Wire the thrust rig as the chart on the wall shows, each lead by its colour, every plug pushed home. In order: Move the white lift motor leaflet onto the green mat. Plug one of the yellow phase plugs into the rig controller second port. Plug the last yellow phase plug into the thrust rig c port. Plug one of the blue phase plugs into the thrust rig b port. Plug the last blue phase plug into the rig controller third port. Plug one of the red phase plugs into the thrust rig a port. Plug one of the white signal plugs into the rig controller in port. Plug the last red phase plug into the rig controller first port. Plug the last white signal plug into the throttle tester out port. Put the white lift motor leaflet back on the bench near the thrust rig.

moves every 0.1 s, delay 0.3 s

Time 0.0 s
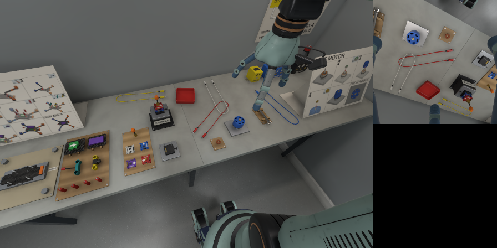C555 R553574335501600500403500478142t500418647i571541647m429541647e547506249 E488555

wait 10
R500497500
R500489500e500490500
R500480501e500480500
R500475502501500500500e500475500
R499475502e501476499
R500476500e501476500
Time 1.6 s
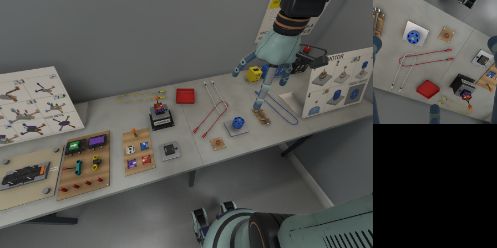C554 R553572336500600500403500478142t500418647i571541647m429541647e547507249 E488555

R500481500e501476501
R500489500e501478501
R500496499499500500500e501486501
hold
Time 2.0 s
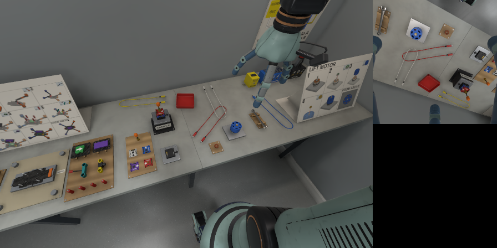C554 R553572337500600501403501478142t500418647i571541647m429541647e547507249 E488555

hold
hold
hold
hold
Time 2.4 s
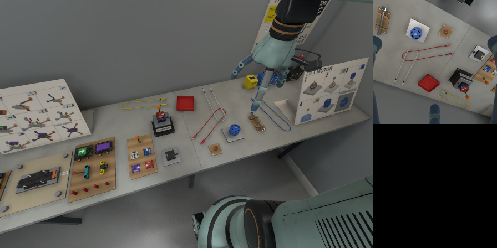C555 R553576336500600499403500478142t500418647i571541647m429541647e548505249 E488555

B501498500
B502495501
B503491502
B504486502
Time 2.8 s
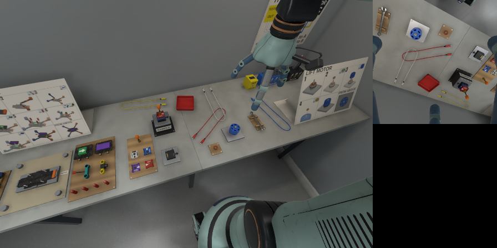C555 R553575337500600500403500478142t500418647i571541647m429541647e548505250 E488555

B505482502
B506480503
B507477504
R500500500 B509473504
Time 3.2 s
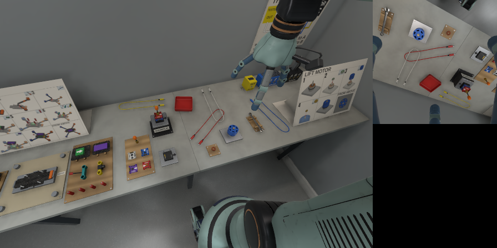C554 R553575337501600500403501478142t500418647i571541647m429541647e547505250 E488555

B509470504
B510468504
B511466505
B511464506
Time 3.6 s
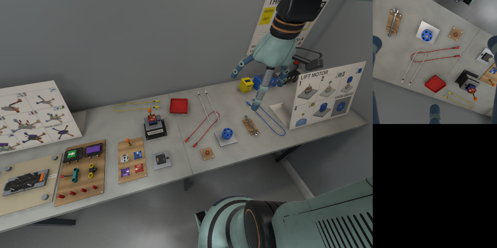C554 R553575337501600500403501478142t500418647i571541647m429541647e546505249 E488555

B511463506
B512462505
B512462505
B512461506
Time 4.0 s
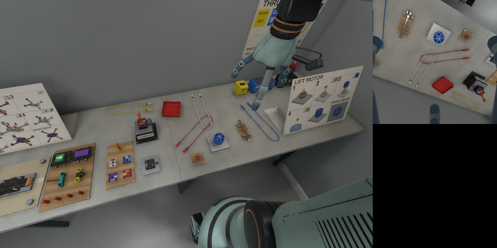C555 R553575337501600500403501478142t500418647i571541647m429541647e546505249 E488555

B512462506
B512463506
B511464505
B511464505
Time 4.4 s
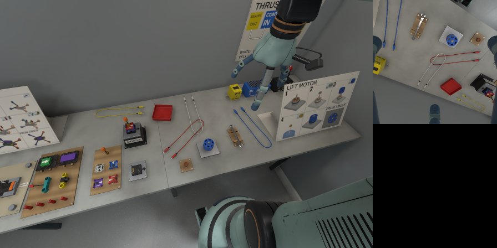C555 R553575337500600500403500478142t500418647i571541647m429541647e546505249 E488555

B511466505
B510468505
B509471504
B508474504
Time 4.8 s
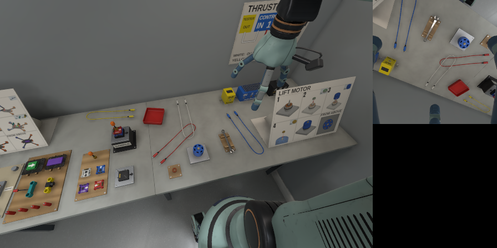C554 R553575337500600500403500478142t500418647i571541647m429541647e546505249 E488555

B507477504
B506480503
B505484502
B504487502
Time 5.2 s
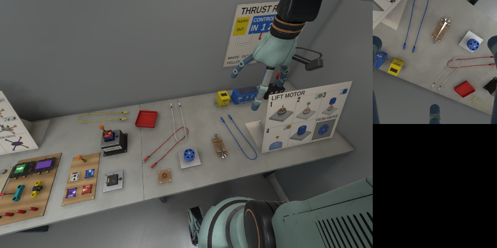C555 R553575337500600500403500478142t500418647i571541647m429541647e546505249 E488555

B503491501
B501495501
hold
hold
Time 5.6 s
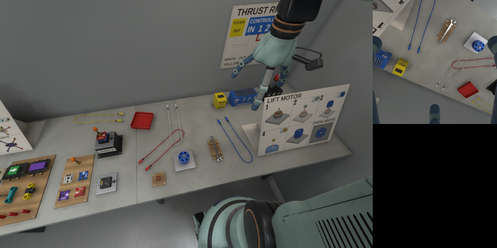C555 R553575337500600500403500478142t500418647i571541647m429541647e547505249 E488555

hold
hold
hold
hold
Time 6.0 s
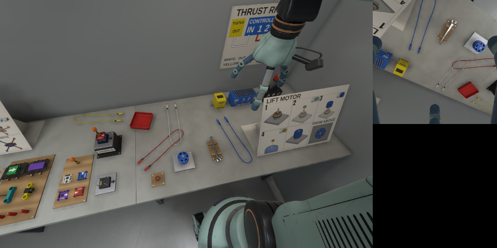C554 R553575337500600500403500478142t500418647i571541647m429541647e548505250 E488555

hold
E502497
E510485
E518473
E519472
hold
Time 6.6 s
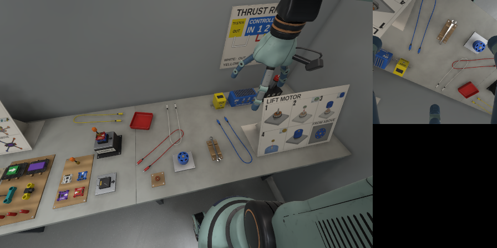C554 R553575337500600500402500478142t500418647i571541647m429541647e548505250 E488554

hold
hold
hold
hold
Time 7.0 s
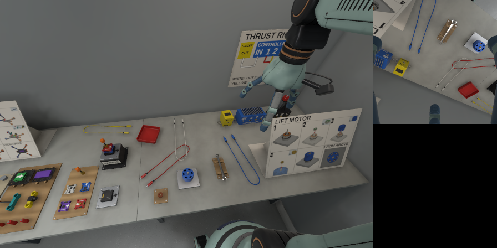C549 R560577331500600500401500485142t500418647i571541647m429541647e549507245 E492549

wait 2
R512503503t500512500i490494500m510494500
R524507507500501500500
R534510509500507499500t500511499i491495499m509495499
R538511510500514498500t500507499i491495499m509495499
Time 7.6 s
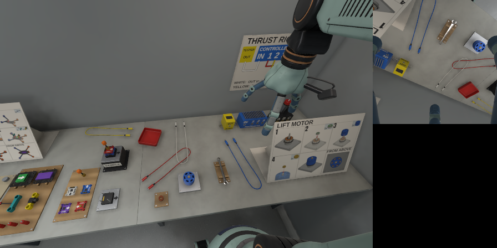C548 R561577331500600500401500485142t500419647i570541647m430541647e549507245 E492548

R537510509500518498500t500506500i490495500m510495500
R532509507500519498500t500505500i489494500m511494500
R528509506500519497500t500506500i489494500m511494500
R525507506500518497500t500507500i490494500m510494500
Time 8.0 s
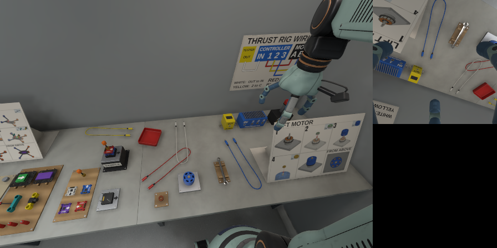C548 R576581335501600499400501499116t500433646i557533646m443533646e550508251 E492548

R525506506500518497500t500508500i490494500m510494500
R524507506499518498500t500508500i490494496m510494496
R524507505499519498500t500509500i490494493m510494493
R523507505499519498500t500509500
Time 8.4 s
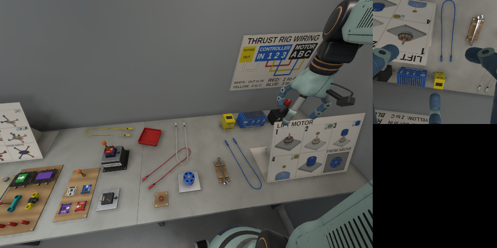C548 R588584337504600498404505527092t500441647i544526647m456526647e553509258 E492548

R522506504499518498500t500510499i495497494m505497494
R522506505499519498500t500512493
R522506505499519498500t500509494i499499500m501499500
R523506505499518498500t500510500i489493495m511493495
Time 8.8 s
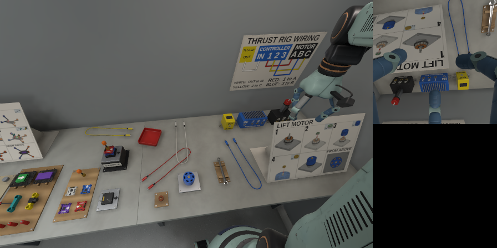C548 R599588339506600495415508553067t500452647i533519640m467519640e556510264 E492548

R524506505499518498500t500499501i500500499m500500499
R524507505498518498500t500503496i500500499m500500499
R524507505498519498500t500510493i493496497m507496497
R525507506498519499500t500501495i503502501m497502501
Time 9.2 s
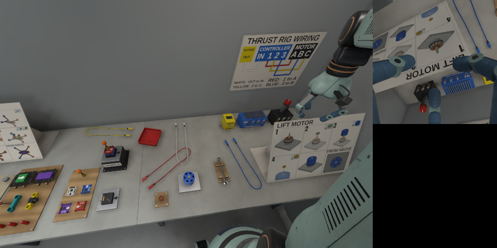C548 R609590341507599492433511574049t500464643i527515636m473515636e561512271 E492548

R527507506499518499500
R529508507499518499500t500494500
R532509508498519499500
R534510511498518499500
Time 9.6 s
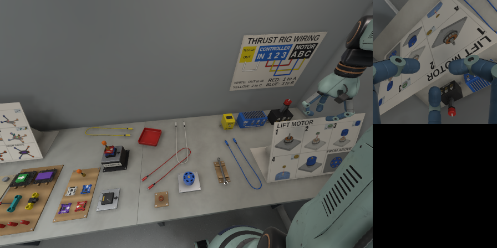C548 R619593344506599487457514589045t500468637i526515636m474515636e568516278 E492548

R534511514499513499500
R529511516499507499500
R520508518500503500500
R510506518500501500500
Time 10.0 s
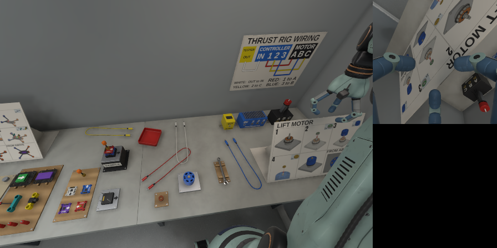C548 R633597347503599483483517597055t500464637i531518637m469518637e578524287 E492548

R503503511
hold
hold
R500500499
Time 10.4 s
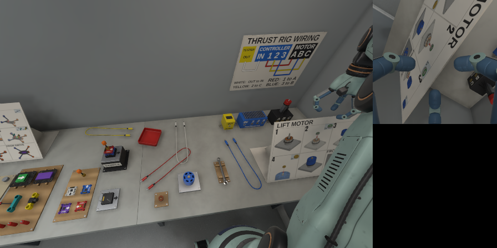C548 R641600355502598482487518598055t500464637i531518637m469518637e586533296 E492548

hold
hold
hold
hold
hold
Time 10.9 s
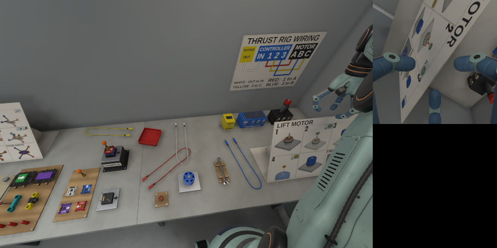C548 R641600355502598482487518598055t500464637i531518637m469518637e587534297 E492548

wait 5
R500508504t500505495i496498495m504498495
R500517507t500509496i491495497m509495497
R500523508t500503497i497498496m503498496
R500525507t500506498i492495497m508495497
R500525502501499500500t500498500i502501499m498501499
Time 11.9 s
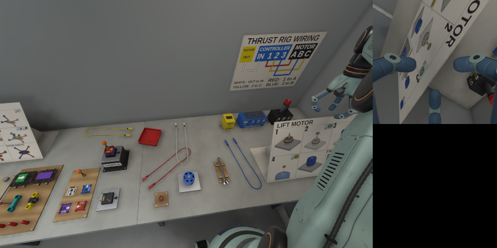C548 R641602356502598483487518598053t500465636i530517636m470517636e587534297 E492548

R500525497
R501519493t500497500
R502513491
R501506493
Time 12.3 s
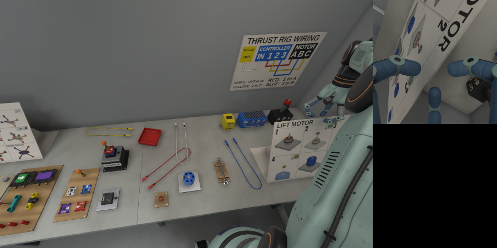C548 R641614358502598483486517598040t500471633i524514632m476514632e588537300 E492548

hold
hold
hold
Rt500504500i496497500m504498500
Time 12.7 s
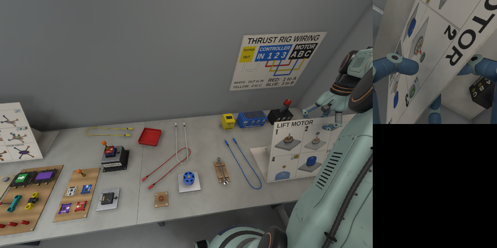C548 R641619355502599483486517598046t500469632i527515633m473515633e588536299 E492548

hold
Rt500503500i495498500m505497500
Rt500505500i495498500m504497500
Rt500505500i495498500m504497500
Ri496497500m505498500
Rt500503500i496497500m505498500
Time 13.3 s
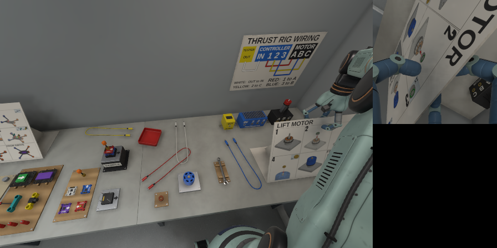C548 R641618355502599483486517598039t500472632i524513633m476514633e588536298 E492548

Rt500503500i496497500m505498500
Rt500503500i495497500m504497500
Rt500504500i495498500m504497500
Rt500504500i495498500m504497500
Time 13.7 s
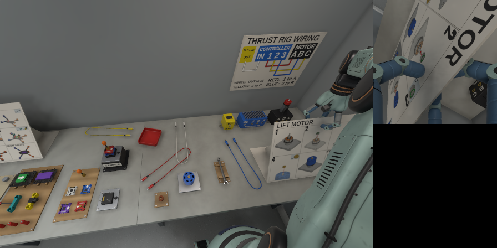C548 R641618355502599483486517598027t500477632i518510633m482511633e588536298 E492548

Rt500504500i495497500m505497500
Rt500504500i495497500m505497500
Rt500504500i495497499m505497499
Rt500505500i495497499m505497499
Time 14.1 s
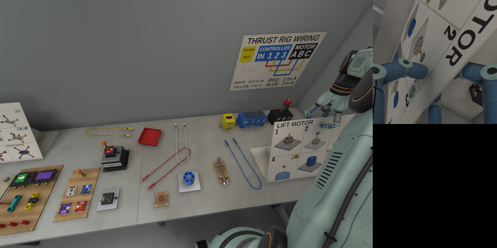C548 R641618355502599483486517598016t500482633i513508633m487508633e588536298 E492548

Rt500505500i495497499m505497499
Rt500499500m505497500
Rt500503497i496497496m504497496
Rt500508494i490493490m510494490
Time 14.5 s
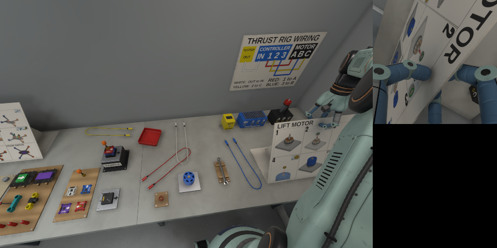C548 R641618355502599483486517598006t500486633i508505633m492505633e588536298 E492548

Rt500513491i485491485m515491484
Rt500514490i484490484m516490484
Ri484490485
Rt500513491
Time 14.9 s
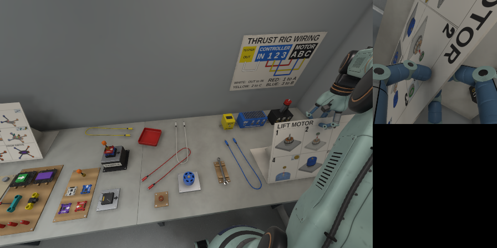C548 R641619355502599483486517598003t500487632i506504632m494504633e588536298 E492548

R500500500500500500500
hold
R500501500
hold
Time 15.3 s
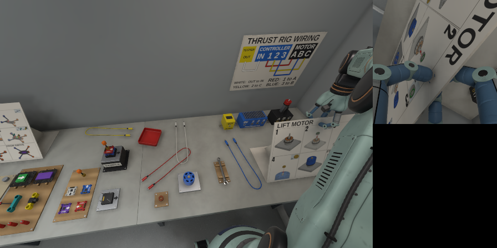C548 R641618355502598483486517597001t500488632i505504632m494504632e588536299 E492548

hold
R501499497
R502498493
R502495487
R503491480
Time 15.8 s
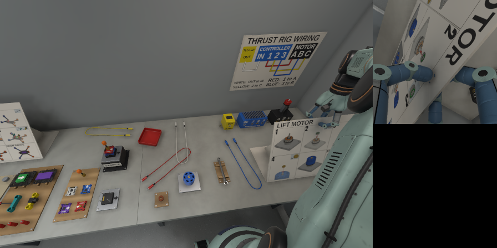C548 R641618355502598482486518597001t500488632i505504632m494504632e588536299 E492548

R504486471
R505482463
R505475467
R504465475
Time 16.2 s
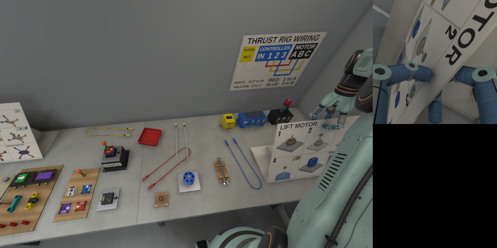C548 R642616350502598482486518597001t500488632i505504632m494504632e587533295 E492548

R502458487
R500455494
R500455494
R501455491
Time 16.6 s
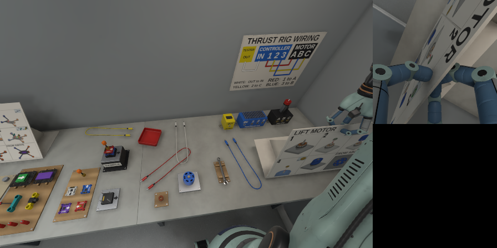C548 R644606336502599483486517598000t500488632i505503631m494503632e583524285 E492548

R503457484
R503461479
R503468477
R502474480
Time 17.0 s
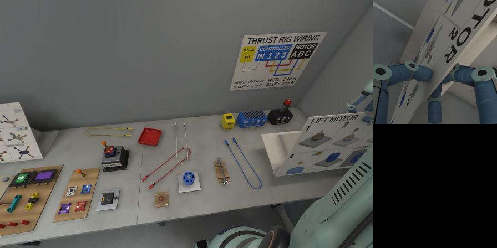C548 R644586333502599483486517598000t500488632i505503631m494503632e581522281 E492548

R501486487
R500495496
hold
hold
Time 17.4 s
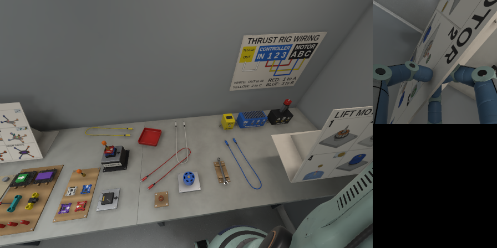C548 R646572324502599483486517598000t500488632i505503631m494503632e580519276 E492548

hold
hold
B500502500
B500503500
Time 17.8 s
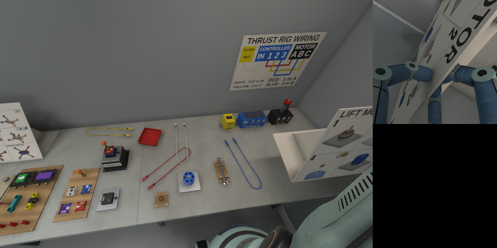C548 R646571322502598483486517598000t500488632i505503631m494503632e579518275 E492548

B500504500
B500506500
B500507500
B500508500
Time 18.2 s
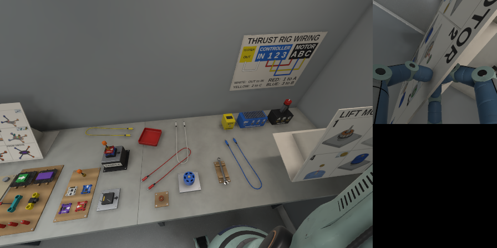C548 R645571322502598483486517598000t500488632i505503631m494503632e579518275 E492548

B500509500
B500510500
B499511500
B499512500
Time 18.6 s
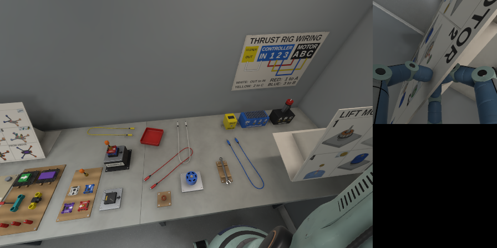C548 R646571322502598483486517598000t500488632i505503631m494503632e579518275 E492548

B500513500
B500515500
B500516499
B500517499
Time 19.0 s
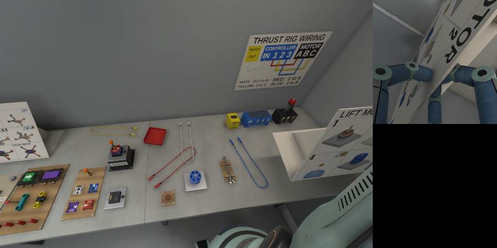C548 R646571322502598483486517598000t500488632i505503631m494503632e579518275 E492548

B500518500
B499519500
B499521500
B500522500
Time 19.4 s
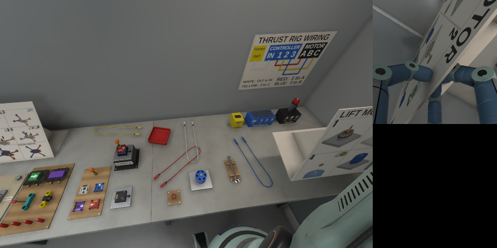C548 R646571322502598483486517598000t500488632i505503631m494503632e579518275 E492548

R499499500 B500522500
B499523500
B499524500
B500525499
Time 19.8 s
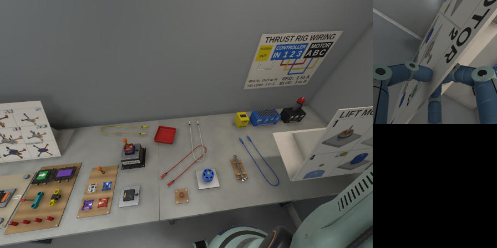C548 R646571323502598483486517598000t500488632i505503631m494503632e579518276 E492548

B500526499
B500528500
B499528500
B499529500
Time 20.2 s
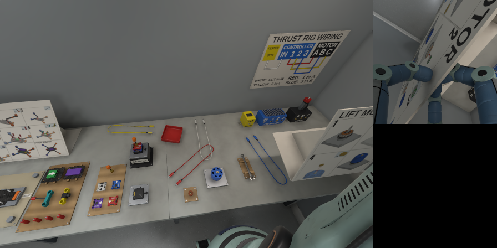C548 R646571323502598483486517598000t500488632i505503631m494503632e580518276 E492548

B499530500
B500531500
B500531499
B499532499
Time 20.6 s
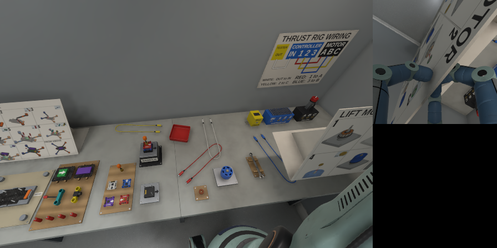C548 R646571323502598483486517598000t500488632i505503631m494503632e579518276 E492548

B499533500
B499534500
B500535500
B500535499
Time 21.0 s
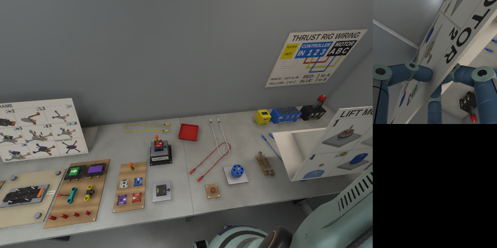C548 R646571322502598483486517598000t500488632i505503631m494503632e579518275 E492548

B499536499
B499536500
B499536500
B499537500
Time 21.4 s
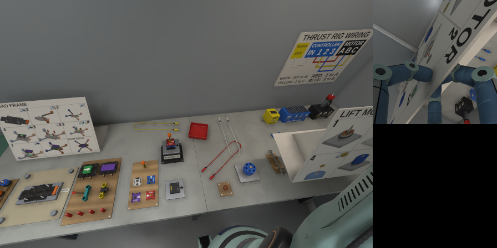C548 R646571322502598483486517598000t500488632i505503631m494503632e580518275 E492548

B499538499
B500539499
B500539500
B499539500
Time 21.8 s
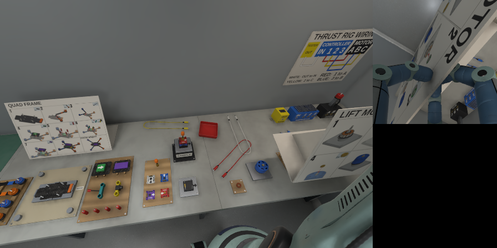C548 R646571323502598483486517598000t500488632i505503631m494503632e579518275 E492548

B499540500
B499540499
B499540499
B499541500
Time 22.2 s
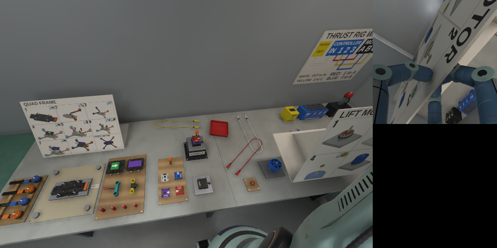C548 R646571322502598483486517598000t500488632i505503631m494503632e579518275 E492548

B499540500
B500542500
B500542499
B499541499
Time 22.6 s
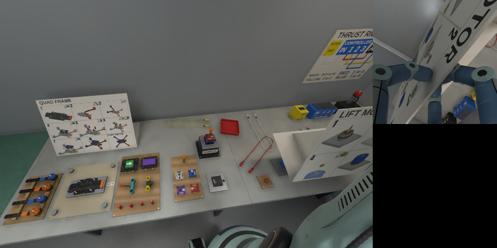C548 R646571323502598483486517598000t500488632i505503631m494503632e580518275 E492548

B499541500
B499541500
B499541500
B499542499
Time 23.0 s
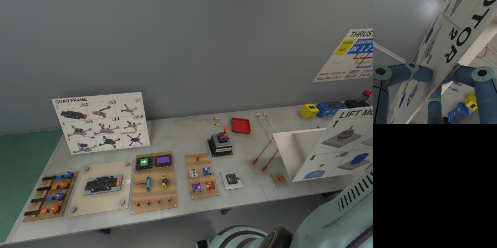C548 R646571322502598483486517598000t500488632i505503631m494503632e580518275 E492548

B499543499
B499543500
B500541500
B500541500
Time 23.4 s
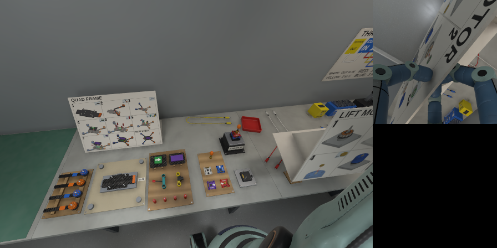C548 R646571323502598483486517598000t500488632i505503631m494503632e579518275 E492548

B499541499
B499541499
B499541499
B499540500
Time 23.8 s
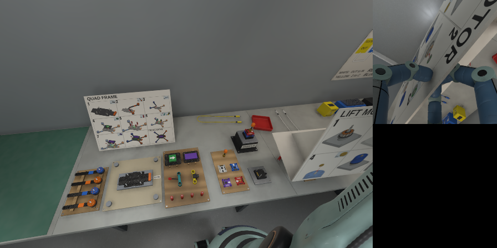C548 R646571323502598483486517598000t500488632i505503631m494503632e579518275 E492548

B499541500
B499540500
B499539500
B500539499
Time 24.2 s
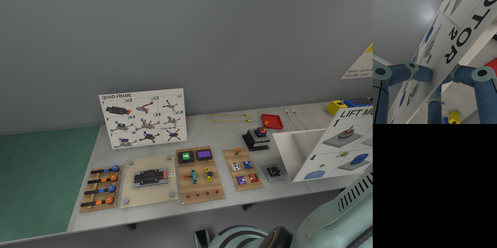C548 R646571323502598483486517598000t500488632i505503631m494503632e580518276 E492548

B500539499
B499537500
B499537500
B499537500
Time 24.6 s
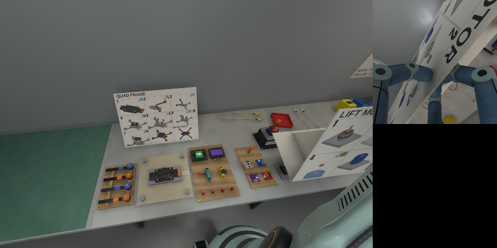C548 R646571323502598483486517598000t500488632i505503631m494503632e579518276 E492548

B499537499
B500536499
B500535500
B499535500
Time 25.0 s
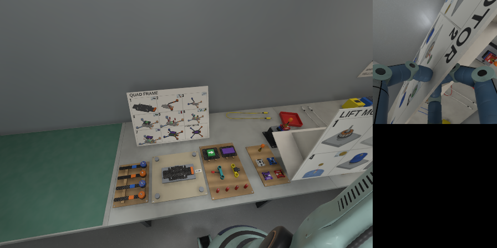C548 R645571323502598483486517598000t500488632i505503631m494503632e579518276 E492548

B499534500
B499533500
B499533500
B500532499
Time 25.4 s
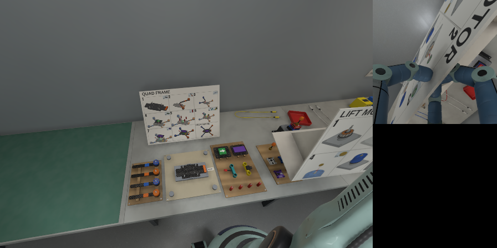C548 R646571322502598483486517598000t500488632i505503631m494503632e579518275 E492548

B500531499
B500530500
B499529500
B499528500
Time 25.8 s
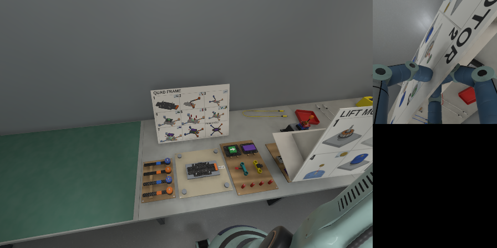C548 R646571323502598483486517598000t500488632i505503631m494503632e579518276 E492548

B499528499
B500527500
B500525500
B500525500
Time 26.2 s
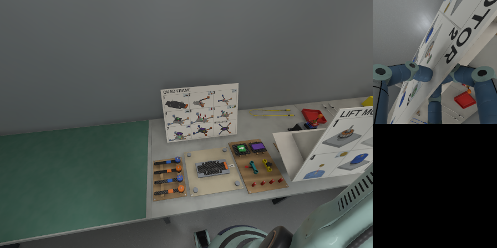C548 R646571323502598483486517598000t500488632i505503631m494503632e580518276 E492548

B499524499
B499522500
B499521500
B500520500
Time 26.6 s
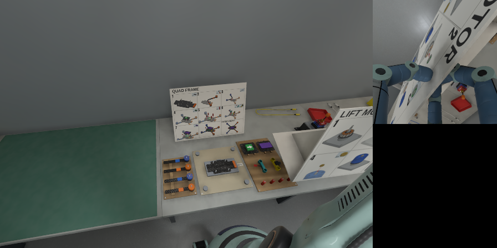C548 R646571323502598483486517598000t500488632i505503631m494503632e579518275 E492548

B500519500
B500518500
B500517499
B500516499
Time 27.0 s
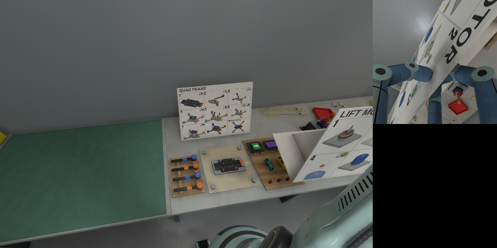C548 R646571323502598483486517598000t500488632i505503631m494503632e579518276 E492548

B499515500
B499514500
B500513500
B500511500
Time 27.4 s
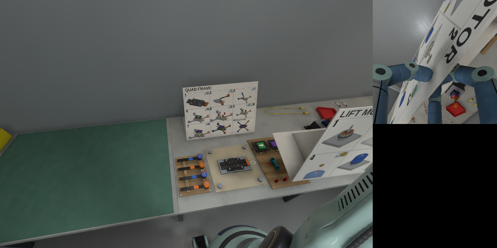C548 R646571323502598483486517598000t500488632i505503631m494503632e579518276 E492548

B500510500
B500509500
B500508500
B500507500
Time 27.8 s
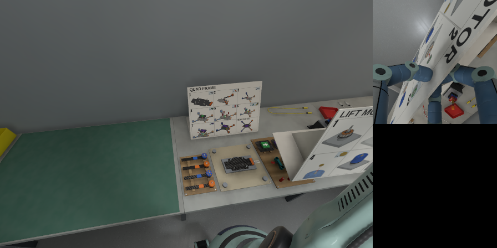C548 R646571323502598483486517598000t500488632i505503631m494503632e580518275 E492548

B500506500
B500504500
B500503500
hold
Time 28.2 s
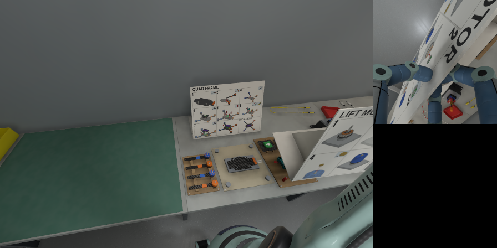C548 R646571323502598483486517598000t500488632i505503631m494503632e580518276 E492548

hold
hold
R489502499
R476505497
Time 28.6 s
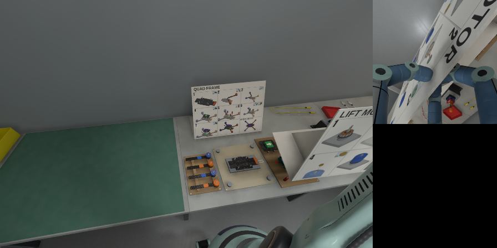C548 R646571323502598483486517598000t500488632i505503631m494503632e580518275 E492548

R463507495
R454509494
R451510495
R451509495
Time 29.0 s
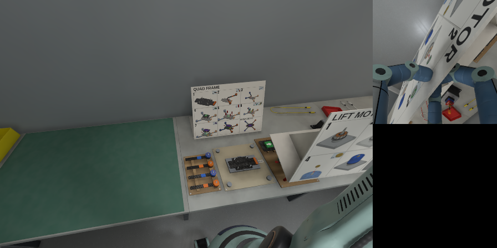C548 R641572322502598483486517598000t500488632i505503631m494503632e575516273 E492548

R452508495
R451508494
R451507494
R451506494500499501500
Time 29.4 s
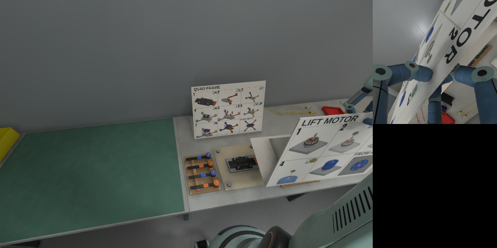C548 R621577320503598483486517598000t500488632i505503631m494503632e562511264 E492548

R451506494
R451506494
R451506495
R451505495
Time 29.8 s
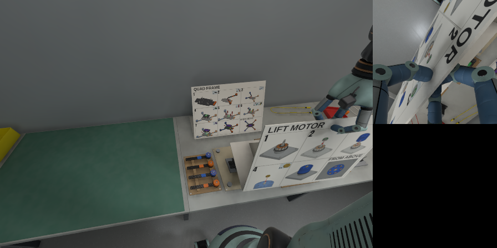C548 R599580317503598483486517597000t500488632i505503631m494503632e552508254 E492548

R451504495
R451504495
R452503495
R451503494
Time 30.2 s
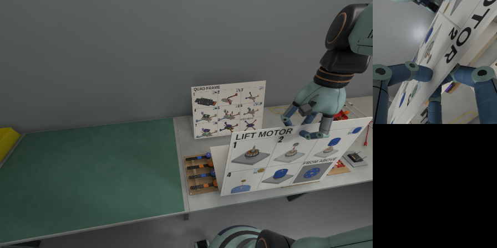C548 R578583315503598483485517597000t500488632i505503631m494503632e548507244 E492548

R451503494
R450503495499499501500
R450502496
R450502495
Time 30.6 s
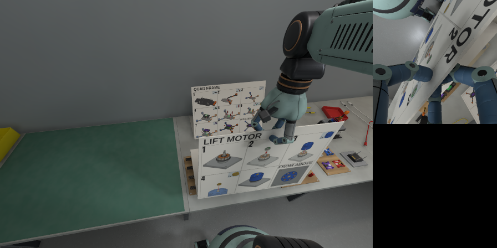C548 R556585312504599483485517597000t500488632i505503631m494503632e549508237 E492548

R449502495
R449502495
R449501495
R450501496
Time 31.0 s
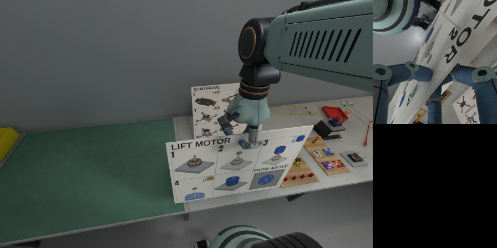C548 R535587310504598483484518597000t500488632i505503631m494503632e553508237 E492548

R450501496
R450501496
R450501495
R450501495
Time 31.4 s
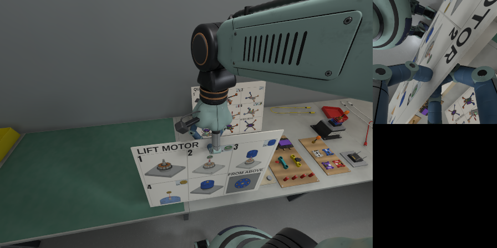C548 R513588307504598483484517597000t500488632i505503631m494503632e553507244 E492548

R448500495
R449501496
R450501496
R449501496
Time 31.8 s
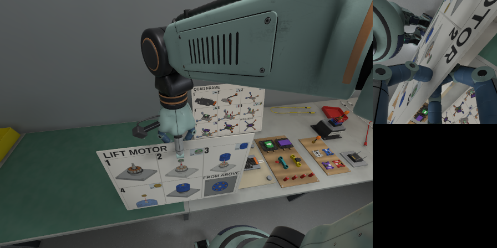C548 R491589305504598483484517597000t500488632i505503631m494503632e547508253 E492548

R449502496
R450503495
R449504495
R449506495
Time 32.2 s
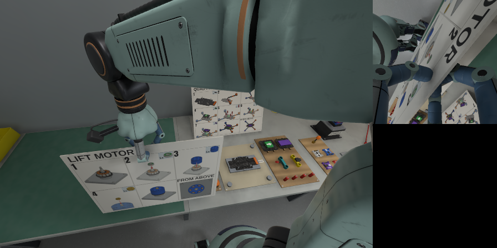C548 R470590303504598483484517597000t500488632i505503631m494503632e535511261 E492548

R451510496
R455515496
R467522497
R480527499
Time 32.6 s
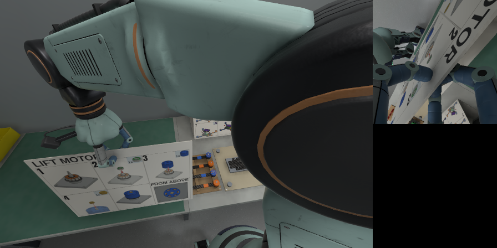C548 R448592300504598483484517597000t500488632i505503631m494503632e520516267 E492548

R491527501
R497524501
R499517503
R499513505
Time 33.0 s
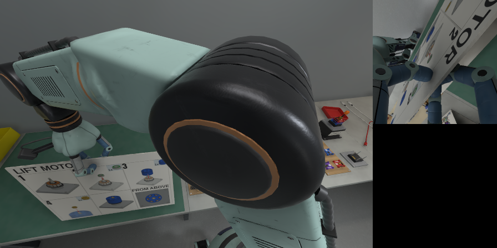C548 R434601298504598483484517597000t500488632i505503631m494503632e508523270 E492548

R498510512
R497509518
R497507521
R497506522
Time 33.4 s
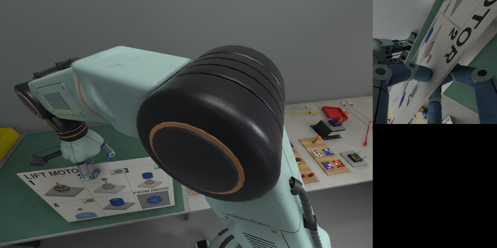C548 R432609300503598483484517597000t500488632i505503631m494503632e505524272 E492548

R497506523
R496507522
R497507519
R497506515
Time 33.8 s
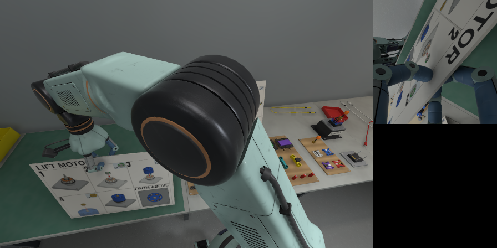C548 R431613308503598483484518597000t500488632i505504632m494503632e502529277 E492548

R498505512
R498505509501499501500
R499503505
hold
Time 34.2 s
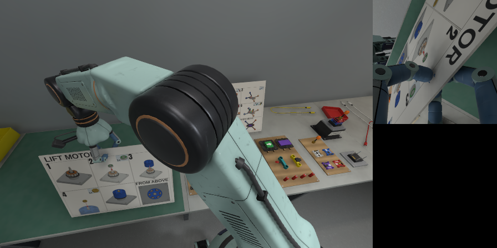C548 R430616316503598482484518597001t500488632i505504632m494504632e499533282 E492548

hold
R500501499t500512492m515490485
Rt500507495i492493490m509494490
Rt500496499i505501497m496501497
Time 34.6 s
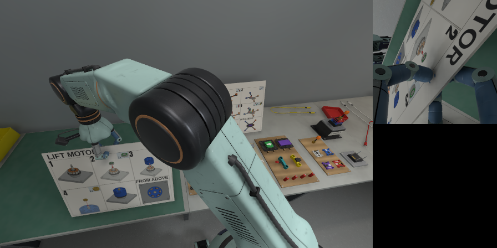C548 R429617319503598482484518597001t500489631i505505632m494504632e498535283 E492548

Rt500489501i514506500m487506500
Rt500488502i514507502m486507501
Ri513507503
Rt500497501i509504502m493504502
R500500500i506502501m496502501
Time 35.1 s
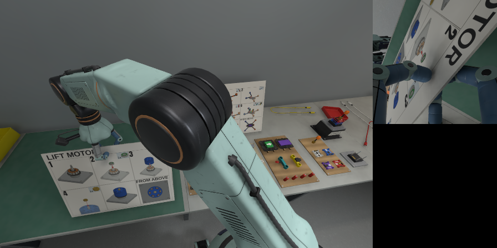C548 R429617319503598483483518597008t500485631i509506630m491506630e498535283 E492548

Ri502500500m497501501
Ri499499500
hold
Ri498498500m501499500
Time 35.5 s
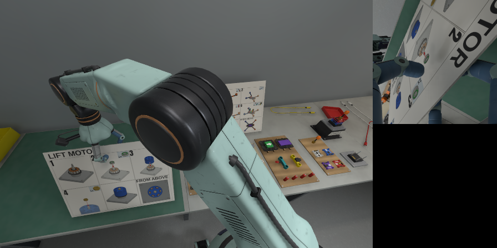C548 R429617319503599483483517597033t500476633i522513633m479513633e498535283 E492548

Rm502499500
Ri498498499
R500499501i498498499
R501489505i498498499
R504477510
R517470513i498499499
R532470514
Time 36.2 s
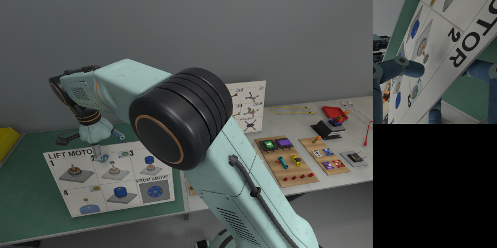C548 R429617319503599483483517597031t500477633i521512633m480512633e498535283 E492548

R544475513i500500499
R550482513500501500500i501501500
R553487514501506500500
R552490514502511501500
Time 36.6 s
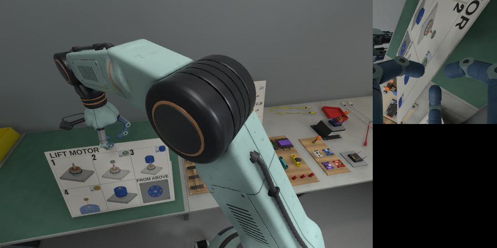C548 R439604325502599483483517597029t500477633i519511632m480512633e504531283 E492548

R550491513503515503500
R549492513503517503500
R546493512504518503500
R542493511505518503500
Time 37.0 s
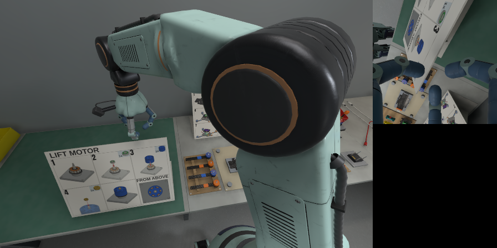C548 R461599331498599485494515599030t500477633i520511632m480512633e519521279 E492548

R538493510505518502500
R537493510504519502500
R536493510505518502500
R535493510505518501500
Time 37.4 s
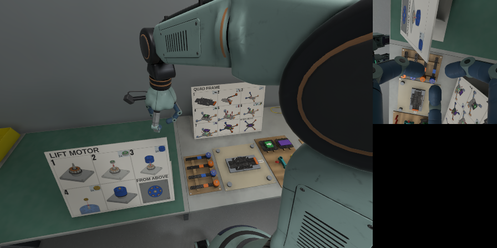C548 R480596336490599493520509598030t500477633i520512632m480512633e534514272 E492548

R534493509505518501500
R533494509505518501500
R533494509506518500500
R533493509506518500500
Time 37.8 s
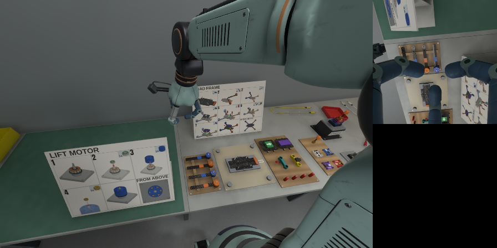C548 R496593341486599503546504589030t500477633i520512632m480512633e542510264 E492548

R532493509506518499500
R533493509505518499500
R533492509505518499500
R534492510506519499500
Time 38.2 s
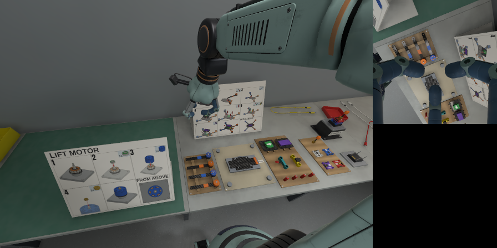C548 R510590345487598515568498573030t500477633i520512632m480512633e547508256 E492548

R534493509506519498500
R535492509505518497500
R537491510505518497500
R538491511505518497500
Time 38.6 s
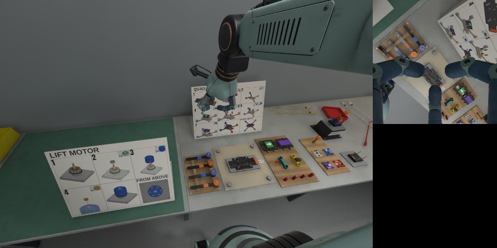C548 R525587349494596526586492551030t500477633i520512632m480512633e549508251 E492548

R540490512505518497500
R542489513505518496500
R545488513505518496500
R547488513504516496500
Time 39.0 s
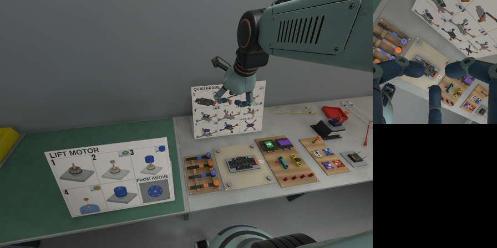C548 R541583354505594533596486525030t500477633i520512632m480512633e550508248 E492548

R544489513503512497500
R538491511502508498500
R530492509
R521494507
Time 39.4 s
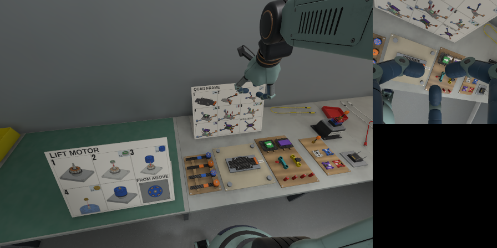C548 R561577359518592536598481500030t500477633i520512632m480512633e550508250 E492548

R512496504500500499500
hold
hold
hold
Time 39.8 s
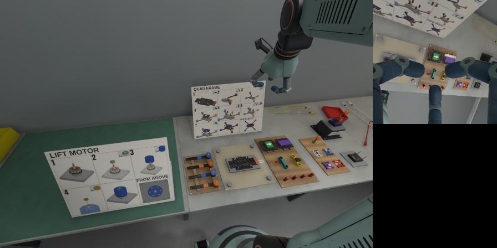C548 R573574363521591536598480495030t500477633i520512632m480512633e550508254 E492548

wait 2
B500499500
B500496500
B501492500
B501489500
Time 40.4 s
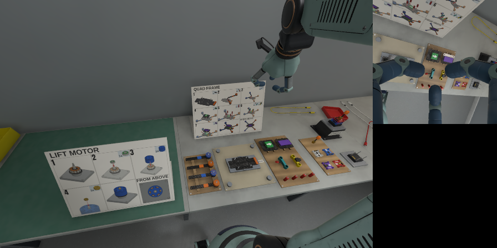C548 R573574363521591536598479495030t500477633i520512632m480512633e550508254 E492548

B501486500
B501483500
B501480500
B501478500
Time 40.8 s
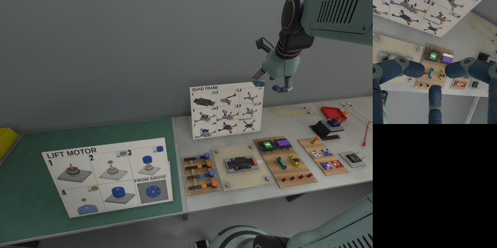C548 R573574363521591536598479495030t500477633i520512632m480512633e550508254 E492548

B501476500
B502474500
B502471500
B502469501
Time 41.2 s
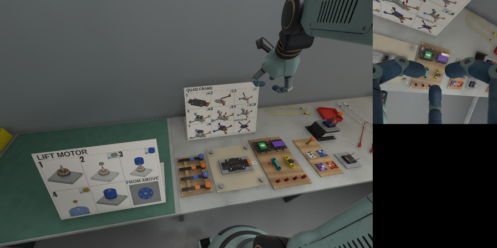C548 R573574363521591536598479495030t500477633i520512632m480512633e550508254 E492548

B502467501
B502465500
B502464500
B502463500
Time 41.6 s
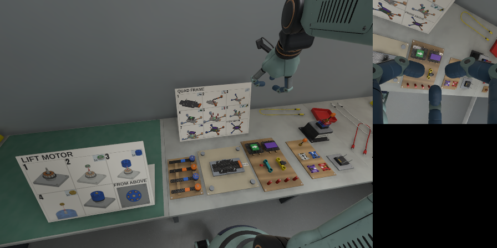C548 R573574363521591536598479495030t500477633i520512632m480512633e550508254 E492548

B502461500
B503461500
B503460500
B502460500
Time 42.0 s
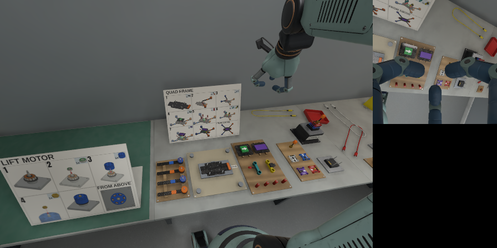C548 R574574363521591536598479495030t500477633i520512632m480512633e550508254 E492548

B502461500
B502461501
B503461501
B503462500
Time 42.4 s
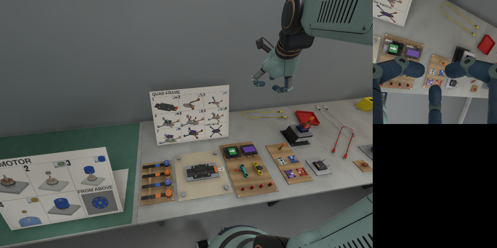C548 R573574363521591536598479495030t500477633i520512632m480512633e550508254 E492548

B502464500
B502465500
B502466500
B502467500
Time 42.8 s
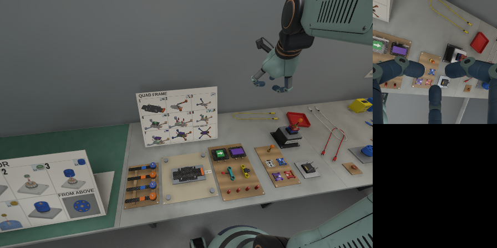C548 R573574363521591536598479495030t500477633i520512632m480512633e550508254 E492548

B502469500
B502471500
B501473500
B501475500
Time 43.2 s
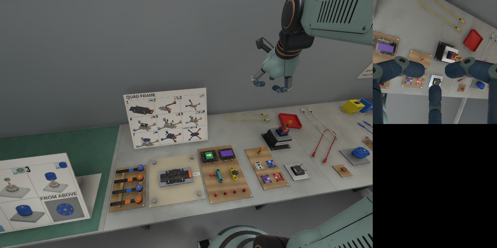C548 R573574363521591536598479495030t500477633i520512632m480512633e550508254 E492548

B501479500
B502482500
B501484500
B501487500
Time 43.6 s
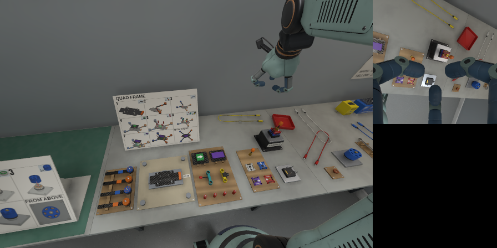C548 R573574363521591536598479495030t500477633i520512632m480512633e550508254 E492548

B501490501
B500493501
B500496500
hold
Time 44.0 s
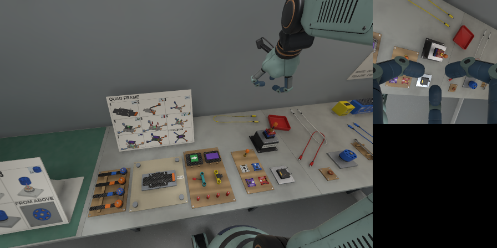C548 R573574363521591536598479495030t500477633i520512632m480512633e551508254 E492548

hold
hold
R503511505
R506523511500501500500
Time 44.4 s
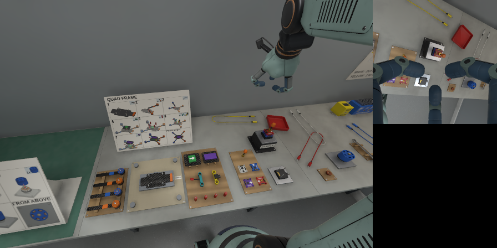C548 R573574363521591536598479495030t500477633i520512632m480512633e550508254 E492548

R509535518500505500500
R510540522501509499500
R511544522502513499500
R511544521502516499500
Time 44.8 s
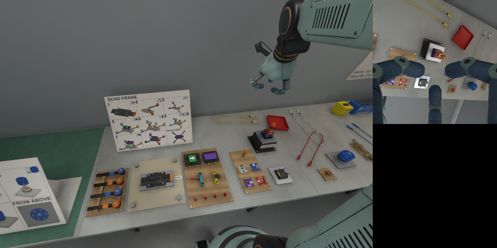C548 R575579365522591536598479495030t500477633i520512632m480512633e550509257 E492548

R511542520502518498500
R510539520502518498500
R509536519502518498500
R508535517502518498500
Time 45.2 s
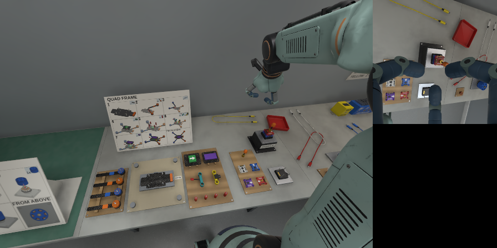C548 R580597374529590533595478477030t500477633i520512632m480512633e552512272 E492548

R508535517502518498500
R509535517501518498500
R509535518501518498500
R509536519501519498500
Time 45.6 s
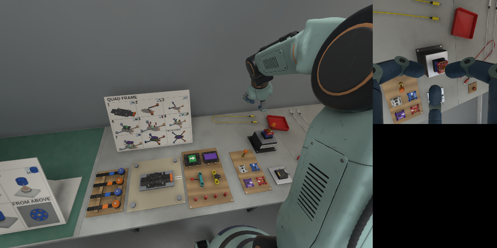C548 R584613382539588525584476452030t500477633i520512632m480512633e553519288 E492548

R509537520501518497500
R509539521501517497500
R510542523501516498500
R510544524501515498500
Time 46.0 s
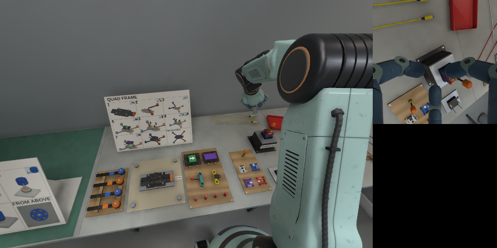C548 R588629390547587514567475430030t500477633i520512632m480512633e553531305 E492548

R510540521501510499500
R508533516500504499500
R507527510
R506521505501500500500
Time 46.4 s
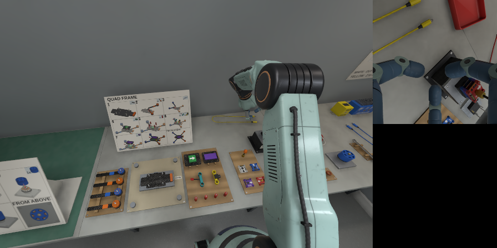C548 R593647399552585502546474415030t500477633i520512632m480512633e554551322 E492548

R504511502
hold
hold
hold
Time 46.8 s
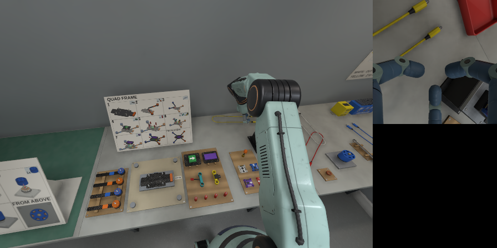C548 R596659404553585500543473414030t500477633i520512632m480512633e556563328 E492548

R505504503500500499500
R510508506
R513512508500500498500
R514513508500500497500
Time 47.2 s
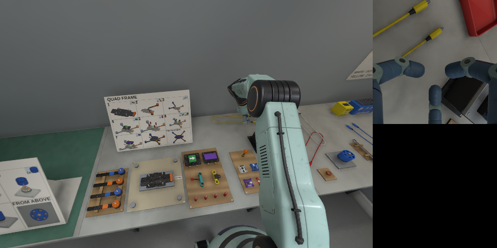C548 R596660404553585501543474414030t500477633i520512632m480512633e556563328 E492548

R514513508
R514513509500500498500
R514515508
R512516507500500499500
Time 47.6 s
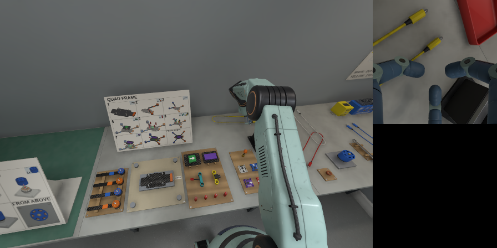C548 R601664407555583500542472414030t500477633i520512632m480512633e558570331 E492548

R508515505
R504514502
R502511501
R501508501
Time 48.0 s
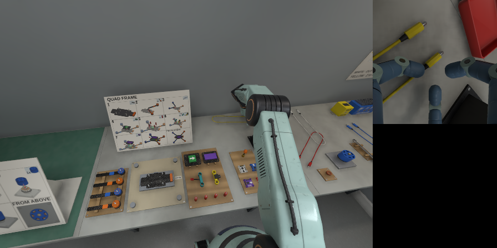C548 R607670410557582500541471414030t500477633i520512632m480512633e561580333 E492548

R500505500
hold
hold
R500502500t500505500i496498500m504496499
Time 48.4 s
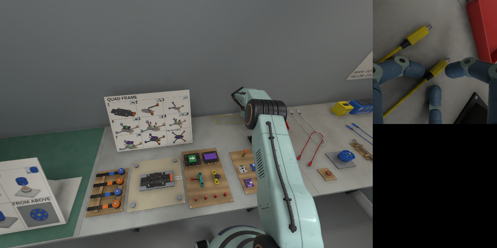C548 R608675411557582500541471413030t500477633i520512632m480512633e562584334 E492548

Rm504497500
R500502499500500499500i496498500m504497500
Rt500504500i496497500m504497500
Ri496497500m504497500
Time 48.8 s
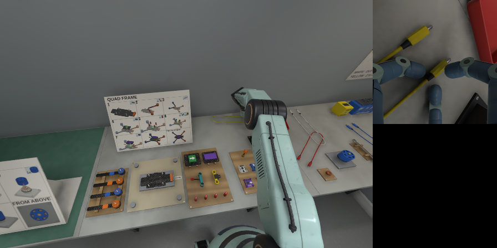C548 R608675411557582500541472413028t500478633i519511632m481512633e562584334 E492548

R500502500t500503500i496497500m504497500
Rt500504500i496498500m504497500
Rt500504500i496498500m504497500
Rt500504500i496498500m504497500
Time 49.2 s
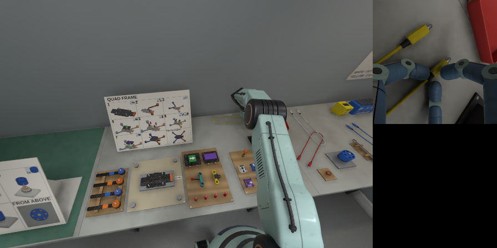C548 R608676411557582500541472413015t500484632i514508632m487508632e562584334 E492548

R500502500t500504500i500500501m504497500
Rt500500499i500499500m501500500
R500502500t500503497i495497496m505497496
R501500500
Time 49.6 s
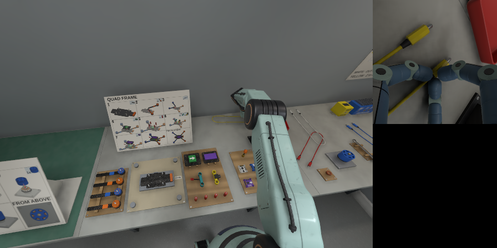C548 R608676411558582500541472413007t500488633i511507633m491505633e562584334 E492548

R500497500t500503498i495497497m504497496
R500493500t500504498m505496496
R500489500m506496495
R500485500t500505497i497498499
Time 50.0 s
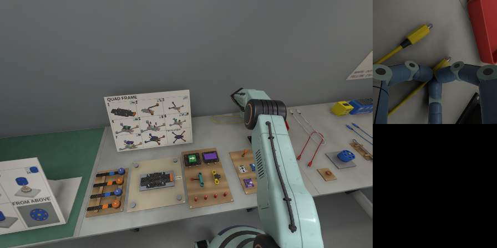C548 R608676411558582500541471413005t500488632i508505630m492505633e561584334 E492548

R500481500t500505497i496498498m507495494
R500476500t500505497i495497498m507495494
R500473500t500506497i495497497m508494494
R500476500i494497497
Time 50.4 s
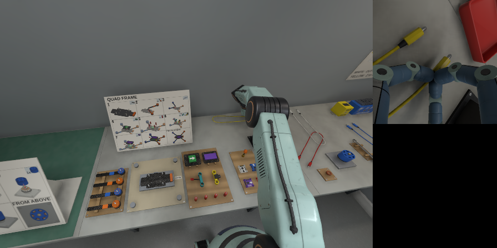C548 R608670411558582500541471413002t500490632i507503630m493505632e561581334 E492548

R500482500t500506496m509494493
R500490500
hold
R500500500
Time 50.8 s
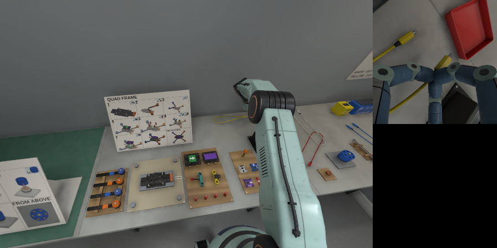C548 R608660411558582500541472413000t500490632i506503630m493505633e561574332 E492548

hold
R500499500
R500492499
R499482498
R498471498
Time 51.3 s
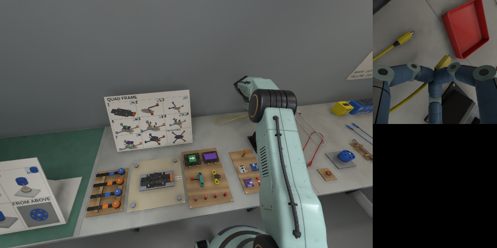C548 R608658411558582500541471413000t500490632i506503630m493504633e561573331 E492548

R498463497500498499500
R498456496500496498500
R497452496500494496500
R497449495500493495500
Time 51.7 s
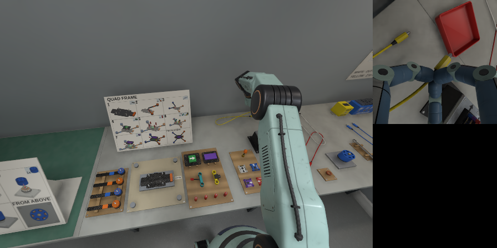C548 R608649410558582501541471413000t500490632i506503630m493504633e561568330 E492548

R498448495500492495500
R499448495500491494500
R499450495501490493500
R499449495501489493500
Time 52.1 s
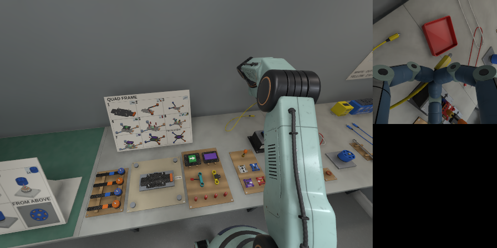C548 R607628408562578507548469418000t500490632i506503630m493504633e558554323 E492548

R499450494501489493500
R499450494502489493500
R500449494503488493500
R500449493503488493500
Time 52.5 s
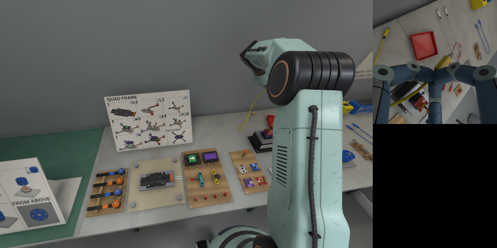C548 R607605407568571518557465426000t500490632i506503630m493504633e556539313 E492548

R501450493503488493500
R501450494503488493500
R502450493503488494500
R502448493504488494500
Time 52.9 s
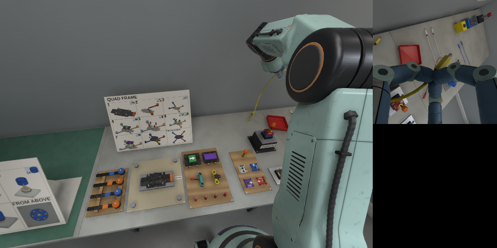C548 R606582404570563534566461435000t500490632i506503630m493504633e554527300 E492548

R503450492505488494500
R504449493505489494500
R504449492504490495500
R505449493504490496500
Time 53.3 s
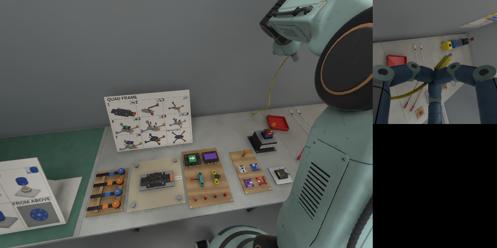C548 R607560402568554549573458446000t500490632i506503630m493504633e554518286 E492548

R507450493504491496500
R511450493504492496500
R515451493503493497500
R524456491502495498500
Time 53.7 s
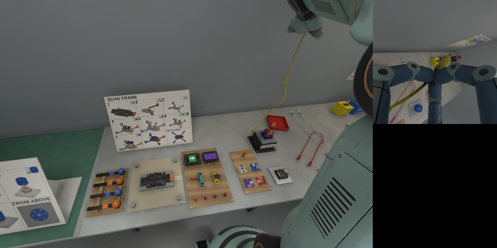C548 R609538399563546563578456455000t500490632i506503630m493504633e554513275 E492548

R533465490t500507495i493497495m511494492
R542475488501499499500t500508494i492496494m512493490
R546486486t500509494i490495493m513492490
R547492482
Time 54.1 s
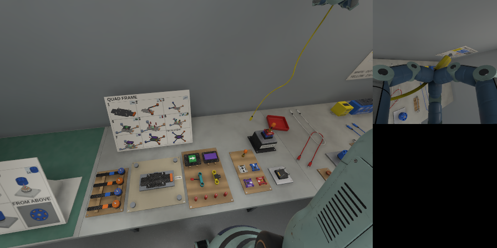C548 R617518396558541570580454460000t500490632i506503630m493504633e556512270 E492548

R545496479m513492489
R540498479t500507496i494497496m510494493
R533499481m510494492
R526500484t500507495
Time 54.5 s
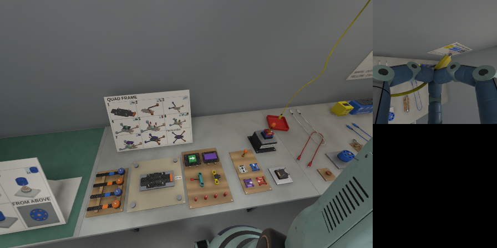C548 R637512389558541570580454461000t500491633i506503630m493504633e561512271 E492548

R521500486i493497495
R515500489
R510500493
R505501496
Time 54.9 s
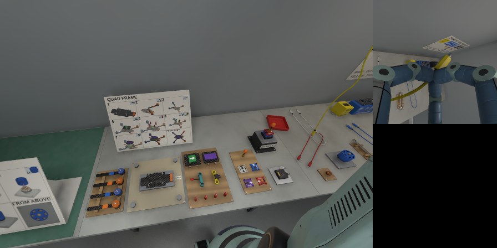C548 R651511381558541571580454461000t500491633i506503631m493505633e565513270 E492548

R501501499
hold
hold
hold
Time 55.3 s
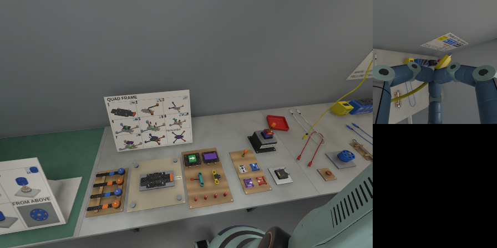C548 R654512378558541570580454461000t500491633i506503631m493505633e566513269 E492548

hold
hold
hold
hold
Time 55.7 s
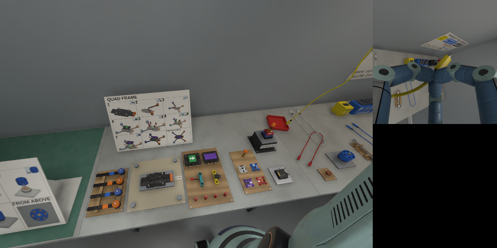C548 R654512378558541570580454461000t500491633i506503631m493505633e566513269 E492548

hold
hold
hold
hold
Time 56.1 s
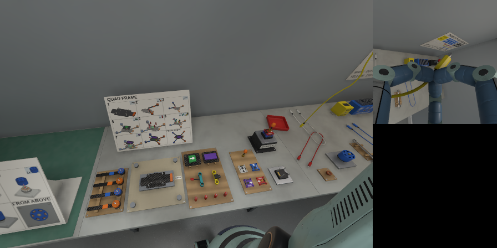C548 R654512378558541570580454460000t500491633i506503631m493505633e566513269 E492548

hold
hold
hold
hold
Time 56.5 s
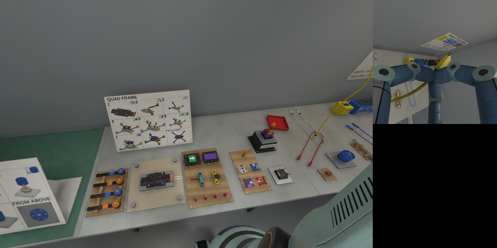C548 R654512378558541570580454461000t500491633i506503631m493505633e566513269 E492548

hold
hold
hold
hold
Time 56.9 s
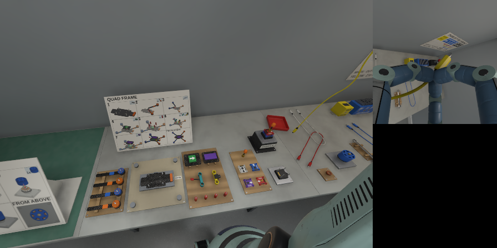C548 R654512378558541570580454461000t500491633i506503631m493505633e566513269 E492548

hold
hold
hold
hold
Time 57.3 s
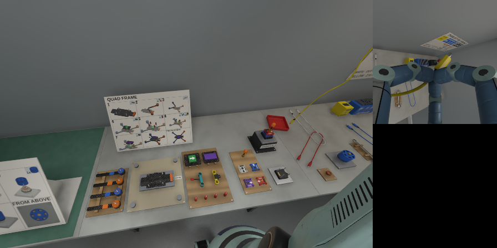C548 R654512378558541570580454461000t500491633i506503631m493505633e566513269 E492548

hold
hold
hold
hold
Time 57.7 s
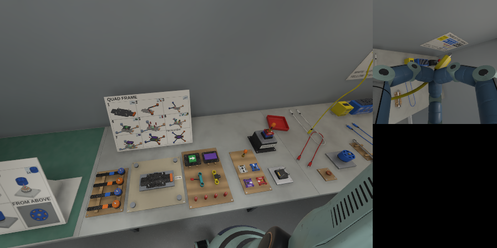C548 R654512378558541570580454461000t500491633i506503631m493505633e566513269 E492548

hold
hold
hold
hold
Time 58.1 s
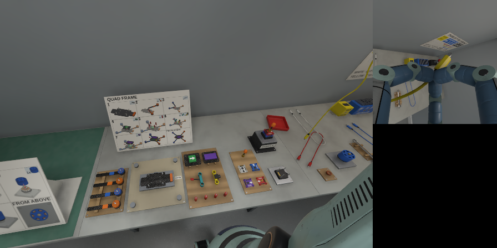C548 R654512378558541570580454461000t500491633i506503631m493505633e566513269 E492548

hold
B500498500
B500496500
B500495500
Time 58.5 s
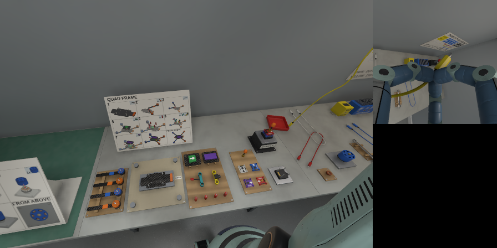C548 R654512378558541570580454461000t500491633i506503631m493505633e566513269 E492548

B500493500
B500491500
B500489500
B500487500
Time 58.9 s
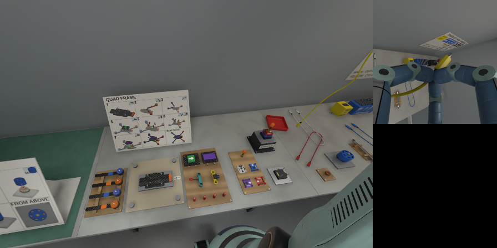C548 R654512378558541570580454461000t500491633i506503631m493505633e565513269 E492548

B500486500
B500484500
B500483500
B500481500
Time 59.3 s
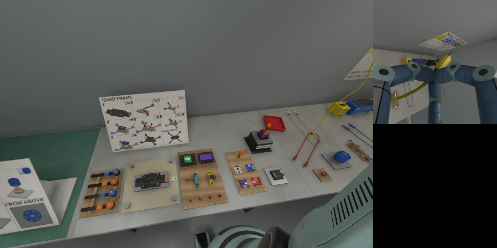C548 R654512378558541570580454460000t500491633i506503631m493505633e565513269 E492548

B500479500
B500477500
B500476500
B500475500
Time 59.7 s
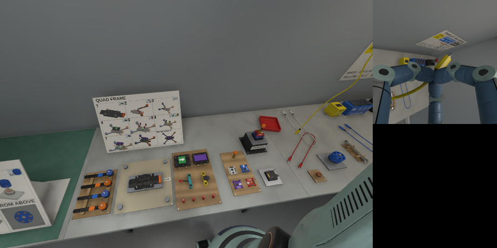C548 R654511378558541570580454460000t500491633i506503631m493505633e565512269 E492548

B500474501
B500472501
B500470500
B500469500
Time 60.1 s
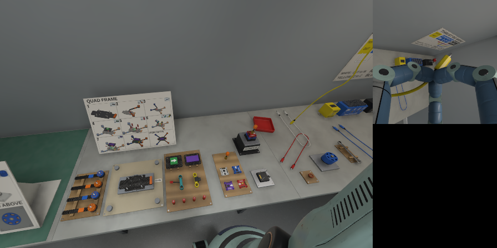C548 R654512378558541570580454460000t500491633i506503631m493505633e564513269 E492548

B500468500
B500467500
B500466500
B500464500
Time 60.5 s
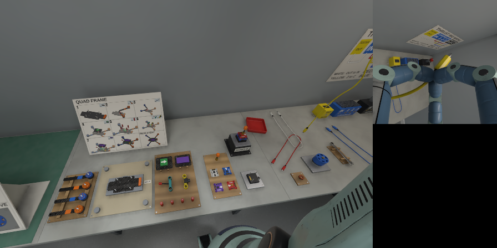C548 R654512378558541570580454460000t500491633i506503631m493505633e564513269 E492548

B500464500
B500463500
B500462500
B500462500
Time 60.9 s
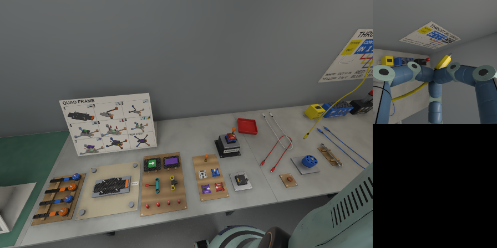C548 R654512378558541570580454460000t500491633i506503631m493505633e564513269 E492548

B500462501
B500462501
B500460500
B500459500
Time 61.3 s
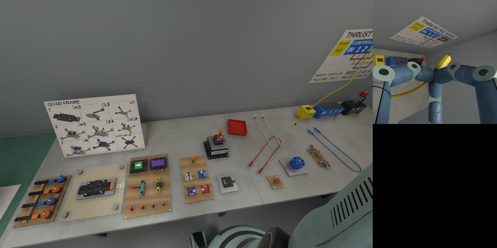C548 R654512378558541570580454460000t500491633i506503631m493505633e564513269 E492548

B501459500
B501460500
B500460500
B500459500
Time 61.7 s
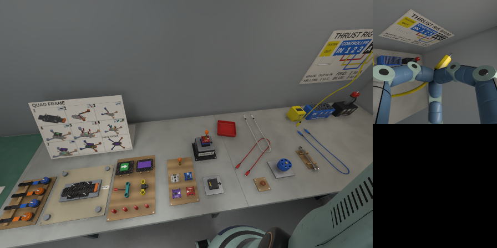C548 R654512378558541570580454460000t500491633i506503631m493505633e563513269 E492548

B500459500
B500459500
B500460501
B500460501
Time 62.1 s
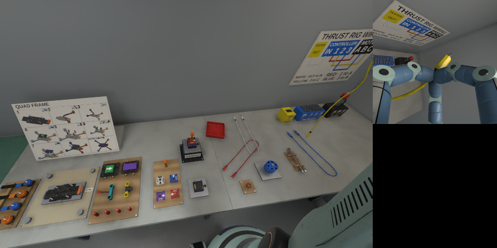C548 R654511378558541570580454460000t500491633i506503631m493505633e564512269 E492548

B500459500
B500460500
B500461500
B500462500
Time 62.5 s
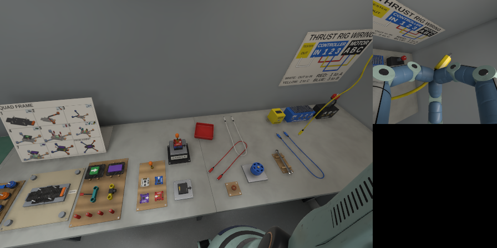C548 R654511378558541570580454460000t500491633i506503631m493505633e564512269 E492548

B500463500
B500463500
B500464500
B500465500
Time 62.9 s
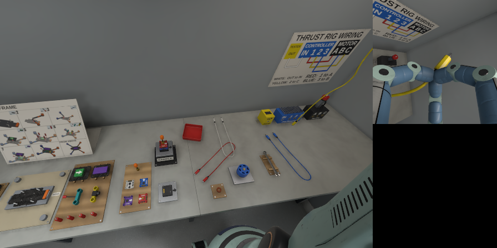C548 R654512378558541570580454461000t500491633i506503631m493505633e564513269 E492548

B500466501
B500466501
B500468500
B500468500
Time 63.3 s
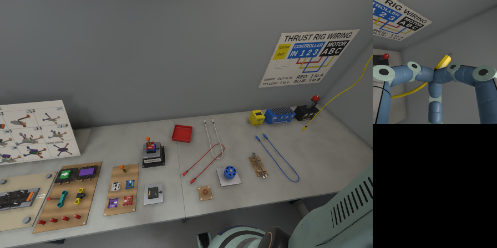C548 R654512378558541570580454461000t500491633i506503631m493505633e564513269 E492548

B500470500
B500471500
B500473500
B500475500
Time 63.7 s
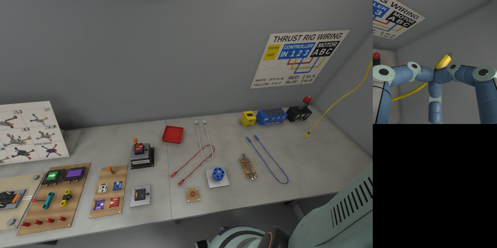C548 R654512378558541570580454461000t500491633i506503631m493505633e564513269 E492548

B500476500
B500477500
B500478500
B500480500
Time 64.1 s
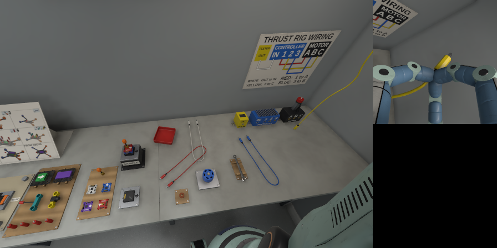C548 R654512378558541570580454461000t500491633i506503631m493505633e564513269 E492548

B500482500
B500483500
B500485500
B500487500
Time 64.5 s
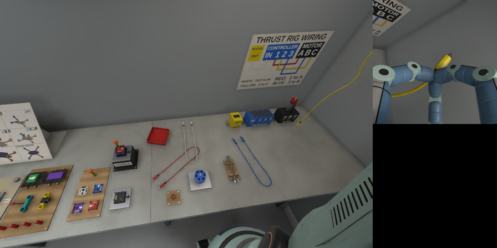C548 R654512378558541570580454461000t500491633i506503631m493505633e564513269 E492548

B500488500
B500490500
B500492500
B500494501
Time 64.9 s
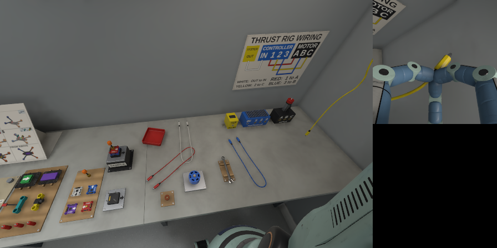C548 R654512378558541570580454461000t500491633i506503631m493505633e565513269 E492548

B500496501
hold
hold
hold
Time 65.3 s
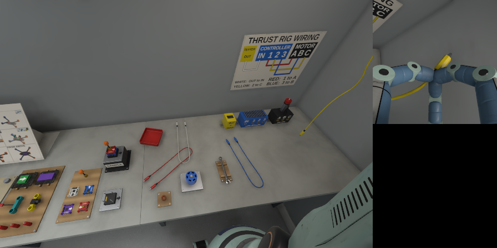C548 R654512378558541570580454461000t500491633i506503631m493505633e565513269 E492548

hold
hold
hold
hold
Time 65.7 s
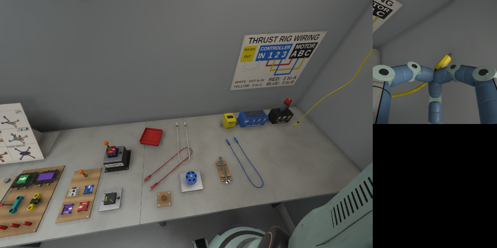C548 R654511378558541570580454460000t500491633i506503631m493505633e566512269 E492548

hold
hold
hold
hold
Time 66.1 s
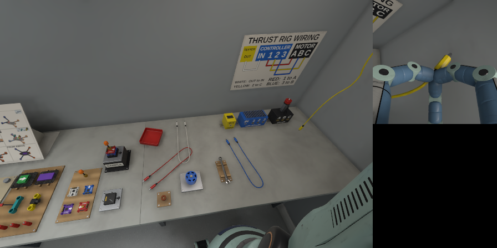C548 R654512378558541570580454461000t500491633i506503631m493505633e566513269 E492548

hold
hold
hold
hold
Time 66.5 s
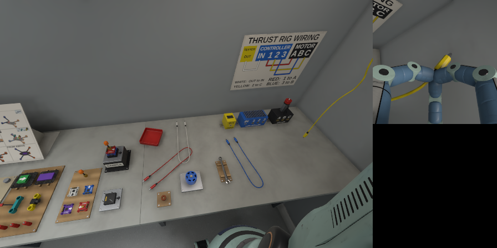C548 R654512378558541570580454461000t500491633i506503631m493505633e566513269 E492548

hold
hold
hold
hold
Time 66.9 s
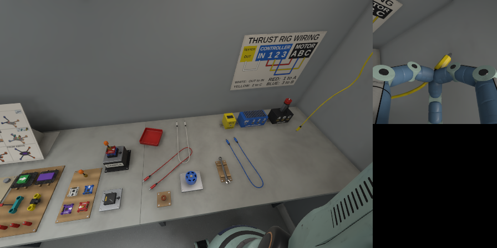C548 R654512378558541570580454461000t500491633i506503631m493505633e566513269 E492548

hold
hold
hold
hold
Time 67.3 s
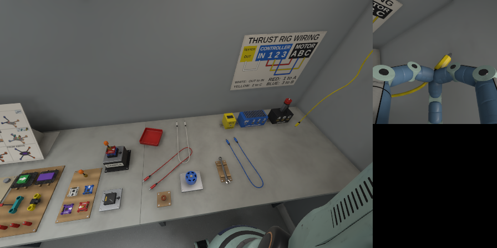C548 R654512378558541570580454461000t500491633i506503631m493505633e566513269 E492548

hold
hold
hold
hold
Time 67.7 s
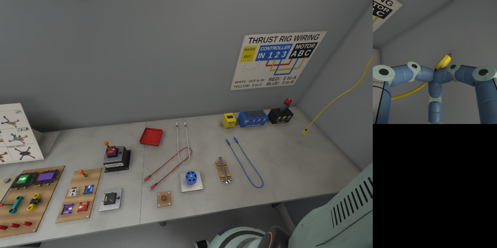C548 R654512378558541570580454461000t500491633i506503631m493505633e566513269 E492548

hold
hold
hold
hold
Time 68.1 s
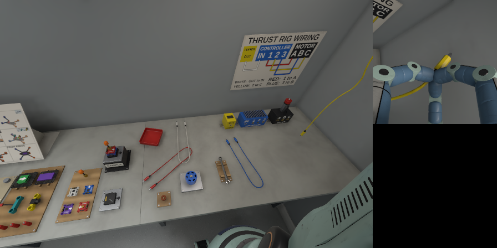C548 R654512378558541570580454461000t500491633i506503631m493505633e566513269 E492548

hold
hold
hold
hold
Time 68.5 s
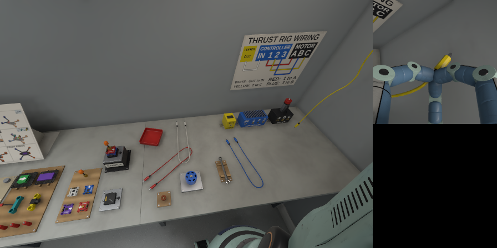C548 R654512378558541570580454461000t500491633i506503631m493505633e566513269 E492548

hold
hold
hold
R505507505499499501500
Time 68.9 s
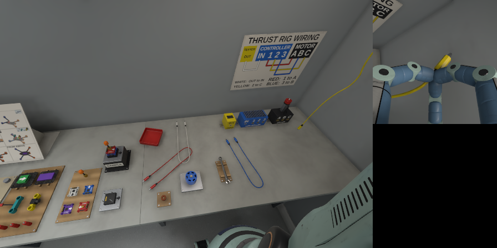C548 R654512378558541570580454461000t500491633i506503631m493505633e566513269 E492548

R510516511498498502500
R516525516497497503500
R519531518496495503500
R518536515494494504500
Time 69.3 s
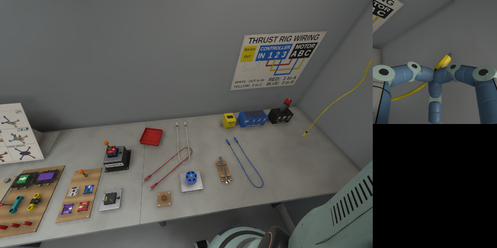C548 R656514380557542570580455462000t500491633i506503631m493505633e567513270 E492548

R515538509494494504500
R509537496493493504500
R501536484492492505500
R495531473492492505500t500508495i492496495m511493492
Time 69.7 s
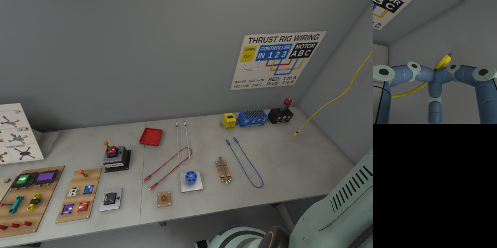C548 R662526386551549571585456470000t500491633i506503631m493505633e575518277 E492548

R492527468492492505500t500509494i491496494m512493490
R490524466491493505500t500510493i490495493m513492489
R488523465491493504500i489494492m514491488
R487522465491493504500
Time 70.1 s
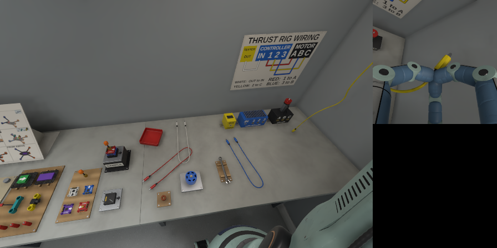C548 R663543378538561570591460486000t500491633i506503631m493505633e577517276 E492548

R487522465491493504500
R487523465492493503500
R487522467493494503500
R488520470494496502500
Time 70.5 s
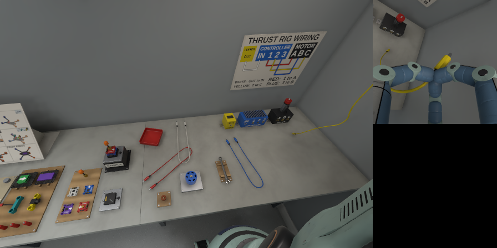C548 R658552365528570566593464499000t500491633i506503631m493505634e573514268 E492548

R489517475495497501500
R491513481
R494510486t500509493i491495493m513492489
R497506492t500508495i493496495m511493492
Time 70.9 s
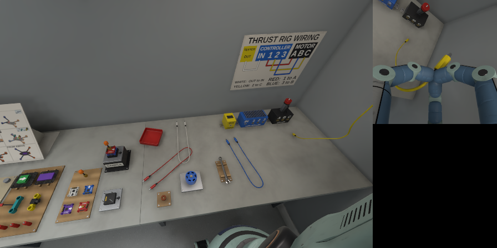C548 R651563349519578560594468511000t500491633i506503631m493505634e568511262 E492548

hold
hold
Rt500508494i492496494m511493491
hold
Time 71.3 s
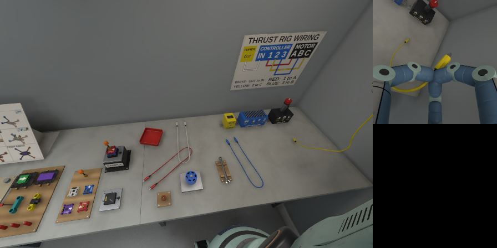C548 R649566344519578559594468512000t500491633i506503631m493505634e564510259 E492548

hold
hold
R500503500
R500507499e500507501
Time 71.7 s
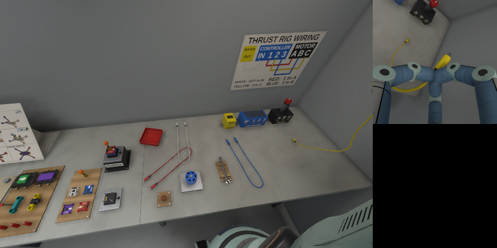C548 R649566344518579559594469512000t500491634i506503631m493505634e564510259 E492548

R500512499499500500500e500513501
R500516498e500520502
R500517498e499523501
R500521500e499525501
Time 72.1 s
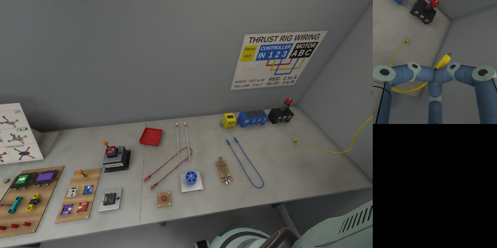C548 R649568343518579558594469512000t500491634i506503631m493505634e564509259 E492548

R500523501e500525501
R500525501e500524501
R500522501e500523501
R500520501e500523501
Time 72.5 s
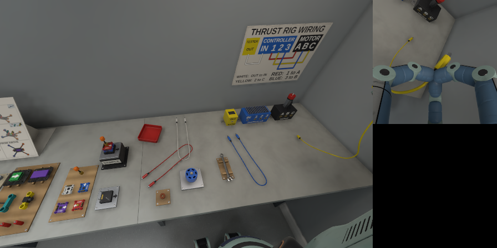C548 R649567343518579558594469513000t500491634i506503631m493505634e564510259 E492548

R500519500e500522501
R500520500e500521500
R500519500e500520501
R500520501e500520501
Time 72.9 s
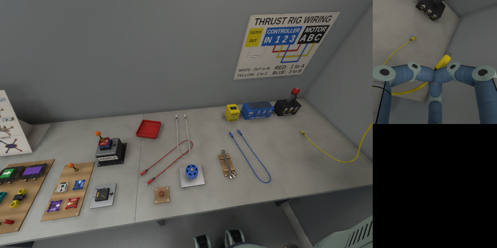C548 R649568342519579558594469512000t500491634i506503631m493505634e564510259 E492548

R500520501e500520501
R500519500e499520501
R500520500e499520501
R500521500e499520502
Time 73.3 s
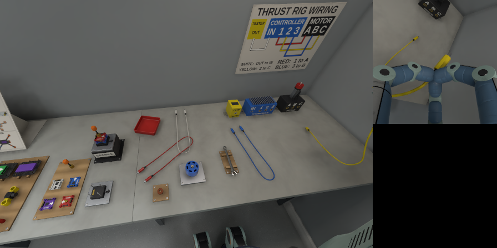C548 R649568342519579558594469512000t500491634i506503631m493505634e564511259 E492548

R500520501e499520502
R500518501e499520502
R500521500e499521503
R500522500e498521503
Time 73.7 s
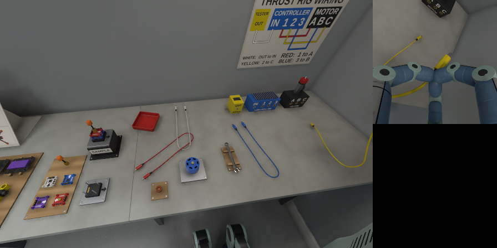C548 R649568341519579558594469512000t500491634i506503631m493505634e564511259 E492548

R500521501e498521503
R500520501e498521504
R500521500e498522504
R500522500e497523505
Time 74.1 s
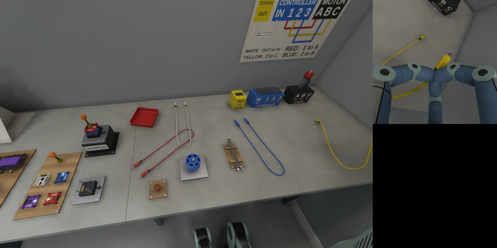C548 R650568340518579558594469512000t500491634i506503631m493505634e563512259 E492548

R500520500e497523505
R499519500e497523505
R499521500e497523505
R500521500e497523506
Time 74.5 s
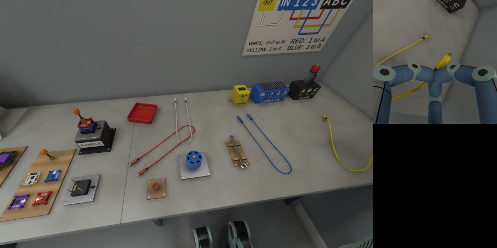C548 R650567337519579558594469512000t500491634i506503631m493505634e563511257 E492548

R501520500e497522506
R500519500e497522505
R500516499501500501500e497521505
R500512499e498518504
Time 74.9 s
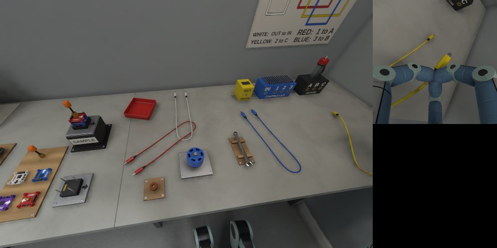C548 R650566334519579558594469512000t500491634i506503631m493505634e562511256 E492548

R501509499500500500500e498511502
R500506500e499504501
hold
hold
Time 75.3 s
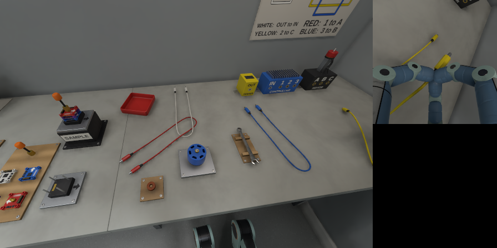C548 R651564331518579559594469512000t500491634i506503631m493505634e561511256 E492548

hold
hold
hold
R500500500
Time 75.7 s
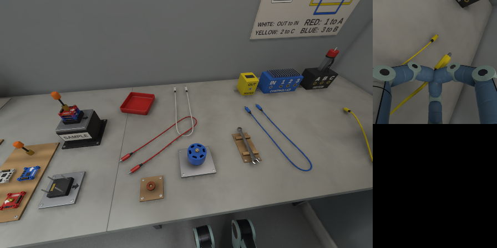C548 R651564331518579559594469512000t500491634i506503631m493505634e561512256 E492548

hold
hold
hold
hold
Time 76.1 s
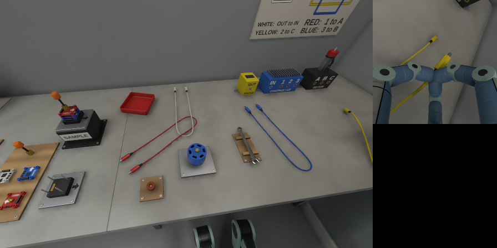C548 R651564331518579559594469512000t500491634i506503631m493505634e561512256 E492548

hold
hold
hold
hold
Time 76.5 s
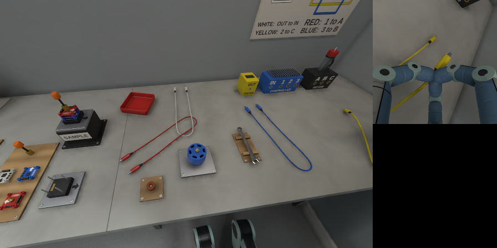C548 R651564331518579559594469512000t500491634i506503631m493505634e561512256 E492548

hold
hold
hold
hold
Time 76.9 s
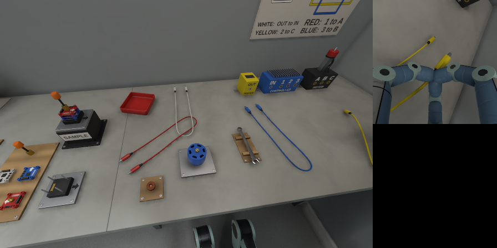C548 R651564331518579559594469512000t500491634i506503631m493505634e561512256 E492548

hold
hold
hold
hold
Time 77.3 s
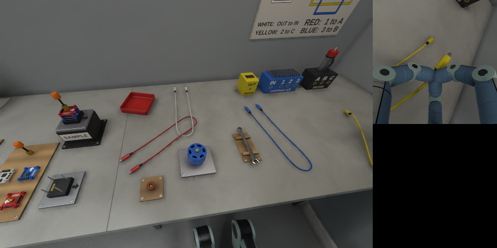C548 R651564331518579559594469512000t500491634i506503631m493505634e561512256 E492548

hold
hold
hold
hold
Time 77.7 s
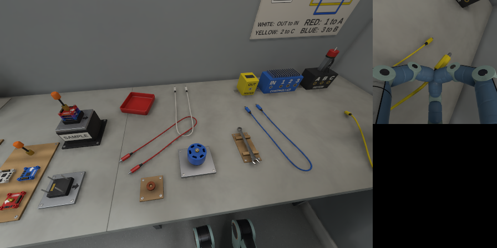C548 R651564331518579559594469512000t500491634i506503631m493505634e561512256 E492548

hold
hold
R489505499500499500500
R476510499501497500500
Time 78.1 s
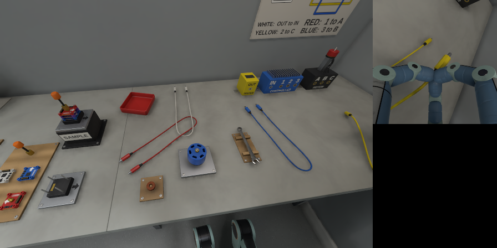C548 R651564331518579559594469512000t500491634i506503631m493505634e561512256 E492548

R464515504502494499500
R459520511503491499500
R460522520504488499500
R464522528504487500500t500509493i491495493m512492490
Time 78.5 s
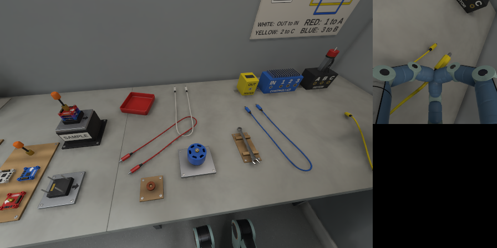C548 R644567331516578560594469515000t500491634i506503631m493505634e557511254 E492548

R469522535504487500500t500510493i490495492m514492489
R473522539505487500500t500511492i489494491m515491487
R479522541504488501500
R483523543503490501500
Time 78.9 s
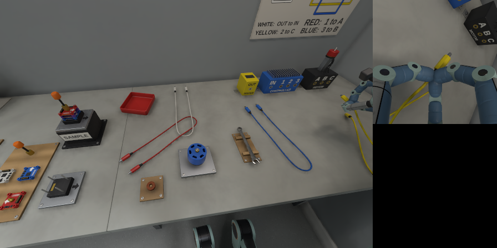C548 R627577341506574567590466529000t500491634i506503631m493505634e551510252 E492548

R488522539
R491520533502498500500
R495517526
R498513519
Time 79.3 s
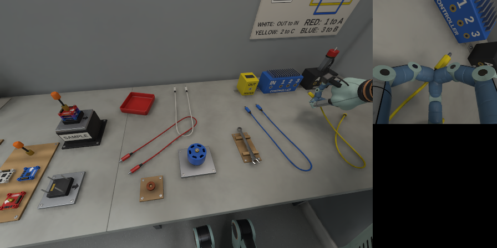C548 R618585357496571570584465541000t500491634i506503631m493505634e558512259 E492548

R499507510t500509493i490495493m513492489
Rt500508494i492496494m511493491
hold
hold
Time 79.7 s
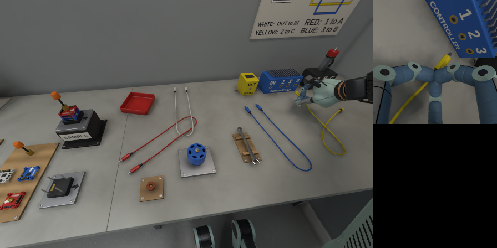C548 R615593369495570571584465542000t500491634i506503631m493505634e563515265 E492548

hold
hold
hold
hold
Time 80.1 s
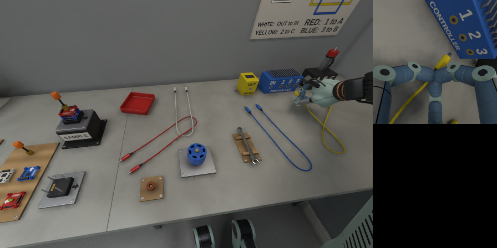C548 R615593369495570571584464541000t500491634i506503632m493505634e563516266 E492548

hold
hold
hold
hold
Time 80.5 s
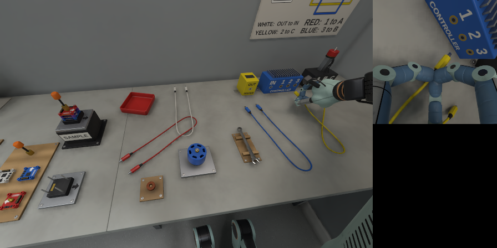C548 R615593369495570571584464541000t500491634i506503632m493505634e563516266 E492548

R499499505
R497499510
R496499512500499500500
R497499512500498500500
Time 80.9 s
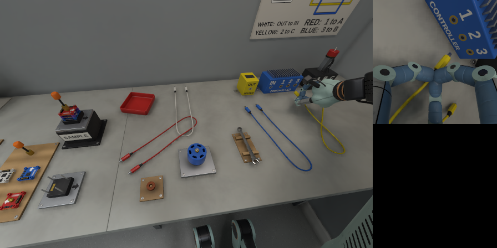C548 R615593369495570571584464541000t500491634i506503632m493505634e563516266 E492548

R498499512
R498500512501499500500
R498501511
R500502509
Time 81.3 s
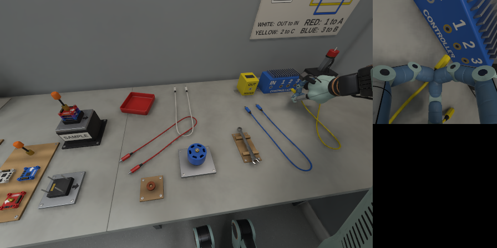C548 R614593374494570571583464543000t500491634i506503632m493505634e564517268 E492548

R501502506
R502502504
R502502502
R502503502
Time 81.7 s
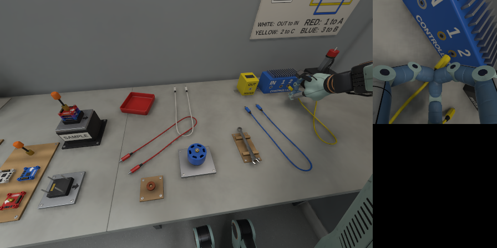C548 R614593379493570571583464543000t500491634i506503632m493505634e566518271 E492548

R502503502
R501502502
R500500502
R499499503
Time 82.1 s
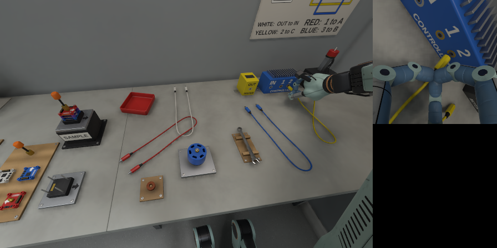C548 R614594380493570571583464543000t500491634i506503632m493505634e567519272 E492548

hold
R499500503t500510493i490495493m513492489
Rt500510492i489494491m514491488
Rt500511492m515491487
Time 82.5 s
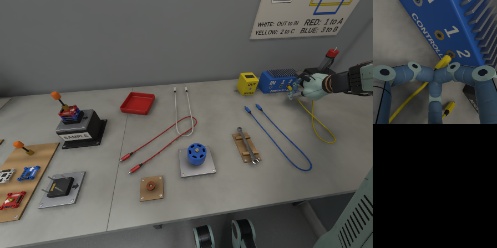C548 R614594381493570571583464543000t500491634i506503631m493505634e567520273 E492548

hold
hold
hold
hold
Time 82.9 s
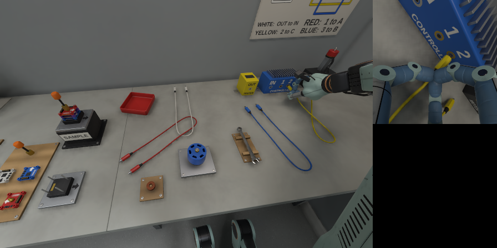C548 R614595381493570571583464543000t500491634i506503631m493505634e567520273 E492548

hold
hold
hold
hold
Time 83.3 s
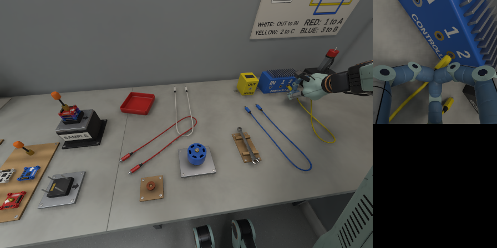C548 R614595381493570571583464543000t500491634i506503631m493505634e567520273 E492548

hold
hold
R499500504
R499500506
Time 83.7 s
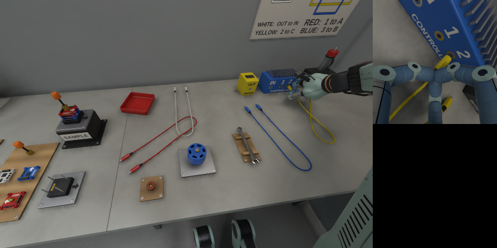C548 R614595381493570571583464543000t500491634i506503631m493505634e567520273 E492548

R499500507
R498501508
R498501510
R498501511
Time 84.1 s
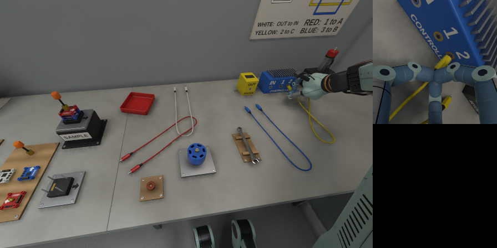C548 R614595382493570571583464543000t500491634i506503631m493505634e567520273 E492548

R498502510
R497503511
R497503511
hold
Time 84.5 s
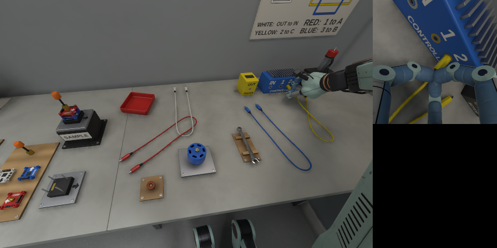C548 R614594383493570571583464543000t500491633i506502631m493504634e568520275 E492548

hold
R498502506
R499501502
R499500500
R500500498
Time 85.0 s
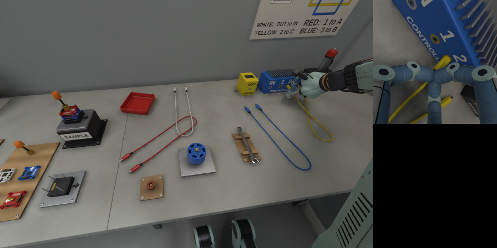C548 R614594384493570571583464543000t500490633i505502630m492504633e568521275 E492548

hold
Rt500509493i491495493m513492489
Rt500508494i492495494m512492491
Ri492496494m512493491
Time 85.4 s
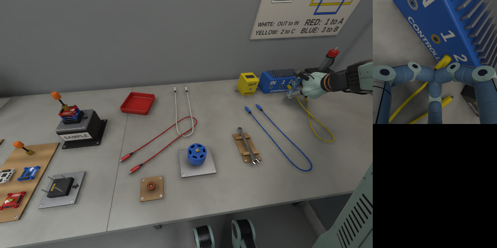C548 R614594382493570572583464543000t500491634i506503631m493505634e567520273 E492548

hold
Rt500503495i497499496m506496493
R500500499t500493498i507504500m495502497
Rt500487500i513508501m488506498
Rt500485502i513508502m486507500
Rt500491501
Rm496503501
Rt500500499
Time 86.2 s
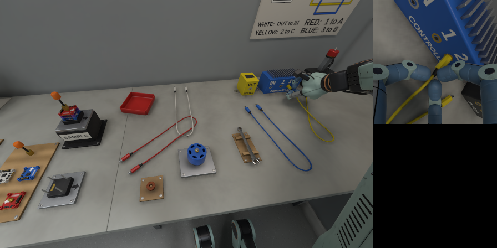C548 R614594382493570571583464543016t500482633i513507631m487508631e567520273 E492548

hold
R500500499
R500499498
R500497497
R501494496
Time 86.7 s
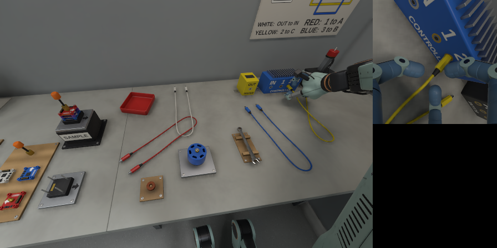C548 R614594382493570571583464543030t500477633i519511632m480512633e567520273 E492548

R502489493
R502483490
R501477488
R503475488499501500500
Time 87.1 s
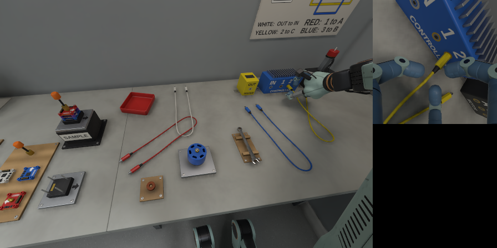C548 R614592380493570571583464543030t500477632i520511632m480512633e567519272 E492548

R514487492497506500500
R524502497495512500500
R525508500494516501500
R521506500494517500500
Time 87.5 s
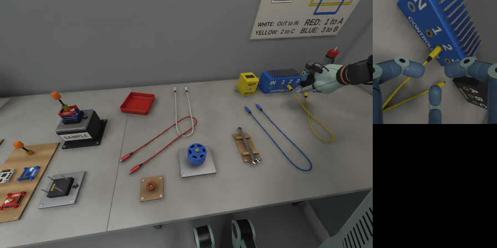C548 R616583375495570571583464542030t500477632i520511632m480512633e564517268 E492548

R518506499494517500500
R517508499494517501500
R515510499494516502500
R512512499495513501500
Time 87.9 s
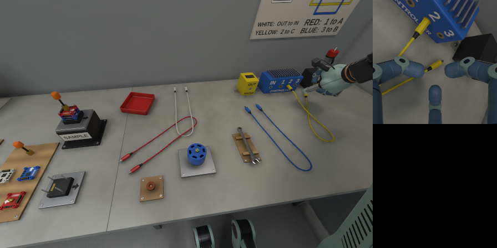C548 R627586375510576564591468524030t500477632i520511632m480512633e566518269 E492548

R508515501497509501500
R505515503498506501500
R502510503
hold
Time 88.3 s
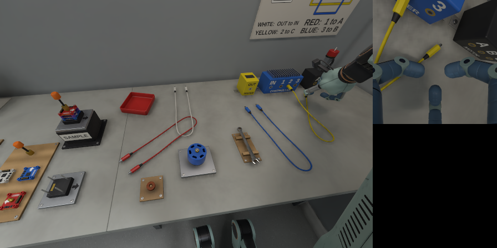C548 R633591374521581554595471507030t500477632i520511632m480512633e567520273 E492548

hold
hold
R499500505
R497501510
R496504513500499500500
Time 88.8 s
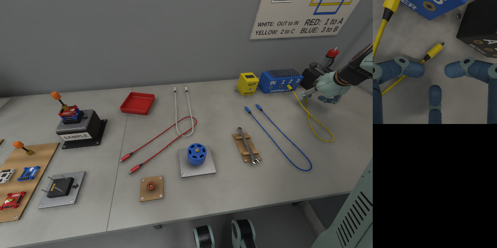C548 R634594375522582553596472504030t500477632i520511632m480512633e568521275 E492548

R496508512
R498510507
R499510503
R500510501
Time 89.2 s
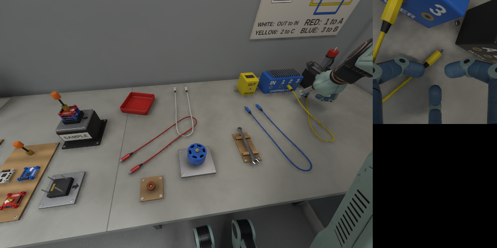C548 R633595378522582553596472504030t500477632i520511632m480512633e569522277 E492548

R500509500
hold
R500502500
hold
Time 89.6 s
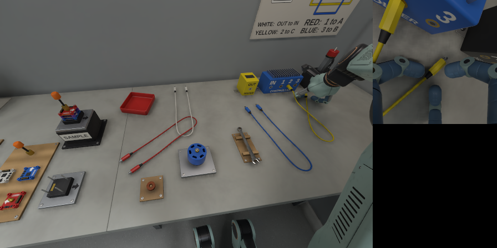C548 R632599381522582553596472505030t500477632i520511632m480512633e570524279 E492548

hold
R500502500
R500504500
Rm499499500
R500504500m499499500
Rt500500501
hold
Rt500505500i496498500m503496500
Rt500505500m503497500
R501503501i496498500m503497500
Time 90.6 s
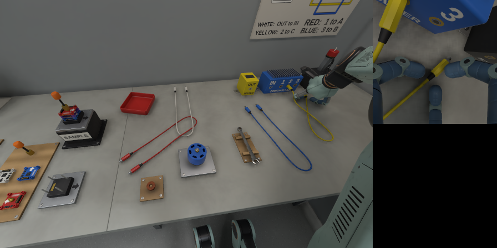C548 R632601381521582553596472505029t500478632i520511632m481512632e570524279 E492548

Rt500503500i496498500m503497500
Rt500503500i496498500m503497500
Rt500503500i496498500m503497500
Rt500504500i496497500m503497500
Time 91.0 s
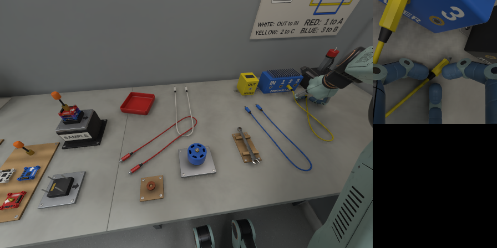C548 R632601380521582553596472505020t500482632i516509632m484510632e570524279 E492548

R500502500t500504500i496497500m503497500
Rt500504500i496497500m503497500
R500502500t500504500i500501500m503497501
Rt500499500i500501500m504498501
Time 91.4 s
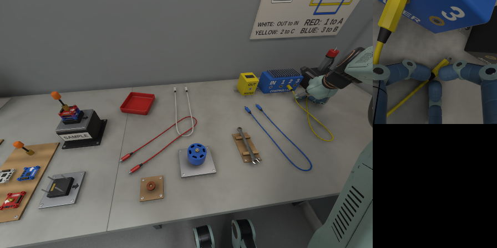C548 R632601380522582553596472505011t500486632i511506633m488508632e570524279 E492548

R500503501t500499500m504498501
Rt500501499i499499499m501500499
R500500501t500505498i495497497m504497496
R500497500
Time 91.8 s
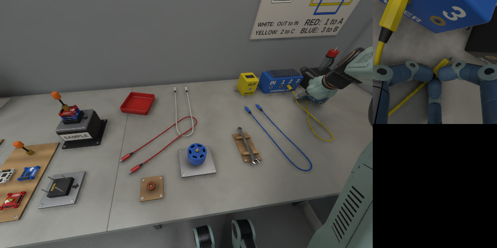C548 R632601380522582553596472505007t500488633i511507633m492505633e570524279 E492548

R500493500t500504498
R500490500t500505497i496498498m505496495
R501486500t500505497i497498499m506495495
R501481500t500506496i496498498m507495494
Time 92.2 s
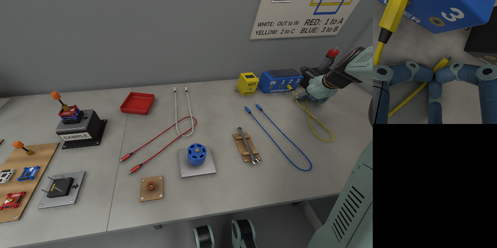C548 R632600380522582553596472505003t500489633i508504630m492505633e570524279 E492548

R500475500i496498498m508494494
R499473501t500507496i495498497m509494493
R500476500
R500481500
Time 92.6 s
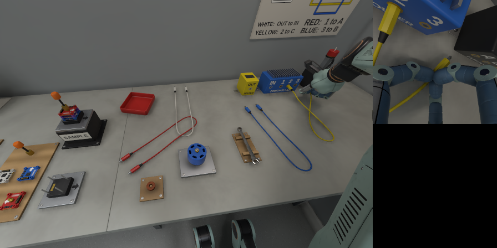C548 R632593380522582553596472505001t500490632i506503629m492506633e570523278 E492548

R500490500
hold
hold
B500499500
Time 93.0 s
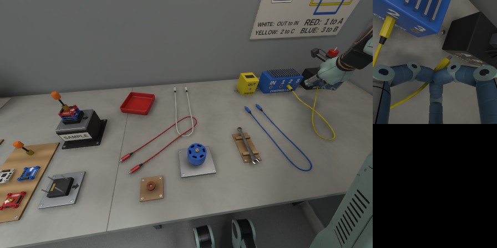C548 R632584380522582553596472505001t500491633i506503630m493506633e569522276 E492548

B500495500
B500487500
B500480500
B500477500
B500481500
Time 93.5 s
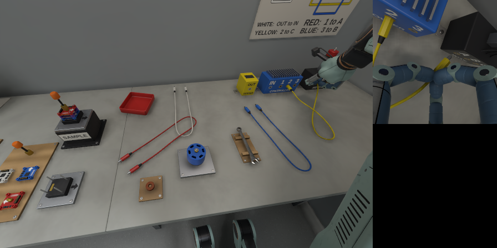C548 R632583380522582553596471504001t500491633i506503630m493506633e569522276 E492548

R499499500 B500489500
hold
hold
hold
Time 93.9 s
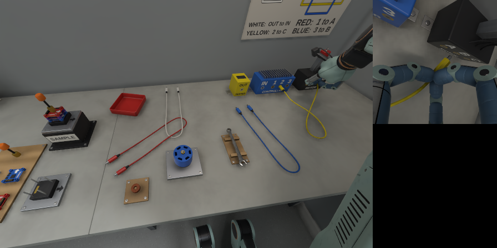C548 R632584380522582553596472505001t500491633i506503630m493506633e568522276 E492548

hold
hold
R501499499
R508496493500497500500
R515492486501494500500
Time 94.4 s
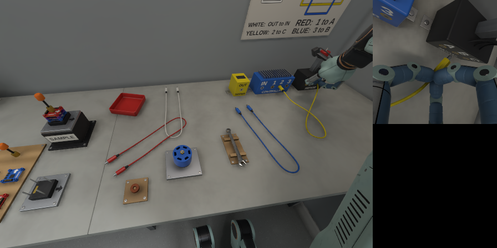C548 R632584380522582553596472505001t500491633i506503630m493506633e569522276 E492548

R522492482502489499500
R525495482502485499500
R527500484502484499500
R528504487502483500500
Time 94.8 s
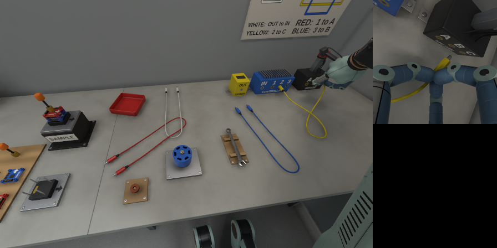C548 R636581376518581555595471511001t500491633i506503630m493506633e570521275 E492548

R528510491502483500500
R528516498502484499500
R520520509502488499500
R511523517501493500500
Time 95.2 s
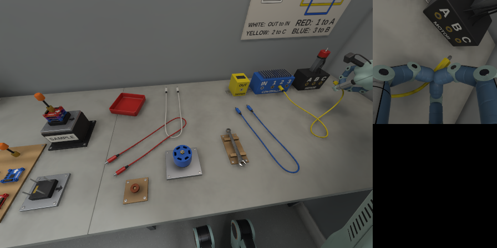C548 R648582370504580560590470533001t500491633i506503630m493506633e578523274 E492548

R504520518
R500514515
R499507509501500500500
hold
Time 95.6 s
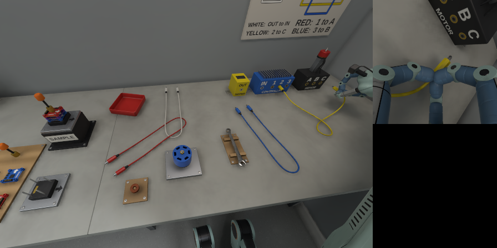C548 R655591374495579562583469546001t500491633i506503630m493506633e590532279 E492548

hold
hold
R498499504
R497498507500499500500
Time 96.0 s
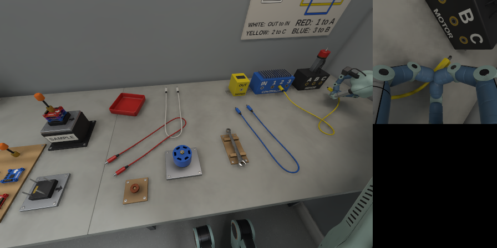C548 R655594377495578562583469546001t500491633i506503630m493506633e592535282 E492548

R496498509501498500500
R496498510501498500500
R496499511
R497500511
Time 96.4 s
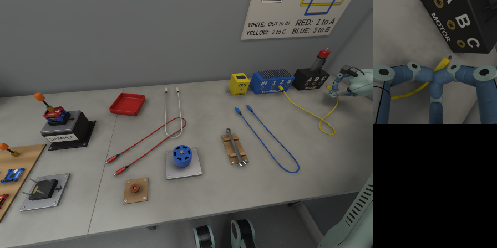C548 R654593379495578562583469546001t500491633i506503630m493506633e592536283 E492548

R499500510
R500501508
R501503505
R502503503
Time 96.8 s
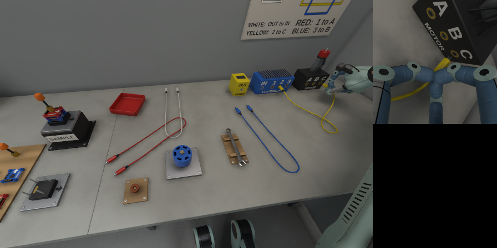C548 R653593384494578563582468547001t500491633i506503630m493506633e593538285 E492548

R502502502
R502502502
R501503502
R501503502
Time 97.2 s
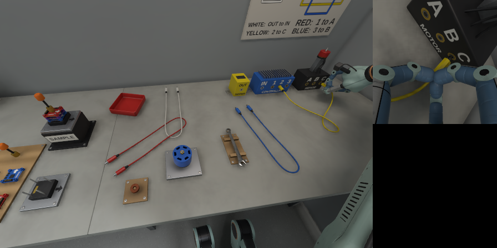C548 R653593386494578563582468547001t500491633i506503630m493506633e594540286 E492548

R500501502
R500500502
R499499502
R499499502
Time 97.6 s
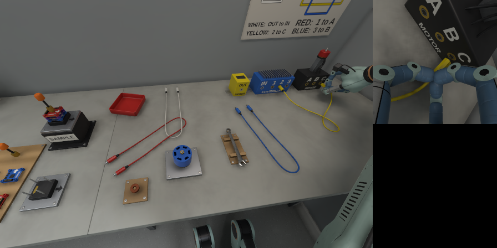C548 R654595387494578563582468547001t500491633i506503629m493506633e595541287 E492548

Rt500507495i494497496m510492492
Rt500508494i493496495m511492490
Rt500509493i492495494m512491489
Rt500510493m513491489
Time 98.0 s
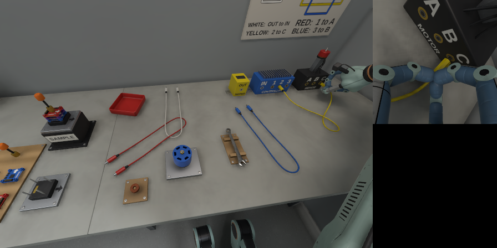C548 R654594387494578563582468547001t500491633i506503630m492506633e595541287 E492548

hold
R499500503
R499500505
R499501507
R499501507
R498501508
R498502508
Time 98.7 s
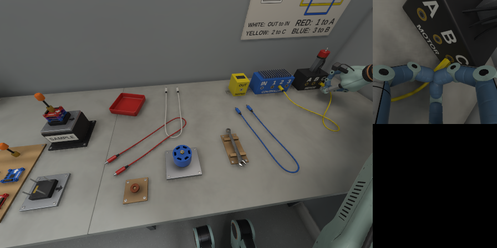C548 R653594388494578563582468547001t500491633i505503629m492506633e595542288 E492548

R498502508
R498503509
R498503509
R498503509i492496495
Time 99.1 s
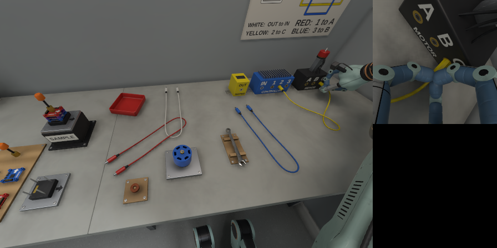C548 R653594390494578563582468547001t500491633i505503629m492506633e596543289 E492548

hold
hold
R498502505
R499502501
R499501499
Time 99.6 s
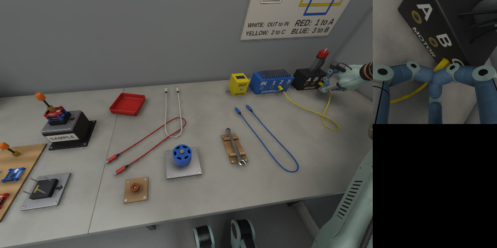C548 R653594390494578563582468547001t500490632i505502629m492505633e596544290 E492548

R499501498
R500500499
R500500499i492495494m514490488
Rt500509494i493496495m512491490
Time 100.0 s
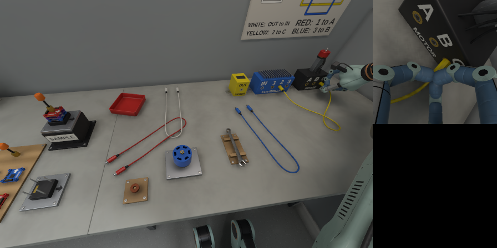C548 R653594389494577563582468547001t500491633i505503629m492506633e595543288 E492548

Rt500508495i494496496m511492491
hold
Rt500503496i499499498m506495493
Rt500493499i508504501m496500497
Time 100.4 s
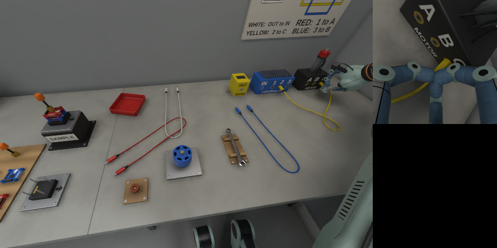C548 R653594389494577563582468547001t500491633i505503630m492506634e595542288 E492548

Rt500487499i514508502m488505498
Rt500486501i513508503m487506500
Rm490505501
Rt500497500i505503501
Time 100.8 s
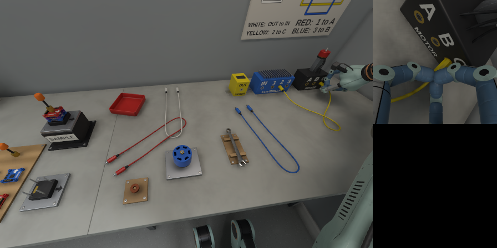C548 R653594389494578563582468547002t500490632i506503630m492506633e595542288 E492548

Ri505503502
Ri505503502
Ri506504502
hold
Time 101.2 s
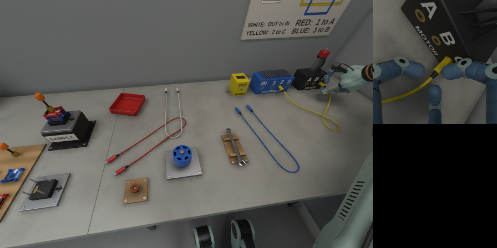C548 R653594388494578563582468547028t500477633i517510631m480512632e595542288 E492548

R500499501i506504502
R500498500i507504503
R500496498
R500494497i506504503
R500490494
R501484491i498499499
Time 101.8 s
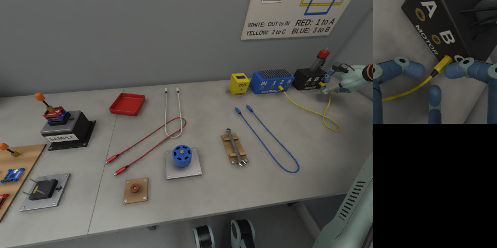C548 R654594388494577563582468547030t500477632i520511632m480512632e595542288 E492548

R502477488500499500500i496498498
R499474486i496497498
R480485484
R460498483499500500500i499499500
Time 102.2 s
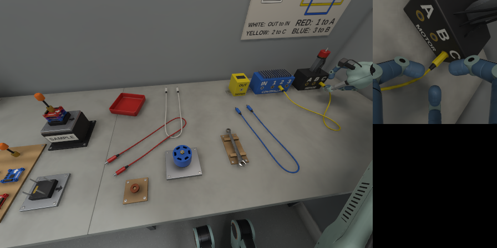C548 R654588385494577563582468547033t500477632i523514634m480512632e595540286 E492548

R450503483498499500500
R451504483497498500500
R450504483496497500500
R450503483495497500500
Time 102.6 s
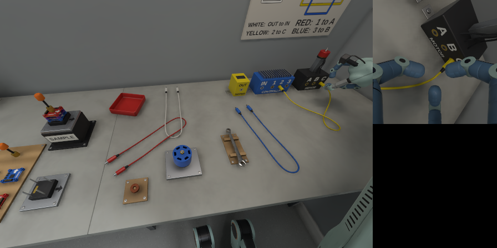C548 R643583378494578563582468548030t500477632i520512633m480512632e586530280 E492548

R450503483495497500500
R450502483495497500500
R451502483495497500500
R451503483495497499500
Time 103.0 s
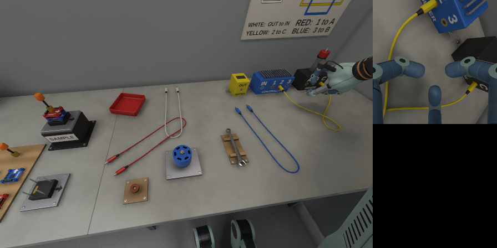C548 R621585371492581558580470552030t500477632i520512633m480512632e570520272 E492548

R450503482495497499500
R451503482496497500500
R450504481496497500500
R452505482496498500500
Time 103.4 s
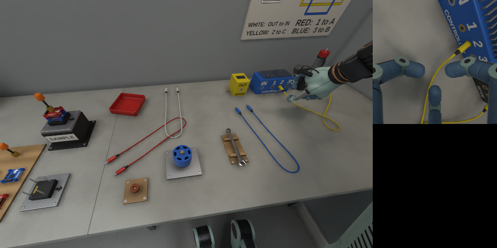C548 R600586363491585553577473557030t500477632i520512633m480512632e558513262 E492548

R459507485
R467510489499499501500
R478514495
R488516500
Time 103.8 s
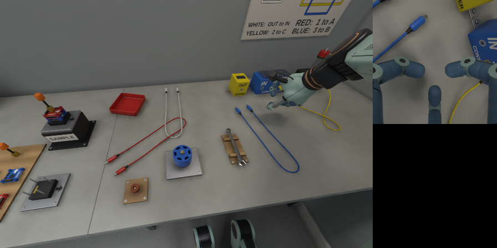C548 R579588355490587548575475561030t500477632i520512633m480512632e549510250 E492548

R495511501
hold
R500500500
hold
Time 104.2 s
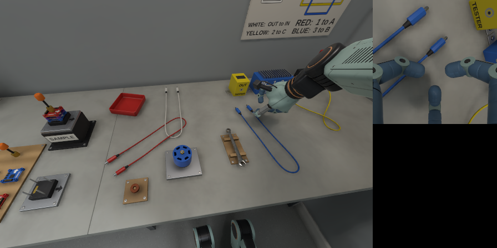C548 R570594353489587548575476562030t500477632i520512633m480512632e548509246 E492548

R500500501
R496501504502498500500
R492502508505496501500
R491505510507494502500
R491507510507494502500
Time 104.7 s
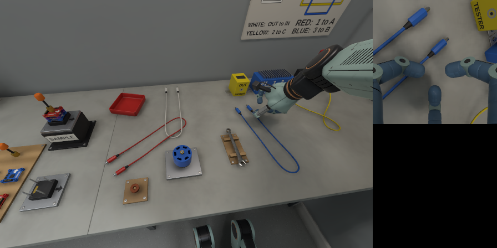C548 R570594353489587548575476562030t500477632i520512633m480512632e548509247 E492548

R493510507
R497511503
R499510501
R500508500
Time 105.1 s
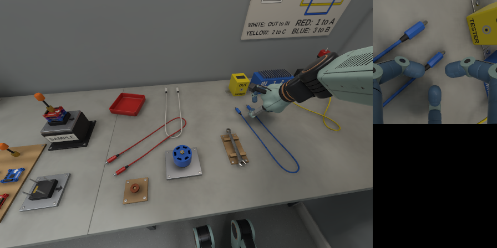C548 R567596357484583553571472565030t500477632i520512633m480512632e549509249 E492548

R500505500
hold
Rm500500501
Rt500499501
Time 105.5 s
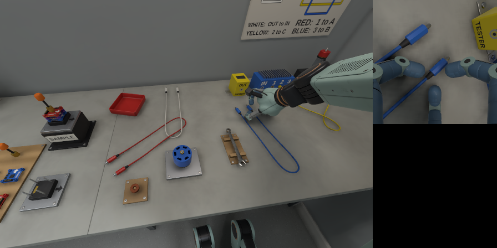C548 R565600358483582554570471565030t500477632i520512633m480512632e549510251 E492548

R500502500501499500500t500504501i496498500m504497501
Rm504497500
R500501501t500504500i495497500m504497500
R500502501t500504500i495497500m504497500
Ri495497500m504497500
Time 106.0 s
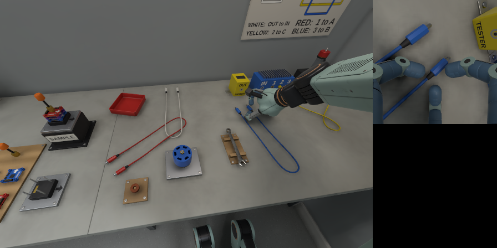C548 R565600358483582554570472565030t500478632i520511633m480512633e549510251 E492548

R500502500t500504500i495497500m504497500
R500502501t500504500i495497500m504497500
Rt500504500i495497500m504497500
Rt500504500i499500500m504497500
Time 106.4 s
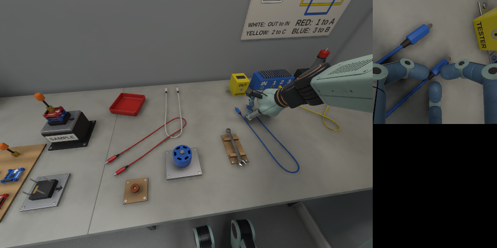C548 R565601358482582555570472566016t500483633i514508633m486509633e549510251 E492548

R500502500t500499500m504497500
Rt500499500m505497500
Rt500502499i497498498m502499498
Rt500505498i494496497m504498496
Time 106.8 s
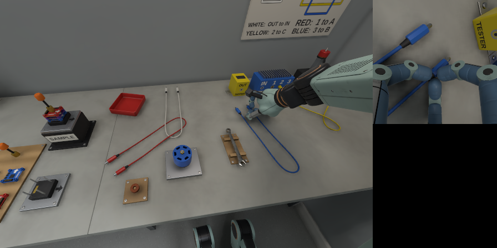C548 R565601358482582555570471565007t500487633i510506633m491505633e549510251 E492548

R499500500
R500497500i496497498m505497496
R500493501t500504497m506496495
R500489501t500505497i497498498
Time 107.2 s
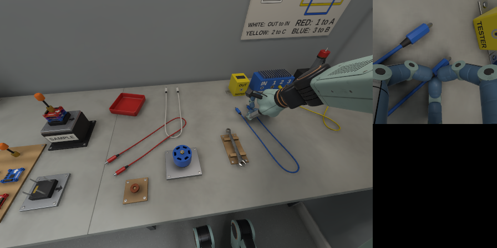C548 R565601358482582555570471565006t500488633i510506632m492505633e549510251 E492548

R500485500i496498498m507495495
R500481499t500505497m507495494
R500476500t500506496i495498497m508494493
R500473500
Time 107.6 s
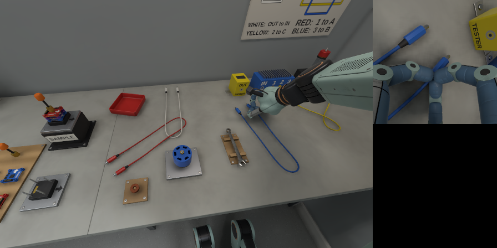C548 R565598358482582555570471565002t500489632i506503630m493505633e549510250 E492548

R500477500t500507496i494497497m509493493
R500482500
R500490500
hold
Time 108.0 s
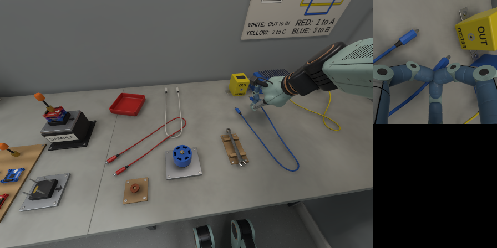C548 R565588358482582555570471565001t500490632i506503630m493506633e548509246 E492548

Rt500507495i494497496m510493492
hold
R501499500
R508491500
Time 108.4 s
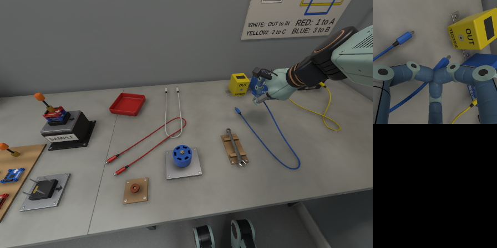C548 R565583358482582555570471565001t500490633i505503630m492506634e547509245 E492548

R517482499500501500500
R530479498500502500500
R541479497501502500500
R547484497502503500500t500508494i493497495m511492491
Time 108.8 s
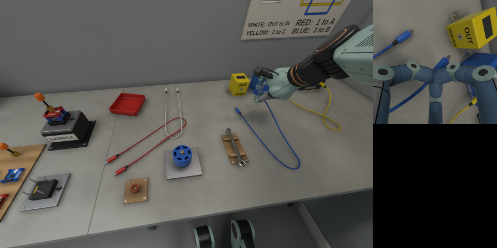C548 R567582358482582555570471565001t500490633i505502630m493506634e547509245 E492548

R550489497502504500500t500507495i494497496m510493492
R551495497502504500500t500508494i493496495m511492490
R552498497502505500500t500509494i491496494m513491490
R552499496502505500500t500510493i490495493m514491488
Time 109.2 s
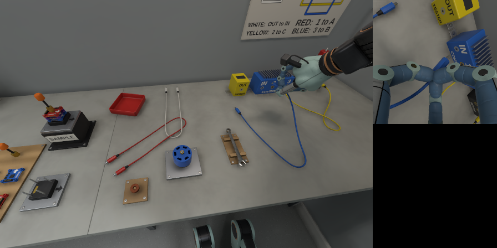C548 R583573357484581557572471563001t500490633i505502630m493506634e548509248 E492548

R551499497502505500500
R552500497502505500500t500508495i494497496m510493491
R553502498502505500500t500509494i492496495m512492490
R552503499502505500500t500508494i493497495
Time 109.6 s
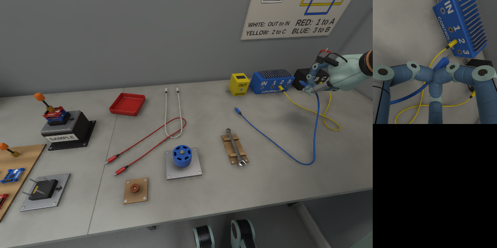C548 R605571356487579560576470557001t500490633i505502630m493505634e554511255 E492548

R551505501502504500500m511492491
R548511507502504500500
R544518514502503500500
R531526524501502499500t500509494i492496495m512492490
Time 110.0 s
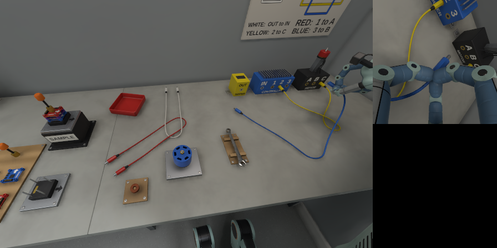C548 R628572355491577563580469551001t500490633i505502630m493506634e565514262 E492548

R517532530t500510493i491496493m513491488
R506532531t500511492i490495492m514490487
R500527528
R497520522
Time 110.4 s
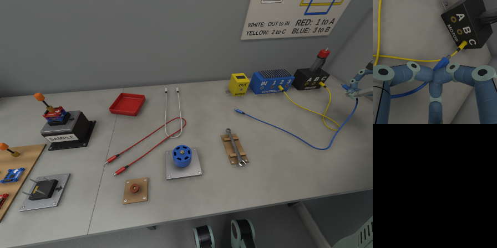C548 R646579360493576564582468547001t500490633i505502630m493506634e580522270 E492548

R497515517t500509493i492496494m513491489
R498507509t500508494i493497495m511492491
R499503503
hold
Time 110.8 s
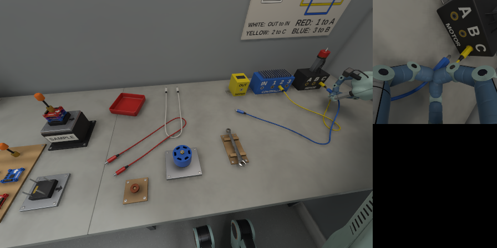C548 R648591372493576564582468547000t500490633i505502630m493506634e585528277 E492548

hold
hold
hold
R498499505
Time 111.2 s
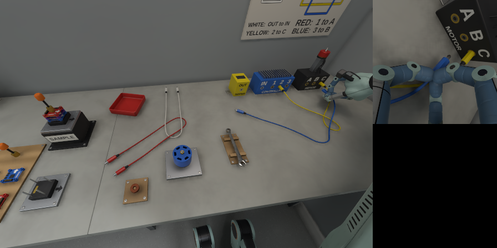C548 R647593375494576565582467546001t500490633i505502630m493506634e586529279 E492548

R496498509
R495498512
R496497512
R497498512
R497500512
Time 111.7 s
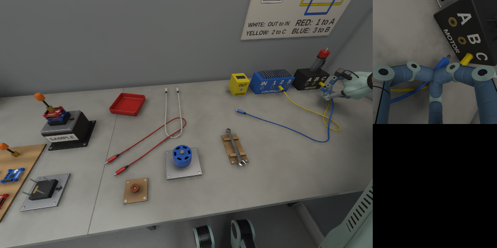C548 R646593377494576565582467546001t500490633i505502630m493506634e586530280 E492548

R498501511
R499501509
R500502506
R502503504
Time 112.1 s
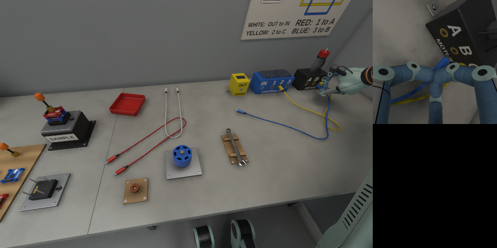C548 R645592382494576565582467547001t500490633i505502630m493506634e586532282 E492548

R502503502
R502503502
R501502502
R501502502
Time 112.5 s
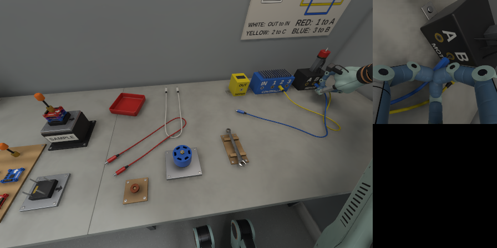C548 R645593385494576565582467546001t500490633i505502630m493506634e587534284 E492548

R500501502
R500500503
R499499503
Rt500509493i492496494m513491489
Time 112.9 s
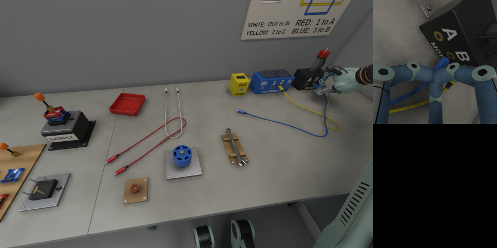C548 R646594386494576565582467546001t500490633i505502630m493506634e588535284 E492548

R499500502t500510493i490495493m514491488
Rt500511492i490495492m514490487
hold
hold
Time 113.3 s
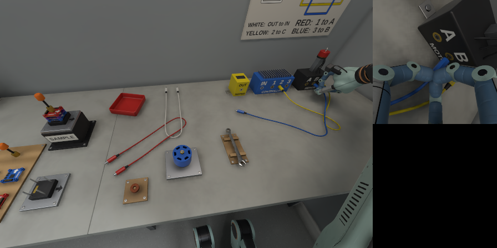C548 R645594386494576565582467546001t500490633i505502630m493506634e588535285 E492548

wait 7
R499501504
R499502506
R499502507
R499502508
R498502509
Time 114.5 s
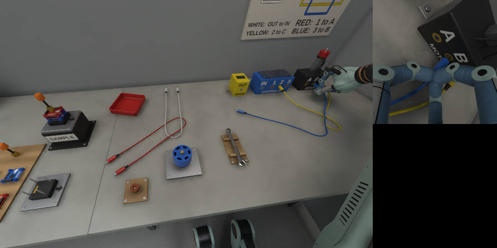C548 R645594387494576565582467546000t500490633i505502630m492505634e588535285 E492548

R498502510
R498502511
R498503511
hold
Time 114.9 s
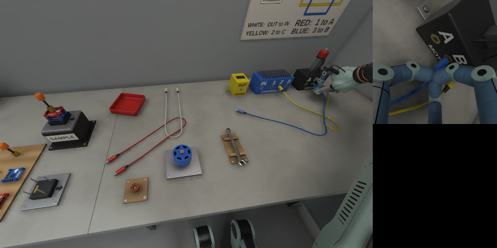C548 R645594388494576564582467546000t500489633i504502630m492505634e589536286 E492548

hold
R499502505
R499501502
R500500499
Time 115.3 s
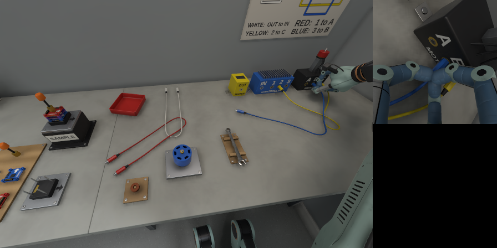C548 R645594389494576564582467546001t500489633i504501629m492504634e589537287 E492548

R500500498
hold
Rt500508494i494497496m512493491
R501500499
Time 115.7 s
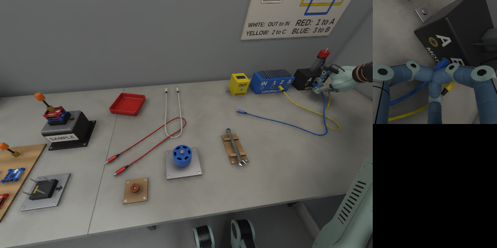C548 R645594388494576565582467546000t500490633i504502630m492505634e588536286 E492548

hold
Rt500508495m511493491
Rt500503496i499500498m505496493
Rt500494499i508505501m495502497
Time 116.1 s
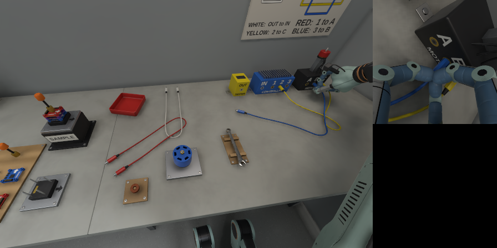C548 R645594388494576565582467546000t500490633i505502630m492505634e588536285 E492548

Rt500488499i514509502m488505498
Rt500487501i514509503m487506500
Rm487506502
Rt500497500m489506502
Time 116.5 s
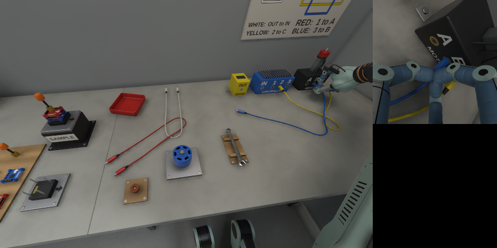C548 R645594388494576565582467546002t500489632i506503630m492506633e588536285 E492548

Ri504502501m491505502
Ri504502501
Ri505503501
Ri505503502
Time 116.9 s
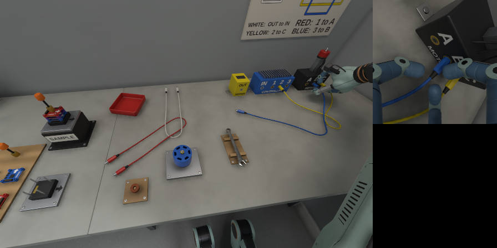C548 R645594387494576565582467546027t500477633i517510632m481511632e588535285 E492548

R500500500i505503502m498501501
R500499499m499500501
R500497498i504503502m500500501
R501495497
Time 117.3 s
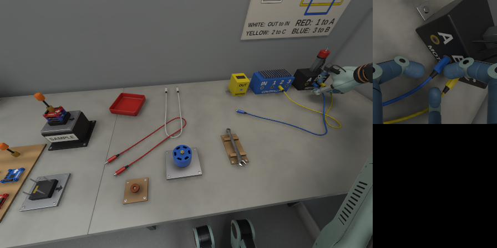C548 R645594387494576565582467546031t500477632i518510631m477513632e588535285 E492548

R501490494i499499500m502499501
R501483491i498498499m503499500
R502477488
R499474485i498499499m502499499
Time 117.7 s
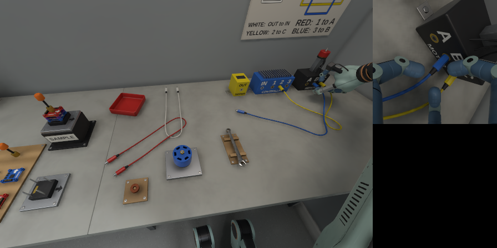C548 R646592386494576565582467546035t500477632i523514634m476513633e588535284 E492548

R480485485500498500500
R459498485499495500500
R451504486499490500500
R452504486498485500500
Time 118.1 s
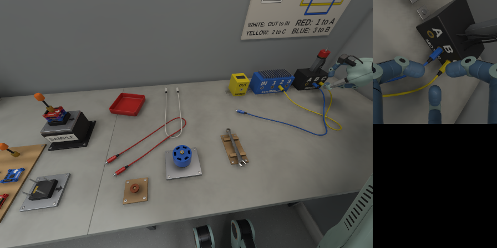C548 R645583380494576565582467546031t500477632i521512633m479512633e586531281 E492548

R455503486498482500500
R458502488498481500500
R463502489498481500500
R465503489498480500500
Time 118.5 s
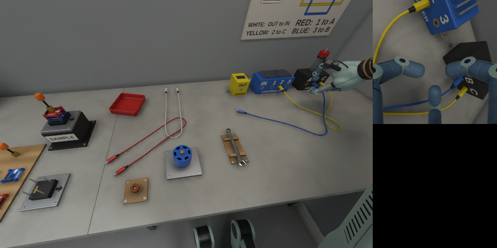C548 R624584374483577562573467560031t500477632i520512632m479512633e575522274 E492548

R465502489498480499500
R465502490498481499500
R465502490498481499500
R464502489498481499500
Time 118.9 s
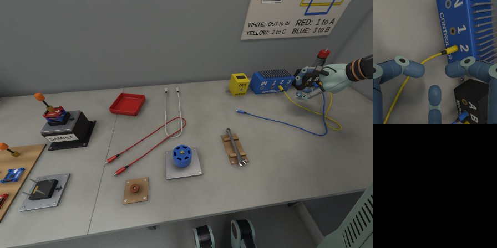C548 R607585369467578553553469579031t500477632i520512632m479512633e570520272 E492548

R463502488498482499500
R461503487498481499500
R457504486499481499500
R455505485499483499500
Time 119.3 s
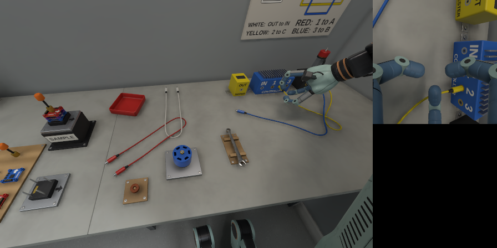C548 R593586365457580542531469590031t500477632i520512632m479512633e567519271 E492548

R459507486499488500500
R466511489499493500500
R477515495
R486516498
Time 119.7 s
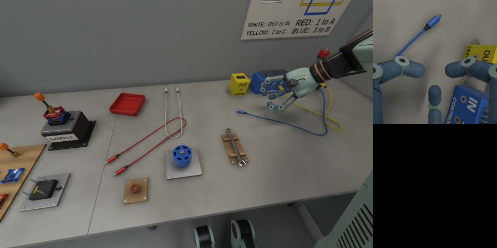C548 R572588357449582527503471596030t500477632i520512632m479512633e561517269 E492548

R494510500
hold
hold
hold
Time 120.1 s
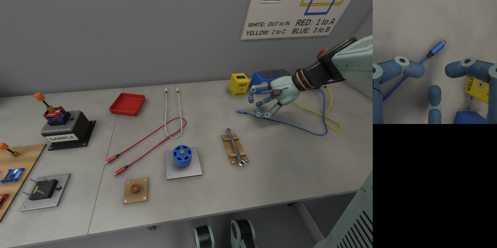C548 R563594355448582524499471596030t500477632i520512632m479512633e558515266 E492548

R494501500500499500500
R488502500
R485505500500499500500
R486508500500499500500
R491510500
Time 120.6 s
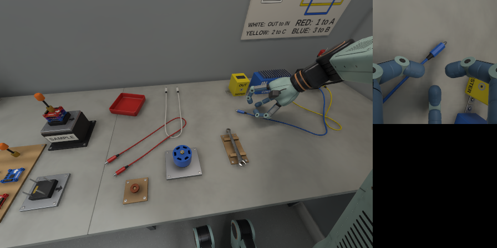C548 R562594355448582524499471596030t500477632i520512632m479512633e557515266 E492548

R496511500
R499511500
R500509500
hold
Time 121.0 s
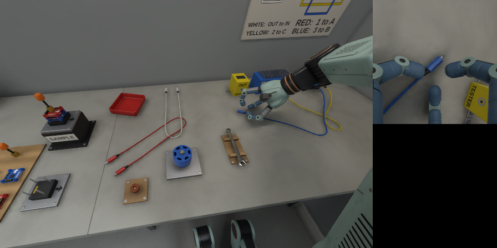C548 R557597355448582523498471596030t500477632i520512632m479512633e556515266 E492548

hold
Rt500499501
Rm501499500
Rt500504501i496498500m504497500
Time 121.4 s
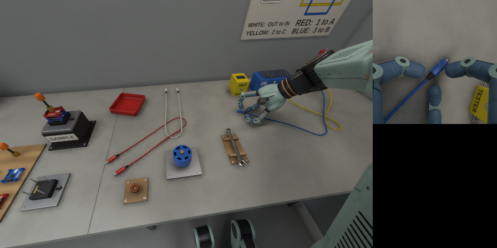C548 R557600355448582523498472596030t500478632i520512632m480512633e556516267 E492548

hold
R500501501t500505500i496498500m504497500
R500501501t500504500i496497500m504498500
R500502500t500504500i496497500m504498500
R500502500i496497500m504498500
Rt500504500i496498500m504497500
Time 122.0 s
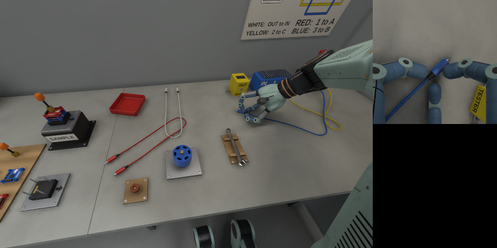C548 R557600355448582523498472596022t500482633i517510632m483509633e556516267 E492548

Rt500504500i496498500m504497500
Rt500504500i496498500m504497500
R500501500t500504500i499500500m504497500
Rt500499500m504497500
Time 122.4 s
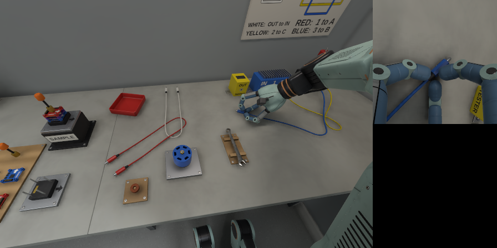C548 R557601355448582523498472596012t500486633i512507633m488507633e556516267 E492548

R500502500t500502498i497498498m503498497
Rt500503497i495496496m505497495
R499499500
R500496500i495498498
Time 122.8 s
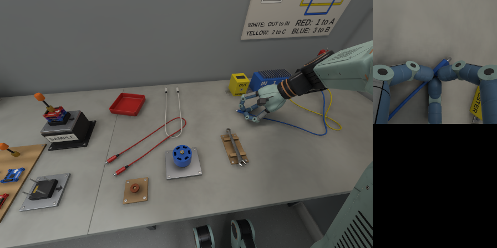C548 R557601355448582523498471596006t500489633i511507633m491505634e556516267 E492548

R500493500t500504498i497499500m505496495
R500490500t500505497i497498499m506496495
R500485500t500505497i497498498m507495495
R500480500t500506497i496498498m508495494
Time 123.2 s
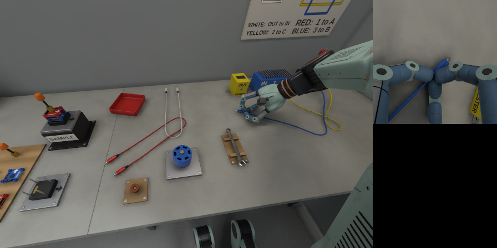C548 R557600355448582523498471596003t500489632i507504630m492505633e556515267 E492548

R500476500t500506496i495498497m508494493
R500474500
R500476500
R500481500
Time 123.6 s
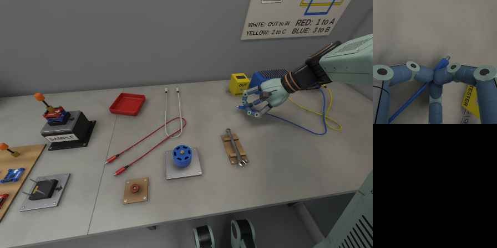C548 R557594355448582523498471596001t500490632i506503629m492506633e556515265 E492548

R499490500
hold
R500500500
hold
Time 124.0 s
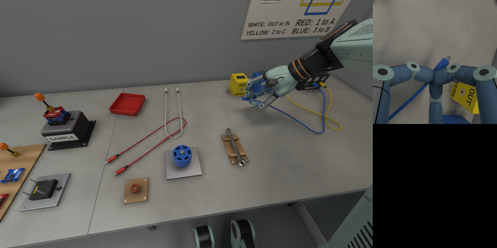C548 R557584355448582523498471596001t500490632i505503629m492506633e555514262 E492548

R501498500
R505489499500501501500
R512479498500504501500
R524473496501510501500
R533474494501515501500
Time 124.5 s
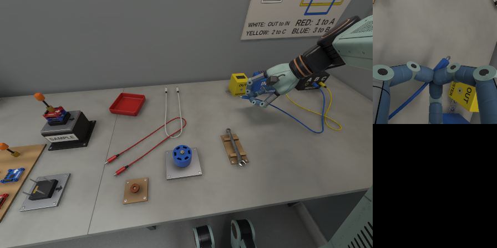C548 R557583355448582523498471596001t500490632i505503629m492506633e555514262 E492548

R537480493501517501500
R537489494501518501500t500507495i495497496m510493492
R536495494501519502500t500507496i495497497m509493493
R535498494501519502500
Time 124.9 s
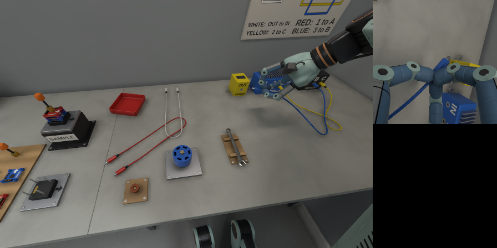C548 R564574354449581529508471595001t500490632i505503629m492506633e554512259 E492548

R533500494501518501500
R534501494501518500500
R534502495502518500500
R534503495502519501500
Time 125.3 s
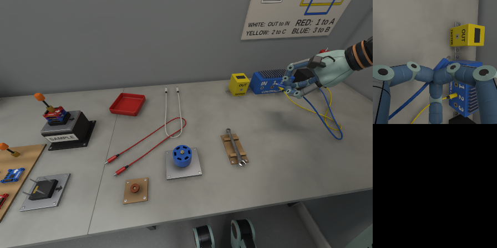C548 R582569351458579545538470588001t500490633i505503630m492506633e554511256 E492548

R535505496502519501500
R536507499501519500500
R535514506501519500500
R531522515502518500500t500508494i493497495m511492491
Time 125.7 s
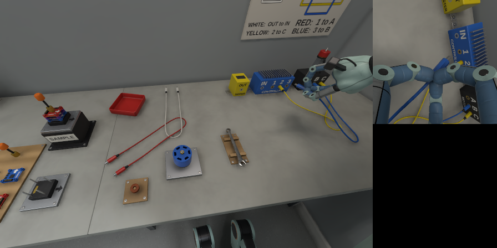C548 R597570349471577557560469573001t500490633i505503630m492506633e553511254 E492548

R521530525502514500500t500509494i492496495m512491490
R510534533501509499500t500510493i491495494m513491489
R502532534500505499500
R498526530i491495493
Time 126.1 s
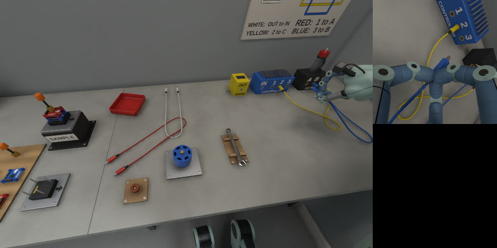C548 R613576352487576564578468553001t500490633i505503630m492506633e556511256 E492548

R496520523
R496515518501500500500
R498508510t500509494i493496495m512491490
Rt500508495i494497496m510492492
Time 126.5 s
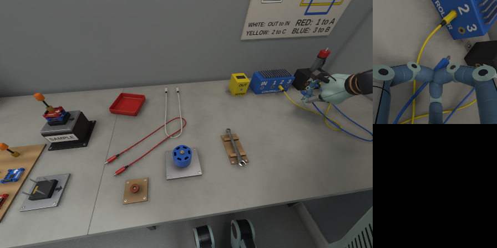C548 R616588364494576565583467546001t500490633i505503630m492506634e562515264 E492548

hold
hold
hold
R497499505
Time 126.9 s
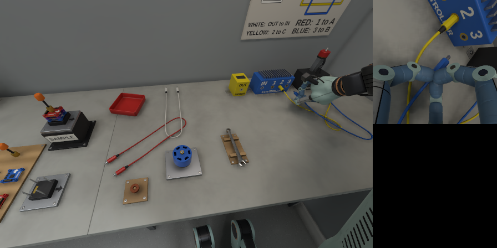C548 R615593370494575566583467546001t500490633i505503630m492506634e564517267 E492548

R495498510
R495498512
R495498512500501500500
R495498513
R496499513
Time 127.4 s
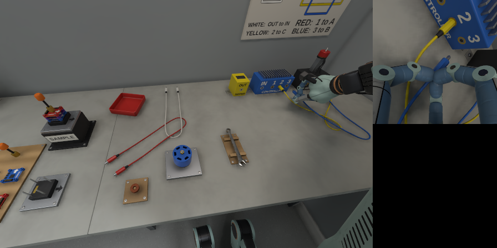C548 R614593372494575566583467546001t500491633i505503630m492506634e564517268 E492548

R498500511
R499502509
R501502506
R502502503
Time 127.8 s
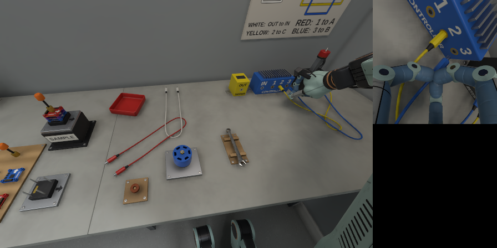C548 R612592378494575566583467545001t500491633i505503630m492506634e565518271 E492548

R502503502
R502503502
R502503502
R502502502
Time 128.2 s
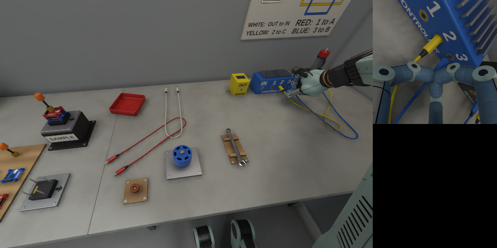C548 R612593380494575566583467545001t500491633i505503630m492506634e566519272 E492548

R501501503
R499500503
R499499503m511492490
R499499503t500509493i492496494m512491489
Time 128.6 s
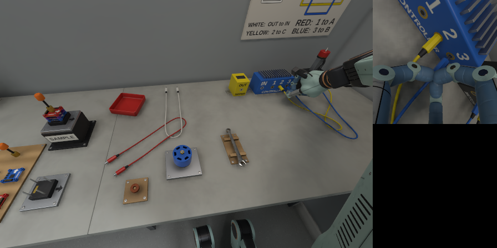C548 R613594381494575566583467545001t500491633i505503630m492506634e567520274 E492548

Rt500510492i491495493m513491488
Rm514490488
hold
hold
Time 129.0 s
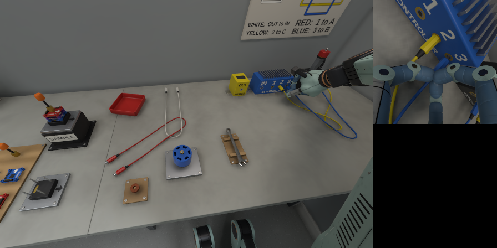C548 R613594382494575566583467545001t500491633i505503630m492506634e567520274 E492548

R499501504
R498501506
R498501507
R498502508
R498502509
R498502510
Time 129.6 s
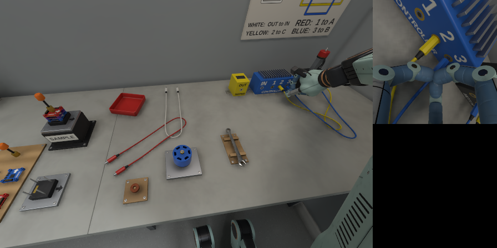C548 R612594383494575566583467545001t500490633i505503630m492506634e567520274 E492548

R498503510
R498503510
R497503510
hold
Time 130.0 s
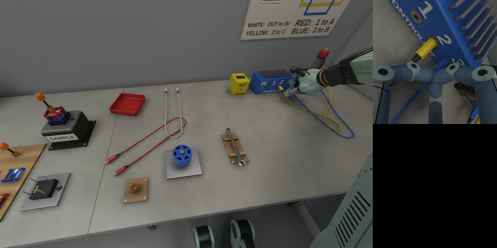C548 R612594384494575566583467545001t500490633i505502630m492506634e567521276 E492548

hold
R498502506
R499501502
R499501500
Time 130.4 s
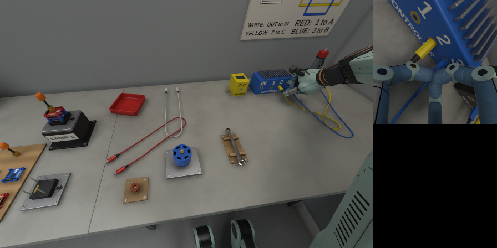C548 R612594385494575566583467545001t500489632i505502629m492505633e567521276 E492548

R499500498
hold
hold
Rt500508495i494497496m510492491
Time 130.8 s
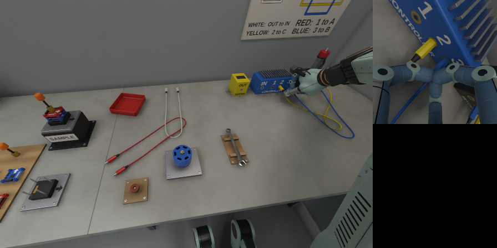C548 R612594384494575566583467545001t500490633i505502630m492505634e567521275 E492548

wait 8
Rt500507495i495497496m509493492
R500501499t500500497i501501499m502497495
Rt500491500i510506501m492502497
Rt500486500i514508502m488505499
R500500499t500485501m487506500
Rt500487501i508505502m492504501
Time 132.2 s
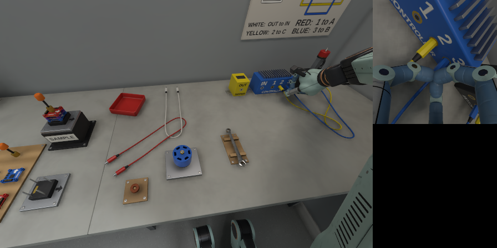C548 R612594383494575566583467545001t500491633i505503630m493507634e567521274 E492548

Rt500490502
Rt500492502i503502501
Ri503502501
R499500500t500496501i503502501
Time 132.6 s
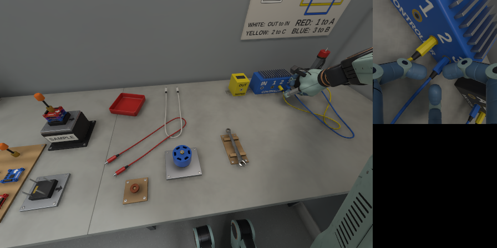C548 R612594383494575566583467545024t500480631i517510632m482511632e567521274 E492548

R499499499t500498501i503502501
R500497497t500499502i503501501
R501493495t500500502
R501487492i500499500
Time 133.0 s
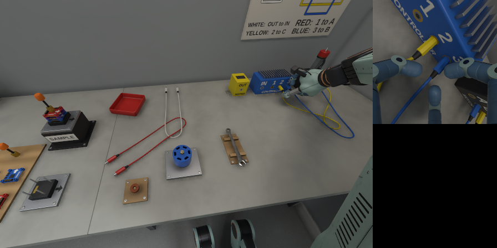C548 R612594383494575566583467545032t500474632i519511632m480511632e567520274 E492548

R501481490t500502500i499499500
R502475487t500503499
R497472485499500500500t500503499
R483471480495500500500
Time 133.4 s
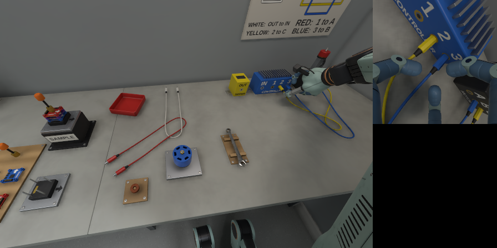C548 R613591381494575566583467545034t500473634i521512633m480511632e566519272 E492548

R468474477491498499500
R456484478490493499500
R452493480490489499500
R452498481490485498500
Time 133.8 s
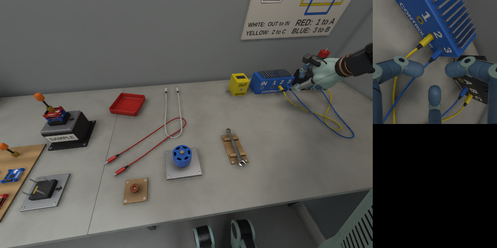C548 R610579374494577564583468546031t500476633i520511633m480511632e561515265 E492548

R452499481491483498500
R456500483493482498500
R458500484494481498500
R461500484494481498500
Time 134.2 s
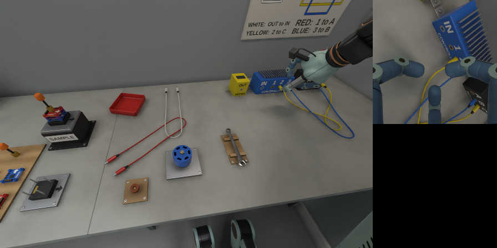C548 R590575364489585551574473561031t500476633i520511633m480511632e554512257 E492548

R462500484495481498500
R464500484496481498500
R465500485496481499500
R465500485497481499500
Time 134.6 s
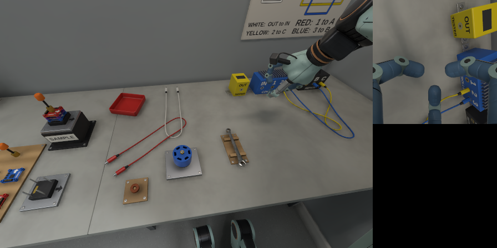C548 R572575357480590539554477581031t500476633i520511633m480511632e550510252 E492548

R466501485498481498500
R467500485498481498500
R467500485498480499500
R467501486499480500500
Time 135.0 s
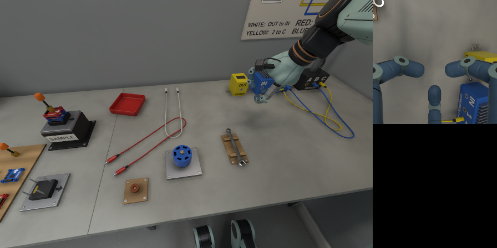C548 R556575350473592527529481594031t500476633i520511633m480511632e549509249 E492548

R469501486499481500500
R469500485500481500500
R469500485500481501500
R468501485500481501500
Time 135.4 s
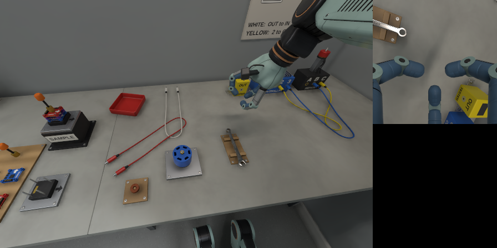C548 R542575343469594517500482598031t500476633i520511633m480511632e549509246 E492548

R468502486500481501500
R468501485500481502500
R468501485500481503500
R469502485499482503500
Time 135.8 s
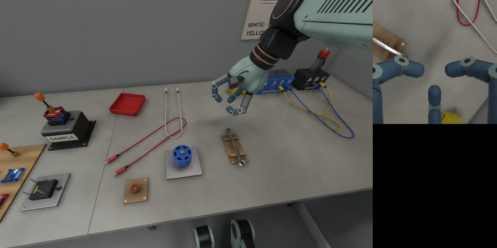C548 R528575336466594508472482594031t500476633i520511633m480511632e549509244 E492548

R467503485499482503500
R466502484499481503500
R466502484499481504500
R466503484499482505500
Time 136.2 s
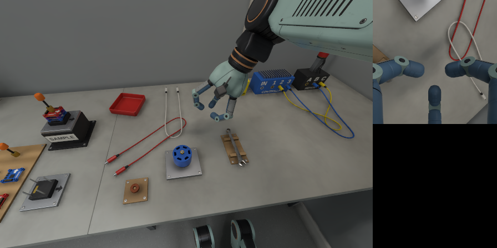C548 R514576329462593497447481583031t500476633i520511633m480511632e550509245 E492548

R465504484498483505500
R462505483497483506500
R461506482497483506500
R459508481496483507500
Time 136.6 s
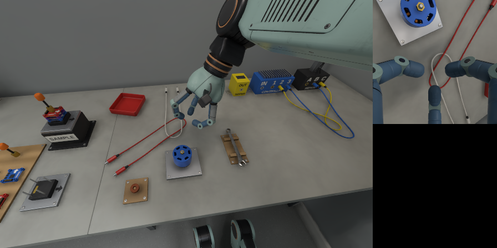C548 R499577322460591485427479565031t500476633i520511633m480511632e550509249 E492548

R457511480495485507500
R454515480496488506500
R457519481497492504500
R465521484498496502500
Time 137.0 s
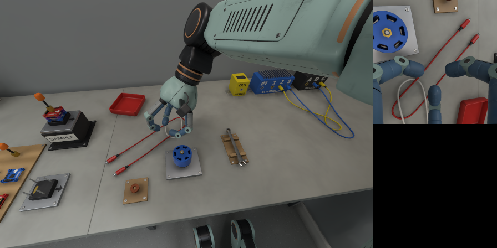C548 R482580314459586471415475546031t500476633i520511633m480511632e547511256 E492548

R473522487
R482520491
R490516495
R496509498
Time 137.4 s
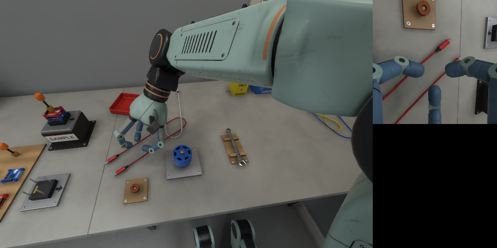C548 R464587305459582461411472535031t500476633i520511633m480511632e541514262 E492548

hold
hold
hold
R497501495500501500500
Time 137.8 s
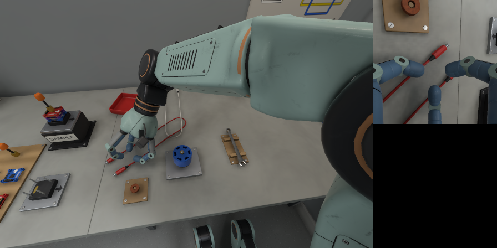C548 R458594302458582461411472535031t500476633i520511633m480511632e538515264 E492548

R494502490500502500500
R492504488500502500500
R492507489500502500500
R495511493
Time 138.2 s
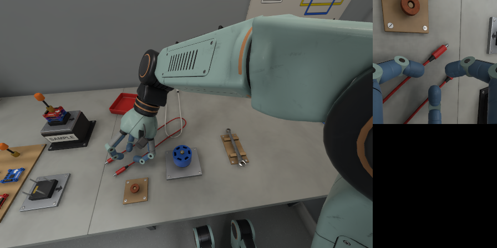C548 R458594302458582461411472536031t500476633i520511633m480511632e538515263 E492548

R498511497
R500510499
R500508500
R500505500
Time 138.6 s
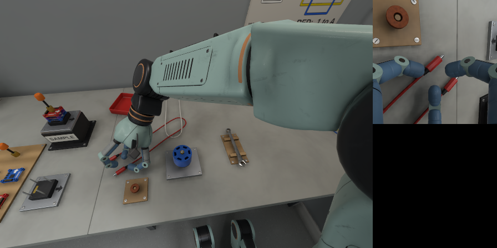C548 R455597298457582462412472538031t500476633i520511633m480511632e538515262 E492548

hold
hold
R499501500t500504500i495498499m504498500
hold
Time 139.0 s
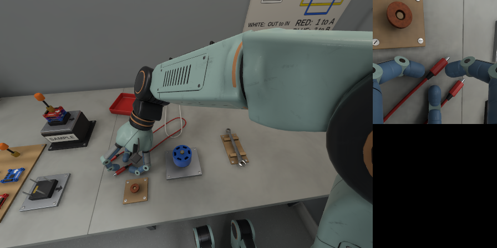C548 R455600297457582462412472538030t500477632i520511633m480511632e538515263 E492548

Ri495498500m504498500
R500502500t500503500i496498500m504498500
Rt500503500i496498500m504498500
Rt500503500i496497500m504498500
Rt500504500i496497500m504497500
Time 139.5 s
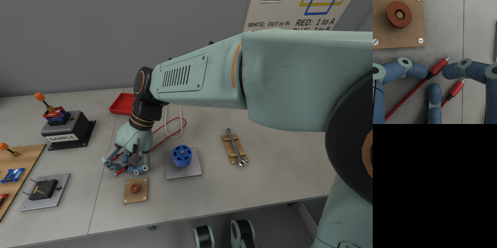C548 R455601297457582462412472538022t500481632i516510632m483510632e538515263 E492548

Ri496497500m504497500
R499501500t500504500i496498500m504497500
Rt500504500i499500500m504497500
R500502500t500499500i501500500m504498500
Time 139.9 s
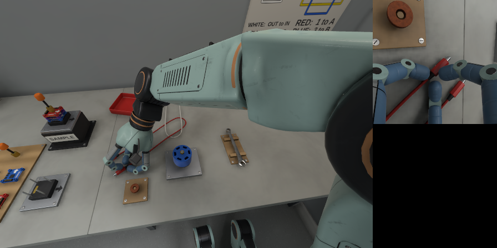C548 R455601297457582462412472538013t500484632i512507633m488508632e538515263 E492548

Ri501500500m504498500
R500499500t500502499i497497499m503499498
R500496500t500504498i494497497m504498496
R500492500
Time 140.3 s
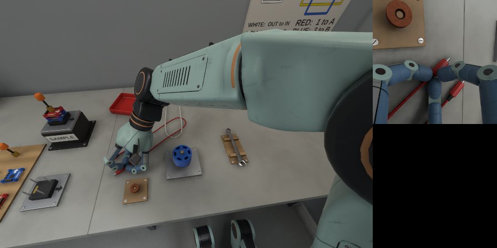C548 R454601297457582462412472538007t500487633i510507632m492505633e537515263 E492548

R500490500t500504498m505496495
R500485500t500505498i496498498m505496495
R500481500i496498498m506495495
R500476499t500506497i495497497m507495494
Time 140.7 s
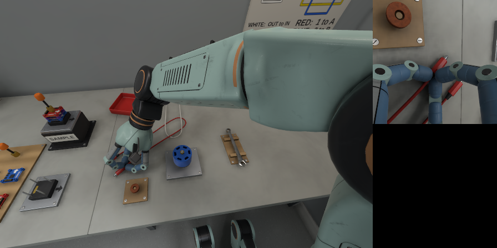C548 R455599297457582462412472538003t500488632i507504631m493505633e538515263 E492548

R500473500t500506496i494497496m508494493
R500477500m509494493
R500482500
R500489500
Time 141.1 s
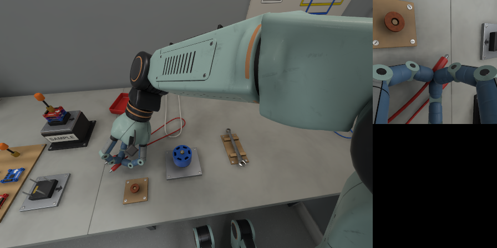C548 R455591297457582462412472538002t500489632i506503630m493505633e540514261 E492548

hold
hold
hold
R504490505
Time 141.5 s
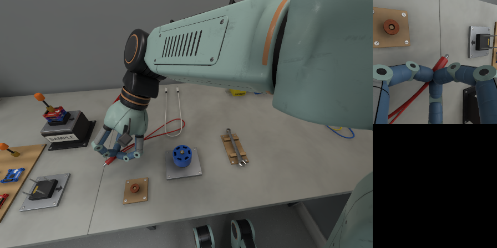C548 R455583297457582462412472538002t500489632i506503630m493505633e541513259 E492548

R510479511500501501500
R517470518500503501500
R522464524500505500500
R525464528499508500500t500507496i494497496m510493492
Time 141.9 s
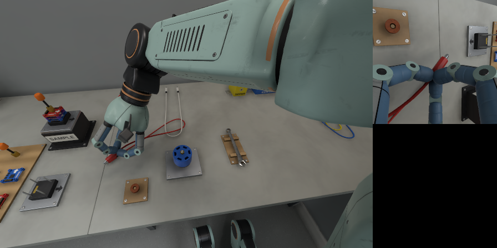C548 R455582298457582462412472538001t500489632i506503630m493505633e541513259 E492548

R528466531499511500500t500508495i492496495m511493491
R529470532499513501500t500509494i491496494m512492490
R530473534500514501500i491495493m513491489
R531477535500515501500t500509494
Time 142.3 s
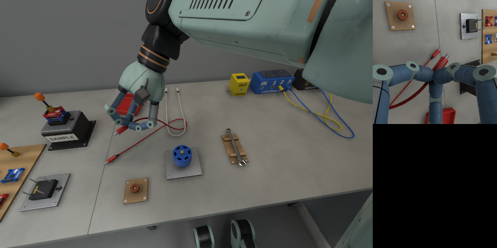C548 R466565310453581466417471547001t500489632i506502630m493506633e544513258 E492548

R532480536500517501500
R533483537500518501500
R533485537500518501500
R532487536500518501500
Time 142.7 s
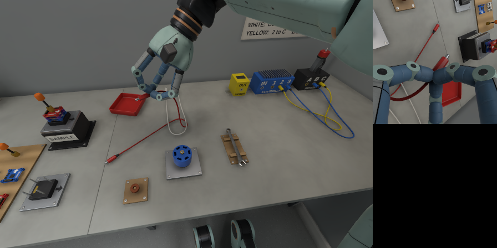C548 R479554325445580477430470564001t500490632i505502630m493506633e546512258 E492548

R532488536500519501500
R531490534500519501500
R530491533500518501500
R530491532500518501500
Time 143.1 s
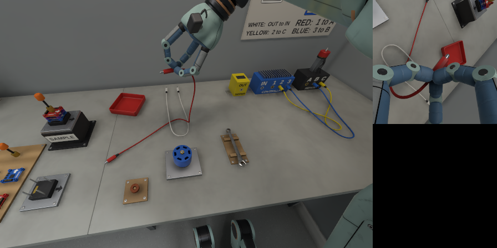C548 R493547341439579493450469581001t500490632i505502630m493506633e547513261 E492548

R530492531500519501500
R531491531501519501500
R531491531501519501500
R532492530501519501500
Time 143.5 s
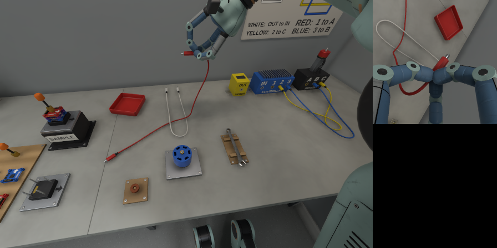C548 R507543356438578509475469592001t500490632i505502630m493506633e549515265 E492548

R532492529501519501500
R533492527501519501500
R534492528501519500500
R535491526501518500500
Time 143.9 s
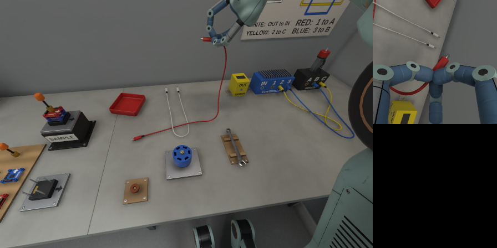C548 R521539370442577527502468595001t500490632i505502630m493506633e551516269 E492548

R536492525501518501500
R539492523501519501500
R540492521501519501500
R543492519502519501500
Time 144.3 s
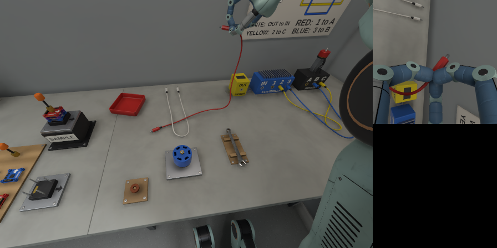C548 R536536382451576543529468590001t500490632i505502630m493506633e554519274 E492548

R546492516502519500500
R548493512501518500500
R550494510501518500500
R551498505501517500500
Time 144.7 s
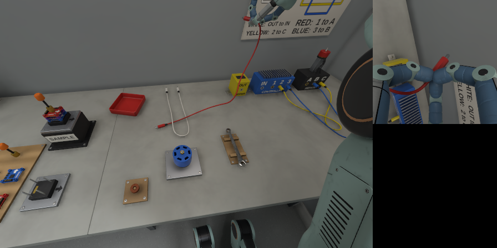C548 R552533390462575554551467580001t500490632i505502630m493506633e558522279 E492548

R552500499502517500500
R552504493502516500500i492497495m511492490
R549509488501514500500i491496494m513491489
R546514483501513500500t500510493
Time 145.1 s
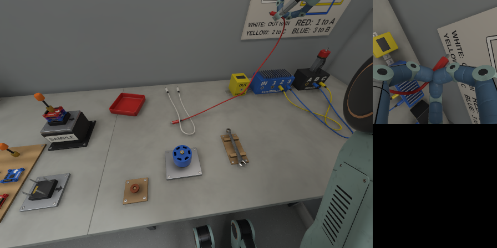C548 R577530394479574564572467561001t500490632i505502630m493506633e564524281 E492548

R544517479501512499500i490495493
R541520475500509499500
R539524473
R536527473500502500500
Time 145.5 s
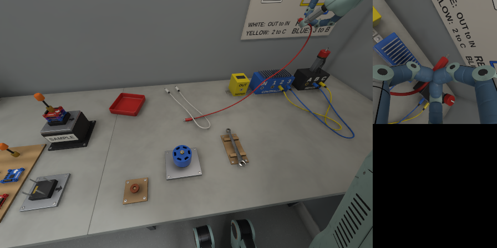C548 R599535388492572569583466545001t500490633i505502630m493506633e565520274 E492548

R535529472t500509494i492496495m512492490
R533531473t500507495i494497496m510493492
R532533474499500499500
R531536475
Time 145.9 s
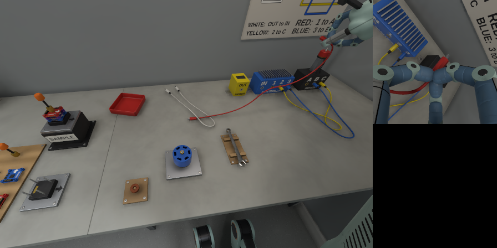C548 R616546377497572570585466539001t500490633i505502630m493506634e564516266 E492548

R529538477
R527542482
R525545489
R519546502
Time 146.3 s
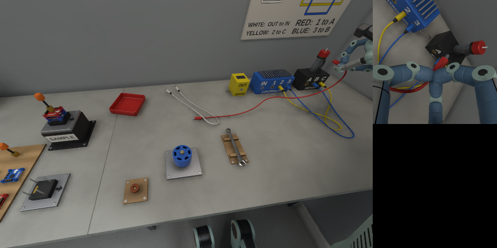C548 R629560366497572570585465539001t500490633i505502630m493506634e565515264 E492548

R513544514
R506538523
R501529525t500508495i493497495m511492491
R497520522t500509494i492496494m512492490
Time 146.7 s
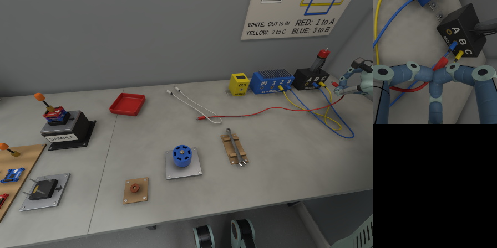C548 R638577362497572569585466539001t500490633i505502630m493506634e571517267 E492548

R497514517t500508495i493497495m511492491
R499507509i493497496
R499502503
hold
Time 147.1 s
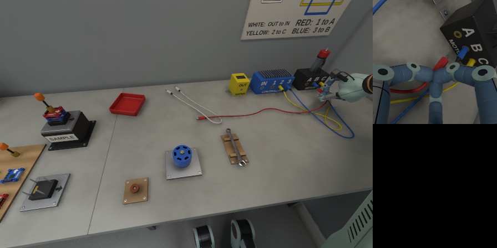C548 R639592373497572569585466540001t500490633i505502630m493506634e577523274 E492548

hold
R498499504
R497499508
R496499510500499500500
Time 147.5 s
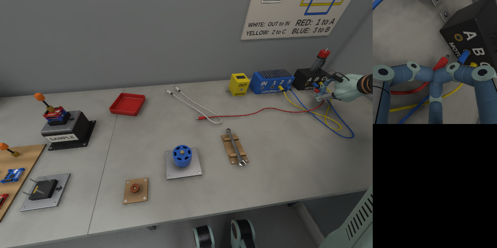C548 R639593375497572569585465540001t500490633i505502631m493506634e578524275 E492548

R496499511501498500500
R496499512
R496499512
R498500510
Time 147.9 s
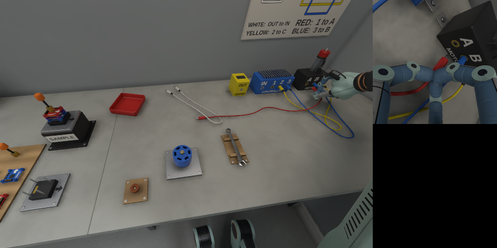C548 R637592378497572569585465540001t500490633i505502631m493506634e578525276 E492548

R499502508
R501503506
R502502503
R502502502
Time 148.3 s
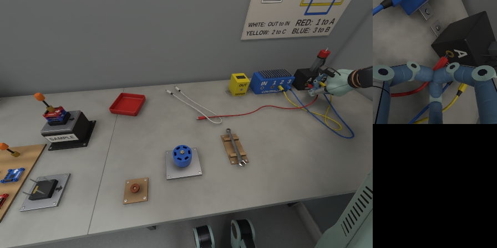C548 R636592383496572570584465541001t500490633i505502631m493506634e579526279 E492548

R502502502
R502503502
R501502502
R500501503
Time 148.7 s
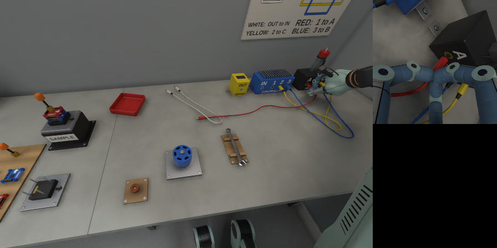C548 R637594384496572570584465541001t500490633i505502631m493506634e580527280 E492548

R499500503
R499500503t500509494i492496494m512492490
R499499503t500510493i491496493m513491489
Rt500511492i490495492m514491487
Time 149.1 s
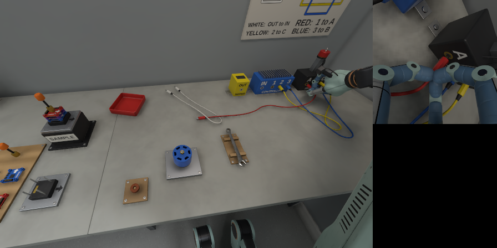C548 R637594385496572570584465541001t500490633i505502631m493505634e580528281 E492548

hold
hold
hold
hold
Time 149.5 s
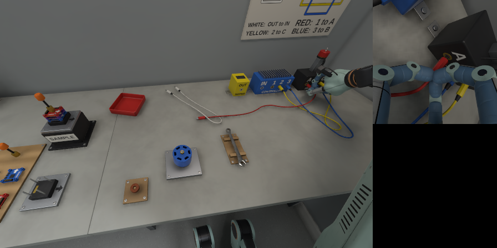C548 R637594385496572570584465541001t500490633i505502630m493505634e580528281 E492548

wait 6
R499502504
R499502506
R499502508
R499502508
R499502510
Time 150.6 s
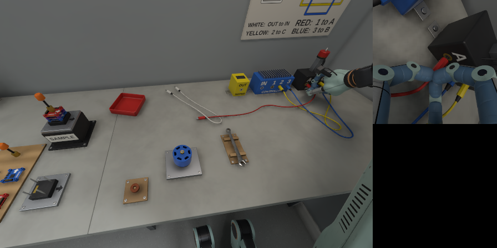C548 R637594386496572570584465541000t500490633i505502630m492505634e580528281 E492548

R498502511
R498502512
R498502513
hold
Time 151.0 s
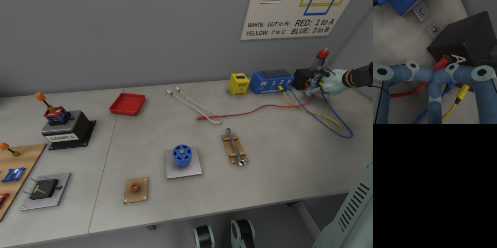C548 R637595387496572570584465541001t500489633i504502629m492505634e581529282 E492548

hold
R499502506
R500501502
R500500500
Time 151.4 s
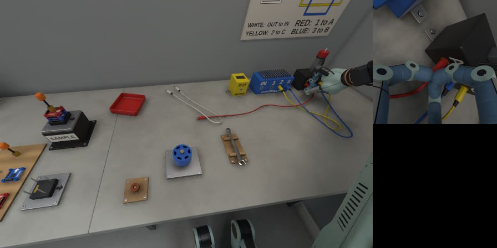C548 R636594388496572570584465541001t500489632i504502629m491505633e581530283 E492548

R500499498
hold
Rt500509494i492496495m514492490
Rt500508495i494497496m512493491
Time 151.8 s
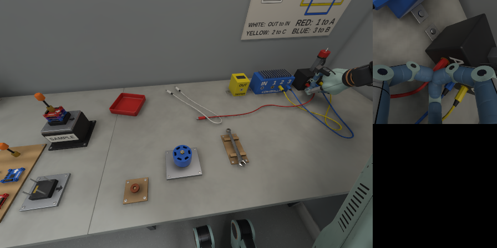C548 R637594387496572570584465541001t500490633i504502630m492505634e581529282 E492548

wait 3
R501500499
hold
Ri492496495m512492490
Rt500509493i491495494m513491489
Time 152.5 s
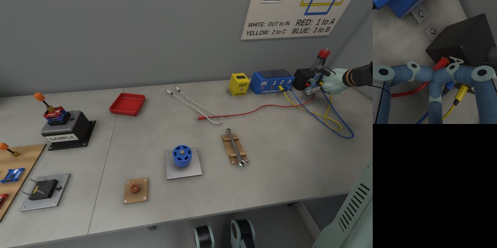C548 R636594387496572570584465541001t500490634i505502631m492506634e581529281 E492548

Rt500510492i490495492m514490487
Rt500511492m515490487
Rt500509493i492496493m513491488
Rt500500496i501501498m503497494
R501500498t500491499i511507501m492504497
Rt500487501i515509503m487506499
Rt500487501i513508503m486507500
Rt500494500m487506501
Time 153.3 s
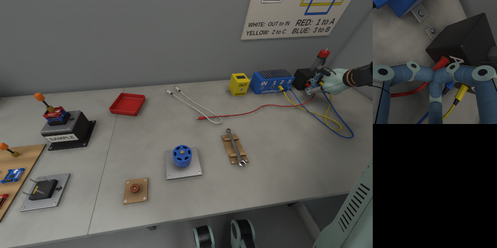C548 R637594387496572570584465541001t500489632i506502630m493506633e581529281 E492548

Rm490505501
hold
Rm495503502
R500500499
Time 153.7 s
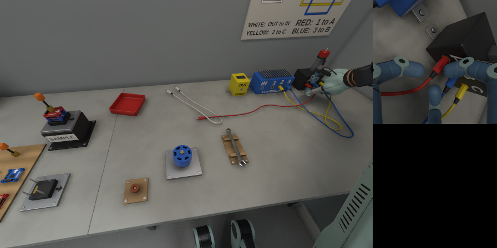C548 R637594386496572570584465541028t500476633i519511633m482511631e581529281 E492548

R501498498
R501496497m499501502
R501492494
R501486491m501500501
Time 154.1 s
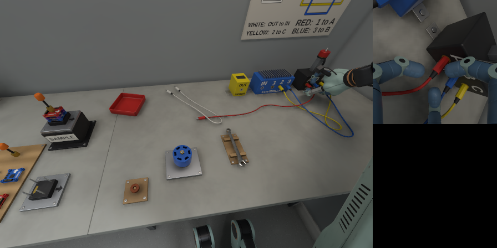C548 R637594386496572570584465541032t500477632i520511633m477513632e580529281 E492548

R502480489m502499500
R502475488m504498499
R494471488
R479470490
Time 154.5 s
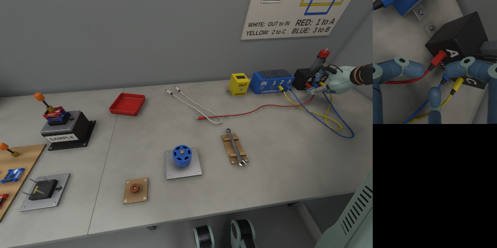C548 R637589383496572570584465541033t500477632i520511633m476514634e580527279 E492548

R464476494499499500500
R455486500499497500500
R450494503499495500500
R450498504499494500500
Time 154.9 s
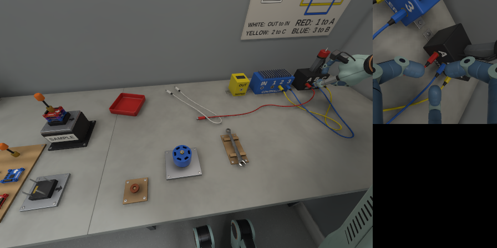C548 R632577378496572570584465541030t500477632i520511633m479512633e575522274 E492548

R449499504498493500500
R449499504498492500500
R450499503498492500500
R450499502498492500500
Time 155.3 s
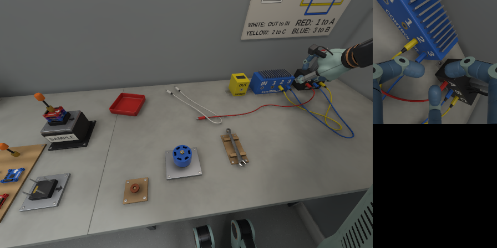C548 R610574380492573568581465547030t500477632i520511633m480512633e564517268 E492548

R449500503498491500500
R449501503498490500500
R449500502497490500500
R450500502497490500500
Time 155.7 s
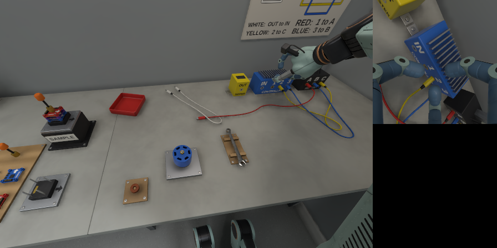C548 R591574381485574565576466556030t500477632i520511633m480512633e557515264 E492548

R450501502498490500500
R449502502498490500500
R450502501498490500500
R449502502498490499500
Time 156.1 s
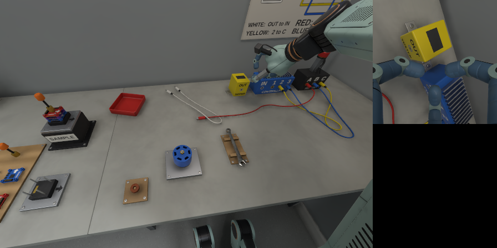C548 R565574382476577559565468569030t500477632i520511633m480512633e554514263 E492548

R450503502498491499500
R449504501498491499500
R450505501499491500500
R449506501499491500500
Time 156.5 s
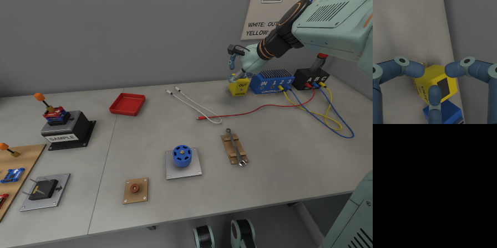C548 R543575382469579553554469578030t500477632i520511633m480512633e551514263 E492548

R449508501498492500500
R450510501498493499500
R451513501499494499500
R452516500500496500500
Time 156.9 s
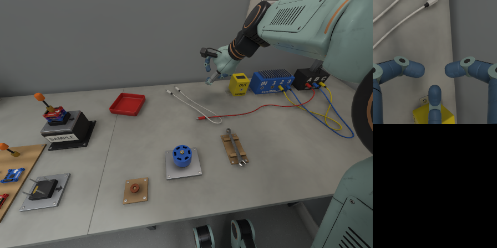C548 R521578383464581547543470585030t500477632i520511633m480512633e549515266 E492548

R458520501500497501500
R466522501
R476522502
R485520502
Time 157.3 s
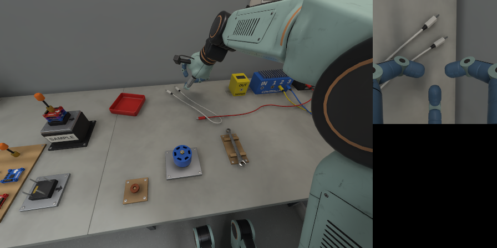C548 R500584383462582543536471589030t500477632i520511633m480512633e545518272 E492548

R492514502
R498507502
hold
hold
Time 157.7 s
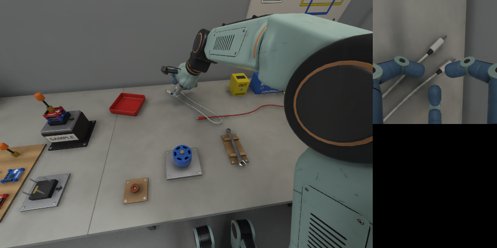C548 R490593384461582542536471589030t500477632i520511633m480512633e541521276 E492548

hold
hold
R494500502500498500500
R488501505500497500500
R485505506500496500500
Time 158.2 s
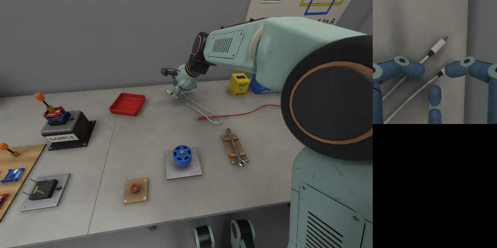C548 R490594384461582542536471589030t500477632i520511633m480512633e541522277 E492548

R485507506500495500500
R489510504
R495512502
R499510501
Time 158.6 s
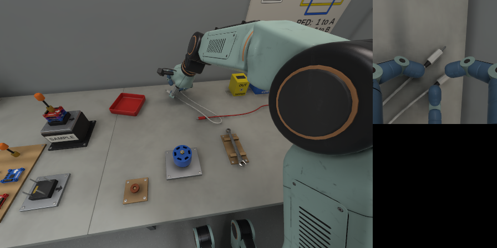C548 R485595386459582540531471591030t500477632i520511633m480512633e539524280 E492548

R500508500
R500506500
hold
hold
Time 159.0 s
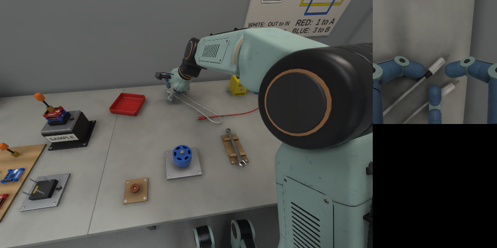C548 R483600387458582539530471591030t500477632i520511633m480512633e538526283 E492548

Rm498499501
hold
Rt500504500i495498500m502497501
R499501500t500505500m503497501
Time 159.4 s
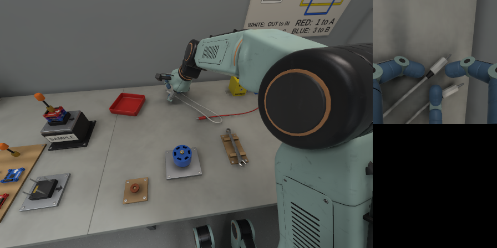C548 R483600387458582540530471591029t500477632i520511633m481512632e537526283 E492548

Ri495498500
Rt500504500i496497500m503497500
R500502501t500503500i496497500m504497500
Rt500504500i496497500m504497500
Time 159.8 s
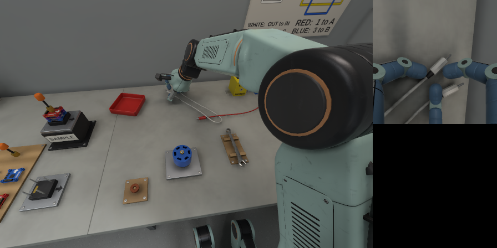C548 R483600387458582540530471591022t500481632i516510633m484511633e537526283 E492548

R499502500t500504500i495497500m503497500
Rt500504500i495497500m503497500
Rt500504500i495497500m503497501
Rt500504500i495497499m503497500
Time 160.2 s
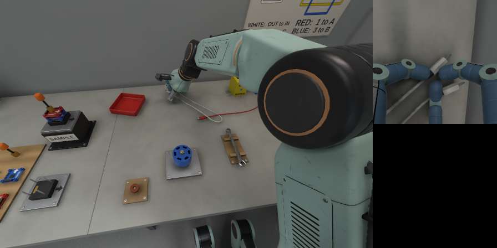C548 R483600387458582539530471591013t500485633i512507633m488508632e537526283 E492548

R500502500t500499500i499500499m503496500
Rt500502499i497499498m502497498
Rt500504497i495497496m505496496
R499500500i494497497m504496496
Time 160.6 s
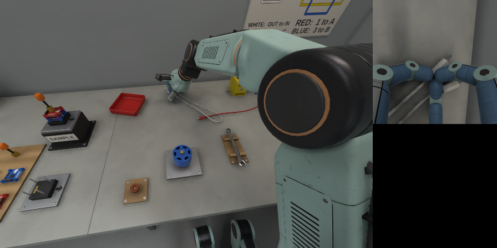C548 R483600387458582539530471591004t500489633i507504633m491507633e537526283 E492548

R499496501t500505497i495497497m505495496
R500492501t500505497i495498497m505494496
R500490500t500506496m506494495
R500486500t500504498m504496497
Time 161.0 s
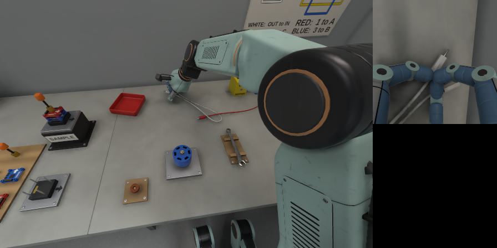C548 R483600387458582539530471591001t500489633i505502631m493507632e538526283 E492548

R500480500t500504497i494498496m506496496
R500475500t500504501i497499502m503498501
R500474500i499500502
R500476500t500505500
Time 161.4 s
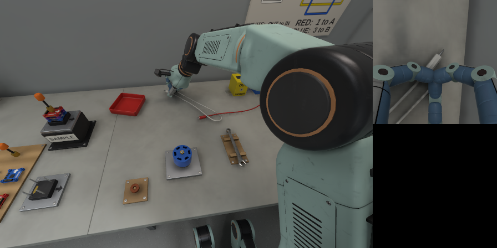C548 R483595387458582539530471591000t500491632i505502631m493504632e538526282 E492548

R500481500t500504497i495498497m505497496
R500490500t500504496m506496495
R500497500t500504497m505497496
hold
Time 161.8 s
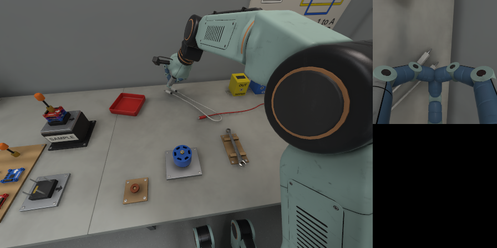C548 R483585387458582539530471591000t500492634i506503634m493504634e538524280 E492548

Rt500503497i496498497
R499502501500503500500t500501498i499499498m502499497
R497504503500507500500t500493499i507504499m494503499
R496505505500511501500t500486499i514508500m488507499
R496507506500515501500t500486500i514508500m487507500
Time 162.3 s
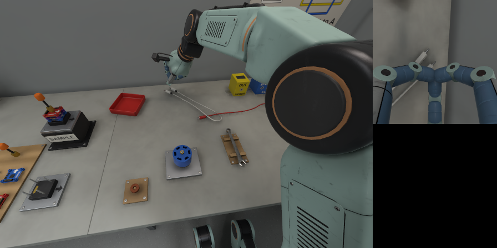C548 R483583387458582540530471591000t500492634i505503633m493504634e538524280 E492548

R496507505500517501500t500491500
R496506505500517501500
R497506504500517501500m499501500
R497506504500517502500
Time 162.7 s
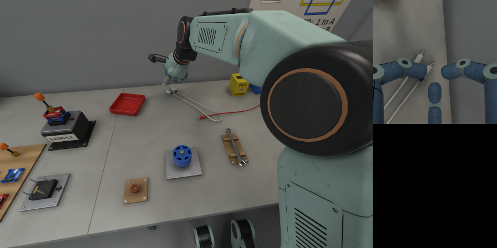C548 R482586389465582546547472584025t500478633i517510632m482510633e537524280 E492548

R497506504500517502500
R497506504500517501500
R497507504501518501500
R497507504501518501500
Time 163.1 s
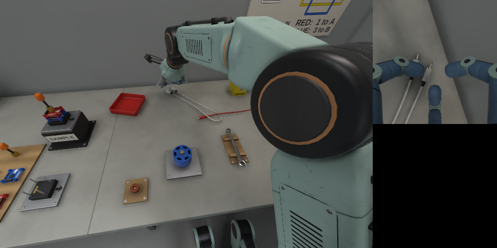C548 R480588391476581554567473569030t500476633i520511632m480512633e534525280 E492548

R497506503500516501500
R497507503500514501500
R498507503501511501500
R498506503501508500500
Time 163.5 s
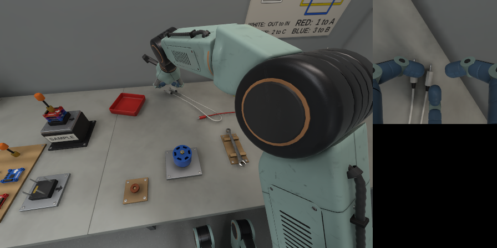C548 R480591393490580559583474549030t500476633i520511632m480512633e530527282 E492548

R499503501500505500500
hold
R500500500
hold
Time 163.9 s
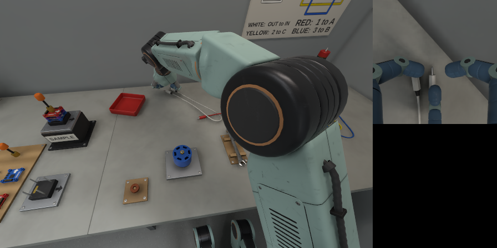C548 R479593394498580560589475537030t500476633i520511632m480512633e527530284 E492548

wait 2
R499505501
R498511501
R499512501
R500509500
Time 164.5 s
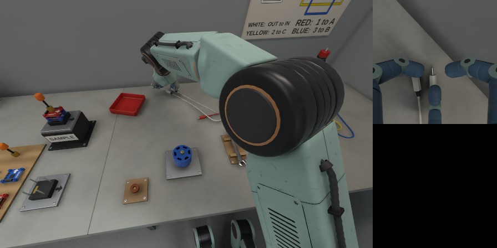C548 R479594394499580560590475535030t500476633i520511632m480512633e526530284 E492548

R500507500
R499506499
R498504498
R497502496
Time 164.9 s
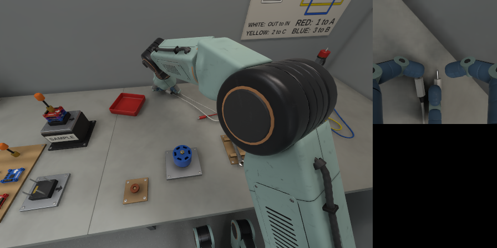C548 R478598395499580560590475535030t500476633i520511632m480512633e526531285 E492548

R497502492
R497502490
R497501489
R497501489m498499500
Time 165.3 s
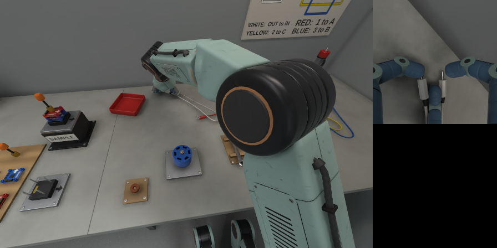C548 R478600394499580560590475535030t500477632i520511632m480512633e525531285 E492548

R497501491
R498500493
R501495495m497498501
R505490498500499500500
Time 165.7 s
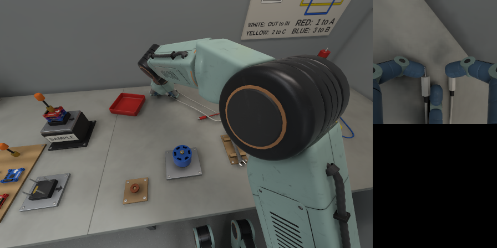C548 R476600390499580560590475535030t500477633i520511632m482512632e526529282 E492548

R507490499500492500500m499500501
R507493498499486500500m501501500
R507495498499483499500
R505496498500483499500
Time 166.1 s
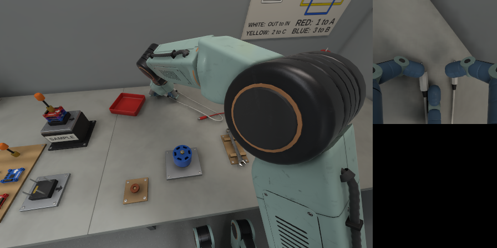C548 R477598387499580560590474536030t500477633i520511632m479511633e527527280 E492548

R505497499500483499500
R505497498500483499500
R505498498500482499500
R505498498500482499500
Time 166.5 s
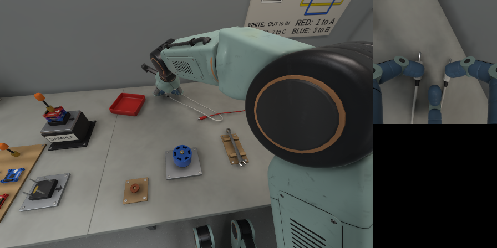C548 R479596386486580558579474556030t500476633i520511632m480512633e532524278 E492548

R504498499500483499500
R504498499500483499500
R504499498500482499500
R505499497500482499500
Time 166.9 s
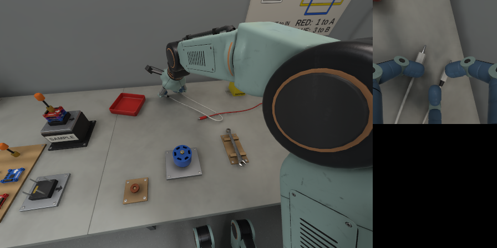C548 R481595385472581552561473574030t500476633i520511632m480512633e536522277 E492548

R505499497500482499500
R505498498500482499500
R506499498500482499500
R506499497501483499500
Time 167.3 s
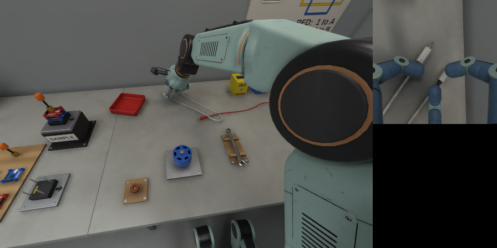C548 R482594384461581543540472588030t500476633i520511632m480512633e538523278 E492548

R505500497501485499500
R505501498500489499500
R503501499499494500500
hold
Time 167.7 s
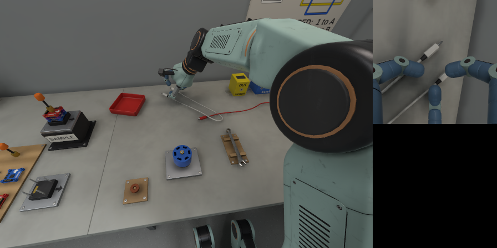C548 R485593382452582532515471595030t500476633i520511632m480512633e540524280 E492548

hold
hold
hold
hold
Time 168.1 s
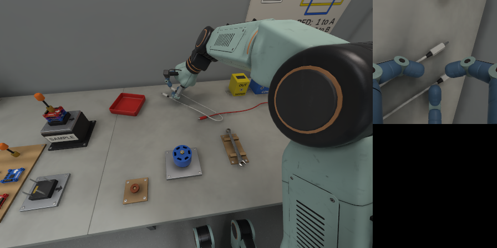C548 R486594382449582527505472596030t500476633i520511632m480512633e540525282 E492548

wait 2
R493502501500503500500
R487503501500506500500
R484506500500508500500
R485509500500508500500
R490511501501505500500
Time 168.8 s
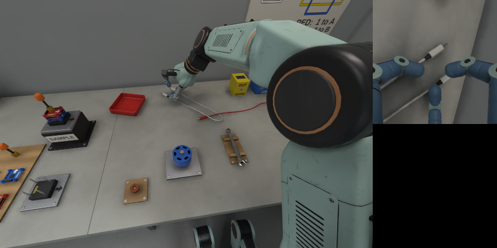C548 R485594382450582528507472596030t500476633i520511632m480512633e540525282 E492548

R495512501
R499511500500501500500
R500509499
R500505500
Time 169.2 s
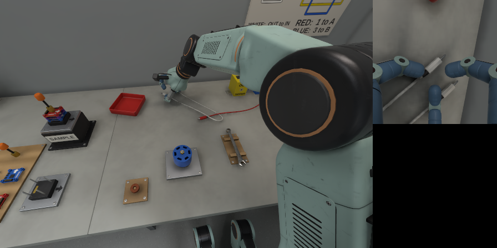C548 R479598382453582533516471594030t500476633i520511632m480512633e538526282 E492548

hold
hold
hold
hold
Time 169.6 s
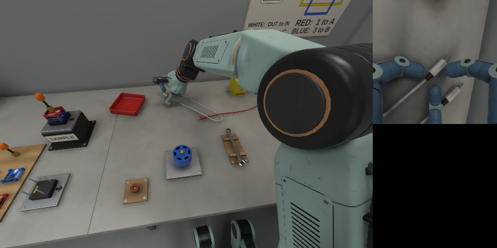C548 R478601382453582533517472594030t500477633i520511632m480512633e537526283 E492548

hold
hold
hold
Rm499499500
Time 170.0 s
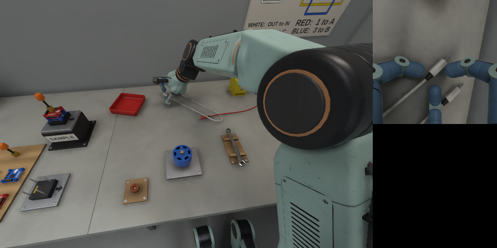C548 R479601382453582533517472594030t500477633i520511632m480512633e537526283 E492548

hold
Rt500505500i496498500m504497500
hold
Ri496498500
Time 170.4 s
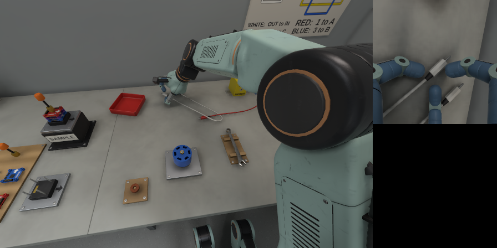C548 R479601382453582533517472594030t500477633i520511632m480512633e537526283 E492548

Rt500504500i496498500m504497500
Ri496498500m504497500
Rt500503500i496498500m504497500
R500502500t500504500i496498500m504497500
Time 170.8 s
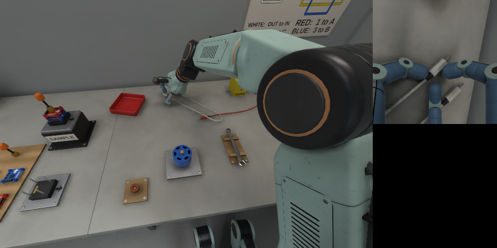C548 R479601382453582533517472594021t500482632i516509632m484509633e537526283 E492548

Rt500504500i496497500m504497500
Rt500504500i496497500m504497500
Rt500504500i496497500m504497500
Rt500499500i500500499m504497500
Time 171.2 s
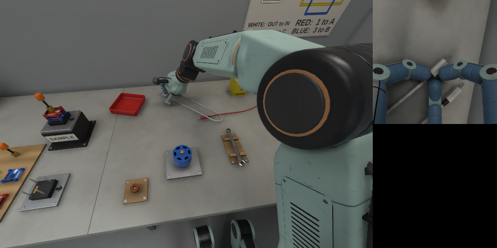C548 R479601382453582533517472594011t500486632i512507633m489507633e537526283 E492548

Rt500503497i495498496m505497496
hold
R499498500i496498498
R500494500t500504497i498498500m504497495
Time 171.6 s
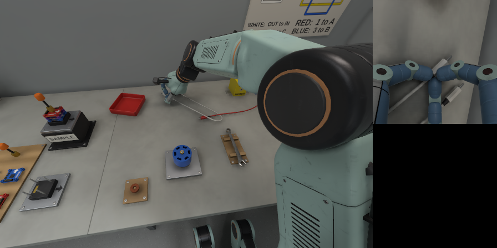C548 R479601382453582533517471594006t500488633i510505632m492505634e537526283 E492548

R500491500m505496495
R500487500t500505497i496498498m506496495
R500483500m507495495
R500478500t500506497i495498497m507495494
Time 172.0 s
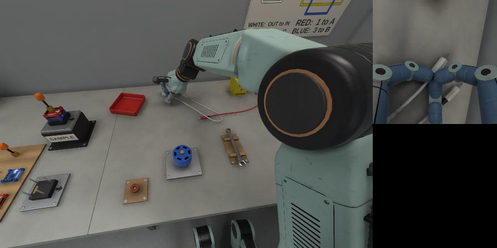C548 R479600382453582533517471594003t500488632i507504630m493505632e537526282 E492548

R500474500m508494494
R500474500
R500478500
R500486500
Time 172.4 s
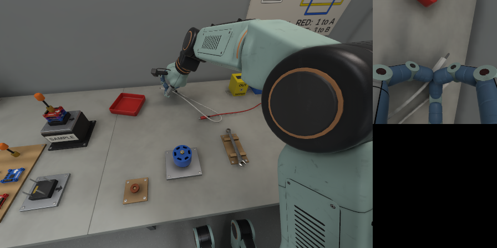C548 R479592382453582533517471594002t500489632i506503629m493506633e538525281 E492548

Rt500506496i495498497m509493493
hold
hold
hold
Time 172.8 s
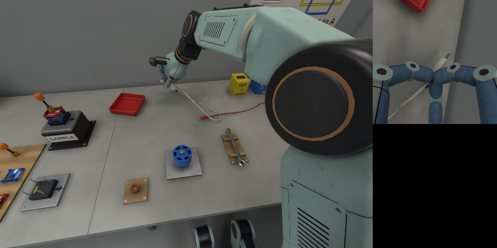C548 R479584382453582533517471594001t500489632i506503630m493506633e538524280 E492548

R505489497499500498500
R512478494497500496500
R520467492496502495500
R526462491496505494500
R533461490495507494500
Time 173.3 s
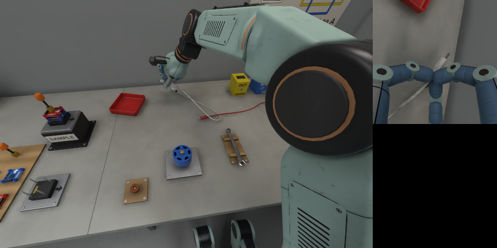C548 R479582382454583533517472594001t500489632i506503630m493506633e538524279 E492548

R538465491495509495500t500508495i493497495m510493491
R541471493496510496500i492496495m511492491
R545475494497510496500t500509494i491496494m513491489
R547482495497511497500
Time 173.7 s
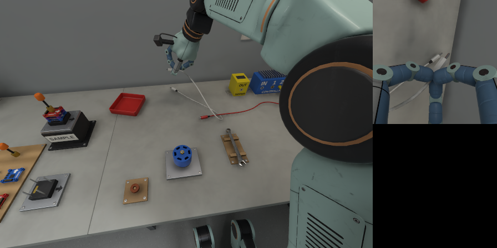C548 R491567378463588530521476595001t500489632i506503630m493506633e541521276 E492548

R549487495498512498500t500510494
R550493496499512499500
R552496496500513500500
R552501496501513500500t500509494m512491490
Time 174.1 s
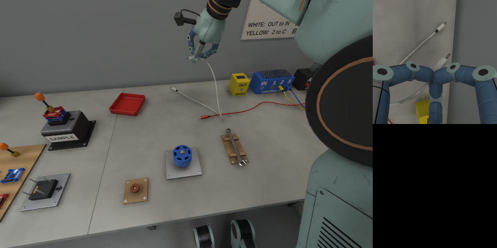C548 R510556375472591531535480592001t500490632i505503630m493506633e545519273 E492548

R551504495502513500500t500508494i493496495
R551508493503514501500t500509493i492496494
R550512492505514502500t500510493i490495493m514490488
R548516490506513502500
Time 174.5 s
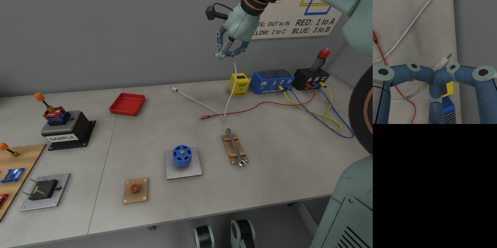C548 R533554373478591535551480584001t500490633i505503630m493506633e549515266 E492548

R547519488507513501500
R545523487508512501500
R543525485508511501500
R541529483509511501500t500509494i492496495m512491490
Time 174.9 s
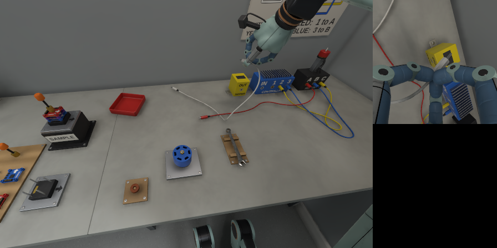C548 R555559370483587545567477570001t500490633i505502630m493506634e550511256 E492548

R538532483510510501500t500510493i491495493m513491488
R533536484510509501500i490495493m514490488
R528539488509507501500
R519539498506505500500t500509493i492496494m512491489
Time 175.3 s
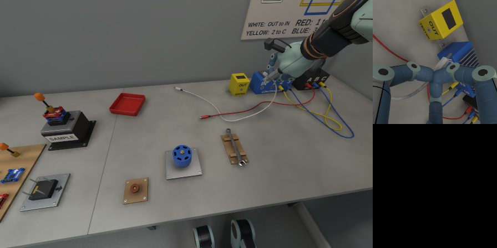C548 R574569364489580559579471554001t500490633i505502630m493506634e548509247 E492548

R509534509t500508494i493497495m511492491
R501525514
R498517514
R498508508
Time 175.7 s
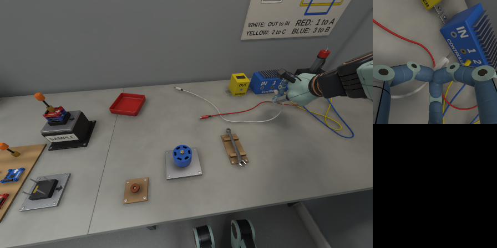C548 R586585360495572569584466542000t500490633i505502630m493506634e547509247 E492548

R499502503
hold
hold
R498499505
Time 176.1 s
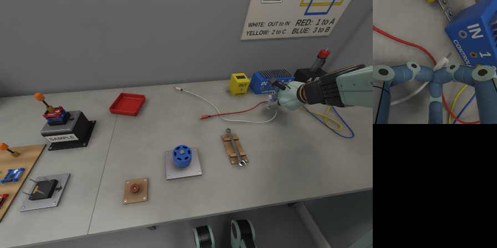C548 R586594365495572569584466541001t500490633i505502630m493506634e550510253 E492548

R496498510499500500500
R496497513498500500500
R496497513498499500500
R496498513498499500500
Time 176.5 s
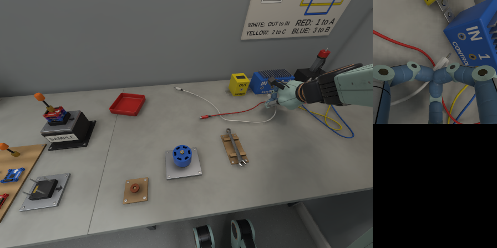C548 R586593366495572569584465541001t500490633i505502630m493506634e551511253 E492548

R496499513
R497500512
R499502509
R501502506
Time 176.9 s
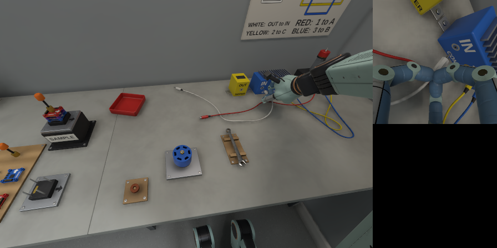C548 R584592371495574567584467543001t500490633i505502630m493506634e552512257 E492548

R502502503
R502502502
R502503502
R502503502
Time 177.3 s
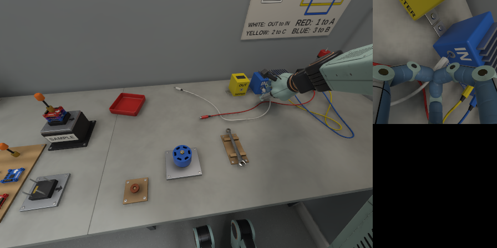C548 R583593376495574567584467543001t500490633i505502630m493506634e553513260 E492548

R502502503i493496495
R500501503i493497496
R499499502
R499499503i493496495
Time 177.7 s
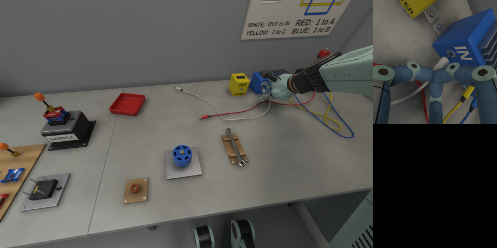C548 R584594376495574567584467543001t500490633i505502630m493506634e554513261 E492548

R499499504t500509493i492496494m513491489
Rt500510493i490495493m514491488
Rt500511492i490495492m514490487
hold
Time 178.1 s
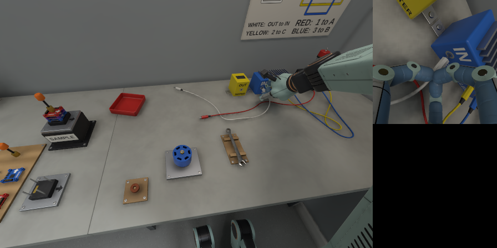C548 R584594377495574567584467543001t500490633i505502630m493506634e554513262 E492548

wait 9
R499501504
R499501506
R499501507
R499501508
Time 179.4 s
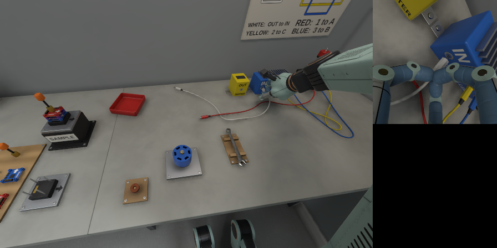C548 R584594378495574567584467543000t500490633i505502630m493506634e554513262 E492548

R499502510
R498502511
R498502512500500500500
R498503511
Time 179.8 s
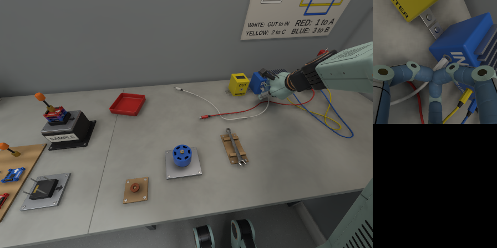C548 R584594379495574567584467543001t500490633i505502630m492505634e555514264 E492548

hold
hold
R499503506
R500502502
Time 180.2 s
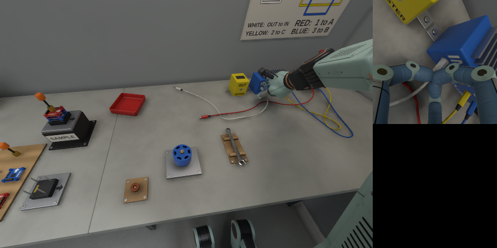C548 R583594381495574567584467544001t500489632i504502629m492505633e555515266 E492548

R500501500
R500501499
R500501499
hold
Rt500510494i492495494m514491489
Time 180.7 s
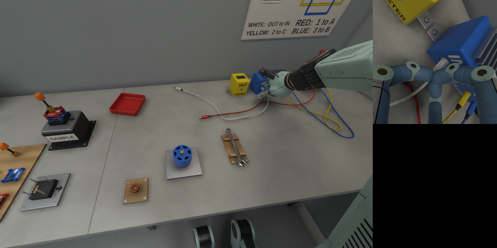C548 R584594380495574567584467543001t500490633i504502630m492505634e555514264 E492548

Rt500511493i490495493m515490488
Rt500510493i491495493
Rt500505495i496498496m508494491
R501501499t500494499i507504500m497500496
Rt500488499i514509502m488505498
Rt500486501i514509503m486506500
Rt500491500m489506501
Rm495503501
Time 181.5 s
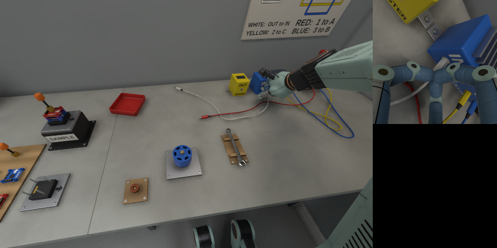C548 R584594380495574567584467543001t500490632i506503630m493506633e555514264 E492548

Ri503502501m499501500
Ri504502501
R500499500
R500498499
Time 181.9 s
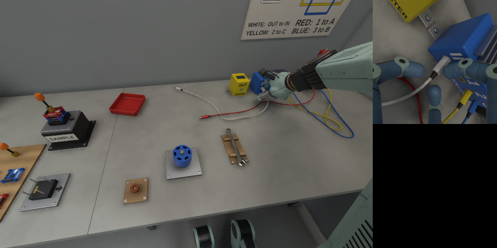C548 R584594379495574567584467543029t500476632i518510632m480512633e555514263 E492548

R500497498i504502502
R501495496
R501489493i500500501
R501483490i499499499
R502477488
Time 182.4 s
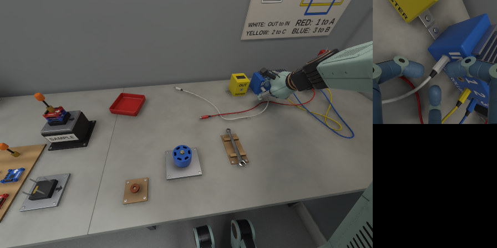C548 R584593379495574567584467543031t500476632i521512633m480512633e555514263 E492548

R499475487499499500500
R485485487499495500500i499500500
R470498488499491500500
R468504491499486500500
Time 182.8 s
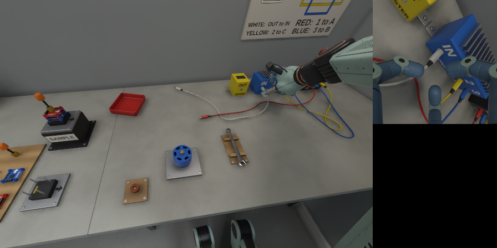C548 R585586375495574567584467543031t500476632i521512633m480512633e553512258 E492548

R474503493499483499500
R479503494499481500500
R481502495499481500500
R482502496499481500500
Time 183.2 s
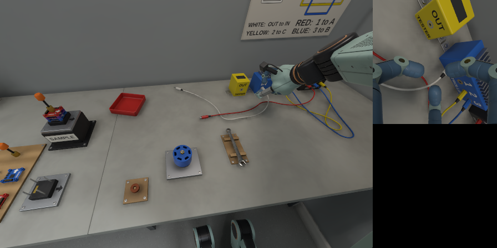C548 R573583369485575564575467557031t500476632i520512633m480512633e550510252 E492548

R483501496498481500500
R484501495498481499500
R484502495499481499500
R484502496499481500500
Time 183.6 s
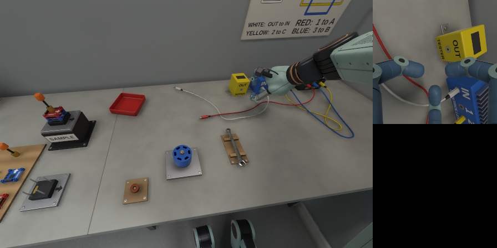C548 R564584367468576556556468576031t500476632i520512633m480512633e551511254 E492548

R485501496499481500500
R485501496499481499500
R485501495499481499500
R485502496499482499500
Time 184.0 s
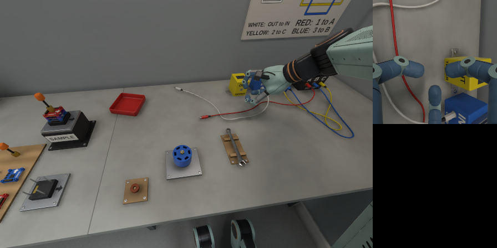C548 R557585364455578543532469589031t500476632i520512633m480512633e553512259 E492548

R485501496499481499500
R484501495500481499500
R484502495500482499500
R484502495499482499500
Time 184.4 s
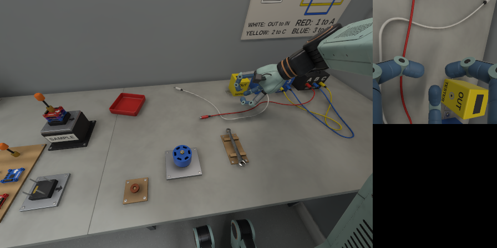C548 R550586362446579528505470595031t500476632i520512633m480512633e554514264 E492548

R483501496499481499500
R483502495500481499500
R482502494500481499500
R480503493500481499500
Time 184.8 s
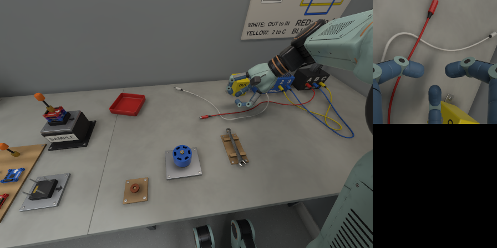C548 R543586359442580512478471593031t500476632i520512633m480512633e555517269 E492548

R479504494500482499500
R478507494500485499500
R479510494500489499500
R483514495500494500500
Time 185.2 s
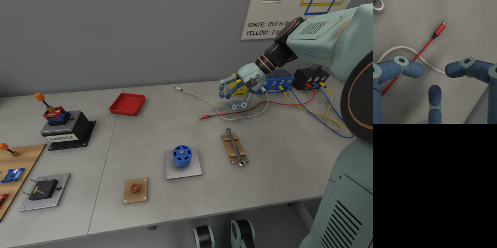C548 R535587356442581495452471583031t500476632i520512633m480512633e555519274 E492548

R490516497
R495511498
R499504499500500500500
R500501500
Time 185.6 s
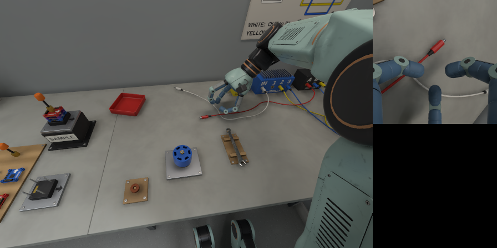C548 R527592354444582487441471575031t500476632i520512633m480512633e553521277 E492548

hold
R499500500
R495500497
R489501494500499500500
R486505492
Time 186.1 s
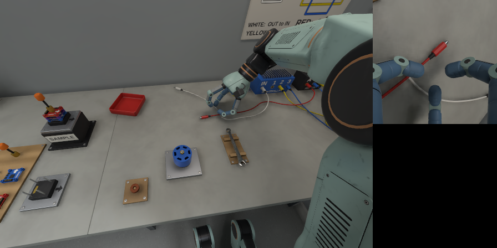C548 R526594353444582487441471575031t500476632i520512633m480512633e552521277 E492548

R487508492500499500500
R491510494
R496511497
R499511500
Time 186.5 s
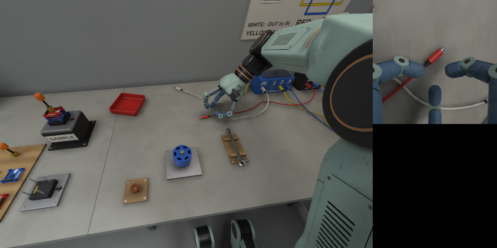C548 R522595351444582487440471575031t500476632i520512633m480512633e551520276 E492548

R500509500
hold
R500503500t500500501
hold
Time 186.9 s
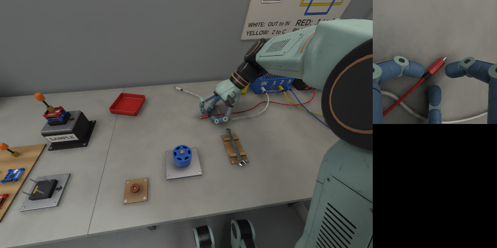C548 R520600350444582486440471575031t500476632i520512633m480512633e551520276 E492548

hold
R499502501t500504501i496497500m504497500
hold
Rt500504500i496497500m504497500
R500502500t500504500i495497500m504497500
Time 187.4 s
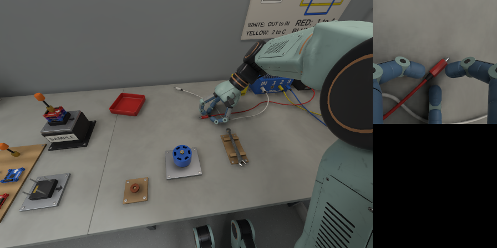C548 R520600350445582486440472575030t500478632i520512633m480512632e551520276 E492548

Ri495498500m504497500
Rt500503500i495498500m504498500
Rt500504500i495497500m504497500
R500502501i495497500m504498500
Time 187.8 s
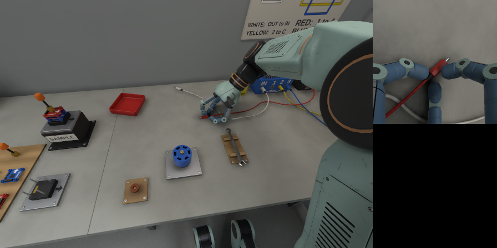C548 R520601350445582486440472575018t500483632i515508633m485509633e551520276 E492548

Rt500504500i500499499m504497500
Rt500499500m504498500
Ri500500499m504497500
Rt500502499i497499499m502499498
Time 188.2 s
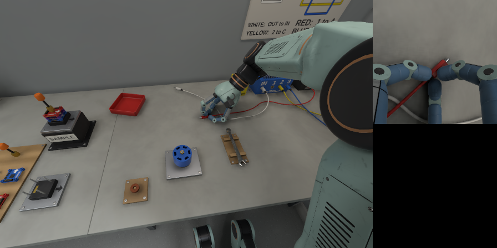C548 R520601350444582486440471574009t500486632i511506633m490506633e551520276 E492548

R500499500t500504498i494497497m504498496
R500496500i495497497
R500493500m504497496
R500490500t500504498i498499500m505496496
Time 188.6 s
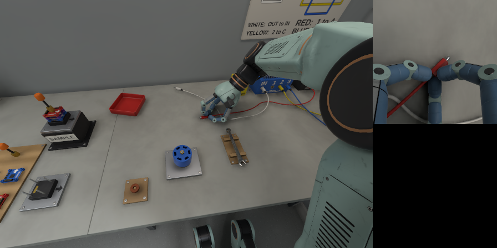C548 R520601350444582486440471575007t500487632i510506632m492505633e551520276 E492548

R500485500t500505497i498499500m506495495
R500481500i496498498
R500476500t500506497i495498497m507494494
R500474500i495498497m508494494
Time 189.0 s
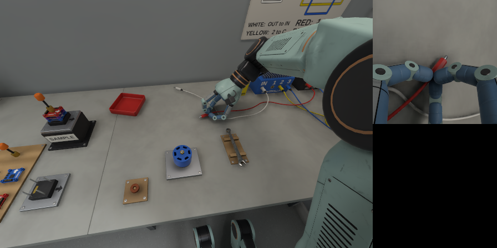C548 R520597350444582487440471574003t500488632i507503630m492505632e551520275 E492548

R500476500
R500481500t500506496i495497497m509494493
R500490500
R499497500
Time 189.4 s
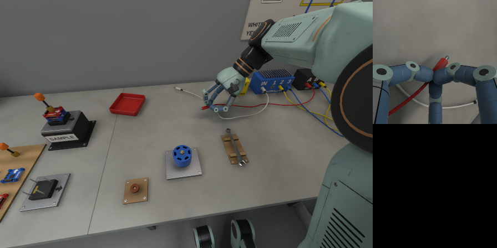C548 R520587350444582487440471575002t500489632i506503630m492506633e551518273 E492548

hold
hold
hold
R505489500
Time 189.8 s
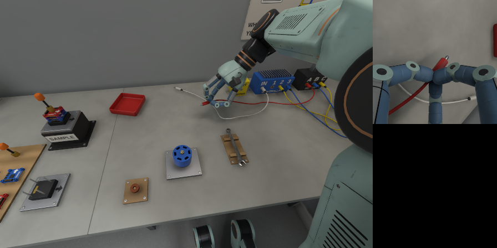C548 R519583350444582487440471575001t500489632i506502630m492505633e551518272 E492548

R511476500500501500500
R519466501500507501500
R524461502499513502500
R528462502499517503500
R529468502500518503500t500507496i493497496m511493492
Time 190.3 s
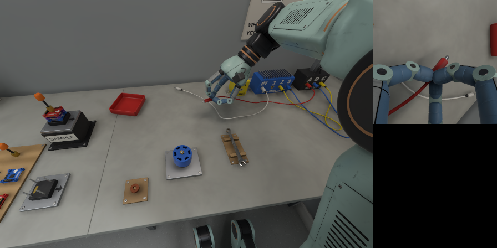C548 R522578350444582487440471575001t500489632i505502629m492505633e551518271 E492548

R530474502500518503500t500508495i492497495m512492491
R530480502500518503500t500507496i494498497m509493493
R531485502500518503500m510493492
R531489502501518502500
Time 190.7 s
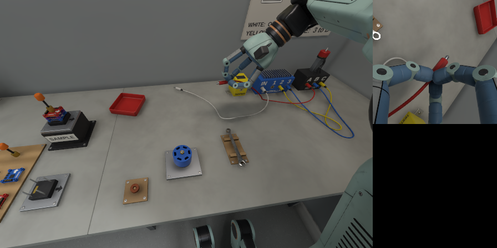C548 R533562351440580500460470587001t500489632i505502629m492506633e553515265 E492548

R532493503501518502500t500507495
R532496502501518502500t500508495i493497496m511493491
R531500502501518502500t500507495i494497496m510493492
R530501502501518502500t500508495i493497496m511492491
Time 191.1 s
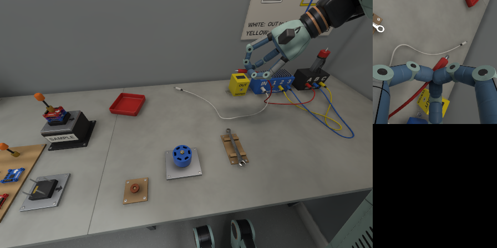C548 R547555352439577517487468594001t500489633i505502630m493506634e554513260 E492548

R530504502501518502500t500507495i494497496m510493492
R530507501502519502500
R530509500502519502500
R530511500502518501500t500508495i493497496m511492491
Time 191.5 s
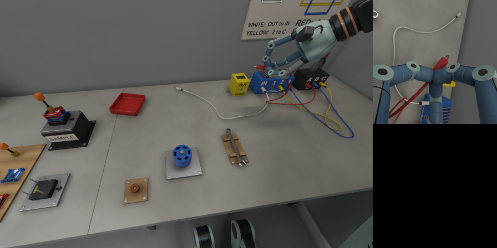C548 R561554354443574535514467593001t500490633i505502630m493506634e553511256 E492548

R529514501502518501500
R528516501502519501500
R528519501502519501500i493497495
R527523502502518501500t500509494i491496494m512491490
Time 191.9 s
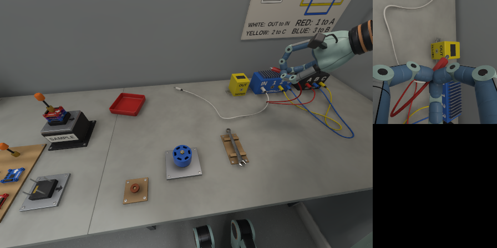C548 R572557354451572549537466586001t500490633i505502630m493506634e551510253 E492548

R526527503502518501500t500510493i490495493m514491488
R524531506503519501500t500511492i490495492m514490487
R522536510503519500500
R518540515502517500500
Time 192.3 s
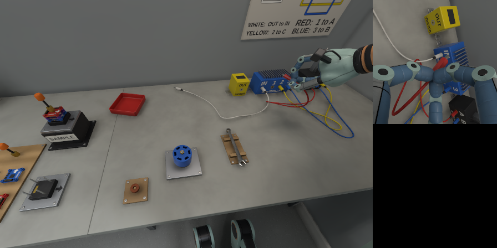C548 R587566356467569565562464570001t500490633i505502630m493506634e550510251 E492548

R510537519501512500500
R504532520501507500500
R500524519
R499517516
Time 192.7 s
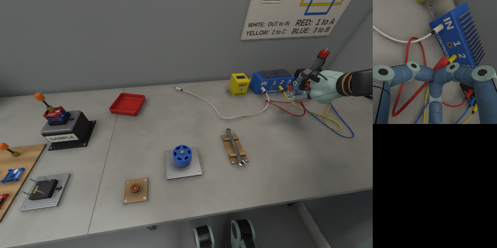C548 R597581360485566574578463550001t500490633i505502631m493506634e551510253 E492548

R499509509t500509493i491496494m513491489
Rt500508494i493497495m511492491
hold
hold
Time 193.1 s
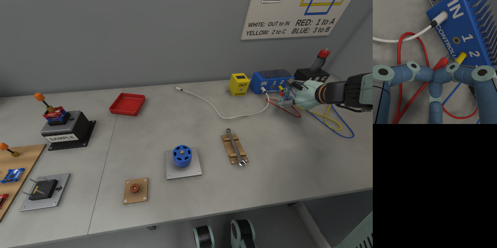C548 R598592368489565575581462544001t500490633i505502631m493506634e556513260 E492548

hold
R498499505499501500500
R496498509498501500500
R495498511497502500500
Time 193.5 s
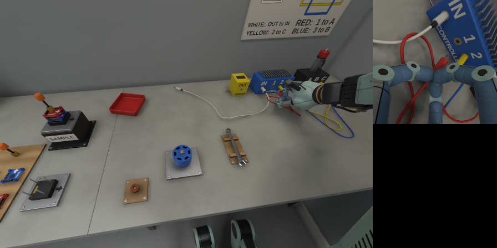C548 R598593369489565575581462544001t500490633i505502631m493506634e556513260 E492548

R495498512496502499500
R496498513497502499500
R497499512498501500500
R498500510
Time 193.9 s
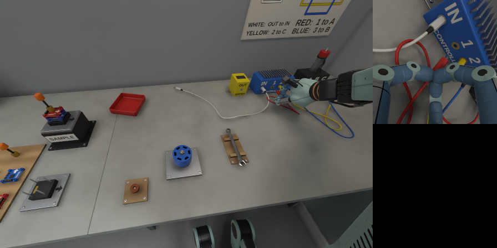C548 R596593372491567574582463544001t500490633i505502631m493506634e556513261 E492548

R499501508
R501502506
R502503504
R502503503
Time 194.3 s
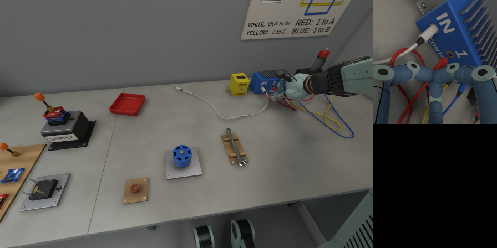C548 R595592377492570571583464544001t500490633i505502631m493506634e557514264 E492548

R501502502
R501502502
R501502502
R501501503
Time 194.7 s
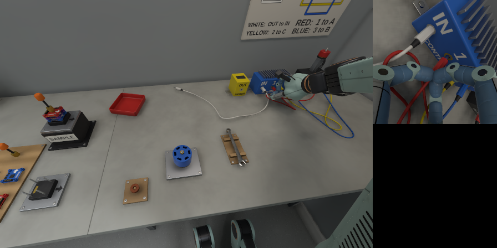C548 R596593379492570571583464544001t500490633i505502631m493506634e558515266 E492548

R500500503
R499500503t500509494i492496495m512492490
R498500503t500510493i491495493m513491488
Rt500511492i490495492m515490487
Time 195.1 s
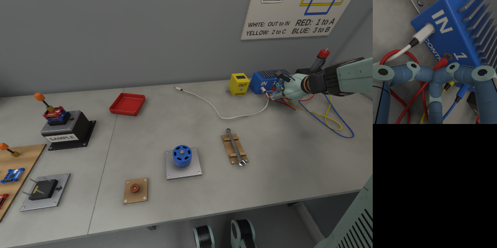C548 R596594379492570571583464544001t500490633i505502630m493506634e559516267 E492548

hold
hold
R499501505
R499502507
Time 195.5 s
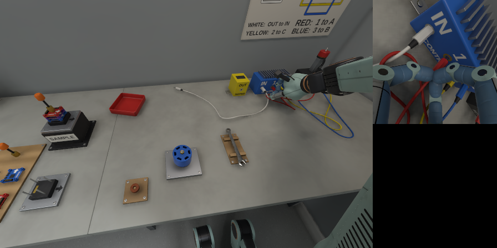C548 R596594380492570571583464544001t500490633i505502630m492505634e559516267 E492548

R499502508
R498501509
R498501510
R498502511
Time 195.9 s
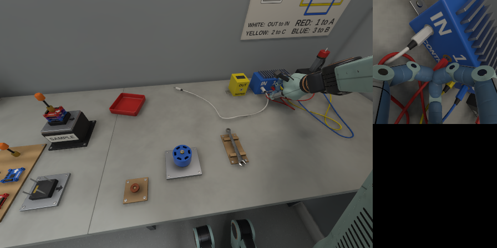C548 R596594381492570571583464544001t500490633i505502630m492505634e559516268 E492548

R498503511
R498503512
hold
hold
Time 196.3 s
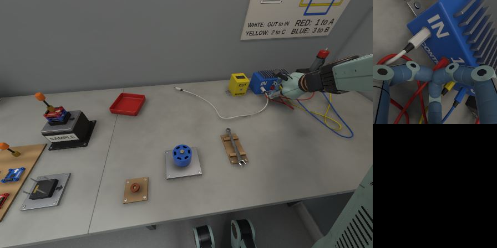C548 R595594382492570571583464544001t500489633i505502630m492505634e559516269 E492548

R499502507
R499501503
R499500500
R500499499
R500500499
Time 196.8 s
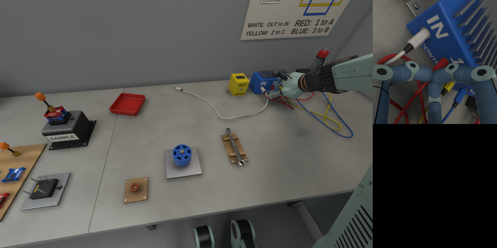C548 R595594382493570571583464544001t500489633i504501630m492505633e559516269 E492548

hold
hold
Rt500508495i493497496m511492491
hold
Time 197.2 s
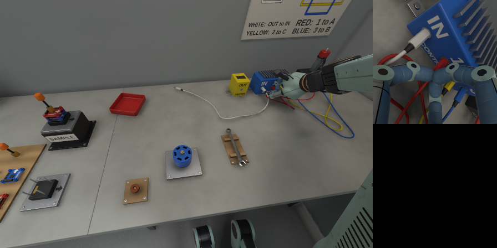C548 R596594381492570571583464544000t500490633i505502630m492505634e559516267 E492548

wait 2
Rt500503496i498500498m506496493
Rt500494498i508505501m495501497
R500500499t500488500i514509502m488505498
Rt500487501i514509502m487506499
Rt500492500m487507501
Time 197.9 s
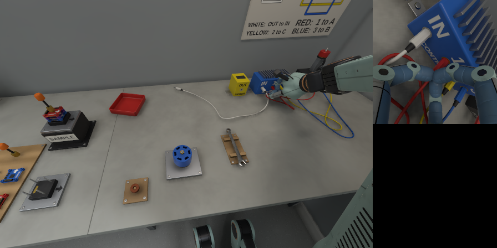C548 R595594381492570571583464544001t500490634i505502631m492506634e559516267 E492548

Rm490506501
Rt500498500m492505502
R501500500m493504501
Rm495503501
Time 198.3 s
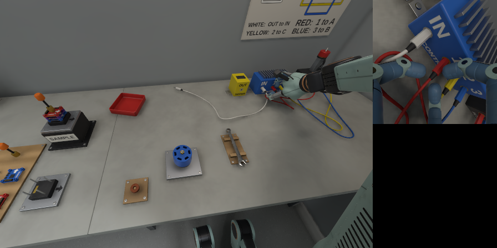C548 R595594381492570571583464544026t500478633i518511632m483510631e559516267 E492548

R501499499m497502502
R501497497m499501502
R501494495m500500502
R501489493t500501500m501500501
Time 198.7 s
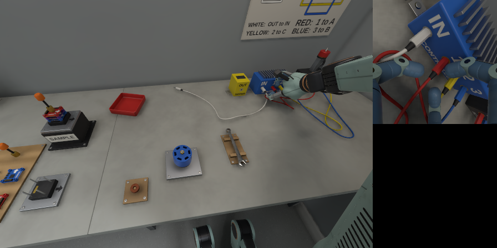C548 R596594381492570571583464544033t500476633i520512632m476513632e559516267 E492548

R501483491t500504498i496498498m504498497
R502477488t500508496i490494495m511494494
R500472487t500501499i498499499m504498498
R489469491t500497502i503502502m501500502
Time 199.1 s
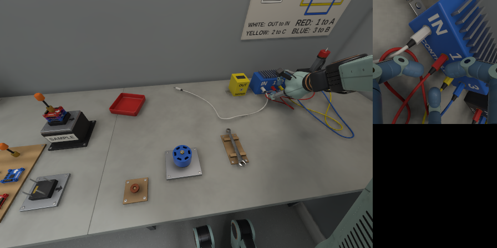C548 R596591379492570571583464544034t500476633i520512632m476514634e558515265 E492548

R475471497499498500500
R462480504498494500500t500498501i504502502
R456491511498491500500m499500500
R453497514498488499500
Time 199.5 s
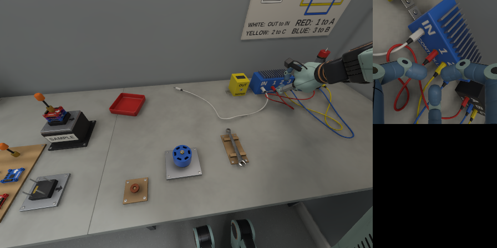C548 R595580374492570571583464544024t500479631i516509631m482511631e554512258 E492548

R452499513497486499500
R452499512497484500500
R452499512497483500500
R453501511497483499500
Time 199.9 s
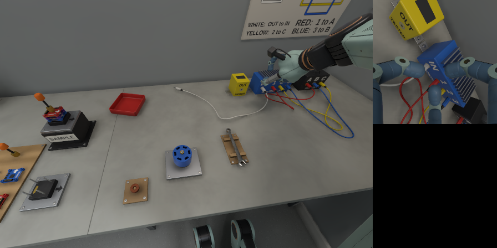C548 R576574378485572568576465554029t500477632i519511632m480511633e552511256 E492548

R454501510497483499500
R454502510497482499500
R454503511498482498500
R452504511498483498500
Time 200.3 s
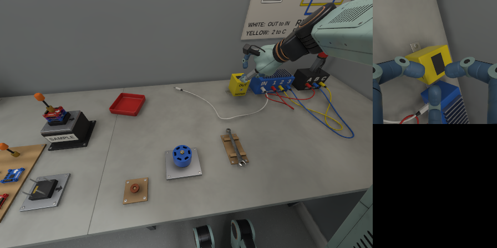C548 R555574382471575559560467573029t500477632i520511632m480511632e552513262 E492548

R452505510498483499500
R453508509498484499500
R452511510498485498500
R453517509498487498500
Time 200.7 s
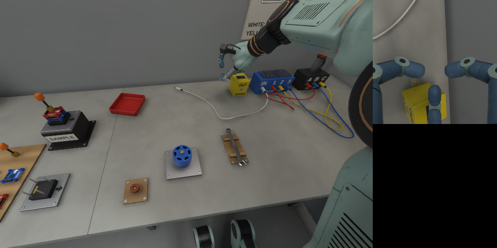C548 R534576387459579546538469587029t500477632i520511632m480511632e552518271 E492548

R458522508499490499500
R466525507500494500500
R475525506500497500500
R484523504
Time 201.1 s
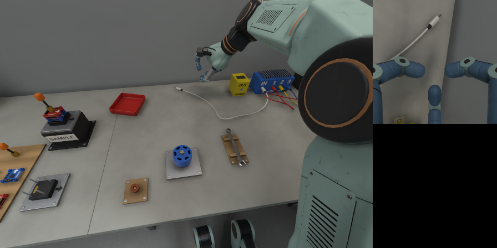C548 R514581390453582534517471594029t500477632i520511632m480511632e548524282 E492548

R491519503
R496511501
hold
hold
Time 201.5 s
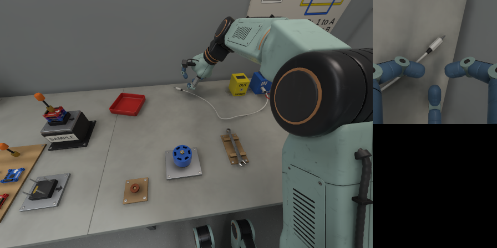C548 R502591393452582530511472595029t500477632i520511632m480511632e544529288 E492548

hold
hold
R494500502500499500500
R487502503500497500500
R483505503500495500500
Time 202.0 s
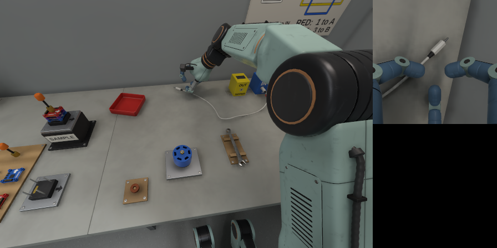C548 R501594393451582530511471595029t500477632i520511632m480511632e544530289 E492548

R484507502500495500500
R489511501
R495512501
R498510500
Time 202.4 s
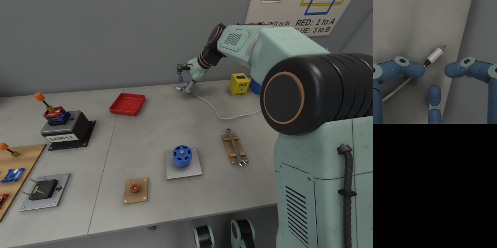C548 R496595394450582528507472596029t500477632i520511632m480511632e542532291 E492548

R499508500
R500505500
hold
hold
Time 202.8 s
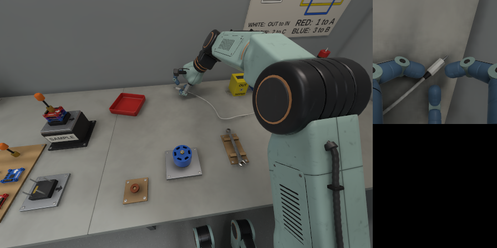C548 R493600394450582527505472596029t500477632i520511632m480511632e541534293 E492548

Rt500505500i496498500m504498500
hold
Ri496498500
R500502500t500503500i496497500m504497500
Rt500503500i496497500m504497500
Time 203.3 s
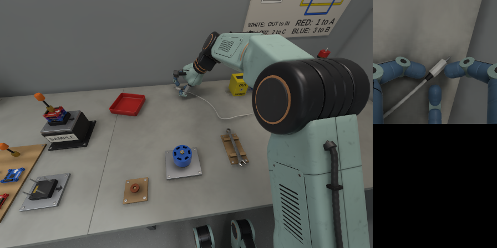C548 R493601394450582527505472596028t500478632i519511633m481511632e541534293 E492548

Ri496497500
Rt500503500i496498500m504497500
Rt500504500i495498500m504497500
Ri495498500
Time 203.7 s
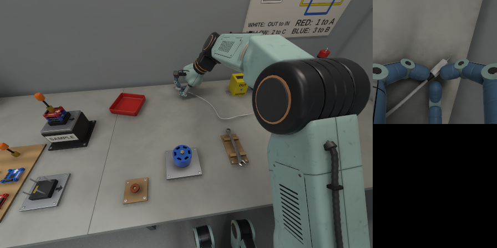C548 R493601394450582527505472596015t500484632i513507633m487508632e541534293 E492548

R500502501t500504500i499500500m504497500
R500502501t500499500m504498500
Rt500500499i499499499m501500500
R500500501t500503497i494496496m504498496
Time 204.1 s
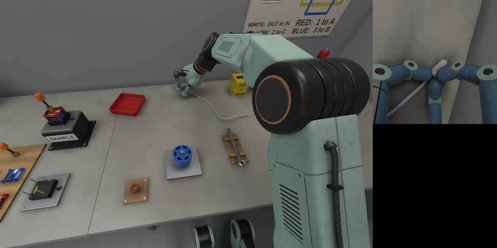C548 R493601394450582527505472596007t500487633i510506633m491505632e541534293 E492548

R499497500t500504498
R499493500i495497497
R500489500t500504498i497499499m504496496
R500485500t500505497i496498498m505496496
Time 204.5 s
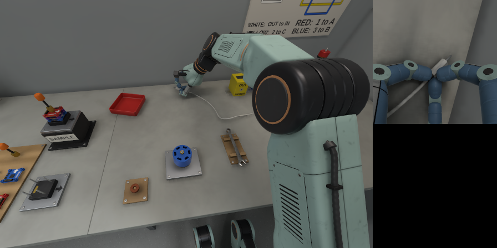C548 R493601394450582527505472596006t500487632i509505632m492505633e541534293 E492548

R500481500t500504498i497499499
R500476500
R500474500t500504498
R500476500t500505497i496498498m506495495
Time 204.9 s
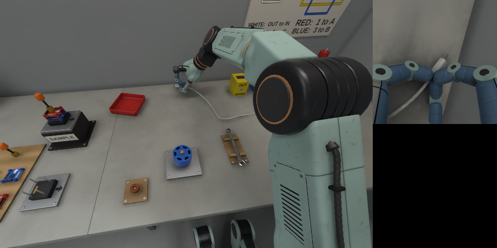C548 R493595394450582527505472596002t500488632i506503630m492506632e541534292 E492548

R500481500t500506496i495498497m508494494
R500489500t500507496i494497496
Rm509493493
hold
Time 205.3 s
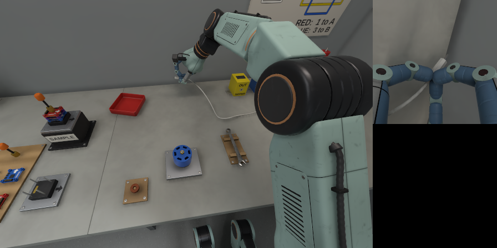C548 R493585394450582527505472596002t500489632i505502630m492506632e541533292 E492548

hold
R505490496499500498500
R511478492498500496500
R517467488497502495500
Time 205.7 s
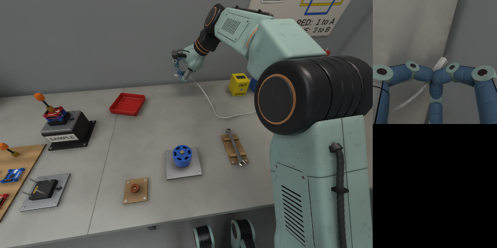C548 R493584394450582527505472596001t500489633i505502630m493506633e541533292 E492548

R522460486496505494500
R526459485496508495500t500508495i494497496m509492493
R529460485497509495500i492497495m511492492
R532463485497510496500t500509494i491496494m512491490
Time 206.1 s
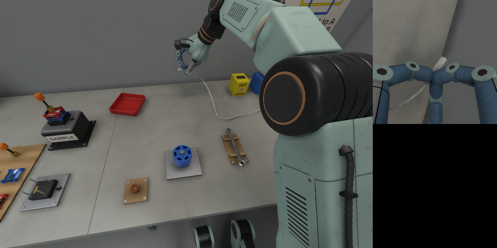C548 R497575391454585526505474596001t500489633i505502630m493506633e542531290 E492548

R535464485498511497500t500510493i490495493m513491489
R537468485498512498500
R540471485499513498500t500509494i492496494m511491491
R542476485500513500500t500508495i493497495m510492492
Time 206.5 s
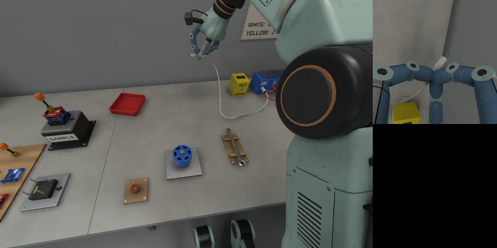C548 R512556384464589527518478596001t500489633i505502630m493506633e545527285 E492548

R544480485501514501500i494497496
R547486484502514501500
R547493482503514501500i493497495
R546501479504514502500t500509493i491496493m512491490
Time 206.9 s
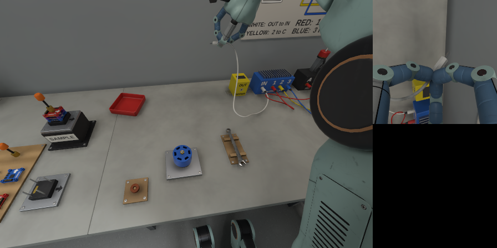C548 R530544378471590533536478591001t500489633i505502630m493506633e549521277 E492548

R544509478505514503500t500510493i490495493m513491489
R539521477506514503500t500511492i490495492m513490488
R532531477507514503500
R523539478508513502500
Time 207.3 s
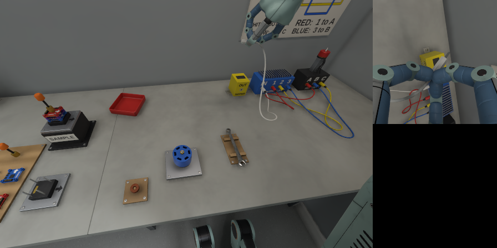C548 R551542370476587544555475580001t500489633i505502631m493506633e552513262 E492548

R515545481509512502500
R508550484510511502500
R503553486510511502500
R499553490510510502500
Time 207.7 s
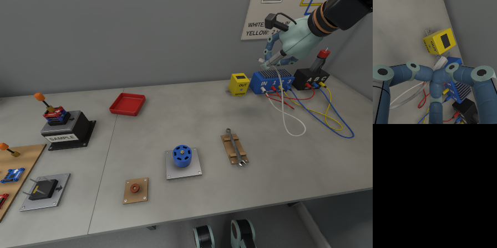C548 R563556361482580558571470564001t500489633i505502631m493506633e547509244 E492548

R497551495510508502500
R497544503506505501500
R497537511502503500500
R497526516t500508494i493497495m510492492
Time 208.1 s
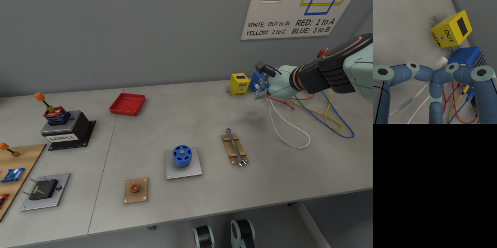C548 R564578356488568572580464547001t500489633i505502631m493506633e544508233 E492548

R497517515
R498508508
R499502502
R500499500
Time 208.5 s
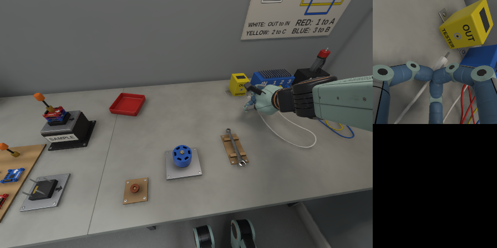C548 R563591360491566575582463543001t500489633i505502631m493506633e547508240 E492548

hold
hold
hold
R498499504498502500500
R495498509496504500500
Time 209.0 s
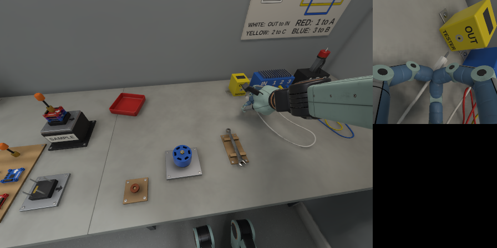C548 R562593362491566575582462543001t500489633i505502631m493506634e547508242 E492548

R494497512495505500500
R494497512495506500500
R495497513496505500500
R496497513497503500500
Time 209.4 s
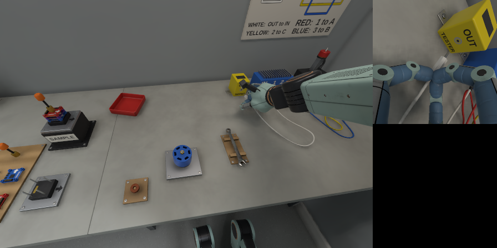C548 R561593365494569572584464541001t500489633i505502631m493506634e548509244 E492548

R498499511
R499501509500501500500
R500502506
R501503503
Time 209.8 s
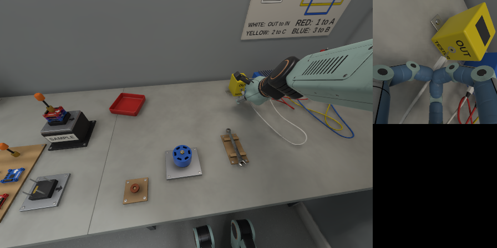C548 R559592370498573569586466538001t500489633i505502631m493506634e549509248 E492548

R502503502
R502502502
R502502502
R501502502
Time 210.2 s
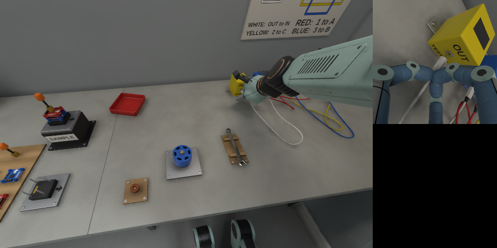C548 R560593372499572569586466537001t500489633i505502631m493506634e549510251 E492548

Rt500509494i492496494m511491491
R500500503t500510493i491496493m512491489
R499500504t500511492i490495492m513490488
R499499505
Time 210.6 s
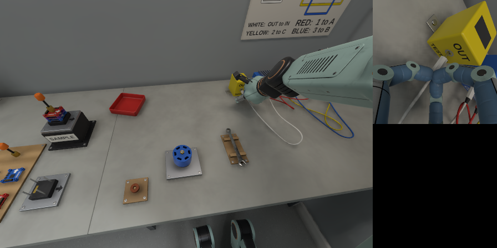C548 R560593373499572569586466538001t500489633i505502631m493506634e550510252 E492548

hold
R500500505
hold
hold
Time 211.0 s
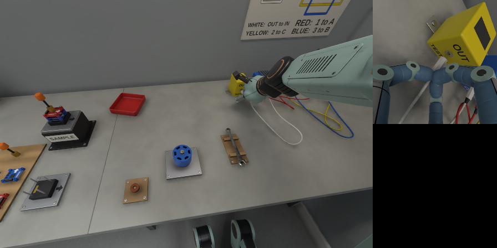C548 R560593373498572569586466538001t500489633i504502630m492507634e550510252 E492548

hold
hold
hold
hold
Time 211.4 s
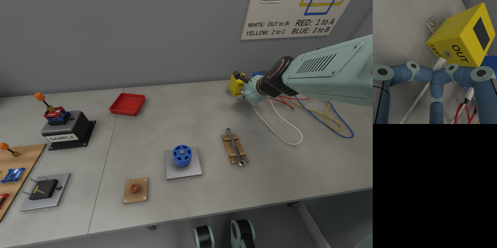C548 R560593374498572569586466538001t500490632i504502630m493508634e550510253 E492548

hold
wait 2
R499501506
R499502508
R498502510t500509495
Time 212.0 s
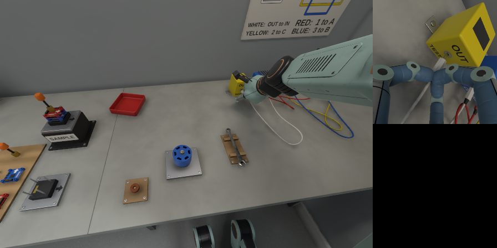C548 R560593374499572569586466538001t500490632i503502630m493508634e550510253 E492548

R497502512
R497502512
R499503508t500508495
R499500505t500508495m513493490
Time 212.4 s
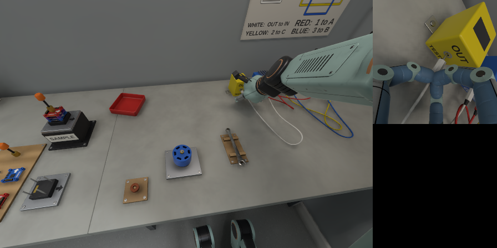C548 R560594375499573569586466537000t500491630i502502630m490507635e550511254 E492548

R499501505
hold
hold
R501500498t500506496i493496493m511495492
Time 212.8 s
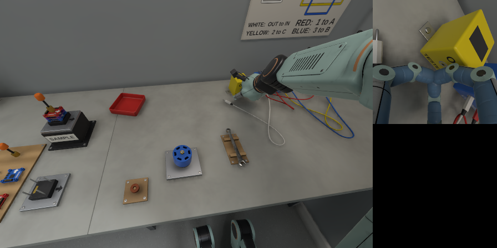C548 R559594378499572569586466537000t500492631i504502631m493503632e550512257 E492548

R501500494t500498498i502501497m501500496
R502499490t500488501i513507501m490506500
R502496488t500485502i516509502m486509501
R502492489t500488502
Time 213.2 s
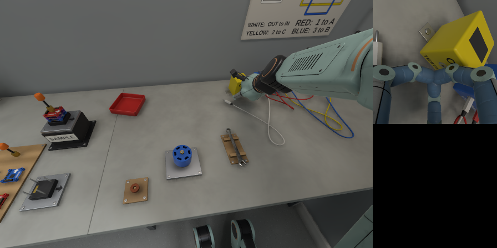C548 R559594379499572569586466537000t500492631i504502631m493503632e550512257 E492548

R502490489
R502490491
R501490493499499499500i500501500
R498491495498493499500
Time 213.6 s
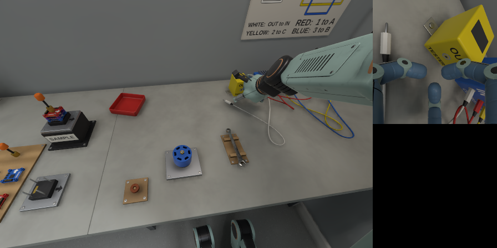C548 R560592374499572569586466537025t500478633i518510632m482510632e550510252 E492548

R496491497498486500500m501500500
R494493498497483500500
R493497499497482499500
R493501499497481499500i500499500
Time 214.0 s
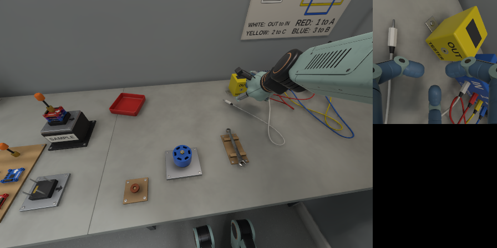C548 R560588371496573568584466542031t500476633i520512633m479512633e549509248 E492548

R494504498497481499500
R496505498497481499500
R497506498497481499500
R499507498497481498500
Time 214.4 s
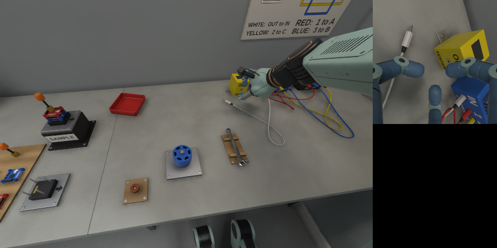C548 R557587370479576561570467564030t500476633i520512633m480512633e550510251 E492548

R499507498497482498500
R499507499497484498500
R498507500498487499500
R497507501499490499500
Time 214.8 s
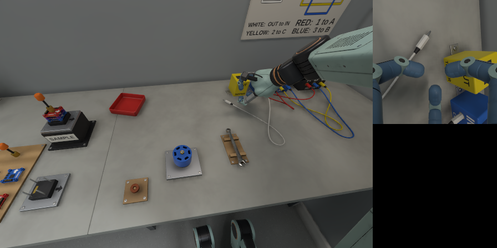C548 R555589368465579550548469582030t500476633i520511633m480512633e552512258 E492548

R496507502499493499500
R497505502
R499502501500499500500
hold
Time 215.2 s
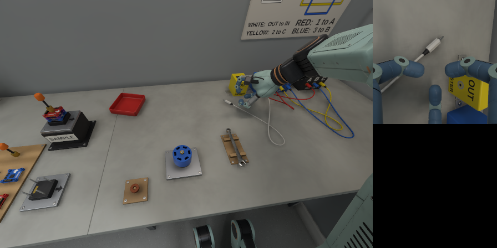C548 R554592368458582540530471591030t500476633i520511633m480512633e554514264 E492548

hold
R494501501
R488503502
R485506502
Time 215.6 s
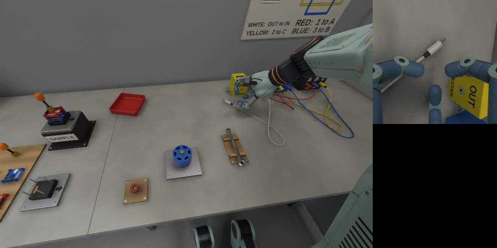C548 R553594368457582538527471592030t500476633i520511633m480512633e554515266 E492548

R485509502
R490511501
R495512501
R499511500
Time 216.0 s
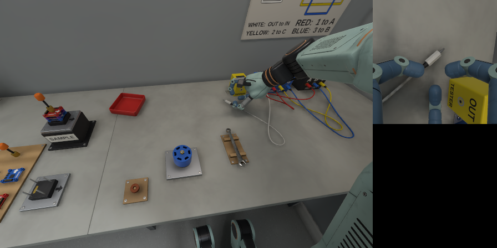C548 R548596369457582538527471592030t500476633i520511633m480512633e554515266 E492548

R500509500
hold
hold
hold
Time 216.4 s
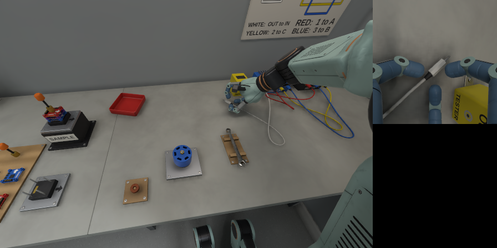C548 R546600369457582538527471592030t500477632i520511633m480512633e553515267 E492548

Rt500504501i496498500m504497500
hold
Rt500505500i496498500m504497500
Rt500504500i496498500m504497500
Rt500504500i496498500m504497500
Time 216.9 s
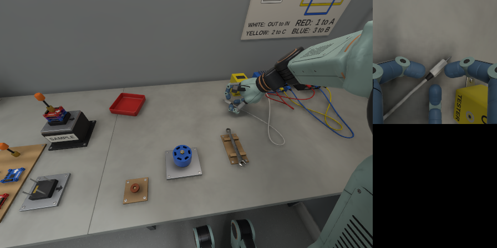C548 R546600369457582538527472592026t500479633i519510633m482511633e553516267 E492548

Ri496498500m504497500
Rt500504500i496497500m505497500
R500501501t500504500i496497500m505497500
Rt500504500i495497500m505497500
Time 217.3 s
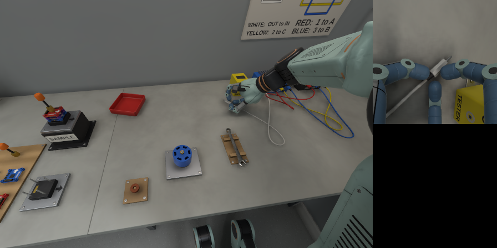C548 R546601369457582538527472592015t500484633i514508633m487508633e553516267 E492548

R500501500t500504500i499500500m505497500
Rt500501499i497499498m503498498
Rt500503497i495497496m505497495
R499499501
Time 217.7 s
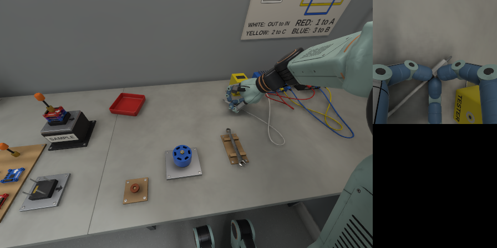C548 R546601369457582538527471592007t500487633i511506633m491505634e553516268 E492548

R500496500i497498499
R500493500m505496495
R500490500t500504497
R500485500t500505497i496498498m506495495
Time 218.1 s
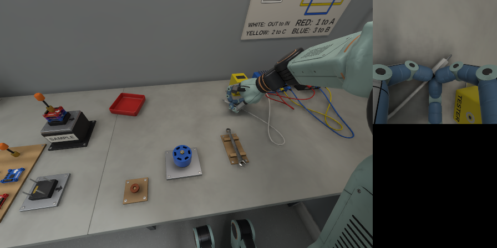C548 R546601369457582538527471592004t500488632i509505631m492505633e553516267 E492548

R500480500m507495494
R500476500t500506497i495498497m508494494
R500473500t500506496i495498497m509494493
R500476500
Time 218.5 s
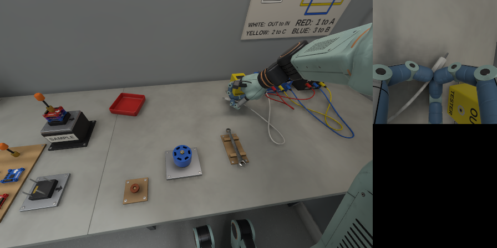C548 R546596369457582538527471592003t500488632i507503630m493506633e553515266 E492548

R500482500
R500490500
hold
hold
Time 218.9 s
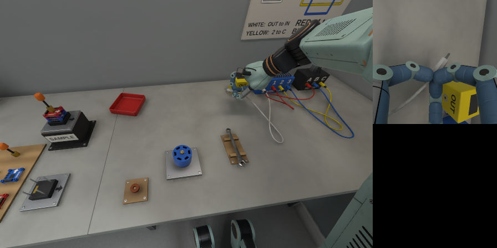C548 R546585369457582538527471592002t500489632i506503630m493506633e553514263 E492548

hold
R504500497500504501500
R509500493501508501500
R512500490502512501500
R511501490502514502500
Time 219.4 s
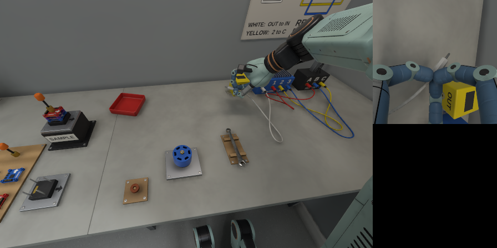C548 R546583369457582538527471592002t500489632i506503630m493506633e552514262 E492548

R511502490502516502500
R510503491502517502500
R509503492503517501500
R509503493503516501500
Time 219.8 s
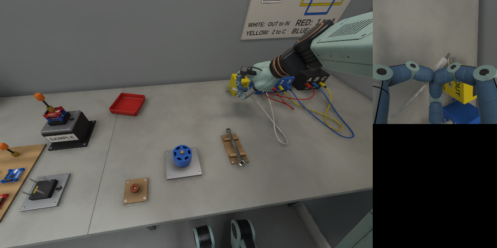C548 R551583366462580547542470586002t500489632i506503630m493506633e551511256 E492548

R509504493503516501500
R509505493503517501500
R509506494503517501500
R510507494503517501500
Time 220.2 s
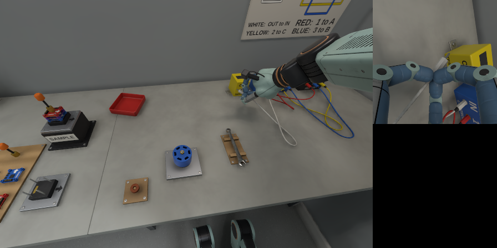C548 R555585363473577558562468571002t500489632i506503630m493506633e548509247 E492548

R509509497502514500500
R507511500502512500500
R505513505501507500500
R502512508501503500500
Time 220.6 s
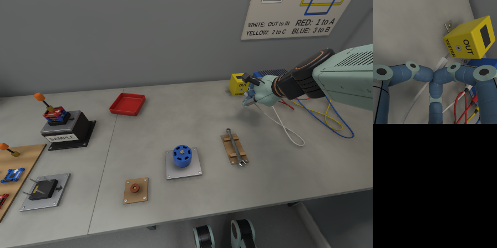C548 R559587361486574566577467555002t500489632i506503630m493506633e547508240 E492548

R501508507
hold
hold
hold
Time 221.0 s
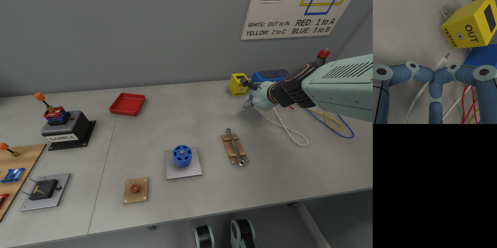C548 R562592362495572569584466542002t500489632i506503630m493506633e548508242 E492548

R498499504
R496498508
R495497510
R495497511500501500500
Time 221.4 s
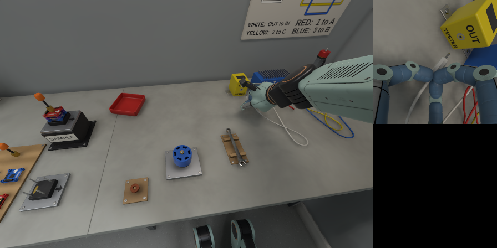C548 R562593363496572569584465541002t500489632i506503630m493506633e548508243 E492548

R495498512
R496499511
R498500510
R499501508
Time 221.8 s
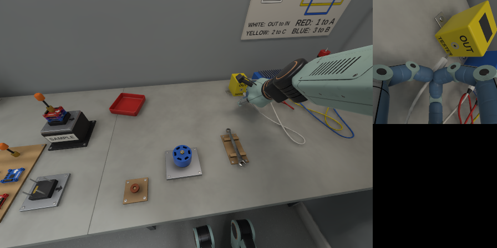C548 R560592368496572569585465541002t500489632i506503630m493506633e549509246 E492548

R500501505501500500500
hold
hold
hold
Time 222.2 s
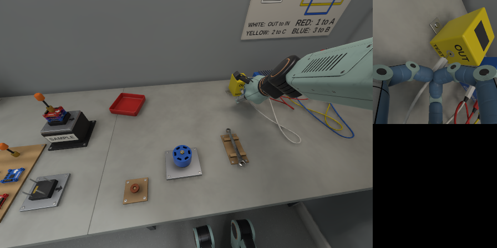C548 R559592371496572569585465541002t500489632i506503630m493506633e549510249 E492548

R501501501
R503503502
R503503502
R502502502
R501502502
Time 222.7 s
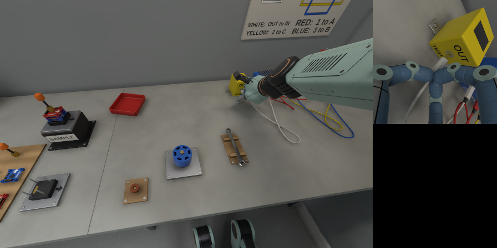C548 R559592372496571570584465540002t500489632i506503630m493506633e549510250 E492548

R501502501
R502502501
R502502502
R500501503
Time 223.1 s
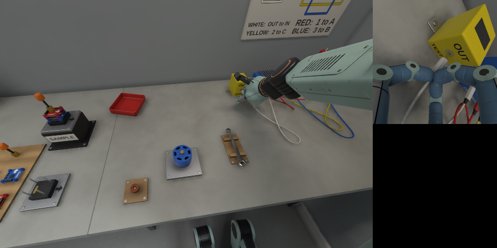C548 R560593373496571570585465540002t500489632i506503630m493506633e550510251 E492548

R499500502
R499499502
R499499503
hold
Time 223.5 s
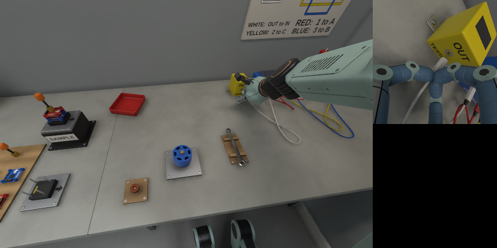C548 R561594373496571570585465540002t500489632i506503630m493506633e550510252 E492548

hold
Rt500506496
hold
hold
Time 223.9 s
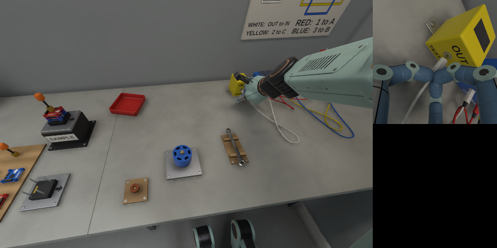C548 R560594374496572570585465540001t500489632i506503630m493506633e550511253 E492548

Ri495498497m509493493
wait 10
R499500502
R499500505
R499501507t500507496i494497496m510493492
R499501507t500508495i493497495m511492490
R499501507t500509494i492496494m513492489
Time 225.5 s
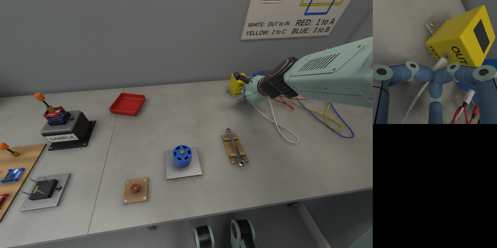C548 R560594375496571570584465540001t500489632i506502630m493505633e550511253 E492548

R499502509m513491489
R499502509i492496494
R499502509
hold
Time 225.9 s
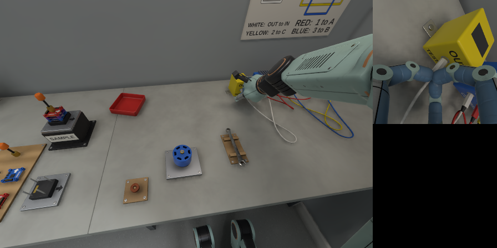C548 R560594377496572570584465540001t500489632i505502629m492505633e550511255 E492548

hold
R499501505
R500500502
R500500500
R500499499
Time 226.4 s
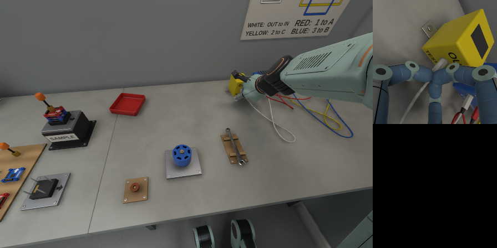C548 R560594378496572570584465541001t500489632i505502629m492505633e550511257 E492548

hold
R500500499t500508495i493497496m512492491
Rt500507496i495498497m510493492
hold
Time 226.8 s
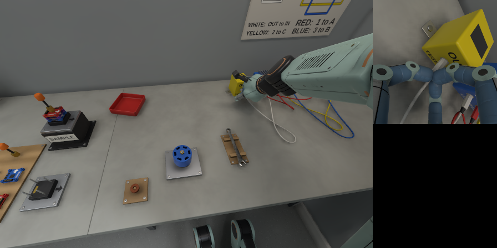C548 R560594377496571570584465540001t500489632i505502629m492505633e550511255 E492548

Rm511493491
Ri494498496
Rt500505496i496499497m509494493
Rt500498498i503503500m500499496
Rt500490499i512508502m491504498
Rt500488501i514509503m487506499
Rt500490501m487506501
Rm493504501
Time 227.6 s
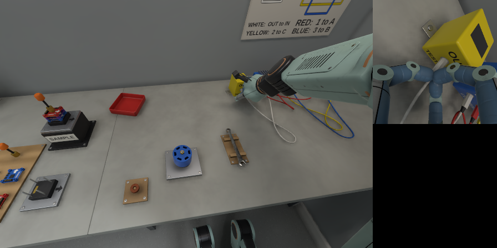C548 R560594377496571570585465540001t500489632i506503630m493506633e550511255 E492548

Rm498501501
Ri503502500
R500500500
R501499499i503502501
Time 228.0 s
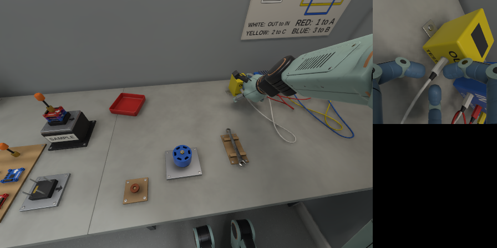C548 R560594376496571570585465540028t500477632i518510632m480511632e550511255 E492548

R501498498i503501501
R501496497i501500501
R501492494i499499500
R501487491
R501480489
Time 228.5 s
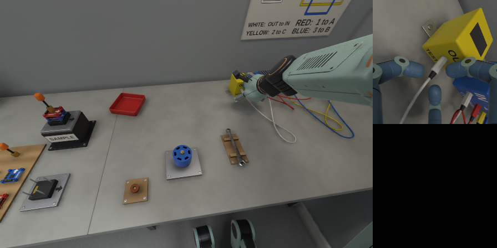C548 R560593376496571570585465540031t500477632i521512633m480511633e550511254 E492548

R502474487
R500473483498498500500
R496475479495494501500
R493478479492489501500
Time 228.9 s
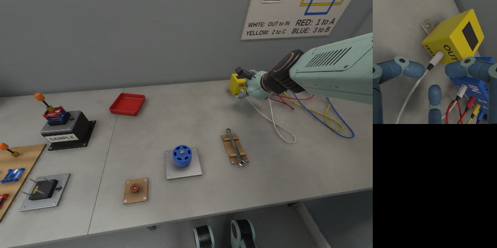C548 R561587372496571570585465540030t500477632i520511633m480511633e549509249 E492548

R491486482489486500500
R490492485488485499500
R490495487488485499500
R491497488488484499500
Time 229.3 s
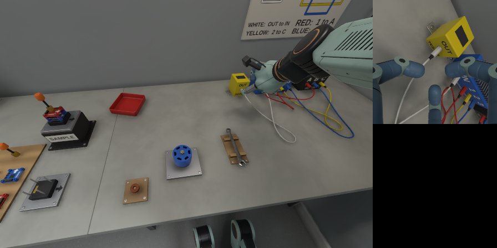C548 R559577364490576565581468549030t500477632i520511633m480511633e547508241 E492548

R491498489489484498500
R491498489489484497500
R491498489489485497500
R491498489489485496500
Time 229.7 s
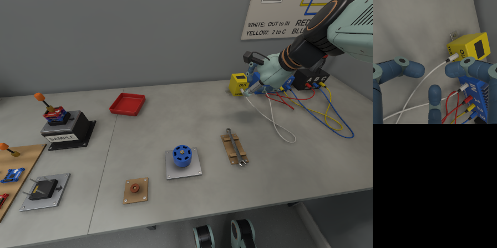C548 R555574357479586547567478571030t500477632i520511633m480511633e548509244 E492548

R491499489489484496500
R491499489490484495500
R492500489490484494500
R491499489491485494500
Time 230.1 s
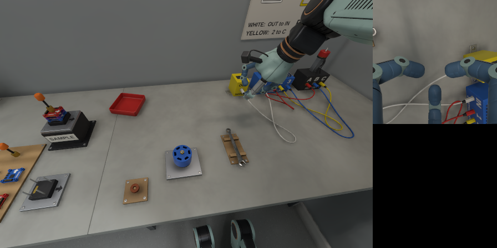C548 R551573352475593527548488587030t500477632i520511633m480511633e549510249 E492548

R491500488491485494500
R491500487491485493500
R491500487491485493500
R490500487492485493500
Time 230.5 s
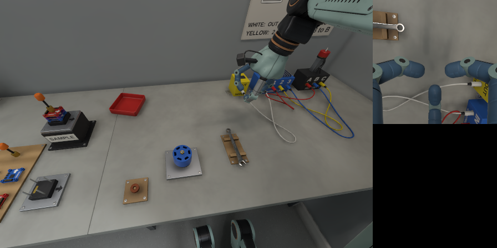C548 R547573346479597508525498597030t500477632i520511633m480511633e550511255 E492548

R489500485493484492500
R489500484494485492500
R490500484495488493500
R489500483496492495500
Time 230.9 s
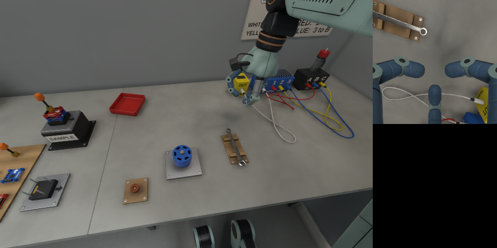C548 R543573340490599491503509600030t500477632i520511633m480511633e549512258 E492548

R489500482498496498500
R492500486
R496500493
hold
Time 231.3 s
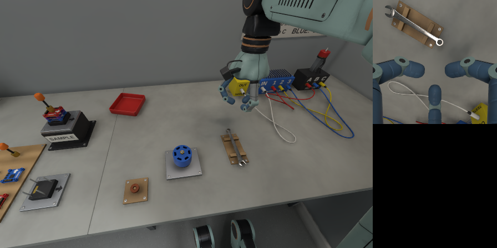C548 R540573334502599484487516598030t500477632i520511633m480511633e549512256 E492548

hold
hold
R500499500
R500496500e500497500
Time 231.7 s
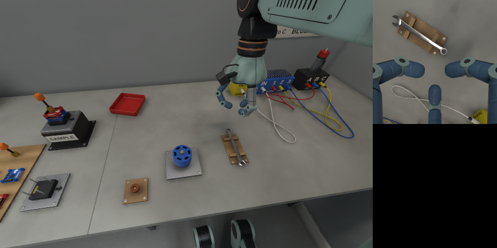C548 R537573329503598483485517597030t500477632i520511633m480511633e549511253 E492548

R500492500e500493500
R500488500e500489499
R500484499e500485499
R500479499e500481499
R500475500e500479499
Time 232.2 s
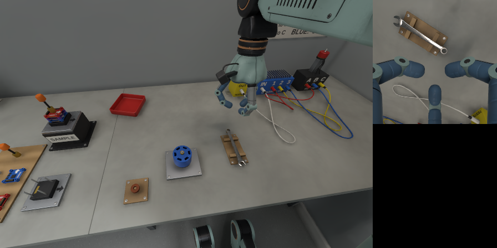C548 R537573329503598483485518597030t500477632i520511633m480511633e549510254 E492548

R500473500e500478500
R500474500e500478499
R500478500e500478499
R500480500e500478499
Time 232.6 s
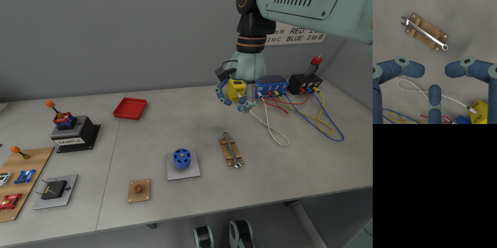C548 R536572331503598483485517597030t500477632i520511633m480511633e549511256 E492548

R500480500e500478499
R500479500e500478499
R500479501e500479500
R500480501e500479500
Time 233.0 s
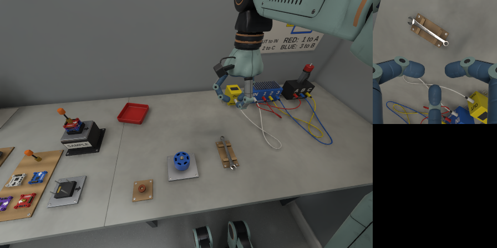C548 R536572335503598483485518597030t500477632i520511633m480511633e548512259 E492548

R500480501e500479500
R500478500e500479500
R500479500e500480500
R500481501e500480500
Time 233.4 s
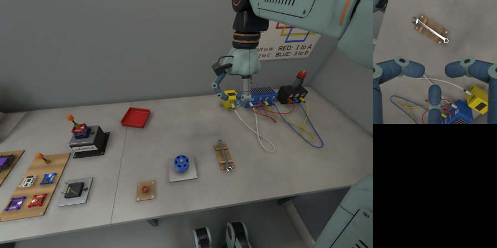C548 R536572338503598483485517597030t500477632i520511633m480511633e548513262 E492548

R500481501e500480500
R500479501e500480500
R500479500e500480500
R500479500e500479500
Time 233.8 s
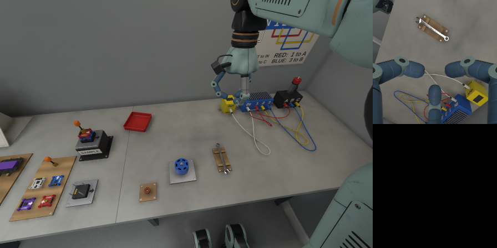C548 R535572339503598483485517597030t500477632i520511633m480511633e547513264 E492548

R500479501e500479500
R500477501e500479500
R500478500e500478499
R499477500e500477499
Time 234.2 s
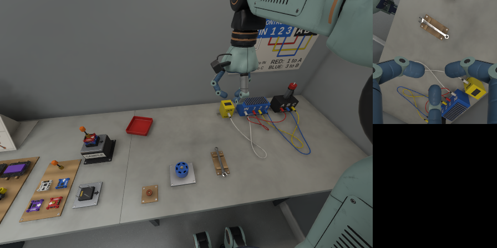C548 R535572340503598483485518597030t500477632i520511633m480511633e547513265 E492548

R499478501e500476499
R500479501e500475499
R500479500500500500500e500474499
R500478500e500474499
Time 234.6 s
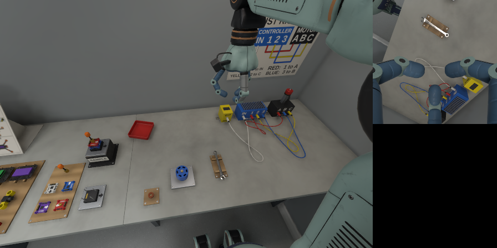C548 R535571341503598483485517597030t500477632i520511633m480511633e547513266 E492548

R500480500e500474499
R500485500e500474500
R500490500e500479500
R500494500e500487500
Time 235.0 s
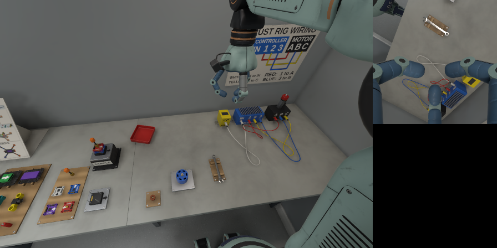C548 R535572342503599483485517597030t500477632i520511633m480511633e547512266 E492548

Re500496501
hold
hold
hold
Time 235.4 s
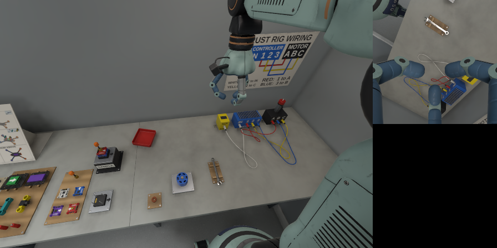C548 R535575342503598483485517597030t500477632i520511633m480511633e547511266 E492548

hold
hold
hold
B500501500
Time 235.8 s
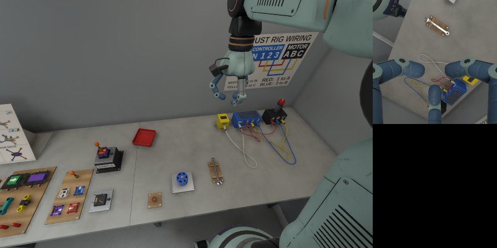C548 R535575342503598483485517597030t500477632i520511633m480511633e547511267 E492548

B500503500
B500504500
B500505500
B500507500
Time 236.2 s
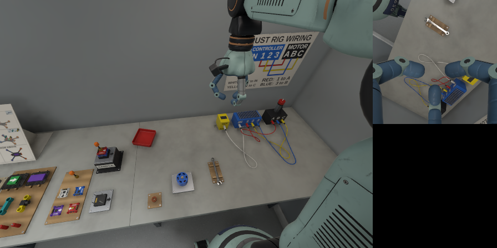C548 R535575342503598483485517597030t500477632i520511633m480511633e547511267 E492548

B500508500
B499509500
B499510500
B500511500
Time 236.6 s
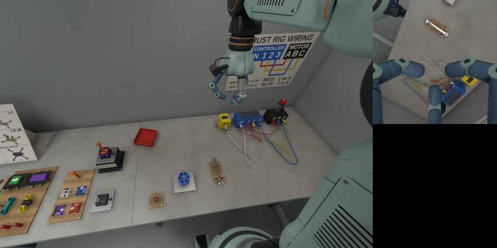C548 R535575342503598483485517597030t500477632i520511633m480511633e547511267 E492548

B500512500
B499513500
B499515500
B500516501
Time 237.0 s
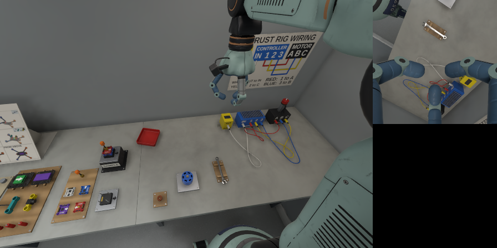C548 R535575342503598483485517597030t500477632i520511633m480511633e547511267 E492548

B500517501
B499517500
B499519500
B499520500
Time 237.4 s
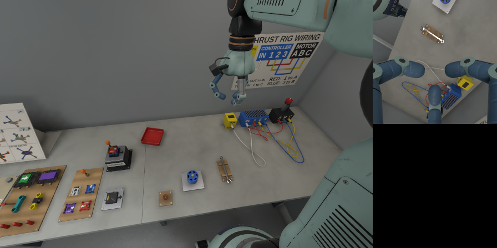C548 R535575342503598483485517597030t500477632i520511633m480511633e547511267 E492548

B499521500
B499522500
B500523500
B500525500
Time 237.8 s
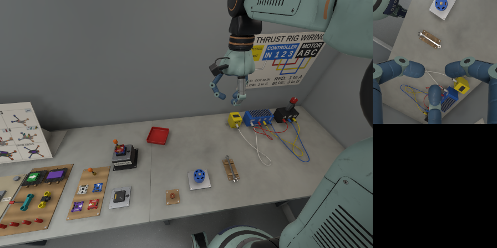C548 R535575342503598483485517597030t500477632i520511633m480511633e547511267 E492548

B499526500
B499526501
B499527501
B499527500
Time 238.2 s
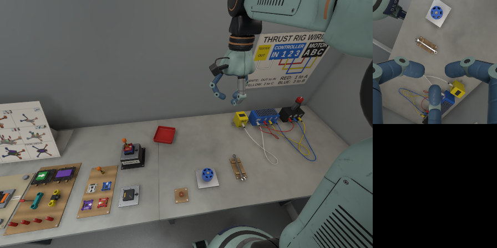C548 R535575342503598483485517597030t500477632i520511633m480511633e546511267 E492548

R500500500 B499528500
B499530500
B499531500
B499532500
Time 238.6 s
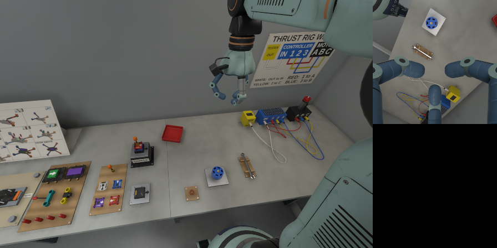C548 R535575342503598483485517597030t500477632i520511633m480511633e547511267 E492548

B499533501
B498533501
B498534500
B499534500
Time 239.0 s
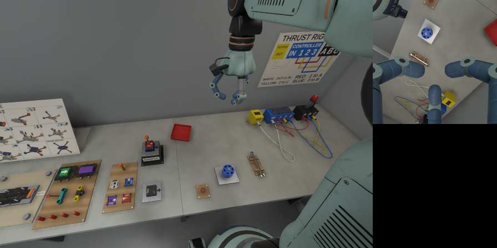C548 R535575342503599483485517597030t500477632i520511633m480511633e547511267 E492548

B499534500
B499536500
B499537500
B499537501
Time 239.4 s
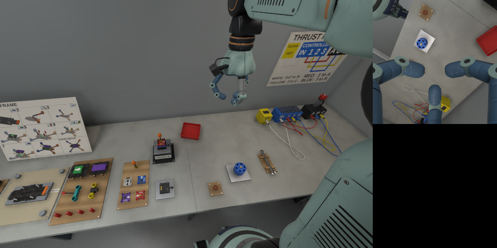C548 R535575342503599483485517597030t500477632i520511633m480511633e547511267 E492548

B498537501
B498538500
B499539500
B499539500
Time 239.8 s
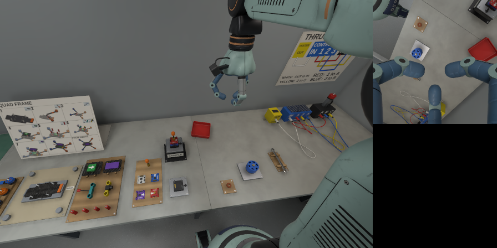C548 R535575342503599483485517597030t500477632i520511633m480511633e547511267 E492548

B499539501
B498540501
B498540500
B499540500
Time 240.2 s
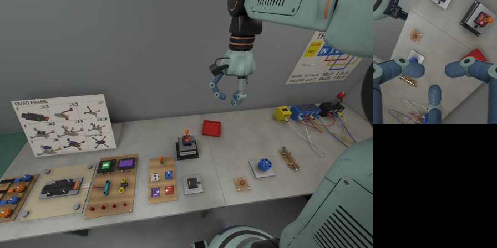C548 R535575342503599483485517597030t500477632i520511633m480511633e547511267 E492548

B499541500
B499542501
B498541500
B498541500
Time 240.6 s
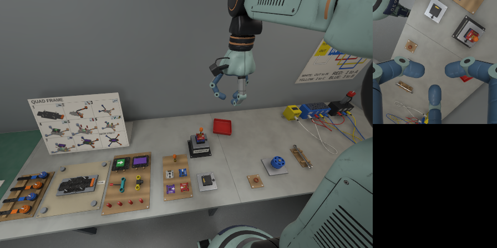C548 R535575342503599483485517597030t500477632i520511633m480511633e547511267 E492548

B498542500
B499541501
B499542501
B499542500
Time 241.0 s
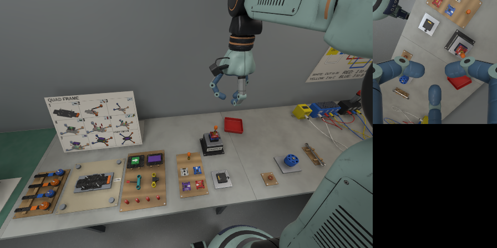C548 R535575342503598483485517597030t500477632i520511633m480511633e547511267 E492548

B498542500
B498541500
B499542501
B499541501
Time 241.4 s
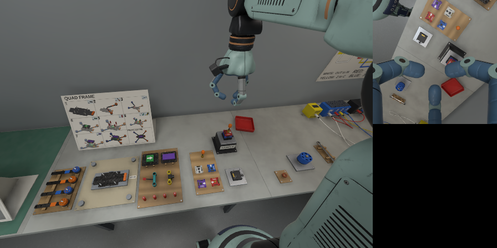C548 R535575342503598483485517597030t500477632i520511633m480511633e547511266 E492548

B498542500
B498541500
B499542500
B499540501
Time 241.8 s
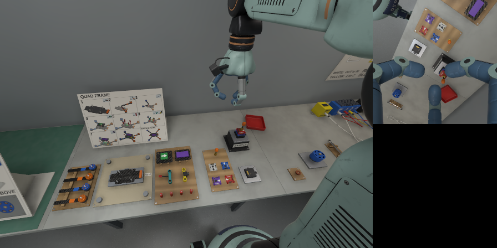C548 R535575342503599483485517597030t500477632i520511633m480511633e547511266 E492548

B499540501
B498540500
B498540500
B499539500
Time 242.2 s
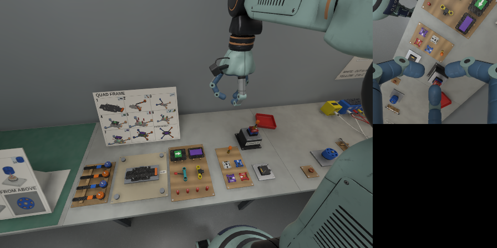C548 R535575342503599483485517597030t500477632i520511633m480511633e547511267 E492548

B499539501
B499539501
B498539500
B498538500
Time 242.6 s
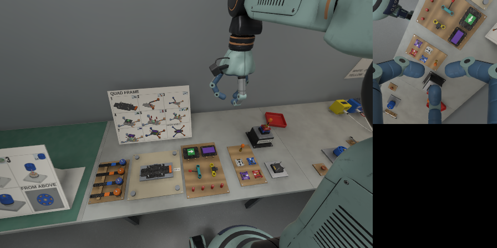C548 R535575342503599483485517597030t500477632i520511633m480511633e545511266 E492548

B499537500
B499536500
B499536500
B499535501
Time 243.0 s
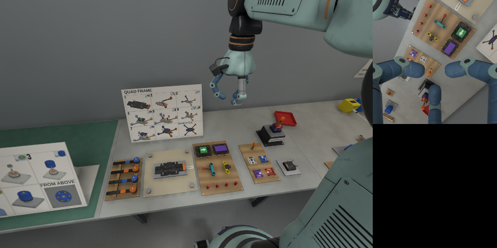C548 R535575342503599483485517597030t500477632i520511633m480511633e547511267 E492548

B499534501
B499535500
B499533500
B498532500
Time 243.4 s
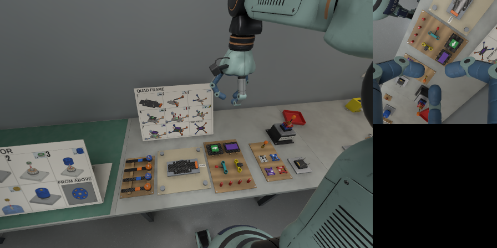C548 R535575342503599483485517597030t500477632i520511633m480511633e547511267 E492548

B498531500
B499531500
B499530501
B499529501
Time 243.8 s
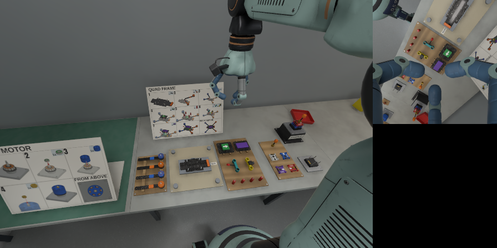C548 R535575342503598483485517597030t500477632i520511633m480511633e547511266 E492548

B499529500
B499528500
B499527500
B499525500
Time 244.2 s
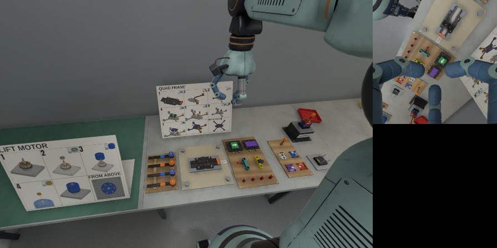C548 R535575342503598483485517597030t500477632i520511633m480511633e547511266 E492548

B499524500
B499524501
B500523501
B500522500
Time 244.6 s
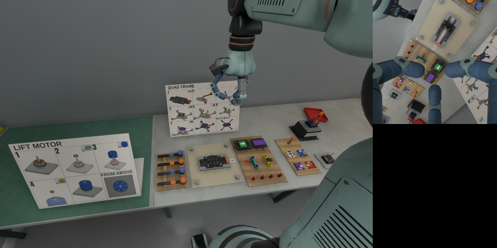C548 R535575342503599483485517597030t500477632i520511633m480511633e547511267 E492548

B499521500
B499519500
B499518500
B499517500
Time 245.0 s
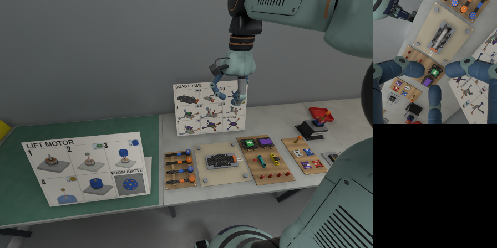C548 R535575342503599483485517597030t500477632i520511633m480511633e547511267 E492548

B500516500
B500515500
B500514500
B499513500
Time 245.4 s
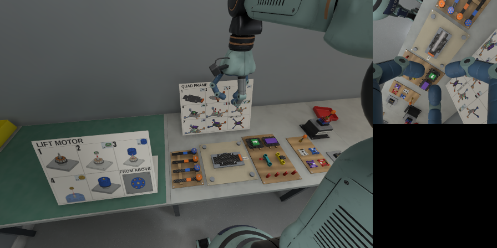C548 R535575342503599483485517597030t500477632i520511633m480511633e547511267 E492548

B499511500
B500510500
B500509500
B500508500
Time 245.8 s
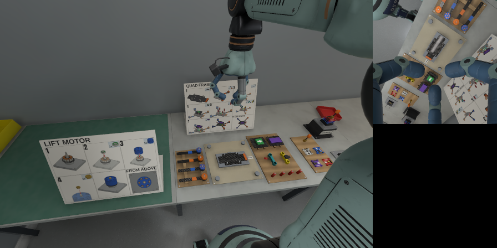C548 R535575342503598483485517597030t500477632i520511633m480511633e547511266 E492548

B500507500
B500506501
B499504501
B499503500
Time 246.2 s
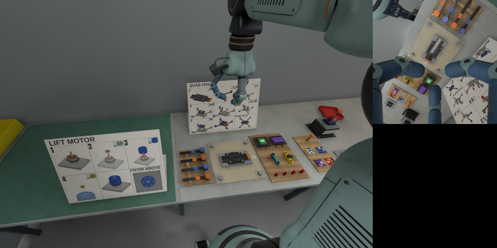C548 R535575342503598483485517597030t500477632i520511633m480511633e547511266 E492548

hold
hold
hold
hold
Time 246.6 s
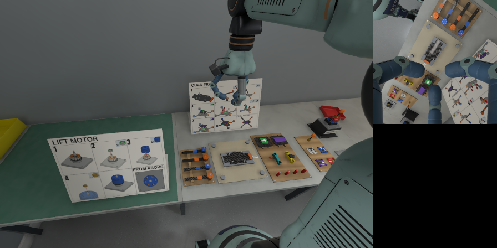C548 R535575342503598483485517597030t500477632i520511633m480511633e547511267 E492548

hold
hold
R488503499t500490502i510506504m489506503
R474506497t500487505i511507505m489507504
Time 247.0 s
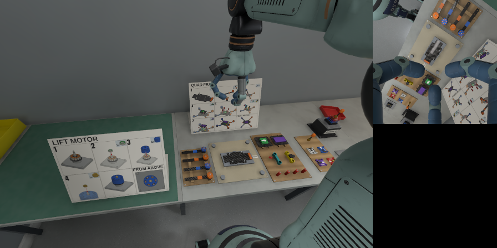C548 R535575342503599483485517597030t500477632i520511633m480511633e547511266 E492548

R460509496
R452511494
R449512493m498501501
R447511493
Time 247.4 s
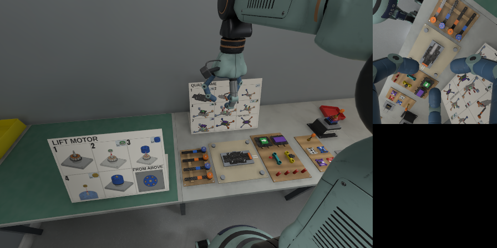C548 R527577341503598483485517597049t500467636i528516637m472516636e546511267 E492548

R448511493500501501500
R448512492
R448512491
R448511491500501501500
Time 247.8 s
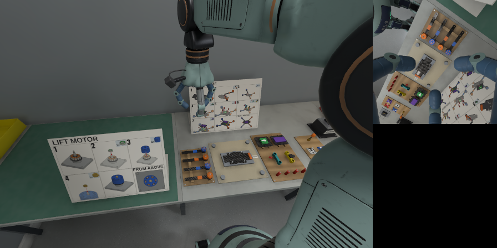C548 R505582338504599483485517597055t500464637i531518637m469518637e541512270 E492548

R448511491
R449511491
R448512491
R448512492499501501500
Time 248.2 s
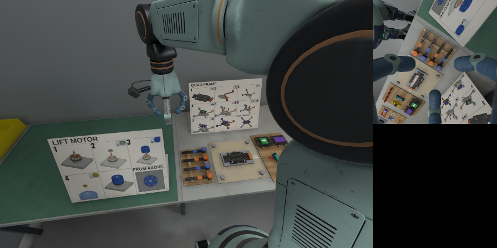C548 R482587335503599483486517598056t500464637i531518637m469518637e532515274 E492548

R447512492
R448512493
R448512494
R449512496
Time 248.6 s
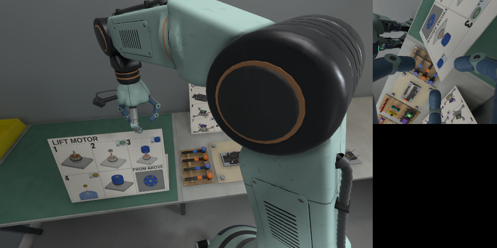C548 R460592331503598482487518598056t500464637i531518637m469518637e521520279 E492548

R455511500
R462510504
R474508509
R484506512
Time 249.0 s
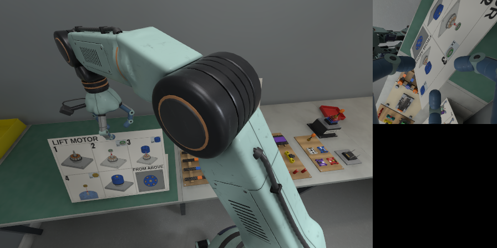C548 R437597329503598482487518598056t500464637i531518637m469518637e506530284 E492548

R492503509
hold
hold
hold
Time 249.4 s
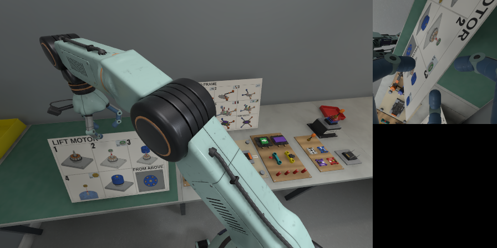C548 R427600332503598482487518598056t500464637i531518637m469518637e495542289 E492548

R499508505t500503498i496498495m504497495
R498517509t500505497i500499500m501499500
R498523511500501500500t500509496i490494496m510494496
R498525509t500500499i498499498m502499498
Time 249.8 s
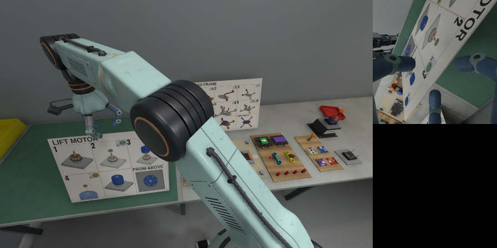C548 R427600333502598483487518598055t500464637i531518637m469518637e494543290 E492548

R499526504t500504498i494497497m506497497
R500526499t500497501i502501499m498501499
R500520493t500499500
R501513490t500498499
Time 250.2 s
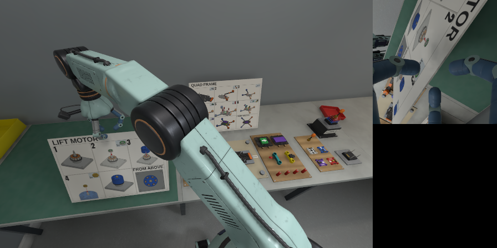C548 R426611337502598482488518598042t500470634i524514633m475514633e493547293 E492548

R501506493
hold
hold
hold
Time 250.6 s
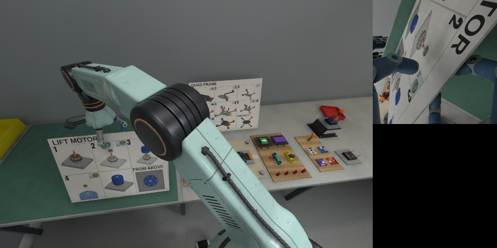C548 R426618334502598482488518598045t500469633i526515633m474515633e493546292 E492548

Rt500504500i495497499m505497499
hold
Rm505497500
Rt500505500i496497500m504498500
Rt500505500i496498500m504498500
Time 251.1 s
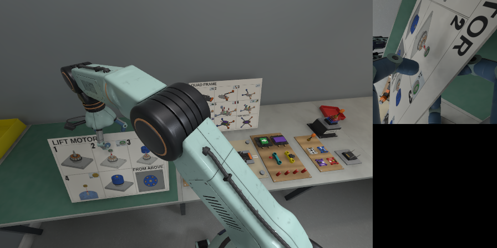C548 R426619334502598483488518598041t500470632i524514633m476514633e493545292 E492548

Ri496498500m504498500
Rt500503500i496498500m504498500
Rt500503500i496498500m504498500
Rt500504500i496498500m504497500
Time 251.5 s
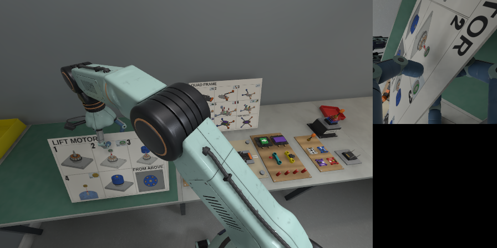C548 R426619334502598483488518598030t500476633i519511632m481511632e493545292 E492548

Rt500504500i496498500m504497500
Rt500504500i496497500m504497500
Rt500504500i496497500m504498500
Rt500504500i496497500m505498500
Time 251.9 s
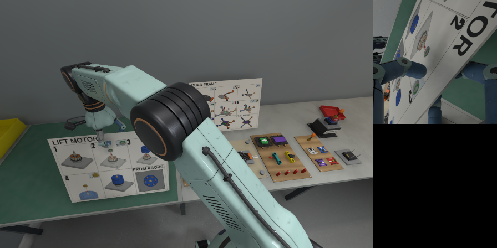C548 R426619334502598483488518598020t500480633i515509632m485509633e493545292 E492548

Rt500505500i496497500m505497500
Rt500505500i495497500m505497500
Rt500505500i495497500m505497500
Rt500500499i495497499m505497499
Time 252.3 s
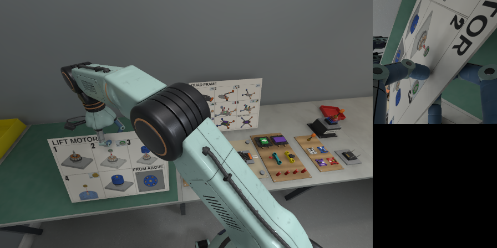C548 R426619334502598483488518598010t500485633i511506633m490506633e493545292 E492548

Rt500502498i496497497m504497497
Rt500507495i490494491m510493491
Rt500513492i485491485m515490485
R500500500t500514490i483490483m517490483
R500500500t500514490m516489483
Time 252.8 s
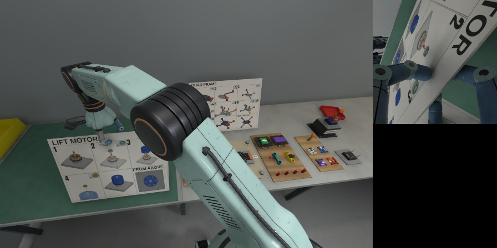C548 R426619334502598482488518598003t500487633i507504634m494505634e493546292 E492548

Rm516489484
Rt500513491
Ri484489485
R500501500
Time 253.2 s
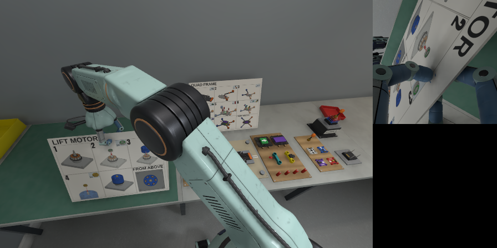C548 R426619334502598482488518598001t500489632i506505632m495505633e493546292 E492548

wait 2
R500500497
R500498494
R501495488
R502492481
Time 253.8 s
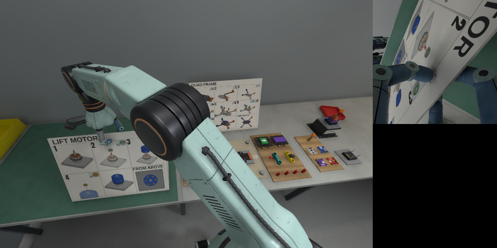C548 R426619334502598482488518598001t500489632i506505632m495505633e493546292 E492548

R503489473
R504485467
R504476466
R504465471
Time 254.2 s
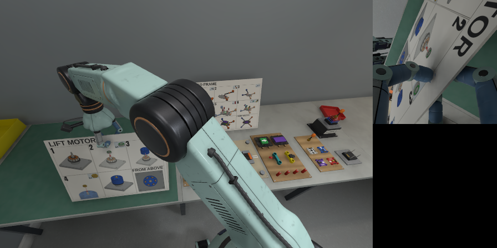C548 R427616329502598482488518598001t500489632i506505632m495504632e495542289 E492548

R503454483
R502448494
R504449500
R511453502
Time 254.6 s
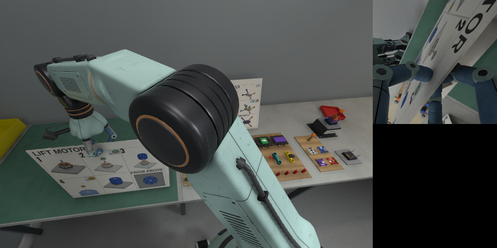C548 R428606315502599483488517598000t500489632i505504632m495504632e500532280 E492548

R528467503
R543481503
R552491504
R553496505
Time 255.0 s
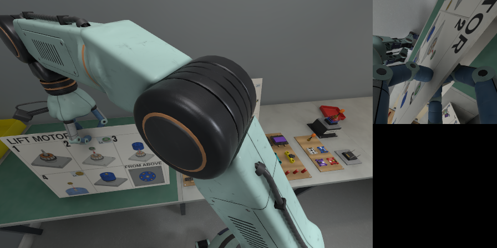C548 R431585314502599483488517598000t500489632i505504632m495504632e503528278 E492548

R552499506
R550500507
R551501508
R551501509
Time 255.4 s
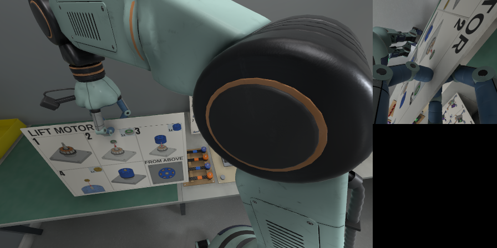C548 R451580316501598483488517598000t500489632i505504632m495504632e519518273 E492548

R551501510
R550501511
R549501513
R550501513
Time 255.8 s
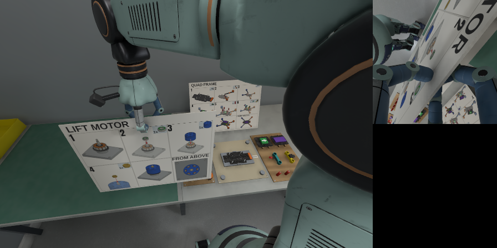C548 R474580319501598482488518598000t500489632i505504632m495504632e533512267 E492548

R550501512
R551501512501499499500
R550501511
R551501510
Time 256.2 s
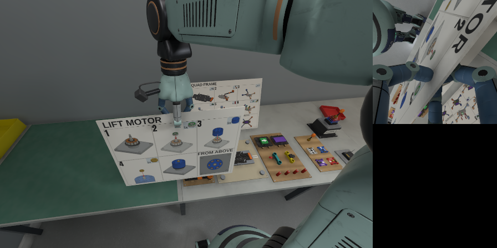C548 R495581324501598482488518598000t500489632i505504632m495504632e542510262 E492548

R551501509
R552502508
R551502507
R551501506
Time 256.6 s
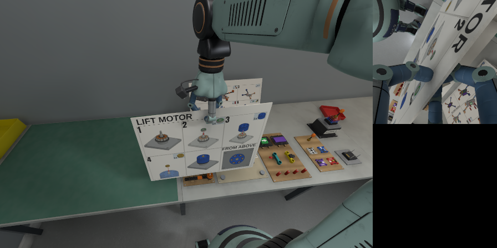C548 R518582329501599483487517598000t500489632i505504632m495504632e547509258 E492548

R552501505
R551501504
R552501504
R551501503500499499500
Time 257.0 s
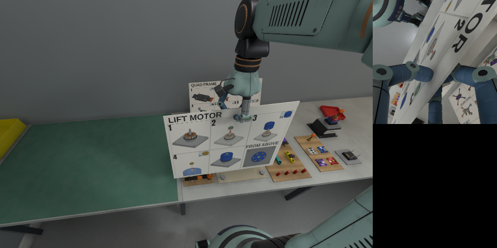C548 R540583331501598483487517598000t500489632i505504632m495504632e549508256 E492548

R552501503
R553501503
R553501502
R552501501
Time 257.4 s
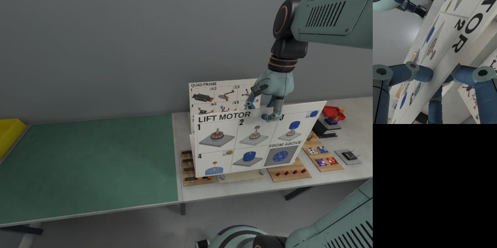C548 R563584332501598483487517598000t500489632i505504632m495504632e551509258 E492548

R553502501
R552501501
R552501500
R552501500
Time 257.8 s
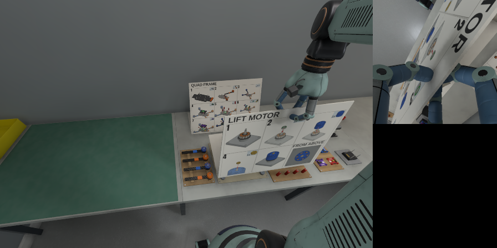C548 R585585333501598482486518598000t500489632i505504632m495504632e554510263 E492548

R554502500
R553502499
R552502499
R552501499
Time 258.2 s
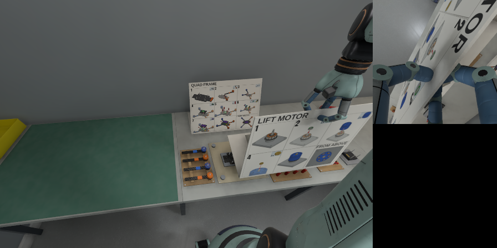C548 R608585332501598482486517598000t500489632i505504632m495504632e562512270 E492548

R547501499
R541501499
R532501499
R524500499501499499500
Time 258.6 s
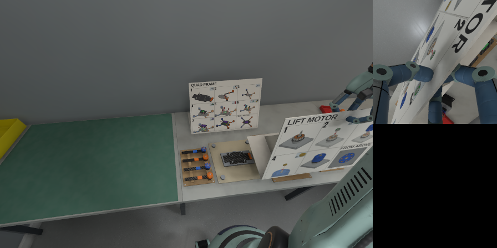C548 R630586331501598482486518597000t500489632i505504632m495504632e573517277 E492548

R513500499
R504500500500500499500
hold
hold
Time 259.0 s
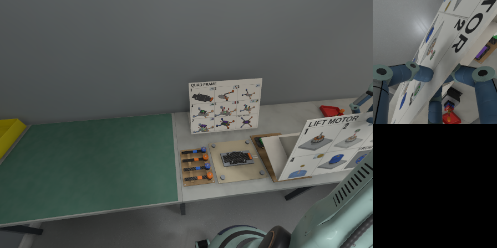C548 R645587331502598483486517597000t500489632i505504632m495504632e582521280 E492548

hold
hold
B500498500
B500496500
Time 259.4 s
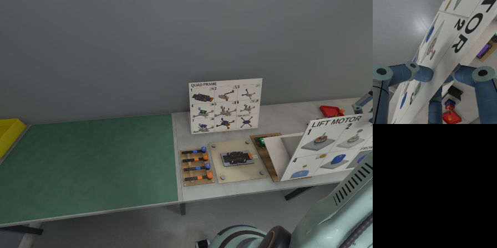C548 R646587331502598483486517597000t500489632i505504632m495504632e582522281 E492548

R501499500 B500495500
B500495500
B500494500
B500492500
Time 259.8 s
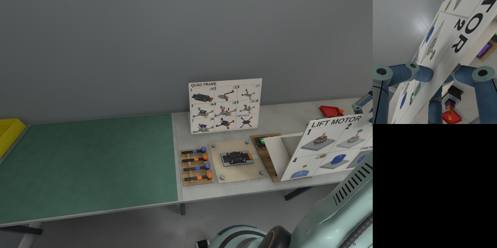C548 R646587331502598483486517597000t500489632i505504632m495504632e582522281 E492548

B500490500
B500489500
B500488500
B500487500
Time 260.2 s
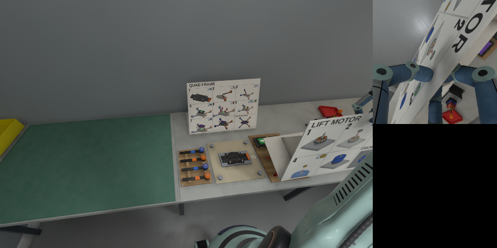C548 R646587331502598483486517597000t500489632i505504632m495504632e583522281 E492548

B500486500
B500484500
B500483500
B500482500
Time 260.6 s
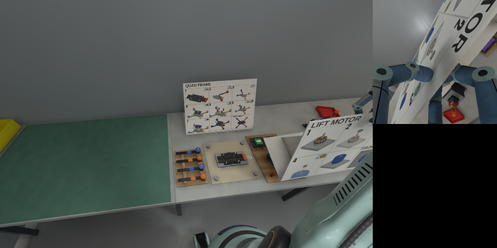C548 R646587331502598483486517597000t500489632i505504632m495504632e582522281 E492548

B500481500
B500480500
B500479500
B500478500
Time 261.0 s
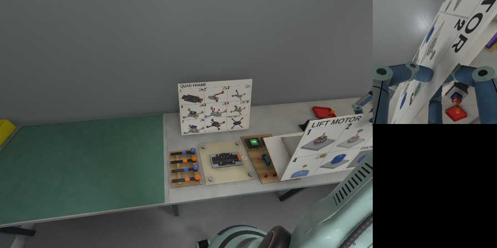C548 R646587331502598483486517597000t500489632i505504632m495504632e582522281 E492548

B500476500
B499476500
B499474500
B500473501
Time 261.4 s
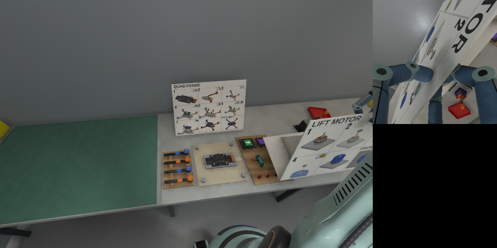C548 R646587331502598483486517597000t500489632i505504632m495504632e582522281 E492548

B500473501
B500472500
B500471500
B500470500
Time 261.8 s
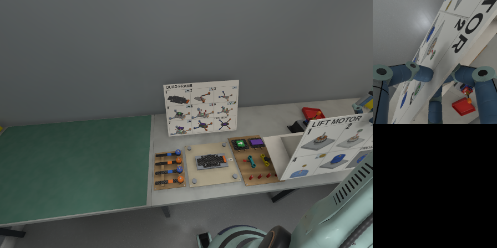C548 R646587331502598483486517597000t500489632i505504632m495504632e582522281 E492548

B500469500
B500468500
B500467500
B500467500
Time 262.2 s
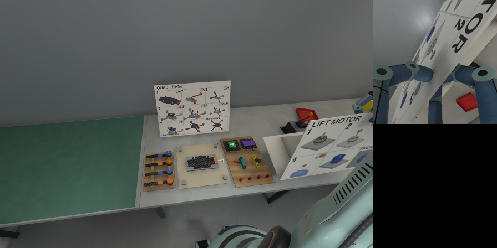C548 R646587331502598483486517597000t500489632i505504632m495504632e583522281 E492548

B500466500
B500465500
B500464500
B499464500
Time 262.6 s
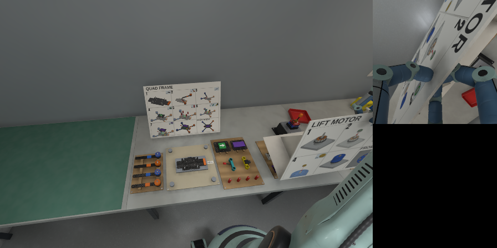C548 R646587331502598483486517597000t500489632i505504632m495504632e582522281 E492548

B499463500
B500463500
B500462500
B500462500
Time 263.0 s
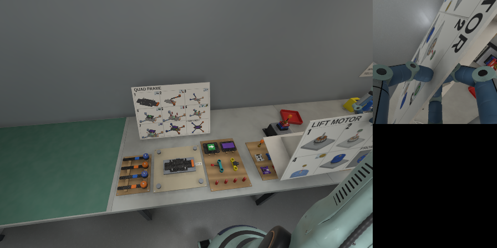C548 R646587331502598483486517597000t500489632i505504632m495504632e582522281 E492548

B500461501
B500461501
B500461500
B500460500
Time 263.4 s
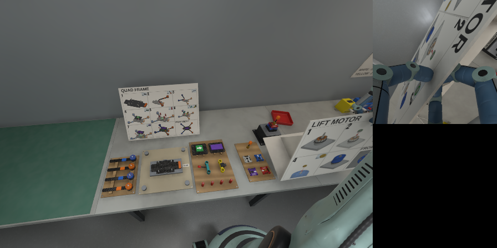C548 R646587331502598483486517597000t500489632i505504632m495504632e584522281 E492548

B500459500
B500459500
B500459500
B499458500
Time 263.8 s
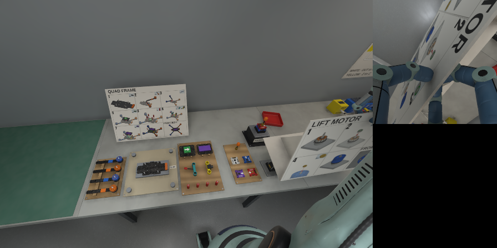C548 R646587331502598483486517597000t500489632i505504632m495504632e582522281 E492548

B499458500
B500458500
B500459500
B500459500
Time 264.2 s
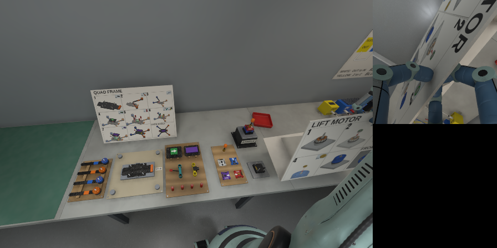C548 R646587331502598483486517597000t500489632i505504632m495504632e582522281 E492548

B500458500
B500458500
B500458501
B500458501
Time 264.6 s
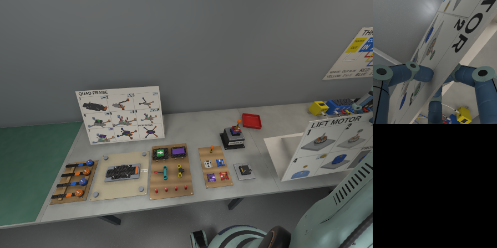C548 R646587331502598483486517597000t500489632i505504632m495504632e583522281 E492548

B500459500
B499459500
B499459500
B500459500
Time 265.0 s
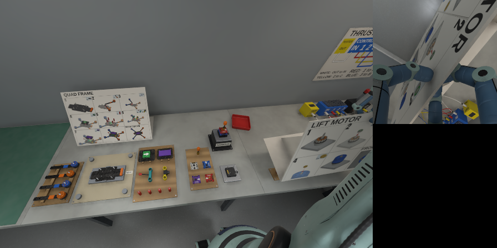C548 R646587331502598483486517597000t500489632i505504632m495504632e582522281 E492548

B500459500
B500460500
B500461500
B500461500
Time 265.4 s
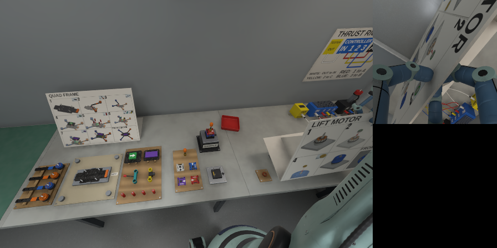C548 R646587331502598483486517597000t500489632i505504632m495504632e582522281 E492548

B500461500
B500462500
B500462500
B500463500
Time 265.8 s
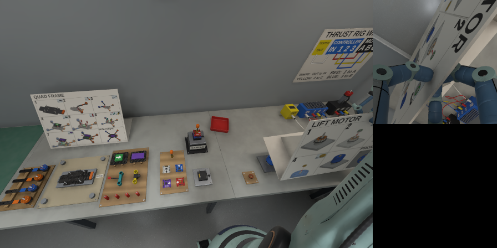C548 R646587331502598483486517597000t500489632i505504632m495504632e583522281 E492548

B500463501
B500464501
B499465500
B499465500
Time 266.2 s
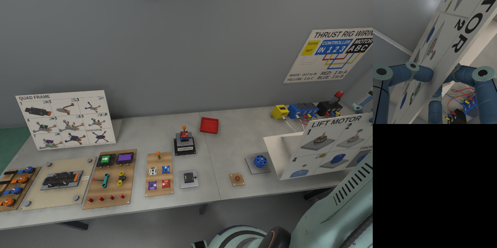C548 R646587331502598483486517597000t500489632i505504632m495504632e582522281 E492548

B500466500
B500467500
B500468500
B500468500
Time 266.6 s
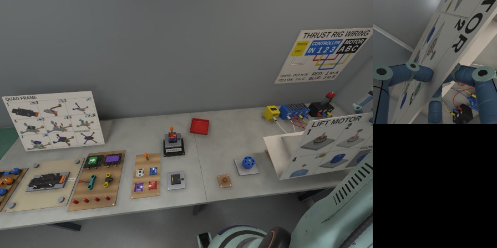C548 R646587331502598483486517597000t500489632i505504632m495504632e582522281 E492548

B500469500
B500470500
B500471500
B500472500
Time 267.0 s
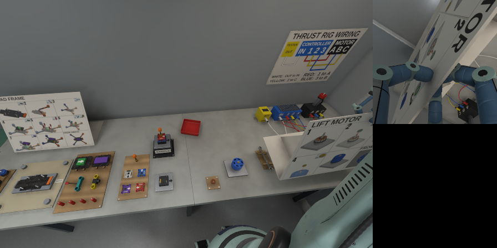C548 R646587331502598483486517597000t500489632i505504632m495504632e582522281 E492548

B500473500
B500474500
B500476500
B500477500
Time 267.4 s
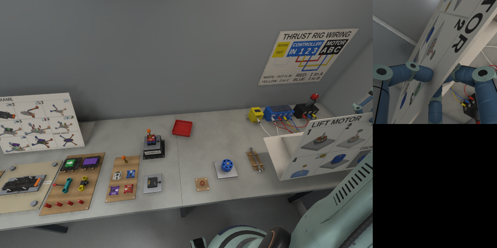C548 R646587331502598483486517597000t500489632i505504632m495504632e582522281 E492548

B500478500
B499478500
B499479500
B500480500
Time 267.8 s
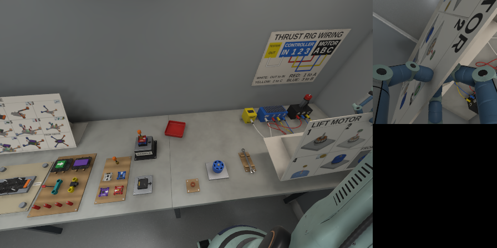C548 R646587331502598483486517597000t500489632i505504632m495504632e582522281 E492548

B500482500
B500483501
B500484501
B500485500
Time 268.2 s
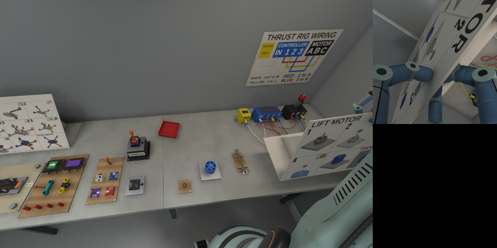C548 R646587331502598483486517597000t500489632i505504632m495504632e582522281 E492548

B500487499
B500488500
B500489500
B500490500
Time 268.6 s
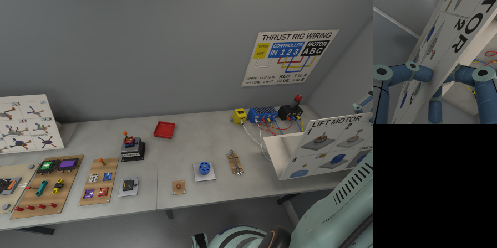C548 R646587331502598483486517597000t500489632i505504632m495504632e583522281 E492548

B500491500
B500492500
B500494500
B500495500
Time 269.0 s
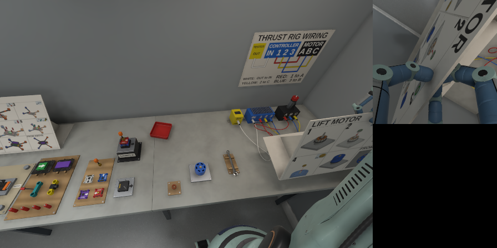C548 R646587331502598483486517597000t500489632i505504632m495504632e582522281 E492548

hold
B500498500
hold
hold
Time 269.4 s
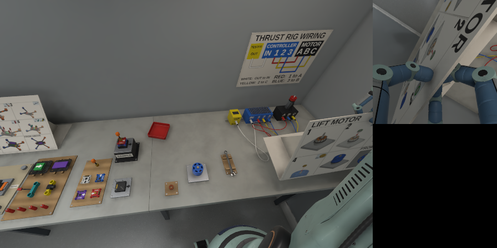C548 R646587331502598483486517597000t500489632i505504632m495504632e582522281 E492548

hold
hold
R505501492
R510504484
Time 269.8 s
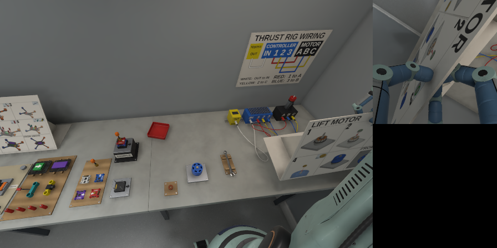C548 R646587331502598483486517597000t500489632i505504632m495504632e582522281 E492548

R516508476500501500500
R518513471
R519518470500501500500
R517522473
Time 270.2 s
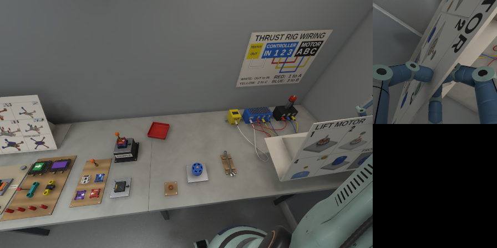C548 R648588327502599483486517597000t500489632i505504632m495504632e583521279 E492548

R515527477500501499500
R512530482
R508530487
R504526493
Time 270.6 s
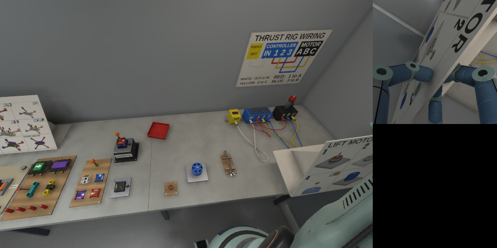C548 R656596315502599483487517598000t500489632i505504632m495504632e585520275 E492548

R502522497
R501517499
R500514499
R500511500
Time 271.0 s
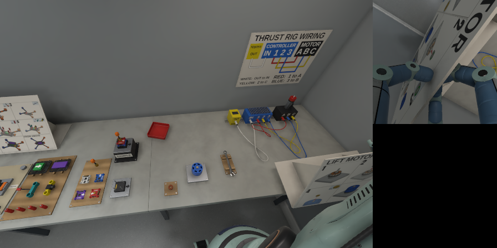C548 R660609309502599483488517598000t500489632i505504632m495504632e588522275 E492548

R499507500
R499505501
R499503504
R499502509
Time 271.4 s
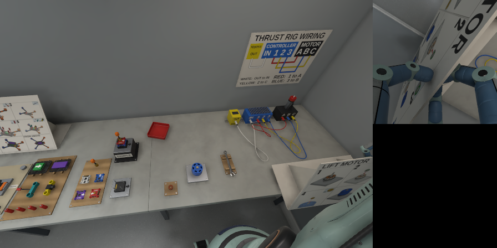C548 R660616309502599483488517598000t500489632i505504632m495504632e590523276 E492548

R498503515
R497504520
R497505523
R497505524
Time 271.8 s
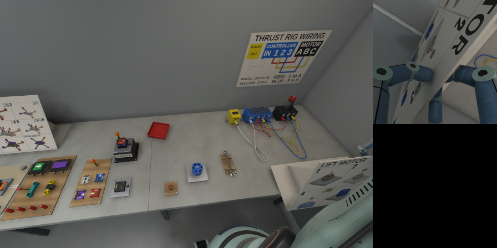C548 R660617311502599483488517598000t500489632i505504632m495504632e590523277 E492548

R497506523
R497506520
R498505515
R498504510
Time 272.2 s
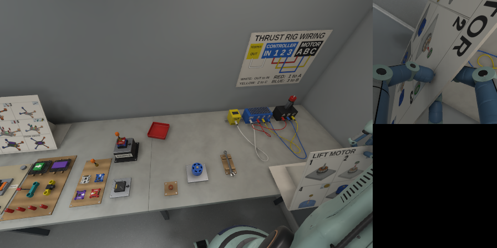C548 R659618320503598482488518598000t500489632i505505632m495505632e592526282 E492548

R499503505
hold
hold
Rt500508496i489492490m511491490
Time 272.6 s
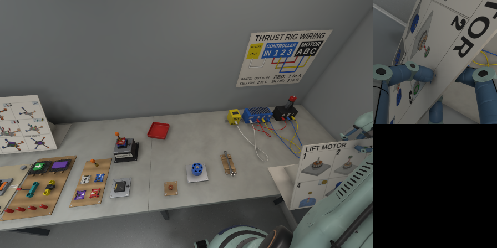C548 R658619326503598482488518598001t500489631i505505633m495505633e593529285 E492548

Rt500485511i509503509m492503509
Rt500449516i543523518m450527517
Rt500416503i574542506m425542506
R500501500t500425490i578545488m427542491
Rt500451481m455526483
Rt500478486i527515482m474515482
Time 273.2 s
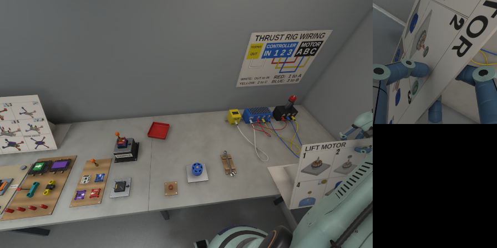C548 R658619327503598483488518598009t500483637i509505637m492505637e593529286 E492548

hold
hold
hold
R500488498
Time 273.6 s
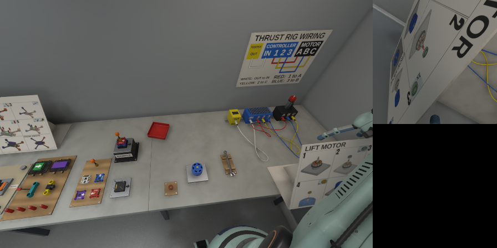C548 R658620327503599483488517598142t500397632i589551634m415549637e593529285 E492548

R500475495
R499467483
R499467471
R500482459
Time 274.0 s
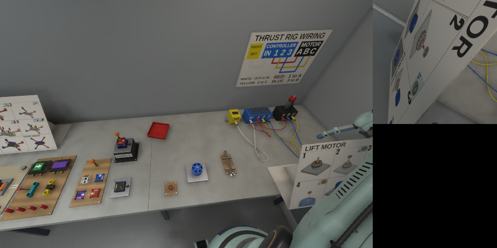C548 R658620327502599483488517598142t500392627i593554630m405555629e592529285 E492548

R502502453
R504520456
R505531460
R505538466
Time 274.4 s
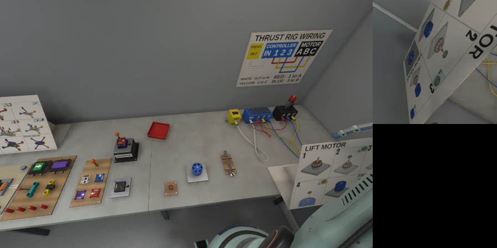C548 R658606315503599484488517598142t500391627i593554630m405555629e588522277 E492548

R505542468
R504543470499499500500
R504544472
R504544474
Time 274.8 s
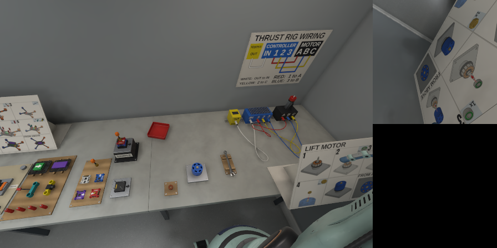C548 R660618297502599483488517598142t500391627i593554630m405555629e588520271 E492548

R504545474
R503546475
R503547476
R503548479
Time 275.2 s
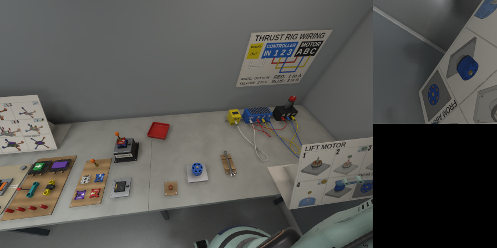C548 R662637285502599483487517598142t500391627i593554630m405555629e595523270 E492548

R503547483
R502542491
R499536501
R498523513
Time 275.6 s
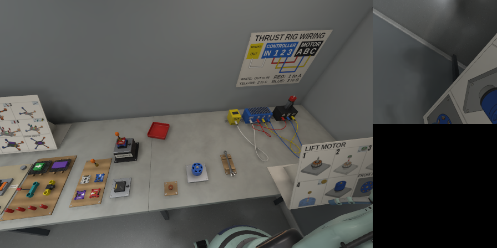C548 R663658275502599483487517598142t500391627i593554630m405555629e606531270 E492548

R497512521
R497504522
R498501521
R498500521i502502498
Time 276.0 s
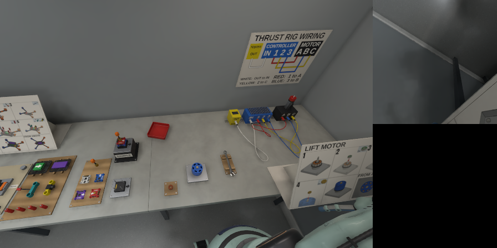C548 R663673275502598483487517598142t500391627i593554630m405555629e614539273 E492548

R498500522
R498500522i502503498
R498500521
R499500522i501502499
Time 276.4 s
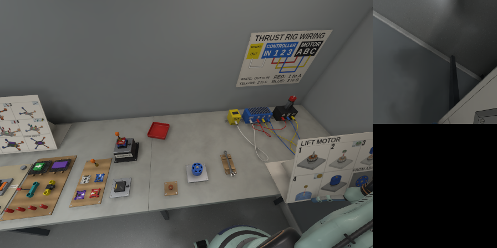C548 R662674284502598483487517598142t500391627i594553630m405555629e613541278 E492548

R499500522
R498500522i500501499m499501499
R498500521
R498501521
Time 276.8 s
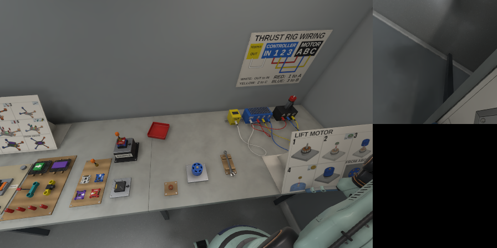C548 R661674293502598483487517598142t500391627i596555628m405555629e612543283 E492548

R499501521
R499500521i499501500
R498500521500501500500
R498501521
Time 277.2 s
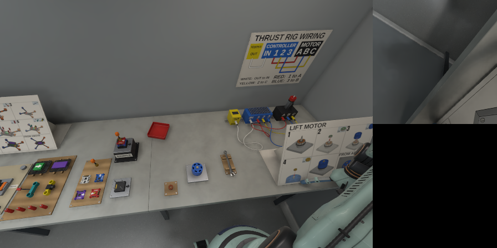C548 R661674303502598483487517598142t500391627i596555628m404555628e611545288 E492548

R499501517i500502499m501501500
R499501515
R499500511i501502498
R500500507
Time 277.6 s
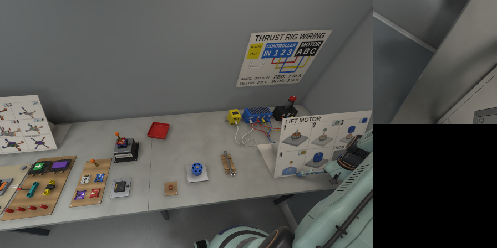C548 R660674311502598483487517598142t500391627i595554629m403555628e610547292 E492548

R500501503i501503498
hold
hold
Ri502502498
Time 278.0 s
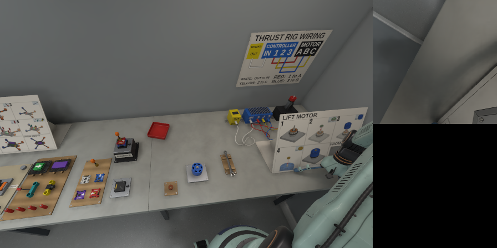C548 R660674316502599483488517598142t500391627i595554629m405554629e609548294 E492548

Ri502501498m499501499
R500499498
R501494491m498501499
R502488483i500499501m499500500
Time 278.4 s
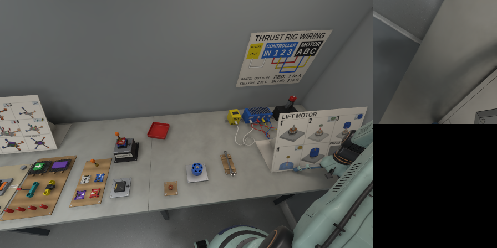C548 R660674316502599483488517598142t500391627i596557628m405555629e609549294 E492548

R503477478
R503467476m501499501
R502462478i499499501
R502461481
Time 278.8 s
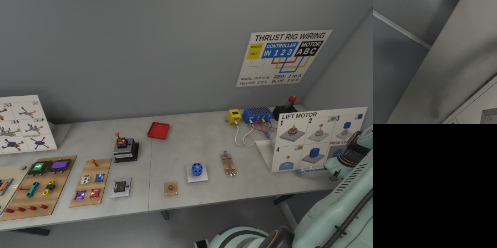C548 R660672313502599483487517598142t500391627i596557628m403556628e608546291 E492548

R502464485
R501470488
R501476491
R501481494
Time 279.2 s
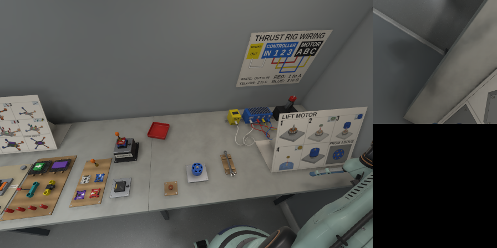C548 R661654302502599483488517598142t500391627i595555629m404555629e604535283 E492548

R500490497
hold
hold
hold
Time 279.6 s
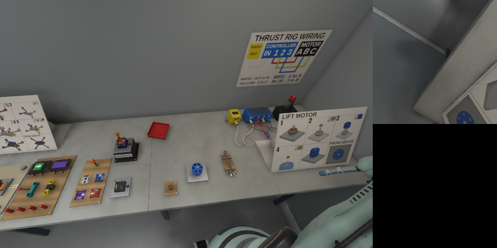C548 R662644299502599483488517598142t500391627i595555629m404556629e599529278 E492548

hold
hold
hold
hold
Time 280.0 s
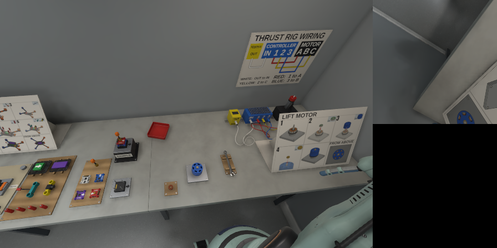C548 R661644299502598483488517598142t500391627i595555629m404556629e599529278 E492548

hold
hold
hold
hold
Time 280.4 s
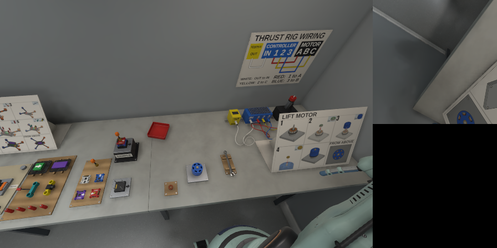C548 R661644299502598483488517598142t500391627i595555629m404556629e599529278 E492548

done
